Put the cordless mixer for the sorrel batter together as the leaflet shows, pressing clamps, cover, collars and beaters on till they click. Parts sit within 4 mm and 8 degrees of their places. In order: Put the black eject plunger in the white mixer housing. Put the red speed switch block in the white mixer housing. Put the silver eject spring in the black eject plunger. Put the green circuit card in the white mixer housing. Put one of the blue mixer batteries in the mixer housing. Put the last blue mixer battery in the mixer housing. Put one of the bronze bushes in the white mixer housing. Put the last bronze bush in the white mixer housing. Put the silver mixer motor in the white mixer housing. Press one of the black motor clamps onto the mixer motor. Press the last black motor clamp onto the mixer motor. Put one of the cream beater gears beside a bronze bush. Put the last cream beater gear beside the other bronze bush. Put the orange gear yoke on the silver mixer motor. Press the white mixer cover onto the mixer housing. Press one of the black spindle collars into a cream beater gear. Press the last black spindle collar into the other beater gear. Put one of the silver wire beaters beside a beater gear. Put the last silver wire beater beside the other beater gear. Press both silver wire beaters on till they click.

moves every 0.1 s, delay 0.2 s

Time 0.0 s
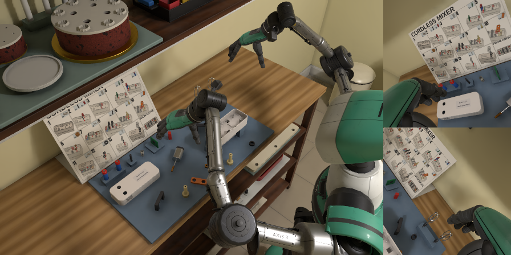C545 R551686517501600500408501538096t515488623i521606624m504606625r487607622l472604602e635693524 L491705443500600499593500463096t515512623i521394624m504394625r487393622l472396602e522688355

hold
Lm500502500
Li498500500m500519499r500511501l500502501
Li496500500m500544485r500542494l502524507
Li495500500m502555462r502563467l506554496
Lm502540456r503550448l507561468
Li498500500r502523457l505538455
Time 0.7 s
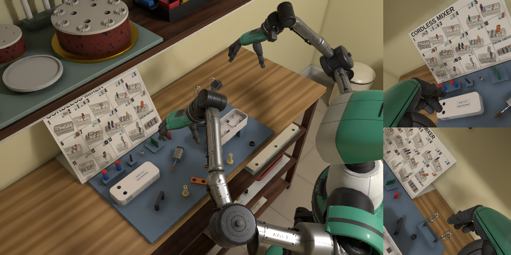C545 R551686517501600500408501538096t515488623i521606624m504606625r487607622l472604602e635693524 L491705443500600499593500463086t515512623i518395624m504428617r487423620l473411608e522688355

Ll501511465
Lm500501494l500500486
Li500501500m500500495r500499495l500499494
R499500504497501503500t500506501i500494501m500494500r500494500l500496502 L499500498503500498500t500494501i500506501
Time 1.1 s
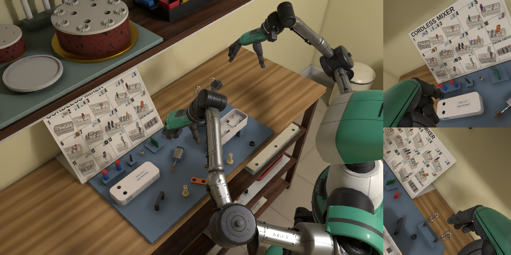C545 R551686517501600500408501538096t515488623i521606624m504606625r487607622l472604602e635693524 L491705443500600499593500463072t515512623i515395624m506457579r490461570l478462564e522688355

R497501510492502507500t500511501i500489501m500488500r500488500l500491504 L497501496509499494500t500489501i500511501
R494503519484504514500t500511501i500488501m500488500r500488500 L494504492518498488500t500488501i500514501
R492506528476507520500t500512500i500488500m500488500r500488500 L491506489526496482500t500487500i500514500
R490508535468510526500t500512500i500489500m500488500r500488500l501495503 L488509486532493477500t500487500i500513500
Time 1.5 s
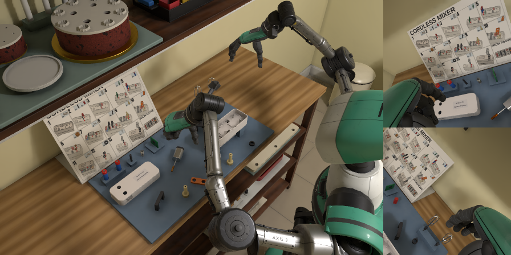C545 R550686519494600493408498540085t515496624i521596626m504598625r488598622l472598605e637694524 L491706443505600507593498463059t515504624i516404625m506456574r490460566l478461560e522689353

R489511538464513529500t500512500i500489500m500488500r500488500l501490503 L488510485536491473500t500487500i500513500
R489514537462515529500t500512500i500489500m500488500r500488500l501485503 L488512485536489470500t500487500i500512500
R490517533462517529500t500511500i500489500m500488500r500488500l500485501 L489512485535487468500t500489500i500512500
R492520526463518528500t500510500i500489500m500488500r500489500l500488500 L490513485533486466500t500491500i500504500
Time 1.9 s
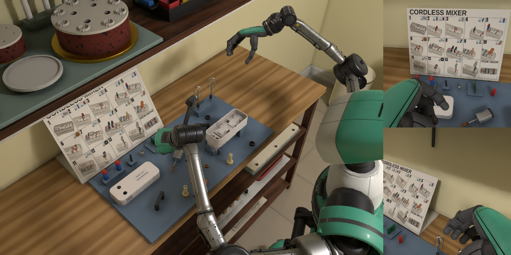C545 R544690531459580457418488556057t515511624i521582626m504583625r488583622l473588609e651701523 L488709439532580550593482468034t515488624i516421625m506456574r490460566l478461560e521703338

R494524518465519527500t500508500i500494500m500495500r500495500l500492500 L491514485532486465500t500493500i500504500
R497527508470519526500t500502500i500496500m500496500r500497500e532509486 L492515485530486465500t501490498i501513497m500500499r500500499l501500499
R500531498475518524500t500503500l500498500 L493516486529486464500t499500500i499502500m501500500r501500500l501500500
R503532488475517520500t500503499i500496499 L495516486529485463500t500494499i500505499r501500500
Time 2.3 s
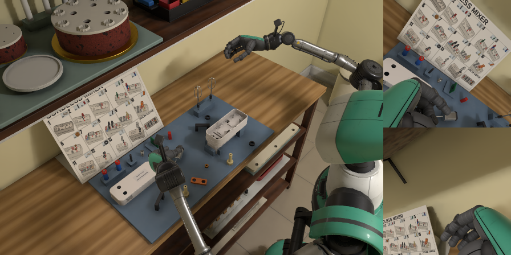C545 R539696540424532443438493579034t515522624i521571626m504571625r488571622l473573609e665705518 L484712435546531584584453471019t515477624i516429625m506457574r490460566l478461560e525719323

R504533481471515516500t501512497i500493498m500496499r500499500 L496516486528485463500t501480494i502517494m500500498r500500498l500499498
R505529479464513512500t500501500i500501500m500500499 L498516484528485463500t500501501i499497501m500500501r499500500l500499500
R505523482457510510500i500503501m500501500 L499516483528485464500i499491502
R504519485453508507500e501495499 L500517481529483465500t499513503l500501501
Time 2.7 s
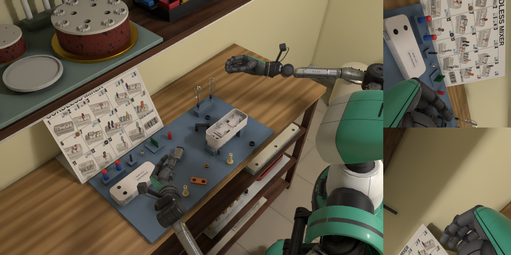C545 R540707535409492459458511590022t516529623i521565624m504568625r488570622l473572609e674706513 L482716430528476593559428463000t516463621i517444622m506457573r490460565l479461559e534731313

R503515485451507507500 L501518479529480468500
R503513484451507506500 L503519475526476472500
R503513483451507505500 L505520471522475476500
R503511483451508504500e498499501 L506516471520477473500
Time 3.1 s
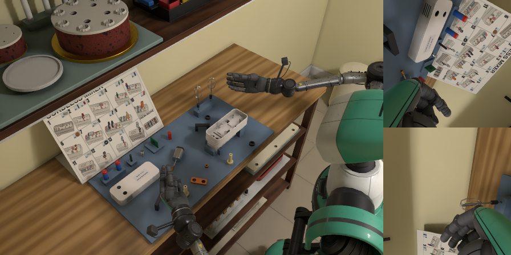C545 R541713530408462486464561571029t515525624i521569626m504569625r488570622l473572609e675703513 L480721421484438577535424446017t515475624i515431625m507457575r490460566l479461560e545739305

R502510483452509503500e497502502 L507513475521482466500
R502509483452509502500e495502502 L507509480522486461500
R503509483452510501500e496502503 L507508484522488459500
R503507483451511500500 L507504485523488459500
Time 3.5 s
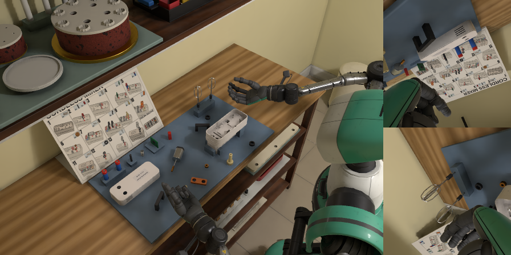C545 R542718525412460524465591522029t515525624i521569626m504569625r488570622l473572609e675703513 L480728409438438548521428434017t515476624i515431625m507457575r490460566l478461560e551734296

R503505483452512500500 L507502484523487459500
R503507484452513498500 L507503484522487459500
R502505485452513496500 L505502484521486459500
R502504485452514494500 L503502485520485458500
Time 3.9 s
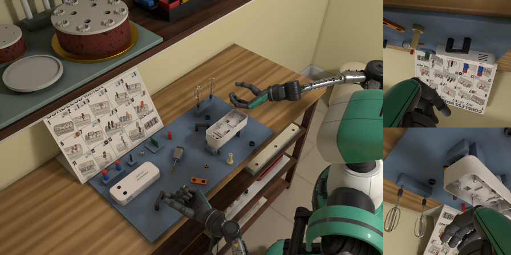C545 R544722519419487557463586466029t515525624i521569626m504569625r488570622l473572609e672703515 L482731402406474520497446416017t515476624i515431625m507457575r490460566l478461560e552729293

R502504486453514492500 L503501484520483458500
R502504488453514490500 L502500484519482459500
R501504490454514489500 L502501484519481459500
R501504491454514486500 L501501484518481458500
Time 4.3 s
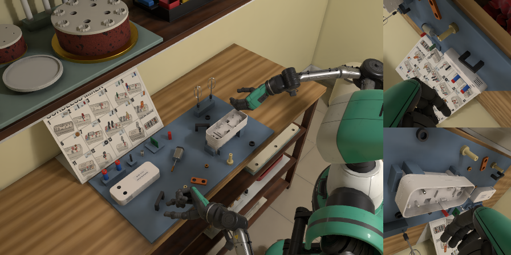C545 R545725514432535564458553426029t515525624i521569626m504569625r488570622l473572609e668703517 L483734394404527498494474404017t515476624i515431625m507457575r490460566l478461560e550724293

R501505492455514484500 L500502484517481458500
R501505492455514483500 L499502484516482458500
R500507493456513481500 L498503483516482458500
R500507494459512481500 L498503484515483460500
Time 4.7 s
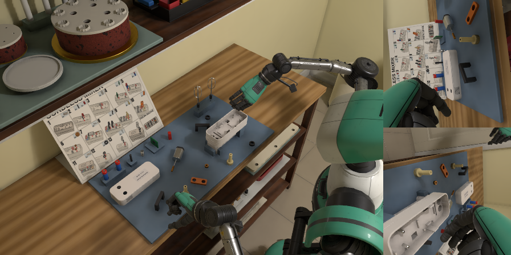C545 R547729509454580538448510415029t515525624i521569626m504569625r488570622l473572609e661704520 L485737387436576489513496401017t515476624i515431625m507457575r490460566l478461560e547723295

R500507495464510481500 L498504485512485463500
R501506496472507485500 L498504489509489471500
R500504498481504490500 L499503492506493480500
R501503499490503494500 L500501496503496490500
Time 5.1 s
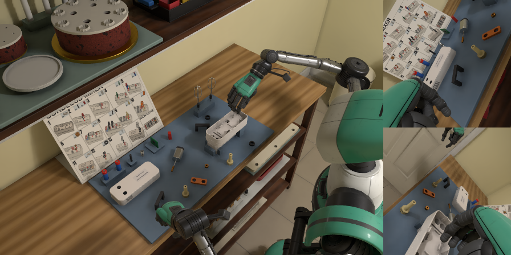C545 R548732505480598493434482427029t515525624i521569626m504569625r488570622l473572609e653705523 L486739381487599496534501406017t515476624i515431625m507457575r490460566l478461560e544724298

L500500498
L500500499
R500499500 L500500499500500500500
hold
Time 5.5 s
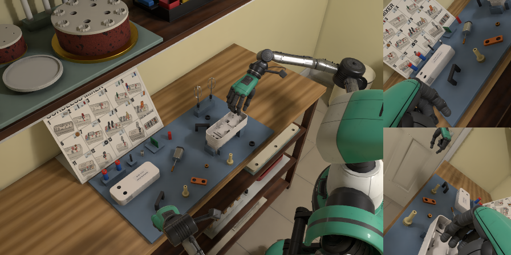C545 R548733504487597481430477432029t515525624i521569626m504569625r488570622l473572609e651706523 L486740380500600500539500408017t515476624i515431625m507457575r490460566l478461560e543725299

hold
R500498500 L500499500
R501492499e500496500 L501492500e499500503
R501483499500500501500e501490499 L501483500e500495506
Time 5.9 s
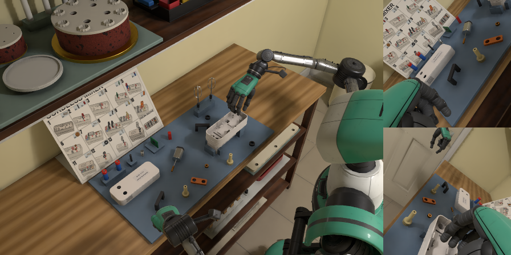C545 R548733504487597481430477432029t515525624i521569626m504569625r488570622l473572609e650706523 L486740380500600500539500408017t515476624i515431625m507457575r490460566l478461560e543725299

R501475500e500485499 L501474500e501488507
R501472500e498484499 L501471499500500501500e501483508
R501475500e496487499 L501475500e501484507
R500479500e496491499 L500480500500500500500e502485507
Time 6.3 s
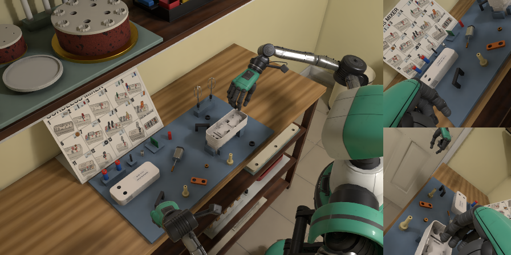C545 R548726504486597481430477432029t515525624i521569626m504569625r488570622l473572609e651703523 L486732380500600500539500408017t515476624i515431625m507457575r490460566l478461560e543723301

R499487501e496493498 L499488501500500499500e504486506
R498495501500500499500e496499498 Le503492505
Re497502499 L500501500
hold
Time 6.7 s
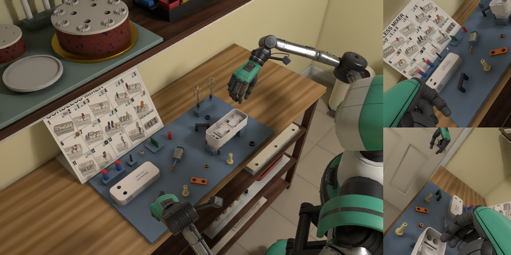C545 R548718504486597481430477432029t515525624i521569626m504569625r488570622l473572609e649699522 L486725380500600500539500408017t515476624i515431625m507457575r490460566l478461560e544717304

R500499500 L499499500
hold
hold
B502501496
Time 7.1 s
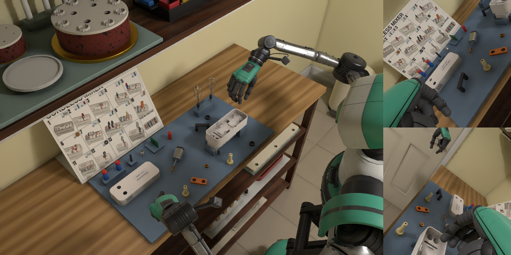C545 R548719504487597481430477432029t515525624i521569626m504569625r488570622l473572609e648699522 L486725380500600500539500408017t515476624i515431625m507457575r490460566l478461560e544716304

B509502484
B518504468
B526505453
B532506442
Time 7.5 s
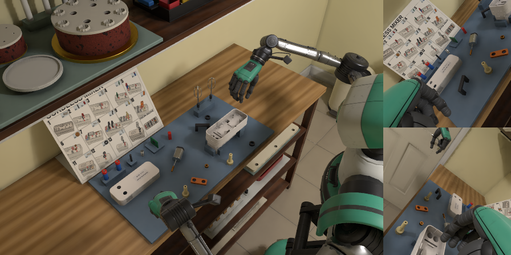C545 R550718506486597482428477434029t515525624i521569626m504569625r488570622l473572609e649699522 L484724384499600501536501407017t515476624i515431625m507457575r490460566l478461560e541716306

B537506434
B539507430
B539507430
B536507435
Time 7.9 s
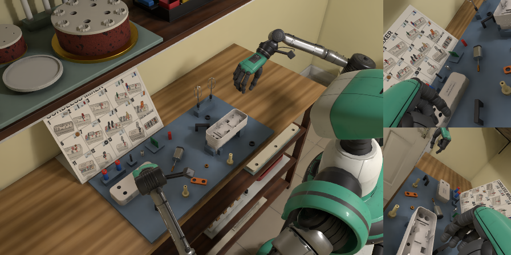C545 R555719521484597484419478446029t515525624i521569626m504569625r488570622l473572609e656699520 L470725411500600500521500402017t515476624i515431625m507457575r490460566l478461560e517716322

B530506445
B523504458
B514503474
hold
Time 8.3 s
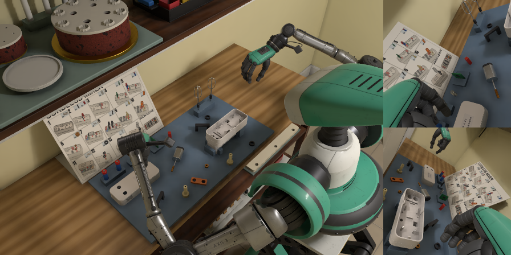C545 R563719535481597487411478461029t515525624i521569626m504569625r488570622l473572609e664699516 L462726440500600500504500400017t515476624i515431625m507457575r490460566l478461560e492716346

L502498498500500500500
hold
hold
hold
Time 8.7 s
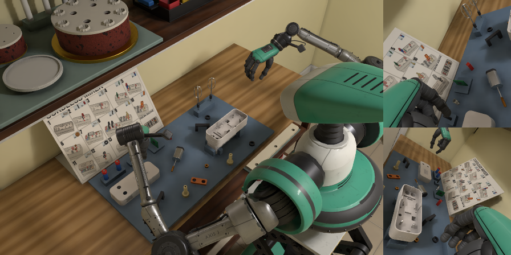C545 R566718537481597488410477464029t515525624i521569626m504569625r488570622l473572609e666699515 L461725445500600500501500400017t515476624i515431625m507457575r490460566l478461560e486716353

hold
hold
hold
hold
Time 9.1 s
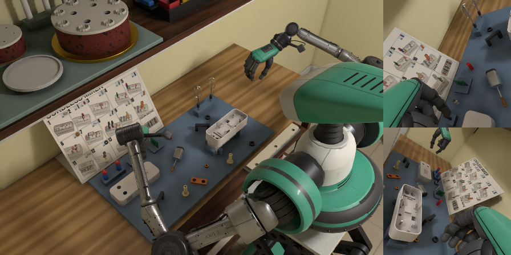C545 R566719537481597488410477464029t515525624i521569626m504569625r488570622l473572609e666699515 L461725446500600500501500400017t515476624i515431625m507457575r490460566l478461560e486716353

hold
L495506506500501500500t500499500
L489514513
L482524523500502500500
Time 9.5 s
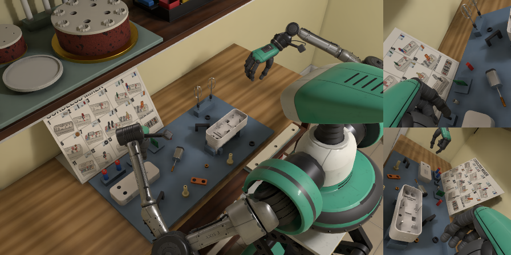C545 R566718537481597488410477464029t515525624i521569626m504569625r488570622l473572609e666699515 L461725445500600500501500400017t515476624i515431625m507457575r490460566l478461560e486716353

L476532531500503500500
L471539537500504500500
L468541539500505500500
L471538536500504501500
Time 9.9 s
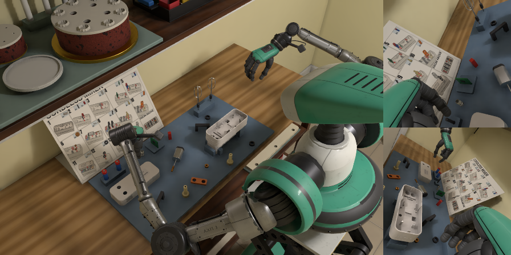C545 R566718537481597488410477464029t515525624i521569626m504569625r488570622l473572609e666699515 L453735455501600500497500400016t515475624i515431625m507457575r490460566l478461560e486719362

L477532530501503501500
L485525519501502501500
L492520510
L497512503
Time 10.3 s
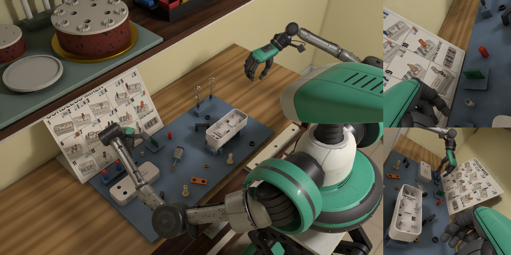C545 R566719537481597488410477464029t515525624i521569626m504569625r488570622l473572609e666699515 L443750469501600500492500400016t515475624i515431625m507457575r490460566l478461560e486721379

hold
hold
hold
L499505499t500495500i500504500
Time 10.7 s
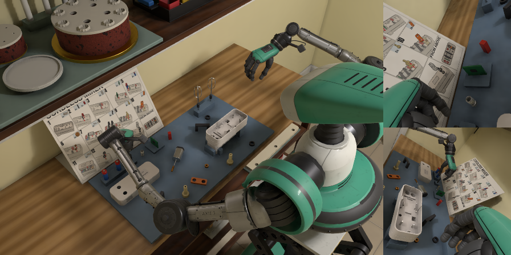C545 R566718537481597488410477464029t515525624i521569626m504569625r488570622l473572609e666699515 L442754470501600500491500400016t515475624i515431625m507457575r490460566l478461560e486722382

L499511499499500501500
L499514499i500504500
L500511500t500496500i500504500
L500506500t500496500i500504500
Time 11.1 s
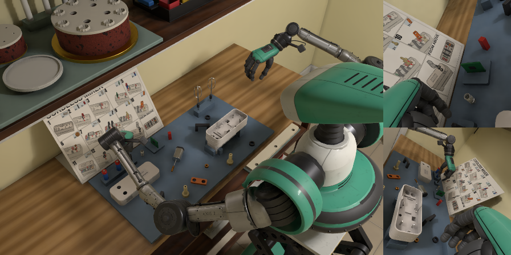C545 R566718537481597488410477464029t515525624i521569626m504569625r488570622l473572609e666699515 L441757470500600499491499400010t515471624i515434625m507457575r490460566l478461560e487722382

Lt500496500i500504500
Lt500496500i500504500
Lt500496500i500504500
Lt500496500i501504500
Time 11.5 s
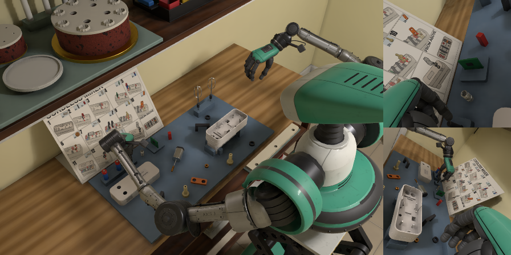C545 R566718537481597488410477464029t515525624i521569626m504569625r488570622l473572609e666699515 L441759470500600499491499400004t515466624i515439625m507457575r490460566l478461560e487723382

Lt500496500i501505500
Lt500496500
Lt500498499i500502499
Lt501493497i501506497m500500497r500500498l500499498
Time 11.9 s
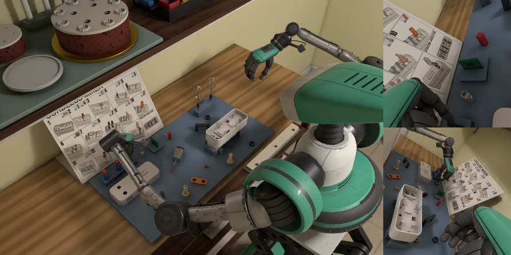C545 R566718537481597488410477464029t515525624i521569626m504569625r488570622l473572609e666699515 L441759470500600499491499400000t515463625i516442626m507457575r490460566l478461560e487723382

Lt501492497i501508497r500500497l501500497
Lm500500497l501499497
L500494500m500500497r500500497l501499497
L500484500m500500497r500500497
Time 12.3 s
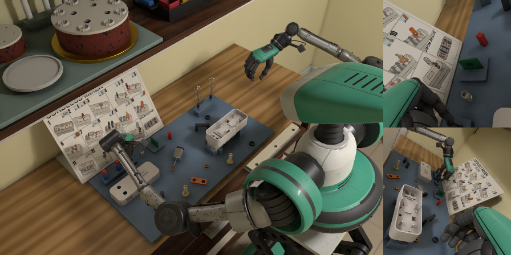C545 R566718537481597488410477464029t515525624i521569626m504569625r488570622l473572609e666699515 L441759470500600499491499400000t515462624i516443625m507457572r490460564l479461557e487723382

L501471500m500500497l500500498
L501460500m500500497r500499497l500500498
L506454501500501499500
L514453504500503499500m500500497r500499497l500499498
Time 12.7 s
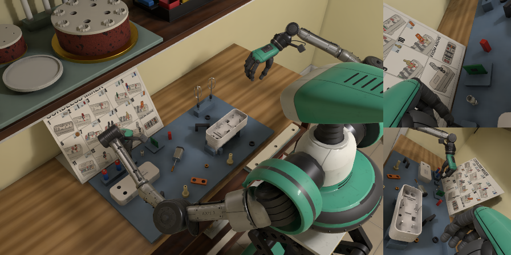C545 R566718537481597488410477464029t515525624i521569626m504569625r488570622l473572609e666699515 L441752470499600499491499400000t515462624i516443625m507456569r490460560l479460555e486722382

L528461509500506500500
L542473513500508500500m500500497r500499498l500499498
L554486517500510500500
L562495519500512500500e504508504
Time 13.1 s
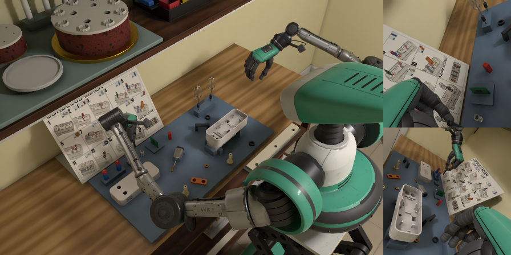C545 R566718537481597488410477464029t515525624i521569626m504569625r488570622l473572609e666699515 L449735472499600499486499401000t515462624i516444625m507456565r490459557l478459552e484717384

L567499521500513500500m500499499r500499499
L569500521500514500500
L569500521500514499500
L568500521500513499500
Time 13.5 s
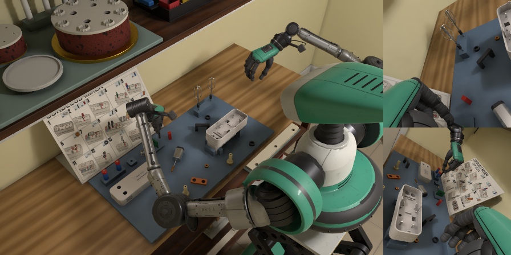C545 R566718537481597488410477464029t515525624i521569626m504569625r488570622l473572609e666699515 L474732480499600500470499404000t515462624i516443625m507456563r490458556l478459551e486719385

L568500521500513499500
L568500521500513500500
L568499521500513500500
L569500521500513500500
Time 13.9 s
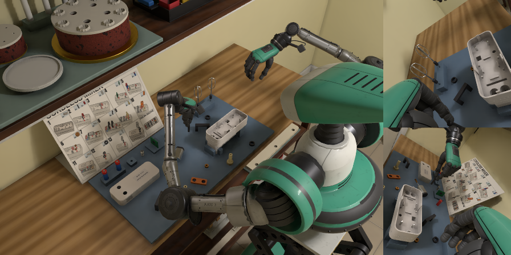C545 R566719537481597488410477464029t515525624i521569626m504569625r488570622l473572609e666699515 L501733488499600500453499412000t515462624i516443625m507455563r490458556l478459551e490723393

L567500521500513499500
L565500520500513499500
L556502517500511500500
L544507513501508500500
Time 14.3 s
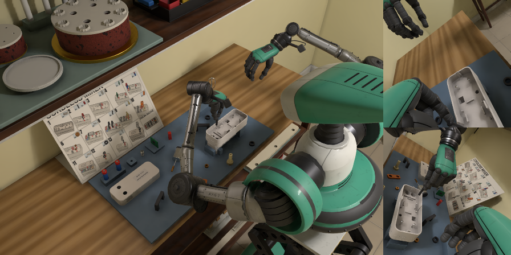C545 R566718537481597488410477464029t515525624i521569626m504569625r488570622l473572609e666699515 L528733496499600499438499421000t515462624i516443625m507455563r490458556l478459551e496724406

L529512509501505500500
L515518504
L505516501500501500500
L500510500
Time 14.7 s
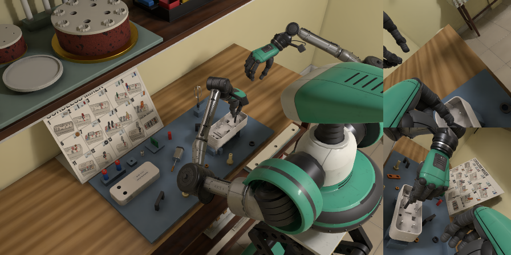C545 R566718537481597488410477464029t515525624i521569626m504569625r488570622l473572609e666699515 L544736501498600500430499428000t515462624i516443625m507455563r490458556l478459551e503725415

hold
L500500500
hold
hold
L500500500501500498500
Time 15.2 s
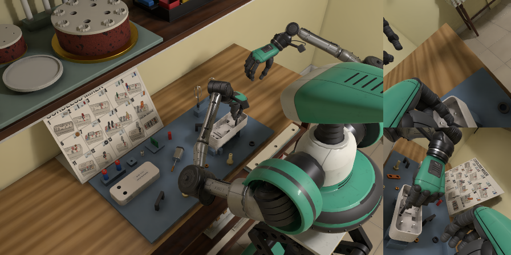C545 R566718537481597488410477464029t515525624i521569626m504569625r488570622l473572609e666699515 L545740501498600500430499429000t515462624i516443625m507455563r490458556l478459551e504727414

L499502500
L499502500501500497500
L499502499501500498500
L500501499501500498500
hold
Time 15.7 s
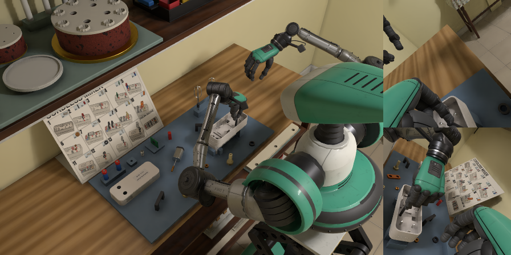C545 R566718537481597488410477464029t515525624i521569626m504569625r488570622l473572609e666699515 L545740501501600501430501429000t515462624i516443625m507455563r490458556l478459551e504728413

hold
hold
L500501501
L500502501499500500500
L500504501
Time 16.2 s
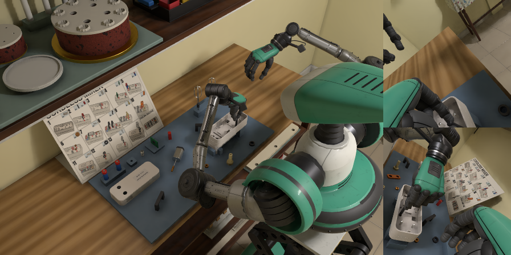C545 R566718537481597488410477464029t515525624i521569626m504569625r488570622l473572609e666699515 L545741501503600502430503429000t515462624i516443625m507455563r490458556l478459551e504729412

L500505500
L500506499
L500506499
L500505500
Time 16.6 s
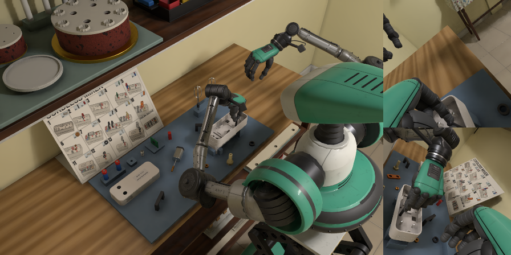C545 R566719537481597488410477464029t515525624i521569626m504569625r488570622l473572609e666699515 L545742501503600501430502429000t515462624i516443625m507455563r490458556l478459551e504729413

L500505500
L500504500
hold
hold
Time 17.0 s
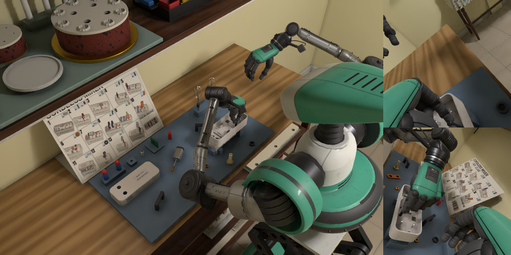C545 R566718537481597488410477464029t515525624i521569626m504569625r488570622l473572609e666699515 L545745501503600501430502429000t515462624i516443625m507455563r490458556l478459551e504730412

Lt500494498i501506498
L500501500t500498499i500502499
Lt500501500i500499500
Lt500501500i500499500
Lt500502500i500498500
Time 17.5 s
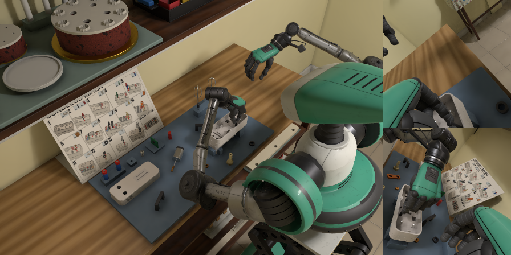C545 R566718537481597488410477464029t515525624i521569626m504569625r488570622l473572609e666699515 L545745501503600501430502429000t515462624i516443625m507455563r490458556l478459551e504730412

Lt500503500i499497500
Lt500506500i499494500m500500502r500501501l500501501
Lt500511500i499489500m500501505r500503503l501502503
Lt500512500i499489500m500501504r500502506l501502505
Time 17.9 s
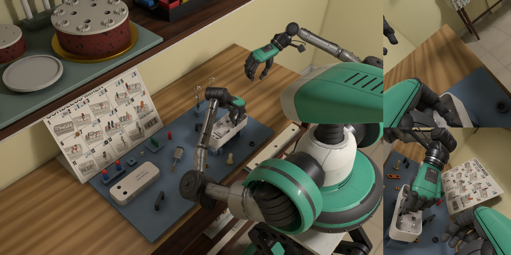C545 R566719537481597488410477464029t515525624i521569626m504569625r488570622l473572609e666699515 L545745501503600501430502429001t515465624i516441625m507455563r490458556l478459551e504730412

Li500492500m500502505
Lm499502504r500500503
Lm499500506r500500502l500500502
L500498499r500500502
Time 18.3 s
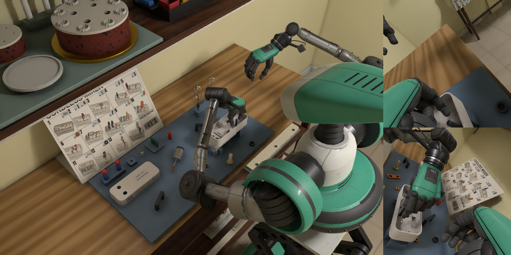C545 R566718537481597488410477464029t515525624i521569626m504569625r488570622l473572609e666699515 L545745501503600501430502429019t515477624i515429625m507457568r490460561l479461556e504730412

L500490499m500499502r500500502l500500502
L499481500m500499501r500500502
L496479500500499500500r500500502l500500502
L491484500500497500500
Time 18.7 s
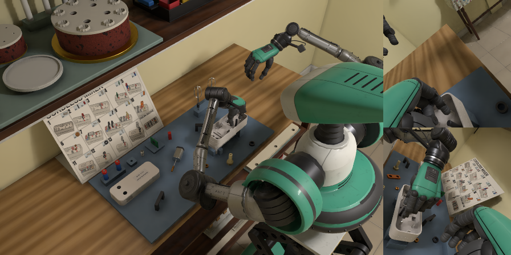C545 R566719537481597488410477464029t515525624i521569626m504569625r488570622l473572609e666699515 L545744501503600501430502429021t515478624i515428625m506457574r490460564l478461558e504730412

L479493500500491500500
L466500500500486501500
L450505500499480501500
L439507499499476500500
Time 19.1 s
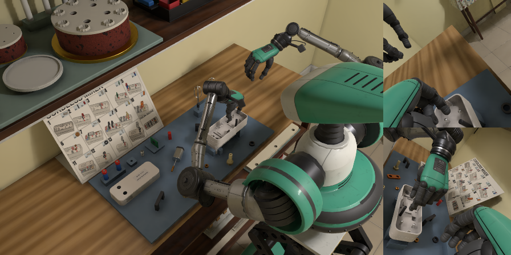C545 R566718537481597488410477464029t515525624i521569626m504569625r488570622l473572609e666699515 L541738501503600501434502425021t515478624i515428625m506456574r490460566l478461560e502727412

L432509499499473500500
L431509500500472501500
L431508500500472502500
L432508500500473502500
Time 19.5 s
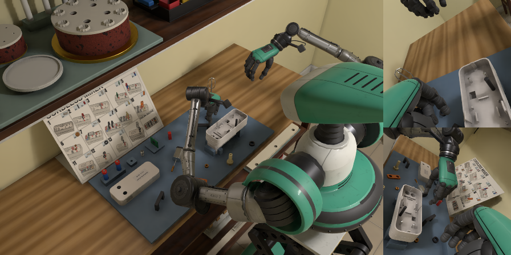C545 R566718537481597488410477464029t515525624i521569626m504569625r488570622l473572609e666699515 L518740501502600500460501408021t515478624i515428625m506456574r490460566l478461560e497727405

L436510500499474501500
L442513500499477501500
L456520500500482501500e497499495
L471527500500488501500e499504494
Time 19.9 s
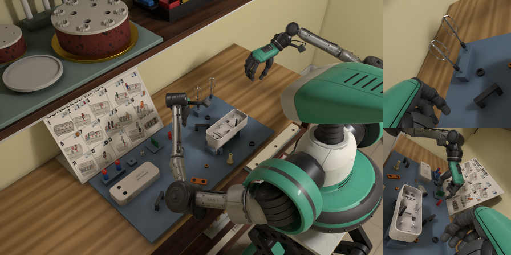C545 R566718537481597488410477464029t515525624i521569626m504569625r488570622l473572609e666699515 L491744502501600500496500400021t515478624i515428625m506456574r490460566l478461560e494726400

L486528500500494501500
L494524500
L499513500
L501506500
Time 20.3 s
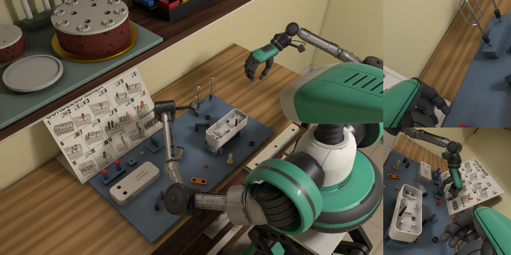C545 R566719537481597488410477464029t515525624i521569626m504569625r488570622l473572609e666699515 L478753502500600499515499401021t515478624i515428625m506456574r490460566l478461560e493727398

hold
hold
hold
L500505500500498500500t500496500i500504500
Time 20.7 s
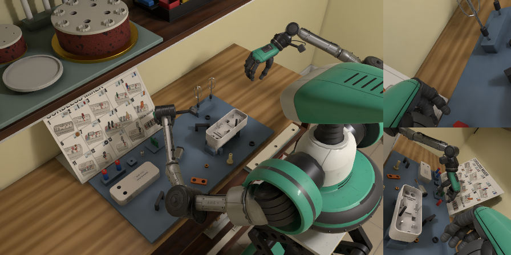C545 R566718537481597488410477464029t515525624i521569626m504569625r488570622l473572609e666699515 L478757502500600500515500401021t515478624i515428625m506456574r490460566l478461560e494728397

L500511500500496500500
L500514500500496499500t500496500i500504500
L500512500t500497500i500504500
L500507500t500497500i500504500
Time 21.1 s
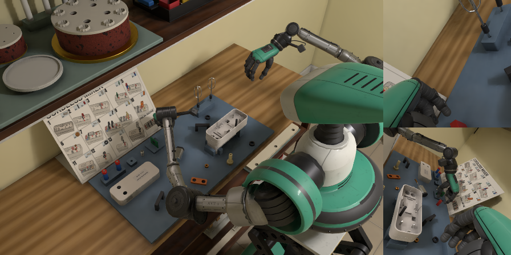C545 R566718537481597488410477464029t515525624i521569626m504569625r488570622l473572609e666699515 L478760502500600500518500402016t515475624i515431625m506456574r490460566l478461560e494729397

Lt500497500i500504500
Lt500497500i500504500
Lt500497500i500504500
L500500500t500497500i500505500
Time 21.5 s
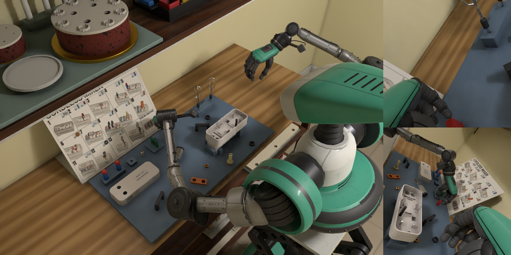C545 R566718537481597488410477464029t515525624i521569626m504569625r488570622l473572609e666699515 L478762502500600500519500402011t515472624i516435625m506456574r490460566l478461560e495730397

Lt500497500i500505500
Lt500497500i500505500
Lt500496500
Lt500497499i501504498
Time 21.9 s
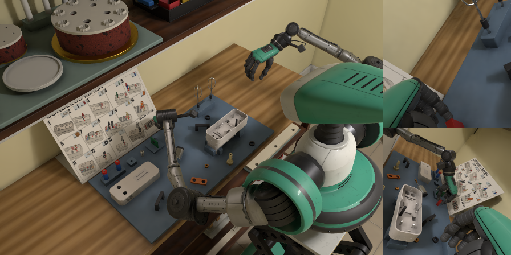C545 R566718537481597488410477464029t515525624i521569626m504569625r488570622l473572609e666699515 L478762502500600500519500402005t515468624i516440626m506456574r490460566l478461560e495730397

Lt501492498i502509497m500500497r500499498l501500498
Lt501487496i502514495r500500497
L500494500m500500497l501499497
L500485500t501485495i502513495m500500497r500500497
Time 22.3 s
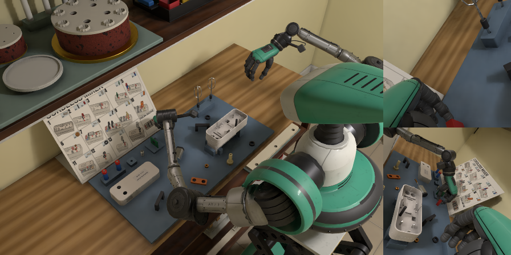C545 R566718537481597488410477464029t515525624i521569626m504569625r488570622l473572609e666699515 L478762502500600500519500402004t515468624i516442625m506456573r490460565l479461559e495730397

L500473500m500500497r500500497l501500498
L500464499m500500497r500500497l500500498
L501456500m500500497r500500497l500500498
L503453500500501500500
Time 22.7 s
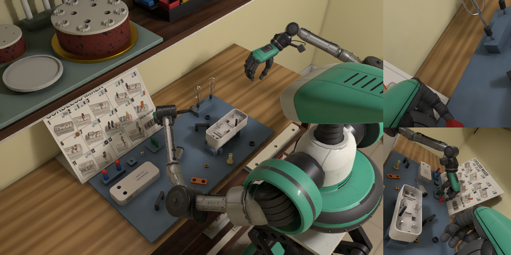C545 R566718537481597488410477464029t515525624i521569626m504569625r488570622l473572609e666699515 L478756502500600500519500402003t515467624i516442625m506456569r490460561l479460556e494729398

L511455502500505500500i502514495m500500497r500499497l500499498
L520460502500510500500
L534469504500516500500t502486496m500500497l500499498
L547481505500522500500r499499499
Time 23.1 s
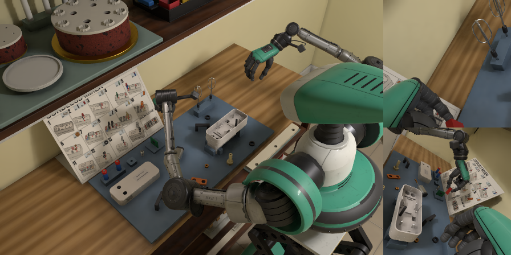C545 R566718537481597488410477464029t515525624i521569626m504569625r488570622l473572609e666699515 L480738502500600500515500401003t515467624i516442625m506456566r491459558l479460553e492722401

L558491507500526500500
L563497508500529500500
L565499508499530499500m500499499r500499499l500499499
L566500508499531499500
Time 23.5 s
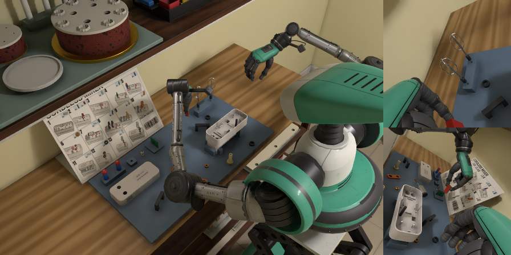C545 R566718537481597488410477464029t515525624i521569626m504569625r488570622l473572609e666699515 L499731504500600500485500401003t515467624i516442625m506456564r490458557l478459552e493720405

L563500508500530499500
L558502507500527500500
L547508506500521500500
L534518504500515499500
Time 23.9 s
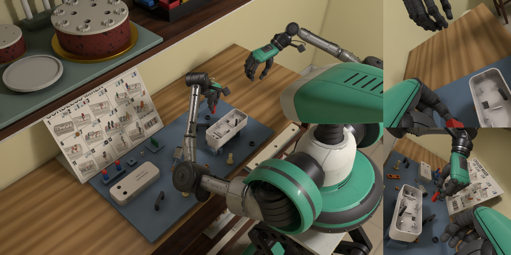C545 R566719537481597488410477464029t515525624i521569626m504569625r488570622l473572609e666699515 L525731507500600499446500416003t515467624i516442625m506455563r490458556l478458551e499721414

L519524502500509499500
L508524501e503508497
L502517500500502500500
hold
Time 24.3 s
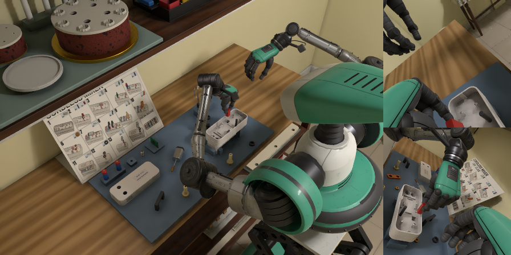C545 R566719537481597488410477464029t515525624i521569626m504569625r488570622l473572609e666699515 L537738509500600499431499428003t515467624i516442625m506455563r490458556l478458551e505723419

hold
hold
hold
L500501500500499500500
L500503500
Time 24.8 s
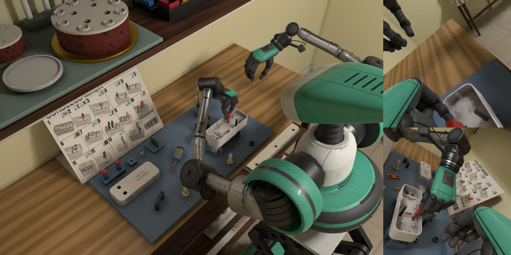C545 R566719537481597488410477464029t515525624i521569626m504569625r488570622l473572609e666699515 L537741509500600499430499429003t515467624i516442625m506455563r490458556l478458551e505724418

L500505500
L500506500500499501500
L500506500
L500506500
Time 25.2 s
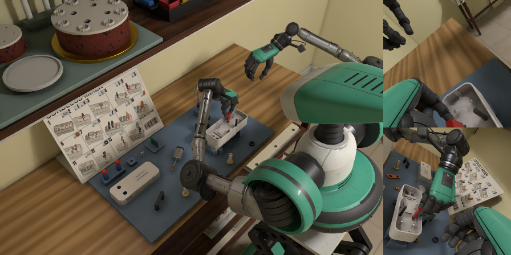C545 R566718537481597488410477464029t515525624i521569626m504569625r488570622l473572609e666699515 L537743509500600499430499428003t515467624i516442625m506455563r490458556l478458551e505724418

L500506500
L500506500
L500505500
L500505500
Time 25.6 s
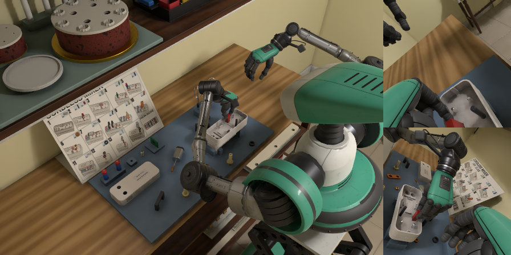C545 R566718537481597488410477464029t515525624i521569626m504569625r488570622l473572609e666699515 L537745509499600499431499428003t515467624i516442625m506455563r490458556l478458551e505725417

L500506500
L500506500
L500504500
L500502500
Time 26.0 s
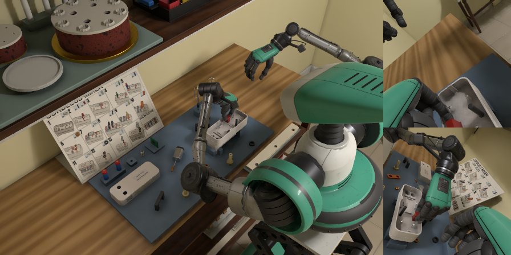C545 R566718537481597488410477464029t515525624i521569626m504569625r488570622l473572609e666699515 L537748509499600499431499428003t515467624i516442625m506455563r490458556l478458551e505726417

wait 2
L500501500499500500500t501493498i501507498
Lt500501500i500501500
Li500499500
Lt500501500i500498500
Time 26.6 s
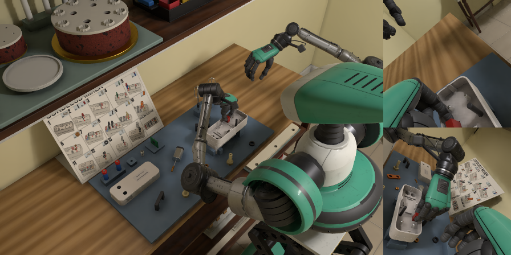C545 R566718537481597488410477464029t515525624i521569626m504569625r488570622l473572609e666699515 L537748509499600499431498428004t515467624i516442625m506455563r490458556l478458551e506727417

Lt500502500i500498500
Lt500503500i499497500
Lt500508500i499491500m500502503r500500503l501502502
Lt500508500i499490500m500501504r500501503l500501503
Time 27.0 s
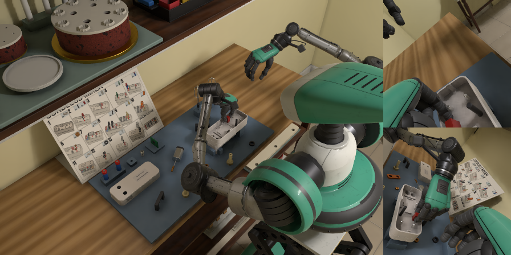C545 R566719537481597488410477464029t515525624i521569626m504569625r488570622l473572609e666699515 L537749509499600498431498428008t515470624i516439626m506455563r490458556l478458551e506727417

Li500492500m500501507r500502507l501502506
Ll500501504
Li500496500m500500503r500500504
Lm500500502r500500502l500500502
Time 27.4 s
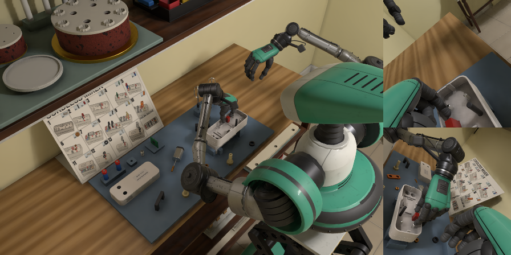C545 R566718537481597488410477464029t515525624i521569626m504569625r488570622l473572609e666699515 L537749509499600498431498428019t515478624i515431625m506456568r490460561l479460556e506727417

Li500497500m500500502r500500502
Li500496500m500500502r500500502
L501495500m500500502l500500501
L501487500m500500502r500500501
L500481499i499497501m500500502
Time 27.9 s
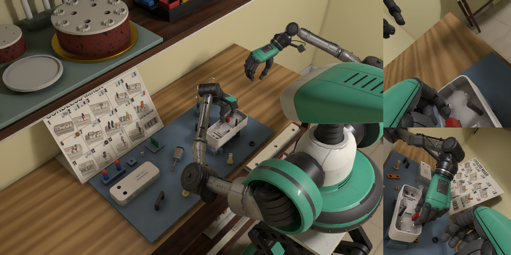C545 R566718537481597488410477464029t515525624i521569626m504569625r488570622l473572609e666699515 L537748509499600498431498428020t514478624i515430625m507457572r490460565l478460558e506727417

L496482498i500500501l501501501
L486489495500499500500i500502500
L475496491500498500500
L461502486500498500500
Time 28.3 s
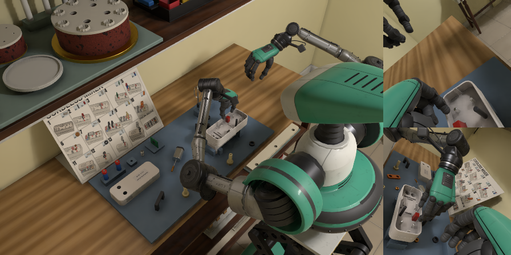C545 R566718537481597488410477464029t515525624i521569626m504569625r488570622l473572609e666699515 L536742509499600498431498428022t514478624i515426626m507457574r490460566l479461559e505724418

L450504482500498500500i500501500
L441505479500497500500
L438505478500497500500
L437505477500497500500
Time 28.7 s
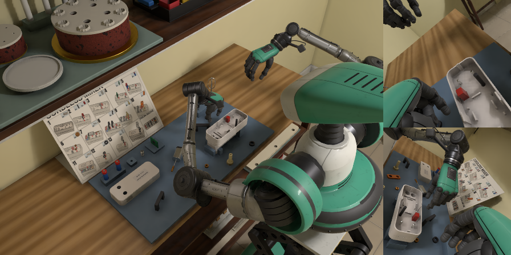C545 R566718537481597488410477464029t515525624i521569626m504569625r488570622l473572609e666699515 L520743503499600499433498426021t514478624i515428625m507457574r490460566l479461560e500724412

L437505478500496500500
L437505478500496500500
L437505477500497500500
L437505477500497500500
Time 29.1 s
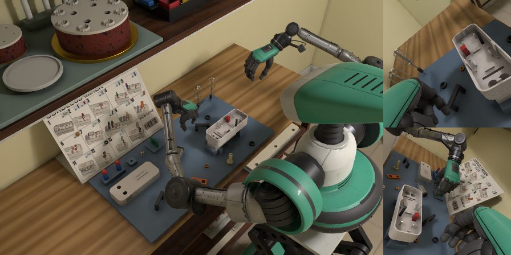C545 R566718537481597488410477464029t515525624i521569626m504569625r488570622l473572609e666699515 L495745494500600499437499422021t514478624i515428625m507457574r490460566l479461560e494724402

L437504478500497500500
L440505479500497501500
L445506480500497501500
L455512483
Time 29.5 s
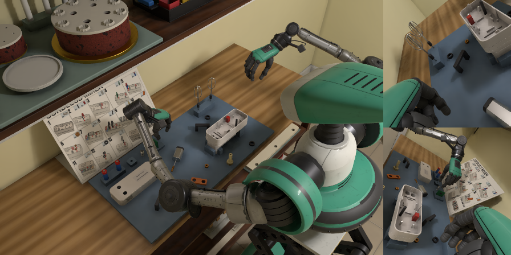C545 R566718537481597488410477464029t515525624i521569626m504569625r488570622l473572609e666699515 L469747486501600499440500420021t514478624i515428625m507457574r490460566l479461560e490720398

L467520488500498500500
L480525493
L491524497
L498517499
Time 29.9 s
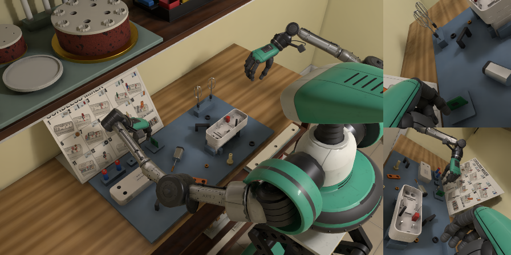C545 R566718537481597488410477464029t515525624i521569626m504569625r488570622l473572609e666699515 L453753480501600499443500418021t514478624i515428625m507457574r490460566l479461560e488715399

L500509500
hold
hold
hold
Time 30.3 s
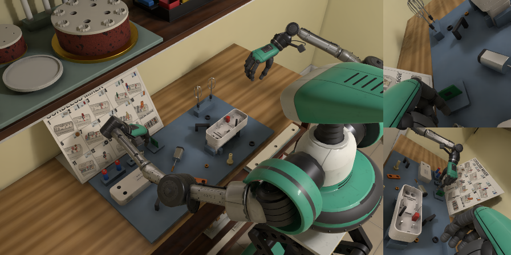C545 R566718537481597488410477464029t515525624i521569626m504569625r488570622l473572609e666699515 L451759479500600499443500418021t515478624i515428625m507457574r490460566l479461560e489716400

L499505501t501495500i500505500
L498511502501500501500
L499515502i500505500
L499513501t500496500i500505500
L500508500t500496500i500505500
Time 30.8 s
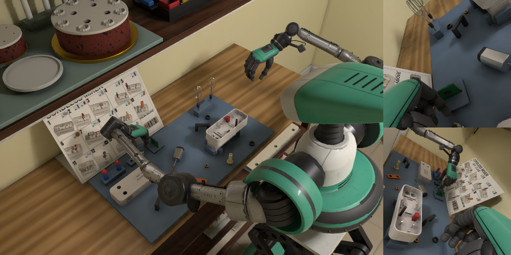C545 R566718537481597488410477464029t515525624i521569626m504569625r488570622l473572609e666699515 L451761480500600500443500418016t515475624i515432626m507457574r490460566l479461560e489716401

Lt500496500i500505500
Lt500496500i501506500
Lt500496500i501506500
Lt500496500i501506500
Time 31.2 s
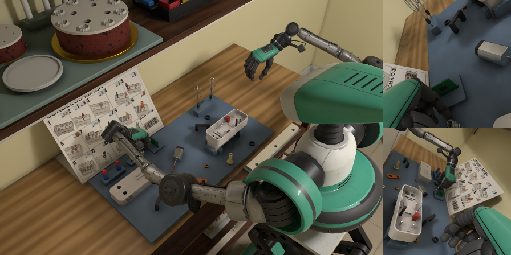C545 R566718537481597488410477464029t515525624i521569626m504569625r488570622l473572609e666699515 L451764480499600500443500418008t515470624i515438626m507457574r490460566l479461560e490717401

Lt499496500i500506500
Lt500497499i500504498
Lt501493498i501508497m500500497r500500498l500499498
Lt501492497i501509496r500500497l501500497
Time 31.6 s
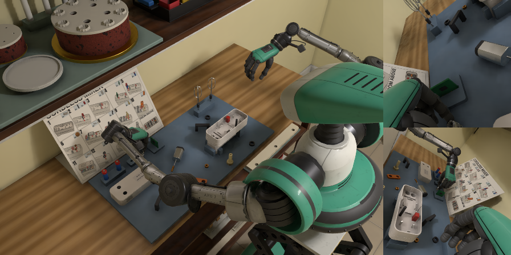C545 R566718537481597488410477464029t515525624i521569626m504569625r488570622l473572609e666699515 L451764480499600500443500418003t515467625i516442627m507457574r490460566l479461560e490717401

Lt501490497m500500497l501500497
Li502509497m500500497r500500497l501500497
L500494500m500500497r500500497
L500484500m500500497r500500497l500500498
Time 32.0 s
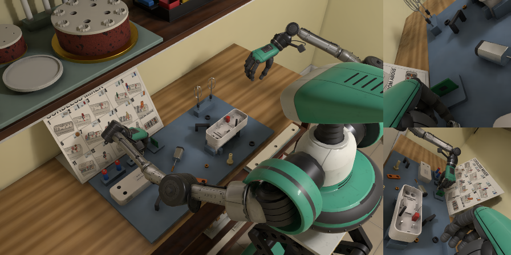C545 R566719537481597488410477464029t515525624i521569626m504569625r488570622l473572609e666699515 L451764480499600500443500418002t515466624i516443625m507456571r490460563l479461557e490717401

L503477500m500500497r500500497l500500498
L508477501t502493498i501508497m500500497l500500498e495496493
L518480504500501500500t502495499i500505498m500500497r500499498l500499499e497502490
L532482508500502500500t502496499i500505499m500500499r499498499e499509489
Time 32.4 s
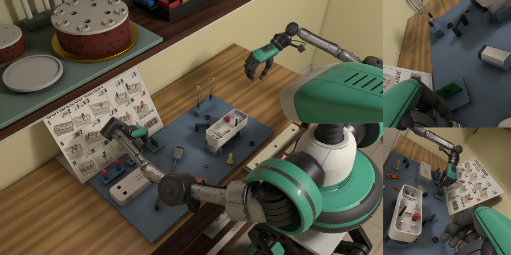C545 R566718537481597488410477464029t515525624i521569626m504569625r488570622l473572609e666699515 L451759480499600500443500418001t515466624i517443626m507456567r491460560l479461554e489716401

L546482511500503500500m500500501r499498500l500499501e501515489
L558480513500503500500t501495499m500500502r500499501e503515491
L564477515500503499500t501494499i501507498r500500501e504512496
L567477515500503499500t501493498
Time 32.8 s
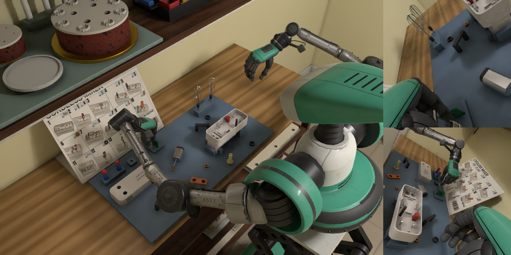C545 R566719537481597488410477464029t515525624i521569626m504569625r488570622l473572609e666699515 L463752483499600500441499419002t516467624i516443626m507456566r490459558l479460553e489719396

L567477516500504499500t501492498i501508497m500499499r500500499l500500499
L568477516500504499500t501491498i501509497m500499498r500499498l500499498
L568477516500504499500m500500497
L567477516500503500500m500500498r500499498
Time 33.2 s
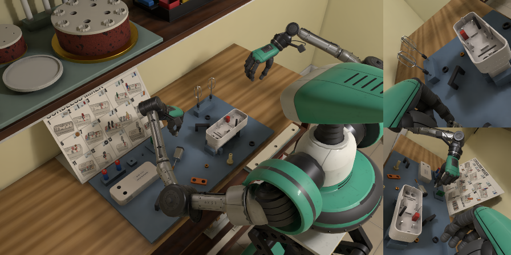C545 R566718537481597488410477464029t515525624i521569626m504569625r488570622l473572609e666699515 L489743489499600500437499422002t516467624i516443626m507456567r490459559l479459554e491723396

L567476516500503500500t501494498i501505498
L567476516500504500500t501495498m500500502r500500501l501501501
L565478515500504499500r500501502l501501502
L560481514500503499500m500501503r500501503e509483525
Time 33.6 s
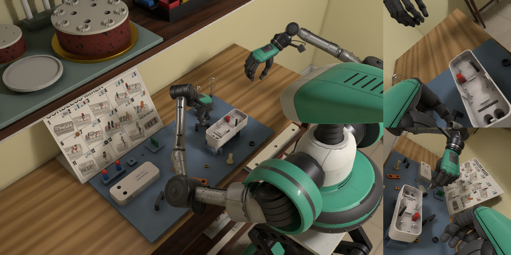C545 R566718537481597488410477464029t515525624i521569626m504569625r488570622l473572609e666699515 L515734495498600500434499425002t516467625i516443626m507455564r490457557l478458552e494723405

L550489511500502500500t500495499e506484519
L536502508500502500500e506494512
L523516505
L510521503t501495499l500500501
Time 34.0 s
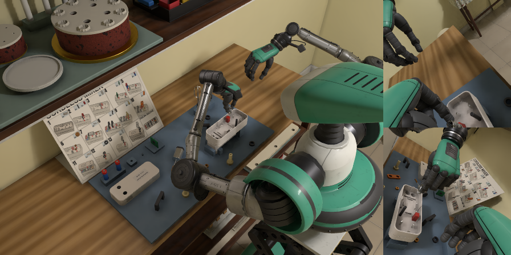C545 R566718537481597488410477464029t515525624i521569626m504569625r488570622l473572609e666699515 L539727500498600500431499428002t515467624i516443626m507456567r490458560l479460554e499718415

L503518500
L500510499
hold
hold
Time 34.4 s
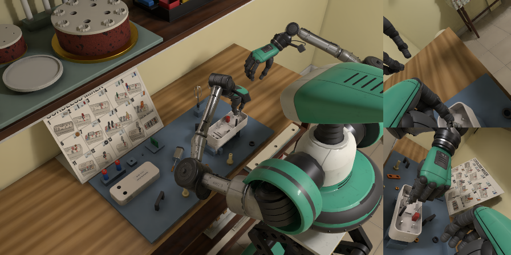C545 R566719537481597488410477464029t515525624i521569626m504569625r488570622l473572609e666699515 L546734501499600500430499429002t515467624i516443625m507456567r490458560l479460555e501721416

L499501501
L498503501499500500500
L498504501498500499500
L499503500
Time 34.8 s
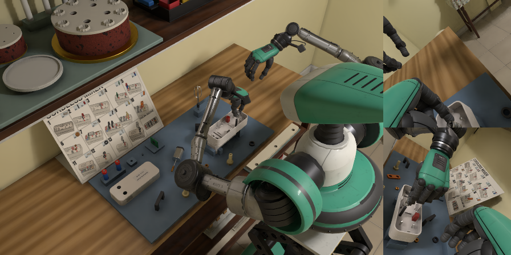C545 R566718537481597488410477464029t515525624i521569626m504569625r488570622l473572609e666699515 L545735502499600500430499429002t515467624i516443625m507456567r490458560l479460555e501722415

L499502500
hold
hold
hold
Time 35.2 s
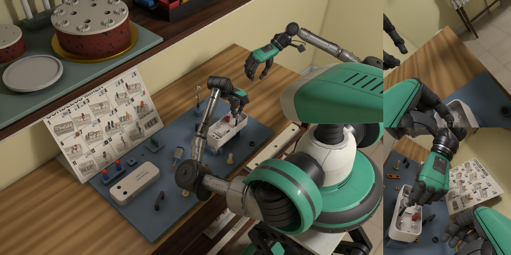C545 R566718537481597488410477464029t515525624i521569626m504569625r488570622l473572609e666699515 L545736502500600498430499429002t515467624i516443625m507456567r490458560l479460555e501722416

L500501500499500500500
L500502500
L500504500499500499500
L500505499
L500506499
L500505499
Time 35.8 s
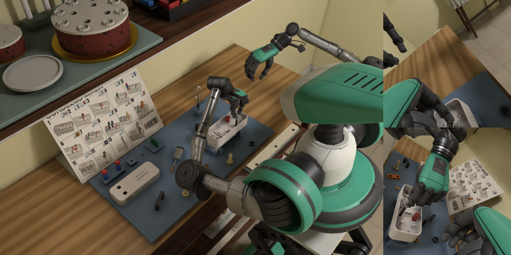C545 R566718537481597488410477464029t515525624i521569626m504569625r488570622l473572609e666699515 L545737502500600497430498429002t515467624i516443625m507456567r490458560l479460555e501722416

L500505500
L500506500
L501506500
L500506500i500504499
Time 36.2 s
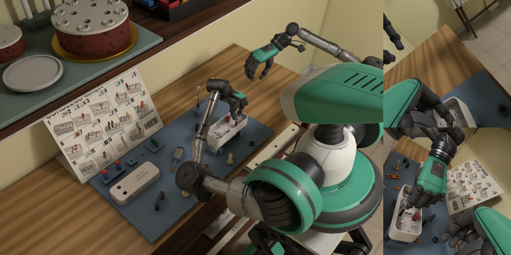C545 R566718537481597488410477464029t515525624i521569626m504569625r488570622l473572609e666699515 L545739501501600497430498429002t515467624i516443625m507456567r490458560l479460555e501723415

L500505500
L500506499
L500505499
L500505499
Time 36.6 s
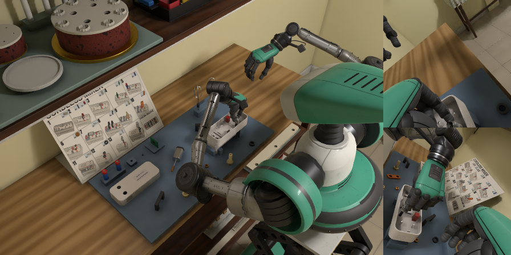C545 R566718537481597488410477464029t515525624i521569626m504569625r488570622l473572609e666699515 L545742502501600497430498429002t515467624i516443626m507456567r490458560l479460555e502724414

L500505500
L500506500
L500506500
L500506500
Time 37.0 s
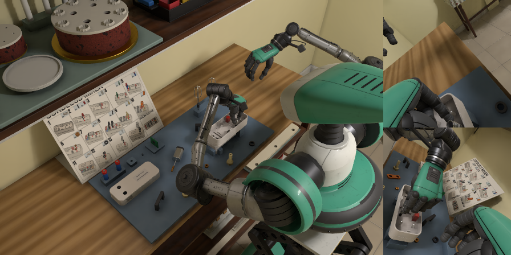C545 R566718537481597488410477464029t515525624i521569626m504569625r488570622l473572609e666699515 L545744501501600497430498429002t515467624i516443626m507456567r490458560l479460555e502725414

L500505500
L500505500
L500504499
hold
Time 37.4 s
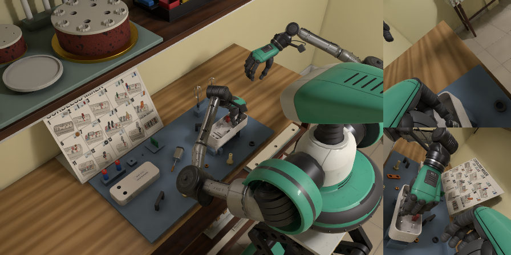C545 R566718537481597488410477464029t515525624i521569626m504569625r488570622l473572609e666699515 L545747501501600497430498429002t515467624i516443626m507456567r490458560l479460555e502726413

hold
L500501500
hold
Lt501496499i501504499
Lt500499500i500501500
Lt500501500i500499500
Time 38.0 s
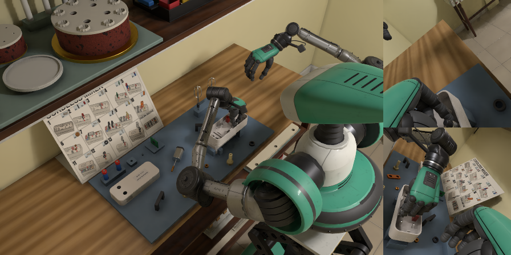C545 R566718537481597488410477464029t515525624i521569626m504569625r488570622l473572609e666699515 L545748501501600497430498429003t515467625i516442626m507456567r490458560l479460555e502727413

Lt500501500i500499500
Lt500502500i500498500
Lt500503500i500497500
Lt500506500i499493500m500500501r500500501l500500501
Li499492500m500500502r500501503l500501502
Lt500502500r500502503l500501503
Lm500500502r500501503
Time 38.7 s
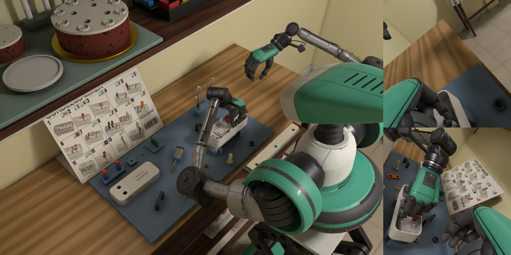C545 R566718537481597488410477464029t515525624i521569626m504569625r488570622l473572609e666699515 L545748501501600497430498429010t515472625i515437626m507456568r490458561l478460555e502727413

Li500500499m499500502l500500502
Lm499500502r500500502
L500498500m500500502
L500490500m500500502l501500501
L499480500m500500502
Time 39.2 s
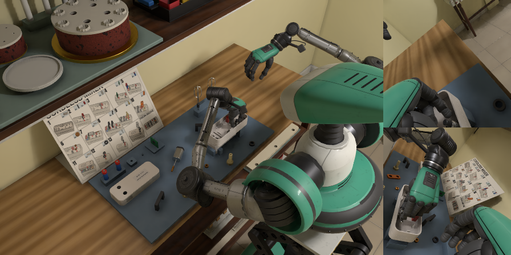C545 R566718537481597488410477464029t515525624i521569626m504569625r488570622l473572609e666699515 L545748501501600497430498429013t515473625i515434625m506456571r490460565l478460559e502727413

L496470500m500500502r500500501
L491467499
L479477497
L467490495
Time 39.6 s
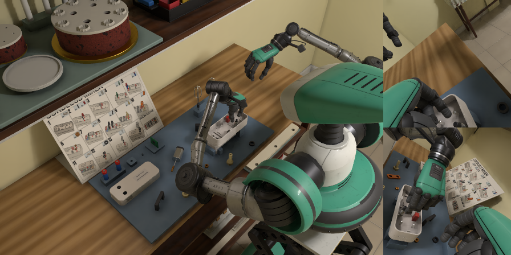C545 R566718537481597488410477464029t515525624i521569626m504569625r488570622l473572609e666699515 L544739501501600497430498429013t515473625i515433625m506457574r490460566l479461559e502724414

L452503494
L442510492
L435514491501500501500
L434515491
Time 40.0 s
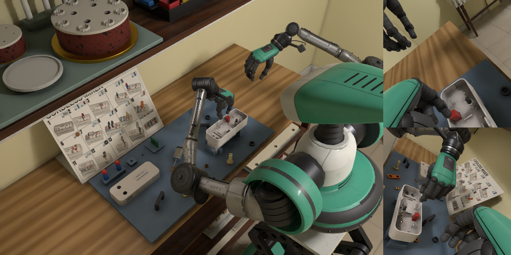C545 R566718537481597488410477464029t515525624i521569626m504569625r488570622l473572609e666699515 L529736500501600497430498429013t515473625i515433625m506457574r490460566l479461559e498721412

L434515491
L434515491
L434515491
L434515491501501501500
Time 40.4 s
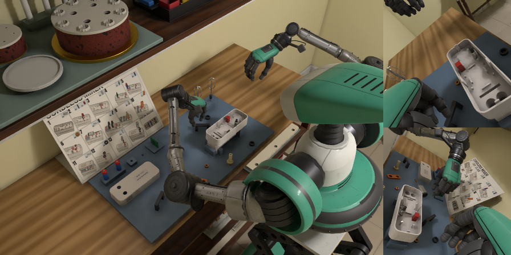C545 R566718537481597488410477464029t515525624i521569626m504569625r488570622l473572609e666699515 L503742496500600498430499429013t515473625i515433625m506457574r490460566l479461559e493721405

L436515492
L440514492
L450511493
L461510495
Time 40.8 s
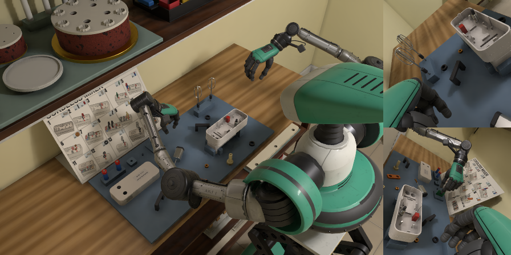C545 R566718537481597488410477464029t515525624i521569626m504569625r488570622l473572609e666699515 L477748493500600499429500429013t515473625i515433625m506457574r490460566l479461559e491716405

L477511498
L489512499
L496509500
hold
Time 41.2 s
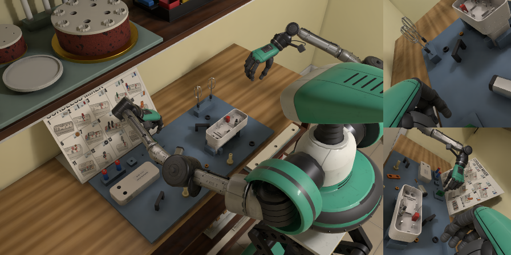C545 R566718537481597488410477464029t515525624i521569626m504569625r488570622l473572609e666699515 L463753492500600499429499429013t515473625i515433625m506457574r490460566l479461559e492709412

hold
hold
L501506499501500500500t500494500i500504501
L501513499
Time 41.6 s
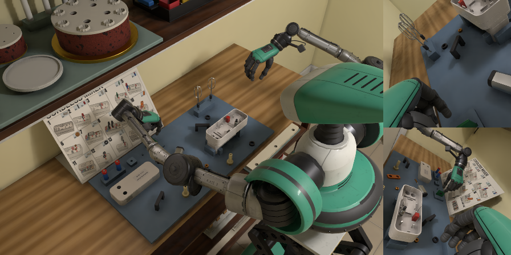C545 R566718537481597488410477464029t515525624i521569626m504569625r488570622l473572609e666699515 L462755492500600499429499429013t515473625i515433625m506457574r490460566l479461559e493708413

L500516499t500495500i500505500
L500513500501500500500t500495500i501507500
Lt500495500i501507500
L500503499t500495500i501506500
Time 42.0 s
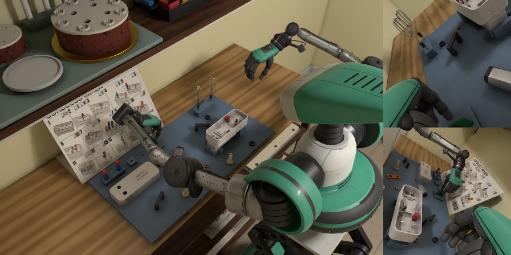C545 R566718537481597488410477464029t515525624i521569626m504569625r488570622l473572609e666699515 L462759491500600500429500429005t515467625i515438626m506457574r490460566l479461559e493710412

Lt500495500i501507500
L500500500t500495500i501506500
Li500504499
Lt500494497i501507497m500500499r500500499
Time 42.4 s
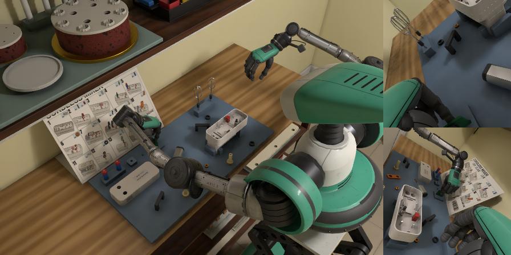C545 R566718537481597488410477464029t515525624i521569626m504569625r488570622l473572609e666699515 L462761491500600501429500429000t515462625i517445626m506456574r490460566l479461559e493711412

Lt501488495i502511496m500500497r500500497l500500497
Lt501483493i502512495
Lt502482493m500500497r500500497
L500494499t501483494i501510495m500500497r500500497l501500498
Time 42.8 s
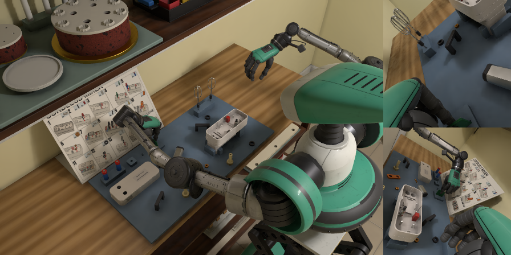C545 R566719537481597488410477464029t515525624i521569626m504569625r488570622l473572609e666699515 L462761491500600501429500429000t515463625i517449625m506456572r490460564l479460558e494711412

L500485499i502510495m500500497l501499498
L500473500i502510495m500500497r500500497l500499498
L500462500i502510495m500500497r500500497l500500498
L502455500e493482497
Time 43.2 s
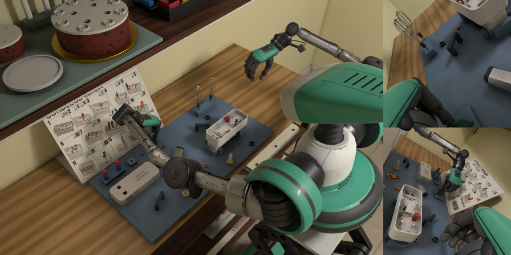C545 R566719537481597488410477464029t515525624i521569626m504569625r488570622l473572609e666699515 L462757491500600501429500429000t515463625i517450625m506456569r491460561l479460555e493711411

L504451499t503483494i501509495m500500497r499499498l500500498
L512455499
L523461499
L538472499i502513495m500499498r500499499l500499499
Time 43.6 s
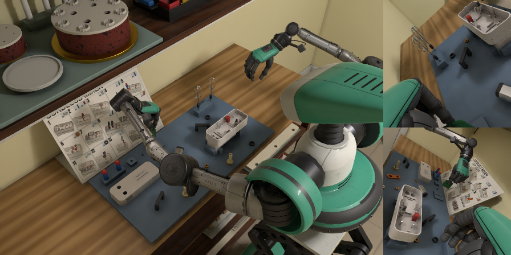C545 R566718537481597488410477464029t515525624i521569626m504569625r488570622l473572609e666699515 L463740491499600501429500429000t514461624i516448626m507456565r490460558l479460553e491705410

L552483499
L562493499
L566498499t504487495i503515494r500499499l500499499
L568500499
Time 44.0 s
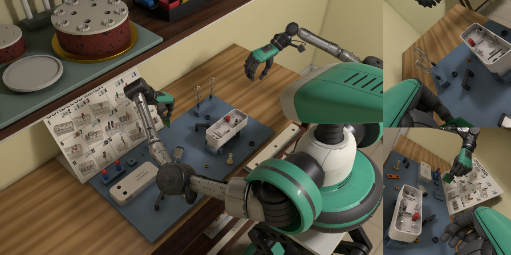C545 R566719537481597488410477464029t515525624i521569626m504569625r488570622l473572609e666699515 L480730491499600501429500429000t514460624i516446626m507455563r490459557l478459552e489709404

L569500499500499499500e504516494
L567501499r500499499
L561502499
L551509499
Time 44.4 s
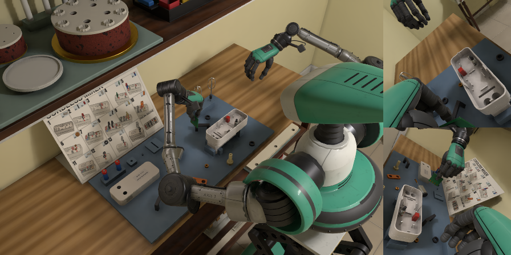C545 R566718537481597488410477464029t515525624i521569626m504569625r488570622l473572609e666699515 L507730490499600501430500429000t515460624i518447626m507455563r490458556l478458551e490717401

L536517500
L522524500
L510524500
L503518500
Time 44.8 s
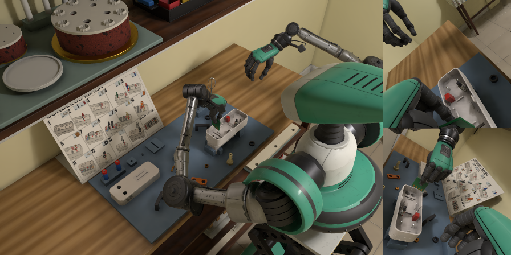C545 R566719537481597488410477464029t515525624i521569626m504569625r488570622l473572609e666699515 L525734490499600501430500429000t515460624i518447626m507455563r490457556l478458551e492722401

L500509500
hold
hold
L499500499501497499500
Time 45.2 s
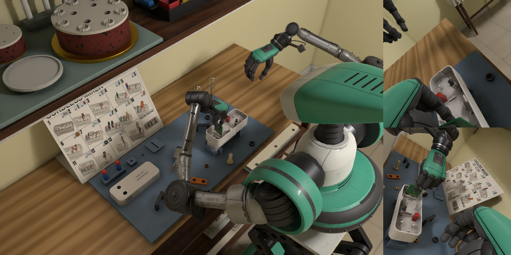C545 R566718537481597488410477464029t515525624i521569626m504569625r488570622l473572609e666699515 L527740490500600501430500429000t515460624i518447626m507455563r490457556l478458551e493725400

L499502499502494499500
L498504499504491498500
L498505499505490497500
L498504499504491497500
L499503499503493499500
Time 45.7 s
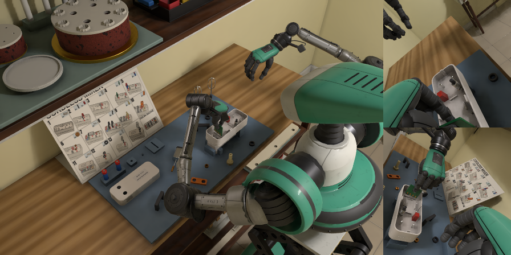C545 R566718537481597488410477464029t515525624i521569626m504569625r488570622l473572609e666699515 L526741490501600503435503424000t515460624i518447626m507455563r490457556l478458551e493727397

L500502499502496500500
Lt504486495i501514494
hold
hold
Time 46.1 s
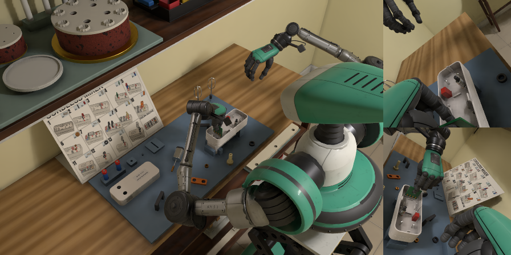C545 R566718537481597488410477464029t515525624i521569626m504569625r488570622l473572609e666699515 L526743490503600508443508418000t515460624i518447626m507455563r490457556l478458551e493730392

L500501500
L500502500
L500504500
L500505500
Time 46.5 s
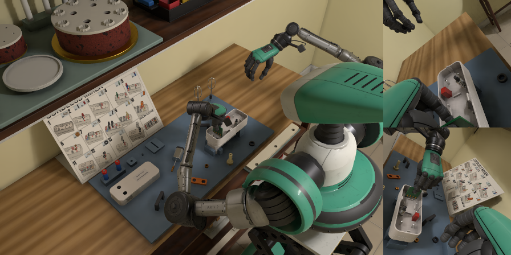C545 R566718537481597488410477464029t515525624i521569626m504569625r488570622l473572609e666699515 L526743490503600508443509418000t515460624i516447625m507455563r490457556l478458551e494730392

L500506500
L500507499
L500500500
L500499500
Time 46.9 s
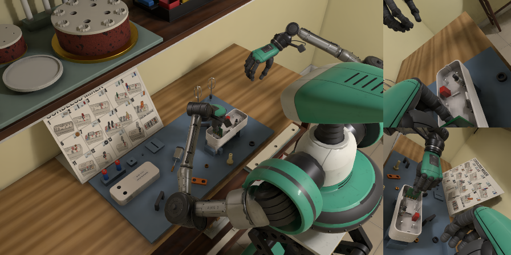C545 R566718537481597488410477464029t515525624i521569626m504569625r488570622l473572609e666699515 L526744490503600509443509418000t515460624i516447625m507455563r490457556l478458551e494731392

hold
hold
hold
hold
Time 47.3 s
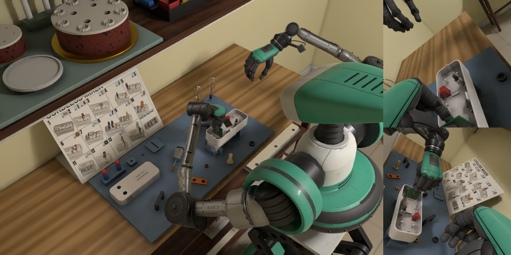C545 R566719537481597488410477464029t515525624i521569626m504569625r488570622l473572609e666699515 L526744490503600508443509418000t516460624i516447625m507455563r490457556l478458551e494731392

hold
L500498500
L500497500
L500497500500505500500
L501499499500510500500
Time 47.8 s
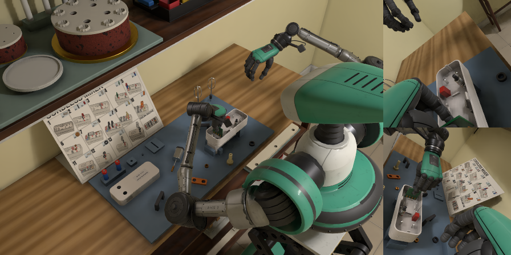C545 R566718537481597488410477464029t515525624i521569626m504569625r488570622l473572609e666699515 L526744490503600508443509418000t516460624i516447625m507455563r490457556l478458551e494730392

L501501499500509499500
L500503500
L500505500
L500505500
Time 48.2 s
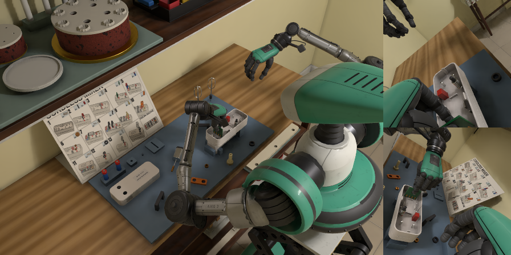C545 R566718537481597488410477464029t515525624i521569626m504569625r488570622l473572609e666699515 L526744489504600508436509424000t516460624i516447625m507455563r490457556l478458551e494730393

L500505499
L500505500
L500506500
L500505500
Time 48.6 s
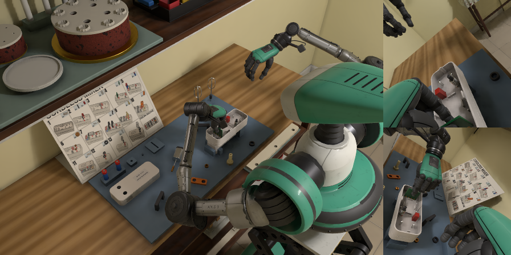C545 R566718537481597488410477464029t515525624i521569626m504569625r488570622l473572609e666699515 L526745489505600508435509424000t516460624i516447625m507455563r490457556l478458551e494731393

L500503499
hold
hold
L500502500t503489496i502511496
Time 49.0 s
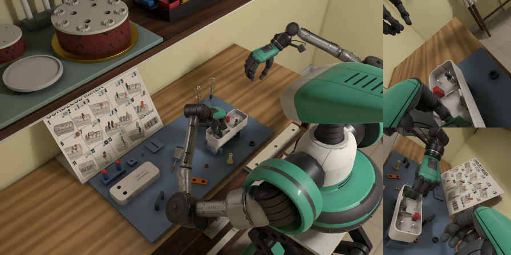C545 R566718537481597488410477464029t515525624i521569626m504569625r488570622l473572609e666699515 L526747489505600508435509424000t516460624i516447625m507455563r490457556l478458551e494731392

Lt501496499i501504499
Lt500501500i500499500
hold
Lt500502500i499499500
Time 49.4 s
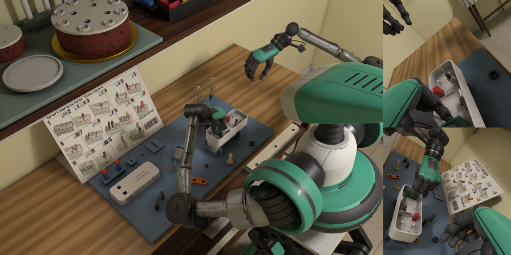C545 R566718537481597488410477464029t515525624i521569626m504569625r488570622l473572609e666699515 L526747489505600508435509424000t516460624i517446626m507455563r490457556l478458551e494731392

Lt500502500i499498500
Lt500505500i499494500m500500501r500500501l500500501
Lt500511500i499489499m500501505r500500503l501502503
Lt500515500i499485500m500501504r500503505l501503504
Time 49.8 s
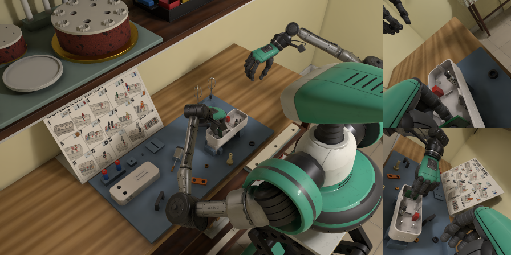C545 R566719537481597488410477464029t515525624i521569626m504569625r488570622l473572609e666699515 L526748489505600508435509424000t515463624i516444626m507455563r490457556l478458551e494731392

Lt500513500i500487500m500501507r500502506l500501503
Li500492500m500500504r500501503l500501502
Lt500508501m500500506r500500502l500500502
Lt500509501r500500502
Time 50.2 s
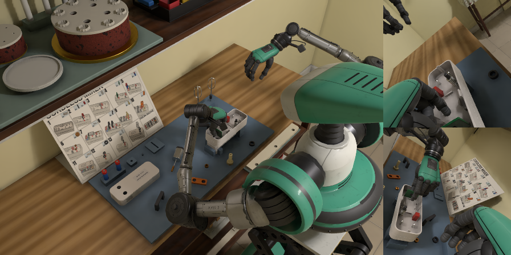C545 R566718537481597488410477464029t515525624i521569626m504569625r488570622l473572609e666699515 L526747490505600508435509424017t515474624i515428625m507457569r490460562l478460555e494731392

Lt500509501l500500502
L499499499t500509500r500500502
L498492498t500510500r500500502l500500502
L497483497t500510500r500500502
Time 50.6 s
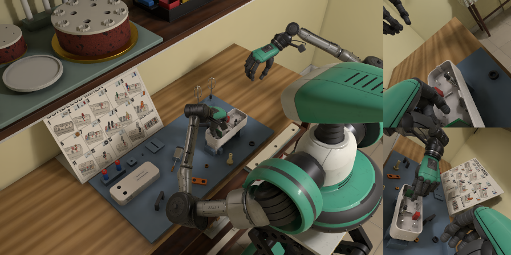C545 R566719537481597488410477464029t515525624i521569626m504569625r488570622l473572609e666699515 L527747490505600508435509424020t515476624i515426625m507457574r490460564l478460557e495731393

L494480496t499509501
L491483495500498500500t499508501l501501501
L481491492499495500500t499500500
L469498489499492500500t500495500
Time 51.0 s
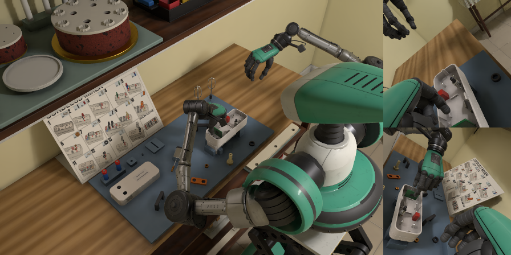C545 R566718537481597488410477464029t515525624i521569626m504569625r488570622l473572609e666699515 L525742489504600508435509424029t515486624i515426625m507457574r490460566l478460559e493729393

L454503485498489500500t501494500
L443503482498487501500
L436503480498485501500t500498500
L435504479498484500500t500499500
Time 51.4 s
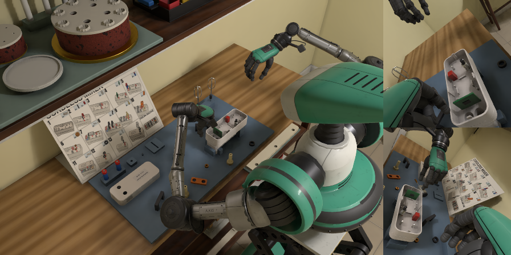C545 R566718537481597488410477464029t515525624i521569626m504569625r488570622l473572609e666699515 L511741484503600507445507417026t515482625i515426625m507457574r490460566l479461559e491728387

L435505479498484500500
L434504479498484501500
L434504479498484501500
L434504479498484501500
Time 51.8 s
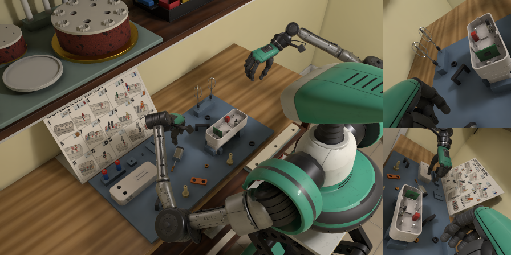C545 R566718537481597488410477464029t515525624i521569626m504569625r488570622l473572609e666699515 L485743476502600505464505407024t515481625i515426625m507457574r490460566l479461559e488725377

L435504479498484501500
L435503479498485501500
L437504480498485501500
L440504481498485501500
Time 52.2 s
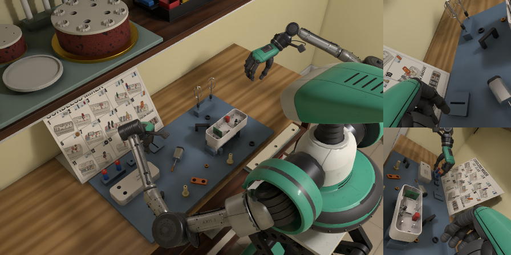C545 R566718537481597488410477464029t515525624i521569626m504569625r488570622l473572609e666699515 L458744468501600502486502401024t515481625i515426625m507457574r490460566l479461559e486722372

L449503484499487501500
L460503487499490501500
L475507492499494501500
L488510497
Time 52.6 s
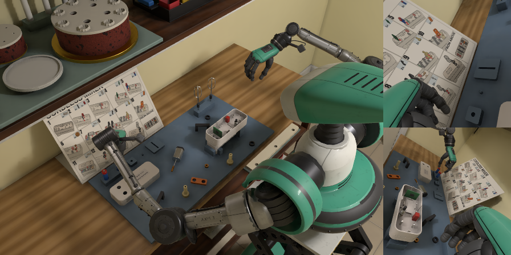C545 R566718537481597488410477464029t515525624i521569626m504569625r488570622l473572609e666699515 L436746461500600500505500400024t515481625i515426625m507457574r490460566l479461559e484718373

L497509499
hold
L500501500
hold
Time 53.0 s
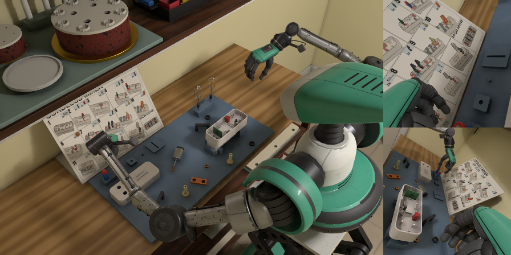C545 R566719537481597488410477464029t515525624i521569626m504569625r488570622l473572609e666699515 L431749459500600499508499400024t515481625i515426625m507457574r490460566l479461559e484718375

hold
L500506500500499500500t500495500i500504500
L500513500
L500517500500499499500t500495500i500504500e501503498
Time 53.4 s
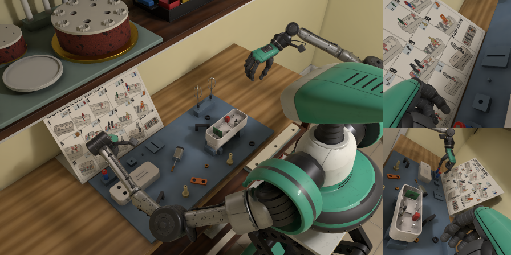C545 R566718537481597488410477464029t515525624i521569626m504569625r488570622l473572609e666699515 L431749460499600499508499400024t515481625i515426625m507457574r490460566l479461559e484718375

L500515500t500495500i500504500
L500509499t500495500i500504500
Lt500495500i500504500
Lt500495500i500504500
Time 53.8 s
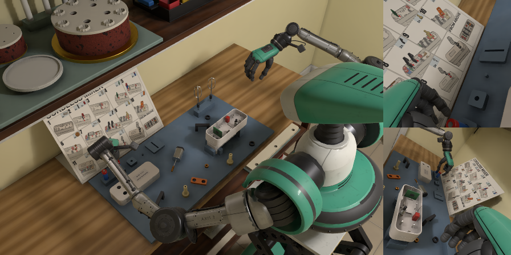C545 R566719537481597488410477464029t515525624i521569626m504569625r488570622l473572609e666699515 L431755460500600499510499400015t515474625i515432625m507457574r490460566l479461559e485719374

Lt500495500i500504500
Lt499495500i500505500
Lt499495500i500505500
Lt500499499i500501499
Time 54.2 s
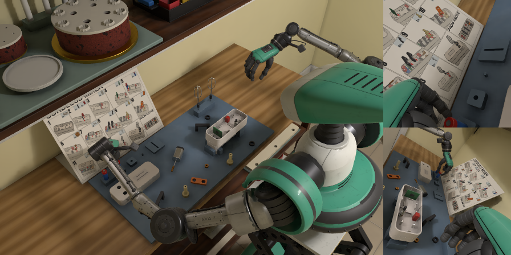C545 R566718537481597488410477464029t515525624i521569626m504569625r488570622l473572609e666699515 L431756459500600499510499400007t516468625i515436625m507457574r490460566l479461559e485720374

Lt501494498i501505498m500500499r500500499l500499499
Lt502489496i502510497m500500497r500500497l500500498
Lt502487496i502512497l501500497
Lm500500497r500500497l501500497
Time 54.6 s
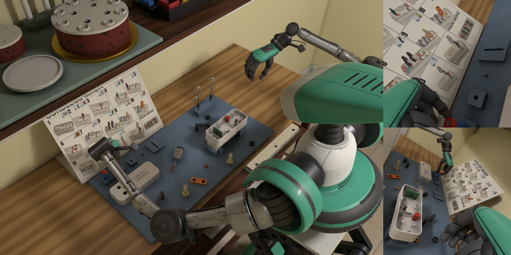C545 R566718537481597488410477464029t515525624i521569626m504569625r488570622l473572609e666699515 L431756459500600499510499400005t515467624i516438625m507456573r490460565l479461559e485720374

Li501512496m500500497r500500497
Lm500500497l500500498
Lm500500497r500500497l500500498
hold
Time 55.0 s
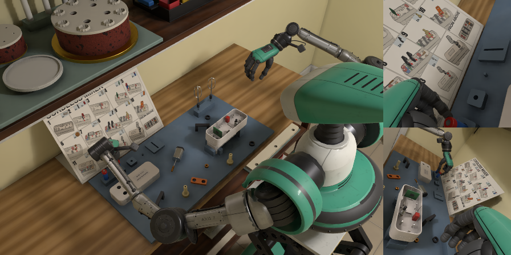C545 R566718537481597488410477464029t515525624i521569626m504569625r488570622l473572609e666699515 L431756459500600499510499400004t515466624i515439625m507456569r491460562l479461556e485720374

L500494500t501487496m500500497r500500497l500499498
L500484500
L500470500m500500497r499499498l500499498
L501459500
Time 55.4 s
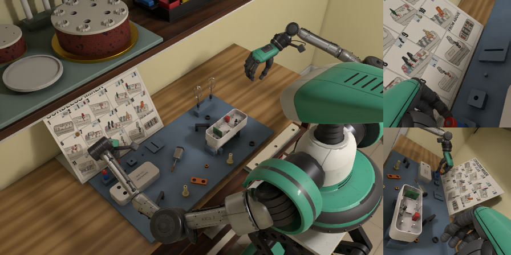C545 R566718537481597488410477464029t515525624i521569626m504569625r488570622l473572609e666699515 L431755460500600499509499400004t515466624i515439625m507456566r491460559l479460553e485719374

L501451500
L501449500m500499499r500499499l500499499
L503449501
L507450503500499500500
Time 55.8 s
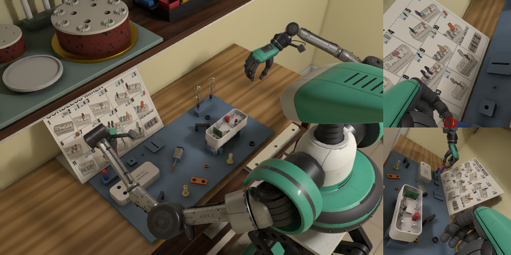C545 R566718537481597488410477464029t515525624i521569626m504569625r488570622l473572609e666699515 L431738459500600499510499400004t515466624i515439625m507456564r490459557l479460552e483715375

L517455506500496500500r500498499
L530463509500493500500
L545476514500490500500
L558488518500487499500e501506492
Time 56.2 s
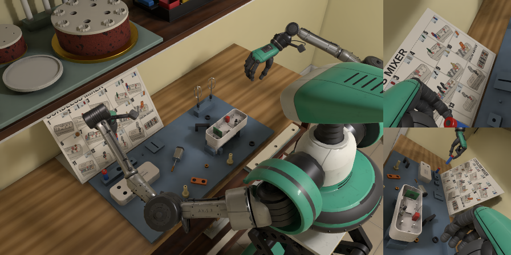C545 R566719537481597488410477464029t515525624i521569626m504569625r488570622l473572609e666699515 L435720461500600499513499401004t515466624i515439625m507455563r490457556l478459551e481708378

L566496522500485499500
L568499523500485499500
L569500523500485499500
L569500523500485499500
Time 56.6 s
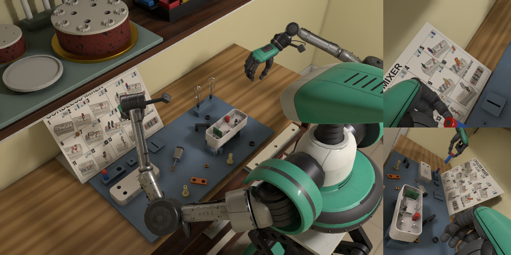C545 R566718537481597488410477464029t515525624i521569626m504569625r488570622l473572609e666699515 L458715468500600500531500405004t515466624i515439625m507455563r490457556l478459551e481709375

L570499523500484499500
L569499523500484499500
L569500522500484500500
L569500522500485500500e510486545
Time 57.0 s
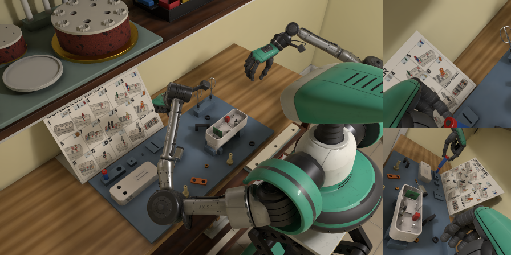C545 R566718537481597488410478464029t515525624i521569626m504569625r488570622l473572609e666699515 L486715477500600500550500414004t515466624i515439625m507455563r490457556l478459551e483712383

L564505521500486499500e507474538
L553515517500488499500e504470528
L538529512500492499500e503480517
L522539507500495500500e502497507
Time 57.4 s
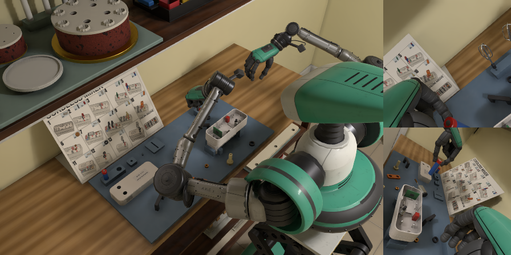C545 R566718537481597488410477464029t515525624i521569626m504569625r488570622l473572609e666699515 L512717485500600500567500426004t515466624i515439625m507455563r490457556l478459551e486707400

L510541504e502509500
L504535501500499499500
L501522500
L500510499
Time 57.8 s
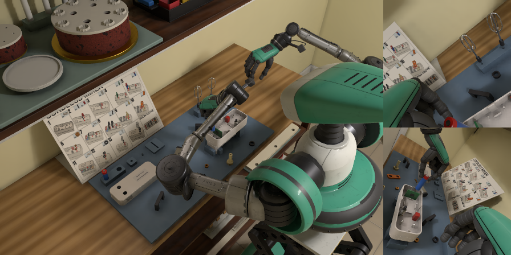C545 R566718537481597488410477464029t515525624i521569626m504569625r488570622l473572609e666699515 L520732488500600500571500430004t515466624i515439625m507455563r490457556l478459551e488704405

hold
hold
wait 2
L499501499501500500500
L499503498502500501500t503488496
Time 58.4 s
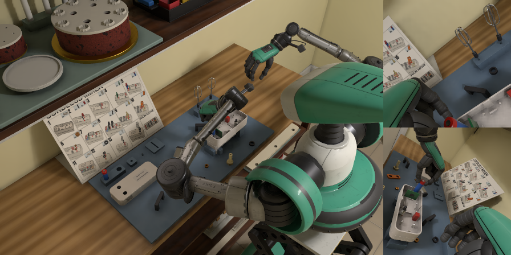C545 R566719537481597488410477464029t515525624i521569626m504569625r488570622l473572609e666699515 L520736488500600500572500430004t515466624i515439625m507455563r490457556l478459551e488707404

L498505497502500501500
L498505497502500501500
hold
hold
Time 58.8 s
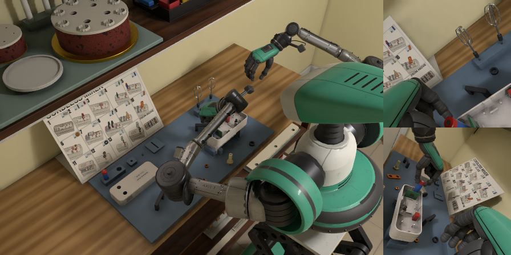C545 R566718537481597488410477464029t515525624i521569626m504569625r488570622l473572609e666699515 L520737487500600502572502430004t516466624i515439625m507455563r490457556l478459551e487708402

hold
Lt500488496
L500501500500500501500
L501503499499500502500
L501505499
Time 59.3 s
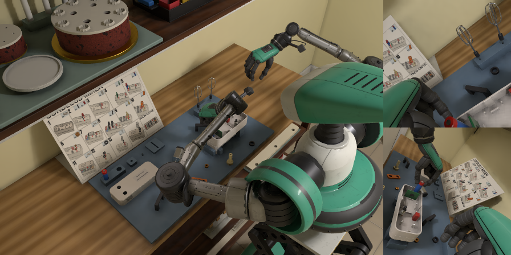C545 R566718537481597488410477464029t515525624i521569626m504569625r488570622l473572609e666699515 L520738487499600503572503430004t517466624i515439625m507455563r490457556l478459551e487708401

L500505500
L500505500
L500505500
L500506500
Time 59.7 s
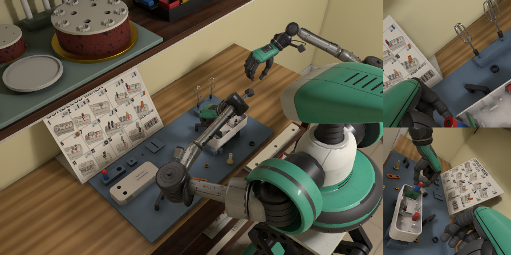C545 R566718537481597488410477464029t515525624i521569626m504569625r488570622l473572609e666699515 L520739487498600502571503430004t516466624i515439625m507455563r490457556l478459551e487709402

L500506500
L500505500
L500505499
L500506499
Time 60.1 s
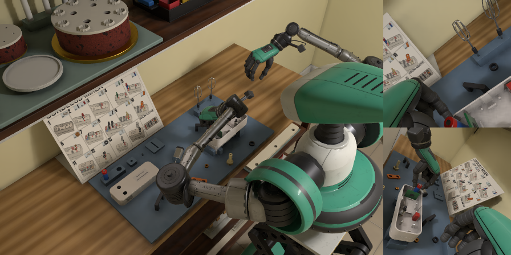C545 R566718537481597488410477464029t515525624i521569626m504569625r488570622l473572609e666699515 L520742487498600502571503430004t516466624i515439625m507455563r490457556l478459551e487710401

L500506499
L500505500
L500505500
hold
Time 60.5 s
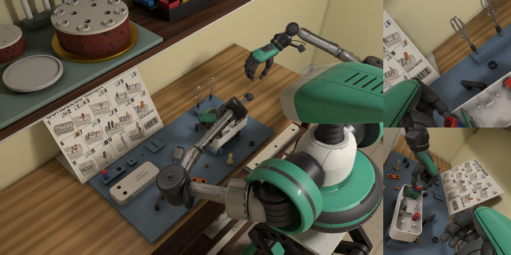C545 R566718537481597488410477464029t515525624i521569626m504569625r488570622l473572609e666699515 L520744487498600502571503430004t516466624i515439625m507455563r490457556l478459551e488711401

hold
L500500500
hold
hold
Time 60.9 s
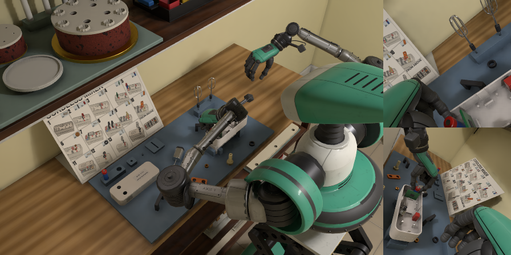C545 R566718537481597488410477464029t515525624i521569626m504569625r488570622l473572609e666699515 L520745487498600502572503430004t516466624i515439625m507455563r490457556l478459551e488711400

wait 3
Lt500493498i501507498
Lt500499500i500501500
Lt500501500i500499500
Lt500501500i500499500
Lt500502500i500498500
Lt500502500i500498500
Lt500508500i500493500m500501503r500502502l500501501
Lt500511500i500491500m500502504r500501504l500501503
Lm499502507r500503504l501503504
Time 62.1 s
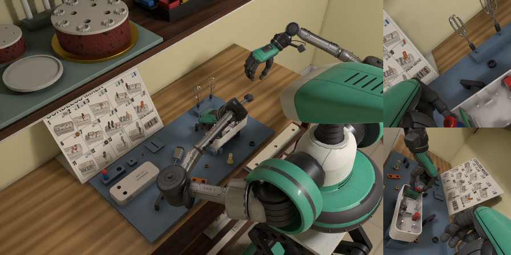C545 R566718537481597488410477464029t515525624i521569626m504569625r488570622l473572609e666699515 L520745487498600502571503430009t516469624i515435625m507455563r490457556l478459551e488712401

Li500495500m499500506r500501506l501501506
Lm500499506r500501503l500500504
Lm500499504r500500502l500500502
L500496500r500500502l500500502
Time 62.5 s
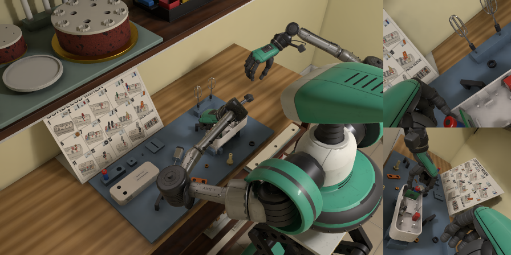C545 R566718537481597488410477464029t515525624i521569626m504569625r488570622l473572609e666699515 L520745487498600502571503430022t516479624i515427625m506457570r490460561l479461555e488712401

L500487499
L500481499r500500502
L498480498r500500502
L492485496500501500500
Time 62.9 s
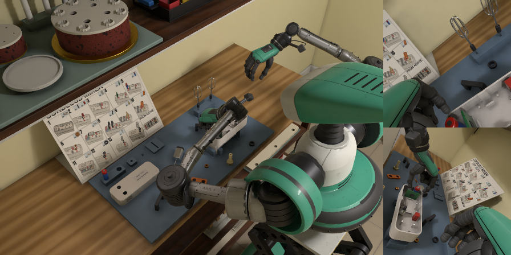C545 R566718537481597488410477464029t515525624i521569626m504569625r488570622l473572609e666699515 L520743487498600502572503430024t516480624i515426625m506456574r490460564l478461559e488711401

L480493492500503500500
L467500487500505500500
L454504482500507500500
L445505478499509500500e487495446
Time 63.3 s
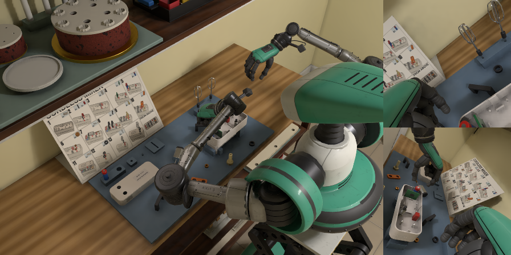C545 R566719537481597488410477464029t515525624i521569626m504569625r488570622l473572609e666699515 L516737485497600502570503429024t516480624i515426625m506456574r490460566l478461559e486709398

L440505476499509500500e490492444
L438505475500509499500
L438505475500509499500
L437505475500510500500
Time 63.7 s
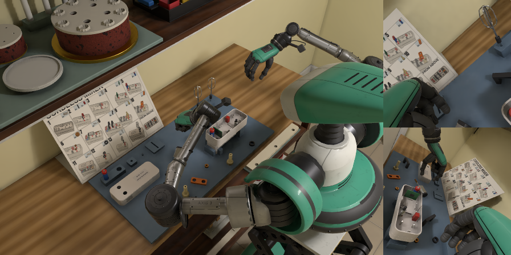C545 R566718537481597488410477464029t515525624i521569626m504569625r488570622l473572609e666699515 L496739478498600501562502422024t516480624i515426625m506456574r490460566l478461559e481707379

L437505475500510500500
L437506475499509500500
L438506475499509500500
L438506476500510500500e502494487
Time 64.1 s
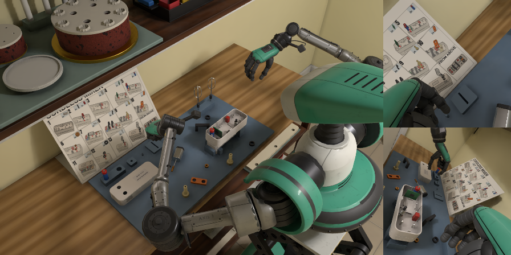C545 R566718537481597488410477464029t515525624i521569626m504569625r488570622l473572609e666699515 L471742468499600501551501414024t516480624i515426625m506456574r490460566l478461559e481705362

L438506476500510500500
L439505476500509500500
L442505477500509500500
L447505479500508501500
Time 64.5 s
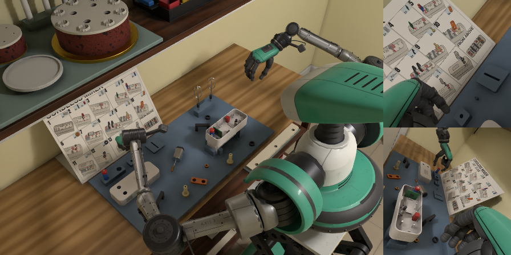C545 R566718537481597488410477464029t515525624i521569626m504569625r488570622l473572609e666699515 L446744459500600500539500408024t516480624i515426625m506456574r490460566l478461559e482703356

L456505482500507501500
L469506487499505501500
L483509493
L493510497
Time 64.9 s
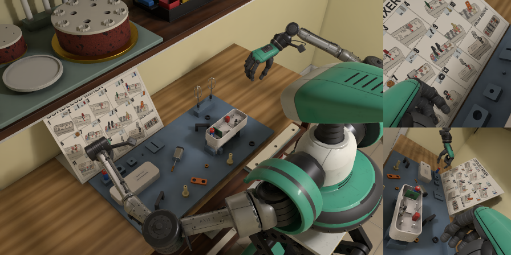C545 R566719537481597488410477464029t515525624i521569626m504569625r488570622l473572609e666699515 L425746450501600500529500404024t516480624i515426625m506456574r490460566l478461559e481704361

L498507499
hold
hold
L500500500500501500500
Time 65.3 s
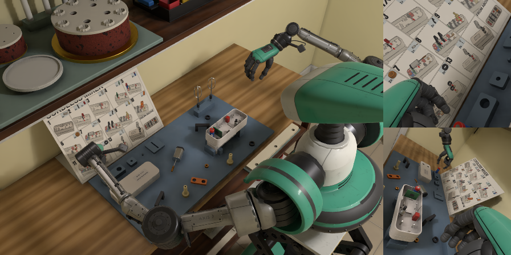C545 R566718537481597488410477464029t515525624i521569626m504569625r488570622l473572609e666699515 L420750448500600500527499404024t516480624i515426625m506456574r490460566l478461559e481705364

hold
hold
L501506500t500499500i500501500
L502512500499499501500t500496500i500505500
L502515500
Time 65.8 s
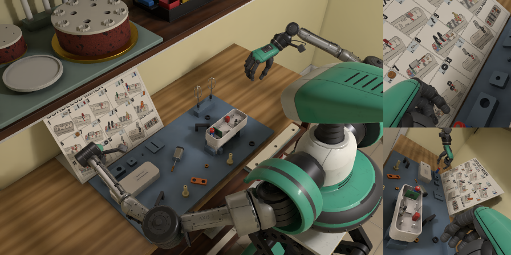C545 R566718537481597488410477464029t515525624i521569626m504569625r488570622l473572609e666699515 L420750449500600500526500403024t516480624i515426625m506456574r490460566l478461559e481705364

L501513500t499496500i499505500
L500508500t499496500i499505500
Li500505500
Lt500496500i500505500
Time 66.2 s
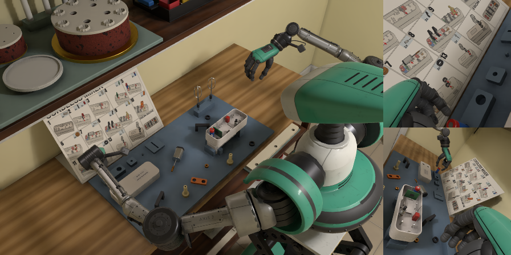C545 R566718537481597488410477464029t515525624i521569626m504569625r488570622l473572609e666699515 L421755449500600499527499404018t516476624i515430625m506456574r490460566l478461559e481707364

Lt500496500i500506500
Lt500496500i500505500
Lt500496500i501506500
Lt500496500i501506500
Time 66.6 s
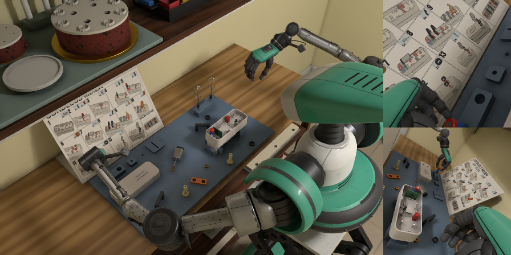C545 R566718537481597488410477464029t515525624i521569626m504569625r488570622l473572609e666699515 L421756449499600499527499404010t515472624i515436626m506456574r490460566l478461559e481707364

L500500499t500499499i500503499
Lt501494498i501507497m500500499r500500499
Lt501489497i502511496m500500497r500500497l501500497
L500500500t501487496i502512496
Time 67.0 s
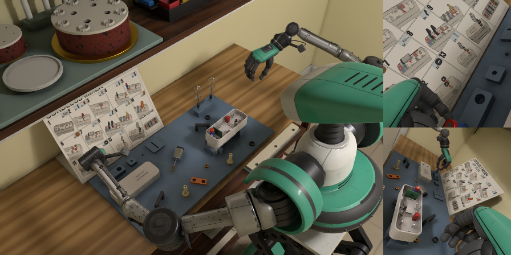C545 R566718537481597488410477464029t515525624i521569626m504569625r488570622l473572609e666699515 L421755449499600499527499404007t515470625i516440626m506456574r490460566l478461559e481707364

Lt501487496m500500497r500500497
Lm500500497r500500497l501499498
Li502512496m500500497l501499498
Lt501488497m500500497r500500497l500500498
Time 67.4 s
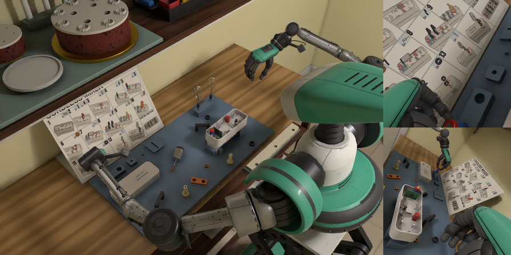C545 R566718537481597488410477464029t515525624i521569626m504569625r488570622l473572609e666699515 L421756448499600499527499404005t515469624i516441625m506456571r490460563l479461556e481707364

L500494500m500500497r500500497l500500498
L500485500
L501477500m500500497r500499498l500499498
L504475500
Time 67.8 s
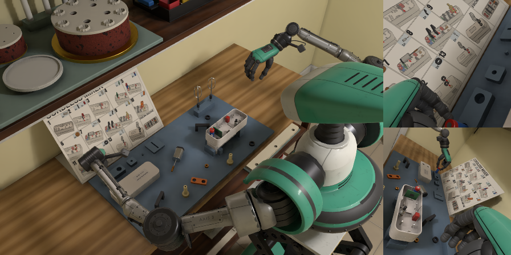C545 R566718537481597488410477464029t515525624i521569626m504569625r488570622l473572609e666699515 L421755448500600499527499404005t515469624i516441625m506456567r491460559l479460554e481707364

L512479500500501500500m500500497r499499498e499490491
L523486500500502499500
L538490500500503499500m500499498r499499499l500499499
L552491500500504500500
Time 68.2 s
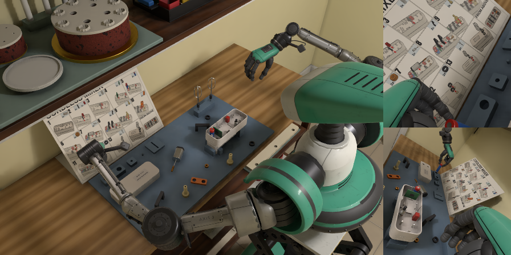C545 R566719537481597488410477464029t515525624i521569626m504569625r488570622l473572609e666699515 L422747449499600499526499403005t515469624i516441625m507456564r490459557l479459552e481704362

L561490501500504500500
L566489501500505500500r500498499
L567489501500505499500
L568489501500505499500
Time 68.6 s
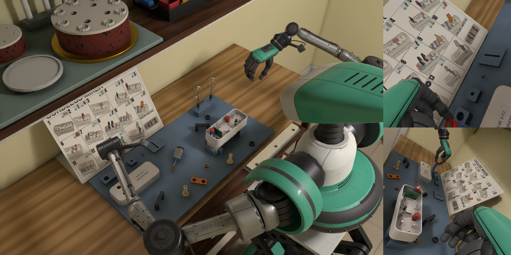C545 R566718537481597488410477464029t515525624i521569626m504569625r488570622l473572609e666699515 L441743448499600499522499402006t515469624i516441625m507455562r490458556l478458551e483702351

L567490504500505499500
L567489507500506499500
L566488514500506499500e497499505
L564487520501506499500e493502518
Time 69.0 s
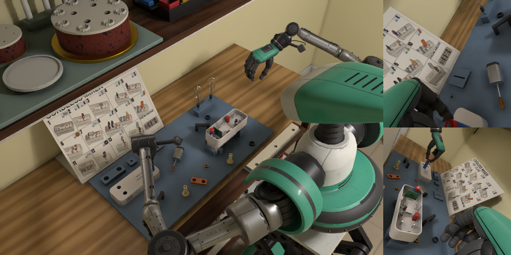C545 R566718537481597488410477464029t515525624i521569626m504569625r488570622l473572609e666699515 L467739449499600499515499401006t515469624i516441625m507455562r490457556l478458551e486700343

L561486528500506499500e488505532
L557486535500507499500e486507544
L553485541500507499500
L549485545501507499500
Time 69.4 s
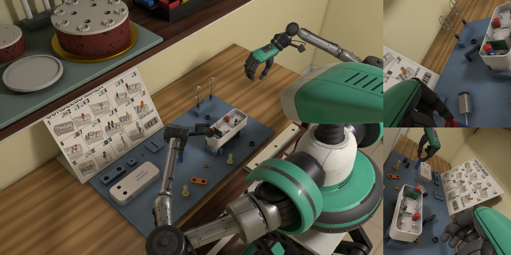C545 R566719537481597488410477464029t515525624i521569626m504569625r488570622l473572609e666699515 L493734456499600500507500400006t515469624i516441625m507455562r490457556l478458551e483700349

L545487545501507499500
L540489542501506500500
L533498534501505500500
L524509524
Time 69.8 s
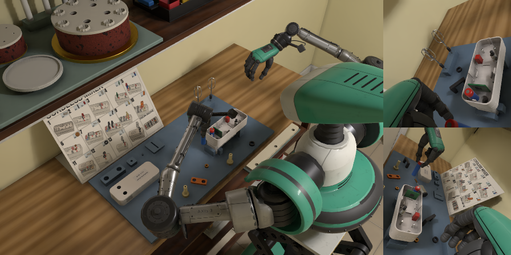C545 R566718537481597488410478464029t515525624i521569626m504569625r488570622l473572609e666699515 L513729473500600500498500400006t515469624i516441625m507455562r490457556l478458551e480703373

L514519514500502499500
L506521507
L501517502
L500509500
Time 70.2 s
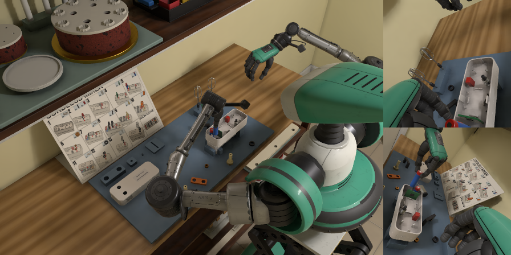C545 R566719537481597488410477464029t515525624i521569626m504569625r488570622l473572609e666699515 L523731483500600500493500400006t515469624i516441625m507455562r490457556l478458551e482705387

hold
L500499500501500501500
hold
hold
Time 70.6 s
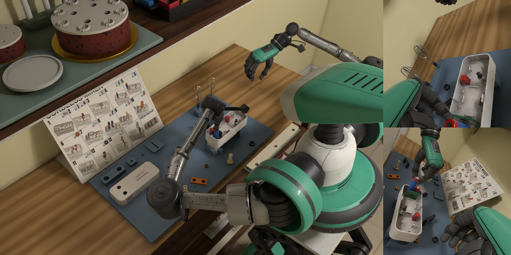C545 R566718537481597488410477464029t515525624i521569626m504569625r488570622l473572609e666699515 L524736484501600500492500400006t515469624i516441625m507455562r490457556l478458551e482707387

L500501499498500500500
L501503500497500500500
L501503500496500500500
L500503500497500500500
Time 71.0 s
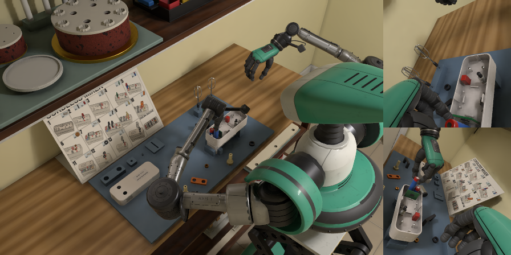C545 R566718537481597488410477464029t515525624i521569626m504569625r488570622l473572609e666699515 L524736484500600500492500400006t515469624i516441625m507455562r490457556l478458551e482707387

L500501500498500500500
hold
hold
Lt502488496
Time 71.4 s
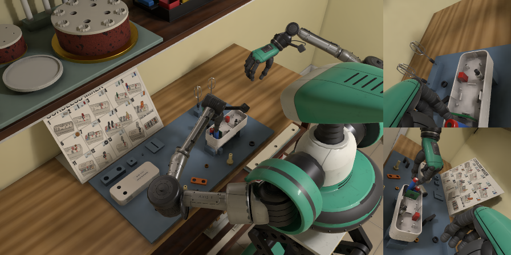C545 R566719537481597488410477464029t515525624i521569626m504569625r488570622l473572609e666699515 L524737484500600496492496400006t515469624i516441625m507455562r490457556l478458551e482707389

hold
L500500500e499497499
L500502499
L500504499
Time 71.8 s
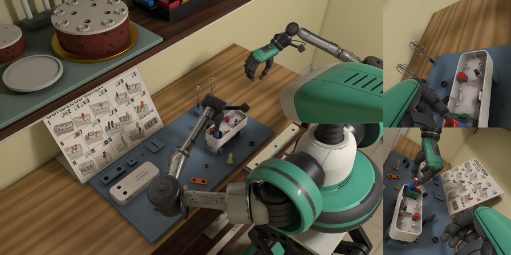C545 R566718537481597488410477464029t515525624i521569626m504569625r488570622l473572609e666699515 L524737484500600495492495400006t516468624i516441625m507455562r490457556l478458551e482707389

L500506499
L500506500
L500505500501500501500
L500500500500500500500
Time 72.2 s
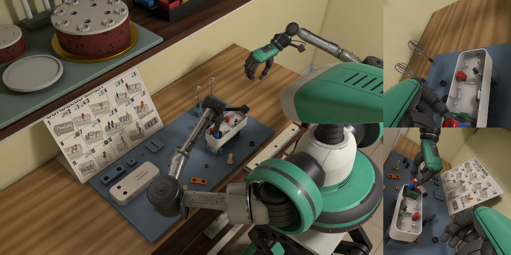C545 R566718537481597488410477464029t515525624i521569626m504569625r488570622l473572609e666699515 L524739484500600496492496400006t516468624i516441625m507455562r490457556l478458551e482707388

hold
L500497500
hold
hold
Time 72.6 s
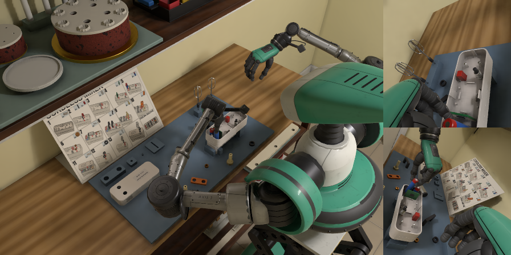C545 R566719537481597488410477464029t515525624i521569626m504569625r488570622l473572609e666699515 L524739484500600496492496400005t516468624i516441625m507455562r490457556l478458551e482707388

hold
L500495500
L500492500
L500492500
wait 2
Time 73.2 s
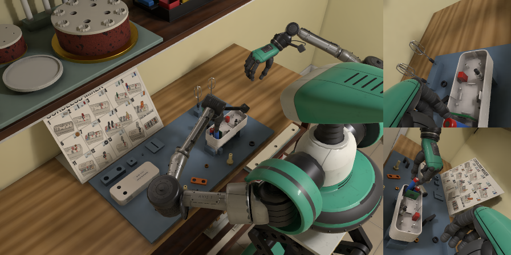C545 R566718537481597488410477464029t515525624i521569626m504569625r488570622l473572609e666699515 L524737484500600496492496400005t516468624i516441625m507455562r490457556l478458551e482706389

hold
L501501499502500501500
L501503499504500502500
L501504498505500503500
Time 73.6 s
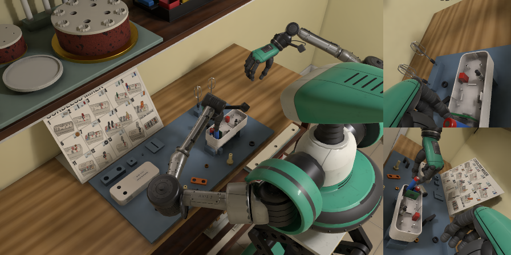C545 R566718537481597488410477464029t515525624i521569626m504569625r488570622l473572609e666699515 L524736484500600496492496400004t516468623i516442625m507455562r490457556l478458551e482706389

L501504498504500503500
hold
hold
hold
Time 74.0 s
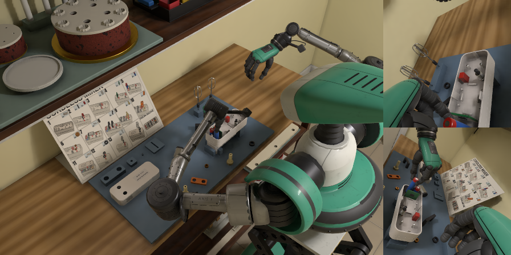C545 R566718537481597488410477464029t515525624i521569626m504569625r488570622l473572609e666699515 L524738484496600502492501400004t516467623i516442625m507455562r490457556l478458551e482707386

L500500500
L499502500
L499504500
L499505500
L500505500
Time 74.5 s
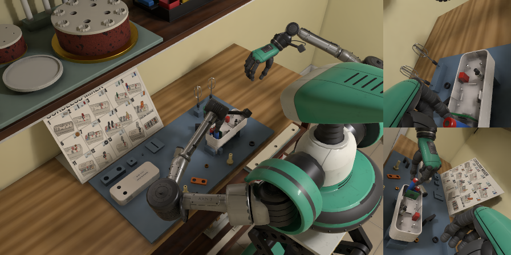C545 R566718537481597488410477464029t515525624i521569626m504569625r488570622l473572609e666699515 L524738484496600502492501400003t516467623i516442625m507455562r490457556l478458551e482707386

L500506500
L500506500
L500505500
L500505500
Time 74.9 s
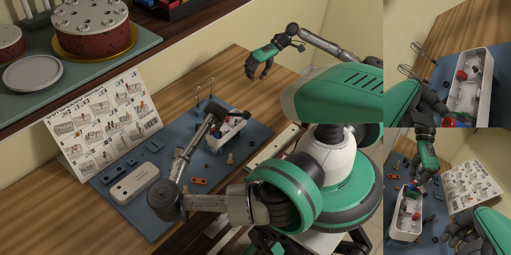C545 R566718537481597488410477464029t515525624i521569626m504569625r488570622l473572609e666699515 L524741484496600502492501400003t516467623i516442625m507455562r490457556l478458551e482708386

L500505499
L500506499
L501505500
L500506500t500490498
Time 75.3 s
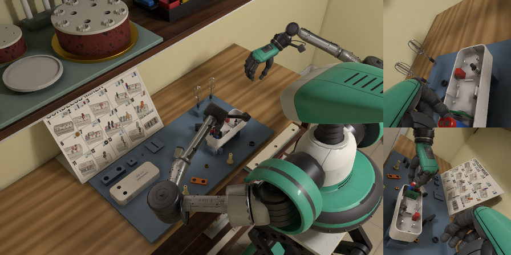C545 R566718537481597488410477464029t515525624i521569626m504569625r488570622l473572609e666699515 L524743484496600502492501400003t516467623i516442625m507455562r490457556l478458551e482709385

L500505500
L500504499
hold
hold
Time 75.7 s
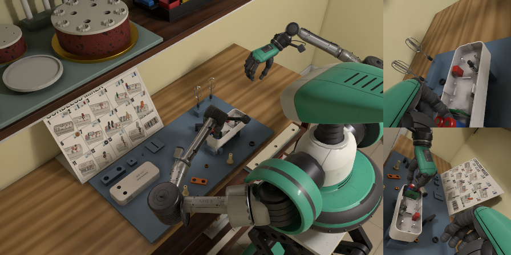C545 R566718537481597488410477464029t515525624i521569626m504569625r488570622l473572609e666699515 L524745484496600502492501400003t516467624i516442625m507455562r490457556l478458551e483710385

hold
Lt501495499i501506498
Lt500499500i500501500
Lt500501500i500500499
Lt500502500i500500499
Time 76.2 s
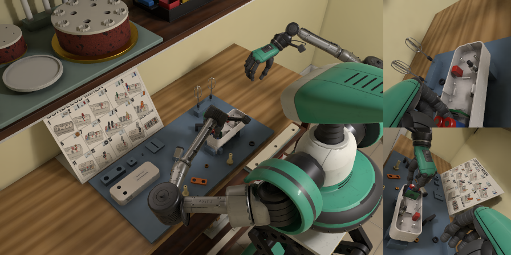C545 R566718537481597488410477464029t515525624i521569626m504569625r488570622l473572609e666699515 L524745484496600502492502400004t515467624i516440626m507455562r490457556l478458551e483711385

Lt500503500i500500499
Lt500504500i500499500
Lt500507501i500496500m500501504r500502504l500501503
Lt500508501i500495500r500501503
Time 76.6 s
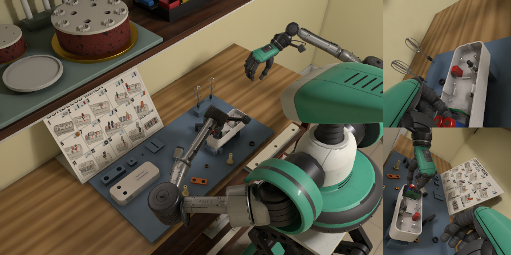C545 R566719537481597488410477464029t515525624i521569626m504569625r488570622l473572609e666699515 L524745484496600502492502400007t515468623i516437625m507455562r490457556l478458551e483711385

Lt499509501i499496500m500501508r500502507l501502506
Lt499510501m500500504r500500504l500501503
L500502500t499510501i499497500r500500504l500500503
Lt499510502m500500502r500500502l500500502
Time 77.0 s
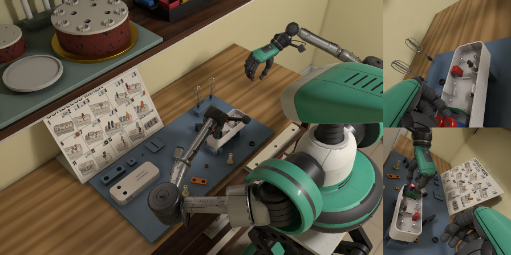C545 R566718537481597488410477464029t515525624i521569626m504569625r488570622l473572609e666699515 L524745484496600502492502400010t516470623i515435625m507456569r490459561l479460556e483711385

L500498499t499509502i499497501r500500502
L500490499i499496501
L501481500t500496500m500500502r500501501l501500501
L502479500t501493499i500499500r500501501
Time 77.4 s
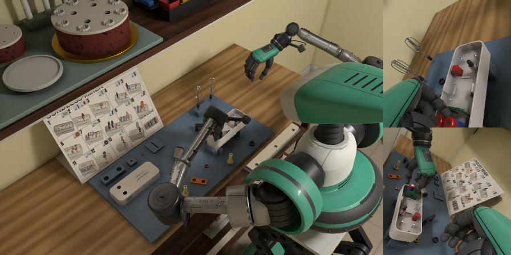C545 R566719537481597488410477464029t515525624i521569626m504569625r488570622l473572609e666699515 L524745483496600502492501400021t514480625i515432625m507456571r490459564l478460558e483711385

L501484499t501493499i501502500m499500502
Lm499500502r500500501l500501501
L500498500i500503500r500500501
Lm500500501
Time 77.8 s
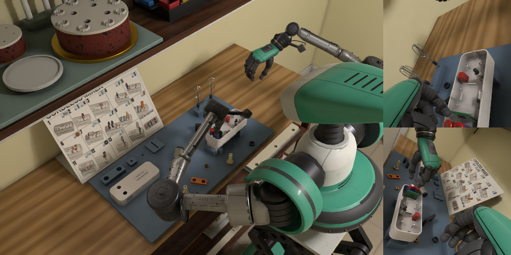C545 R566718537481597488410477464029t515525624i521569626m504569625r488570622l473572609e666699515 L524738483496600502492502400016t515474624i515431626m506457573r490460565l479460559e482708386

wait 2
Lt500504501i500494501
Lt499515503i499482502
Lt500529501i500470500
Lt500532498i500469497
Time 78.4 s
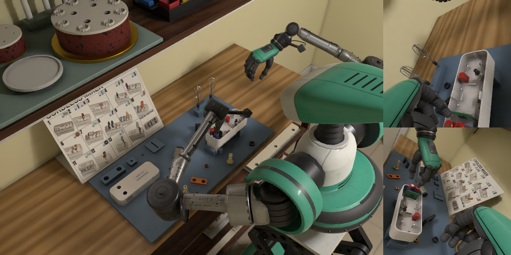C545 R566718537481597488410477464029t515525624i521569626m504569625r488570622l473572609e666699515 L524738483496600502492501400018t515476625i515430627m506457574r490460566l479461560e482708386

Lt501524496i501480496
Lt500512497
hold
hold
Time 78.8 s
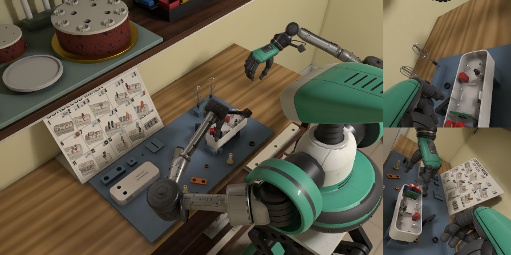C545 R566718537481597488410477464029t515525624i521569626m504569625r488570622l473572609e666699515 L524738483496600502492501400068t515510624i515396624m506457574r490460566l479461560e482708386

Lt500494501i500503501
Lt500488501i500508501
Lt500486500i500511501
Lt500488495i500512499
Lt500489489i500513491
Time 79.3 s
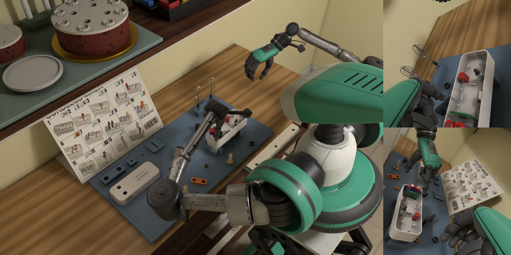C545 R566718537481597488410477464029t515525624i521569626m504569625r488570622l473572609e666699515 L524738483496600502492501400059t515503624i515401625m506457574r490460566l479461560e482708386

Lt500488484i500514484
Lt501490487i501511485
Lt501489492i501509491
Lt500497497i500503497
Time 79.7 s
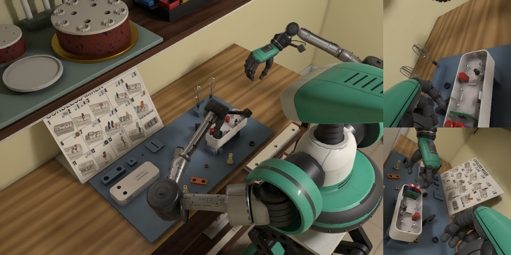C545 R566718537481597488410477464029t515525624i521569626m504569625r488570622l473572609e666699515 L524738483496600502492501400033t516487611i515420613m506457574r490460566l479461560e482708386

Lt500496499i500504499
Lt500497500i500504500
hold
Lt500501500i500501500
Lt500498499i500503499m500500498r500500498l500499498
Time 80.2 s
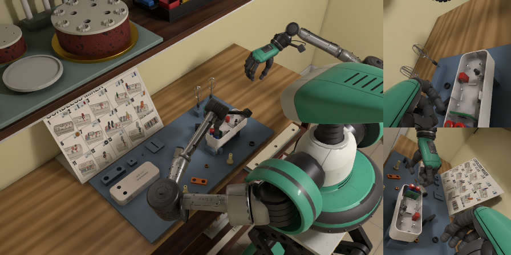C545 R566718537481597488410477464029t515525624i521569626m504569625r488570622l473572609e666699515 L524738483496600502492501400022t516479606i517427607m506457574r490460566l479461560e482708386

Lt500499500i500499500m500500501r500501500l501500500
Lt500499500i500502500m500499500r500500499
Li500499501m500500501r500500501l500500501
hold
Li500499500
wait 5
L500498499
L499493497
L496488493501502499500
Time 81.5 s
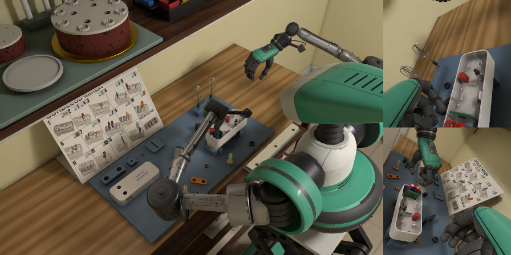C545 R566718537481597488410477464029t515525624i521569626m504569625r488570622l473572609e666699515 L524738483496600502492501400019t516477606i517429608m506457574r490460566l478461560e482708386

L491489483503504498500
L485494472505507498500e495496456
L480502462506509497500
L477507459506510497500
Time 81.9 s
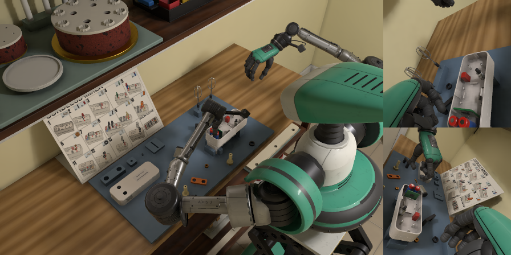C545 R566719537481597488410477464029t515525624i521569626m504569625r488570622l473572609e666699515 L522734479498600504489504401019t516477606i517429608m506457574r490460566l478461560e481707382

L481518464505509497500
L486529475504507498500
L493539487
L497544496
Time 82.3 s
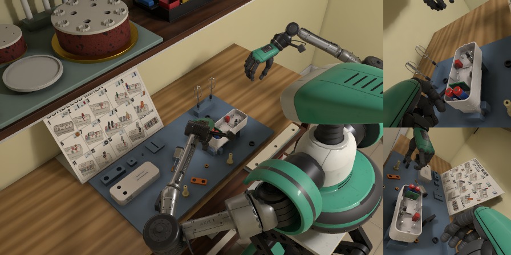C545 R566718536481597488410477464029t515525624i521569626m504569625r488570622l473572609e666699515 L514739465502599513477513404019t516477606i517429608m506457574r490460566l478461560e482706358

L500545500
L500543500
L500535500
L500526500
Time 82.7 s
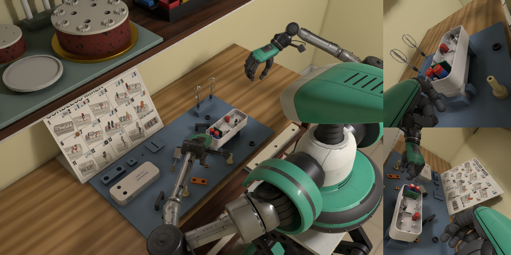C545 R566719537481597488410477464029t515525624i521569626m504569625r488570622l473572609e666699515 L513756463504599513475514404019t516477606i517429608m506457574r490460566l478461560e485710352

L500514500
hold
hold
hold
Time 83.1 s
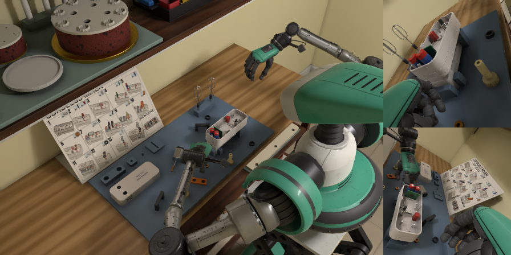C545 R566718537481597488410477464029t515525624i521569626m504569625r488570622l473572609e666699515 L513765463504599513475514404019t516477606i517429608m506457574r490460566l478461560e486714352

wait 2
L500502501
L500504501
L501506501e499499502
L501506501
L501505502
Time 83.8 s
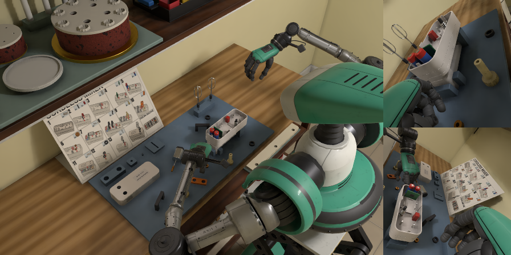C545 R566718537481597488410477464029t515525624i521569626m504569625r488570622l473572609e666699515 L513766463504599513475514404019t516477606i517429608m506457574r490460566l478461560e486714352

L501505501
L501505501
L501506501
L501506501
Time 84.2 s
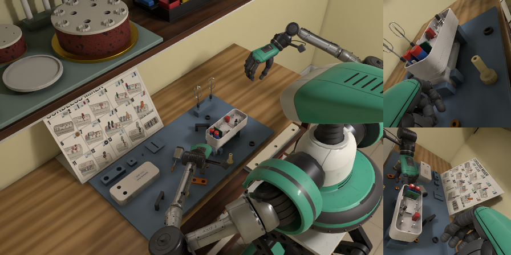C545 R566718537481597488410477464029t515525624i521569626m504569625r488570622l473572609e666699515 L514768464504599513475514404019t516477606i517429608m506457574r490460566l478461560e486714353

L500506500
L500506500
L500506500
L500506500
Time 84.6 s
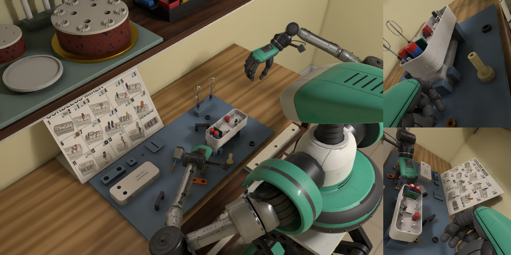C545 R566718537481597488410477464029t515525624i521569626m504569625r488570622l473572609e666699515 L514770464504599513475514404019t516477606i517429608m506457574r490460566l478461560e486716353

L500506499
L500499500
L500499500t501500501
Lt501501502
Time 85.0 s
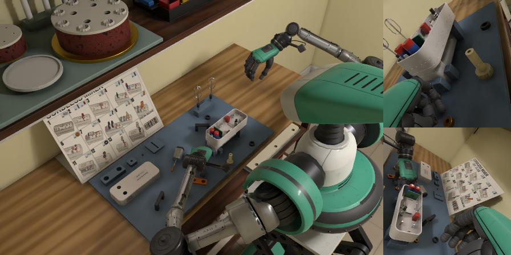C545 R566718537481597488410477464029t515525624i521569626m504569625r488570622l473572609e666699515 L514772464503599514475514404019t516477605i517429608m506457574r490460566l478461560e486716354

Lt501500501
hold
hold
L501499499500501500500t500496500i500504500
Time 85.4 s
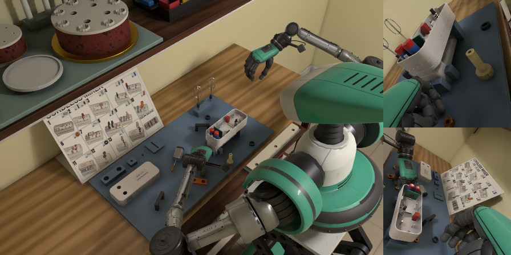C545 R566719537481597488410477464029t515525624i521569626m504569625r488570622l473572609e666699515 L514772464504599513475514404019t517477606i517429608m506457574r490460566l478461560e486716354

L501497499t501495500i501505500
Li501505500
Li500505500
Lt500499500i500505500
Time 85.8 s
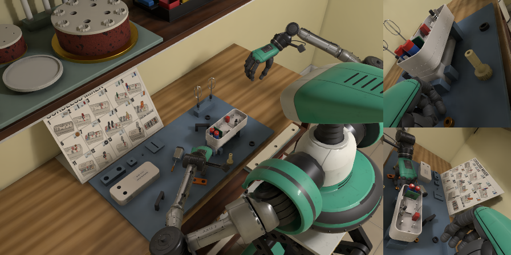C545 R566719537481597488410477464029t515525624i521569626m504569625r488570622l473572609e666699515 L514771464504599513474514404013t517473607i517433608m506457574r490460566l478461560e486716353

Lt500499500i501505500
Lt500497500i501505500
Lt500496500i501505500
Lt500496500i500505500
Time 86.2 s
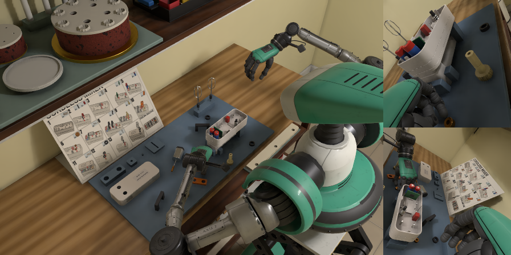C545 R566718537481597488410477464029t515525624i521569626m504569625r488570622l473572609e666699515 L514771464504599513474514404008t518471607i518439608m506457574r490460566l478461560e486716353

Lt500496500i500505500
Lt500500499i500501500
Lt500499498i500503498m500500499r500500499l501500499
Li501503497m500500497r500500497l501500497
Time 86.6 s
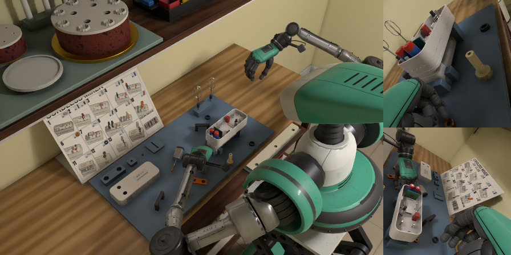C545 R566718537481597488410477464029t515525624i521569626m504569625r488570622l473572609e666699515 L514771464504599513474514404003t517467607i518443609m506457574r490460566l478461560e486716353

Lt500497499i501504498
Lm500500497r500500497l500500497
Lm500500497r500500497l500500498
Lm500500497l500500498
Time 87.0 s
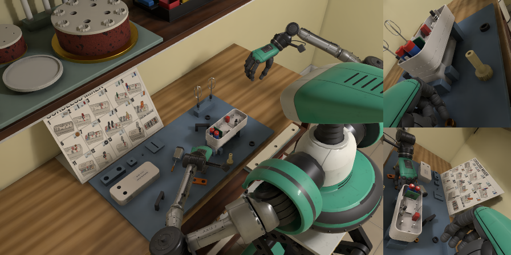C545 R566718537481597488410477464029t515525624i521569626m504569625r488570622l473572609e666699515 L514771464504599513474514404003t518467606i519442608m506457571r490460563l479461557e486716353

Lm500500497r500499498l500499498
hold
hold
L501490500i501505497m500499499r500499499
L501478500
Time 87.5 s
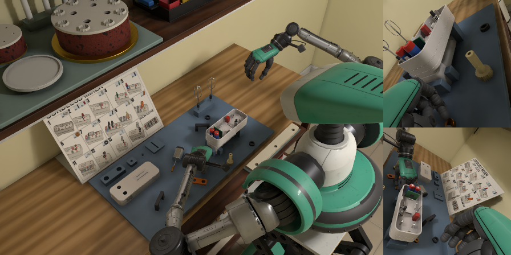C545 R566718537481597488410477464029t515525624i521569626m504569625r488570622l473572609e666699515 L514771464504599513474514404002t518467606i519442609m506457567r490459560l479460554e486716353

L500463500
L501455500
L501450502
L503451504
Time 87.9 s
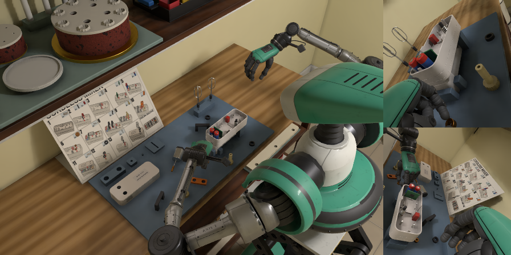C545 R566718537481597488410477464029t515525624i521569626m504569625r488570622l473572609e666699515 L514761464503599513474514404003t518467607i519443608m506456566r490458559l479460554e485713353

L508456513
L514465524500500499500
L522480539e493503550
L529494550
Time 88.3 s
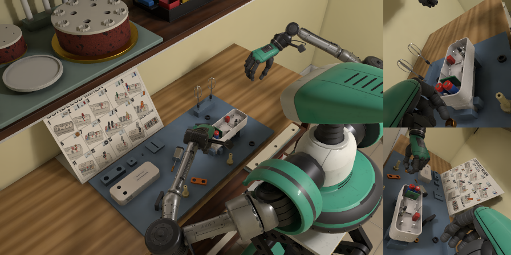C545 R566718537481597488410477464029t515525624i521569626m504569625r488570622l473572609e666699515 L516743467503599513474514404003t518467607i519443608m506456566r490458559l479460554e483709356

L534504558
L536508561
L536509560
L535508558501500500500
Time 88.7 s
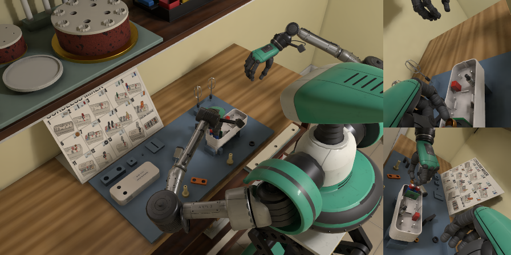C545 R566719537481597488410478464029t515525624i521569626m504569625r488570622l473572609e666699515 L528741487504599513474513404003t518467607i519443608m506456566r490458559l479460554e482711379

L530508549e521501551
L523508539
L513510524
L506512512501500500500
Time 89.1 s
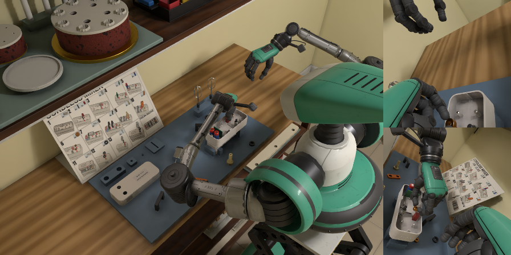C545 R566719537481597488410477464029t515525624i521569626m504569625r488570622l473572609e666699515 L541744508504599512474513404003t518467607i519443608m506456566r490458559l479460554e490714404

L501510503
hold
hold
hold
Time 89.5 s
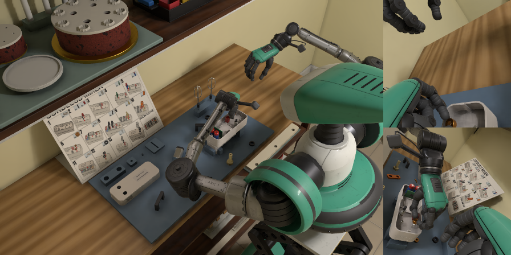C545 R566718537481597488410477464029t515525624i521569626m504569625r488570622l473572609e666699515 L543748513504599513474513404003t518467607i519443608m506456566r490458559l479460554e494715410

L500501501
L499502501
L498503502
L498502501
L499501501
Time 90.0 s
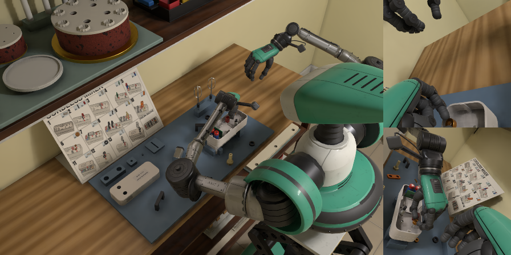C545 R566718537481597488410477464029t515525624i521569626m504569625r488570622l473572609e666699515 L543748513504599513474514405003t518467607i519443608m506456566r490458559l479460554e494715410

hold
L500500500
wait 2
L500500500499500501500
L500501500498500502500
L500502500498500502500
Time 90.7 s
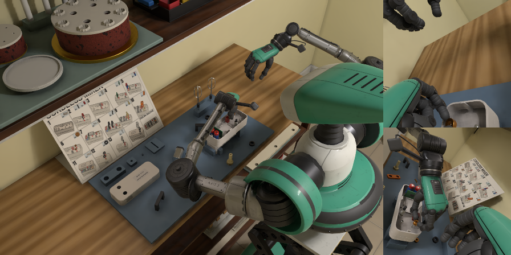C545 R566718537481597488410477464029t515525624i521569626m504569625r488570622l473572609e666699515 L542749514504599513474514405003t518467607i519443608m506456566r490458559l479460554e494716410

L500503500
L500503499
L500504499
hold
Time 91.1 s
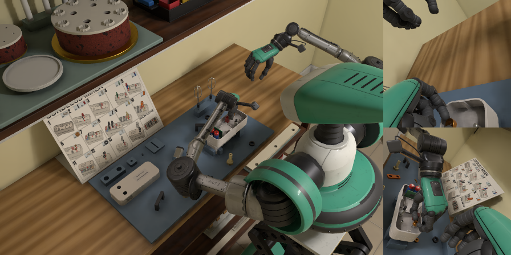C545 R566718537481597488410477464029t515525624i521569626m504569625r488570622l473572609e666699515 L542750514502599511473511404003t518467607i519443608m506456566r490458559l479460554e495715411

hold
L500500500
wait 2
Lt500499500i500503499
Lt499500500i500501500
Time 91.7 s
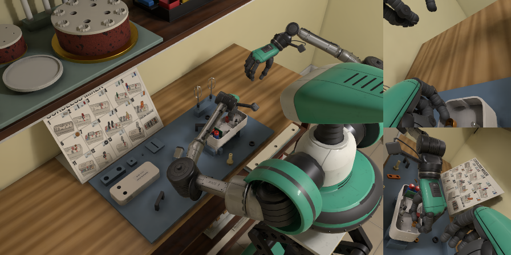C545 R566718537481597488410477464029t515525624i521569626m504569625r488570622l473572609e666699515 L542751514502599511473511404003t518467607i519443608m506456566r490458559l479460554e495716411

Lt500501500i500499500
Lt500502500i500497500
Lt501503500i500496500
Lt500506500i499492500m500500503r500500502l500500502
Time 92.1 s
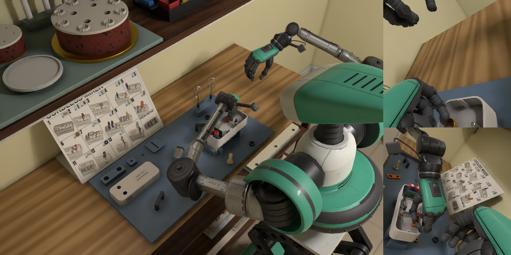C545 R566718537481597488410477464029t515525624i521569626m504569625r488570622l473572609e666699515 L542751514502599511473511404003t517467607i519443609m506456566r490458559l479460554e495716411

Lt499510499i498488499m500501505r500502503
Lt499507499m500500505r500502503
Lt499503500m500500505r500501503l500500502
Lm500500503
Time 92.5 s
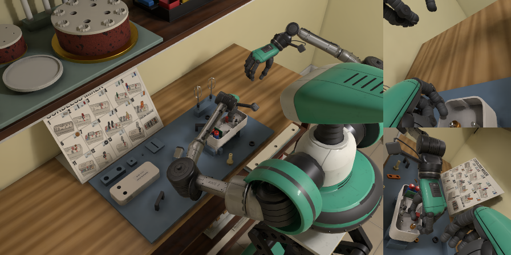C545 R566718537481597488410477464029t515525624i521569626m504569625r488570622l473572609e666699515 L542751514502599511473511404014t518474607i518434608m506456569r490459561l478460555e495716411

Lr500500502l500500502
Lm500500501r500500502
L500495499
L500486498l501501502
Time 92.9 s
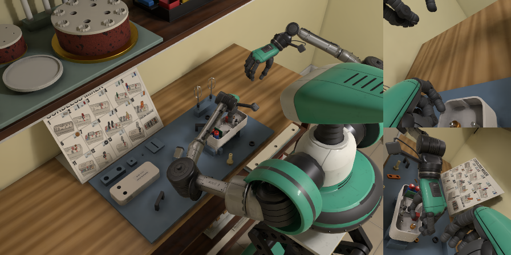C545 R566718537481597488410477464029t515525624i521569626m504569625r488570622l473572609e666699515 L542751514502599511473511404020t517477607i517429607m506456574r490460564l478460557e495716411

L499481499500502500500
L498483500499504500500
L495491503497510499500i500501500
L492501507495517498500
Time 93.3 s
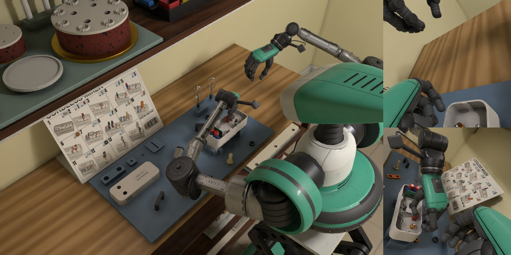C545 R566718537481597488410477464029t515525624i521569626m504569625r488570622l473572609e666699515 L542747513502599511473511404020t517477607i517428607m506456574r490460566l479461560e494714411

L488509511493523498500
L487514514492528498500
L487517515492530497500
L488521514493529497500
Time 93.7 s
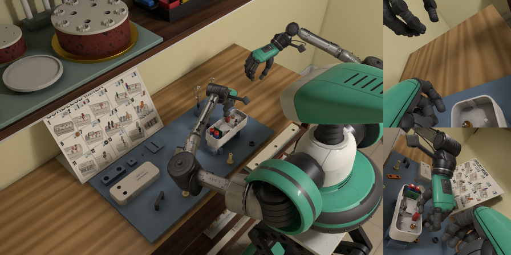C545 R566718537481597488410477464029t515525624i521569626m504569625r488570622l473572609e666699515 L539746515505600504454506412019t517477607i517429607m506456574r490460566l479461560e496712415

L491524510494525497500e535487535
L494528506496518498500e530486528
L495528504498510500500e523489518
L497526501e512498509
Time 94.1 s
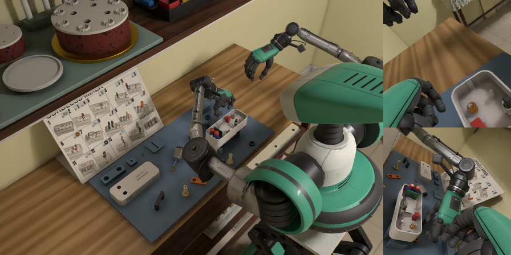C545 R566719537481597488410478464029t515525624i521569626m504569625r488570622l473572609e666699515 L535754520509599491424501435019t517477607i517429607m506456574r490460566l479461560e508710429

L498518500e505501502
L499510499e500502500
hold
hold
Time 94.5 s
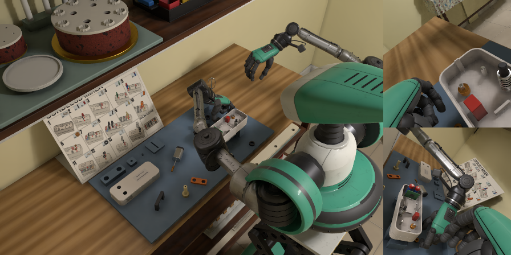C545 R566719537481597488410477464029t515525624i521569626m504569625r488570622l473572609e666699515 L534764521508599488418500443019t517477607i517429607m506456574r490460566l479461560e515707434

hold
hold
L500502500
L500504500
L501505500
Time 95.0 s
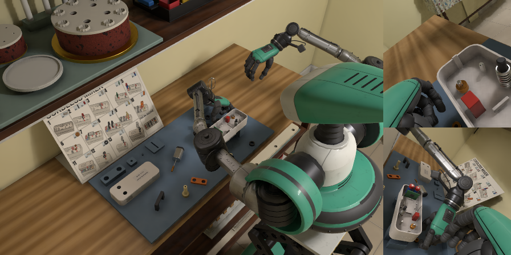C545 R566718537481597488410477464029t515525624i521569626m504569625r488570622l473572609e666699515 L534764521508599488418500442019t517477607i517429607m506456574r490460566l479461560e515707434

L501505500
L501505500
L500506500
L500505500501500500500
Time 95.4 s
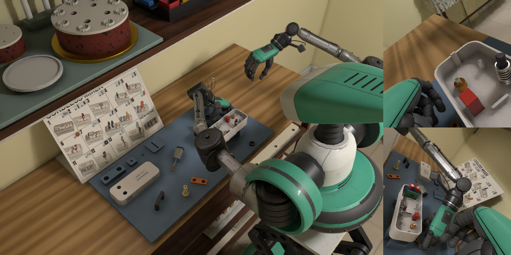C545 R566718537481597488410477464029t515525624i521569626m504569625r488570622l473572609e666699515 L534766521508599488418500442019t517477607i517429607m506456574r490460566l479461560e515708434

L500505500
L500505499
L501506499
L501506500
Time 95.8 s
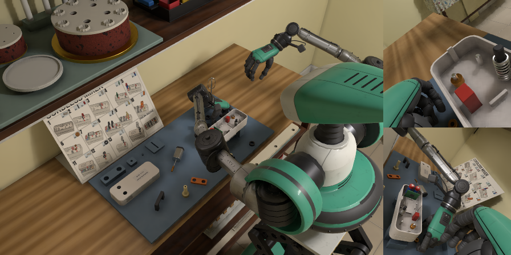C545 R566718537481597488410477464029t515525624i521569626m504569625r488570622l473572609e666699515 L534769521508599489418500442019t517477607i517429607m506456574r490460566l479461560e516709434

L500506500
L500505500
L500505500
L500505500
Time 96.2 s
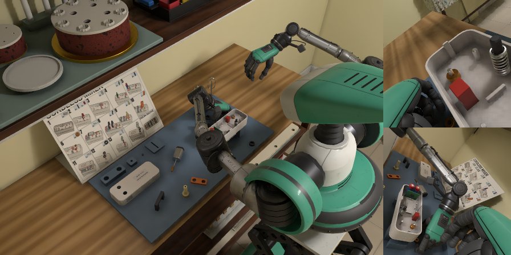C545 R566718537481597488410477464029t515525624i521569626m504569625r488570622l473572609e666699515 L534771521508599489418500442019t517477607i517429607m506456574r490460566l479461560e517710434

L500505500
L500499500
L500499500
hold
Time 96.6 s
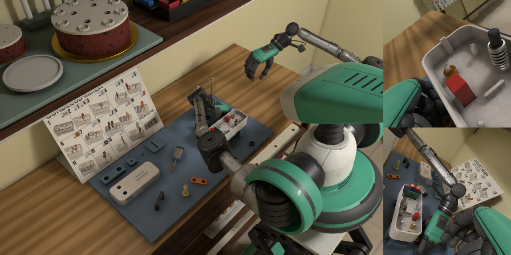C545 R566718537481597488410477464029t515525624i521569626m504569625r488570622l473572609e666699515 L534773521508599489418500442019t517477606i517429607m506456574r490460566l479461560e518711434

hold
hold
hold
L500497499t500497500i500503500
L500495499499500500500t501495500i501505500
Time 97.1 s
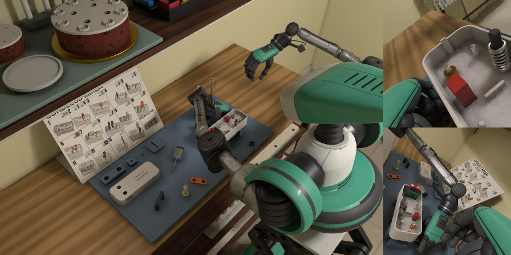C545 R566718537481597488410477464029t515525624i521569626m504569625r488570622l473572609e666699515 L534772521508599489418500442019t517477607i517429607m506456574r490460566l479461560e518711434

L500495499
Li501505500
Lt500498500i500505501
hold
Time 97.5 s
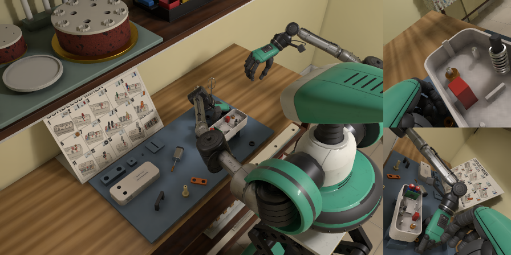C545 R566718537481597488410477464029t515525624i521569626m504569625r488570622l473572609e666699515 L534771521508599488418500442013t517473607i518434607m506456574r490460566l479461560e517710434

Lt500498500i500505500
Lt500497500i501506500
Lt500497500i501506500
Lt500496500i501505500
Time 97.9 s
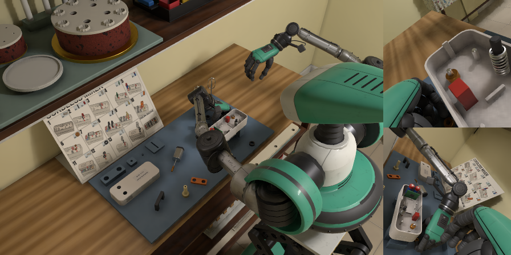C545 R566718537481597488410477464029t515525624i521569626m504569625r488570622l473572609e666699515 L534771521508599488418500442008t517471607i518439608m506456574r490460566l479461560e517710434

Lt500496500i500506500
L500500500t500499499i500502499
Lt501498498i501504497m500500497r500499498l500500498
Lr500500497
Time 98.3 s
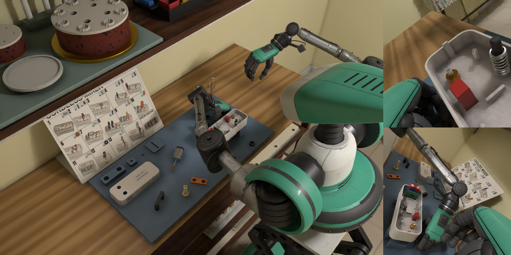C545 R566718537481597488410477464029t515525624i521569626m504569625r488570622l473572609e666699515 L534771521508599488418500442003t517468607i519444609m506456574r490460566l479461560e517710434

L500496500t501496498i501505498m500500497l500500497
L500487500t500496498m500500497r500500497
L500475500m500500497r500500497l500500498e489487497
L501465500i501505497m500500497l500499498e486481496
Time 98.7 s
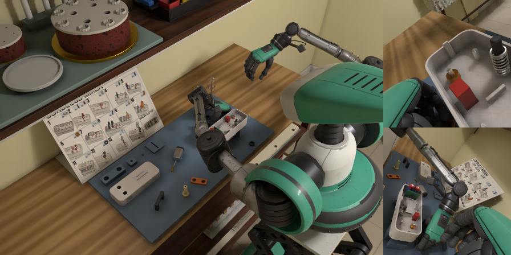C545 R566719537481597488410477464029t515525624i521569626m504569625r488570622l473572609e666699515 L534771521508599488418500442002t518468607i519444609m506456571r491460563l479461558e517710434

L500458500m500500497r499499498l500499498e488479496
L500456500e492480498
L501455499e492480497
L504456497500501499500e492478497
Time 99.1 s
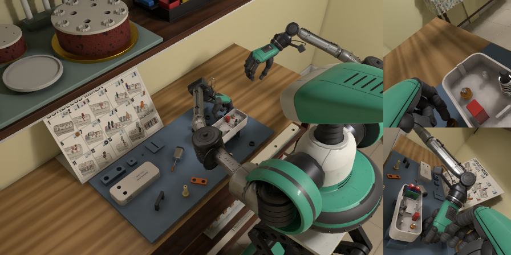C545 R566719537481597488410477464029t515525624i521569626m504569625r488570622l473572609e666699515 L534759521508599488418499442002t518467607i519444609m506456567r490460560l479460555e512704433

L510461492500502500500e488481493
L517470485500503500500e484486489
L525483477500504500500
L530494473500505499500
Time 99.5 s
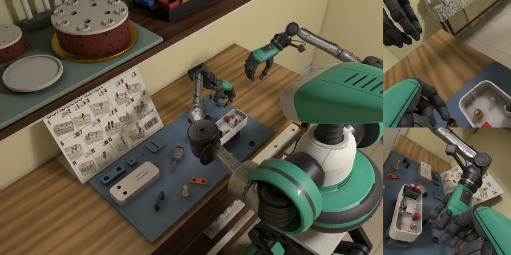C545 R566718537481597488410477464029t515525624i521569626m504569625r488570622l473572609e666699515 L535741520508599489418500443002t518467607i519444609m506456566r490459560l478460554e509696431

L529507475499505499500
L523518481499504500500
L514524489
L506523495
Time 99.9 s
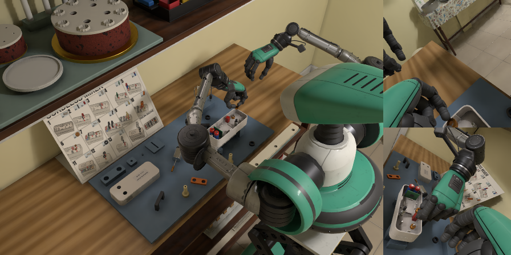C545 R566718537481597488410477464029t515525624i521569626m504569625r488570622l473572609e666699515 L546738510507599488414500448002t518467607i519444609m506456566r490459560l478460554e501696426

L502516498e500506498
L500507499e500501499
Le500499500
hold
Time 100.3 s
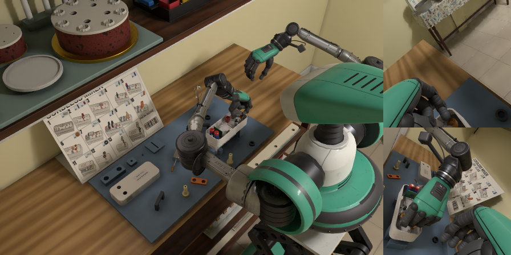C545 R566719537481597488410477464029t515525624i521569626m504569625r488570622l473572609e666699515 L550747507507599487414499450002t518467607i519444609m506456566r490459560l478460554e501700424

L500500500
L500500500500500499500
L499501501501500497500
L497503502503500495500
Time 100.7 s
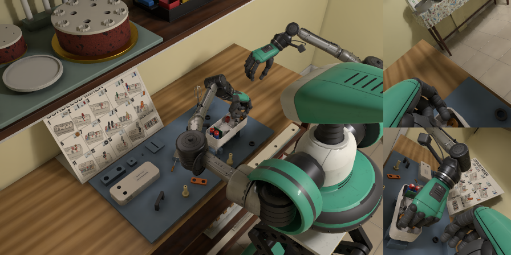C545 R566719537481597488410477464029t515525624i521569626m504569625r488570622l473572609e666699515 L550747507507599487414499450002t518467607i519444609m506456566r490459560l478460554e500700424

L496504503504500494500
L497503502503500495500
L498501501502500497500
hold
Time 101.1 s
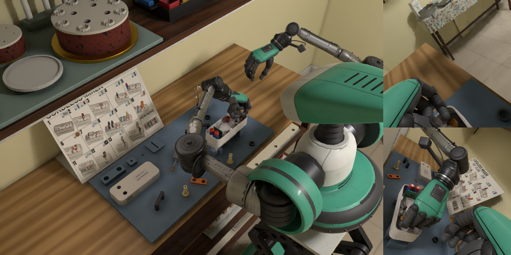C545 R566718537481597488410477464029t515525624i521569626m504569625r488570622l473572609e666699515 L549748508512599490414506450002t518467607i519444609m506456566r490459560l478460554e500702423

hold
L501500500
hold
L501501500
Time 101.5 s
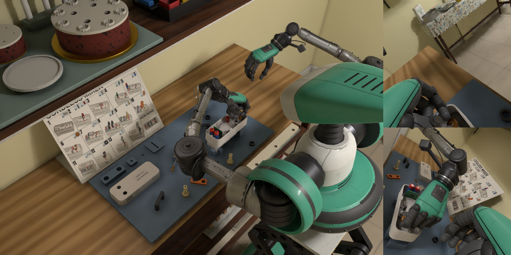C545 R566718537481597488410477464029t515525624i521569626m504569625r488570622l473572609e666699515 L549749509515599492414509450002t518467607i519444609m506456566r490459560l478460554e500704422

L501502499
L501504499
L500505499
L500504500
L500503500
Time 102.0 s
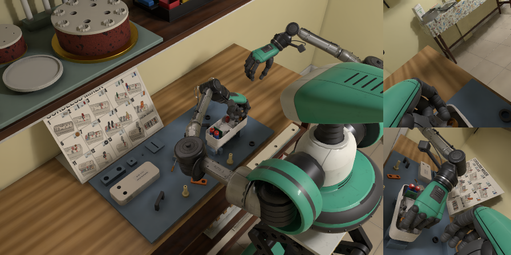C545 R566718537481597488410477464029t515525624i521569626m504569625r488570622l473572609e666699515 L549750508515599492414509450002t518467607i519444609m506456566r490459560l478460554e500704422

hold
hold
hold
Lt500499499i500503498
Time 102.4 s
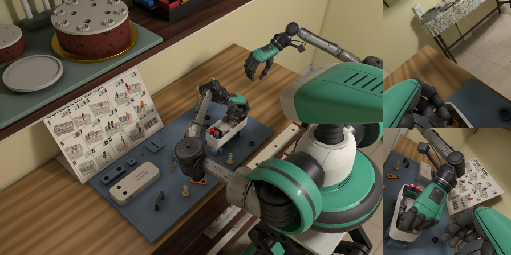C545 R566719537481597488410477464029t515525624i521569626m504569625r488570622l473572609e666699515 L549751508515599492414509450002t518467607i519444609m506456566r490459560l478460554e500705422

Lt501500500i500501500
Lt500501500i500499500
Lt500502500i500498500
Lt500503500i500497500
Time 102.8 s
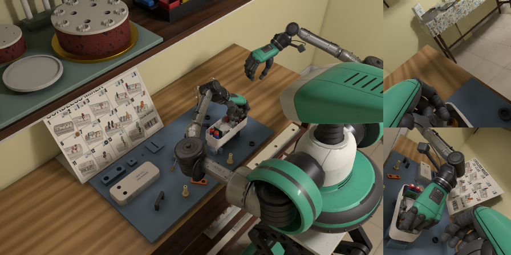C545 R566718537481597488410477464029t515525624i521569626m504569625r488570622l473572609e666699515 L549751508515599492414509450002t518467607i519444609m506456566r490459560l478460554e500705422

Lt499507501i499490499m500500504r500500502l500500502
Lt500504500i499492499m500500506l501501503
Lt500501499m500500506
Lm500500504r500500502l501501503
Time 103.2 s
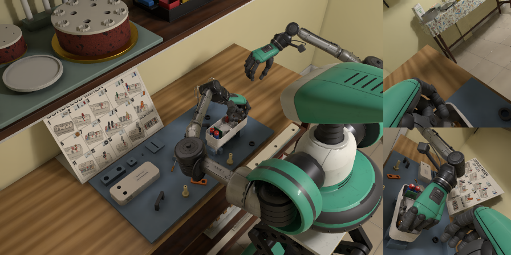C545 R566718537481597488410477464029t515525624i521569626m504569625r488570622l473572609e666699515 L549751508515599492414509450011t517473608i518437609m506456568r490459561l478460555e500705422

Lr500500502l500500502
Lr500500502l500500502
Lr500500502
L500495500r500500502
L499488501
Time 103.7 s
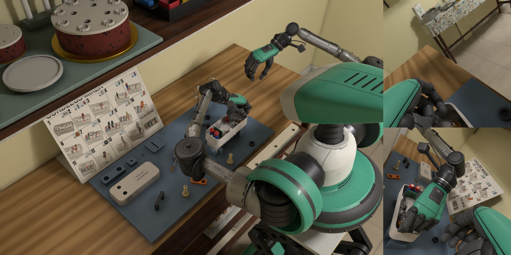C545 R566718537481597488410477464029t515525624i521569626m504569625r488570622l473572609e666699515 L549751508515599492414509450012t518472607i518434608m506456574r490459564l479461559e500705422

L497482501
L497481501
L498485501e499490501
L499491500
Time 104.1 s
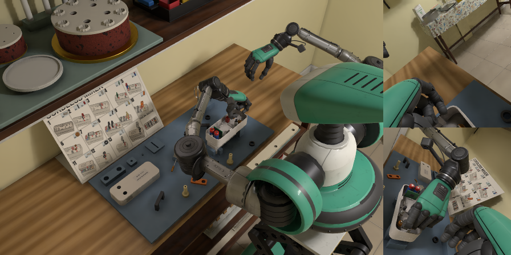C545 R566718537481597488410477464029t515525624i521569626m504569625r488570622l473572609e666699515 L548746509515599492414509450012t518472606i518434608m506456574r490459566l479461560e500703422

hold
L500500500
hold
L500500500
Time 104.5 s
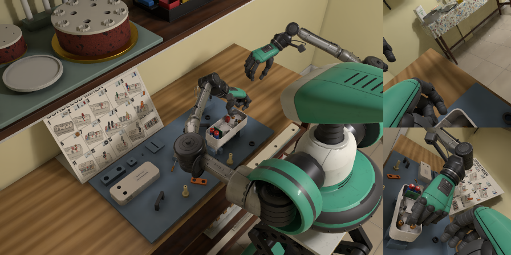C545 R566718537481597488410477464029t515525624i521569626m504569625r488570622l473572609e666699515 L548743509515599492414509450012t518472606i518434608m506456574r490459566l479461560e499701423

Lt500502504i499496505
Lt500513514i497484515
Lt500526517i497470516
Lt499533512i499467508
Lt499527503
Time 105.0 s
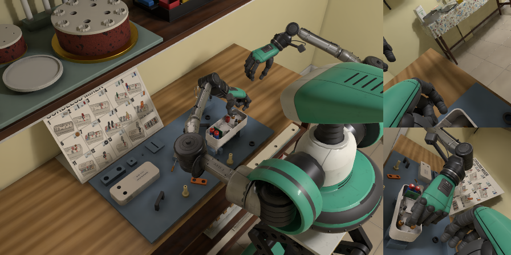C545 R566718537481597488410477464029t515525624i521569626m504569625r488570622l473572609e666699515 L548743509515599492414509450019t518476612i516428616m506456574r490459566l479461560e499701423

Lt498515498i501491498
hold
Li500499500
Lt499501500
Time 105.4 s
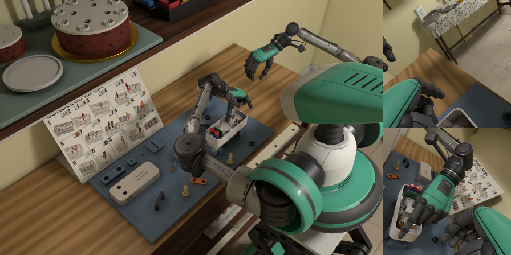C545 R566718537481597488410477464029t515525624i521569626m504569625r488570622l473572609e666699515 L548743509515599492414509450069t517510624i515395624m506456574r490459566l479461560e499701423

hold
hold
R493500504500495500500 L499490500t500493502i500502501
R484501508500490500500 L497481500t500488502i500507502
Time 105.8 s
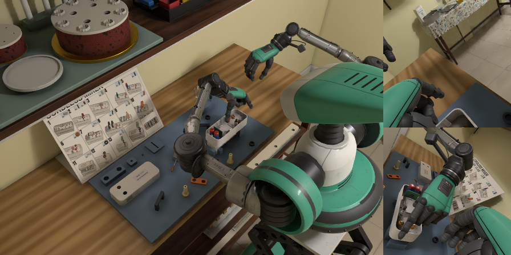C545 R566718537481597488410477464029t515525624i521569626m504569625r488570622l473572609e666699515 L548743509515599492414509450073t515513623i515394624m506456574r490459566l479461560e499701423

R471502514500483500500 L491477497500503500500i500511502
R463503518500478500500 L483481492500506500500t500489500i500512501
R458503519500474500500 L471488485502510501500t500491500i500511500
R459502518500475500500 L460495477503514502500t500491499i500510499e488498488
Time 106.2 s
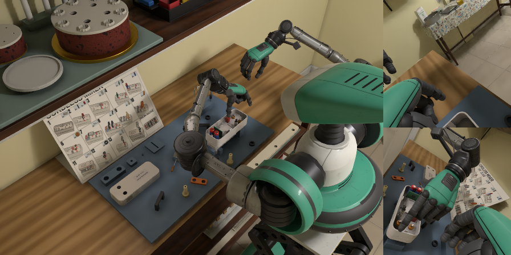C545 R561719540482597485415477453029t515525624i521569626m504569625r488570622l473572609e654705519 L547737509515599492413509451058t515502625i515401626m506456574r490459566l479461560e499698423

R467501513501480500500 L450500470503519503500t500498500i499500500e487498485
R477500509501486500500 L445499466503521503500t500495500i500504500m500500499r500500499l500500499e487497484
R489500505501492500500 L443499465503522503500t500499500i500503500m500500501r500500501l501500500e489498484
L442500465503522503500t500497500i500504500r500500501e490496485
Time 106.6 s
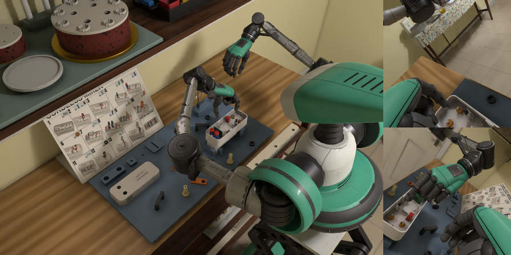C545 R545720547487597479434476428029t515525624i521569626m504569625r488570622l473572609e623705524 L532735501511599493406508468042t515492624i515413625m506456574r490459566l479461560e495697418

L442501465503523504500t500497500i500504500m500500501e492495487
L443501465503522504500t500498500i500503500e492494488
L446505467503521503500t500495500i500506500m500500497r500500497l500500498e494495490
L450512470502519503500t500501500i500501500m499500500r500501500l499500500
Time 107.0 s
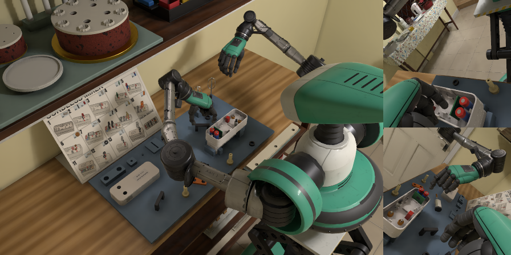C545 R543720548489597479440477424029t515525624i521569626m504569625r488570622l473572609e615702523 L509735487506600496400505498038t515490625i515417626m506456574r490460566l479461560e490696411

L462524477501515503500t500497500i500504500m500500499r500500499l500500499
L474535484501510502500t500501500i500498500m500500501r500500501l500500501
L487543491500506501500
L494543496m500500501r500500501
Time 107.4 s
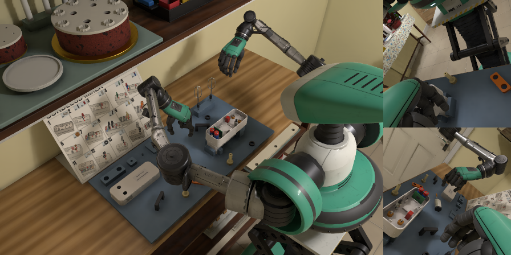C545 R543720548489597479440477424029t515525624i521569626m504569625r488570622l473572609e615702523 L489739476502600499403502523034t515488625i515421626m506456573r490460565l478461559e488696408

L499537499500501501500
L500527500
L500514500
L500505500
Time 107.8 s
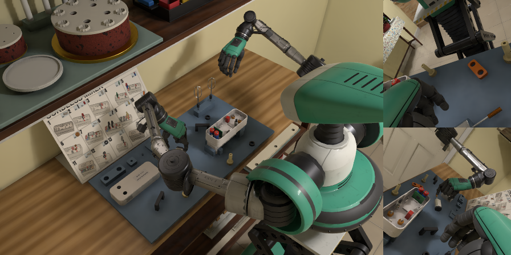C545 R543720548489597479440477424029t515525624i521569626m504569625r488570622l473572609e616702523 L485755474501600499404501528035t515488625i515419626m506456574r490460566l478461559e489703408

hold
hold
L501505498t500495500i500505500e498498498
L501510498500499501500
L500512498t500495500i500505500
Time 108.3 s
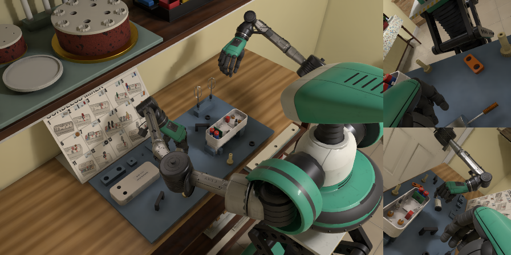C545 R543720548489597479440477424029t515525624i521569626m504569625r488570622l473572609e616702523 L485759474501600500404501528035t515488625i515419626m506456574r490460566l478461559e489704408

L501511499t500496500i500505500
L501511499t500496500i500506500
L501510499t500496500i500506500
L500506500t500495500i500506500
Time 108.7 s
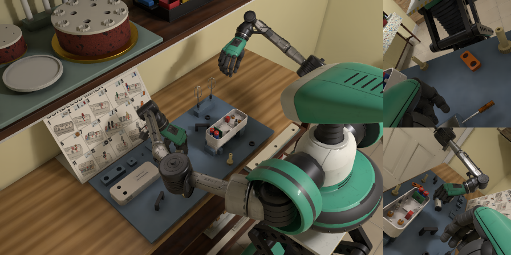C545 R543720548489597479440477424029t515525624i521569626m504569625r488570622l473572609e616702523 L485763473500600500404500527027t515482625i515425626m506456574r490460566l478461559e489705407

Lt500495500i500506500
Lt500495500i500506500
Lt500497499i500505499
Lt500489497i501512496m500500498r500500498l501500498
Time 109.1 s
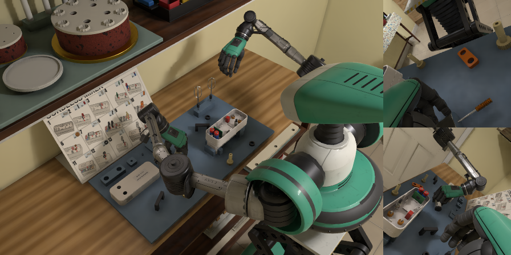C545 R543720548489597479440477424029t515525624i521569626m504569625r488570622l473572609e616702523 L486766473500600500404500528019t515477625i515431626m506456574r490460566l478461559e489706407

Lt501482495i503519494m500500497r500500497
Lt502479494i503520493m500500497l501500497
Lt502478494i503520494m500500497r500500497
Lm500500497r500500497l501500497
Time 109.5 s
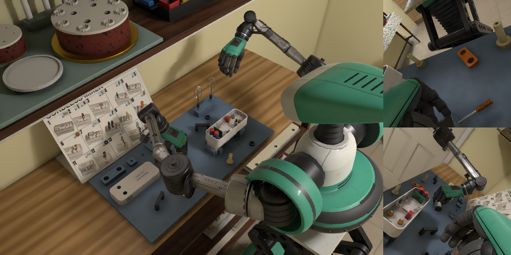C545 R543720548489597479440477424029t515525624i521569626m504569625r488570622l473572609e616702523 L486766473500600500404500528017t515477624i515433625m506456572r490460564l479461558e489706407

Lm500500497r500500497
Lm500500497r500500497l500500498
Lt502479494m500500497r500499497l500500498
hold
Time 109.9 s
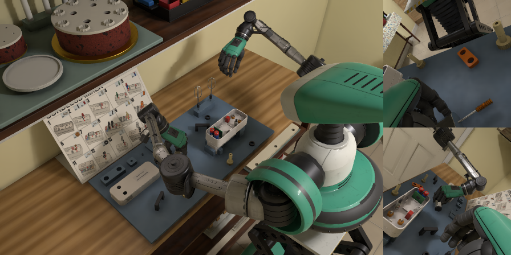C545 R543720548489597479440477424029t515525624i521569626m504569625r488570622l473572609e616702523 L486766473500600500404500527016t515476624i515433625m506456569r490460561l479461555e489706407

Lm500500497r500499498l500499498
hold
hold
L500488499m500499498r499499499l500499499
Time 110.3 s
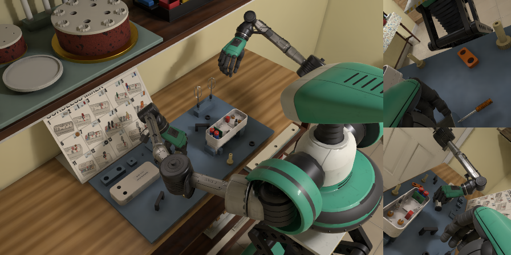C545 R543720548489597479440477424029t515525624i521569626m504569625r488570622l473572609e616702523 L486766473500600500404500527016t515476624i515433625m506456565r490459558l479460553e489706407

L500477499
L500463500
L502456500r500498499l500499500
L503449501500497500500
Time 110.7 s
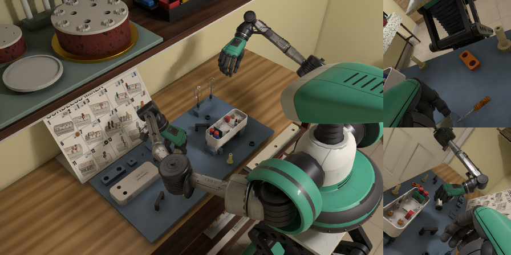C545 R543720548489597479440477424029t515525624i521569626m504569625r488570622l473572609e616702523 L485762473500600500404500527017t515476624i515433625m506455563r490458557l478459551e489705406

L505450502500492500500e494480494
L511457506500483500500e493483488
L518467509500474499500e492491482
L522478511500468499500e491497477
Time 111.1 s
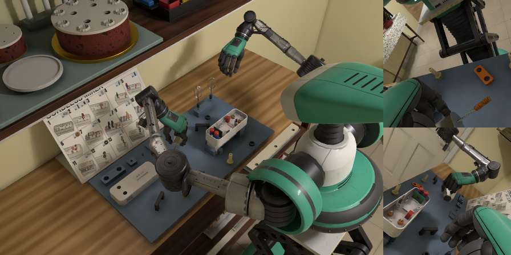C545 R543720548489597479440477424029t515525624i521569626m504569625r488570622l473572609e616702523 L486744473499600500403499523017t515476624i515433625m506455562r490457556l478458551e487698405

L523487512500465499500e491500475
L523494512501464499500e491502474
L523497512501464499500e493503475
L523498512501465499500e494500477
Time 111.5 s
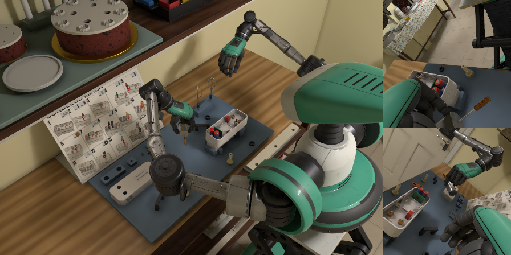C545 R543720548489597479440477424029t515525624i521569626m504569625r488570622l473572609e616702523 L494734478499600499401499483017t515476624i515433625m506455562r490457556l478458551e483695397

L523498513501465500500e495497480
L523499513501465500500e496495484
L523500513501465500500e497492487
L524499513501465499500
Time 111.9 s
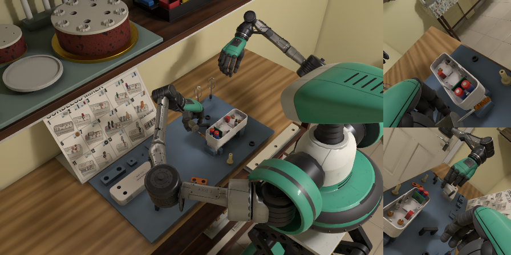C545 R543720548489597479440477424029t515525624i521569626m504569625r488570622l473572609e615702523 L503733482499600499421499439017t515476624i515433625m506455562r490457556l478458551e481695388

L524500512501465499500
L524499513501465500500
L524499513501464500500
L524499513501464500500
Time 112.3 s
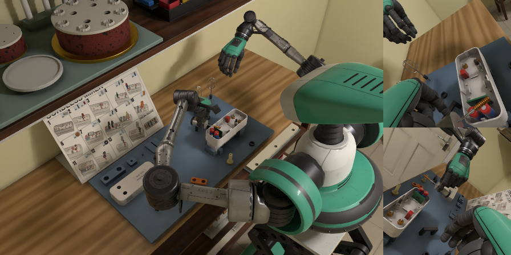C545 R543720548489597479440477424029t515525624i521569626m504569625r488570622l473572609e616702523 L512734487500600499458499409017t515476624i515433626m506455562r490457556l478458551e480692386

L524499512501465500500
L524499512500465500500
L524500513500464500500e515488539
L524502513500464500500e520489544
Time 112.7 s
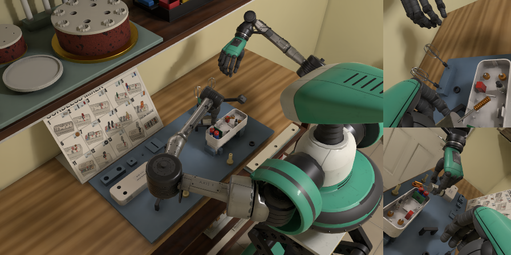C545 R543720548489597479440477424029t515525624i521569626m504569625r488570622l473572609e616702523 L522734492500600500505500400017t515476624i515433626m506455562r490457556l478458551e482687393

L524505512500466500500e523493544
L521513510500470500500e523501540
L517519509500475500500
L510522505500483500500
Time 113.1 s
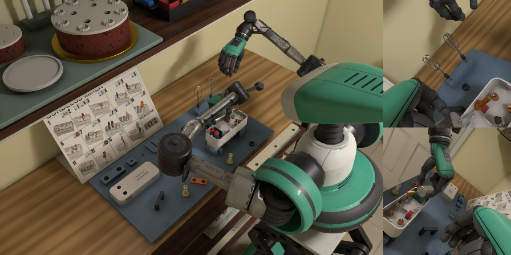C545 R543720548489597479440477424029t515525624i521569626m504569625r488570622l473572609e616702523 L531735497500600500551500414017t515476624i515433626m506455562r490457556l478458551e489684409

L505521502500492500500
L501513500
hold
hold
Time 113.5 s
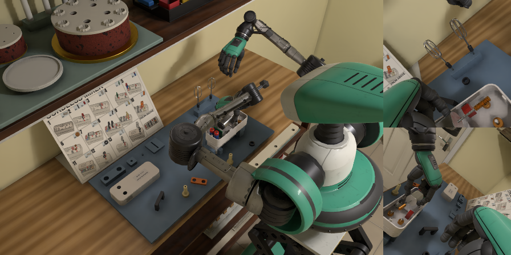C545 R543720548489597479440477424029t515525624i521569626m504569625r488570622l473572609e616702523 L536743500500600500571500429017t515476624i515433626m506455562r490457556l478458551e495687419

hold
L500502499497500502500
L500504499495500505500
L501505500494500506500
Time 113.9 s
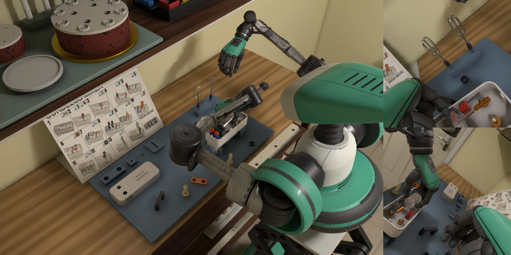C545 R543720548489597479440477424029t515525624i521569626m504569625r488570622l473572609e616702523 L536744500500600500571500429017t515476624i515433626m506455562r490457556l478458551e495688419

L501504500495500506500
L501502500496500503500
hold
hold
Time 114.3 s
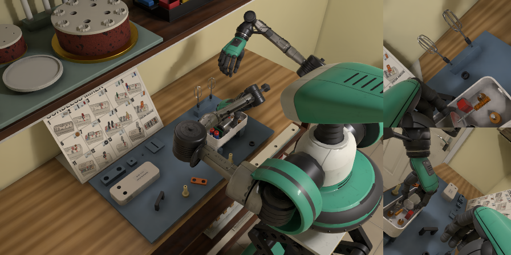C545 R543720548489597479440477424029t515525624i521569626m504569625r488570622l473572609e616702523 L535746499493600493571500429017t515476624i515433626m506455562r490457556l478458551e498687422

hold
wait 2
L500501500
L499502500
L499504500
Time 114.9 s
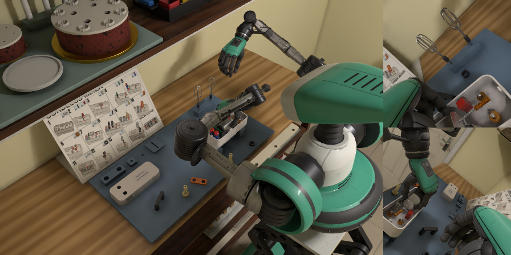C545 R543720548489597479440477424029t515525624i521569626m504569625r488570622l473572609e616702523 L535746499492599492571499429017t515476624i515433626m506455562r490457556l478458551e499687423

L499504500
L500505500
L500504500
L501503499
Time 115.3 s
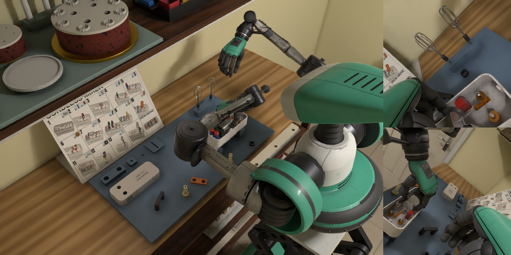C545 R543720548489597479440477424029t515525624i521569626m504569625r488570622l473572609e616702523 L535748500493599492571499429017t515476624i515433626m506455562r490457556l478458551e499688423

L500499500
L500499500
L500499500t501481495i503521493
hold
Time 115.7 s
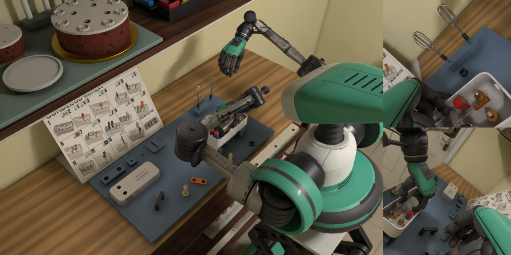C545 R543720548489597479440477424029t515525624i521569626m504569625r488570622l473572609e616702523 L535749500493599492571499429017t515475624i515433626m506455562r490457556l478458551e499689423

hold
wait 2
Rt500496501i500504501m500497498
Rt500486502i498516502m501484488r500490495l501495499
Rt500474501i496528500m501475469r501476479l504478490
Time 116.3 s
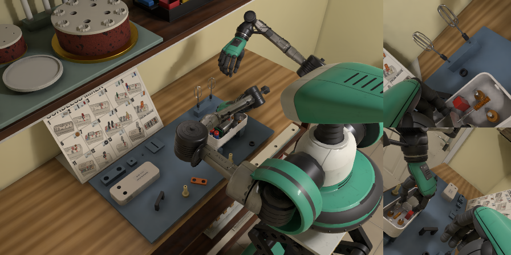C545 R543720548489597479440477424029t515525624i521569626m504569625r488570622l473572609e616702523 L535749500492599492571499429017t515476624i515433625m506455562r490457556l478458551e499688423

Rt500469498i495529497m502479459r502472459l507467471
Rt500477497i496520496m501493468r503483454l505475456
Rm501498484r501495472l502490463
Rm500499494r500500489
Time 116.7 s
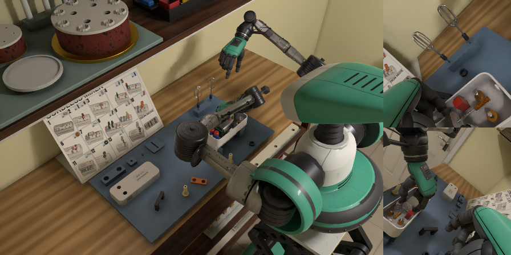C545 R543720548489597479440477424055t515500626i517597626m505544594r489545599l477548597e616702523 L535749500492599492571499429017t515476624i515433625m506455562r490457556l478458551e499688423

Rm500500495l500500497
Rt500501501i500498501r500500496l500501498 L500500499t501484496i503517495
Rt500507501i500492502 Lt500494499i501507499
Rt500507502i500492502m500500499 Lt500501500i500499500
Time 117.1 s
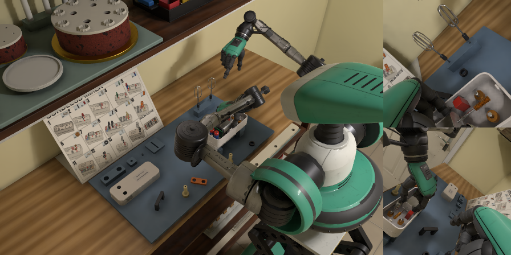C545 R543720548489597479440477424071t515489623i515606624m506543577r490540570l479538561e616702523 L535749500492599492571499429017t515476624i515433625m506455562r490457556l478458551e499688423

Rt500523504i500479504m500500498r500500497l500500498 Lt500501500
Rt500502500i500496500m500499500r500500499l501500500 Lt500502500i500498500
Rt500497499 Lt500502500i500498500
Rt500493498m500500501l500500501 Li500497500
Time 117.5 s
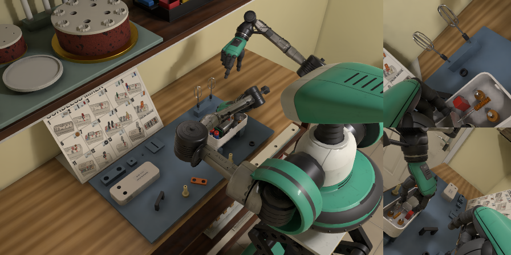C545 R543720548489597479440477424055t515499626i515595627m506544574r490540566l478539559e616702523 L535749500492599492571499429018t516477624i515432626m506455562r490457556l478458551e499688423

Rt500510501i500491501m500500499r500501499l500500499 Lt500503500
Rt501531499i501470499m500500497r500500497l500500498 Li499497500
Rt500498499i500503499m500500501r500500501l500500501 Lt499504500i499497500
Rm500500501l500500501 Li499496500
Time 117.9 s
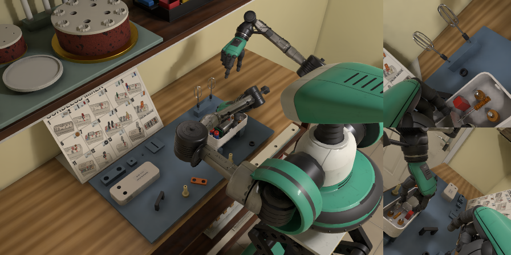C545 R543720548489597479440477424052t515500625i515592626m506543574r490540566l479539559e616702523 L535749499492599491571499429019t516477624i515431625m506455562r490457556l478458551e499688423

Rr500500502 Lt499505500
L500499500t500506500
L501491500i499495501
L501481501t500507501
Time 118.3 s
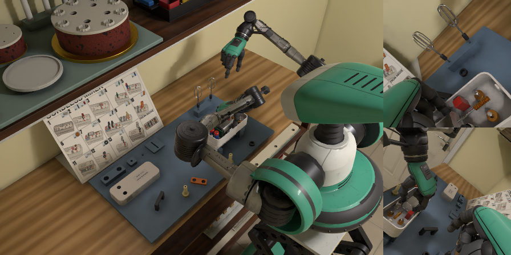C545 R543720548489597479440477424053t515500625i515594625m506543574r490540566l478539559e616702523 L535749500492599492571499429018t515477624i515431625m506455562r490457556l478458551e499688423

L500476501501502500500
L496477500501506500500t500500501i501501500m500501503r500501502l500501501
L488482497502513499500t500496500m500501507r500504504l501502505
R499500499 L479486495503521498500t500495500i501502500m500502507r500501505l500501503
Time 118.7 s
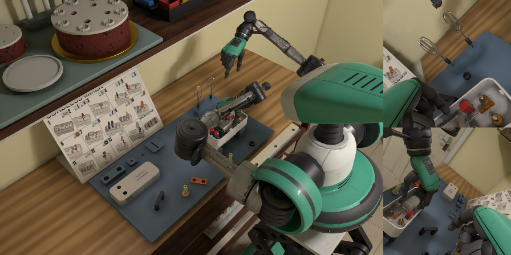C545 R543720548489597479440477424056t515498624i515595625m506543574r490540566l478539559e616702523 L535743500492599492570500429027t515483624i514427626m506455562r490457556l478458551e499686423

R494502494501504499500 L471488493504527497500m500500506r500501503l501502503e468499453
R488505487502510498500 L467487492505532497500m500500505r500499504l501502503e469501446
R480510477503517496500 L465486491506534496500m500499503e473505444
R473513469503523495500 L465486490505535496500m500500502r500499503l500500502e479508447
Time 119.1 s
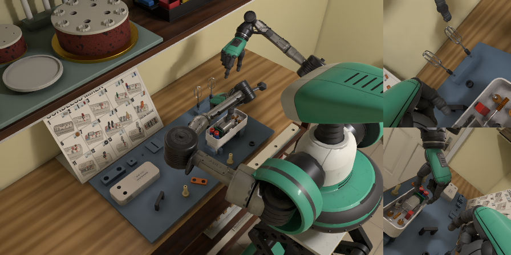C545 R542721548489597480438477425056t515498624i515595625m506543574r490540566l478539559e616702523 L528737499493600497550501413021t515479625i515428626m506457570r490459561l478460555e490685411

R467517462504529494500 L465487490505535496500m500500502r500500502l500500501e485509453
R463518459505532494500 L464486492506535496500l500500501
R461520456505533494500 L463487492506534496500r500501501l500500501
R460522456505533494500 L463487492505534496500r500501501
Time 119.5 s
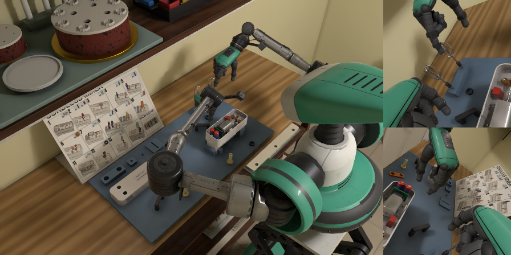C545 R532726537491599487418486445056t515498624i515595625m506543574r490540566l478539559e624708523 L515732496499600505505505400021t515478625i515428626m506457573r490459564l479461558e481687391

R463528460505531495500 L463487493505534496500l500499501
R468535467504526496500 L464487493505535495500
R478542477503519497500 L468488493505533496500
R487544486502511498500 L472489494505529497500
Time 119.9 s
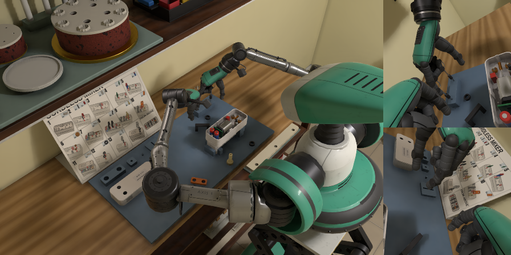C545 R517735521497600497401497485056t515498624i515595625m506543574r490540566l478539559e622712522 L501727493509599511460513409021t515478625i515428626m506457574r490460566l478461559e480692384

R495539494 L479492496504523498500
R499529498501502500500 L486494497502517498500
R500516500 L493497498500509499500
hold
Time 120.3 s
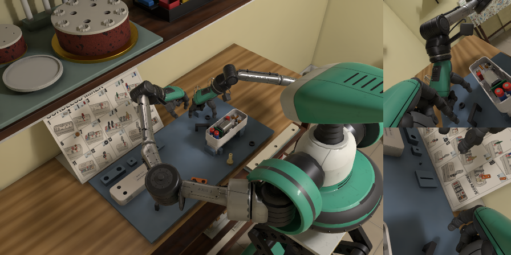C545 R511751514501600499400501503056t515498624i515595625m506543574r490540566l478539559e618717519 L490722491519597513429522433021t515478625i515428626m506457574r490460566l478461560e482696392

hold
hold
hold
hold
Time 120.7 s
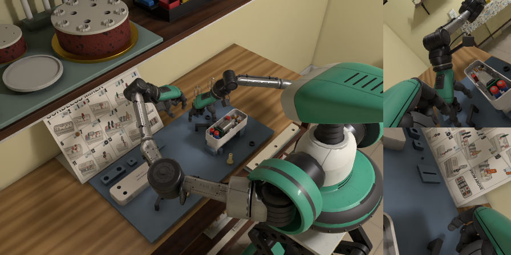C545 R511755514500600500400500504056t515498624i515595625m506543574r490540566l478539559e618719519 L488721490521597511424523439021t515478625i515428626m506457574r490460566l478461560e483696395

L500500500
L499500500
hold
L500500500
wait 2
R501507499500499500500t500505500i500494500
R502513498
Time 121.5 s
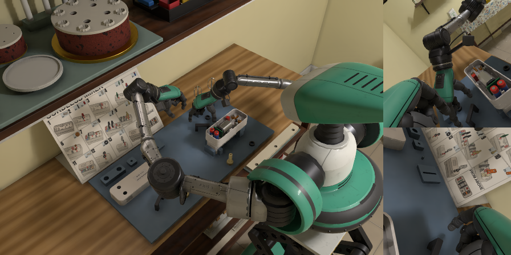C545 R511755514500600500400500504056t515498624i515595625m506543574r490540566l478539559e618719519 L488721490520597511424523439021t515478625i515428626m506457574r490460566l478461560e483696396

R502517498500499500500i500494500e504503500
R501514499t500504500i500494500
Rt500504500i500494500
R500503500t500504500i500494500
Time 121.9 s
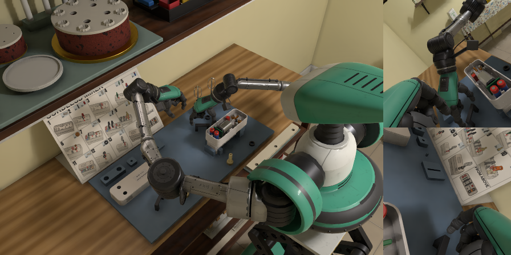C545 R511760513500600500400500502047t515503624i515588625m506543574r490540566l478539559e619720518 L488722490520597511424523439021t515478625i515428626m506457574r490460566l478461560e483696396

Rt500504500i500494500
Rt500504500i500495500
Rt500504500i499500500
Rt501510500i501490500m500500499r500500499l500500499
Rt501522498i502477497m500500497r500500497l501500497
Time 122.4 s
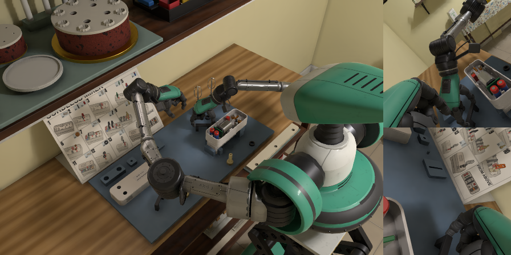C545 R511762514500600500400500503040t515507624i515581625m506543574r490540566l478539559e619721518 L488721490520597511424523439021t515478625i515428626m506457574r490460566l478461560e483696396

Rt502531495i504467492
Ri503469492m500500497r500500497l501501497
R501495500t502534493i503468491m500500497r500500497l501500498
R501486500m500500497r500500497l500500498
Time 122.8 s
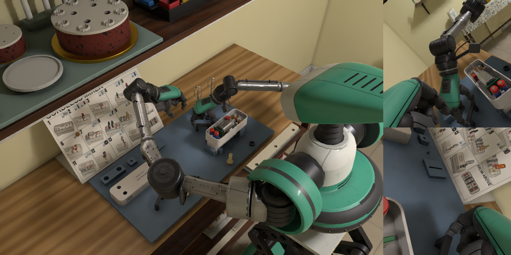C545 R511762514500600500400500503037t515509625i515579626m506543572r490540564l479539557e619721518 L488721490520597511424523439021t515478625i515428626m506457574r490460566l478461560e483696396

R500474500m500500497r500500497l500500498
R500465500
R501458499500501500500m500500497r500501497l500501498
R502455498500502500500
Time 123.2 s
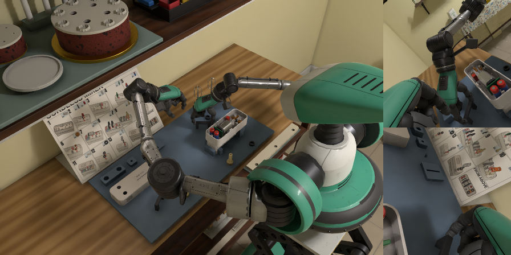C545 R511757514500600500400500503036t515510624i514579625m506543568r490540560l479540554e619719519 L488721490520597511424523439021t515478625i515428626m506457574r490460566l478461560e483696396

R506457493500508500500m500500497l500501498
R513464486500516500500m500501498r500501498
R520474480500523500500
R524485476500528500500
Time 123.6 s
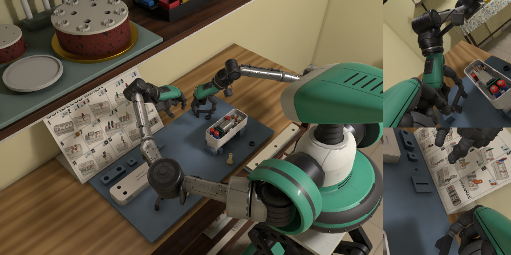C545 R512740513500600500400500507036t515510624i514579625m506543565r490541558l479541552e618713521 L488721490520597511424523439021t515478625i515428626m506457574r490460566l478461560e483696396

R525493474500531500500m500501499r499502499l500501499e500497501
R524498473500531499500e495498499 Le499497499
R521502476499528499500
R517508480499523499500
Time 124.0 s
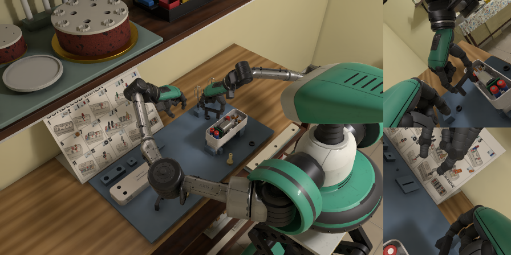C545 R521733504499600500409499542037t515510624i514579625m506545563r490542556l478541551e620712522 L488721490520597511424523439021t515478625i515428626m506457574r490460566l478461560e483696396

R513515486500516499500
R507519492500508499500
R503516497500503499500
R501509499
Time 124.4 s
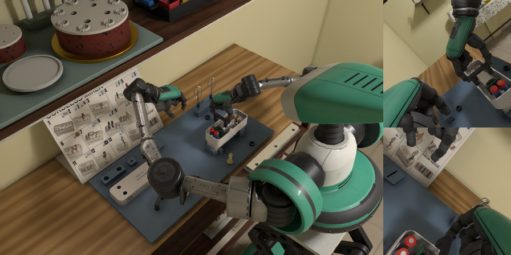C545 R528735496499600500427500568037t515510624i514579625m506545563r490543556l478542551e617713521 L488721490520597511424523439021t515478625i515428626m506457574r490460566l478461560e483695395

hold
hold
R500502499499499500500
R500504499499499501500
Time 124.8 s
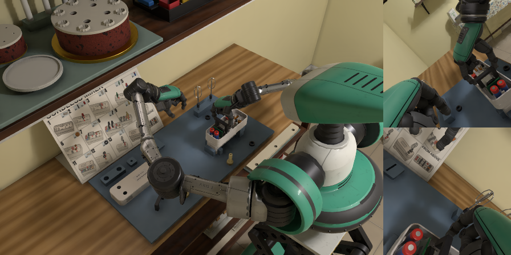C545 R529740495500600500429500570037t515510624i514579625m506545563r490543556l478542551e617715520 L488721490520597511424523439021t515478625i515428626m506457574r490460566l478461560e483695395

R500506500499498502500
R500506500
R500504499499499501500
R500501499t501533494
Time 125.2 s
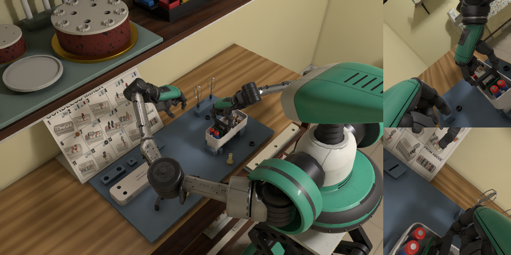C545 R529741495499600498428500569037t515510624i514579625m506545563r490543556l478542551e618716520 L488721490520597511424523439021t515478625i515428626m506457574r490460566l478461560e483695395

hold
hold
hold
R500501500
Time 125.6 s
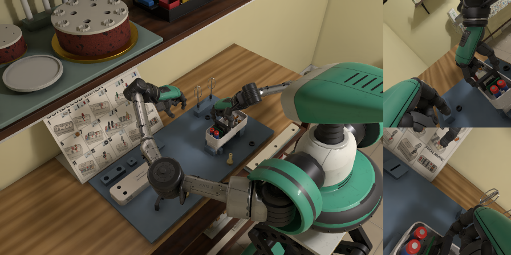C545 R528742494498600498427500569037t514509624i514579625m506545563r490543556l478542551e619716520 L488721490520597511424523439021t515478625i515428626m506457574r490460566l478461560e483695395

R500503500
R501504500
R501504500
R500505499
R500505499
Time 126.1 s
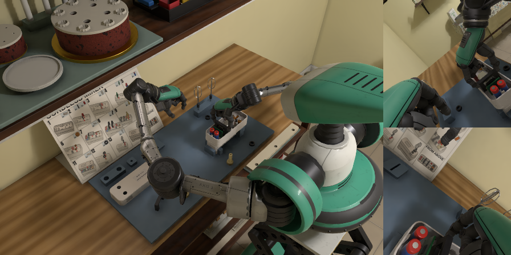C545 R528743495498600498427500569037t514509624i514579625m506545563r490543556l478542551e620717520 L488721490520597511424523439021t515478625i515428626m506457574r490460566l478461560e483695395

hold
hold
R500505500
R501508500
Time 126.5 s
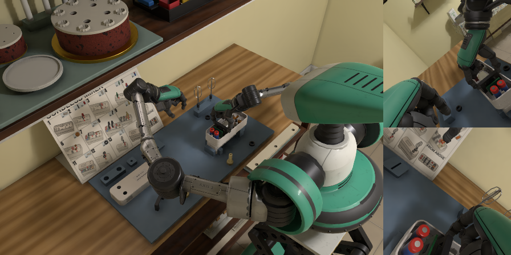C545 R528744494498600498427500569037t514509624i514579625m506545563r490543556l478542551e620717520 L488721490520597511424523439021t515478625i515428626m506457574r490460566l478461560e483695395

R501510500
R501512501
R501512501
Rt504534494
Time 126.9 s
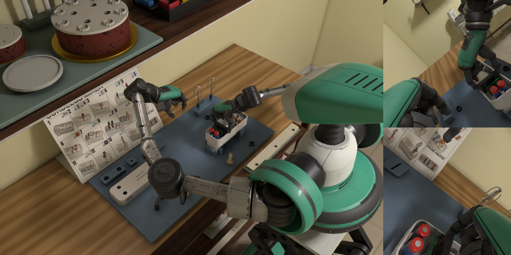C545 R528745494497600498427499569037t513509624i514578625m506545563r490543556l478542551e620717519 L488721490520597511424523439021t515478625i515428626m506457574r490460566l478461560e483695395

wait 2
R501508500
R501505500
R501501501
R501499500
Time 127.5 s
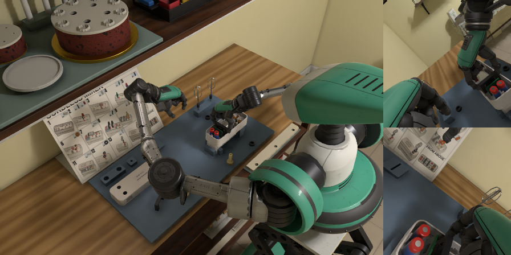C545 R528745494497600498427499569037t514509624i514578625m506545563r490543556l478542551e620718519 L488721490520597511424523439021t515478625i515428626m506457574r490460566l478461560e483695395

R501498500
hold
hold
R500499500t501517499i502484498 L499504492500498501500t500504500i500495500
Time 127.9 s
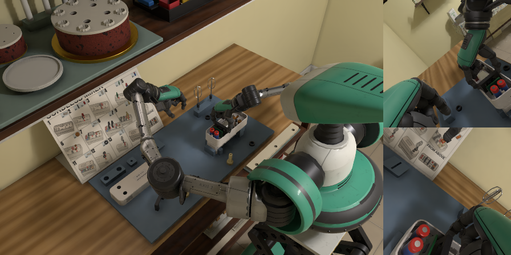C545 R528744494498600498427500569038t514509624i514578625m506545563r490543556l478542551e620717519 L488722490520597511424523439021t515478625i515428626m506457574r490460566l478461560e483695395

Rt499500500i500499500 L496509482499496502500t500510500i500490500
Rt500499500i500501500 L492515468498493502500t500515500i500485500
R501498499t500499500i500502500 L490519458497491503500t500517500i500483500
R501490500t500499500i500502500 L488525449496488503500t500515500i500486500e495505439
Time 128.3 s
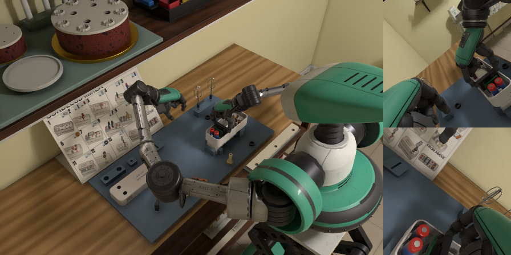C545 R528744495498600498427500569039t514508625i515579625m506545563r490543556l478542551e620717519 L487723487519598511426522437027t515482625i515424626m506457575r490460566l478461560e481696391

R501482501500499500500t500498500i500502500e497490504 L487527445496487504500i500492499e500502435
R501480504500496500500t500494500i500509500m500499504r500499504l500498503 L486528442496486504500e505500435
R503483509500492501500t500491500i500513500m500498507 L486529442496486504500
R505487517500486502500t500494500m500498507r500498507l501498506 L486529442496486504500
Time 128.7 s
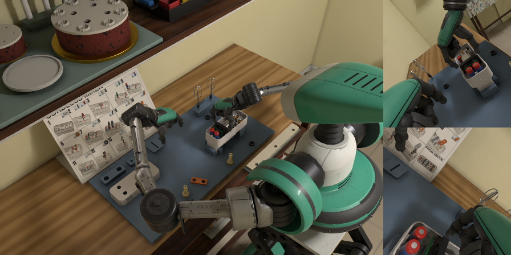C545 R529741495498600498427500568043t514506625i515582625m506545563r490543556l478542551e619716520 L482732469513599509436515425055t515501625i515405626m506457575r490460566l478461560e479698369

R508490524499479503500m500500506l501500504 L486529442495487504500
R510491531499472504500t501500500m500500505r500501503l501500502 L486528443495487504500
R511489536499468505500r500500502l500500502 L487526446496487504500
R511489538499467505500m500500502r500500502 L489523454496489503500
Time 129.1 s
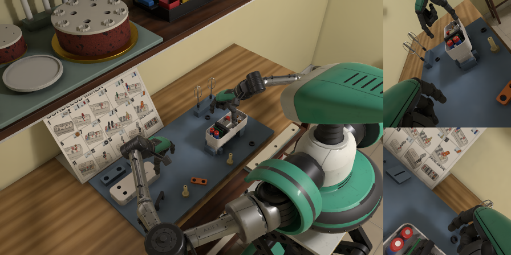C545 R530735500497600497416499554056t514498625i515595625m506543570r490541563l478540556e628712522 L476744445506600506451508413057t515502625i515405625m506457575r490460566l478461560e485698344

R510488538498467506500 L491519464497492502500
R510488538498466506500l500500501 L494518478498495501500
R510488539499466506500r500499501 L496516489
R510488539499466506500l501500501 L499511497
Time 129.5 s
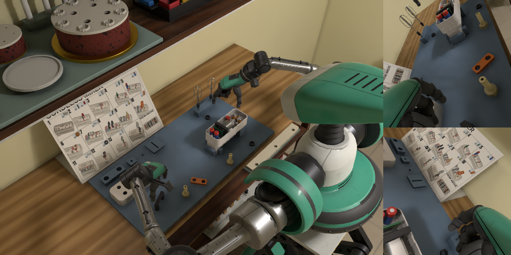C545 R534731514492599493401493513056t515498625i515595625m506543574r490541565l478540558e643708522 L472753426501600501464502407057t515502625i515405625m506457575r490460566l478461560e493694329

R510489539499466505500
R510488538499466505500l501499501
R510488537499467505500
R509489534499469505500
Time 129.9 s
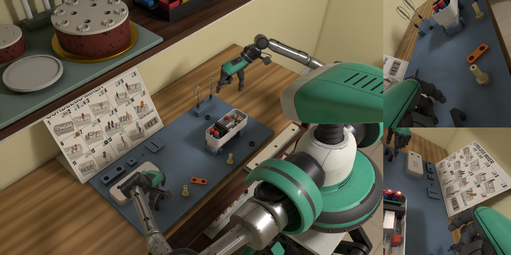C545 R538726530489599487406485468056t515498625i515595625m506543574r490540566l479540559e641709522 L471758424500600501466501406057t515502625i515405625m506457575r490460566l478461560e494693328

R507491529500472504500
R505493521500479503500
R504495515501485501500
R503497508501492500500
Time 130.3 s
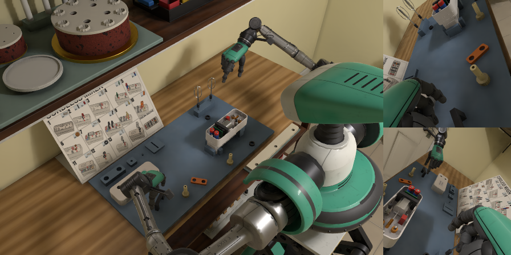C545 R542722543488597480429478433056t515498625i515595625m506543574r490540566l479539560e624706523 L471758424500600501466501406057t515502625i515405625m506457575r490460566l478461560e494693328

hold
hold
hold
L502505499499500501500t500497499i500506500
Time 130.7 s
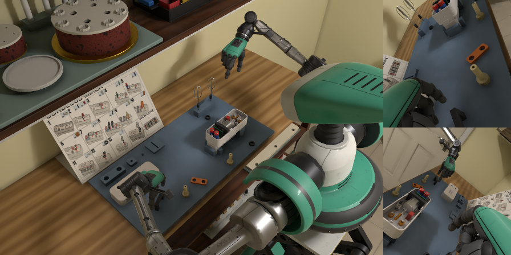C545 R543720547489597479440477424056t515498625i515595625m506543574r490540566l479539560e617702523 L471758424500600501466501406057t515502625i515405625m506457575r490460566l478461560e494693328

L503510499
L503513500499500500500t500496500i500506500
L501511500t500494500i500506500
L500507500t500493500i500506500
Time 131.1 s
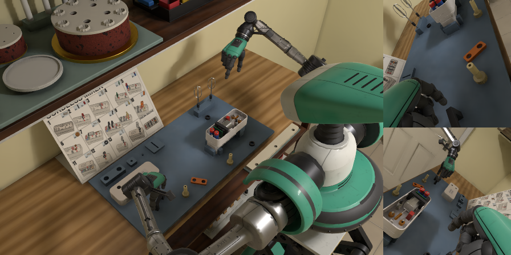C545 R543720547489597479439477424056t515498625i515595625m506543574r490540566l479539560e617702523 L471760423500600500466499406051t515499624i515410625m506457575r490460566l478461560e494694328

Li500506500
Lt500495500i500506500
Lt500495500i500506500
Lt500499500i500501500
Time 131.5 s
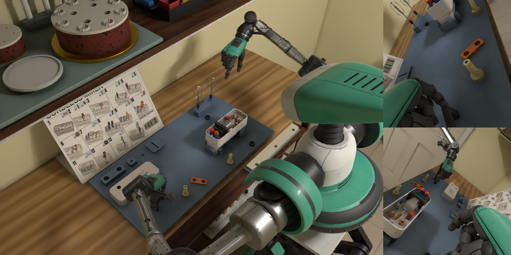C545 R543720547489597479439477424056t515498625i515595625m506543574r490540566l479539560e617702523 L471763423500600499466499406041t515493624i515417625m506457575r490460566l478461560e494694328

Lt500488500i500511499m500500498r500500499l501500499
Lt501476497i502523496m500500497r500500497l501500497
Lt502467494i503532493m500500497
Lm500500497r500500497l501500497
L500494500t502467493i504533492m500500497r500500497l501500498
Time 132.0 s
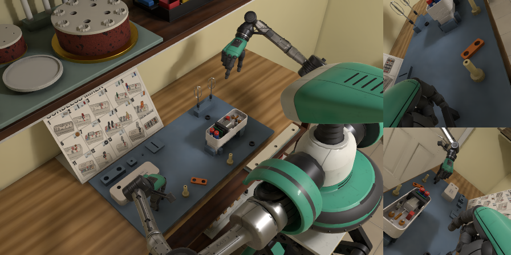C545 R543721547489597479439477424056t515498625i515595625m506543574r490540566l479539560e617702523 L471763423500600499466499406037t515490624i515420625m506457573r490460564l479461558e494694328

L500483500m500500497l500500498
L500470500m500500497r500500497l500500498
L501459500
L502452501m500500497r500499497l500499498
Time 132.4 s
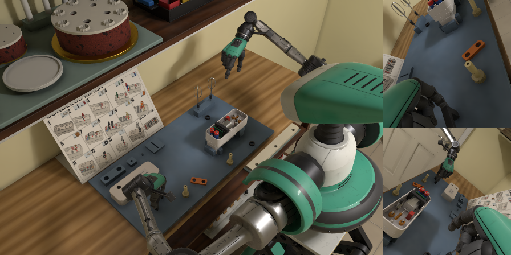C545 R543721547489597479439477424056t515498625i515595625m506543574r490540566l479539560e617702523 L471760423500600499466499406036t515489624i515420625m507457569r490460561l479461555e494694328

L504449504500499500500
L509452510500496500500m500500497l500499498
L517459520500491499500m500499498r499499499
L526471532500486499500
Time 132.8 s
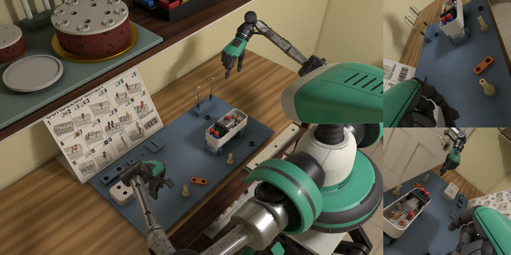C545 R543720547489597479439477424056t515498625i515595625m506543574r490540566l479539560e617702523 L472743424499600500467499406036t515489624i515420625m507457566r490459558l479460553e495691326

L536485544500482499500
L543494552500478500500m500499499r500499499l500499499e479505532
L546498556500476500500e475505543
L547499557501476500500e474505556
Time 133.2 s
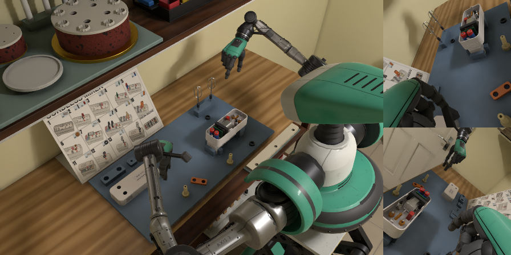C545 R543720547489597480439477424056t515498625i515595625m506543574r490540566l479539560e617702523 L481730435500600499483499401036t515489624i515420625m507456564r490459557l478459552e492692331

L548501558501476500500e475507569
L548500558501476500500e480505580
L547500557501476500500e489503590
L547500557501476500500e499500593
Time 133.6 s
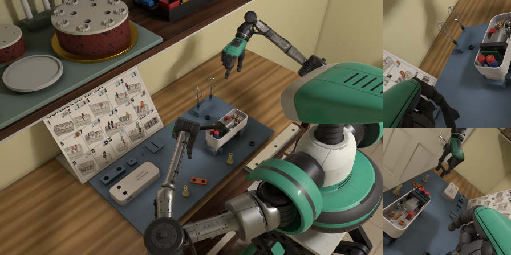C545 R543720547489597480439477424056t515498625i515595625m506543574r490540566l479539560e617702523 L500730457500600498516499401037t515489624i515420625m506455563r490458556l478458551e482694352

L547501557500476500500e511498596
L546501556500476500500e522495591
L544503552500477500500e532495584
L538508544500481500500
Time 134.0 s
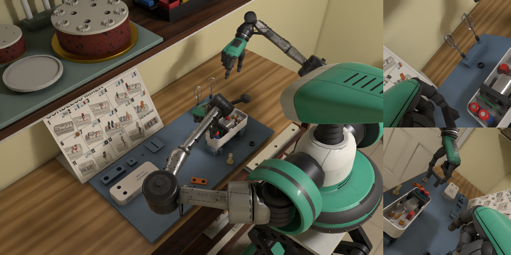C545 R543721547489597480439477424056t515498625i515595625m506543574r490540566l479539560e617702523 L518730480500600499547499412037t515489624i515420625m506455563r490458556l478458551e481695389

L528518532500486500500
L516524519500491500500
L507526508
L502520502
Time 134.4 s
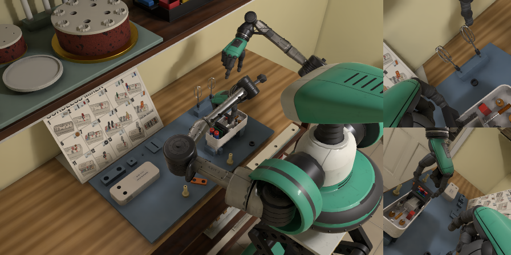C545 R543721547489597479439477424056t515498625i515595625m506543574r490540566l479539560e617702523 L533733498500600499568499427037t515489624i515420625m506455563r490458556l478458551e493694416

L500509500501499501500
L501502500t504467494r500499500
L501500500500500500500
hold
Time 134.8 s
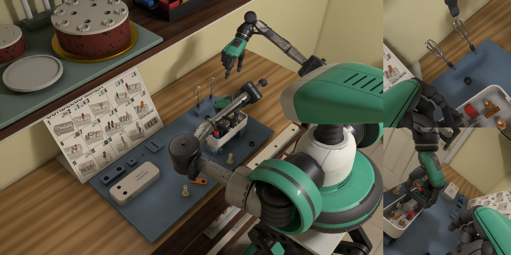C545 R543720547489597479439477424056t515498625i515595625m506543574r490540566l479539560e617702523 L535741500500600499571499430037t515489624i515420625m506455563r490458556l478458551e495698419

hold
L500501499500501500500
L500503499
L500505498500502500500
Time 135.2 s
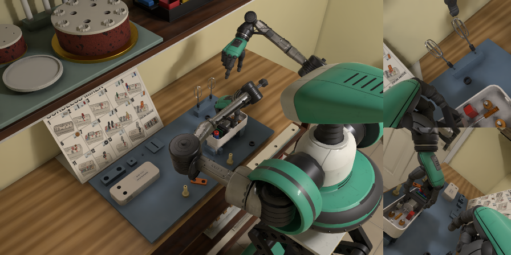C545 R543721547489597479439477424056t515498625i515595625m506543574r490540566l479539560e617702523 L535741500500600499571499430037t516489625i515420625m506455563r490457556l478458551e496698419

L500504498
L500502499t501467493
hold
hold
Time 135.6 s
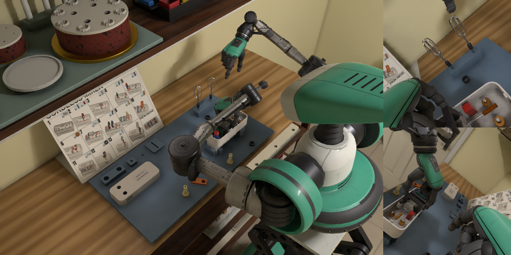C545 R543721547489597479439477424056t515498625i515595625m506543574r490540566l479539560e617702523 L535743499500600499570499428037t516489625i515420625m506455563r490457556l478458551e495699418

hold
L501500499
L501501499
L501502499
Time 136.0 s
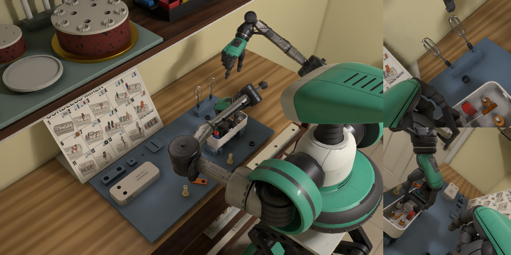C545 R543721547489597479439477424056t515498625i515595625m506543574r490540566l479539560e617702523 L535743500500600499570499428037t515489625i515420625m506455563r490457556l478458551e495699418

L500503500
L500504500
L500505500
L500505499
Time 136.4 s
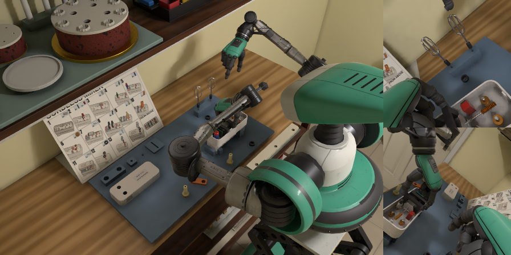C545 R543721547489597479439477424056t515498625i515595625m506543574r490540566l479539560e617702523 L535744499500600499570499428037t515489625i515420625m506455563r490457556l478458551e495699418

L500505499
hold
hold
hold
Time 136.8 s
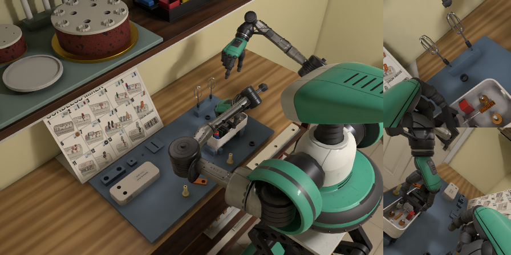C545 R543720547489597479439477424056t515498625i515595625m506543574r490540566l479539560e617702523 L535745499500600499570500428037t515489625i515420625m506455563r490457556l478458551e495700418

L500506500
L500509499e500500499
L500511499
L500513499
hold
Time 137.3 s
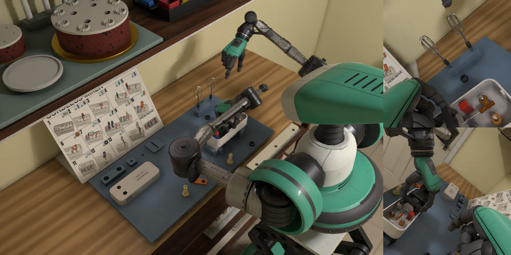C545 R543720547489597480439477424056t515498625i515595625m506543574r490540566l479539560e617702523 L535745499500600500570501428037t515489624i515420625m506455563r490457556l478458551e495700418

hold
L499514499
L499516499
hold
hold
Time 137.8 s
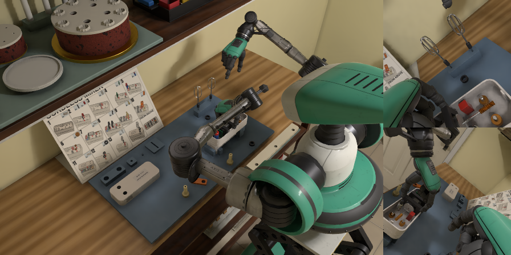C545 R544720547489597480439477424056t515498625i515595625m506543574r490540566l479539560e617702523 L535745500499600501570502428037t515490624i515420625m506455563r490457556l478458551e495700418

hold
L499512499
L500508499
L500505499
L500502499
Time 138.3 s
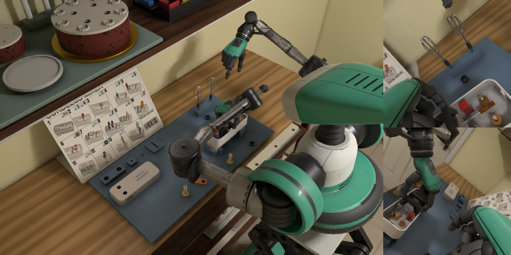C545 R544720547489597480439477424056t515498625i515595625m506543574r490540566l479539560e617702523 L535745499499600501570502428037t515490624i515420625m506455563r490457556l478458551e495700418

L500501499
hold
hold
L500500500500500500500
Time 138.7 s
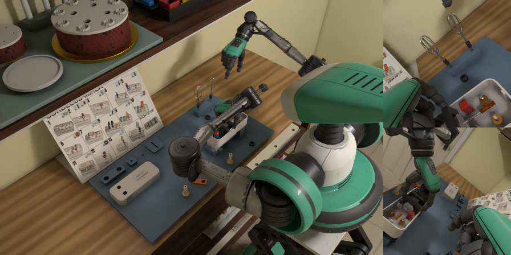C545 R543721547489597479439477424056t515498625i515595625m506543574r490540566l479539560e617702523 L535745499500600500570500428037t515490624i515420625m506455563r490457556l478458551e495700418

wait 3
Lt502479498i502520497
Lt500496500i500503500
Lt500501500i500499500
Lt500501500i500499500
Lt500502500i500499500
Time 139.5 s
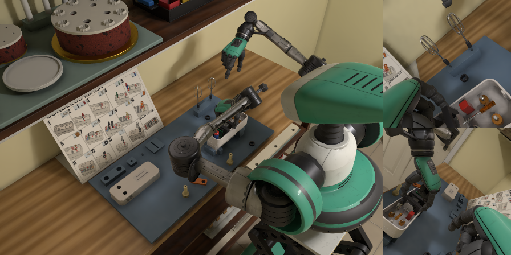C545 R543720547489597479439477424056t515498625i515595625m506543574r490540566l479539560e617702523 L535745499500600500570500428039t515491625i515419625m506455563r490457556l478458551e495700418

Lt500502500i500498500
Lt500506500i500493500m500501503r500501502l500501502
Lt500506500i500491500m500502507r500503504l500501503
Lt500504500i500494500m500502507r500502506l501503504
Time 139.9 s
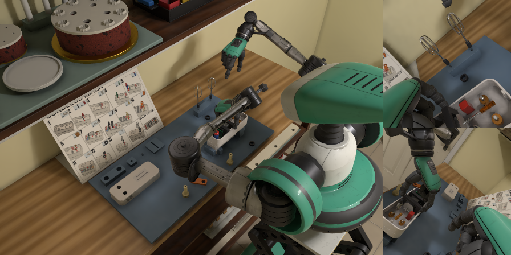C545 R543720547489597479439477424056t515498625i515595625m506543574r490540566l479539560e617702523 L535745499500600499570500428043t515493625i515417625m506455563r490457556l478458551e495700418

Lt500501500m500500507r500501504l501501505
Lt500499500m500500505
Lr500500502l500500503
Lr500500502
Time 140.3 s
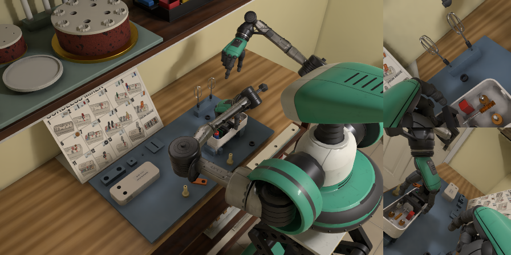C545 R543720547489597479439477424056t515498625i515595625m506543574r490540566l479539560e617702523 L535745499500600499570500428050t515498625i515409625m507457572r490459562l479461556e495700418

Lr500500502l500500502
Lr500500502
Lr500500502
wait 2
L501499499
L502498499
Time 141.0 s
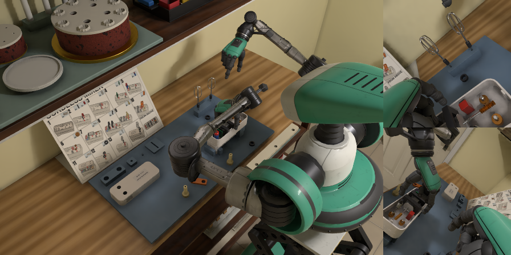C545 R543720547489597479439477424056t515498625i515595625m506543574r490540566l479539560e617702523 L535745499500600499570500428049t515497625i515409625m506457574r490460566l478461559e495700418

L502497500
L501498500
hold
hold
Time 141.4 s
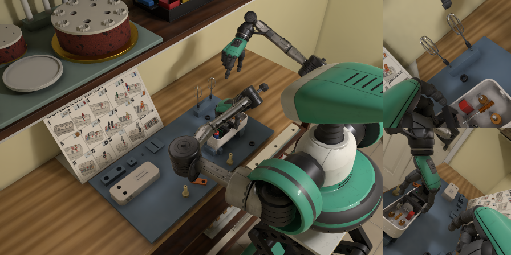C545 R543720547489597479439477424056t515498625i515595625m506543574r490540566l479539560e617702523 L536745499500600500570500428049t515497625i515409625m506457574r490460566l478461559e495699418

hold
Lt500499500i500502500
Lt500496500i500505500
Li500505500
Lt500496500i500505500
Lt500496500i500505500
Lt500496500i500505500
Lt500496500i500505500
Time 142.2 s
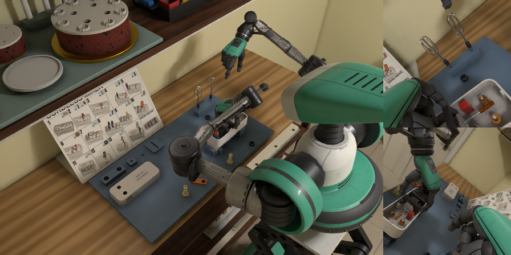C545 R543721547489597479439477424056t515498625i515595625m506543574r490540566l479539560e617702523 L536745499500600499570500428043t515494625i515415625m506457574r490460566l478461559e495699418

Li500499500
Lt501492500i501509500r500500499
Lt501480498i502522497m500500497r500500497l501500498
Lt502469495i503533493
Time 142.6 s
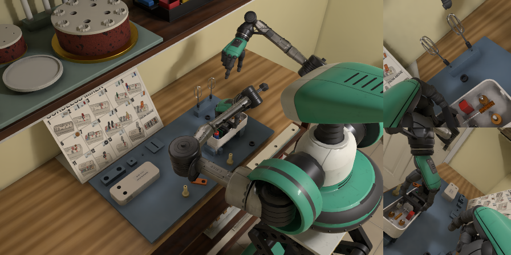C545 R543721547489597479439477424056t515498625i515595625m506543574r490540566l479539560e617702523 L536745499500600500570500428039t515491624i515417625m506457574r490460566l478461559e495699418

Lt502469494m500500497r500500497l501500497
Lt502467493i503533492m500500497r500500497
Li504533492m500500497l500500498
Lm500500497r500500497l500500498
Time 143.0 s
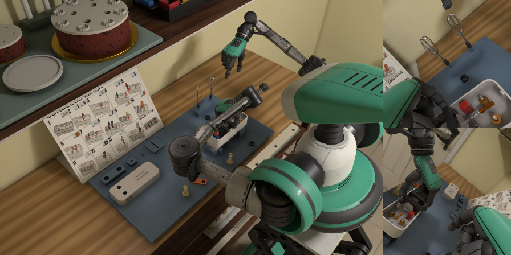C545 R543721547489597479439477424056t515498625i515595625m506543574r490540566l479539560e617702523 L536745499500600500570500428036t515489625i515419625m507457571r490460563l479461557e495699418

hold
Lt502468493m500500497r500499497l500499498
hold
Lm500500497r500499498l500499498
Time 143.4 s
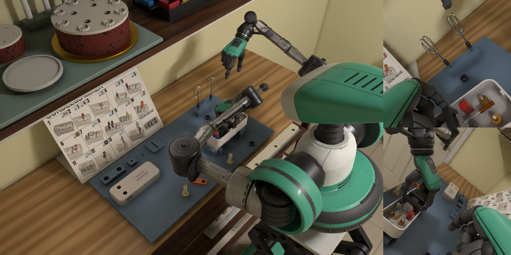C545 R543721547489597479439477424056t515498625i515595625m506543574r490540566l479539560e617702523 L536745499500600500570500428036t515489625i515419625m507457567r490460560l479460554e495699418

hold
L500501500
L500503500m500499499r499499499l500499499
L500506500
L500508499
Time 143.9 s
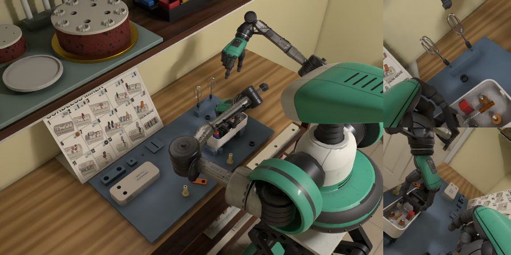C545 R543721547489597479439477424056t515498625i515595625m506543574r490540566l479539560e617702523 L536745499500600500570500428036t515489624i515419625m507457564r490459557l478459552e495699418

L500510499499500499500
L500513500
L500514500
hold
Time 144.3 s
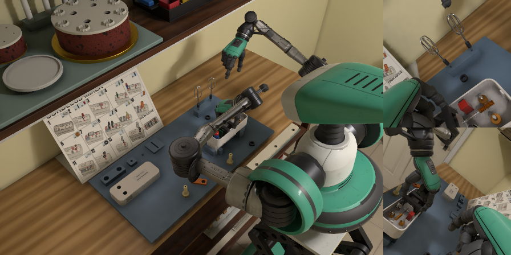C545 R543720547489597480439477424056t515498625i515595625m506543574r490540566l479539560e617702523 L536745499500600500570500428036t514488624i515419625m507456563r490458556l478458551e495700418

hold
hold
L501509499
L501504499
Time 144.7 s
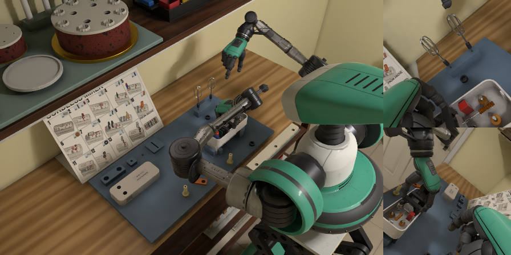C545 R543720547489597480439477424056t515498625i515595625m506543574r490540566l479539560e617702523 L535745500499600501570501428036t514489624i514420625m507456563r490458556l478458551e495700418

L501500499
L501496499
L501495499
hold
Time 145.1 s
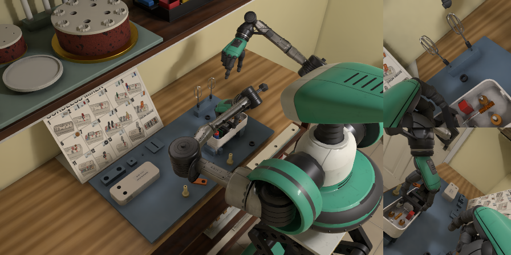C545 R543721547489597479439477424056t515498625i515595625m506543574r490540566l479539560e617702523 L535745500500600499570499429036t514489624i515420625m507456563r490458556l478458551e495700418

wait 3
L501499499
hold
hold
L500499499
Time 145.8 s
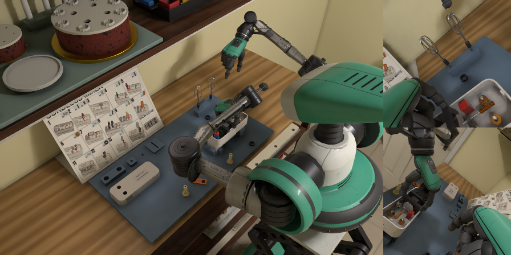C545 R543721547489597479439477424056t515498625i515595625m506543574r490540566l479539560e617702523 L536745499500600499570499428036t514489624i515420625m507456563r490458556l478458551e495700418

hold
hold
L501499499
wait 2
Lt501483498i502517498
Lt499500500i500501500
Lt500501500i500499500
Lt500502500i500499500
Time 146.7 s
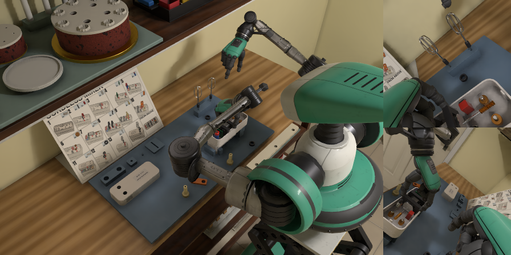C545 R543721547489597479439477424056t515498625i515595625m506543574r490540566l479539560e617702523 L536745499500600499570499428037t515489624i515419626m507456563r490458556l478458551e495700418

Lt500502500i500499500
Lt500503500i500499500
Lt500506500i500494500m500501504r500500503l501502502
Lt500504500i500494500m500501507r500501504l500501503
Lt500502500i500496500m500500508r501503504l500501504
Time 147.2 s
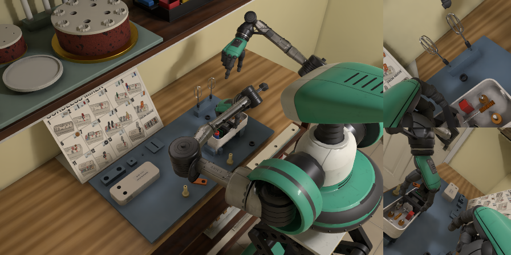C545 R543721547489597479439477424056t515498625i515595625m506543574r490540566l479539560e617702523 L536745499501600499570499428042t515492624i515415626m507456563r490458556l478458551e495700418

Lt500499500i500501500m500500506r500501505
Lm500500504r500500504
Lr500499503l500500502
L500494500r500500502
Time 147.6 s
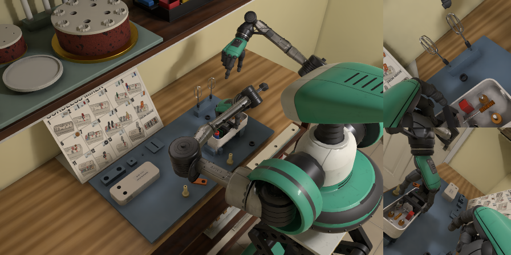C545 R543721547489597479439477424056t515498625i515595625m506543574r490540566l479539560e617702523 L536745499501600499570499428047t515496624i515410626m507457571r490460561l478460555e495700418

L500484500m500500501r500500502
L500476498l501500501
L501473493500499500500
L501477484500495500500l500500501
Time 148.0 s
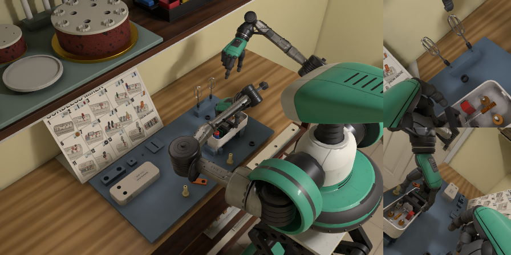C545 R543721547489597479439477424056t515498625i515595625m506543574r490540566l479539560e617702523 L536742499501600499570499428046t515495624i515412626m507457574r490460565l478460557e495699418

L501486472500490500500l500501501e494491493
L502495458500486500500e490484488
L504500447500483500500e489474485
L504508446499482500500l501500501e490472485
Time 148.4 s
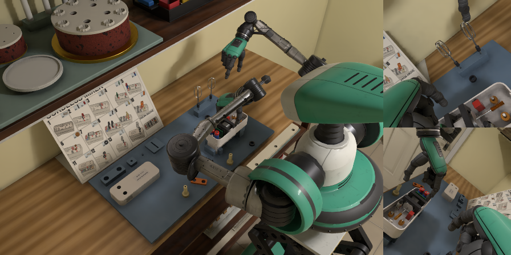C545 R543721547489597479439477424056t515498625i515595625m506543574r490540566l479539560e617702523 L536734493501600499574499433046t515495624i515412626m507457574r490460566l478460558e494696417

L503517453499484500500e493477488
L502529465499489500500e497482493
L502537478499493500500e502486500
L501537489e504488504
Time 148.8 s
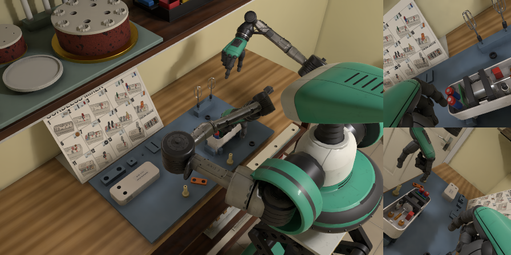C545 R543720547489597479439477424056t515498625i515595625m506543574r490540566l479539560e617702523 L537736474501600500587500451046t515495624i515412626m507457574r490460566l479461559e490686411

L501530496e505493506
L500520499e504500505
L500508500
hold
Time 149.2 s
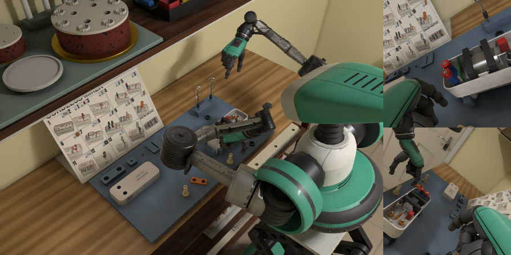C545 R543721547489597479439477424056t515498625i515595625m506543574r490540566l479539560e617702523 L537750467500600500590500457046t515495624i515412626m507457574r490460566l479461560e491682412

hold
L500500500
L500500500500499500500t500498500i500502500
L499502499t500492500i500507500
L498504499t500489500i500511500
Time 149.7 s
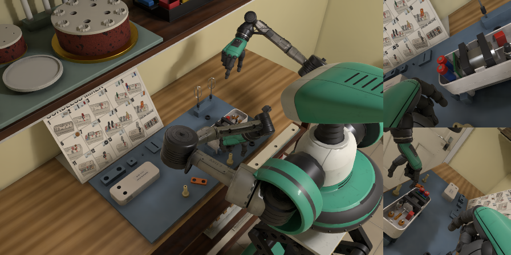C545 R543721547489597479439477424056t515498625i515595625m506543574r490540566l479539560e617702523 L537752467501600500590499457046t515495624i515412626m507457574r490460566l479461560e491682412

L498506499t500489500i500511500
L498507499t500490500i500512500
L499506499500499500500t500491500i500513500
L499506499t500491500i500506500
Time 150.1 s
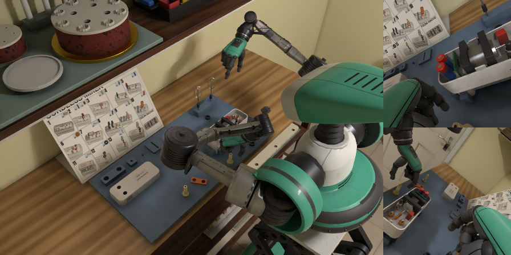C545 R543721547489597479439477424056t515498625i515595625m506543574r490540566l479539560e617702523 L537754467501600499591499458030t515485624i515422626m507457574r490460566l479461560e491683412

L500506500t500498500
L500506500t501488497i502515496m500500499r500500499l500500499
L500505500t500499500i500503500m500499500r500501500l500501500
L500505499t501494499i501506499r500501500
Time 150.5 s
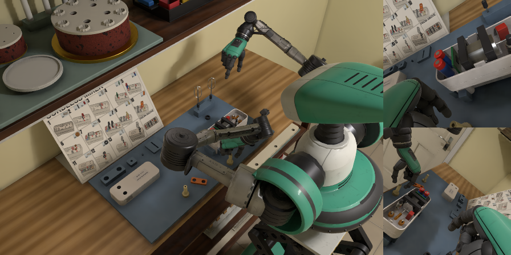C545 R543721547489597479439477424056t515498625i515595625m506543574r490540566l479539560e617702523 L536756467501600499591499459016t515475625i515432626m507457574r490460566l479461560e491684412

L500505500t501482494i502515494m500500498r500500498l500500498
L500504500t500500501i499499500m499500500r500499500l500499500
L500502500i498491502l500500501
Lt500507502i499490502
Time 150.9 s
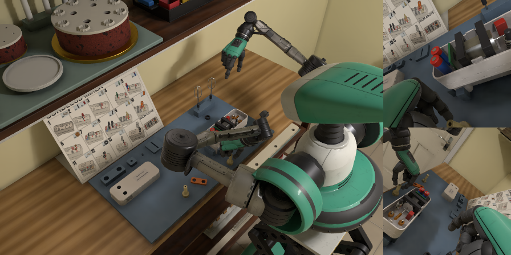C545 R543721547489597479439477424056t515498625i515595625m506543574r490540566l479539560e617702523 L536759467501600499591499459002t516467623i516443623m507456574r490460565l479461559e491686412

Lt500503500i499494501m500500501r500500501
Lt500501500i500498500
hold
Lt500494500i500505500
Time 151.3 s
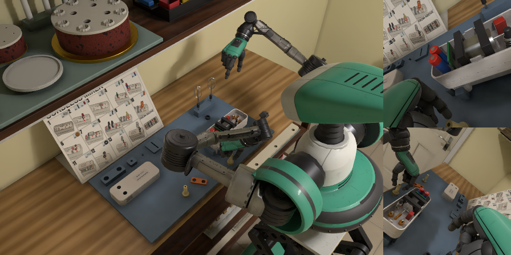C545 R543721547489597479439477424056t515498625i515595625m506543574r490540566l479539560e617702523 L536759467501600499591499459012t515472624i515434625m506456574r490460566l479461560e491686412

L501500500i500504500
L501500500500501501500t500494500i500504500
Lt500496500i500505500
Lt500496500
Lt500495500i501505500
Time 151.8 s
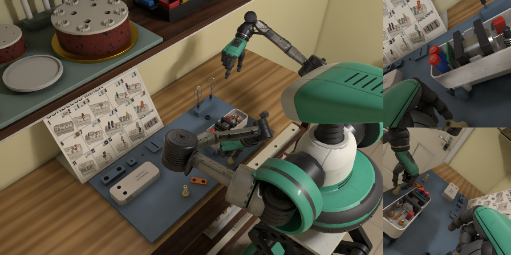C545 R543721547489597479439477424056t515498625i515595625m506543574r490540566l479539560e617702523 L536759467500600499591500458004t515467624i515438625m506456575r490460566l479461560e491686413

Lt500497499i500503499m500500499r500500499l500500499
Lt501493497i501507497m500500497r500500497l500499498
Lt501491497i501508497l501500497
Lt501490497i502509497m500500497r500500497l501499497
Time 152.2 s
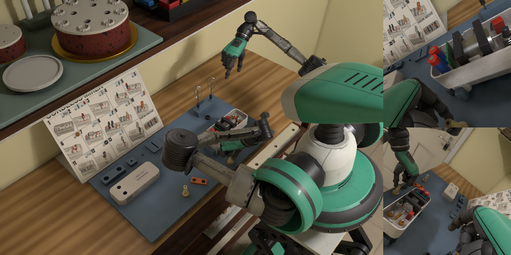C545 R543720547489597479439477424056t515498625i515595625m506543574r490540566l479539560e617702523 L536759467500600499591500458001t515465625i516441626m506456574r490460566l479461560e491686413

Lm500500497r500500497
Lm500500497r500500497l501500498
Lm500500497r500500497l500500498
hold
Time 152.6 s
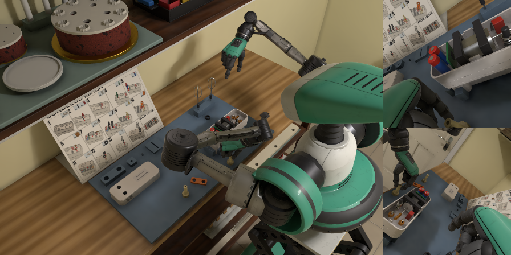C545 R543721547489597479439477424056t515498625i515595625m506543574r490540566l479539560e617702523 L536759467500600499591500458000t515464624i516442625m506456571r490460562l479460556e491686413

Lm500500497r500500497l500500498
L500494500
L500484500m500500497r500499498l500499498
L500471500e497484494
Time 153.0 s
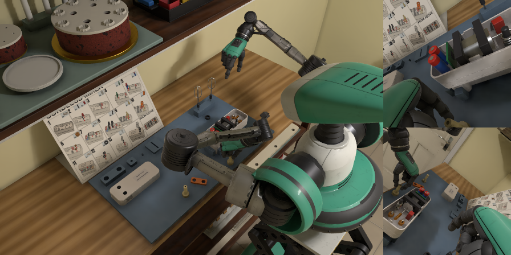C545 R543721547489597479439477424056t515498625i515595625m506543574r490540566l479539560e617702523 L536759467500600499591500458000t515464624i517442625m506456567r490460559l479460554e491686413

L500459500m500500497r499499499e497479492
L500452502e499474492
Re500500500 L501450506500501500500m500499498r499499499l500499499e504463493
L503454516500504500500e509464498
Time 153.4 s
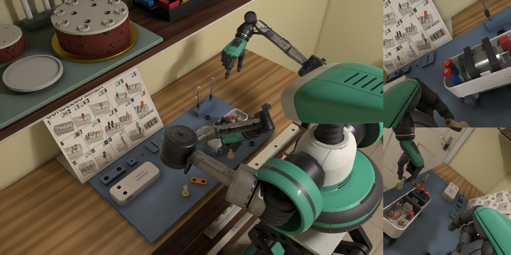C545 R543721547489597479439477424056t515498625i515595625m506543574r490540566l479539560e617702523 L536747467500600500591500458000t515464624i517442625m506456564r490459557l478459552e490681411

L505463530500507500500e511477506
L507475546500510500500t502491497r500499499e514492517
L508488559500513500500e518499525
L509496566500515500500e520508530
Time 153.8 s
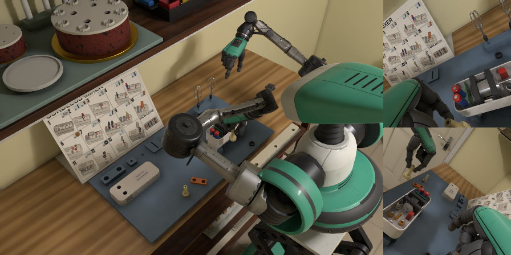C545 R543720547489597480439477424056t515498625i515595625m506543574r490540566l479539560e617702523 L538730475500600500588500452001t515464624i517442625m506455562r490458556l478458551e493669410

L509500568500515500500e522512532
L509502560501513500500
L507507547502511500500
L504512531502507500500
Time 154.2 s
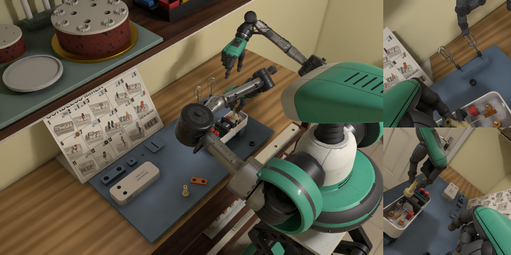C545 R543721547489597479439477424056t515498625i515595625m506543574r490540566l479539560e617702523 L541728501500600498577499436001t516464624i517441625m506455562r490457556l478458551e501670422

L501519516501504500500
L500518506
hold
L500503500
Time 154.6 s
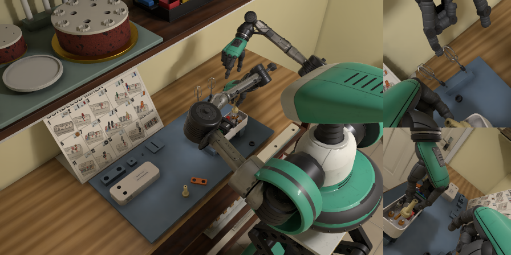C545 R543720547489597479439477424056t515498625i515595625m506543574r490540566l479539560e617702523 L543734512500600498571499429001t516464624i517441625m506455562r490457556l478458551e507675428

L500501499501500500500
hold
L500499500
L500500500
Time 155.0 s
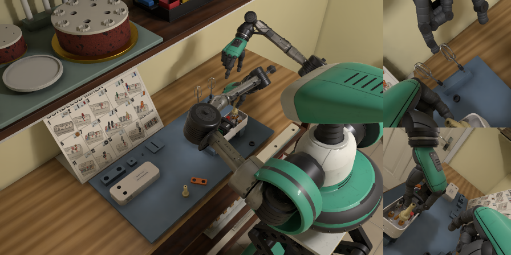C545 R543721547489597479439477424056t515498625i515595625m506543574r490540566l479539560e617702523 L543735513500600500571500429001t516464624i517441625m506455562r490457556l478458551e507677429

L500501500501500501500
L499504499502500502500
L499504499503500502500
L499504499502500502500
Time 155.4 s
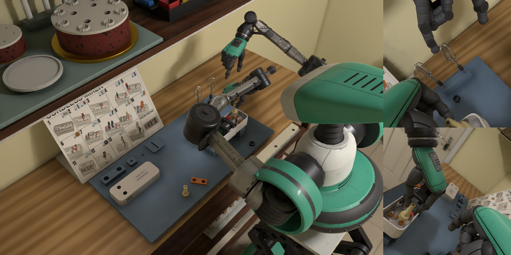C545 R543721547489597479439477424056t515498625i515595625m506543574r490540566l479539560e617702523 L543736513499600500571501429001t516464624i517441625m506455562r490457556l478458551e507677429

hold
L500501500
L500500500501500500500
hold
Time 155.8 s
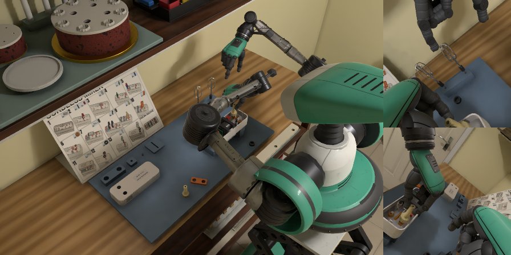C545 R543721547489597479439477424056t515498625i515595625m506543574r490540566l479539560e617702523 L542737513497600503571504429001t516464624i517441625m506455562r490457556l478458551e507677428

hold
hold
L500500500
L500502499
L500503499
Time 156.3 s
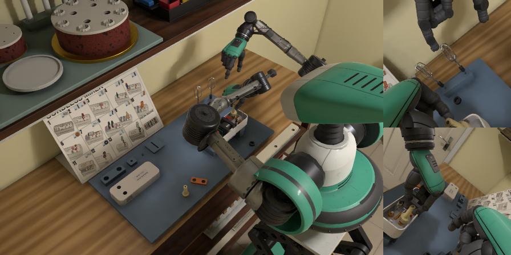C545 R543721547489597479439477424056t515498625i515595625m506543574r490540566l479539560e617702523 L542737513497600504571505429001t516464624i517441625m506455562r490457556l478458551e506677428

L500504499
L500504500
L500505500
L500504500
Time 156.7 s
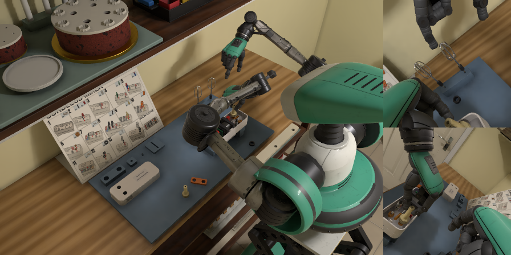C545 R543721547489597479439477424056t515498625i515595625m506543574r490540566l479539560e617702523 L542739512497600504571505429001t516464624i517441625m506455562r490457556l478458551e506678428

L500504500
L501503500
hold
L500501499
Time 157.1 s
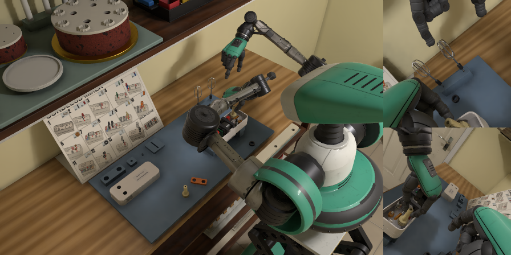C545 R543721547489597479439477424056t515498625i515595625m506543574r490540566l479539560e617702523 L542741513497600504571505429001t516464624i517441625m506455562r490457556l478458551e506679429

hold
hold
Rt500502500i500497500 Lt501494498i500507498
Rt500508500i500491500 Lt500498499i500502499
Rt500511500i500487500 Lt500501500i500499500
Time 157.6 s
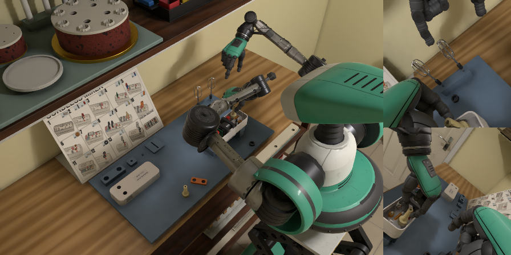C545 R543721547489597479439477424056t515498625i515595625m506543574r490540566l479539560e617702523 L542741512497600504571505429001t516464624i517441625m506455562r490457556l478458551e506679429

Rt499511500i500488500 Lt500501500
Rt499510500i500488500 Lt500502500i500498500
Rt500510500i500489500 Lt500502500i500498500
Rt500509500i500495500 Lt500506500i500494500m500500502r500501501l500501501
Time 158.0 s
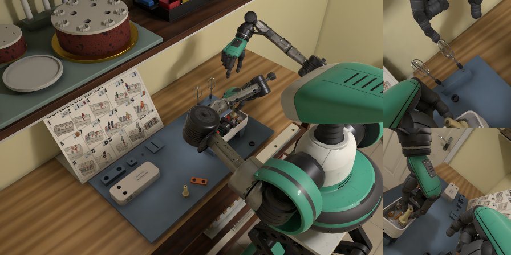C545 R543721547489597479439477424039t515509625i515582625m506543574r490540566l479539560e617702523 L542741512497600504571505429003t516465624i516440625m506455562r490457556l478458551e506679429

Rt501500500 Lt500510500i499491500m500503504r500503503l500500503
Rt501505499i501491499m500500499r500500499l500500499 Lm500501504r500502506l500501504
Rt500501500i500498500m500500501r500501500l500501500 Lm500502508l501503504
Rt500505500i500499500m500500501 Lm500500506l501502504
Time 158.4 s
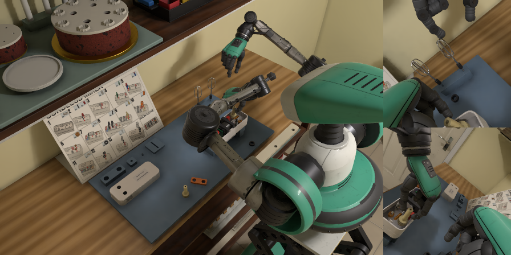C545 R543721547489597479439477424025t515518625i515574625m506543574r490540566l479539560e617702523 L542741512497600504571505429011t516471624i516434625m506455564r490459557l478459552e506679429

Rt500510498i501492498m500500499r500500499l500500499 Lm500500506r500500502l501501504
Rt500502500i500501500m500501500r500499500l500499500 Lm500500502r500500502
Lt500501500m500500502r500500502
Ri499505501m500500501r500500501l500500501 L500498500r500500502
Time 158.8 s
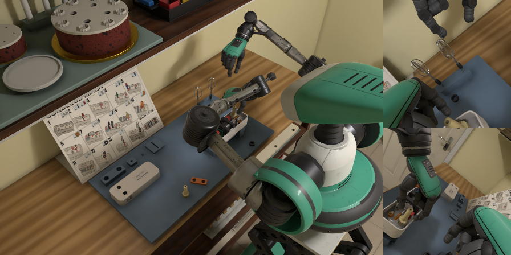C545 R543721547489597479439477424018t515523624i515569625m506543574r490541566l479539559e617702523 L542741512497600504571505429018t515476624i515430625m506457572r490460562l478461558e506679429

L500490500m500499501r500500502e501492499
L500481499
L498477497500502500500
L494481495501506499500
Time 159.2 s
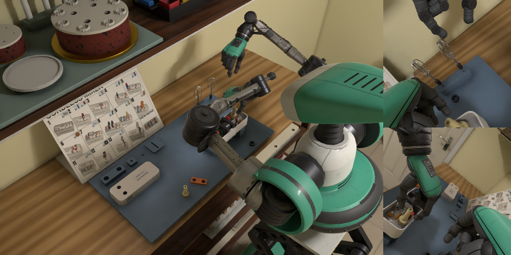C545 R543721547489597479439477424020t515522624i515571625m506544574r490540566l478539560e617702523 L542740512497600503571505429019t515477624i515430625m506457574r490460565l479461559e506678428

L485486493502514499500
R499500498 L475491490503521500500
R497502491501501500500 L466493487503527500500
R495504481501503499500 L462493484504531499500e462507447
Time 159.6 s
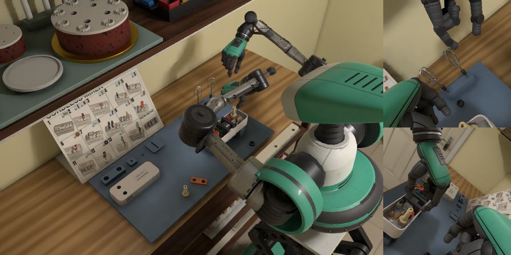C545 R543721547489597479439477424020t515522625i515571625m506543574r490540566l478539560e617702523 L540732511498600505564505423019t515477624i515430625m506456574r490460566l479461559e502675424

R492507466501505499500 L460492483504534499500e466507443
R490508454502506499500 L460492483504535499500
R488511444502507499500 L460492483504534498500
R486512441502508498500 L460492484505533498500
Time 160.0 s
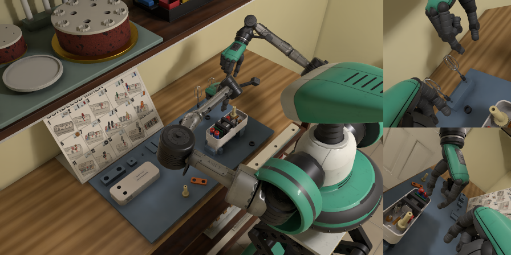C545 R541722541490598481436479426020t515522625i515571625m506543574r490540566l478539560e622706523 L526729506502600509528509404019t515477624i515430625m506456574r490460566l479461559e488677404

R485514439502509498500e517511497 L460492485505533498500
R484513438502509499500e512508497 L460493486504533499500
R484513437502509499500 L460493485504533499500
R482514437502509499500 L461493485504534499500
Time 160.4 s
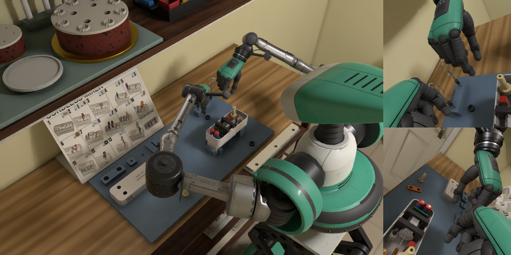C545 R536727518491599486428484432020t515522625i515571625m506543574r490540566l478539560e630712522 L511727499509599513483514402019t515477624i515430625m506456574r490460566l479461559e481684388

R479515437502510498500 L463494485504533498500
R476514438502510498500 L467494487504530498500
R474514439502510498500 L475496490503524499500
R472514440502510498500 L483497493502517500500
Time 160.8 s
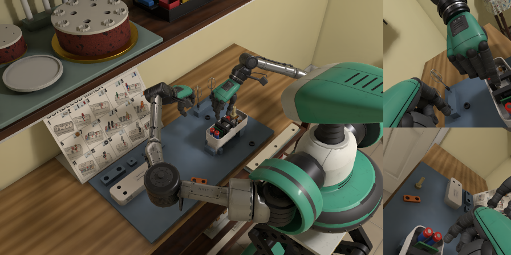C545 R529733493492599491420488441020t515522625i515571625m506543574r490540566l478539560e629715521 L496723494517598513443520421019t515477624i515430625m506456574r490460566l479461559e481692388

R469515442502510498500 L491498496500510500500
R467515443503510498500
R464515444503510498500e446503479
R463515445503510498500
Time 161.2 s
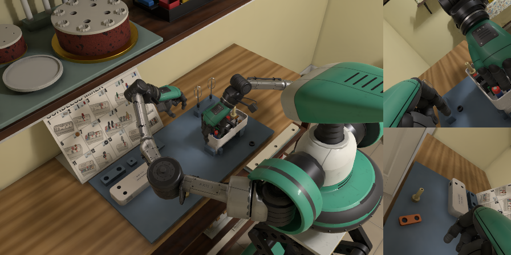C545 R517739470495600494412492452020t515522625i515571625m506543574r490540566l478539560e613719517 L488722491521597512425524438019t515477624i515430625m506456574r490460566l479461559e483694395

R462515447503510498500
R464515449502510498500
R469513457502509498500
R475510466502507499500
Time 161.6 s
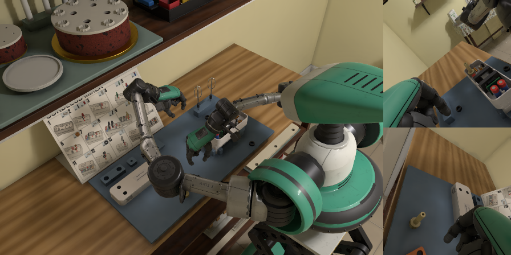C545 R503745448498600498407498464020t515522625i515571625m506543574r490540566l478539560e592720507 L488722491521597511424523439019t515477624i515430625m506456574r490460566l479461559e483694396

R484511479502505500500
R492513490
R497511498
R500505500500500500500
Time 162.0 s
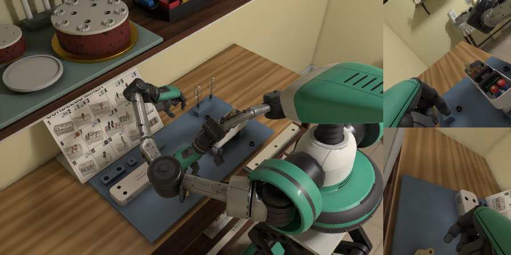C545 R493750434501600500404501473020t515522625i515571625m506543574r490540566l478539560e578720495 L488722490521597511425523439019t515477624i515430625m506456574r490460566l479461559e483694396

R500501500
hold
hold
R502506499t500506500i500496500
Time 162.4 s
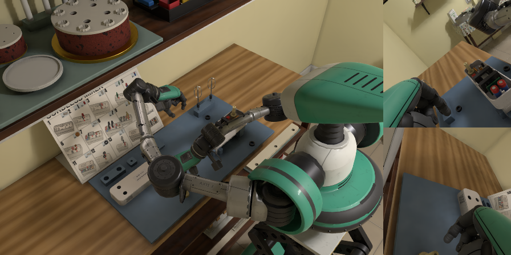C545 R492753433501600500403501474020t515522625i515571625m506543574r490540566l478539560e578721494 L488722491521597511424523439019t515477624i515430625m506456574r490460566l479461559e483694396

R504512498
R504515498t500506500i500495500
R501513499t500505500i500495500
R500508500t500504500i500495500
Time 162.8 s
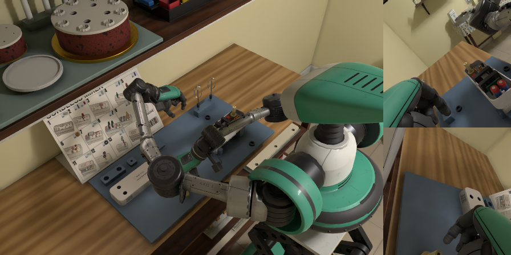C545 R493755433501600501403501474014t515526625i515569625m506543574r490540566l478539560e579723494 L488722491521597511425523439019t515477624i515430625m506456574r490460566l479461559e483694396

R500503500t500504500i500495500
Rt500505500i500495500
Rt500505500i501495500
Rt500505500i501495500
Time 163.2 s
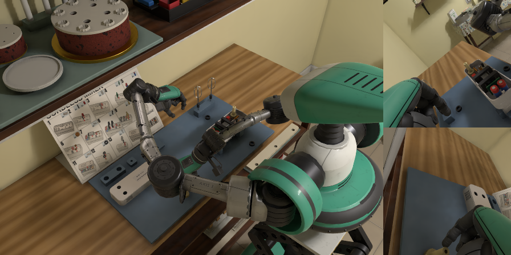C545 R493759432501600500403501474006t515532625i515563625m506543574r490540566l478539560e580724494 L488722491521597511425523439019t515477624i515430625m506456574r490460566l479461559e483694396

Rt500502499i500498499
R500500500t500506498i500494498m500500499r500500498l501500499
Rt501509497i501491497m500500497r500500497l501500497
Ri501492497r500500497
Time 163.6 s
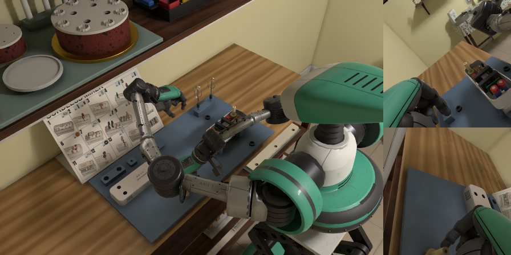C545 R493759432500600500403501474002t515535625i516560626m506543574r490540566l478539560e580724494 L488722491521597511425523439019t515477624i515430625m506456574r490460566l479461559e483694396

R501496500t500509497i501492497m500500497r500500497l501500497
R502490501m500500497r500500497l501500497
R508487504i501492498m500500497r500500497e503494508
R517488508m500500497r500500497l500500498e510495514
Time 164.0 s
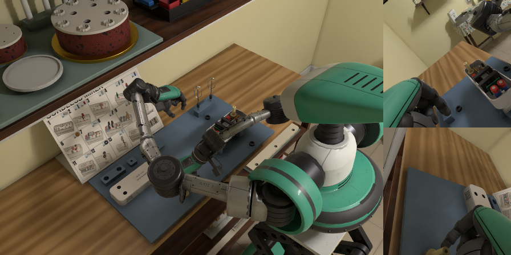C545 R493758432501600500403501474000t516536624i516558625m506544571r490540563l479539557e580724494 L488722491521597511425523439019t515477624i515430625m506456574r490460566l479461559e483694396

R531487514m500500497r500500497l500500498e520498522
R544484519e530500528
R554481524m500500497r500501498l500501498e538499533
R559479527e545496533
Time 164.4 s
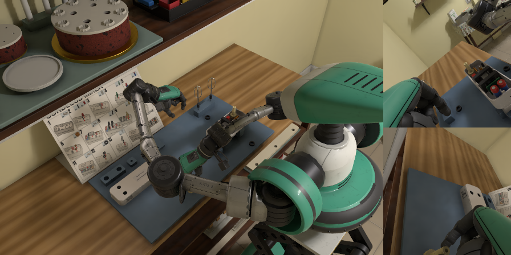C545 R500753435500600501403500474000t515536624i516559626m506544568r490540559l479539554e583723499 L488722490521597511425523439019t515477624i515430625m506456574r490460566l479461559e483694396

R559478532m500500497e550493532
R555477538m500501498r499501499l500501499e555489530
R550478545e560486527
R543477551e564481522
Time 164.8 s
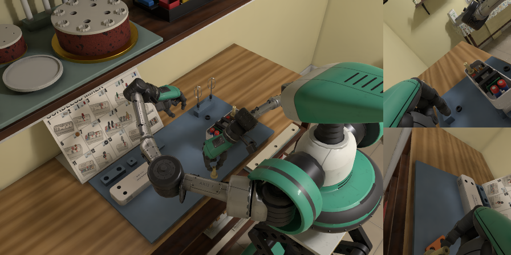C545 R522745446499600500403499474000t515536624i516559626m506544565r490540557l479540552e601721512 L488722491521597511425523439019t515477624i515430625m506456574r490460566l479461559e483694396

R534478557t500507498m500500499r500502499l500501499
R526479562
R519480565 L500500499
R514480567
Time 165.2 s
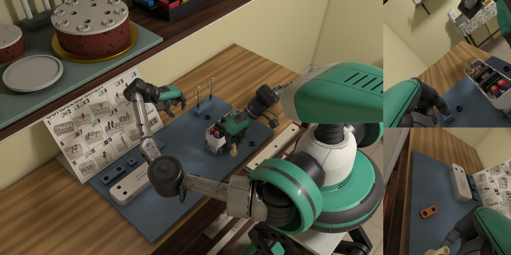C545 R539736465499600500403500474001t515536624i516559626m506545563r490541557l478541551e626715521 L488722491521597511425523439019t515477624i515430625m506456574r490460566l479461559e483694396

R512481565500500499500
R511484560
R509493549
R506506536
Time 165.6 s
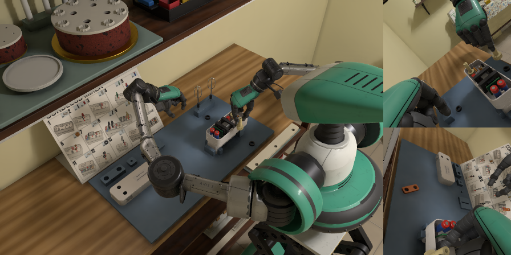C545 R546729491500600500403500474001t515536624i516559626m507545563r490543556l478542550e645707522 L488722490521597511425523439019t515477624i515430625m506456574r490460566l479461559e483694396

R504517522
R502521510
R501517503
R500509500
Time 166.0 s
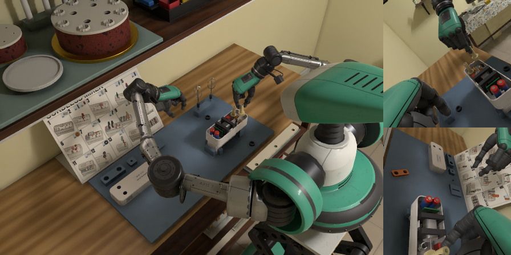C545 R549730507500600500403500474001t515536624i516559626m507545563r490543556l478542550e651706520 L488722490521597511425523439019t515477624i515430625m506456574r490460566l479461559e483694396

hold
hold
hold
R500501501499500501500
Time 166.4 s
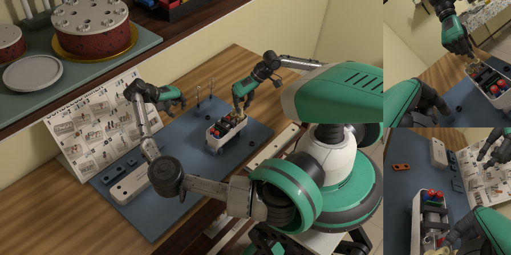C545 R549734507501600500403501474001t515536624i516559626m507545563r490543556l478542550e652707520 L488722490521597511425523439019t515477624i515430625m506456574r490460566l479461559e483694396

R501503502499500503500
R501505502498500503500
R501504501498500503500
R500502501
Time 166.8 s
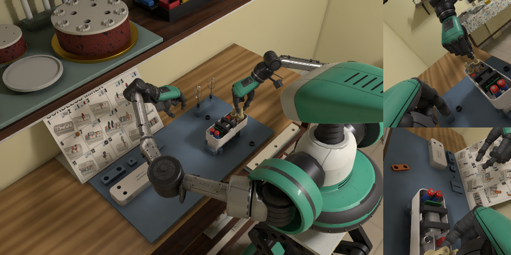C545 R549735508498600500403498474001t515536624i516559626m507545563r490543556l478542550e653706519 L488722490521597511425523439019t515477624i515430625m506456574r490460566l479461559e483694396

hold
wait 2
R500501499
R500502499499500501500
R500504499
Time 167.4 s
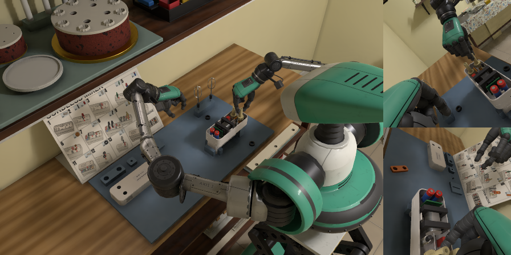C545 R549736508496600498403496474001t515536624i516559626m507545563r490543556l478542550e655706519 L488722490521597511425523439019t515477624i515430625m506456574r490460566l479461559e483694396

R500504500
R500504500
R500504500
R500505500
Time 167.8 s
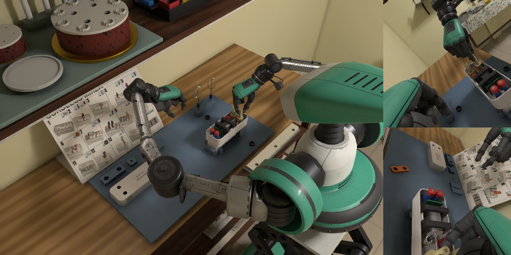C545 R549737508495600497403495474001t515536624i516559626m507545563r490543556l478542550e656707518 L488722490521597511425523439019t515477624i515430625m506456574r490460566l479461559e483694396

R500505500
hold
hold
hold
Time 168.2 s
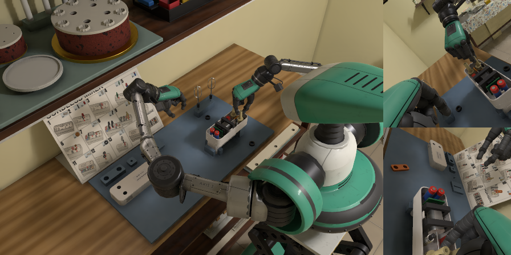C545 R549739508495600497403495474001t515536624i516559626m507545563r490543556l478542550e656707518 L488722490521597511425523439019t515477624i515430625m506456574r490460566l479461559e483694396

Lt500501501i500498501
Lt499508502i499489502
Lt499520502i499477501
Lt500529499i500471498
Lt501526497i501477496
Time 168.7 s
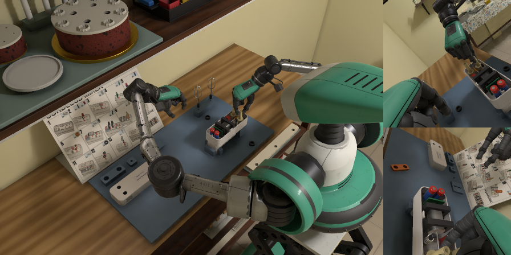C545 R549739508495600497403495474001t515536624i516559626m507545563r490543556l478542550e656707518 L488722490521597511425523439023t515479625i515426627m506456574r490460566l479461559e483694396

Lt501516497
Lt500507498
hold
hold
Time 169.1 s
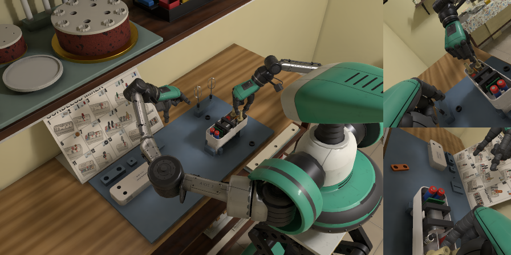C545 R549739508495600497403495474001t515536624i516559626m507545563r490543556l478542550e656707518 L488722490521597511425523439068t515510624i515398625m506456574r490460566l479461559e483694396

hold
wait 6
Rt501505499i501494498 L502506494499497501500t500492501i500503500
Rt500501500i500498500 L504512487499494502500t500486501i500508500
Rt500499500i500501500 L507522476498490503500t500485500i499510500e491506458
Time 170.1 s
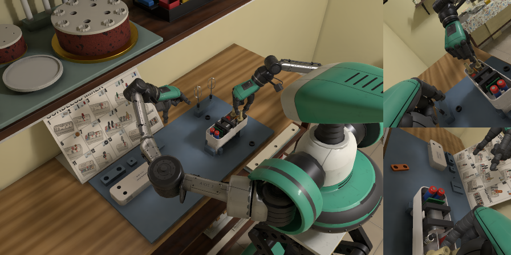C545 R549739508495600497403495474001t515536624i516559626m507545563r490543556l478542550e656707518 L488722490521597511425523439070t515512623i515398625m506456574r490460566l479461559e483694396

R500499499t500499500i500502500 L509528468497487503500t500488493i500507498e492505448
R501491499t500498500i500502500 L512535461495483504500t500488486i500508490e495504442
R501481501t500498500i500503500 L514538457495481504500t501489484i501512482e499502441
R500477505500498500500t500494500i499506500m500500502r500499502l500499501e496492504 L515541455495480505500t500495491i501511484
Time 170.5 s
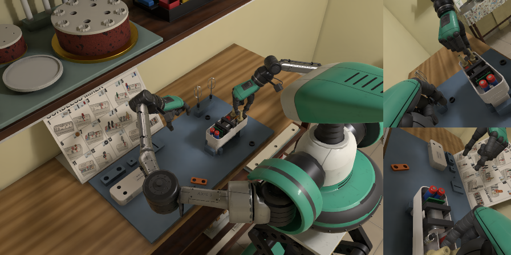C545 R549739508495600497403495474003t515534625i516560626m507545562r490543556l478542550e656707518 L490730482516598510432518429047t515495623i515410625m506456574r490460566l479461559e480696381

R499479511499495501500t500490500i499509500m500499505r500499504l500499503e494494504 L515542454495480505500t500495495i500503493
R497483524498489502500m500499504l501498506e491501503 L514541455494480505500t499500500
R496487537496483503500m500499507r500499506l500499504 L514540457495481504500t500497499i500502499m500500499r500500499
R493486552495477504500m500500504 L512534464496484503500t500500499i500501499m500500501r500500501
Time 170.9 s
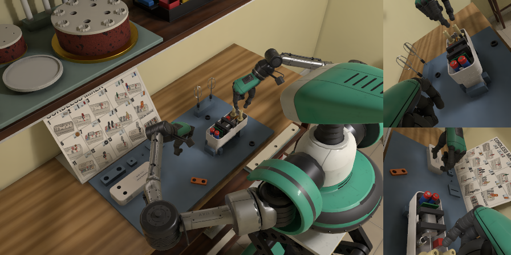C545 R549732510495600497404494472012t515528625i515566626m507544565r490542558l478541552e655705519 L495746464507600506453509412030t516485608i516423608m506456574r490460566l479461559e481696358

R492485560495473505500m500501504r500499505l500500502 L510528472496488503500t500499500m500501500
R491484559495473506500m500500502r500500502 L505522482497492502500t500500499i500501500m500500501r500500501
R492486554495475505500m500500502r500500502 L502519491498496501500t500499499
R493488543497480504500m500500502l501500502 L501513496t500500499i500501500
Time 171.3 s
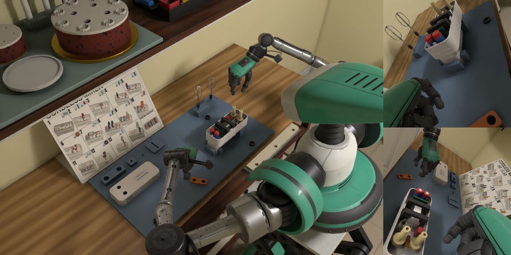C545 R547726528491599489417487446019t515523625i515570626m507544571r490541564l478540556e642708522 L500760449501600501474502403028t516483607i516423608m506456574r490460566l479461559e485696344

R495491531498485503500m500500502
R498495518500491501500 Lt500499500
Rl500499501
hold
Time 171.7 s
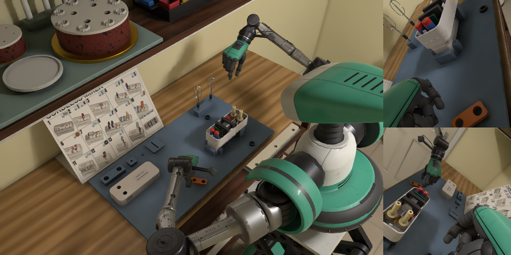C545 R544721546489597479437477426019t515523625i515570626m507543573r490541566l479540559e620704523 L500765447500600500477500403028t516483606i516424608m506456575r490460566l479461559e486697342

hold
R500500500500500500500
hold
hold
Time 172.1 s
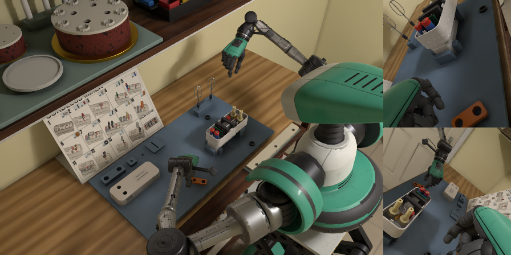C545 R544721547490597480439478424019t515523625i515570626m507543574r490541566l478539560e617702523 L501765447500600500477500403026t516482606i516424608m506456575r490460566l479461559e486697342

L500505501500499500500t501496500i501504500
L501511501t501495500i501505500
L501515501i501505500
L501514501i500505500
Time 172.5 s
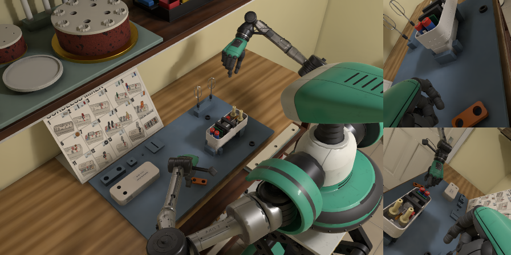C545 R544721547490597479439477424019t515523625i515570626m507543574r490541566l478539560e617702523 L500765447500600500478500403025t516481606i516425608m506456575r490460566l479461559e486697342

L500512500501499500500i500505500
L500510500i500505500
L500506500t501497500i501505500
Lt501496500i501505500
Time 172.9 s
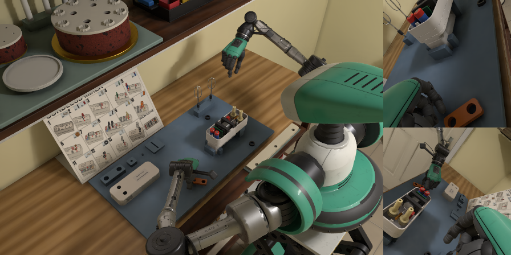C545 R544721548490597479439477424019t515523625i515570626m507543574r490541566l478539560e617702523 L501771447500600500478500402017t517476606i517432608m506456575r490460566l479461559e485699344

Lt501496500i501505500
L500500499t500496500i500505500
Lt500500499i500501499m500500499r500500499
Lt500497498i501503498m500500497r500499498l500500498
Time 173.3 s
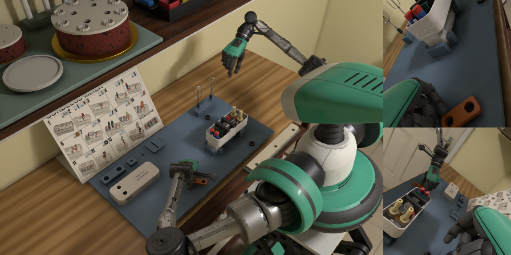C545 R544721548490597479439477424019t515523625i515570626m507543574r490541566l478539560e617702523 L501773447500600501479501402012t518473607i518437608m506456575r490460566l479461559e485700344

Lt500496498i501505497r500500497l501500497
Lm500500497r500500497
L500498500t500496499i501506498m500500497r500500497l501499497
L500490500t500496498m500500497r500500497
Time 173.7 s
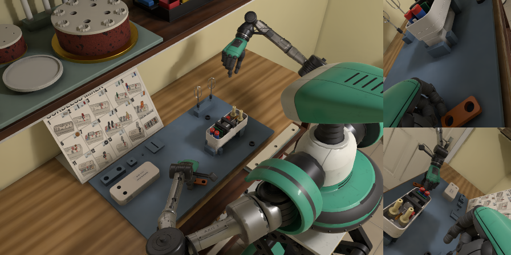C545 R544721547490597479439477424019t515523625i515570626m507543574r490541566l478539560e617702523 L501773447500600500479500402010t518472606i518437608m506456572r490460564l479461557e486700344

L501480501i501507497m500500497r500500497l500500498
L503466502500501500500m500500497r500500497l500500498
L506458505500502500500
L515455513500504500500i501507497m500500497r500499497l500499498
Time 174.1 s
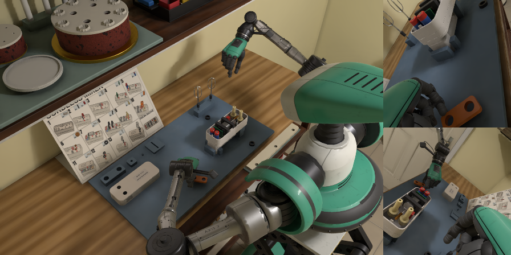C545 R544721548490597479439477424019t515523625i515570626m507543574r490541566l478539560e617702523 L501768447500600500479500402010t518471607i518437608m506456568r490460560l479460554e486699343

L526459522500507500500
L537468532500510500500m500500497e485493539
L544477540500512500500m500499498r500499499l500499499
L546482546499513499500
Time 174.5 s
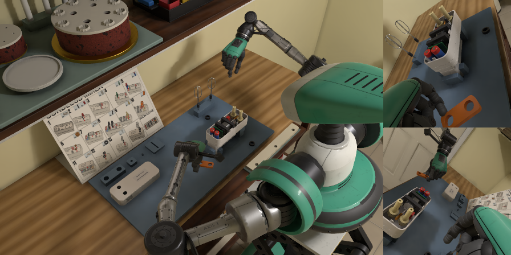C545 R544721547490597479439477424019t515523625i515570626m507543574r490541566l478539560e617702523 L508751453500600501472501404010t518471607i518437608m506456565r490459557l479459552e484696346

L545483550500514499500
L540484553500514500500r499499499
L534484556501514500500
L527484560501513500500e513496569
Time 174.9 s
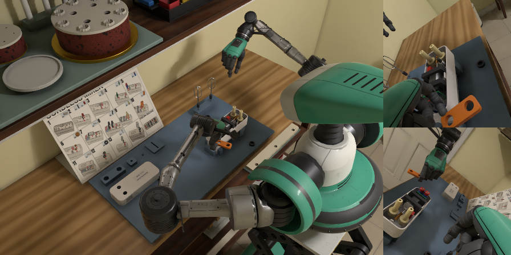C545 R544721548490597479439477424019t515523625i515570626m507543574r490541566l478539560e617702523 L526744472500600500455500411010t518471607i518437608m506455563r490458557l478459551e479695370

L522485562501512499500e519496566
L518487562501511499500e524497562
L515489557501510500500
L512490547501509500500
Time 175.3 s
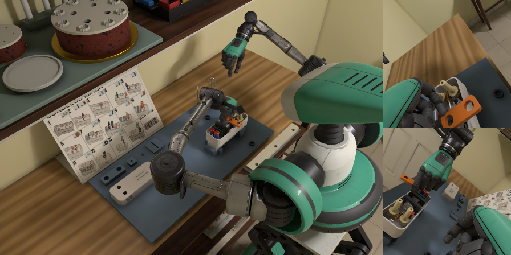C545 R544721548490597479439477424019t515523625i515570626m507543574r490541566l478539560e617702523 L536738495500600499439500420010t518471607i518437608m506455563r490458556l478458551e484693398

L508494535501507500500
L504501521
L501508510502501500500
L500508503
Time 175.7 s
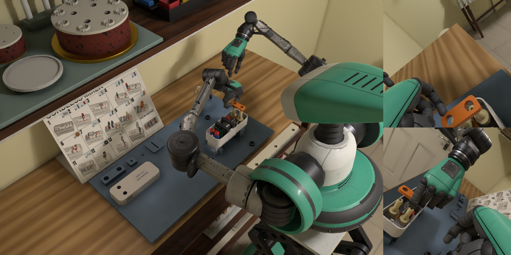C545 R544721548490597479439477424019t515523625i515570626m507543574r490541566l478539560e617702523 L541735513501600499430500428010t518471607i518437608m506455563r490458556l478458551e494693418

hold
hold
hold
L500502499501501500500
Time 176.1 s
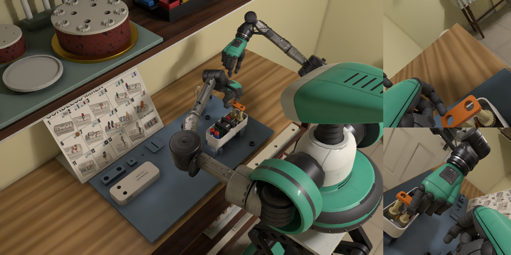C545 R544721548490597479439477424019t515523625i515570626m507543574r490541566l478539560e617702523 L541737515501600501430501428010t518471607i518437608m506455563r490458556l478458551e496695420

L500503499501502499500
L500504499501503498500
L500504500
L500503500501502499500
hold
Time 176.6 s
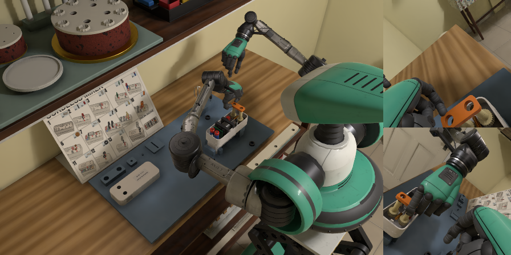C545 R544721548490597479439477424019t515523625i515570626m507543574r490541566l478539560e617702523 L541738514502600502429503430010t518471607i518437608m506455563r490458556l478458551e496696419

hold
hold
hold
hold
L501500500
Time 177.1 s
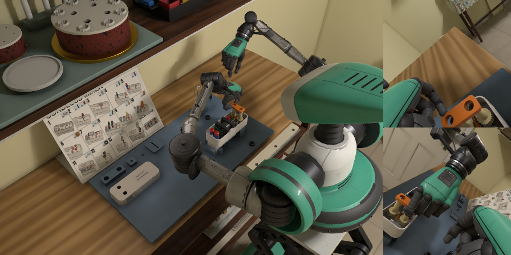C545 R544721548490597479439477424019t515523625i515570626m507543574r490541566l478539560e617702523 L541739514503600502427504431010t518471607i518437608m506455563r490458556l478458551e496697419

L502501500
L502503500
L501505499t498497498r500499500
L500506499
L500506500
L500505500
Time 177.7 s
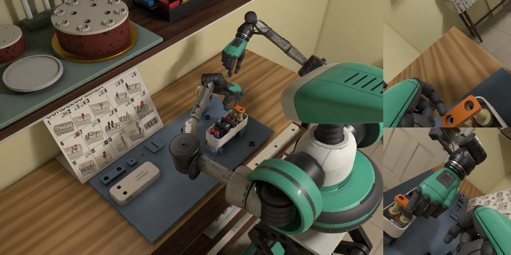C545 R544721548490597479439477424019t515523625i515570626m507543574r490541566l478539560e617702523 L542740514503600502427504431010t518471607i518437608m506455563r490458556l478458551e496698419

L500506500
L500506499
L500506500
L500506500
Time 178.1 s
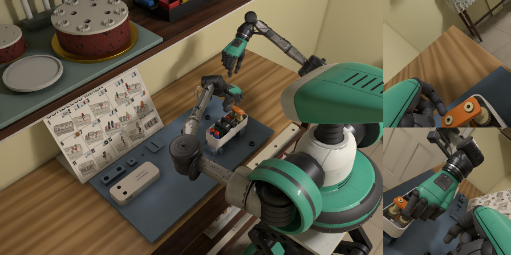C545 R544721548490597479439477424019t515523625i515570626m507543574r490541566l478539560e617702523 L542743514503600502427504431010t517471607i518437608m506455563r490457556l478458551e496699419

L500506500
L500506499e499499499
L500505499
L500505500
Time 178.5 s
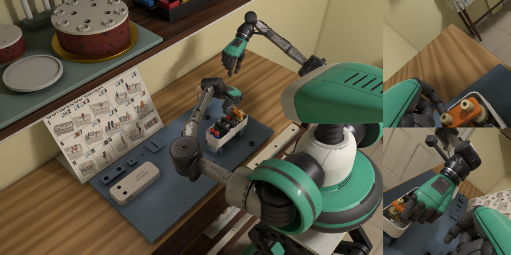C545 R544721548490597479439477424019t515523625i515570626m507543574r490541566l478539560e617702523 L542745514503600502427504431010t517471607i518437608m506455563r490457556l478458551e496701419

L500506500
L500506500
L500505500
L500503500
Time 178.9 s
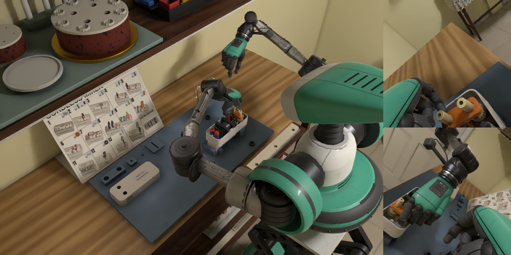C545 R544721548490597479439477424019t515523625i515570626m507543574r490541566l478539560e617702523 L542748514503600502427504431010t517471607i518437608m506455563r490457556l478458551e496701419

hold
hold
Lt500498499i501506498
Lt500499499i500502499
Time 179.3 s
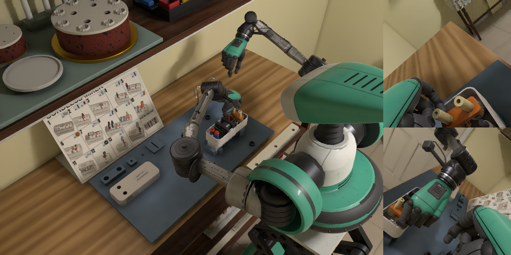C545 R544721548490597479439477424019t515523625i515570626m507543574r490541566l478539560e617702523 L542749514503600502427504431010t517471607i518437608m506455563r490457556l478458551e496702419

Lt500501500i500499500
Lt500502500i500499500
Lt500502500i500498500
Lt500503500i500498500
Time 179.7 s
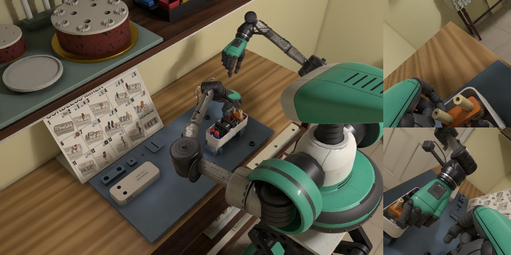C545 R544721548490597479439477424019t515523625i515570626m507543574r490541566l478539560e617702523 L542749514503600502427504431012t517472607i517435609m506455563r490457556l478458551e496702419

Lt499504500i499495500m500500502r500501501l500501501
Lt500503500i500496499m500501505r500500503l501502503
L500500499i500498499m500500506r500500504l501502505
Lm500500506r500501503
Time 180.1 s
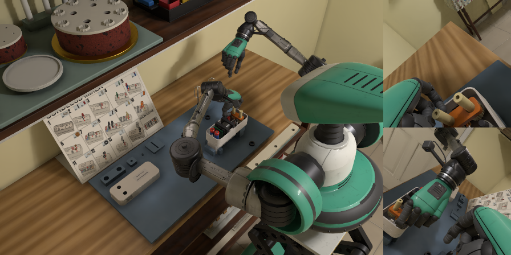C545 R544721548490597479439477424019t515523625i515570626m507543574r490541566l478539560e617702523 L542749515503600502427504431016t516474606i517432609m506455564r490458557l478459552e496702419

Lm500500505r500503504
Lt501503500m500501504r500502505l500500502
L499498499m500501503r500501505
L499489499r500500502l500500502
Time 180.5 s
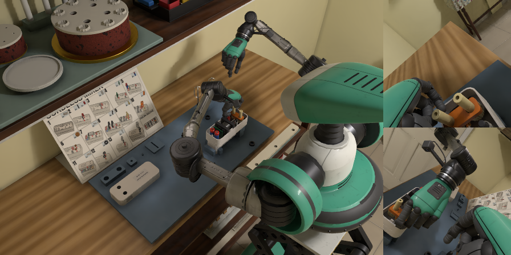C545 R544721548490597479439477424019t515523625i515570626m507543574r490541566l478539560e617702523 L542749515503600502427504431016t516475606i517430608m506456572r490460562l479461556e496702419

L499479499r500500501
L499473498l501500502
L500475499t500499500
L501484499
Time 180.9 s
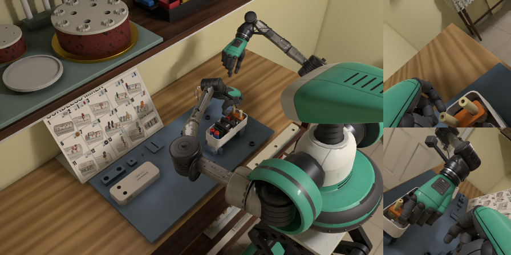C545 R544721548490597479439477424019t515523625i515570626m507543574r490541566l478539560e617702523 L542744514503600502428504431019t517477606i517431608m506457574r490460566l478461558e496700419

hold
hold
hold
hold
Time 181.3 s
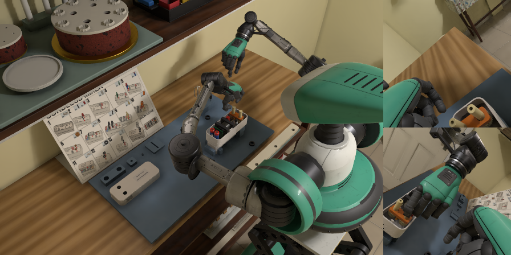C545 R544721548490597479439477424019t515523625i515570626m507543574r490541566l478539560e617702523 L542739514503600502427504431017t517476606i517431608m506457574r490460566l479461559e496697419

Lt500502504i499496506m500500504r500500501
Lt500511514i499485515m499498521r500502512l500501504
Lt502524517i501472516m498478542r498487541l501500525
Lt501531511i503470508m498445544r497458553l497477545
Lt498523504i505482502m499447528r497435539l491443540
Lt497512500i504493499m500461508r500452515l492441518
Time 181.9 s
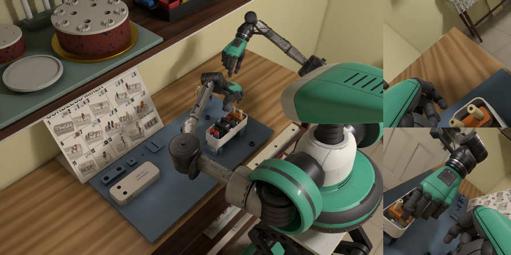C545 R544721548490597479439477424019t515523625i515570626m507543574r490541566l478539560e617702523 L542739514503600502427504431039t518487620i516413623m505454598r490462583l480463568e496697419

Lt497505499i502499500m500482500r501473500l496459496
Lm500492499r500489498l501487495
L500498500t499497500i500501500m500501499r500498499l501496498
L500489500t500495502m500502500
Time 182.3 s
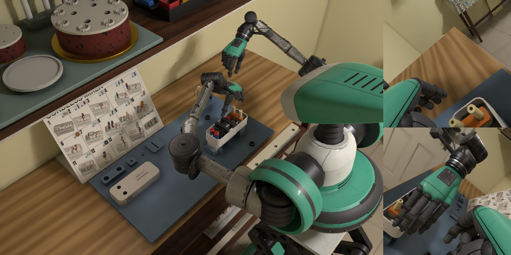C545 R544721548490597479439477424019t515523625i515570626m507543574r490541566l478539560e617702523 L542739514503600502427504431096t516511623i521397625m504397626r488400623l471403606e496697419

L499479499500499500500t500497501r500502500
L494473495500497501500m500502500r500501500e495483495
L487475490500494501500m500502500
L476486481500488501500
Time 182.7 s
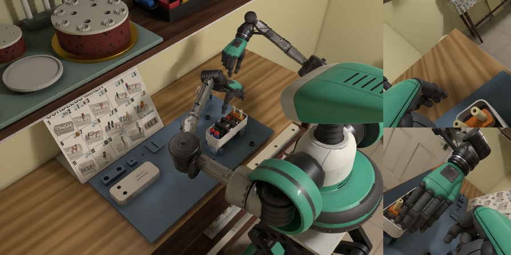C545 R544721548490597479439477424019t515523625i515570626m507543574r490541566l478539560e617702523 L542735514503600502428504431096t515508624i521398625m504396625r488397622l472399604e496696419

L466499473499483502500
L455509466499479503500e474495452
L450513462499476503500e476494447
L447516459499474503500e480496445
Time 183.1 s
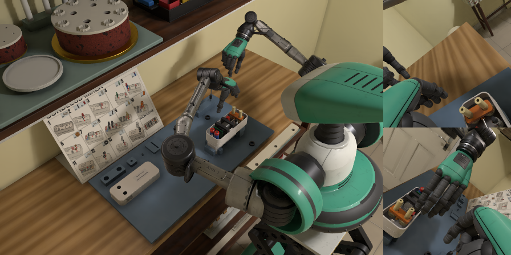C545 R544721548490597479439477424019t515523625i515570626m507543574r490541566l478539560e617702523 L533729508500600503439502421095t515508624i521398625m504398625r488398622l472399604e489691410

L447517458499473503500e485499446
L446516459499473503500e489500446
L446517459499474503500e494501451
L445516459498474504500e497501454
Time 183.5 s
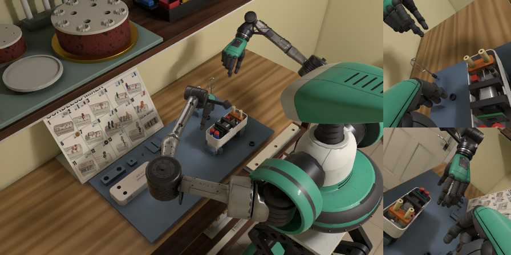C545 R544721547490597479439477424019t515523625i515570626m507543574r490541566l478539560e617702523 L512735492496600501470500405095t515508624i521398625m504398625r488398622l472399604e481690388

L446516459498474504500e500502457
L446517458499473503500e503504461
L446516459499473503500e504505463
L445517458499473504500e506503467
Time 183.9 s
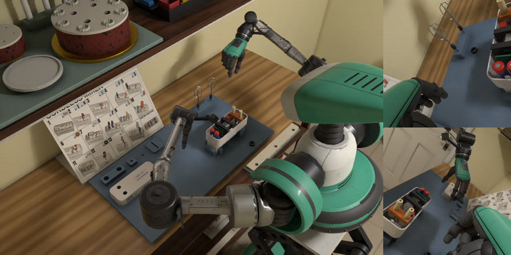C545 R544721547490597479439477424019t515523625i515570626m507543574r490541566l478539560e617702523 L490742475491600498506498400095t515508624i521398625m504398625r488398622l472399604e479690369

L446518459498474504500
L446514460499474504500
L449517461499475503500
L456514466499478503500
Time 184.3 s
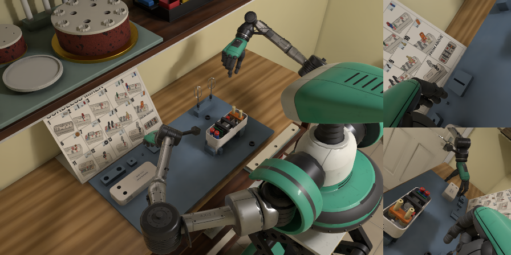C545 R544720548489597479439477424019t515523625i515570626m507543574r490541566l478539560e617701523 L468748459489599493542499409095t515508624i521398625m504398625r488398622l472399604e481692355

L464512473499483502500
L477512483499489502500
L488513491500494501500
L496509497
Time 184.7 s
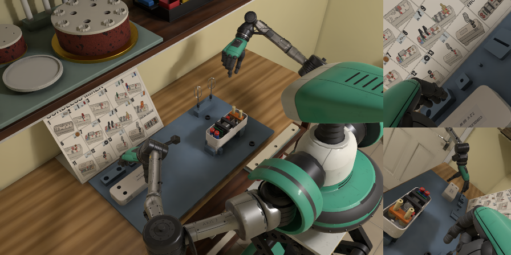C545 R544721547490597479439477424019t515523625i515570626m507543574r490541566l478539560e617702523 L450754445488599489567500426095t515508624i521398625m504398625r488398622l472399604e483694349

hold
hold
hold
L501505498499501500500t500495500i500506500m500505500r500505500l500504502
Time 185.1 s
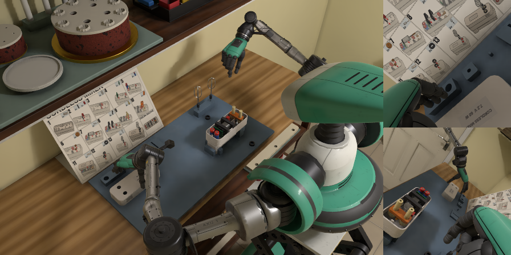C545 R544721548490597479439477424019t515523625i515570626m507543574r490541566l478539560e617702523 L447758443488599488571500430095t515508624i521398625m504398625r488398622l472399604e483695348

L501510496
L500513496t500496500i500505500m500505500r500505500
L499512498t500496500i500505500m500505500r500505500l500503501
L499511498t500496500i500505500m500505500r500505500
L500510498t500496500i500505500m500505500r500505500
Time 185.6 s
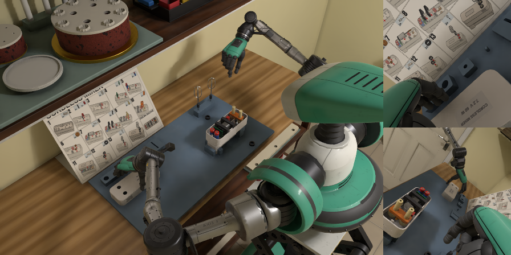C545 R544721548490597479439477424019t515523625i515570626m507543574r490541566l478539560e617701523 L447761442488598487571499429084t515503625i521404625m504403625r488403622l472402606e484696348

L500505499t500496500i500505500m500505500r500505500l500504502
L500502500t500496500i501500500m500505500r500505500l500509503
Lt500496500i500499500m500505500r500505500l500511502
Lt500496500i500504500m500501500r500505500l500505501
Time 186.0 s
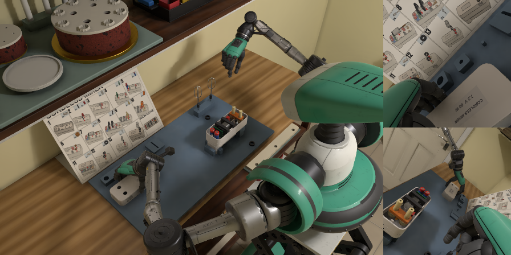C545 R544721548490597479439477424019t515523625i515570626m507543574r490541566l478539560e617702523 L447765441488598487571499429074t515498625i521410625m504409625r488409622l472405607e484697348

Lt500482500i499511500m500504500r500502500
Lt501468497i500518499m500508499r500503500
Lt502463496i500518499m500509499r500504500
L500494500t502463495i500520499m500511499r500505500l501501500
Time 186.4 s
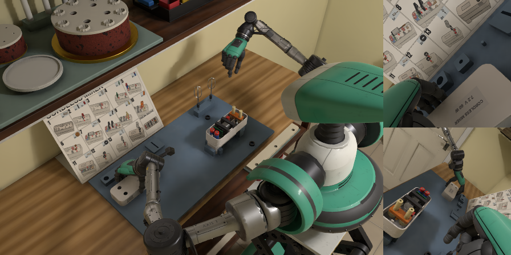C545 R544721547490597479439477424019t515523625i515570626m507543574r490541566l478539560e617701523 L447765441488598487571499429070t515496625i521412625m504412625r488412622l472414609e484697348

L500484500l501503500e500493497
L500470500l500502500e500488497
L500459500t501464494
L501451500
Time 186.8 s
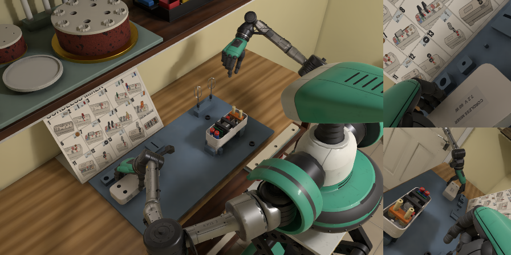C545 R543721547490597479439477424019t515523625i515570626m507543574r490541566l478539560e617702523 L447761441488598487571500429068t516495625i521412625m504412625r488412622l473416609e484696348

L501450500
L504450502500504500500
L509450506500509500500
L518457511500517500500
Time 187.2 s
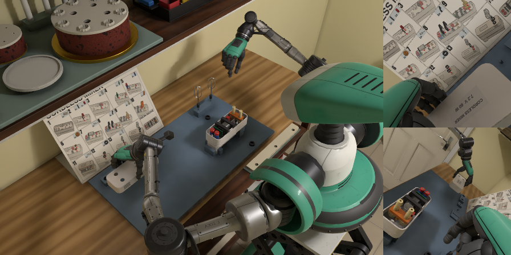C545 R544721547490597479439477424019t515523625i515570626m507543574r490541566l478539560e617702523 L447743441488598487571500429068t516495625i521412625m504412625r488412622l472416609e484691346

L527468517499525500500
L533481521499532500500
L535490522500535500500
L536498522500536500500e498497505
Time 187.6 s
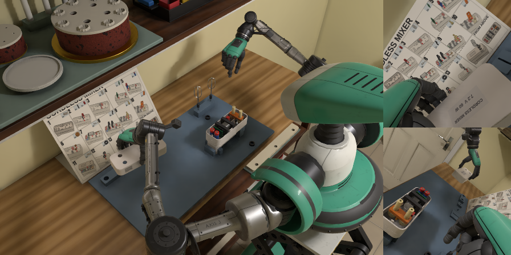C545 R544721547490597479439477424019t515523625i515570626m507543574r490541566l478539560e617702523 L455728447484598491549499413068t516495625i521412625m504412625r487412622l472416609e484688345

L536500523500536500500
L536500523500535499500
L536500523500535499500
L536501523500536499500
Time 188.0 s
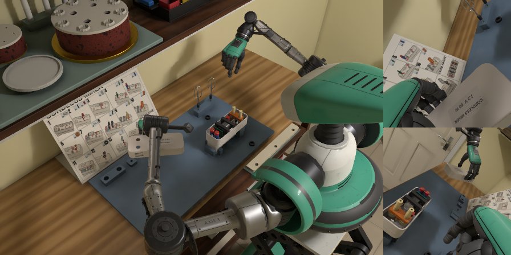C545 R544721547490597479439477424019t515523625i515570626m507543574r490541566l478539560e617702523 L469726456482598499502499400068t516495625i521412625m504412625r487412622l472416609e483687348

L536501523500536500500
L535500523500535500500
L536500523500535500500t500465494i499521498e494503536
L536500523500536499500e496502539
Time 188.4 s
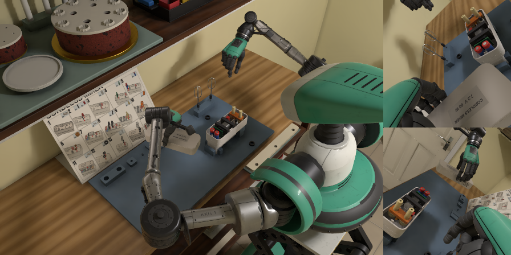C545 R544721547490597479439477424019t515523625i515570626m507543574r490541566l478539560e617702523 L483726465484598507454499411068t516495625i521412625m504412625r487412622l472416609e481688357

L536501523500536499500e498502542
L535500523500535500500
L535501523500535500500
L535500523500536500500
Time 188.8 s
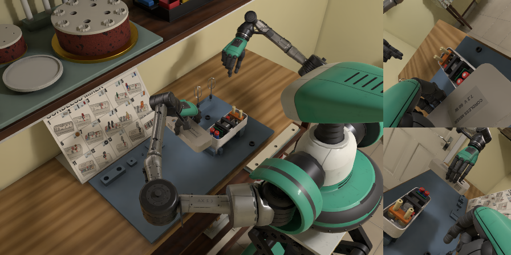C545 R544721548489597479439477424019t515523625i515570626m507543574r490541566l478539560e617701523 L498726474490599514418499443068t516495624i521412625m504412625r487412622l472416609e479689372

L536500523500536500500
L536500523500535500500e516499555
L536500524500535500500e521497555
L535499524500535500500t499464494m501511498r501505500e527496556
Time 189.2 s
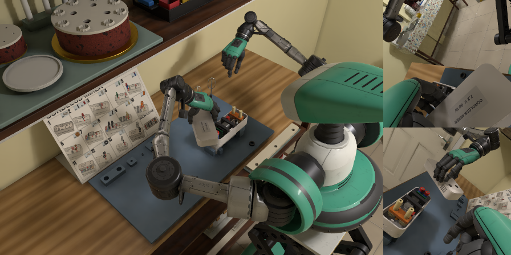C545 R543721548490597479439477424019t515523625i515570626m507543574r490541566l478539560e617702523 L512727484498599517401499490068t515495624i521412625m504412625r487412622l472416609e482691392

L536500523500535500500e533497556
L535500523500534500500e539495553
L534503522501533501500
L529508519501529501500e542495542
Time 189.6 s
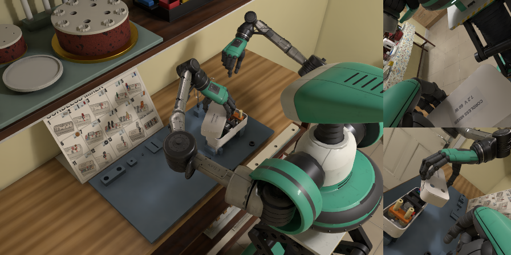C545 R544721548490597479439477424019t515523625i515570626m507543574r490541566l478539560e617702523 L526727493507599516407500538068t514495624i521412625m504412625r488412622l472416609e492690415

L523517514500522501500e535496530
L513523509500514500500e524501519
L506524504
L501518501t502464495
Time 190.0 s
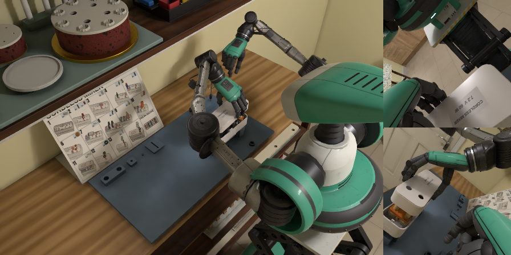C545 R544721548490597479439477424019t515523625i515570626m507543574r490541566l478539560e617702523 L537731500512599512427500568068t514495624i521412625m504412625r488412622l472416609e508688431

L499509499
L499502499
L500500499500500501500
hold
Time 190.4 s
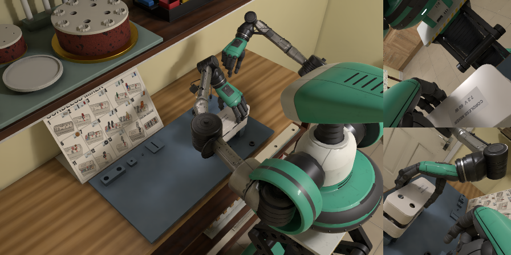C545 R544721548490597479439477424019t515523625i515570626m507543574r490541566l478539560e617702523 L538737500513598512429500570068t515495624i521412625m504412625r488412622l472416609e511691433

hold
L500500501
L499501501499500501500
L499502501498500502500
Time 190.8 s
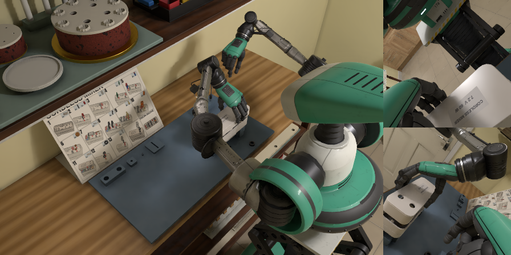C545 R544721548490597479439477424019t515523625i515570626m507543574r490541566l478539560e617702523 L538738500512599512429500571068t515495624i521412625m504412625r488412622l472416609e511691433

L499502501498500502500
hold
L500500500500500501500
hold
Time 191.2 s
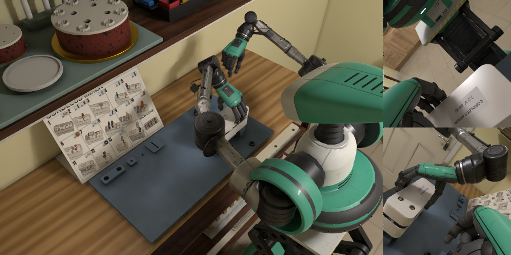C545 R544721548490597479439477424019t515523625i515570626m507543574r490541566l478539560e617702523 L537738501510599510429500571068t515495624i521412625m504412625r488412622l472416609e513691435

hold
hold
L500499500
L499500500499501499500
L498501499
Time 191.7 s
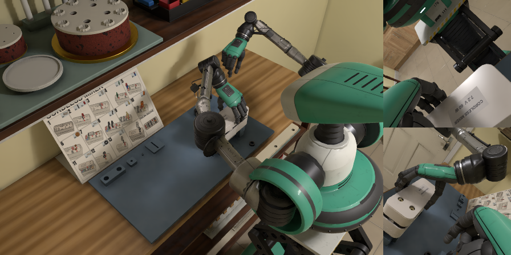C545 R544721548490597479439477424019t515523625i515570626m507543574r490541566l478539560e617702523 L537739501509599510429499571068t515495624i521412625m504412625r488412622l472416609e513691435

L499503499499500499500t503464495i500520499m500511499r500505500
L499504499
L500505500
L500506500
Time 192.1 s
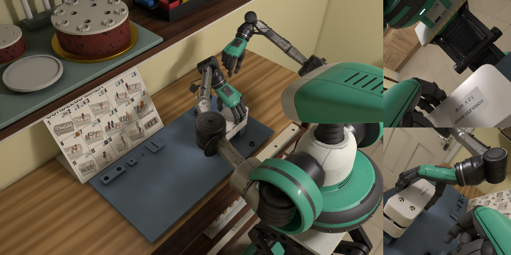C545 R544721548490597479439477424019t515523625i515570626m507543574r490541566l478539560e617702523 L537739501511599509429501571068t515495624i521412625m504412625r488412622l472416609e514691435

L500506500
L500499500
hold
hold
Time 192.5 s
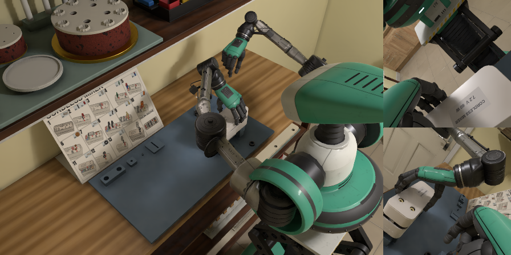C545 R544721547490597479439477424019t515523625i515570626m507543574r490541566l478539560e617702523 L537740501511599510430501571068t515495624i521412626m504412625r488412622l472416609e514692435

hold
hold
hold
L500499499
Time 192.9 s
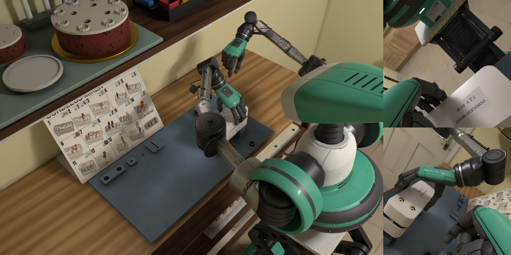C545 R544721548490597479439477424019t515523625i515570626m507543574r490541566l478539560e617702523 L537740501511599509429501571068t516495624i521412626m504412625r488412622l472416609e514692435

L500497499
L500495500
L500495500500501500500
hold
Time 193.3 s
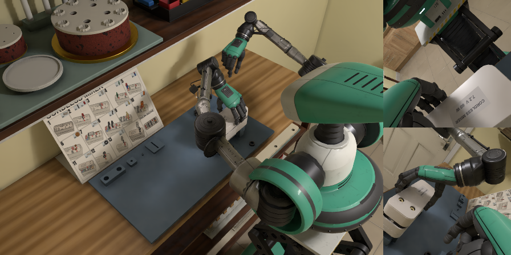C545 R544721548490597479439477424019t515523625i515570626m507543574r490541566l478539560e617702523 L537740501510599509429501571068t516495624i521412626m504412625r488412622l472416609e514692435

L501501500
L501504500t500464495
L500505500
L500505500
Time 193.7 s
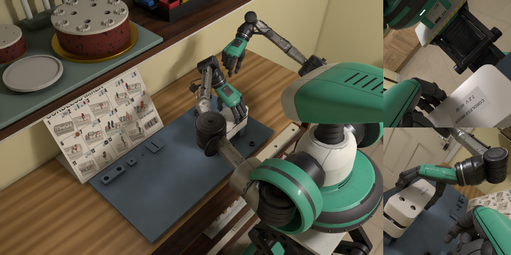C545 R544721548490597479439477424019t515523625i515570626m507543574r490541566l478539560e617702523 L537739501511599509430501572068t516495624i521412626m504412625r488412622l472416609e514691435

L500505500
L500499500
hold
hold
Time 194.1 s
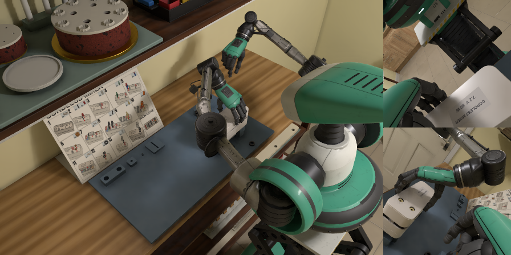C545 R544721547490597479439477424019t515523625i515570626m507543574r490541566l478539560e617702523 L537740501511599509430501571068t515495624i521412626m504412625r488412622l472416609e514692435

hold
hold
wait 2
L500498500
L500496500
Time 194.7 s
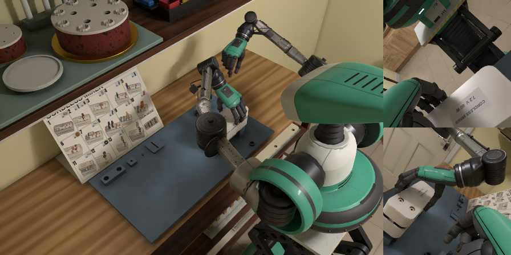C545 R544721547490597479439477424019t515523625i515570626m507543574r490541566l478539560e617702523 L537740501511599509430501571068t515495624i521412626m504412625r488412622l472416609e514692435

L500495499
L501496499
L500499500
L500502500
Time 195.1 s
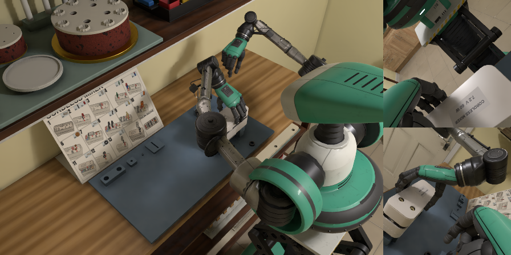C545 R544721548490597479439477424019t515523625i515570626m507543574r490541566l478539560e617702523 L537739501511599509430501571068t515495624i521412626m504412625r488412622l472416609e514692435

L500505500
L501505500
L501505500
L500499500
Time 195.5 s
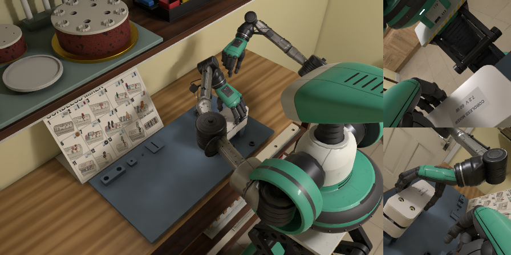C545 R544721548490597479439477424019t515523625i515570626m507543574r490541566l478539560e617702523 L537740501511599509430501571068t515495624i521412626m504412625r488412622l472416609e514692436

L500499500
hold
hold
hold
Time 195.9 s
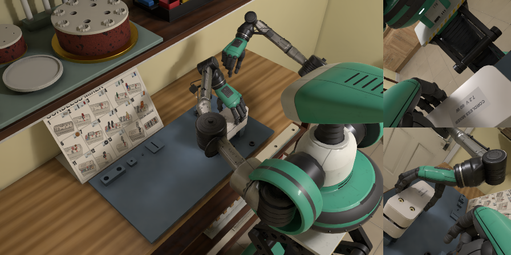C545 R544721547490597479439477424019t515523625i515570626m507543574r490541566l478539560e617702523 L537740501511599509430501571068t515495624i521412626m504412625r488412622l472416609e515692436

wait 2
L500498500
L500496500
L501494500t502463495
Le500493500
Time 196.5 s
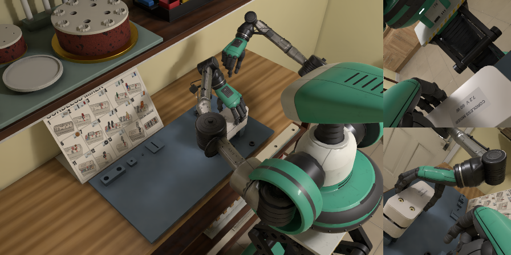C545 R544721548490597479439477424019t515523625i515570626m507543574r490541566l478539560e617702523 L537740501511599509430501571068t515495624i521412626m504412625r488412622l472416609e514692436

L501498499
L500502499
L500505499
L500506500
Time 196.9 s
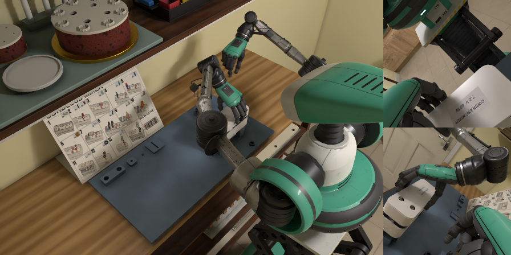C545 R544721548490597479439477424019t515523625i515570626m507543574r490541566l478539560e617702523 L537739501510599509430501571068t515495625i521412626m504412625r488412622l472416609e514690436

L500505500
L501506500
L500499500
hold
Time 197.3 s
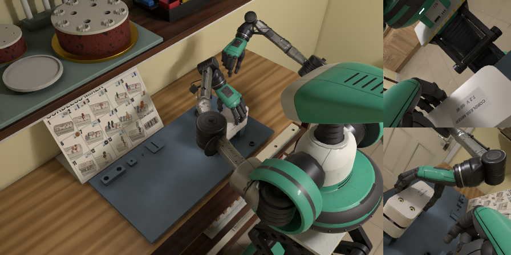C545 R544721547490597479439477424019t515523625i515570626m507543574r490541566l478539560e617702523 L537740501511599509430501571068t516495625i521412626m504412625r488412622l472416609e514691435

hold
hold
hold
hold
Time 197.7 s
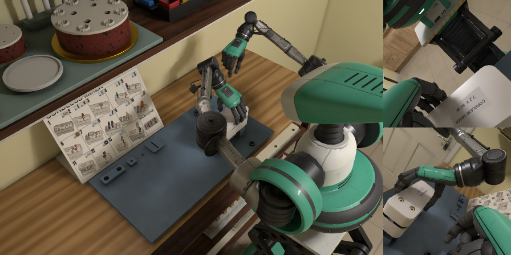C545 R544721548490597479439477424019t515523625i515570626m507543574r490541566l478539560e617702523 L537740501511599509430501571068t516495625i521412626m504412625r488412622l472416609e514691435

L501497500
L501494500
L500492500
L500492499
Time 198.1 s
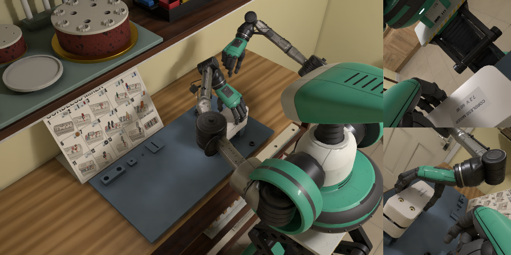C545 R544721548490597479439477424019t515523625i515570626m507543574r490541566l478539560e617702523 L537740501511599509430501571068t516495625i521412626m504412625r488412622l472416609e514691435

hold
hold
L500499500
hold
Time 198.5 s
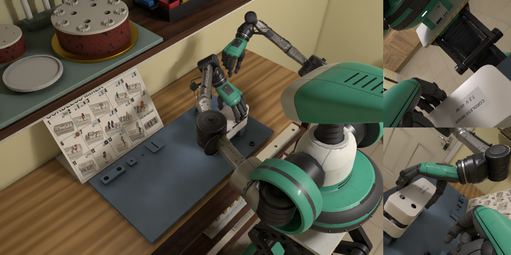C545 R544721548490597479439477424019t515523625i515570626m507543574r490541566l478539560e617702523 L537737501511599509430501571068t516495625i521412626m504412625r488412622l472416609e514690435

hold
L500501500499500501500
L500502500498500502500
L500502500498501502500
L500502500498501502500
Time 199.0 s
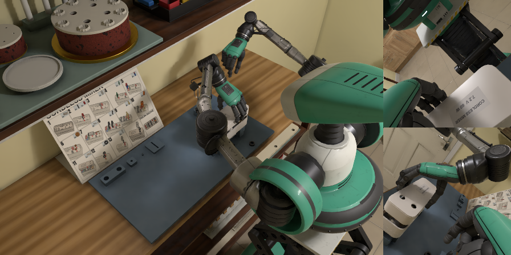C545 R544721547490597479439477424019t515523625i515570626m507543574r490541566l478539560e617702523 L537737501510599508430501571068t516495625i521412626m504412625r488412622l472416609e515690436

Lt500463494
hold
hold
hold
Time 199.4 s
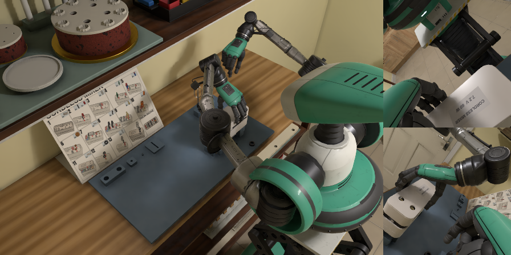C545 R544721548490597479439477424019t515523625i515570626m507543574r490541566l478539560e617702523 L537738501508600506431501572068t515495625i521412626m504412625r488412622l472416609e517690437

L500501500500499500500
L500503499
L500504499500499500500
L500504499
L500504500
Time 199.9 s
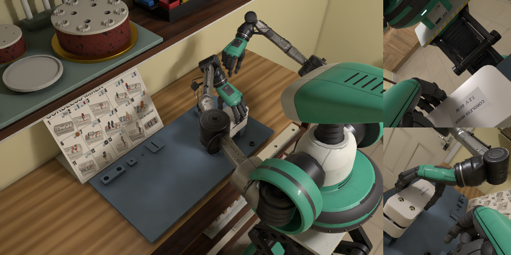C545 R544721548490597479439477424019t515523625i515570626m507543574r490541566l478539560e617702523 L537739501508600506430501571068t515495625i521412626m504412625r488412622l472416609e517691437

L500505500
L500505500
L500499500
hold
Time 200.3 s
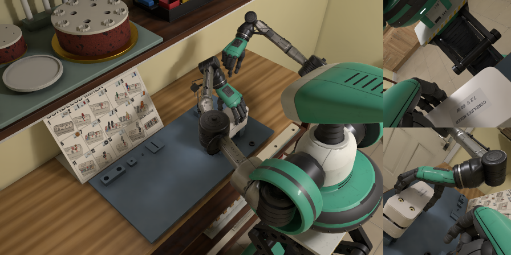C545 R544721547490597479439477424019t515523625i515570626m507543574r490541566l478539560e617702523 L537740501508599506430501571068t514495625i521412626m504412625r488412622l472416609e517691437

hold
hold
Lt502464494i499520498
hold
L500499500
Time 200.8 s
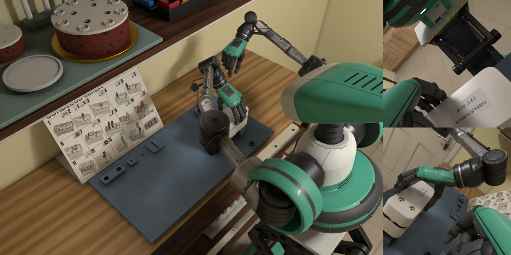C545 R544721548490597479439477424019t515523625i515570626m507543574r490541566l478539560e617702523 L537740501508599506430501571068t514495625i521412626m504412625r488412622l472416609e517691437

L500497500
L500495499
L500496499
hold
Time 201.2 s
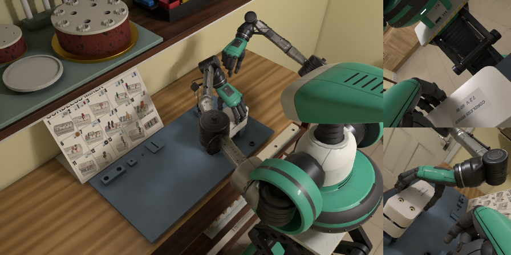C545 R544721548490597479439477424019t515523625i515570626m507543574r490541566l478539560e617702523 L537739501508599506430501571068t515495624i520412625m504412625r488412622l472416609e517691437

L500501500
L500503500
L500505500
L500505500
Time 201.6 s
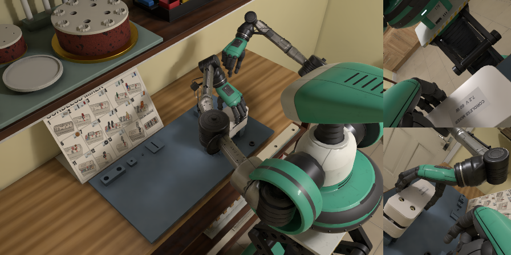C545 R544721548490597479439477424019t515523625i515570626m507543574r490541566l478539560e617702523 L537739501508600506430501571068t515495624i520412625m504412625r488412622l472416609e517691437

L500505499
L500499500
L500499500
hold
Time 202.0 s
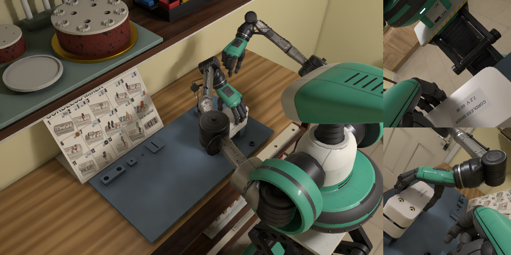C545 R544721547490597479439477424019t515523625i515570626m507543574r490541566l478539560e617702523 L537740501508599507430501571068t515495624i520412625m504412625r488412622l472416609e516692437

hold
hold
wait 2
L500498500
L500495499t503463494r500505500
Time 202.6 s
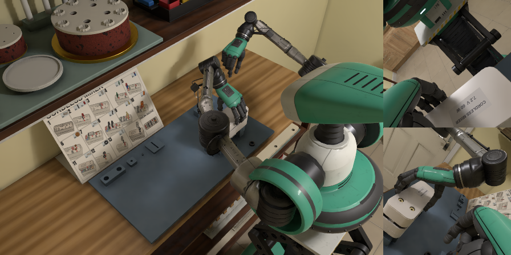C545 R544721547490597479439477424019t515523625i515570626m507543574r490541566l478539560e617702523 L537740501508599506430501571068t515495624i520412625m504412625r488412622l472416609e516692437

L500494499
hold
L501500500
L501503500
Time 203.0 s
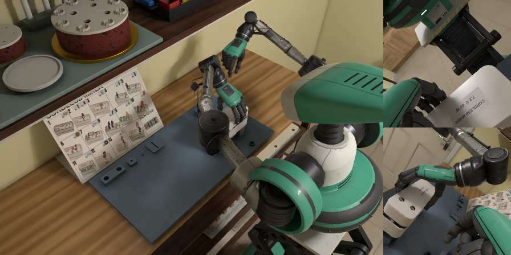C545 R544721548490597479439477424019t515523625i515570626m507543574r490541566l478539560e617702523 L537739501508600506430501571068t516495624i520412625m504412625r487412622l472416609e516691437

L501505500
L500505500t500463494
L500505500
L500506500
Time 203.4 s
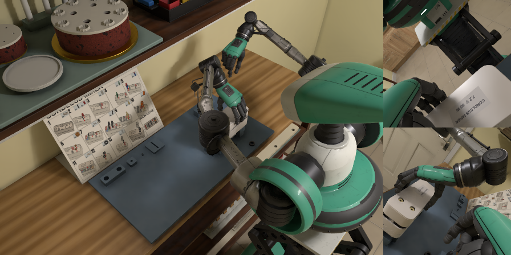C545 R544721548490597479439477424019t515523625i515570626m507543574r490541566l478539560e617702523 L537740501508600506430501571068t516495624i520412625m504412625r487412622l472416609e516692437

L500499500
hold
hold
hold
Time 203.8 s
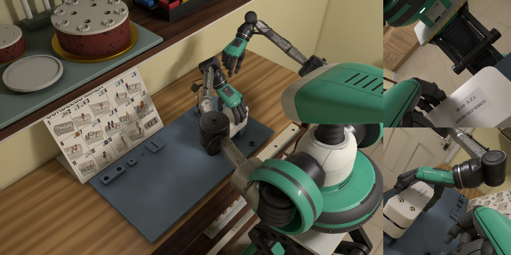C545 R544721547490597479439477424019t515523625i515570626m507543574r490541566l478539560e617702523 L537740501508599507430501571068t515495624i520412625m504412625r487412622l472416609e517692437

hold
hold
L500499500
L500496500
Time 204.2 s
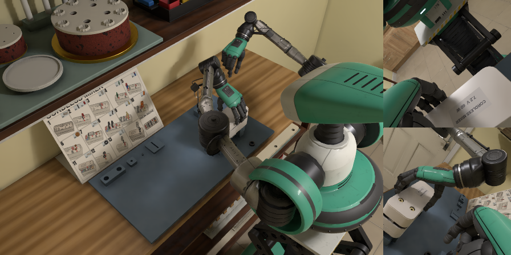C545 R544721547490597479439477424019t515523625i515570626m507543574r490541566l478539560e617702523 L537740501508599506430501571068t515495624i520412625m504412625r487412622l472416609e517692437

L500494500
hold
hold
L500502499
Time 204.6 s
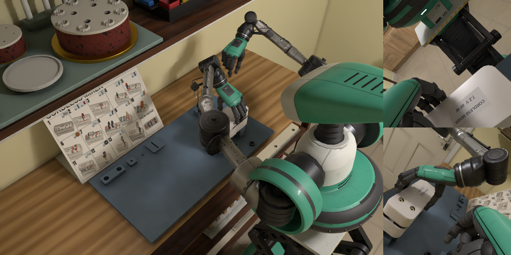C545 R544721548490597479439477424019t515523625i515570626m507543574r490541566l478539560e617702523 L537739501508599506430501571068t515495624i520412625m504412625r487412622l472416609e517691437

L500504499
L500505500
L500505500
L501505500
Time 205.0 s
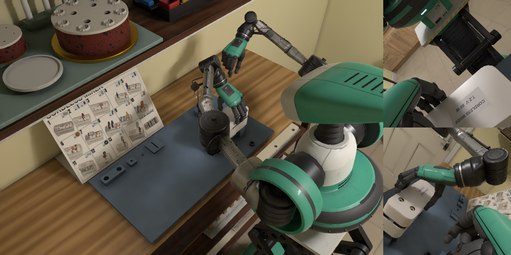C545 R544721548490597479439477424019t515523625i515570626m507543574r490541566l478539560e617702523 L537740501508600506430501571068t515495624i520412625m504412625r487412622l472416609e517692437

L500505499
L500505500
L500499500
L500499500
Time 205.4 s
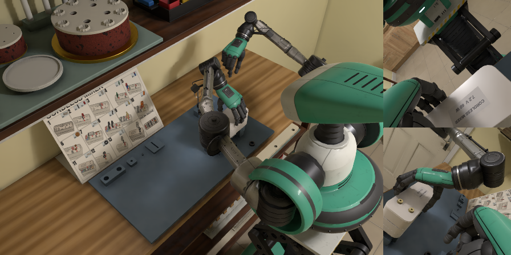C545 R544721548490597479439477424019t515523625i515570626m507543574r490541566l478539560e617702523 L537741501508600506430501571068t515495624i520412625m504412625r487412622l472416609e517693437

hold
hold
hold
hold
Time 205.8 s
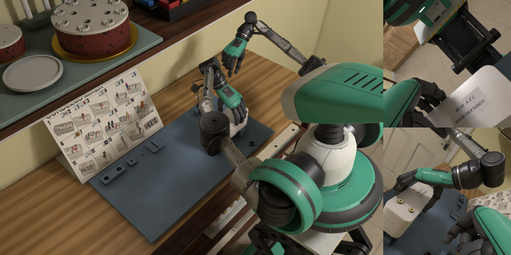C545 R544721548490597479439477424019t515523625i515570626m507543574r490541566l478539560e617702523 L537741501508600506430501571068t515495624i520412625m504412625r487412622l472416609e517693437

L500503499
L500507499
L500510500
L500512500
L500512500t503463495
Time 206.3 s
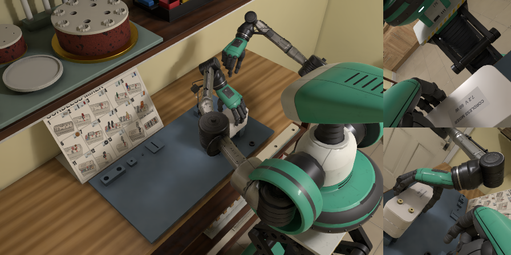C545 R544721547490597479439477424019t515523625i515570626m507543574r490541566l478539560e617702523 L537742501508599507430501571068t515495624i520412625m504412625r487412622l472416609e517693437

hold
hold
L499507500
L499503500
L499500500
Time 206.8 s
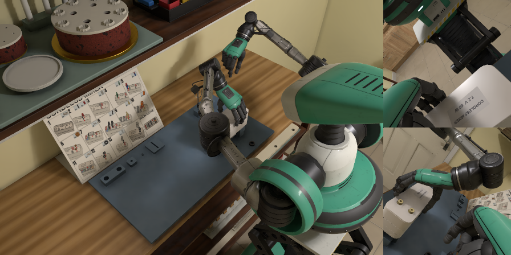C545 R544721547490597479439477424019t515523625i515570626m507543574r490541566l478539560e617702523 L537742501508599507430501571068t515496624i520413625m504412625r487412622l472416609e517693437

L500497500
L500496500
hold
L500497499
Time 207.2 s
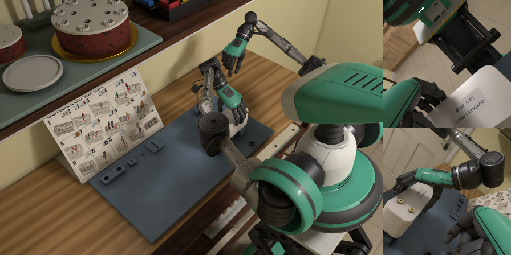C545 R544721548490597479439477424019t515523625i515570626m507543574r490541566l478539560e617702523 L537742501508600506430501571068t515495624i520413625m504412625r487412622l472416609e517693437

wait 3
Rt500499500i500502500
Rt500492501i500510501
Rt500479502i500523501 Lt501464495
Rt500471499i500529498
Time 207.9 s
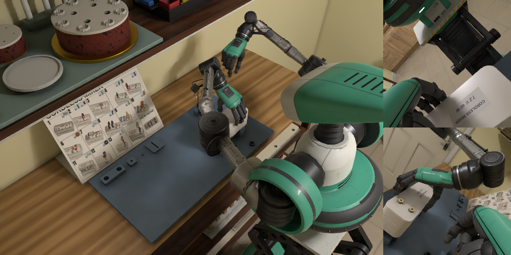C545 R544721548490597479439477424019t515523625i515571626m507543574r490541566l478539560e617702523 L537741501508600506430501571068t515495624i520412625m504412625r487412622l472416609e517693437

Rt500474497i501524497
hold
Ri500505499
hold
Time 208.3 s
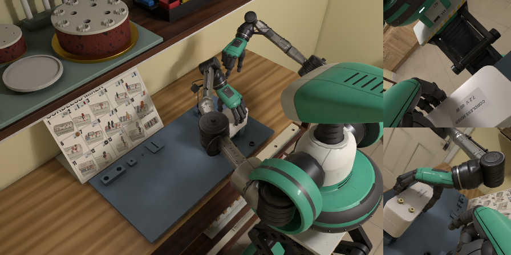C545 R544721548490597479439477424062t515495625i515601625m507543574r490541566l478539560e617702523 L537741501508600506430501571068t515495624i520412625m504412625r487412622l472416609e517693437

hold
hold
L500499499
hold
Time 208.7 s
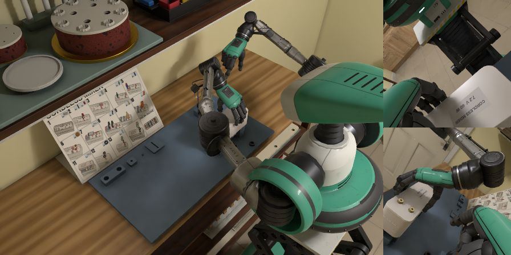C545 R544721548490597479439477424071t515488623i515605624m507543574r490541566l478539560e617702523 L537741501508600506430501571068t515495624i520412625m504412625r487412622l472416609e517693437

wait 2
Rt500505501i500499500 Lt501467496i500518499m500510499
Rt500510501i500494501 Lt500485500i500508500m500504500r500502500
Rt500514501i500489501 Lt500501500i500499500m500499500r500499500
Rt500512497i500490500 Lt500501500l500499500
Rt500511491 L500499500t500501500i500498500m500498500r500498500l500498500
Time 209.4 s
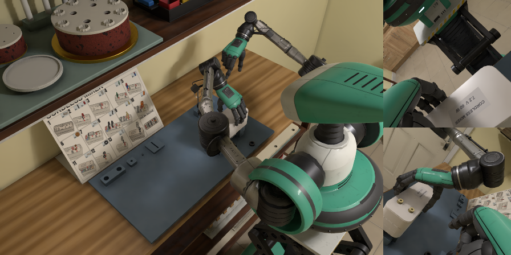C545 R544721548490597479439477424060t515496624i515598626m507543574r490541566l478539560e617702523 L537741501508600506430501571069t515496624i520412625m504412625r487412622l472416609e517693437

Rt501513483i500492490 Lt500501500i500498500m500498500r500498500l501499500
Ri500489484 Lt500503500i500497500m500496500r500496500l500496500
Ri501490484 Lt500508500i500492500m500491500r500491500l500488497
Rt499504497i500497492 Lt500509500i500491501m500490500r500489500l500487495
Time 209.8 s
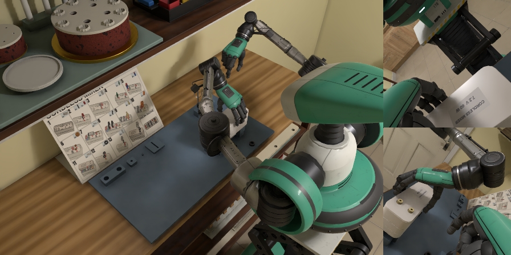C545 R544721547490597479439477424036t517513612i515584621m507543574r490541566l478539560e617702523 L537741501508600506430501571074t515498624i520409625m504409625r487409622l473414609e517693437

Rt500503499i501497497 Li501492500l500490496
Rt500501499i500500499
Ri500501499
Rt500501500i500499500 Li500498499
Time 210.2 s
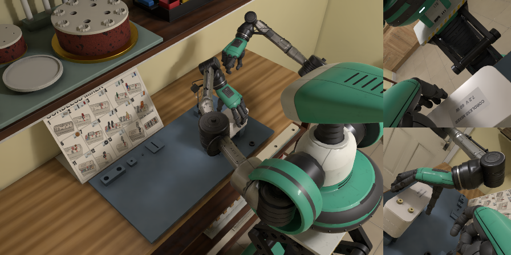C545 R544721548490597479439477424027t516518607i516577608m507543574r490541566l478539560e617702523 L537741501508600506430501571094t515508624i521399626m504399626r487398622l472401605e517693437

Rt500503500i501496499m500500499r500500499l501500499
Rt500501500i500499500r500499500
R503501494501500500500i500499500m499500501l500501500 L500492499
R508504485502500500500r500500501l500500501 L499481498e497487498
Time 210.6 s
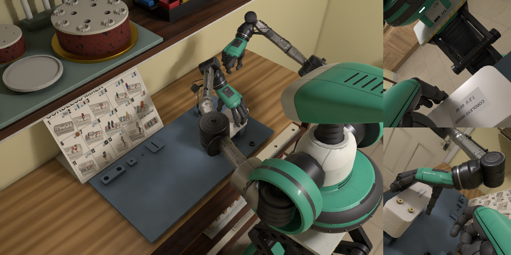C545 R544721548490597479439477424025t516519607i516575607m507543573r490540566l479539559e617702523 L537741501508600506430501571092t515508624i521403627m504399625r487398622l472399604e517693437

R515507470503500500500m500500501 L497475497500497500500e492483495
R521510457505499501500 L495477495500494500500
R526514446506499500500 L490484491499487498500
R529515440506499500500 L485489487499480496500
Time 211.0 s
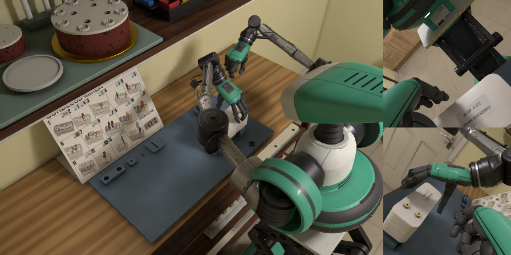C545 R547723540490598483439480423025t516519606i516575608m506543574r490540567l479539560e625706523 L536735501507600506428501569092t515508624i521403627m504399625r487398622l472399604e516689436

R528517437506499500500e558499489 L479493483499472495500
R524520435508498501500e552491488 L477493481498468495500
R517524435509498501500 L476493479498466494500
R510530438510498501500 L476493479498465494500
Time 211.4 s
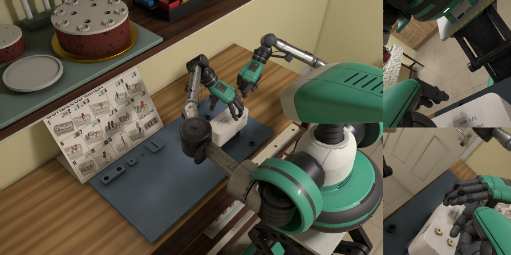C545 R558729517490599493440488421025t516519606i516575608m506543574r490540567l479539560e647710520 L530731495510599508411505545092t515508624i521403627m504399625r487398622l472399604e503689427

R504537450509499500500 L476493479498465494500
R501543465506499500500 L476492480498466494500
R500547481503499501500 L476493480499466494500
R500547492 L476493480499465494500e482499442
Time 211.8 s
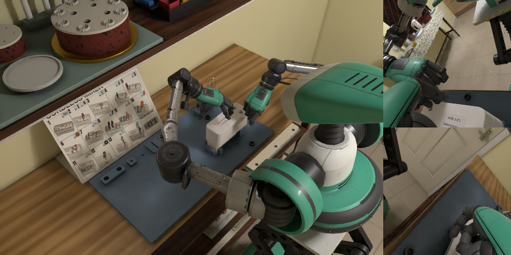C545 R561742495490599506442499418025t516519606i516575608m506543574r490540567l479539560e659708517 L521728487513599510401513499092t515508624i521403627m504399625r487398622l472399604e487692407

R500540498 L476493479498465495500e487495443
R500531500 L477493479498466494500e492495445
R500518501 L477493479498466494500e497495447
L477493479498466494500
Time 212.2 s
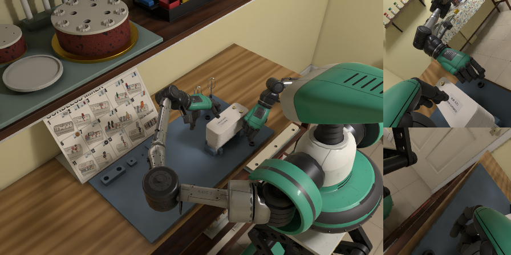C545 R561760492489599508443500418025t516519606i516575608m506543574r490540567l479539560e661712515 L512725479513598514414519453092t515508624i521403627m504399625r487398622l472399604e480692384

L478492480499468495500
L481494482499471495500
R500500500 L485495486499476496500
L489496490499483498500
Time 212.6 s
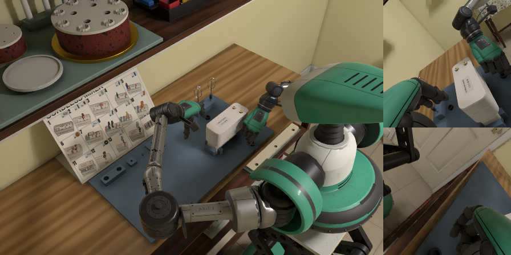C545 R561763492488599508443500418025t516519606i516575608m506543574r490540567l479539560e661713514 L503723472513597519446523419092t515508624i521403627m504399625r487398622l472399604e479690364

L494498494499490499500
hold
hold
R500506501t500501500i500499500
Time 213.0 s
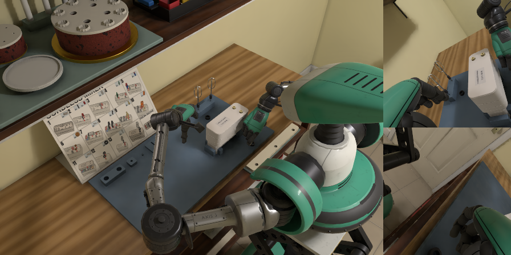C545 R561763492488599508443500418025t516519606i516575608m506543574r490540567l479539560e661713514 L499721468512597520465523409092t515508624i521403627m504399625r487398622l472399604e481689354

R500512502t501505500i501495500
R499515502
R499513502i501495500
R499512501i500495500
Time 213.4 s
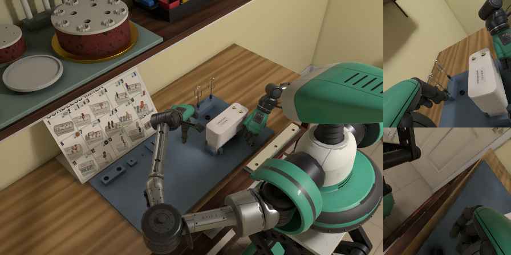C545 R561766493489599508443500418021t517521606i517572608m506543574r490540567l479539560e661714514 L499721468512597520465523409092t515508624i521403627m504399625r487398622l472399604e481688354

R499511500i500495500
R499507500t500503500i500495500
Rt500504500i501495500
Rt500504500i500495500
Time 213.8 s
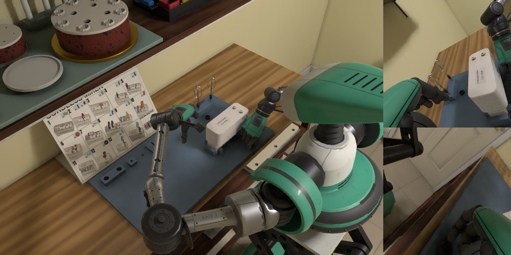C545 R561771493489599508443500418016t517524606i517566608m506543574r490540567l479539560e660716513 L499721468512597520465523409092t515508624i521403627m504399625r487398622l472399604e481688354

Rt500504500i500495500 L500500500
Rt500503500i500495500
Rt500500499i500498499r500500499l500500499
Rt501502498i501497497m500500497r500500497l500501498
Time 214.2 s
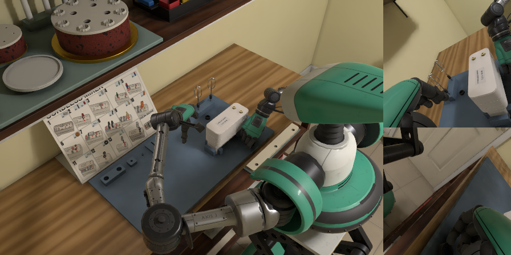C545 R561771493488599508443500418009t517528607i518561608m506543574r490540567l479539560e660716513 L499721468512597520465523409092t515508624i521403627m504399625r487398622l472399604e481688354

R500495500t501504498i501496497l501500497
R500486500m500500497r500500497l501501497
R500474500t500505498i501494498m500500497r500500497
R500463500500501499500m500500497r500500497l500500498
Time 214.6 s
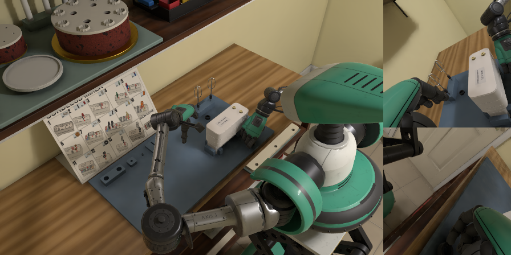C545 R561770493488599508443500418008t518529607i518561608m507543572r490540564l479539557e660716513 L499721468512597520465523409092t515508624i521403627m504399625r487398622l472399604e481689354

R500456500i501493497m500500497r500500497l500500498
R500454500m500500497r500500497l500500498e497486506
R499454501
R496453504500501500500m500500497r500501497l500501498
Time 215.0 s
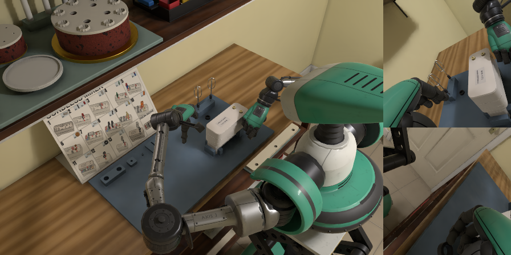C545 R561755493489599508442500418008t518530607i518562608m507543568r490540560l479540555e660713515 L499721468512597520465523409092t515508624i521403627m504399625r487398622l472399604e481688354

R490457510500505500500
R483465519500509500500
R474477528500514500500t499504497m500501498r499501499l500501498
R466487537500518500500
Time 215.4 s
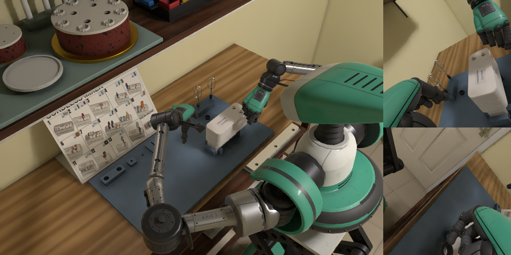C545 R558737496489599509439500421008t518530607i518562608m507543565r490541557l479541552e657709517 L499721468512597520465523409092t515508624i521403627m504399625r487398622l472399604e481688354

R465495537500518500500
R471499532500515500500m500501499r500502499
R480504522501511500500
R489509512501506501500
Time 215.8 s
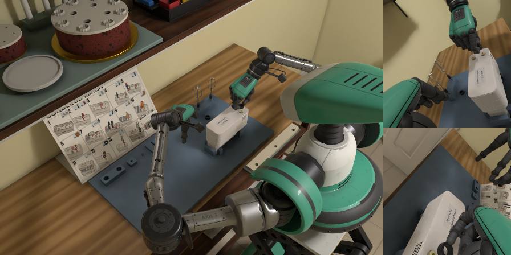C545 R546733509492599510423500436008t518530607i518562608m507544563r490542557l478542551e646711520 L499721468512597520465523409092t515508624i521403627m504399625r487398622l472399604e481688354

R496510505
hold
R500502500
hold
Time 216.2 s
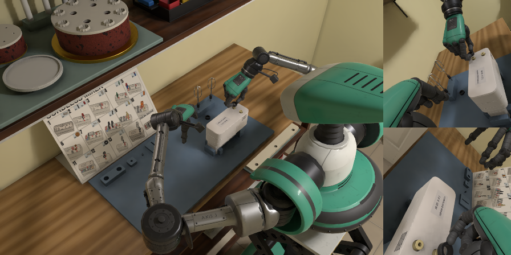C545 R542735514492599511418500442008t518530607i518562608m507545562r490543556l478542551e642713521 L499721468512597520465523409092t515508624i521403627m504399625r487398622l472399604e481688354

hold
R500501500502501498500
R500503500503501497500
R500503500503500496500
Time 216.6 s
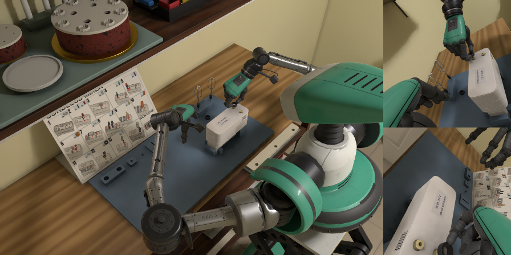C545 R542736514492599511418500442008t518530607i518562608m507545562r490543556l478542551e642713521 L499721468512597520465523409092t515508624i521403627m504399625r487398622l472399604e481689354

R500503500502500497500
R500502500501500498500
R500501500501500499500
hold
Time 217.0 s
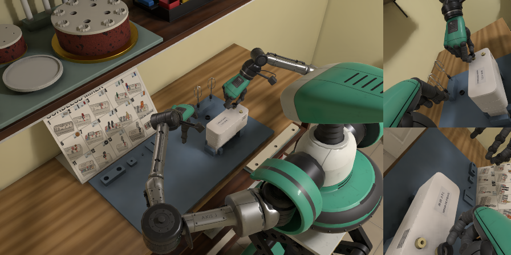C545 R542737515497599515418506443008t518530607i518562608m507545562r490543556l478542551e641713521 L499721468512597520465523409092t515508624i521403627m504399625r487398622l472399604e481688354

R500499500
hold
R500500500
R500502499
R500504499
R501504499
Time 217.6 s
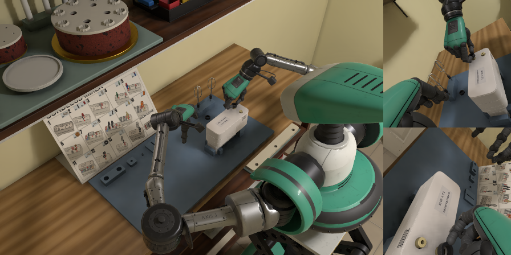C545 R542737515498599516418507443008t518530607i518562608m507545562r490543556l478542551e640713521 L499721468512597520465523409092t515508624i521403627m504399625r487398622l472399604e481688354

R501504500
R500505500
R500506500
Rt499503498
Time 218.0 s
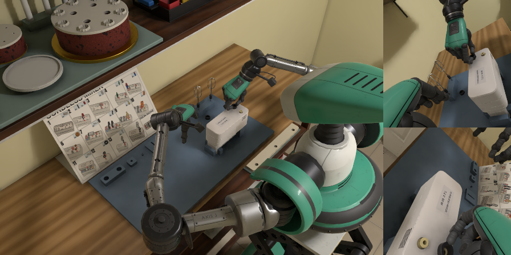C545 R542739514497599516418507443008t518530607i518562608m507545562r490543556l478542551e641713521 L499721468512597520465523409092t515508624i521403627m504399625r487398622l472399604e481688354

R500499501
hold
hold
hold
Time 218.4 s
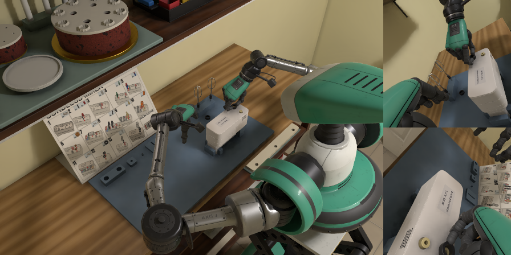C545 R542739514498599516418507443008t517530607i518562608m507545562r490543556l478542551e641713521 L499721468512597520465523409092t515508624i521403627m504399625r487398622l472399604e481689354

hold
hold
hold
hold
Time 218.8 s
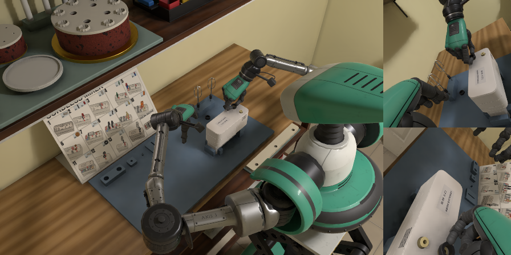C545 R542739514498599516418507443008t517530607i518562608m507545562r490543556l478542551e640713521 L499721468512597520465523409092t515508624i521403627m504399625r487398622l472399604e481689354

R501498500
R501497499
hold
R500500499
R500503500
R500505500
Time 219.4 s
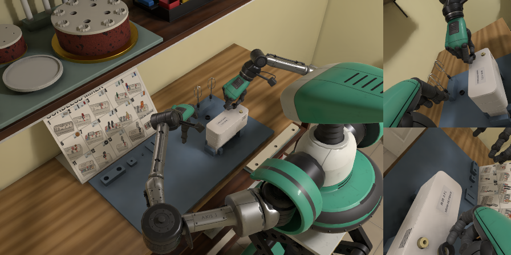C545 R542738514498599516418507443008t517530607i518562608m507545562r490543556l478542551e640713521 L499721468512597520465523409092t515508624i521403627m504399625r487398622l472399604e481688354

R500506500
R501505500
hold
hold
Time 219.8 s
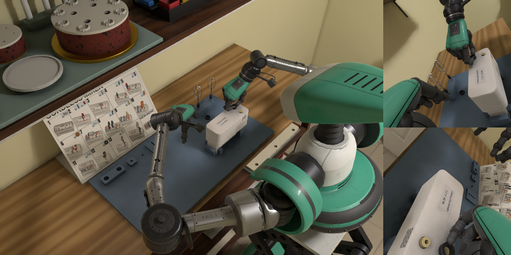C545 R542740514498599516418507443008t517530607i518562608m507545562r490543556l478542551e641714521 L499721468512597520465523409092t515508624i521403627m504399625r487398622l472399604e481689354

R500502499
hold
R500500500500500500500
hold
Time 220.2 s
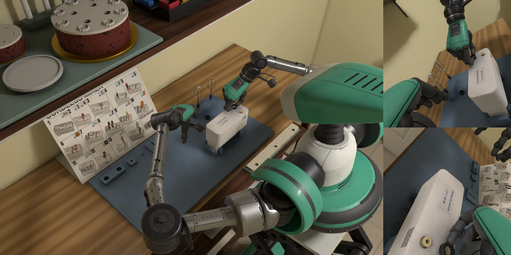C545 R542740514497599516418507443008t517530607i518562608m507545562r490543556l478542551e641714521 L499721468512597520465523409092t515508624i521403627m504399625r487398622l472399604e481688354

hold
hold
R500500500
hold
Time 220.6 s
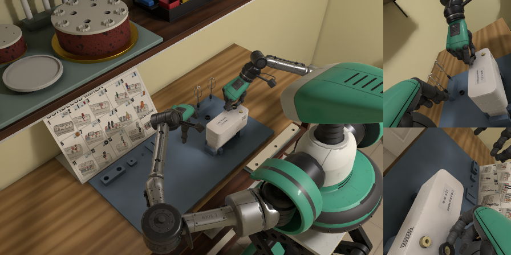C545 R542740514497599516418507443008t517530607i518562608m507545562r490543556l478542551e641714521 L499721468512597520465523409092t515508624i521403627m504399625r487398622l472399604e481689354

hold
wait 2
Rt500502499i501496499
R500502499t500501500i500499500
Rt500499500i500501500
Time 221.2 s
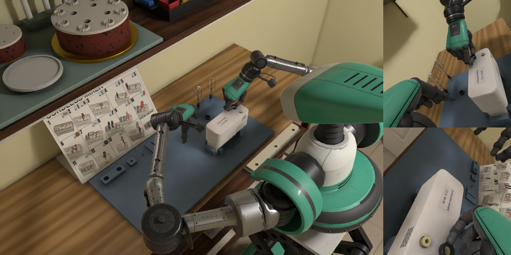C545 R542740514497599516418507443008t517530607i518562608m507545562r490543556l478542551e641714521 L499721468512597520465523409092t515508624i521403627m504399625r487398622l472399604e481688354

Rt500498500i500502500
Rt500497500i500503500
Rt500497500
Rt500497499i499504500
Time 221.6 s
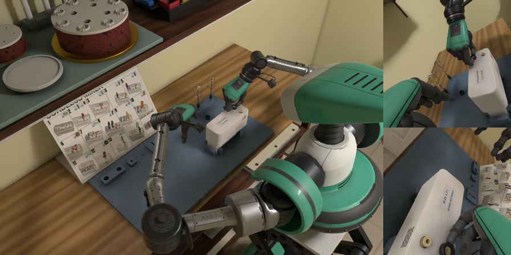C545 R542740514497599516418507443010t517529607i518563608m507545562r490543556l478542551e641714521 L499721468512597520465523409092t515508624i521403627m504399625r487398622l472399604e481689354

Rt500499500
R500499500t500501500
R500497500i499502501
R500494500
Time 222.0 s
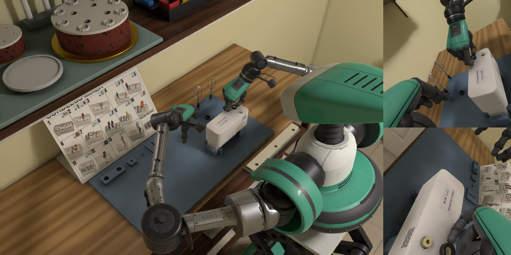C545 R542740514497599515418507443015t517525607i517566607m507545562r490543556l478542551e641714521 L499721468512597520465523409092t515508624i521403627m504399625r487398622l472399604e481689354

R500492500i500501500m500499504r500499502l500499501
R500493500i500500499m500499506r500500504l501498505
R500496500i500499500m500500506r500499503l500499504
Rm500500506r500498506l501499506
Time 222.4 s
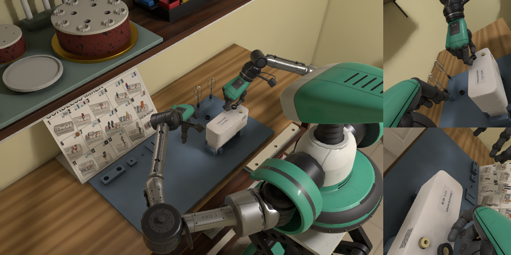C545 R542739514497599516418507443014t517527607i517568608m507545563r490543556l478541551e641713521 L499721468512597520465523409092t515508624i521403627m504399625r487398622l472399604e481689354

Rm500500505r500498505
Rm500499504r500500503l501499504
Rt500502500i500497500m500499503r500500503
R500499500t501505500i501495500
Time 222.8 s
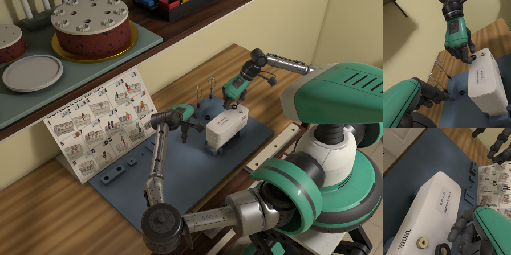C545 R542738514497599516418507443014t517527607i517567608m507544571r490541563l479539557e640713521 L499721468512597520465523409092t515508624i521403627m504399625r487398622l472399604e481688354

Ri501495500r500499502
R501498500i501495500
Rt500502500i501495500
R501502501i500495500
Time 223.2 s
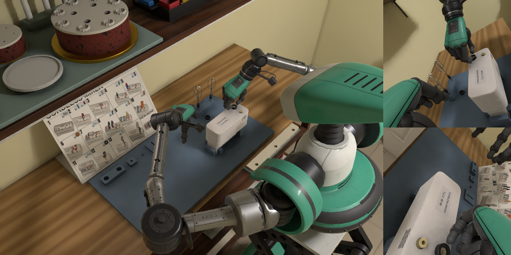C545 R542738514497599516418507443007t518530607i518562608m507543574r490540566l479539559e640713521 L499721468512597520465523409092t515508624i521403627m504399625r487398622l472399604e481688354

R500506500t500503500
R500509500t500503500
R500510500t500504499
R501512501
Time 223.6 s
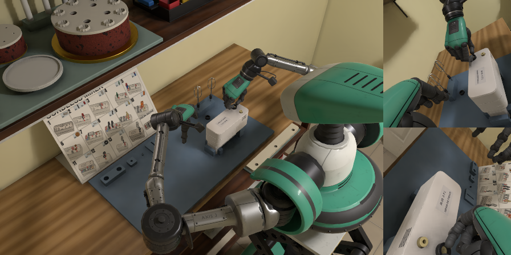C545 R542738514497599516418506443002t518533607i519556608m507543574r490540566l479539559e641713521 L499721468512597520465523409092t515508624i521403627m504399625r487398622l472399604e481688354

R501515501t501505497i501495498m500500499r500500499l500500499
Rt501511494i502489495m500500497r500500497l500500498
Rt502516491i503485492l501500497
R503505502t502512494i502488496m500500497r500500497
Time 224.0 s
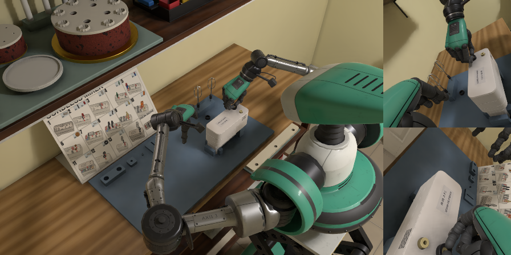C545 R542739514496599516418506443000t518537605i519555605m507543574r490540566l479539559e641714521 L499721468512597520465523409092t515508624i521403627m504399625r487398622l472399604e481688354

R504499502t501511495i501489496m500500497r500500497l501501497
R503493502t501509496i501491497m500500497r500500497
R502489502t500497503i499505504m500500502r500500502l500500502
R501490501m500500505
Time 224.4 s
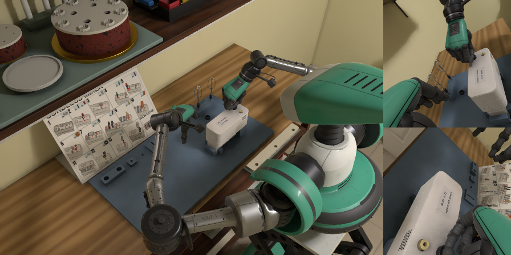C545 R541739514497599515418506443000t518541604i520552605m507543570r490540562l479539556e641714521 L499721468512597520465523409092t515508624i521403627m504399625r487398622l472399604e481689354

Rr500499503l500499503
Ri499502500r500500502l500500502
hold
Rl500500501
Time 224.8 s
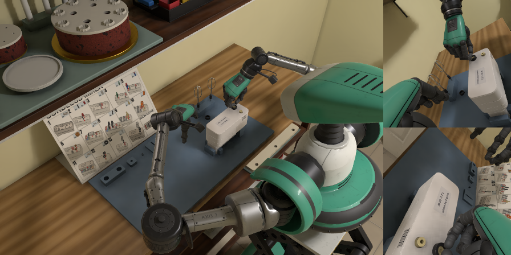C545 R542736515497599516418507443000t518538606i519556608m507543573r490540564l479539558e640713521 L499721468512597520465523409092t515508624i521403627m504399625r487398622l472399604e481689354

R503498503500503500500t499494500i499506500r500501501l500500501
R507494507500508500500t499489501i498511500
R514489514499516500500t499485500i498515500
R521485521498524501500t499486501i498513500
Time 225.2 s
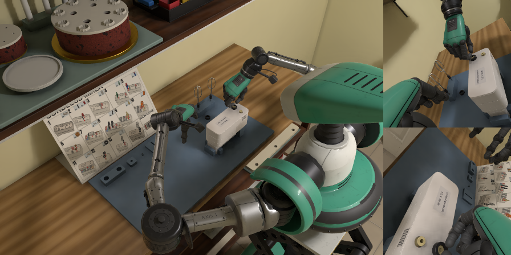C545 R543736515498599516417507445001t517535606i518560608m507543574r490540566l479539559e641713521 L499721468512597520465523409092t515508624i521403627m504399625r487398622l472399604e481689354

R526482527498531501500i499508500
R528479530498534500500t500496500
R523480527498535500500t500499499
R515483521499536501500
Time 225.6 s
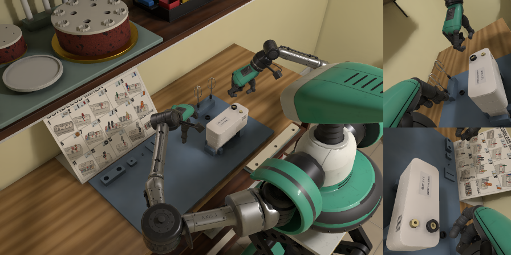C545 R551730524502599513403505477024t516520608i516574608m507543574r490541566l479539560e651708520 L499721468512597520465523409092t515508624i521403627m504399625r487398622l472399604e481689354

R499488510499536501500
R482494498499535501500
R463500486499535501500
R450504477499536501500
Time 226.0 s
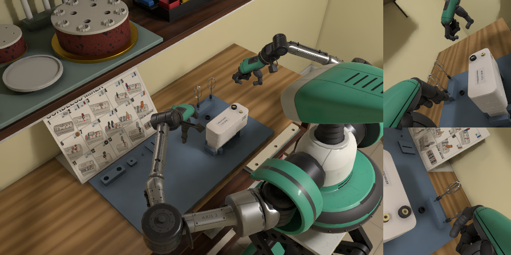C545 R556723531506599509403504525025t517519606i516575608m507543574r490541566l479539560e656703519 L499721468512597520465523409092t515508624i521403627m504399625r487398622l472399604e481688354

R443507472499536502500
R442508471500536502500e416508497
R450512477500536502500
R460517486501536502500
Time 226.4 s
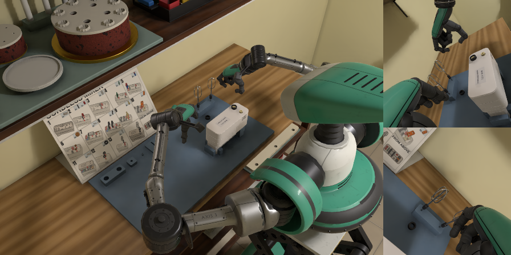C545 R537725522507600503427503568025t517519606i516575608m507543574r490541566l479539560e632710523 L499721468512597520465523409092t515508624i521403627m504399625r487398622l472399604e481688354

R473526497501536502500e455502487
R482531506501536501500e469493492
R489534513501536502500e478488495
R493536517501535502500e481487495
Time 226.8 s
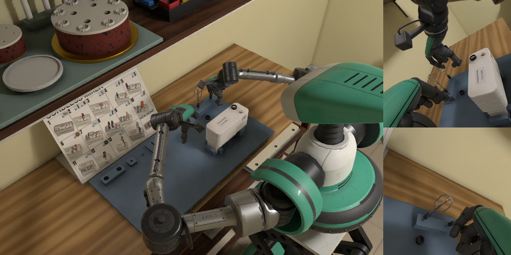C545 R522733518505600500468502595025t517519606i516575608m507543574r490541566l479539560e607711518 L499721468512597520465523409092t515508624i521403627m504399625r487398622l472399604e481688354

R496537518502535502500e481489494
R497537518502536502500e478490492
R496535518501535502500e476492489
R496532517501532502500e477496487
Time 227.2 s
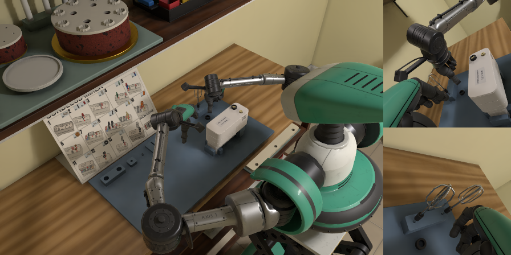C545 R519748525503600499517500599025t517519606i516575608m507543574r490541566l479539560e598707516 L499721468512597520465523409092t515508624i521403627m504399625r487398622l472399604e481688354

R497528513501524502500e481503487
R499525508501515501500
R500517504500507501500
hold
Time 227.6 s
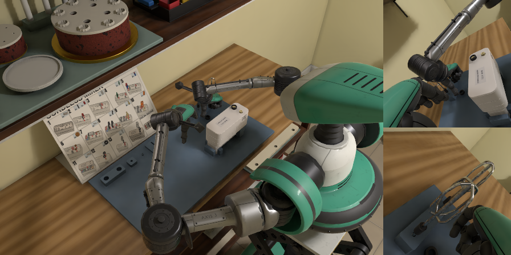C545 R518761531500600500554500584025t517519606i516575608m507543574r490541566l479539560e589705511 L499721468512597520465523409092t515508624i521403627m504399625r487398622l472399604e481689354

R500501500
hold
hold
R501505499t500503500i500496500
R501511499500501499500t501504500i501495500
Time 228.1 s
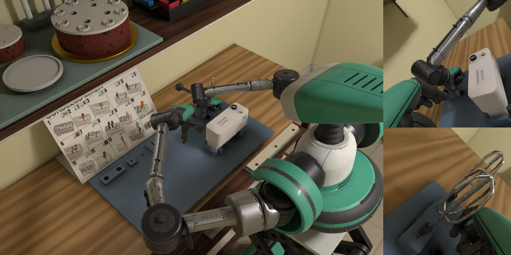C545 R518764532500600500557500582025t517519606i516575608m507543574r490541566l479539560e588708510 L499721468512597520465523409092t515508624i521403627m504399625r487398622l472399604e481688354

R501515499i501495500
R500514500t500502500i501495500
R501512500i501495500
R500510500t500503500i500495500
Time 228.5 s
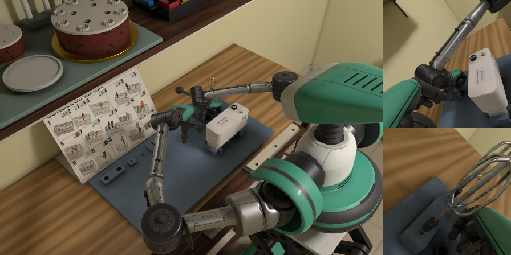C545 R518768532501600500558500582018t517523606i517570608m507543574r490541566l479539560e587709509 L499721468512597520465523409092t515508624i521403627m504399625r487398622l472399604e481688354

R500506500t500503500i500495500
R500503499t500504500i500495500
Rt501504500i501495500
Rt501504500i501495500
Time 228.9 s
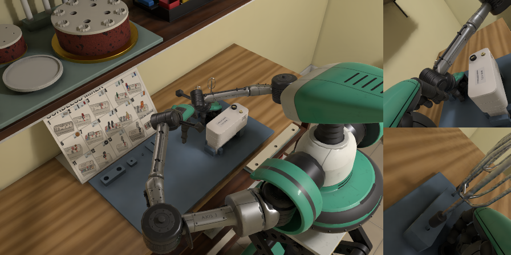C545 R518772532501600500558500582012t517526607i518563608m507543574r490541566l479539560e587711508 L499721468512597520465523409092t515508624i521403627m504399625r487398622l472399604e481688354

Rt500500499i500499499
Rt500502498i501497497m500500498r500500498l500500498
Rt500505498i501495497m500500497r500500497l501500497
R500495500m500500497
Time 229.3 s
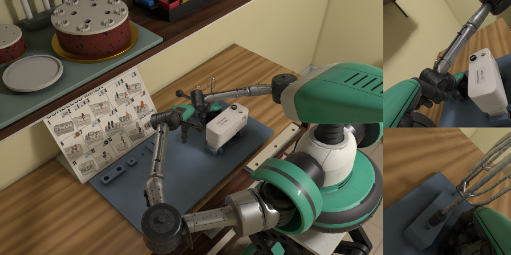C545 R518772532501600500558500582010t517527607i518561608m507543574r490541566l479539560e587711508 L499721468512597520465523409092t515508624i521403627m504399625r487398622l472399604e481688354

R500486500i501494498m500500497r499500497l501501497
R500474500i501493497m500500497r499500497
R500464500m500500497l500500498e502483507
R500457500m500500497r500500497l500500498e501475508
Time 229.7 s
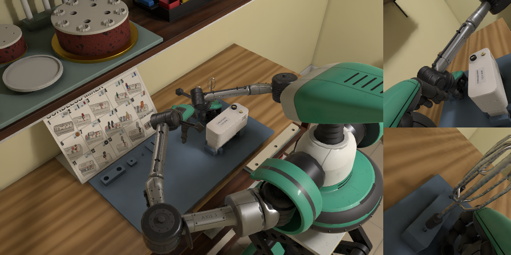C545 R518769532501600500558500582008t518530607i518562608m507543570r490540562l479540556e587710509 L499721468512597520465523409092t515508624i521403627m504399625r487398622l472399604e481688354

R501454501e501469507
R501453499500499500500m500500497r500501497l500501498e501463506
R504453497500498500500e505458507
R510457493500495500500e511458509
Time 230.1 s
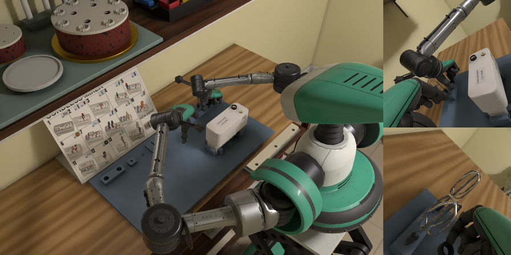C545 R518752532500600500558500582008t518530607i518562608m507543567r490540559l479540554e588702511 L499721468512597520465523409092t515508624i521403627m504399625r487398622l472399604e481689354

R519463487500492499500m500501498r500501498l500501498e522461512
R530472478500486499500e532461514
R541485470500481499500e542463515
R548492466500478499500m500501499r500502499e548463512 Le500499501
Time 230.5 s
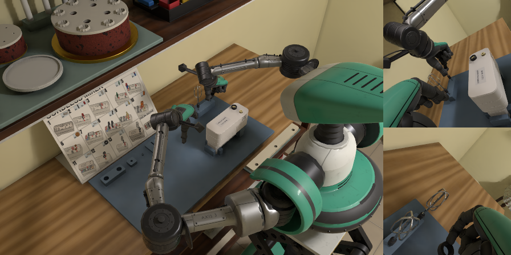C545 R523736528500600501550499586008t518530607i518562608m507544564r490542557l478541551e593685515 L499721468512597520465523409092t515508624i521403627m504399625r487398622l472399604e481688354

R550498464499478499500e547465507
R544500467498480499500e542470503
R535501474498483498500
R523504482499488498500
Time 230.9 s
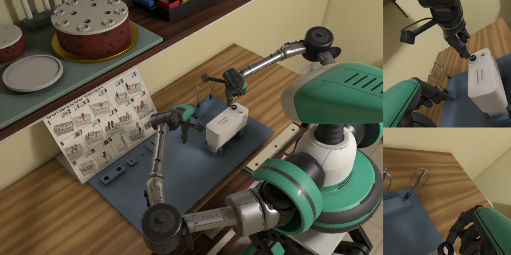C545 R541733514500600501523499597008t518530607i518562608m507545563r490543556l478542551e611671520 L499721468512597520465523409092t515508624i521403627m504399625r487398622l472399604e481688354

R512509491
R505510496500498500500
R501506499499499500500
hold
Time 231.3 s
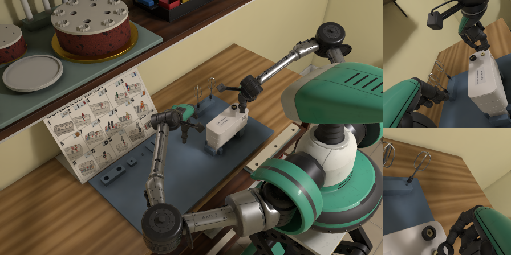C545 R550735508501600501510499600008t518530607i518562608m507545563r490543556l478542551e620667521 L499721468512597520465523409092t515508624i521403627m504399625r487398622l472399604e481688354

hold
hold
R500502500
R500504500
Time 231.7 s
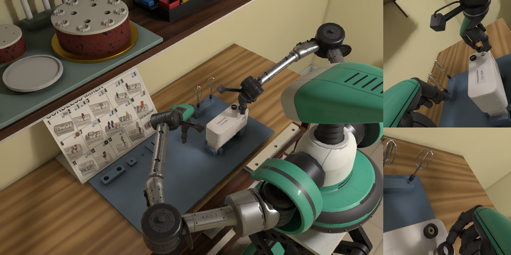C545 R550736508501600500509500600008t518530607i518562608m507545563r490543556l478542551e620668521 L499721468512597520465523409092t515508624i521403627m504399625r487398622l472399604e481688354

R500505500
R500504500
hold
hold
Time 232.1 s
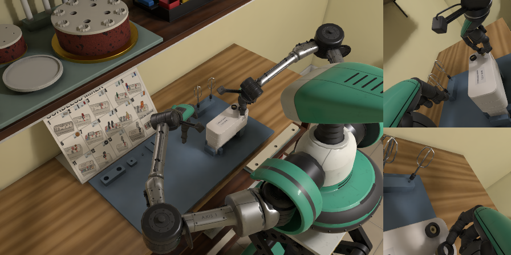C545 R550737508501600500509500600008t518530607i518562608m507545563r490543556l478542551e620669521 L499721468512597520465523409092t515508624i521403627m504399625r487398622l472399604e481688354

hold
R500500499
R500502499
R500504499
R500505500
R500505500
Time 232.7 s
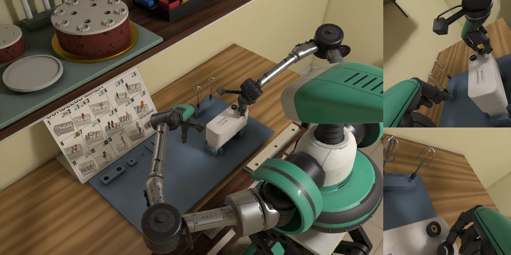C545 R549738508501600500509500600008t518530607i518562608m507545563r490543556l478542551e619669521 L499721468512597520465523409092t515508624i521403627m504399625r487398622l472399604e481688354

R500505500
R500506500t498502498
hold
hold
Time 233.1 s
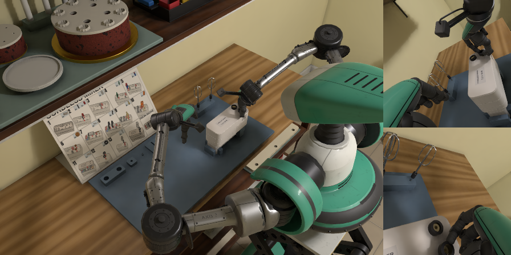C545 R549739508501600500509500600008t518530607i518562608m507545563r490543556l478542551e619670521 L499721468512597520465523409092t515508624i521403627m504399625r487398622l472399604e481688354

R500500500500500500500
hold
hold
hold
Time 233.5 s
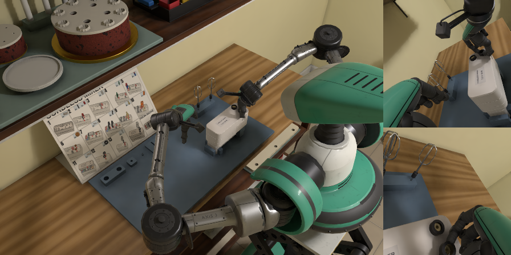C545 R549740508501600500509500600008t517530606i518561607m507545563r490543556l478542551e619670521 L499721468512597520465523409092t515508624i521403627m504399625r487398622l472399604e481688354

R501501500
hold
Rt500502499i501494498
Rt500501499i500497499
Rt500499500i500501500
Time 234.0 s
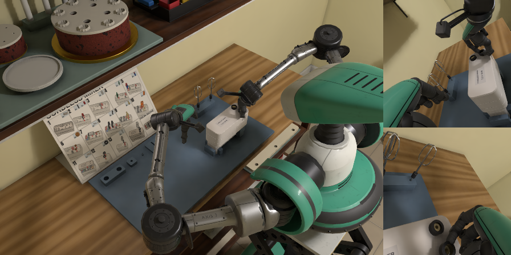C545 R549740508501600500509500600008t517530606i518561608m507545563r490543556l478542551e619670521 L499721468512597520465523409092t515508624i521403627m504399625r487398622l472399604e481688354

hold
Rt499498500i500502500
Rt500497500i500502500
Rt500497500i500502500
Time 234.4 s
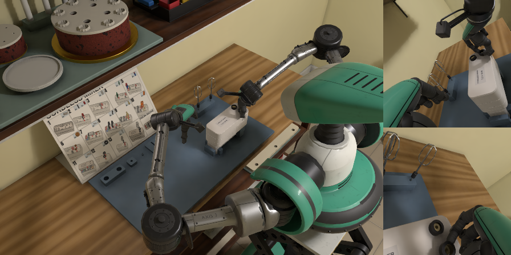C545 R549740508501600500509500600010t517529606i518563608m507545563r490543556l478542551e619670521 L499721468512597520465523409092t515508624i521403627m504399625r487398622l472399604e481688354

Rt500498500
Rt500501500i499502500m500499505r500499502l500499501
R500495500t500501500i499502500m500499506r500498506l501498505
R500491500m500500506r500498504l500499504
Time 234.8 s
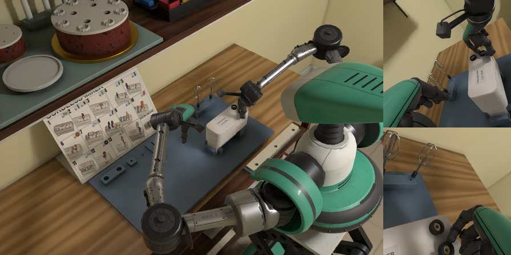C545 R549740508501600500509500600014t517526606i518565608m507545563r490543556l478542551e619670521 L499721468512597520465523409092t515508624i521403627m504399625r487398622l472399604e481688354

R500491500m499500506r500498507l501499506
Rm499499505
Rm500499504r500499505l501499504
Rm500500502l500500502
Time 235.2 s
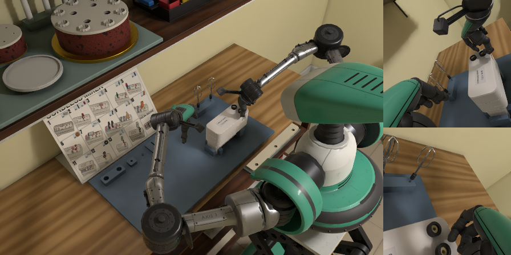C545 R549738508501600500509500600014t517527606i517567608m506544570r490541561l478540556e620669521 L499721468512597520465523409092t515508624i521403627m504399625r487398622l472399604e481688354

hold
Rt501504500i501496500
Rt501505500i501495500
R500499499
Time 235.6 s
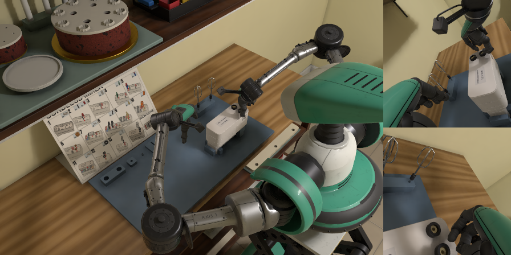C545 R549738508501600500509500600013t517527606i517567608m506544574r490540566l479539559e620669521 L499721468512597520465523409092t515508624i521403627m504399625r487398622l472399604e481688354

Ri500495500
R499500499t500501500i500495500
R500504500t500502500i500495500
R500507500t500503500
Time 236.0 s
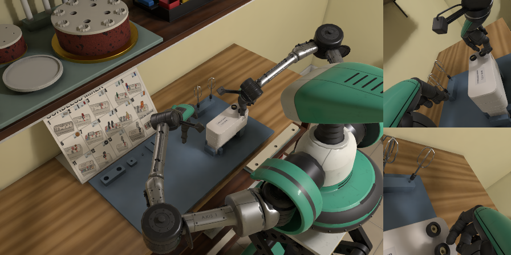C545 R549737508501600500509500600005t518532606i518561608m506544574r490540566l479539559e619669521 L499721468512597520465523409092t515508624i521403627m504399625r487398622l472399604e481688354

R501509500t500503500i500498500
R500510500t500503500
R500513500t500503501
R501514500t500500501i500499500
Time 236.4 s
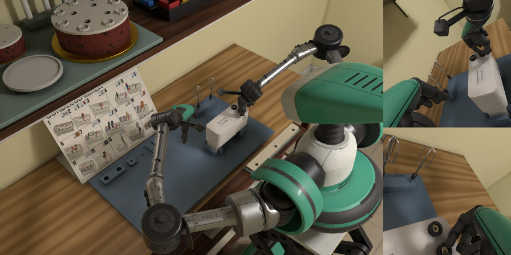C545 R549739508500600501509499600001t517535606i519557607m506544574r490540566l479539559e619670521 L499721468512597520465523409092t515508624i521403627m504399625r487398622l472399604e481688354

R501513500t502509495i502490495m500500498r500501498l500500498
R501511500t503518490i504482490m500500497r500500497
R501504500t504522487i505479488m500500497l501500497
R500495498t503516491i503484492m500500497r500500497
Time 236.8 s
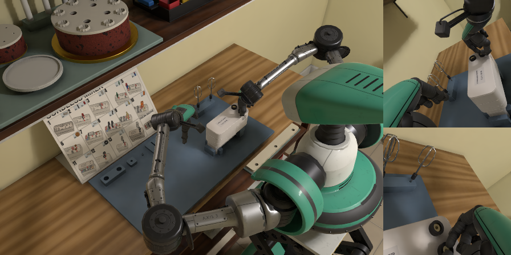C545 R549740508500600501510499600000t518540602i520554603m506544573r490540565l478539558e619670521 L499721468512597520465523409092t515508624i521403627m504399625r487398622l472399604e481688354

R500490498t502515491i503485492m500500497r500500497l501501498
R500488499t500497503i499504504m500500503r500500502l500500502
R501491500m500499504r500500502
Rl500500503
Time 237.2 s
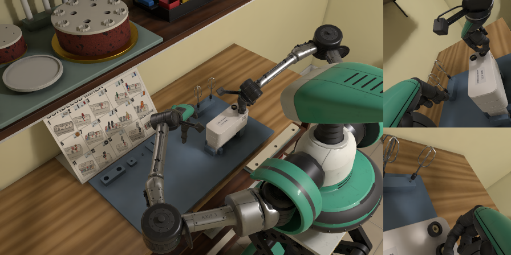C545 R549737508501600500509500600000t518541604i520552605m506544569r490540562l479540556e619670521 L499721468512597520465523409092t515508624i521403627m504399625r487398622l472399604e481688354

Rm500500502r500500502l500500502
hold
Rm500501501 Lm500501500
Lt501501500i499495499m500514499r500508500l500501501
Lt500503500i496493498m501543484r501536494l502520506
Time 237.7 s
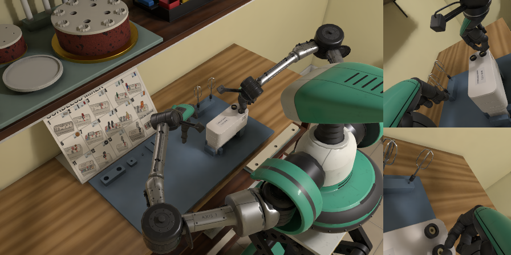C545 R549736508501600500509500600000t518538606i519556608m506543574r491540565l479539559e620669521 L499721468512597520465523409092t515508624i521403627m504399625r487398622l472399604e481688354

Lt500504499i495493497m502553461r502556472l506550496
Lt500503499m502538454r502549449l507559469
Li498497499m502515467r502524456l503537451
Ll501510463
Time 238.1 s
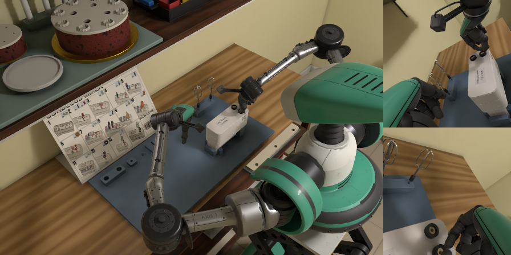C545 R549736508501600500509500600000t518538606i519556608m506544574r491540566l479539560e620669521 L499721468512597520465523409076t515511623i517397625m505442608r488436614l475424612e481688354

Lm500501495l500498484
Lr500500498l500499495
Lm500500499r501500498l500499497
Ll501500498
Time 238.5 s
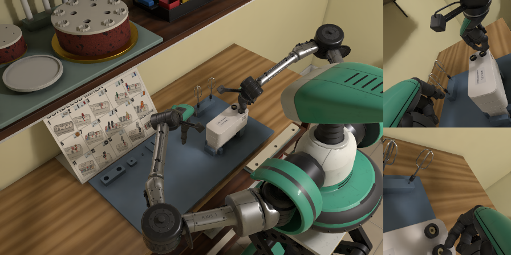C545 R549736508501600500509500600000t518538606i519556608m506544574r491540566l479539560e620669521 L499721468512597520465523409071t515512623i515395624m506457575r490460570l478461563e481688354

Lr500500498
Lr500500498
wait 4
R500498503500495501500 L500503509499498498500t500492502i500503501
R499497506500488501500 L500507519498496495500t500487501i500508501
R499496511500480502500 L500513533497493491500t500485501i500512501
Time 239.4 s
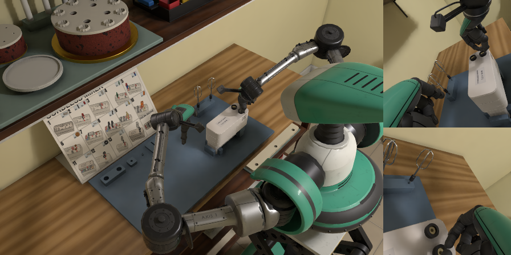C545 R549736508501600500509500600000t518538606i519556608m506544574r491540566l479539560e620669521 L499721468512597520465523409071t515512623i515395624m506457574r490460566l479461560e481688354

R499495515501474503500 L500517543496490488500t500489500i500510500
R499493517501469504500 L500522553494488485500t500489500i500506499
R498493518500466505500e552512499 L500524558494487484500t500487500i500508499
R498493519500465505500e553515496 L500525561494486483500t500488500i500511500
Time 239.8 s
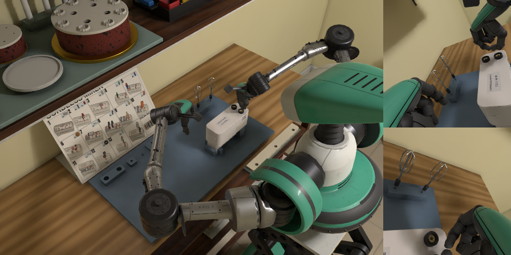C545 R548734512498600501480499598000t518538606i519556608m506544574r491540566l479539560e629671522 L499727482523596517478522405048t515496624i515409626m506457574r490460566l479461560e479690365

R498492520501464505500e549517493 L500526562494486483500t500489500i500511500
R498492519501464505500e543516491 L500527562494486483500t500492500i500512500
R498492519500464504500e535514491 L500526561494485484500t500500499i500503500
R498493520500464504500 L499526558494486485500t501489498i501514498m500500498r500500498l500500498
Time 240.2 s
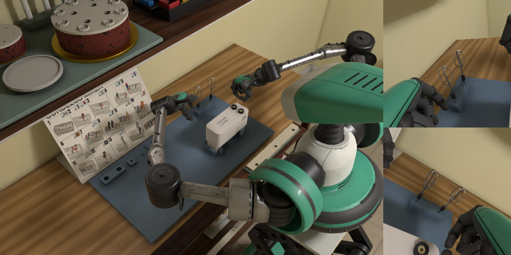C545 R547731520492600499436496577000t518538606i519556608m506544574r491540566l479539560e649676521 L500737506542590513500515401027t515481625i515421626m506457574r490460566l479461560e481694389

R498492520500464505500 L499524554494487485500t500499500i500504500m500499500r500500499l500501500
R497492520500464505500 L500520545496489488500t500493499i500509498m500500499l500500499
R497492520499464505500 L501516534497491491500t501482496i502518495m500500498r500499498l500499498
R497492520499464505500 L503514520498494495500t499502501i499498501m500500501r500500501l500500501
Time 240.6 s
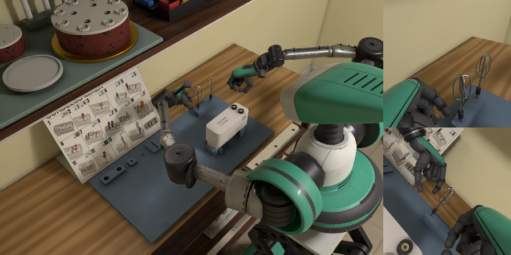C545 R546728527488599495408491538000t518538606i519556608m506544574r491540566l479539560e659681518 L500746528558580514519503402017t516475624i516431625m506456573r490460565l479461559e492701413

R497492519500465505500 L506512510i499492502
R496492519500464505500 Lt499512502
R496492519500464505500 L502503501
R496492519500464505500e461499510
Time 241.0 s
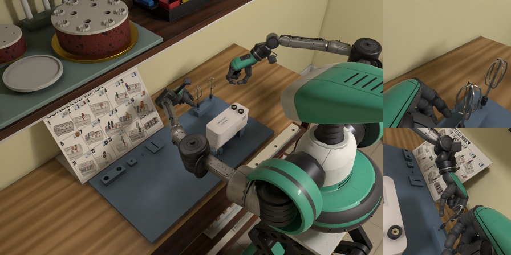C545 R545726535486598488401485491000t518538606i519556608m506544574r491540566l479539560e656683520 L503751536562577516525500403016t515475624i515432625m506456574r490460566l479461560e502705425

R496492519501464505500e455498508
R496492518501467505500e450499507
R497493516500471504500
R498495512500477503500
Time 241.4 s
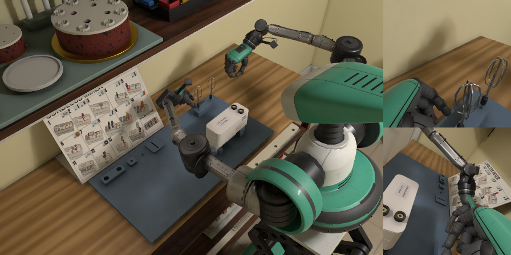C545 R544722543487598483419479445000t518538606i519556608m506544574r491540566l479539560e641683524 L503751536562577516526500403019t515477624i515430625m506456574r490460566l479461560e503705425

R498497508501483502500
R499498504501491500500e481505498
hold
R501500500
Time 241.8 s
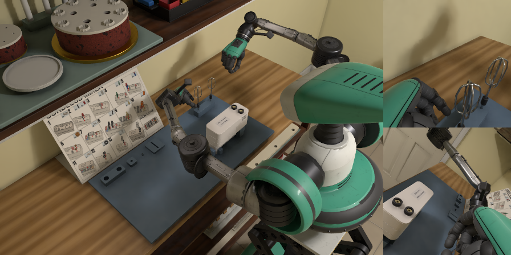C545 R543721547488597479439476424000t518538606i519556608m506544574r491540566l479539560e624684525 L502752536562577516526500403019t515477624i515430625m506456574r490460566l479461560e503705425

hold
hold
L502504500500500499500t501495500i500504500
L505508501499499499500
L508510501499499499500t500496500i500504500
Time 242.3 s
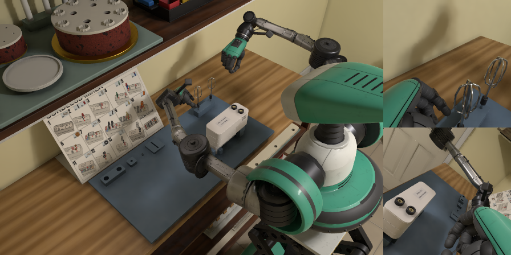C545 R543721547489597479439477424000t518538606i519556608m506544574r491540566l479539560e622685525 L503752536562577516526500403019t515477624i515430625m506456574r490460566l479461560e503705425

L508509502t500497500i500504500
L507509501500500499500t500497500i500504500
L506507501t500497500i500505500
L503504501t500497500i500505500
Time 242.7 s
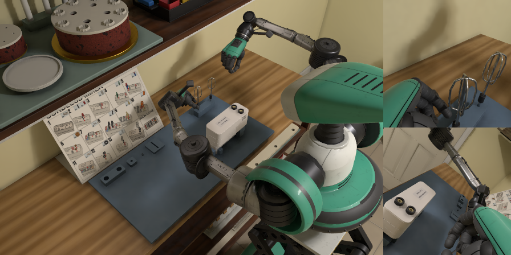C545 R543721547489597479439477424000t518538606i519556608m506544574r491540566l479539560e622685525 L505755537563576516526499404012t515472624i515434625m506456574r490460566l479461560e504707425

Lt499497500i500505500
Lt500497500i501505500
Lt500496500i501505500
Lt500496500i501505500
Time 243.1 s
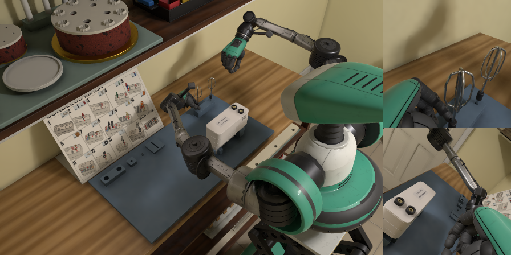C545 R543721547489597479439477424000t518538606i519556608m506544574r491540566l479539560e622685525 L507757537563576516526499404005t515469624i516440626m506456574r490460566l479461560e505708426

Lt500499499i500502499
Lt501495498i501506497m500500498r500500498l500499498
Lt501490497i501510496m500500497r500500497l501500497
Lm500500497l501500497
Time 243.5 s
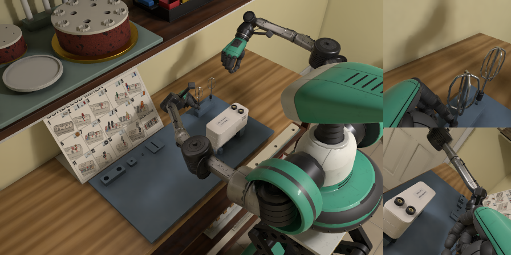C545 R543721547489597479439477424000t518538606i519556608m506544574r491540566l479539560e622685525 L507757537563576516526499404002t515467625i516443626m506456574r490460566l479461560e505708426

Li501508497m500500497r500500497l501499497
Li502509497m500500497r500500497l501500497
Lm500500497r500500497l500500498
Lm500500497r500500497l500500498
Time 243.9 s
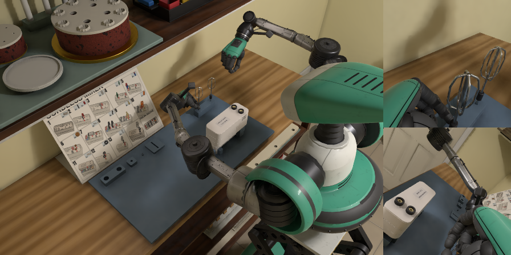C545 R543721547489597479439477424000t518538606i519556608m506544574r491540566l479539560e622685525 L507757537563576516526499404001t515466624i516444625m507456571r491460563l479461556e505708426

L501499499
Li501509497m500500497r499499497l500499498
L500499499
Lm500500497l500499498
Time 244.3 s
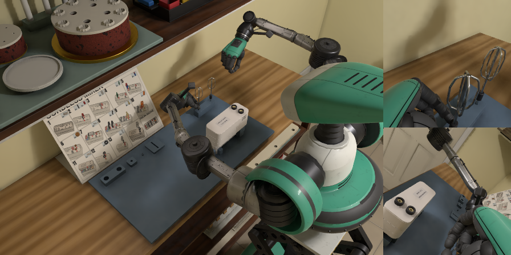C545 R543721547489597479439477424000t518538606i519556608m506544574r491540566l479539560e622685525 L507757537563576516526499404001t515466624i517444625m507456567r491460559l479460554e505708426

hold
Lm500499498r500499499l500499499
L500494500
L500485500e494490497
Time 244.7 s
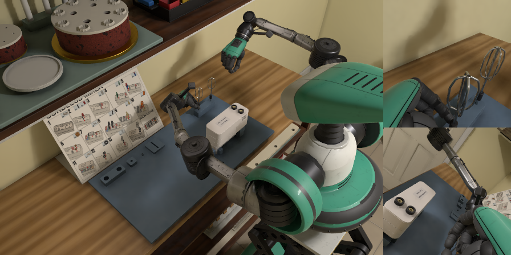C545 R543721547489597479439477424000t518538606i519556608m506544574r491540566l479539560e622685525 L507757537563576516526499404001t515466624i517444625m507456564r490460557l479459552e504708426

L501475499r500498499e490484495
L501467498
L506465495
L514469490
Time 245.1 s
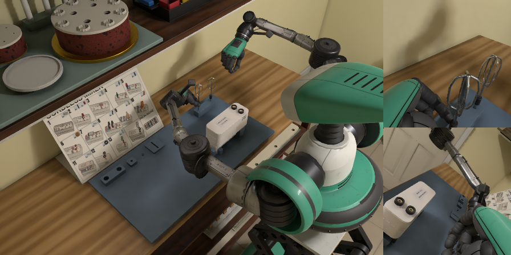C545 R543721547489597479439477424000t518538606i519556608m506544574r491540566l479539560e622685525 L507752537563576516527499404001t515466624i517444625m507455563r490458556l478459551e502705425

L526472482
L536469475e474472469
L542465469501501500500e477464468
L546463466
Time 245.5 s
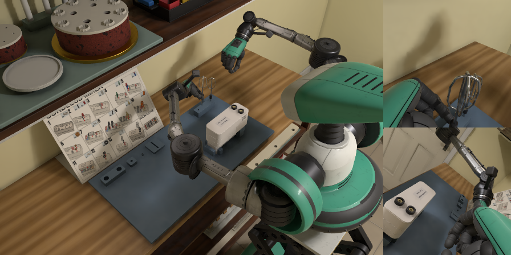C545 R543721547489597479439477424000t518538606i519556608m506544574r491540566l479539560e622685525 L512740533563576516527498404001t515466624i517444625m507455563r490457556l478458551e495697418

L547461466
L548462467
L544466469t503492498e499460482
L539472473500501500500
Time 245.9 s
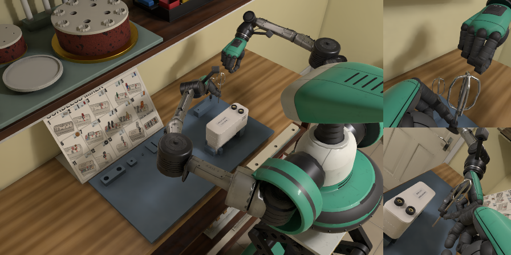C545 R543721547489597479439477424000t518538606i519556608m506544574r491540566l479539560e622685525 L529726520563576517527500404001t515466624i517444625m507455563r490457556l478458551e487682406

L531483478
L523498484
L514511490
L507519496
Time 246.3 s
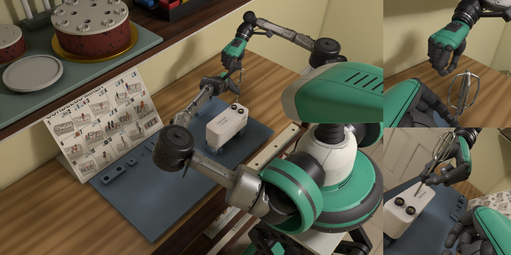C545 R543721547489597479439477424000t518538606i519556608m506544574r491540566l479539560e622685524 L544715509563576517527500404002t516466624i517444625m507455563r490457556l478458551e488668399

L502516499
L501509499
hold
hold
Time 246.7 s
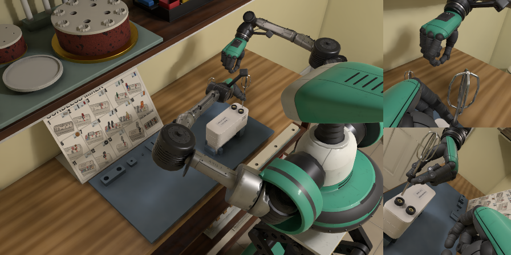C545 R543721547489597479439477424000t518538606i519556608m506544574r491540566l479539560e622685524 L548721507563576517526499404002t516466624i517444625m507455563r490457556l478458551e488668399

L500499500
Lt501491497
hold
L499501500
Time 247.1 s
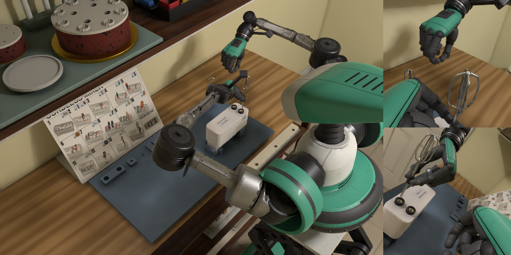C545 R543721547489597479439477424000t518538606i519556608m506544574r491540566l479539560e622685524 L548721506563576517526499404002t516466624i517444625m507455563r490457556l478458551e488668399

L498504501e501500502
L497506502500500499500
L497506502500500498500
L497505501
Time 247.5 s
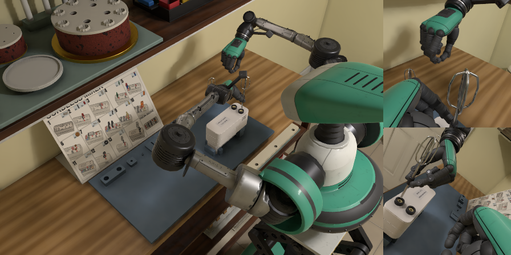C545 R543721547489597479439477424000t518538606i519556608m506544574r491540566l479539560e622685525 L548722507563576517526499403001t516466624i517444625m507455563r490457556l478458551e488668400

hold
L500500500
hold
hold
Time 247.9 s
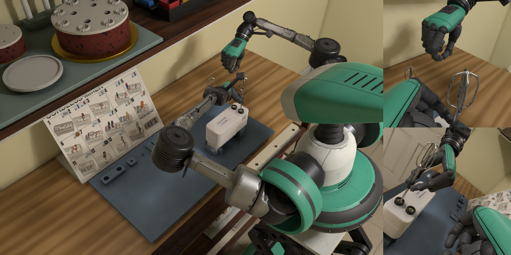C545 R543721547489597479439477424000t518538606i519556608m506544574r491540566l479539560e622685525 L547724507564575517526499403001t516466624i517444625m507455563r490457556l478458551e487670400

L500500499
L500501499501500499500
L500503498501500498500
L501504499
L500505499
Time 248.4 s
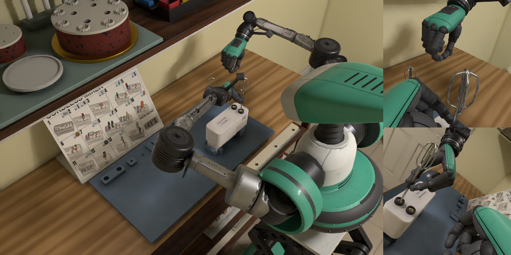C545 R543721547489597479439477424000t518538606i519556608m506544574r491540566l479539560e622685525 L547724507565574517526499403001t516466624i517444625m507455563r490457556l478458551e487670400

L500505500
L500507500
L500499500
Lt499492498
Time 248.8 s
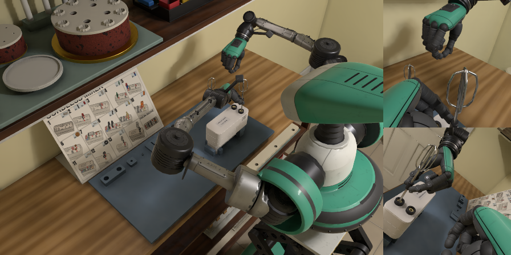C545 R543721547489597479439477424000t518538606i519556608m506544574r491540566l479539560e622685525 L547725507566573518526500403001t517465624i517444625m507455563r490457556l478458551e487671400

L500495500t499496499i500505498
hold
hold
Lt500495499
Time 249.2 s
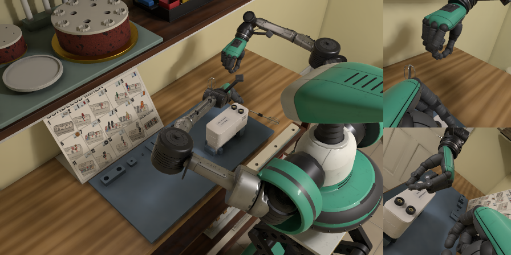C545 R543721547489597479439477424000t518538606i519556608m506544574r491540566l479539560e622685525 L547725507566573517526499403000t516461623i517449624m507455563r490457556l478458551e487671400

hold
Lt499503502i499496502m500501507r500502507l501502505
Lt499499501i500499502m500502511r500503510l501502509
Rt500499500i500501499 Lt499498501i500501501
R504504496501498502500t500493501i499507500 L495499495501501503500t499496500
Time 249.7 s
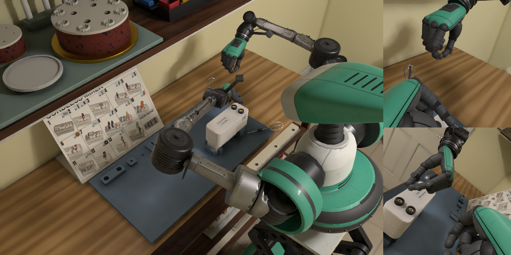C545 R543721547489597479439477424000t518538606i519556608m506544574r491540566l479539560e622685525 L547725507566573517526499403000t516462624i517447625m507456567r490459560l479460554e487671400

R509510490503494504500t499488501i498512500 L487498489503504506500t500499499l500500501
R518520482505488508500t499488502i498511500 L474497479505508511500t500494498i501507498m500499499r500500499l500500499
R524528474507483511500t499492501 L464496469506512516500t500495498i501506498m500500497r500500497l500500497
R531536467508479514500t500497499i500503500 L454495461507514520500m500500497e487512453
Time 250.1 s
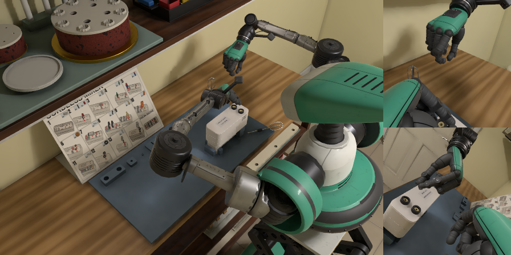C545 R545723545487597481444477420010t517530607i517565608m506544574r491540566l479539560e625686525 L544725504562576517523503403000t515460624i516448626m507457574r490460566l479461560e486672397

R535540463510477516500i500501500 L450494457508516522500m500500497r500500497l500500497
R538543461510475517500 L448493455508517523500m500500497r500499498
R539544461510475517500e546509488 L448495454508518524500l500499498
R537543462510475516500e540506487 L450495456507517523500m500500499r500499499e502512452
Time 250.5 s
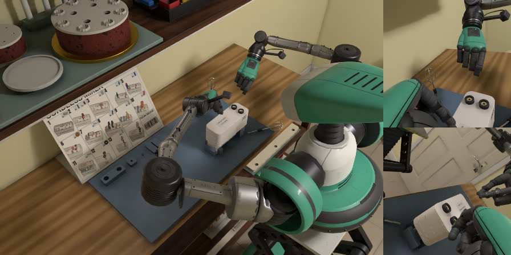C545 R557738532472595488474481405017t517525606i517569608m506544574r491540566l479539560e643691524 L525723489543589516501517401000t515460624i517449625m507456570r490460562l479461556e481677379

R535542464510476516500e535505486 L454496459506516521500t501497499i501504499e504509458
R530536469508479514500 L463496468505513516500e505507469
R525529476506483511500 L473499477504509512500e504507479
R514522484504489506500 L485499488502505507500e503502487
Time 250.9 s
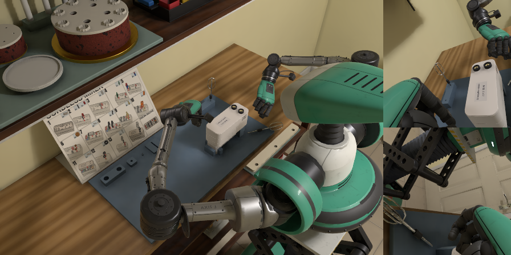C545 R570755518455589490510494401017t517525606i517569608m506544574r491540566l479539560e659694519 L505722473519596519473523407000t515460624i517448626m507457568r490459561l478460555e481682360

R503518492502495503500 L493499495t500496499
R497510497500498501500
L500502500
hold
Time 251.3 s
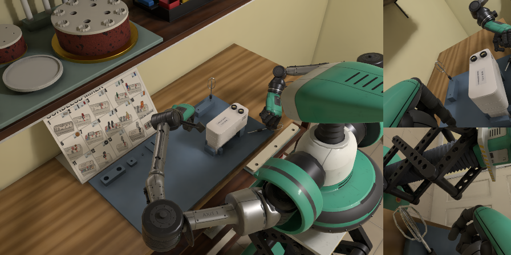C545 R575763512449585489523500403017t517525606i517569608m506544574r491540566l479539560e665695516 L499721468512597521465524409000t515460624i517449626m507457568r490459561l478460555e482684353

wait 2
Lt500497499
R500500500
R499501500
R498503499
R497504499
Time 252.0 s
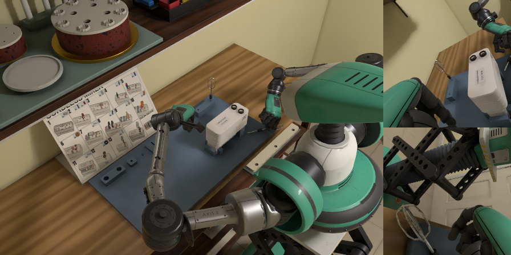C545 R574764512449585488523500403017t517525606i517569608m506544574r491540566l479539560e664696516 L499722468512597520465523409000t515460624i517449626m507457568r490459561l478460555e482684354

R496505500
R496505500500501500500
R497504500
R497504499
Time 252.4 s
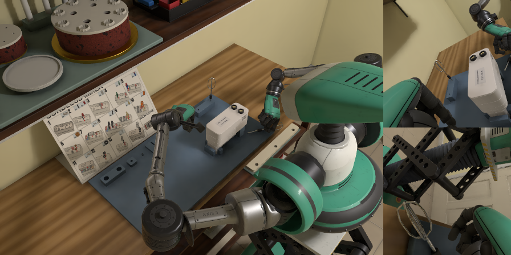C545 R573765511449585488523500403017t517525606i517569608m506544574r491540566l479539560e663696517 L499721468512597520465523409000t515461624i517449626m507457568r490459561l478460555e482684354

R497504499 Li500503499
R496504499
R497504500
R497505500 Li501503499
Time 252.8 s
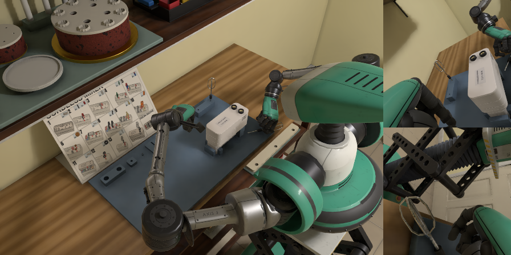C545 R572767511449585488522500403017t517525606i517569608m506544574r491540566l479539560e661697518 L499721468512597520465523409000t515461624i517449626m507457568r490459561l478460555e482684354

R498505500
R498505500
R499505500
R500506500
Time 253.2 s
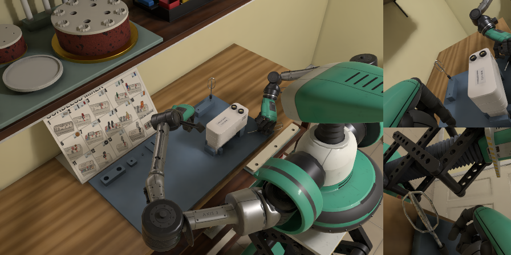C545 R571769511449585488522500403017t517525606i517569608m506544574r491540566l479539560e660698518 L499722468512597520465523409000t515460624i517449626m507457568r490459561l478460555e482684354

R500505500
R500505500
R500500500
hold
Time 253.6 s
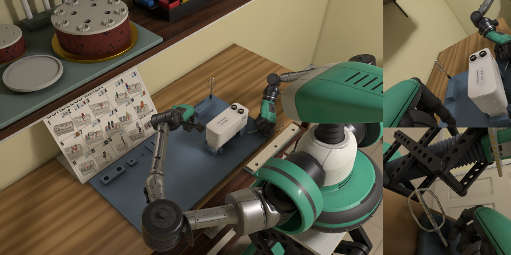C545 R570771511449585488522500403017t517525606i517569608m506544574r491540566l479539560e659698518 L499722468512597520465523409000t515460624i517449626m507457568r490459561l478460555e482684354

hold
hold
hold
hold
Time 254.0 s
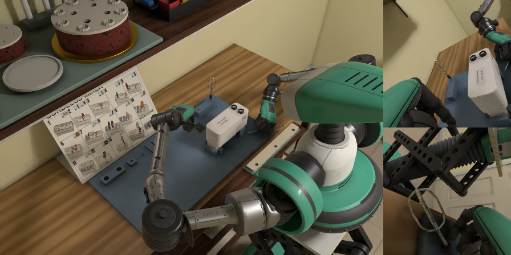C545 R570771511449585488522500403017t517525606i517569607m506544574r491540566l479539560e659698518 L499722468512597520465523409000t515460624i517449626m507457568r490459561l478460555e482684354

R501500500501501501500
R502500500
hold
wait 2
Rt500505500i500495500
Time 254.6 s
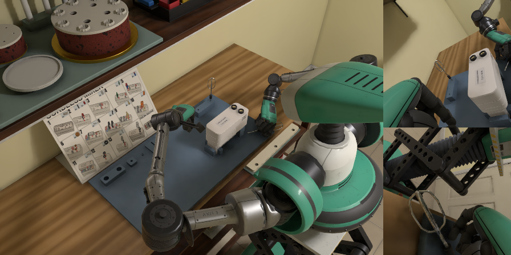C545 R571771511449585489521501402017t517525606i517569608m506544574r491540566l479539560e660698518 L499722468512597520465523409000t515460624i517449626m507457568r490459561l478460555e482684354

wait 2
Ri500495500
Rt500501500i500495500
Rt500501500
Rt500503500i500495500
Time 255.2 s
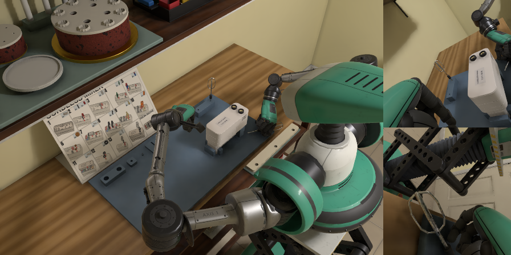C545 R571771511449585489521501402010t517530606i517565608m506544574r491540566l479539560e660698518 L499721468512597520465523409000t515460624i517449626m507457568r490459561l478460555e482684354

Rt500503500i500495500
Rt501503500i501495500
Rt500503500i501494500
Ri501494500
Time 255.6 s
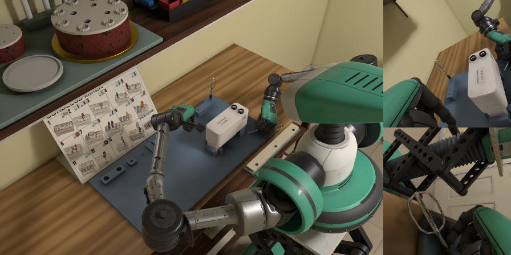C545 R571771511449585489521501402005t517532606i518561608m506544574r491540566l479539560e660698518 L499721468512597520465523409000t515460624i517449626m507457568r490459561l478460555e482684354

Rt500503500
Rt500500499i500497498
Rt501505496i501493495m500500497r500501498l500500498
Rt501509494i502490493r500500497
Rt501510494i502490494m500500497l501500497
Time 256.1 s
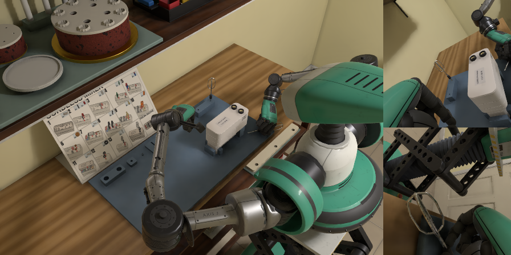C545 R571771511449585489521501402001t517534607i518558609m506544574r491540566l479539560e660698518 L499721468512597520465523409000t515460624i517449626m507457568r490459561l478460555e482684354

Rt501511495i502489495m500500497r499500497
Rm500500497r500500497l501501497
Rm500500497r500500497
Ri502489494m500500497r500500497l500500498
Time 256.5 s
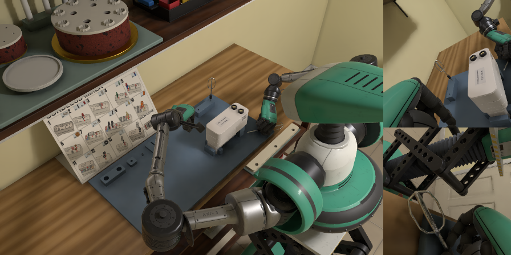C545 R571771511449585489521501402001t518534606i518557607m506544570r490540562l479539557e660698518 L499721468512597520465523409000t515460624i517449626m507457568r490459561l478460555e482684354

Rm500500497r500500497l500500498
hold
Rm500500497r500501498l500501498
hold
hold
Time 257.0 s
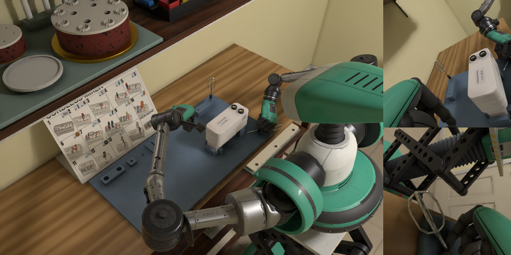C545 R571771511449585489521501402001t518534606i518557608m507544565r491540558l479540553e660698518 L499721468512597520465523409000t515460624i517449626m507457568r490459561l478460555e482684354

Rm500501499r499501499l500501499
hold
hold
Rr500502499
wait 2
R500495500
R500489500
R499484500t501510495i502491495
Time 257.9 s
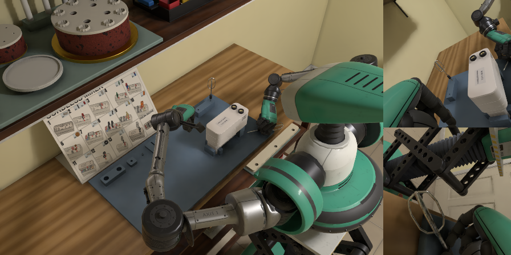C545 R571771511449585489521501402001t518534606i518557608m506545563r490543556l478542551e660698518 L499721468512597520465523409000t515460624i517449626m507457568r490459561l478460555e482684354

R500483500t500506497i501494497
R500483500t501505498i501495498
R500483500
R500484499i501495497
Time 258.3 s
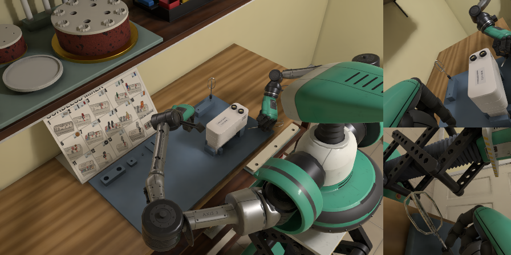C545 R571765511449585489521501402001t518534606i519557608m506545563r490543556l478542551e662697517 L499721468512597520465523409000t515460624i517449626m507457568r490459561l478460555e482684354

R500486499t500505498
R500491500
hold
hold
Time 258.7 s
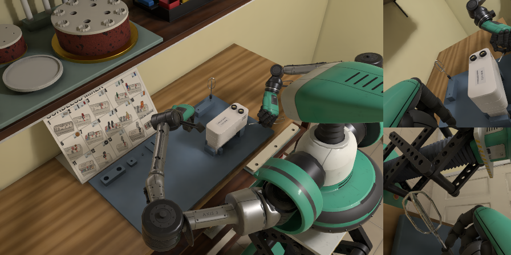C545 R571759511448585489521501402001t518534606i519557608m506545563r490543556l478542551e663696517 L499722468512597520465523409000t515460624i517449626m507457568r490459561l478460555e482684354

hold
R500490500
R500479500
R500466500
R501459499
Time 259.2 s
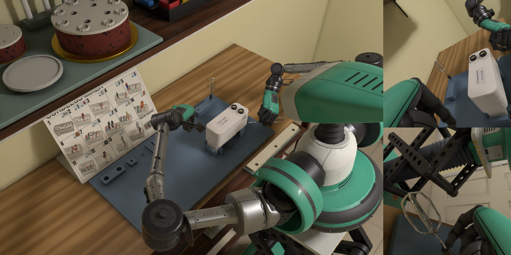C545 R571757511448585489521501402001t518534606i519557608m506545563r490543556l478542551e663695517 L499722468512597520465523409000t515460624i517449626m507457568r490459561l478460555e482684354

R500454499
R500453500t500506497i501494497
R498453500498502498500t501507496i502493496
R497456500495505495500t501508496i502492495
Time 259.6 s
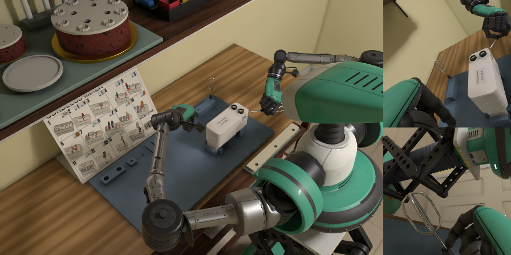C545 R571740511448585489521501402001t518534606i519557608m506545563r490543556l478542551e665693516 L499721468512597520465523409000t515460624i517449626m507457568r490459561l478460555e482684354

R492464499489511490500t501509495i501491494e490491506
R489474499485517486500t501510495i501490494e485495507
R487483499482521483500t501509496e485498507
R487490498481521482500t501506498i501494497e487500506
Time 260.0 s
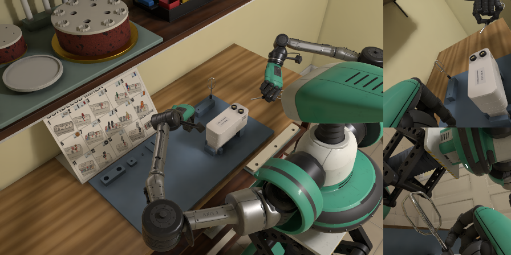C545 R569724511455588486511490401001t518534606i518557608m506545563r490543556l478542551e663690517 L499721468512597520465523409000t515460624i517449626m507457568r490459561l478460555e482684354

R487493499481522482500t500504498i500495497
R487495499481522482500
R488497499481522482500t501505498
R488498498481521482500i501495497
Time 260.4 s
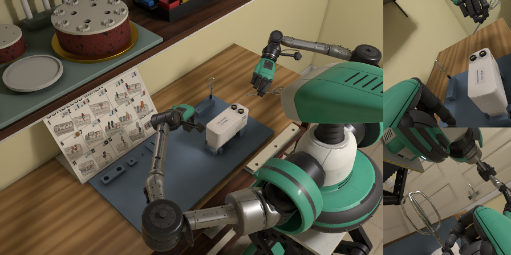C545 R564720510472592473476466409001t518534606i518557608m507545563r490543556l478542551e658689519 L499722468512597520465523409000t515460624i517449626m507457568r490459561l478460555e482684354

R488499499482521482500
R488499499482522483500
R488500499481522483500
R489501499481522482500
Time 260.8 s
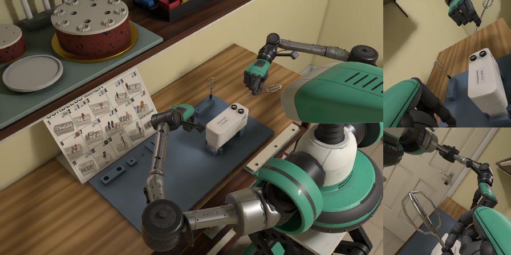C545 R560719509484588456443455431001t518534606i518557608m507545563r490543556l478542551e656690520 L499721468512597520465523409000t515460624i517449626m507457568r490459561l478460555e482684354

R489501499481521482500
R489501498482522482500e505497498
R489501498482522482500t500505498
R489501498482522482500
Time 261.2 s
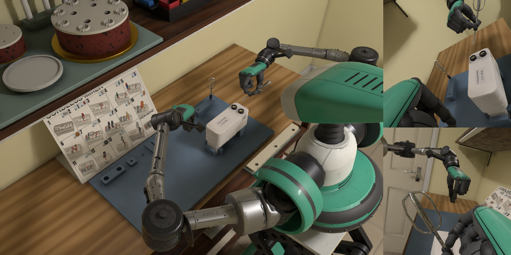C545 R555719508489577437416459465001t518534606i518557608m507545563r490543556l478542551e657691520 L499722468512597520465523409000t515460624i517449626m507457568r490459561l478460555e482684354

R490502498481521482500t500507497i501494496
R490502498482521483500t501505498i501495497
R491502498483520484500
R492503499486517486500
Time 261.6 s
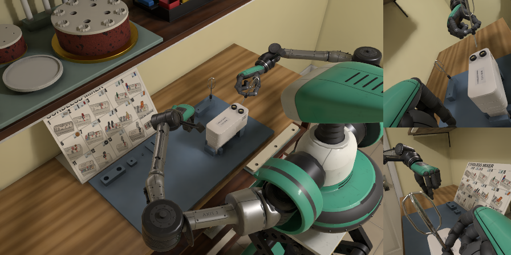C545 R551719507485562423403477501001t518534606i518557608m507545563r490543556l478542551e660691519 L499722468512597520465523409000t515460624i517449626m507457568r490459561l478460555e482684354

R495506499490512490500
R497509499494507495500
R499508499
R500504500499501499500
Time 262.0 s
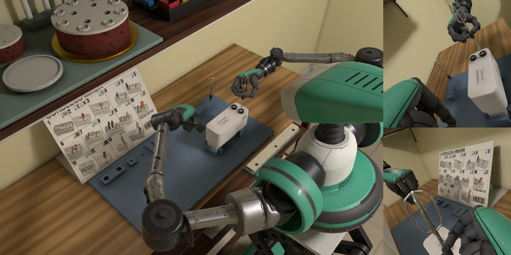C545 R548721506478550416403496523001t518534606i518557608m507545563r490543556l478542551e662691518 L499721468512597520465523409000t515460624i517449626m507457568r490459561l478460555e482684354

hold
hold
hold
R500501501504500500500
R501503502507500500500
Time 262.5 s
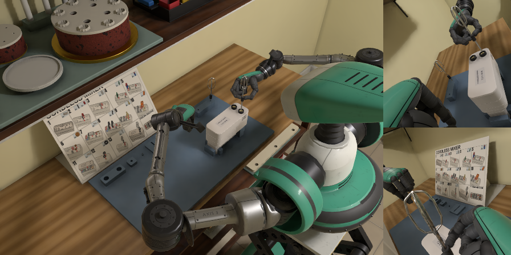C545 R548723506477549416403498525001t518534606i518557608m507545563r490543556l478542551e662691518 L499722468512597520465523409000t515460624i517449626m507457568r490459561l478460555e482684354

R501504502509500499500
R501504502508500499500
R500503501505500499500
hold
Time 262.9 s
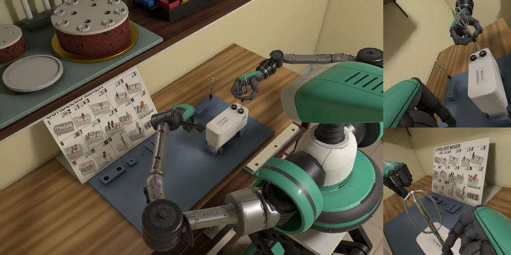C545 R548724507478557421403496525001t518534606i518557608m507545563r490543556l478542551e663691517 L499722468512597520465523409000t515460624i517449626m507457568r490459561l478460555e482684354

R500500500
hold
hold
R501499499499500501500
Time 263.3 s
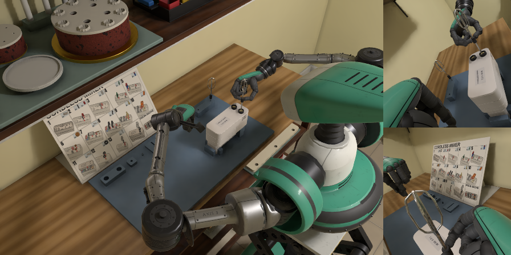C545 R548725507478559422403496525001t518534606i518557608m507545563r490543556l478542551e663691517 L499722468512597520465523409000t515460624i517449626m507457568r490459561l478460555e482684354

R500499499497500501500
R500499499495500501500
R500499499495500501500
hold
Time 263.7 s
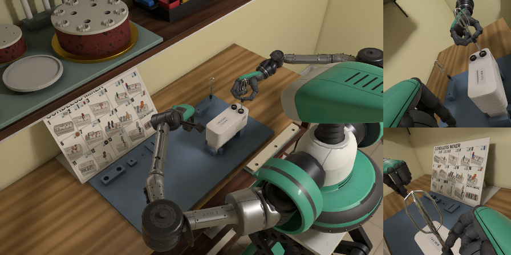C545 R548725507478557421403496525001t518534606i518557608m507545563r490543556l478542551e663691517 L499721468512597520465523409000t515460624i517449626m507457568r490459561l478460555e482684354

R500500499
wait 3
Li500503499
R500502500499500500500
R500504500498500500500
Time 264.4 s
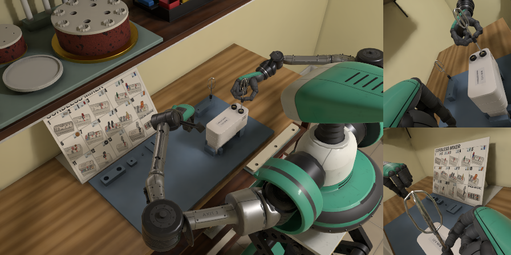C545 R548724507477554419403496525001t518534606i518557608m507545563r490543556l478542551e663691517 L499722468512597520465523409000t515460624i517449626m507457568r490459561l478460555e482684354

R500505500 Lt500498498
R500505500
R500506500
R501506500 Lt500497499
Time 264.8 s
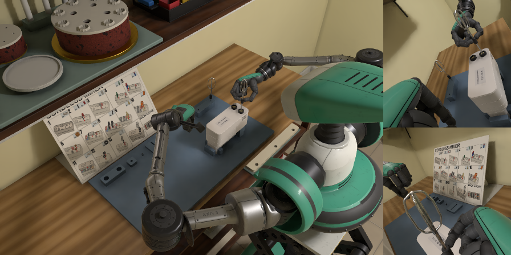C545 R548726507477553418403497525001t518534606i518557608m507545563r490543556l478542551e662692517 L499722468512597520465523409000t515461624i517449626m507457568r490459561l478460555e482684354

R501506500
R500506500
R500506500
R500506500
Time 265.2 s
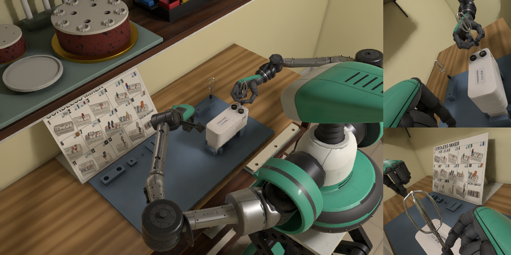C545 R548728507477553418403497525001t518534606i518557608m507545563r490543556l478542551e662692517 L499722468512597520465523409000t515461623i517449625m507457568r490459561l478460555e482684354

R500506500
R500505500
R500503500
R500499500t499505498i501494497
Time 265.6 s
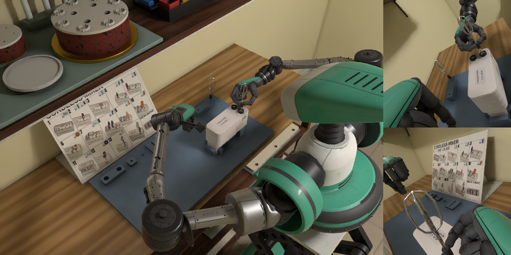C545 R548731507477553418403497525001t518534606i518557608m506545563r490543556l478542551e662693518 L499722468512597520465523409000t515461623i517449625m507457568r490459561l478460555e482684354

Rt499506497
hold
hold
hold
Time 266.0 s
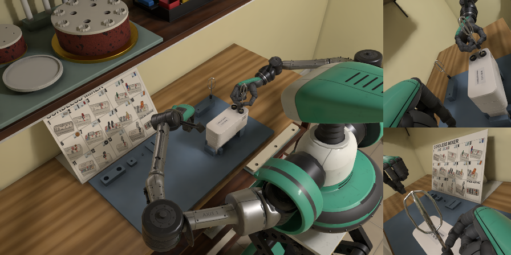C545 R548731507477553418403497525001t518534606i518557608m507545563r490543556l478542551e662693518 L499722468512597520465523409000t515461623i517449625m507457568r490459561l478460555e482684354

hold
Rt500504499i501496498 L502503509499498498500
Rt500501500i500499500 L503506519499495495500t500503501i499495501m500500502r500500501l500501501
Rt500499500i500501500 L506511533498492492500t500512501i499485501m500500504r500501503l501502503
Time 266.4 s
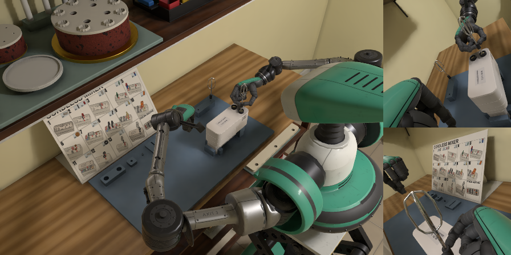C545 R548731507477553418403497525001t518534606i518557608m507545563r490543556l478542551e662693518 L499722468512597520465523409000t515461623i517449625m507457568r490459561l478460555e482684354

Rt500498500i500502500 L507514543497490490500t500517501i498480500m500500505r500501505l500501504
Rt500497500i500502499 L510518553496488488500e496497551
Rt500497500i499502499 L511520558496485486500t500507500l500500502e499498555
Rt500494500i499508499m500499503r500499502l500499501 L511520561497484485500e503500557
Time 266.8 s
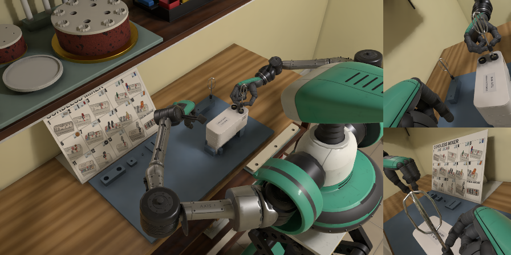C545 R548731507477553418403497525003t518533606i518558608m506545563r490543556l478542551e662693518 L501725479519596519476523406009t515471624i516437626m507457572r490460564l479461558e480684365

R501500501t499491501i498511500m500499506r500496503l500500503 L511522561497484485500
R502493508t499493501i499509500m500500506r500499505l500499503 L511519562497484485500
R504490515t499497500m500500506r500499504l501498506 L511521561496484485500
R505488519501499501500m500500505r500501505 L511521561496484486500
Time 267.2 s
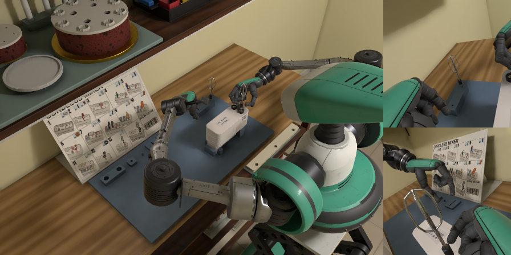C545 R548731507477553418403497525013t517526606i517566607m507544566r490541557l478541552e662693518 L506733503535592518500519402020t515478624i515428626m507457574r490460566l479461560e481684387

R504489519503497502500m500499504r500499505l500500503 L511521561496484486500e529514558
R501491518507492504500l500500502 L511521559497485486500e534517555
R497493518511488507500r500500502 L510521555497485487500
R494494521516483509500m500500501r500500501 L508518546497487489500
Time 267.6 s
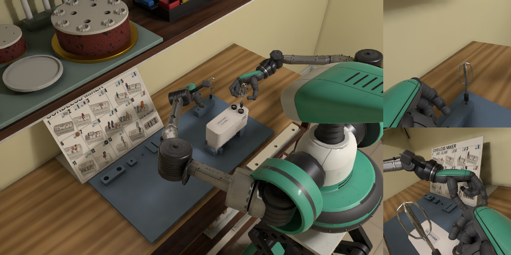C545 R550727514478554419403495523019t516523607i517570608m506544573r490541564l479539558e661692518 L511741527549585521523510403021t515478624i515428626m507457574r490460566l479461560e489690410

R493493524520480511500 L506514536498490492500
R493493526522478512500 L506512523499493495500t500499500
R493493526522477513500 L507512512
R493492525522477513500e464494507 L505507505
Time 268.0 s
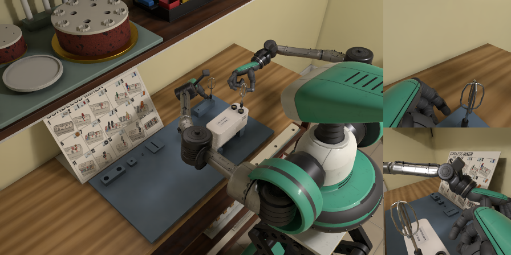C545 R548725522487568427402481500018t516523606i517570608m506543574r490540566l478539559e652692522 L515748546558578526540501408021t515478624i515428626m507457574r490460566l479461560e505698428

R493492525522477512500e466491504
R494493525522478512500
R495494525522478512500
R495494523520479511500
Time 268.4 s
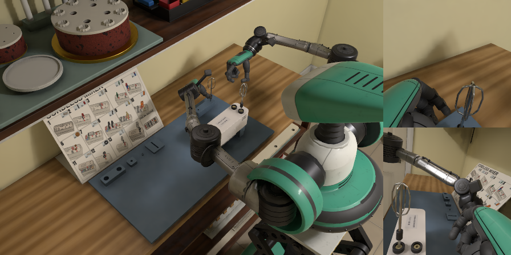C545 R546723534493585448412471463018t516523606i517570608m506543574r490540566l478539559e638690525 L517751550558577527542500409020t515477624i515428626m507457574r490460566l479461560e510701432

R496495521518481510500
R497496516514486508500
R498497511510491505500
R499498505505495502500
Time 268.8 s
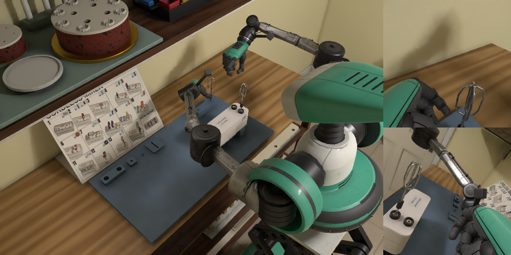C545 R544721544491595471432473432018t516523606i517571608m506543574r490540566l478539559e626688525 L517751550558577527543500410020t515477624i515428626m507457574r490460566l479461560e510701431

hold
hold
L504504500t500497500i500503500
L507508501499500501500t500495500i500505500
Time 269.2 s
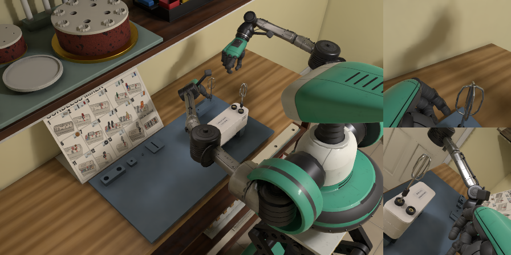C545 R543721547489597479440477424018t516523606i517571608m506543574r490540566l478539559e622687525 L517751550558577527543500410020t515477624i515428626m507457574r490460566l479461560e510701431

L509510502i500505500
L507509503499500501500t500496500i500505500
L507509503t500496500i500505500
L507508503t500496500i500505500
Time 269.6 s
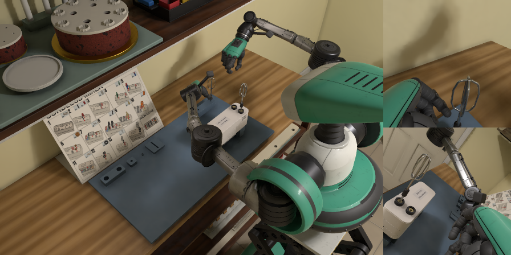C545 R543721547489597479439477424018t516523606i517571608m506543574r490540566l478539559e622687525 L519754550557577527543500409014t515473624i515432626m507457574r490460566l479461560e511702432

L504505501t500496500i501505500
Lt500496500i501505500
Lt500496500i501505500
Lt500496500i500506500
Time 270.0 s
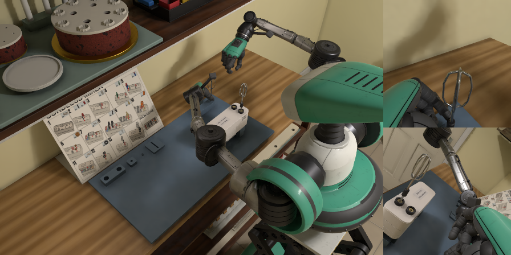C545 R543721547489597479439477424018t516523606i517571608m506543574r490540566l478539559e623687525 L522757551557578526542499409006t515468624i515438626m507457574r490460566l479461560e514704434

Lt500495500i500501500
Lt500497499i500505498
Lt501493497i502509496m500500498r500499498l500499498
Lt501491496i502513495m500500497r500500497l501500497
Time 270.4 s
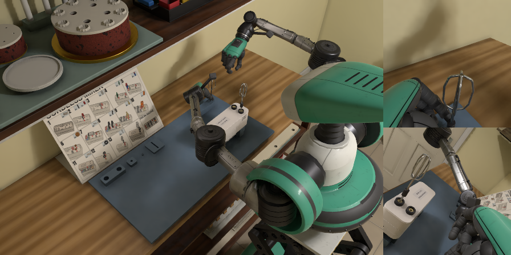C545 R543721547489597479439477424018t516523606i517570608m506543574r490540566l478539559e623687525 L522757551557578526542499409001t515465625i516442627m507457574r490460566l479461560e514704434

Li502511497m500500497l501499497
Lt501490497m500500497r500500497l501499497
Lm500500497r500500497
Li501510496m500500497r500500497l500500498
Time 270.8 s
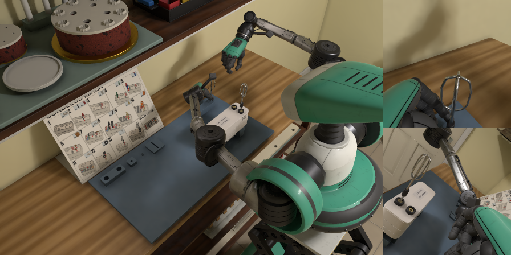C545 R543721547489597479439477424018t516523606i517571608m506543574r490540566l478539559e623687525 L522757551557578526542499409000t515465624i516443625m507456571r490460563l479461557e514704434

L500498500m500500497r500500497l500500498
L500489500
L500478500m500500497r500499497l500499498e492493497
L500469498e488489494
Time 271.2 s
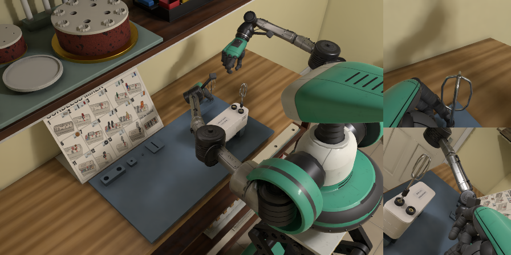C545 R543721547489597479439477424018t516523606i517571608m506543574r490540566l478539559e623687525 L522757551557578526542499409000t515465624i516443626m507456568r491460560l479460554e514704434

L500467495500501500500m500500497l500499498e485486492
L499469485500504500500m500499498r499499499e476484484
L500477472500508499500e468487475
L499477457500512499500
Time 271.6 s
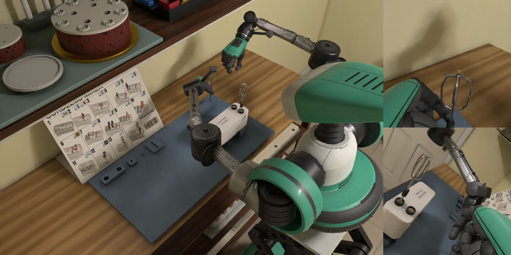C545 R543720547489597479439477424018t516523606i517571608m506543574r490540566l478539559e623687525 L522747551557578526542500409000t515465624i516443625m507456565r491459557l479459552e510699432

L500474446501515499500r500499499
L508470443501517499500
L519468447500519499500
L533466459499521499500e488492481
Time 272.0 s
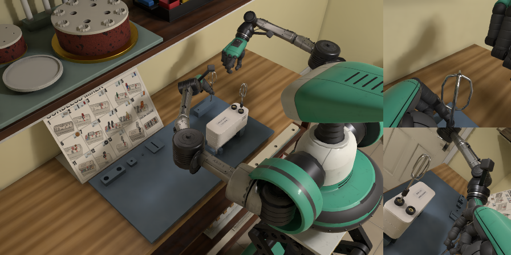C545 R543721547489597479439477424018t516523606i517570608m506543574r490540566l478539559e622687525 L521737535560578518530500404001t515465624i516443625m507455563r490458557l478459551e495694418

L542468470499520499500e496491493
L542473481500517498500e501492502
L533481487500513499500
L520493492500509499500
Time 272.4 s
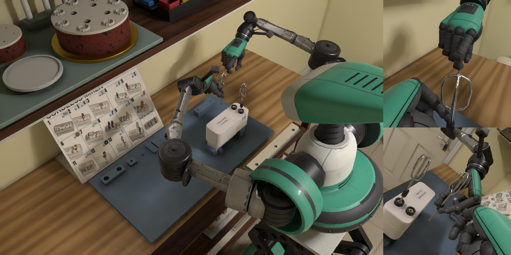C545 R543720547489597479439477424018t516523606i517571608m506543574r490540566l478539559e623687525 L532725517564577503505500400001t515465624i516443625m507455563r490458556l478459551e488691408

L511503495
L504506498
hold
L500500500
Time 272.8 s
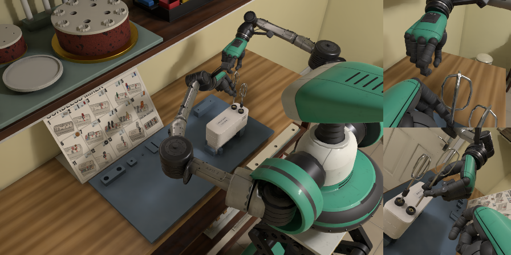C545 R543721547489597479439477424018t516523606i517570608m506543574r490540566l478539559e622687525 L542721513564576495492500400001t515465624i516443625m507455563r490458556l478459551e489690409

hold
hold
L500502500498500500500
L500504500497500501500
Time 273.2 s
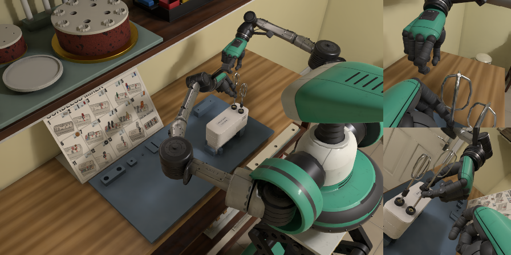C545 R543721547489597479439477424018t516523606i517570608m506543574r490540566l478539559e622687525 L542722513565576495492500400001t515465624i516443625m507455563r490458556l478459551e489691409

L501505501497500501500
L501505500498500501500
hold
L500501499499500500500
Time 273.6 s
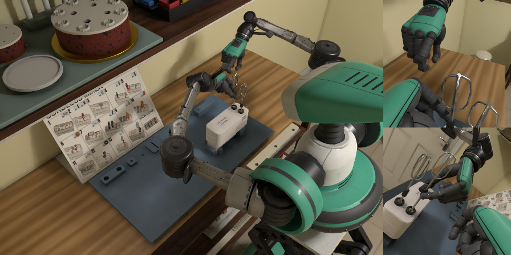C545 R543721547489597479439477424018t516523606i517571608m506543574r490540566l478539559e622687525 L542723513564577492492497400001t515465624i516443625m507455563r490458556l478459551e490690410

hold
hold
hold
L500501501
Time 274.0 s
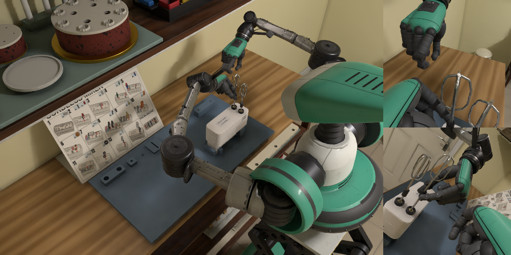C545 R543721547489597479439477424018t516523606i517570608m506543574r490540566l478539559e623687525 L542724513564577491492495400001t515465624i516443625m507455563r490458556l478459551e490691411

L499502501
L499504500
L500505500
L501506500
L500505500
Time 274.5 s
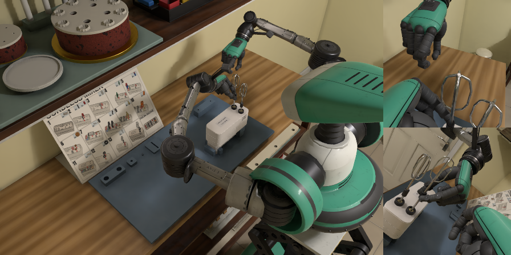C545 R543721547489597479439477424018t516523606i517571608m506543574r490540566l478539559e623687525 L542725513564576491492495400001t515465624i516443625m507455563r490458556l478459551e490691411

L500505500
L500505500
L500505499
L500505499
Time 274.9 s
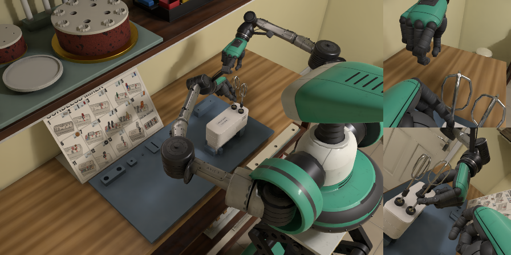C545 R543721547489597479439477424018t516523606i517571608m506543574r490540566l478539559e623687525 L542727514564576491492495400001t515465624i516443625m507455563r490458556l478459551e490692411

L500505500
L500505500
L500505500
L500505500
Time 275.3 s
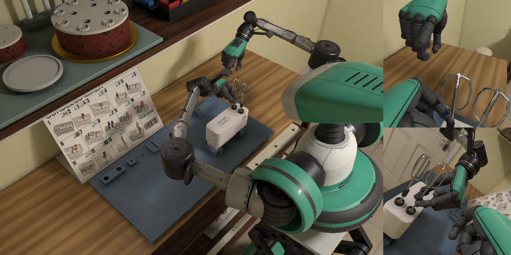C545 R543721547489597479439477424018t516523606i517571608m506543574r490540566l478539559e623687525 L542729513564577491492495400001t515465624i516443625m507455563r490458556l478459551e490694411

hold
L500499500
hold
hold
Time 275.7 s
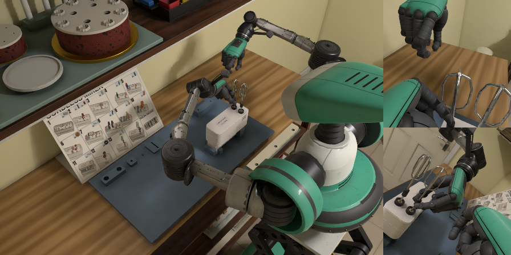C545 R543720547489597479439477424018t516523606i517571608m506543574r490540566l478539559e623687525 L542731514564576491492496400001t515465624i516444625m507455563r490458556l478459551e490694411

hold
L501500499
hold
hold
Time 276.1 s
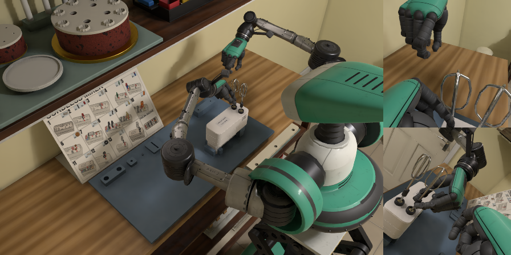C545 R543721547489597479439477424018t516523606i517571608m506543574r490540566l478539559e623687525 L542730514564577491492495400001t515465624i516443625m507455563r490458556l478459551e490694411

R507500497500505500500t500498500i500502500
R516500493500510500500t499494500i499506500
R528499488500518500500t499494500i499506500
R537499483500523500500t500496500
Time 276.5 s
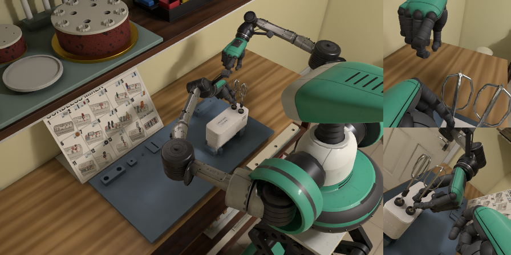C545 R544721547489597479438477425019t516523606i517571608m506543574r490540566l478539559e624687525 L542731513564576491492495400001t515465624i516443625m507455563r490458556l478459551e490694411

R541499481500526500500
R539500481500525500500
R530500484500520500500
R521500489500514500500
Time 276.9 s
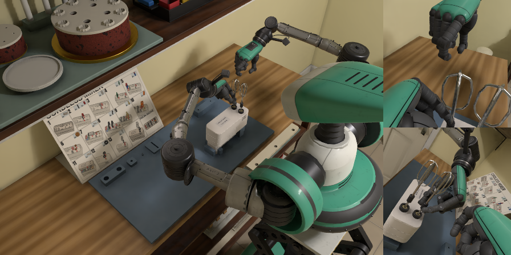C545 R557720541484597484419477446028t516517607i516577608m506543574r490540566l478539559e652689522 L542730513564576491492495400001t515465624i516443625m507455563r490458556l478459551e490694411

R510500495499507500500
hold
R500500500
R500499500500500500500
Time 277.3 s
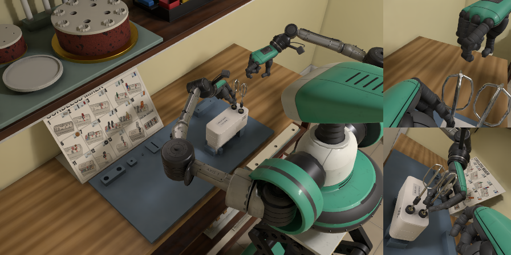C545 R566720537481597488409477464028t516517607i516577608m506543574r490540566l478539559e668689514 L542730513564576491492495400001t515465624i516443625m507455563r490458556l478459551e490694411

hold
hold
hold
hold
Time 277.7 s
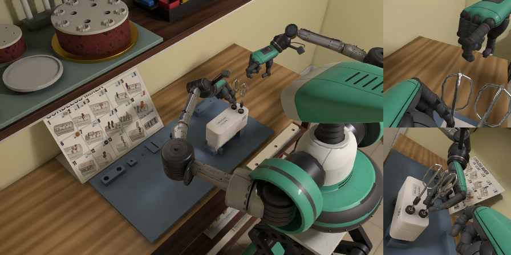C545 R566720537480597487409477465028t516517607i516577608m506543574r490540566l478539559e668689514 L542730513564577491492495400001t515465624i516443625m507455563r490458556l478459551e490694411

Rt513507503i500506502m499500506r500500501
Rt538525502i501530507m498511531r499500517l500499506
Rt550545491i503553499m497553550r496527549l497508530
Rt539559475i506554487m498597528r493579546l487543544
Rt508561467i508533484m500596494r493598515l481574525
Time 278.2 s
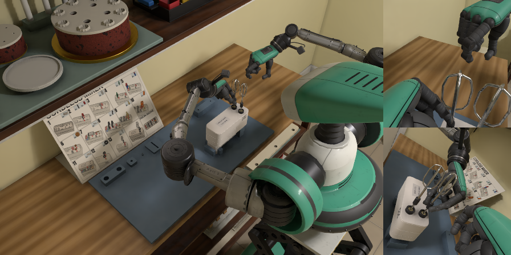C545 R566720537480597487409477465025t532525610i516587612m506543585r490539570l478539561e668689514 L542730513564577491492495400001t515465624i516443625m507455563r490458556l478459551e490694411

Rt489544474i508514489m501558476r496575483l482570497
Rt488522485l492540483
Rt490508496i503502498m500505495r500511489l501511492
R500499500t493503501i501501499l502507494 L500499500t501492498i501507498r500499500
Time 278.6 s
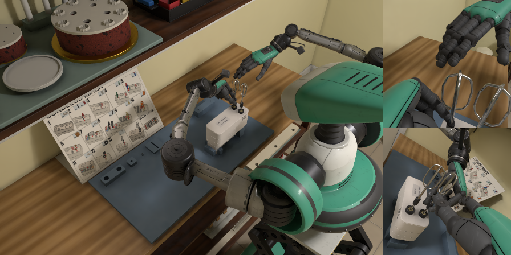C545 R566720537481597487409477465034t567595578i524641599m504648607r482634608l460606599e668689514 L542730513564577491492495400001t515465624i516443625m507455563r490458556l478459551e490694411

R500491500r500502498 L499492499500501501500t500497499i500502499r500499500
R500482499 L497485497501501503500t500501500i500499500r500501500
R501476496499498501500t499501499 L492483490504503507500i500499500r500501500
R501477492497494503500t501500499 L486488481508504512500t500502500i500499500
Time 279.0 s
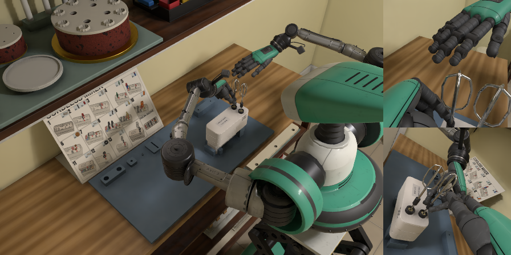C545 R566719537480597487409477465030t556603575i527643597m504653602r482645597l460622586e668689514 L542730513563577491491495400001t515465624i516443626m507455563r490457556l478459551e490694411

R501484484494489505500 L476491469512507519500t501502500i500498500
R499493476491485507500t500500499 L467491460514508523500t500506500i499495499m500500502r500500501l500501501e480485452
R490499468491485506500e493500504 L458492453514508522500t500509500i499490500m500501505r500502503l501502503e481488443
R480500462492487505500e488499507 L454494449512507518500t500507500m500501503r500501506l500502505e485495437
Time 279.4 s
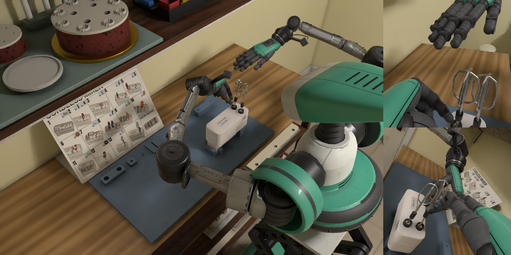C545 R566711534478596482413472459029t556604575i527643597m504653602r482645598l460623585e667688515 L536725507550586496486503401004t515467624i516441626m507455563r490458556l478459551e486690403

R470500455493489504500e482499509 L452495447510506514500m500502505e490501436
R467501451493490503500t500500501e479501510 L452496447509506513500m499502504r500500503
R469501455494491503500 L455497450508505511500m499502504r500500502l501500502
R474500463495493503500 L460497456507505510500m500500502r500500502
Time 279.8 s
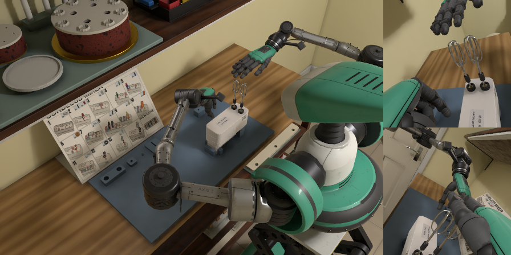C545 R559710519475591467425461447029t555604574i527643597m504653602r482645598l460623586e662688517 L518723488527596509474516405016t515475624i515431626m507457568r490459562l478461556e479687379

R482505475496495502500 L470498466505504508500m500499502r500500502l500500502
R489508485t501500500 L479499477504503506500r500500502l500500502
R495514492499499501500 L489500488m500499502r500500502
R497515494t501500500
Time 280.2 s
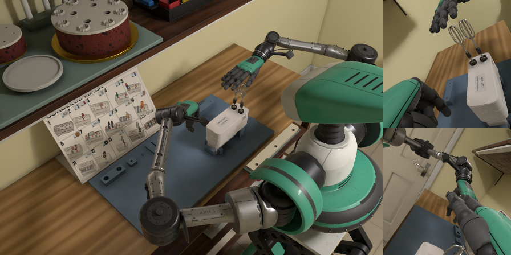C545 R548711503476588459432455443029t556604575i527643597m504653602r482645598l460623586e654689521 L502721471514597519466522409017t515476624i515430626m506458572r490459564l479461558e481689358

R499511497t499500500
R499505499 Lm500499501
Rt499500500
hold
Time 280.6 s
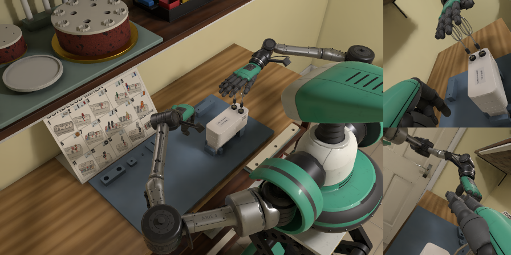C545 R547716500476587458433454442030t556604575i527643597m504653602r482645598l460623586e653691521 L499721468512597520464523410017t515476624i515430626m507457573r490460566l479461559e481690354

hold
R501504500
R501510500
R500513499
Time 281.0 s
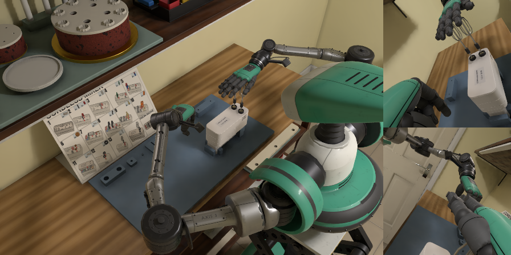C545 R546717500476587458433454442030t555604575i527643597m504653602r482645598l460623586e653691521 L499721468512597520464523409017t515476624i515430626m507456574r490459566l479461559e481690355

R499512499
R499511498
R499511498
R499514498
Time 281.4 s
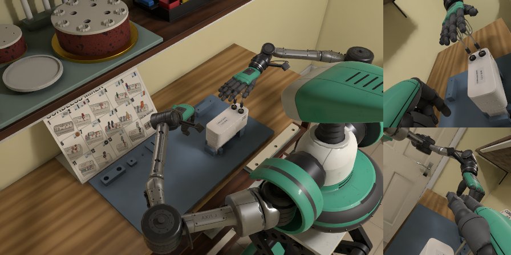C545 R546721500476587458433454442030t555604575i527643597m504653602r482645598l460623586e653692521 L499721468512597520464523409017t515476624i515430626m507456574r490459566l479461559e481690355

R499516498e497501501
R499515499
hold
R499514500498499500500
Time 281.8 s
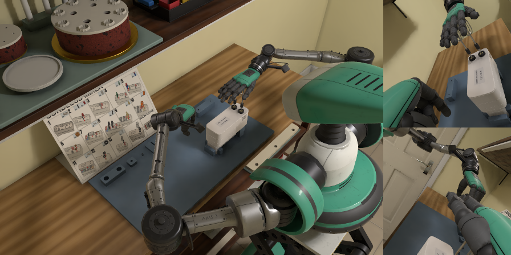C545 R545722500474588461433454441030t555604575i527643597m504653602r482645598l460623586e653692521 L499721468512597520464523410017t515476624i515430626m507456574r490459566l479461559e481690355

R498515501500499503500
R497515502502500505500
R497515502503500506500
R497515503503500506500t501500500
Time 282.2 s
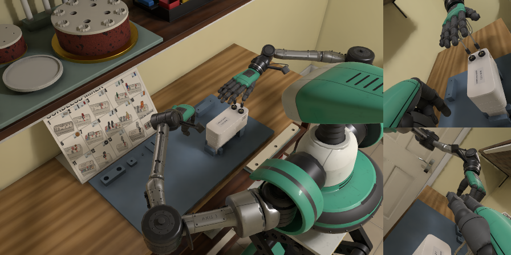C545 R545722501470589465436454439030t555604575i527643597m504653602r482645598l460623586e653692521 L499721468512597520464523410017t515476624i515430626m507456574r490459566l479461559e481690355

R497515503503499505500
Rt499501500
R499513501
R500508501t499501499
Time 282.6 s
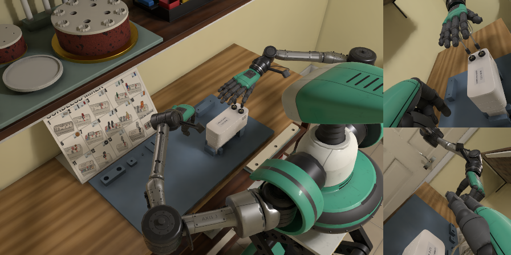C545 R543723502463589472439455435030t557603575i527643597m504653602r482645598l460623586e655692521 L499721468512597520464523410017t515476624i515430626m507456574r490459566l479461559e481690355

R501502501496500499500t501500499
R502493501495500498500t500500499
R503485501495500498500t499500500
R503482500496500499500
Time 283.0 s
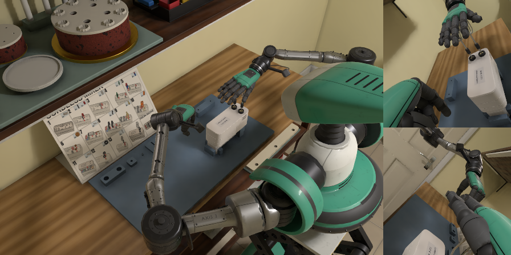C545 R544723502465589471439455435029t557604574i527643597m504653602r482645598l460623586e655692521 L499722468512597520464523409017t515476624i515430626m507456574r490459566l479461559e481690355

R502484499498500499500
R502491499
hold
R500500501
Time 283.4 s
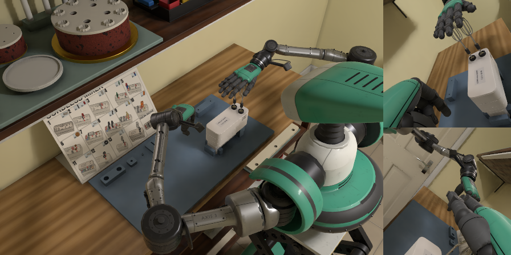C545 R545717502467588467438453437029t556604574i527643597m504653602r482645598l460623586e655691521 L499721468512597520464523410017t515476624i515430626m507456574r490459566l479461559e481690355

hold
hold
R505493505
R512486511
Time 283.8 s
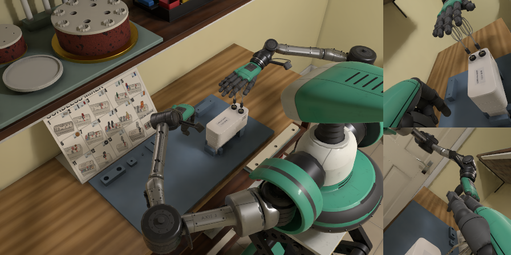C545 R545716502467588467438453437029t556604574i527643597m504653602r482645598l460623586e655691521 L499721468512597520464523409017t515476624i515430626m507456574r490459566l479461559e481690355

R519477519
R523474523
R521476521e510492496
R515482516
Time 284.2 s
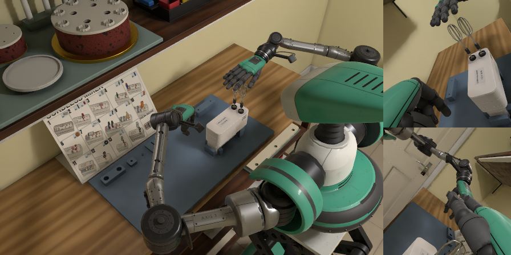C545 R550710507466588467438453437029t556604574i527643597m504653602r482645598l460623586e657690520 L499721468512597520464523410017t515476624i515430626m507456574r490459566l479461559e481690355

R508490508
hold
R500500500
hold
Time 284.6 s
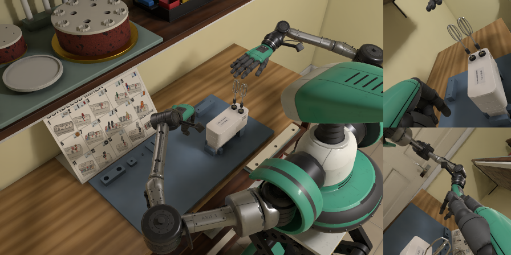C545 R555704513466588467438453437029t556604574i527643597m504653602r482645598l460623586e660688518 L499721468512597520464523409017t515476624i515430626m507456574r490459566l479461559e481690355

R500500500
hold
hold
hold
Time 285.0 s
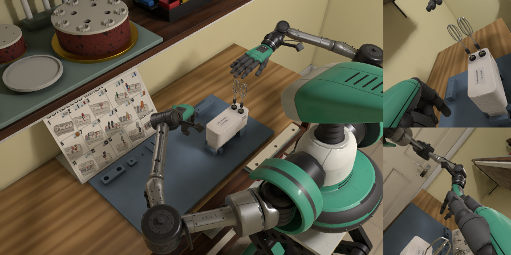C545 R555704513467588467438453437029t556604574i527643597m504653602r482645598l460623586e660688518 L499721468512597520464523409017t515476624i515430626m507456574r490459566l479461559e481690355

hold
hold
hold
hold
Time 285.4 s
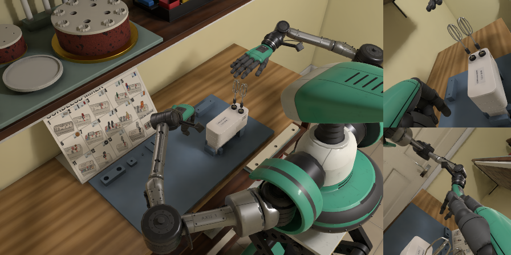C545 R555704513467588467438453437029t556604574i527643597m504653602r482645598l460623586e660688518 L499721468512597520464523409017t515476624i515430626m507456574r490459566l479461559e481690355

done
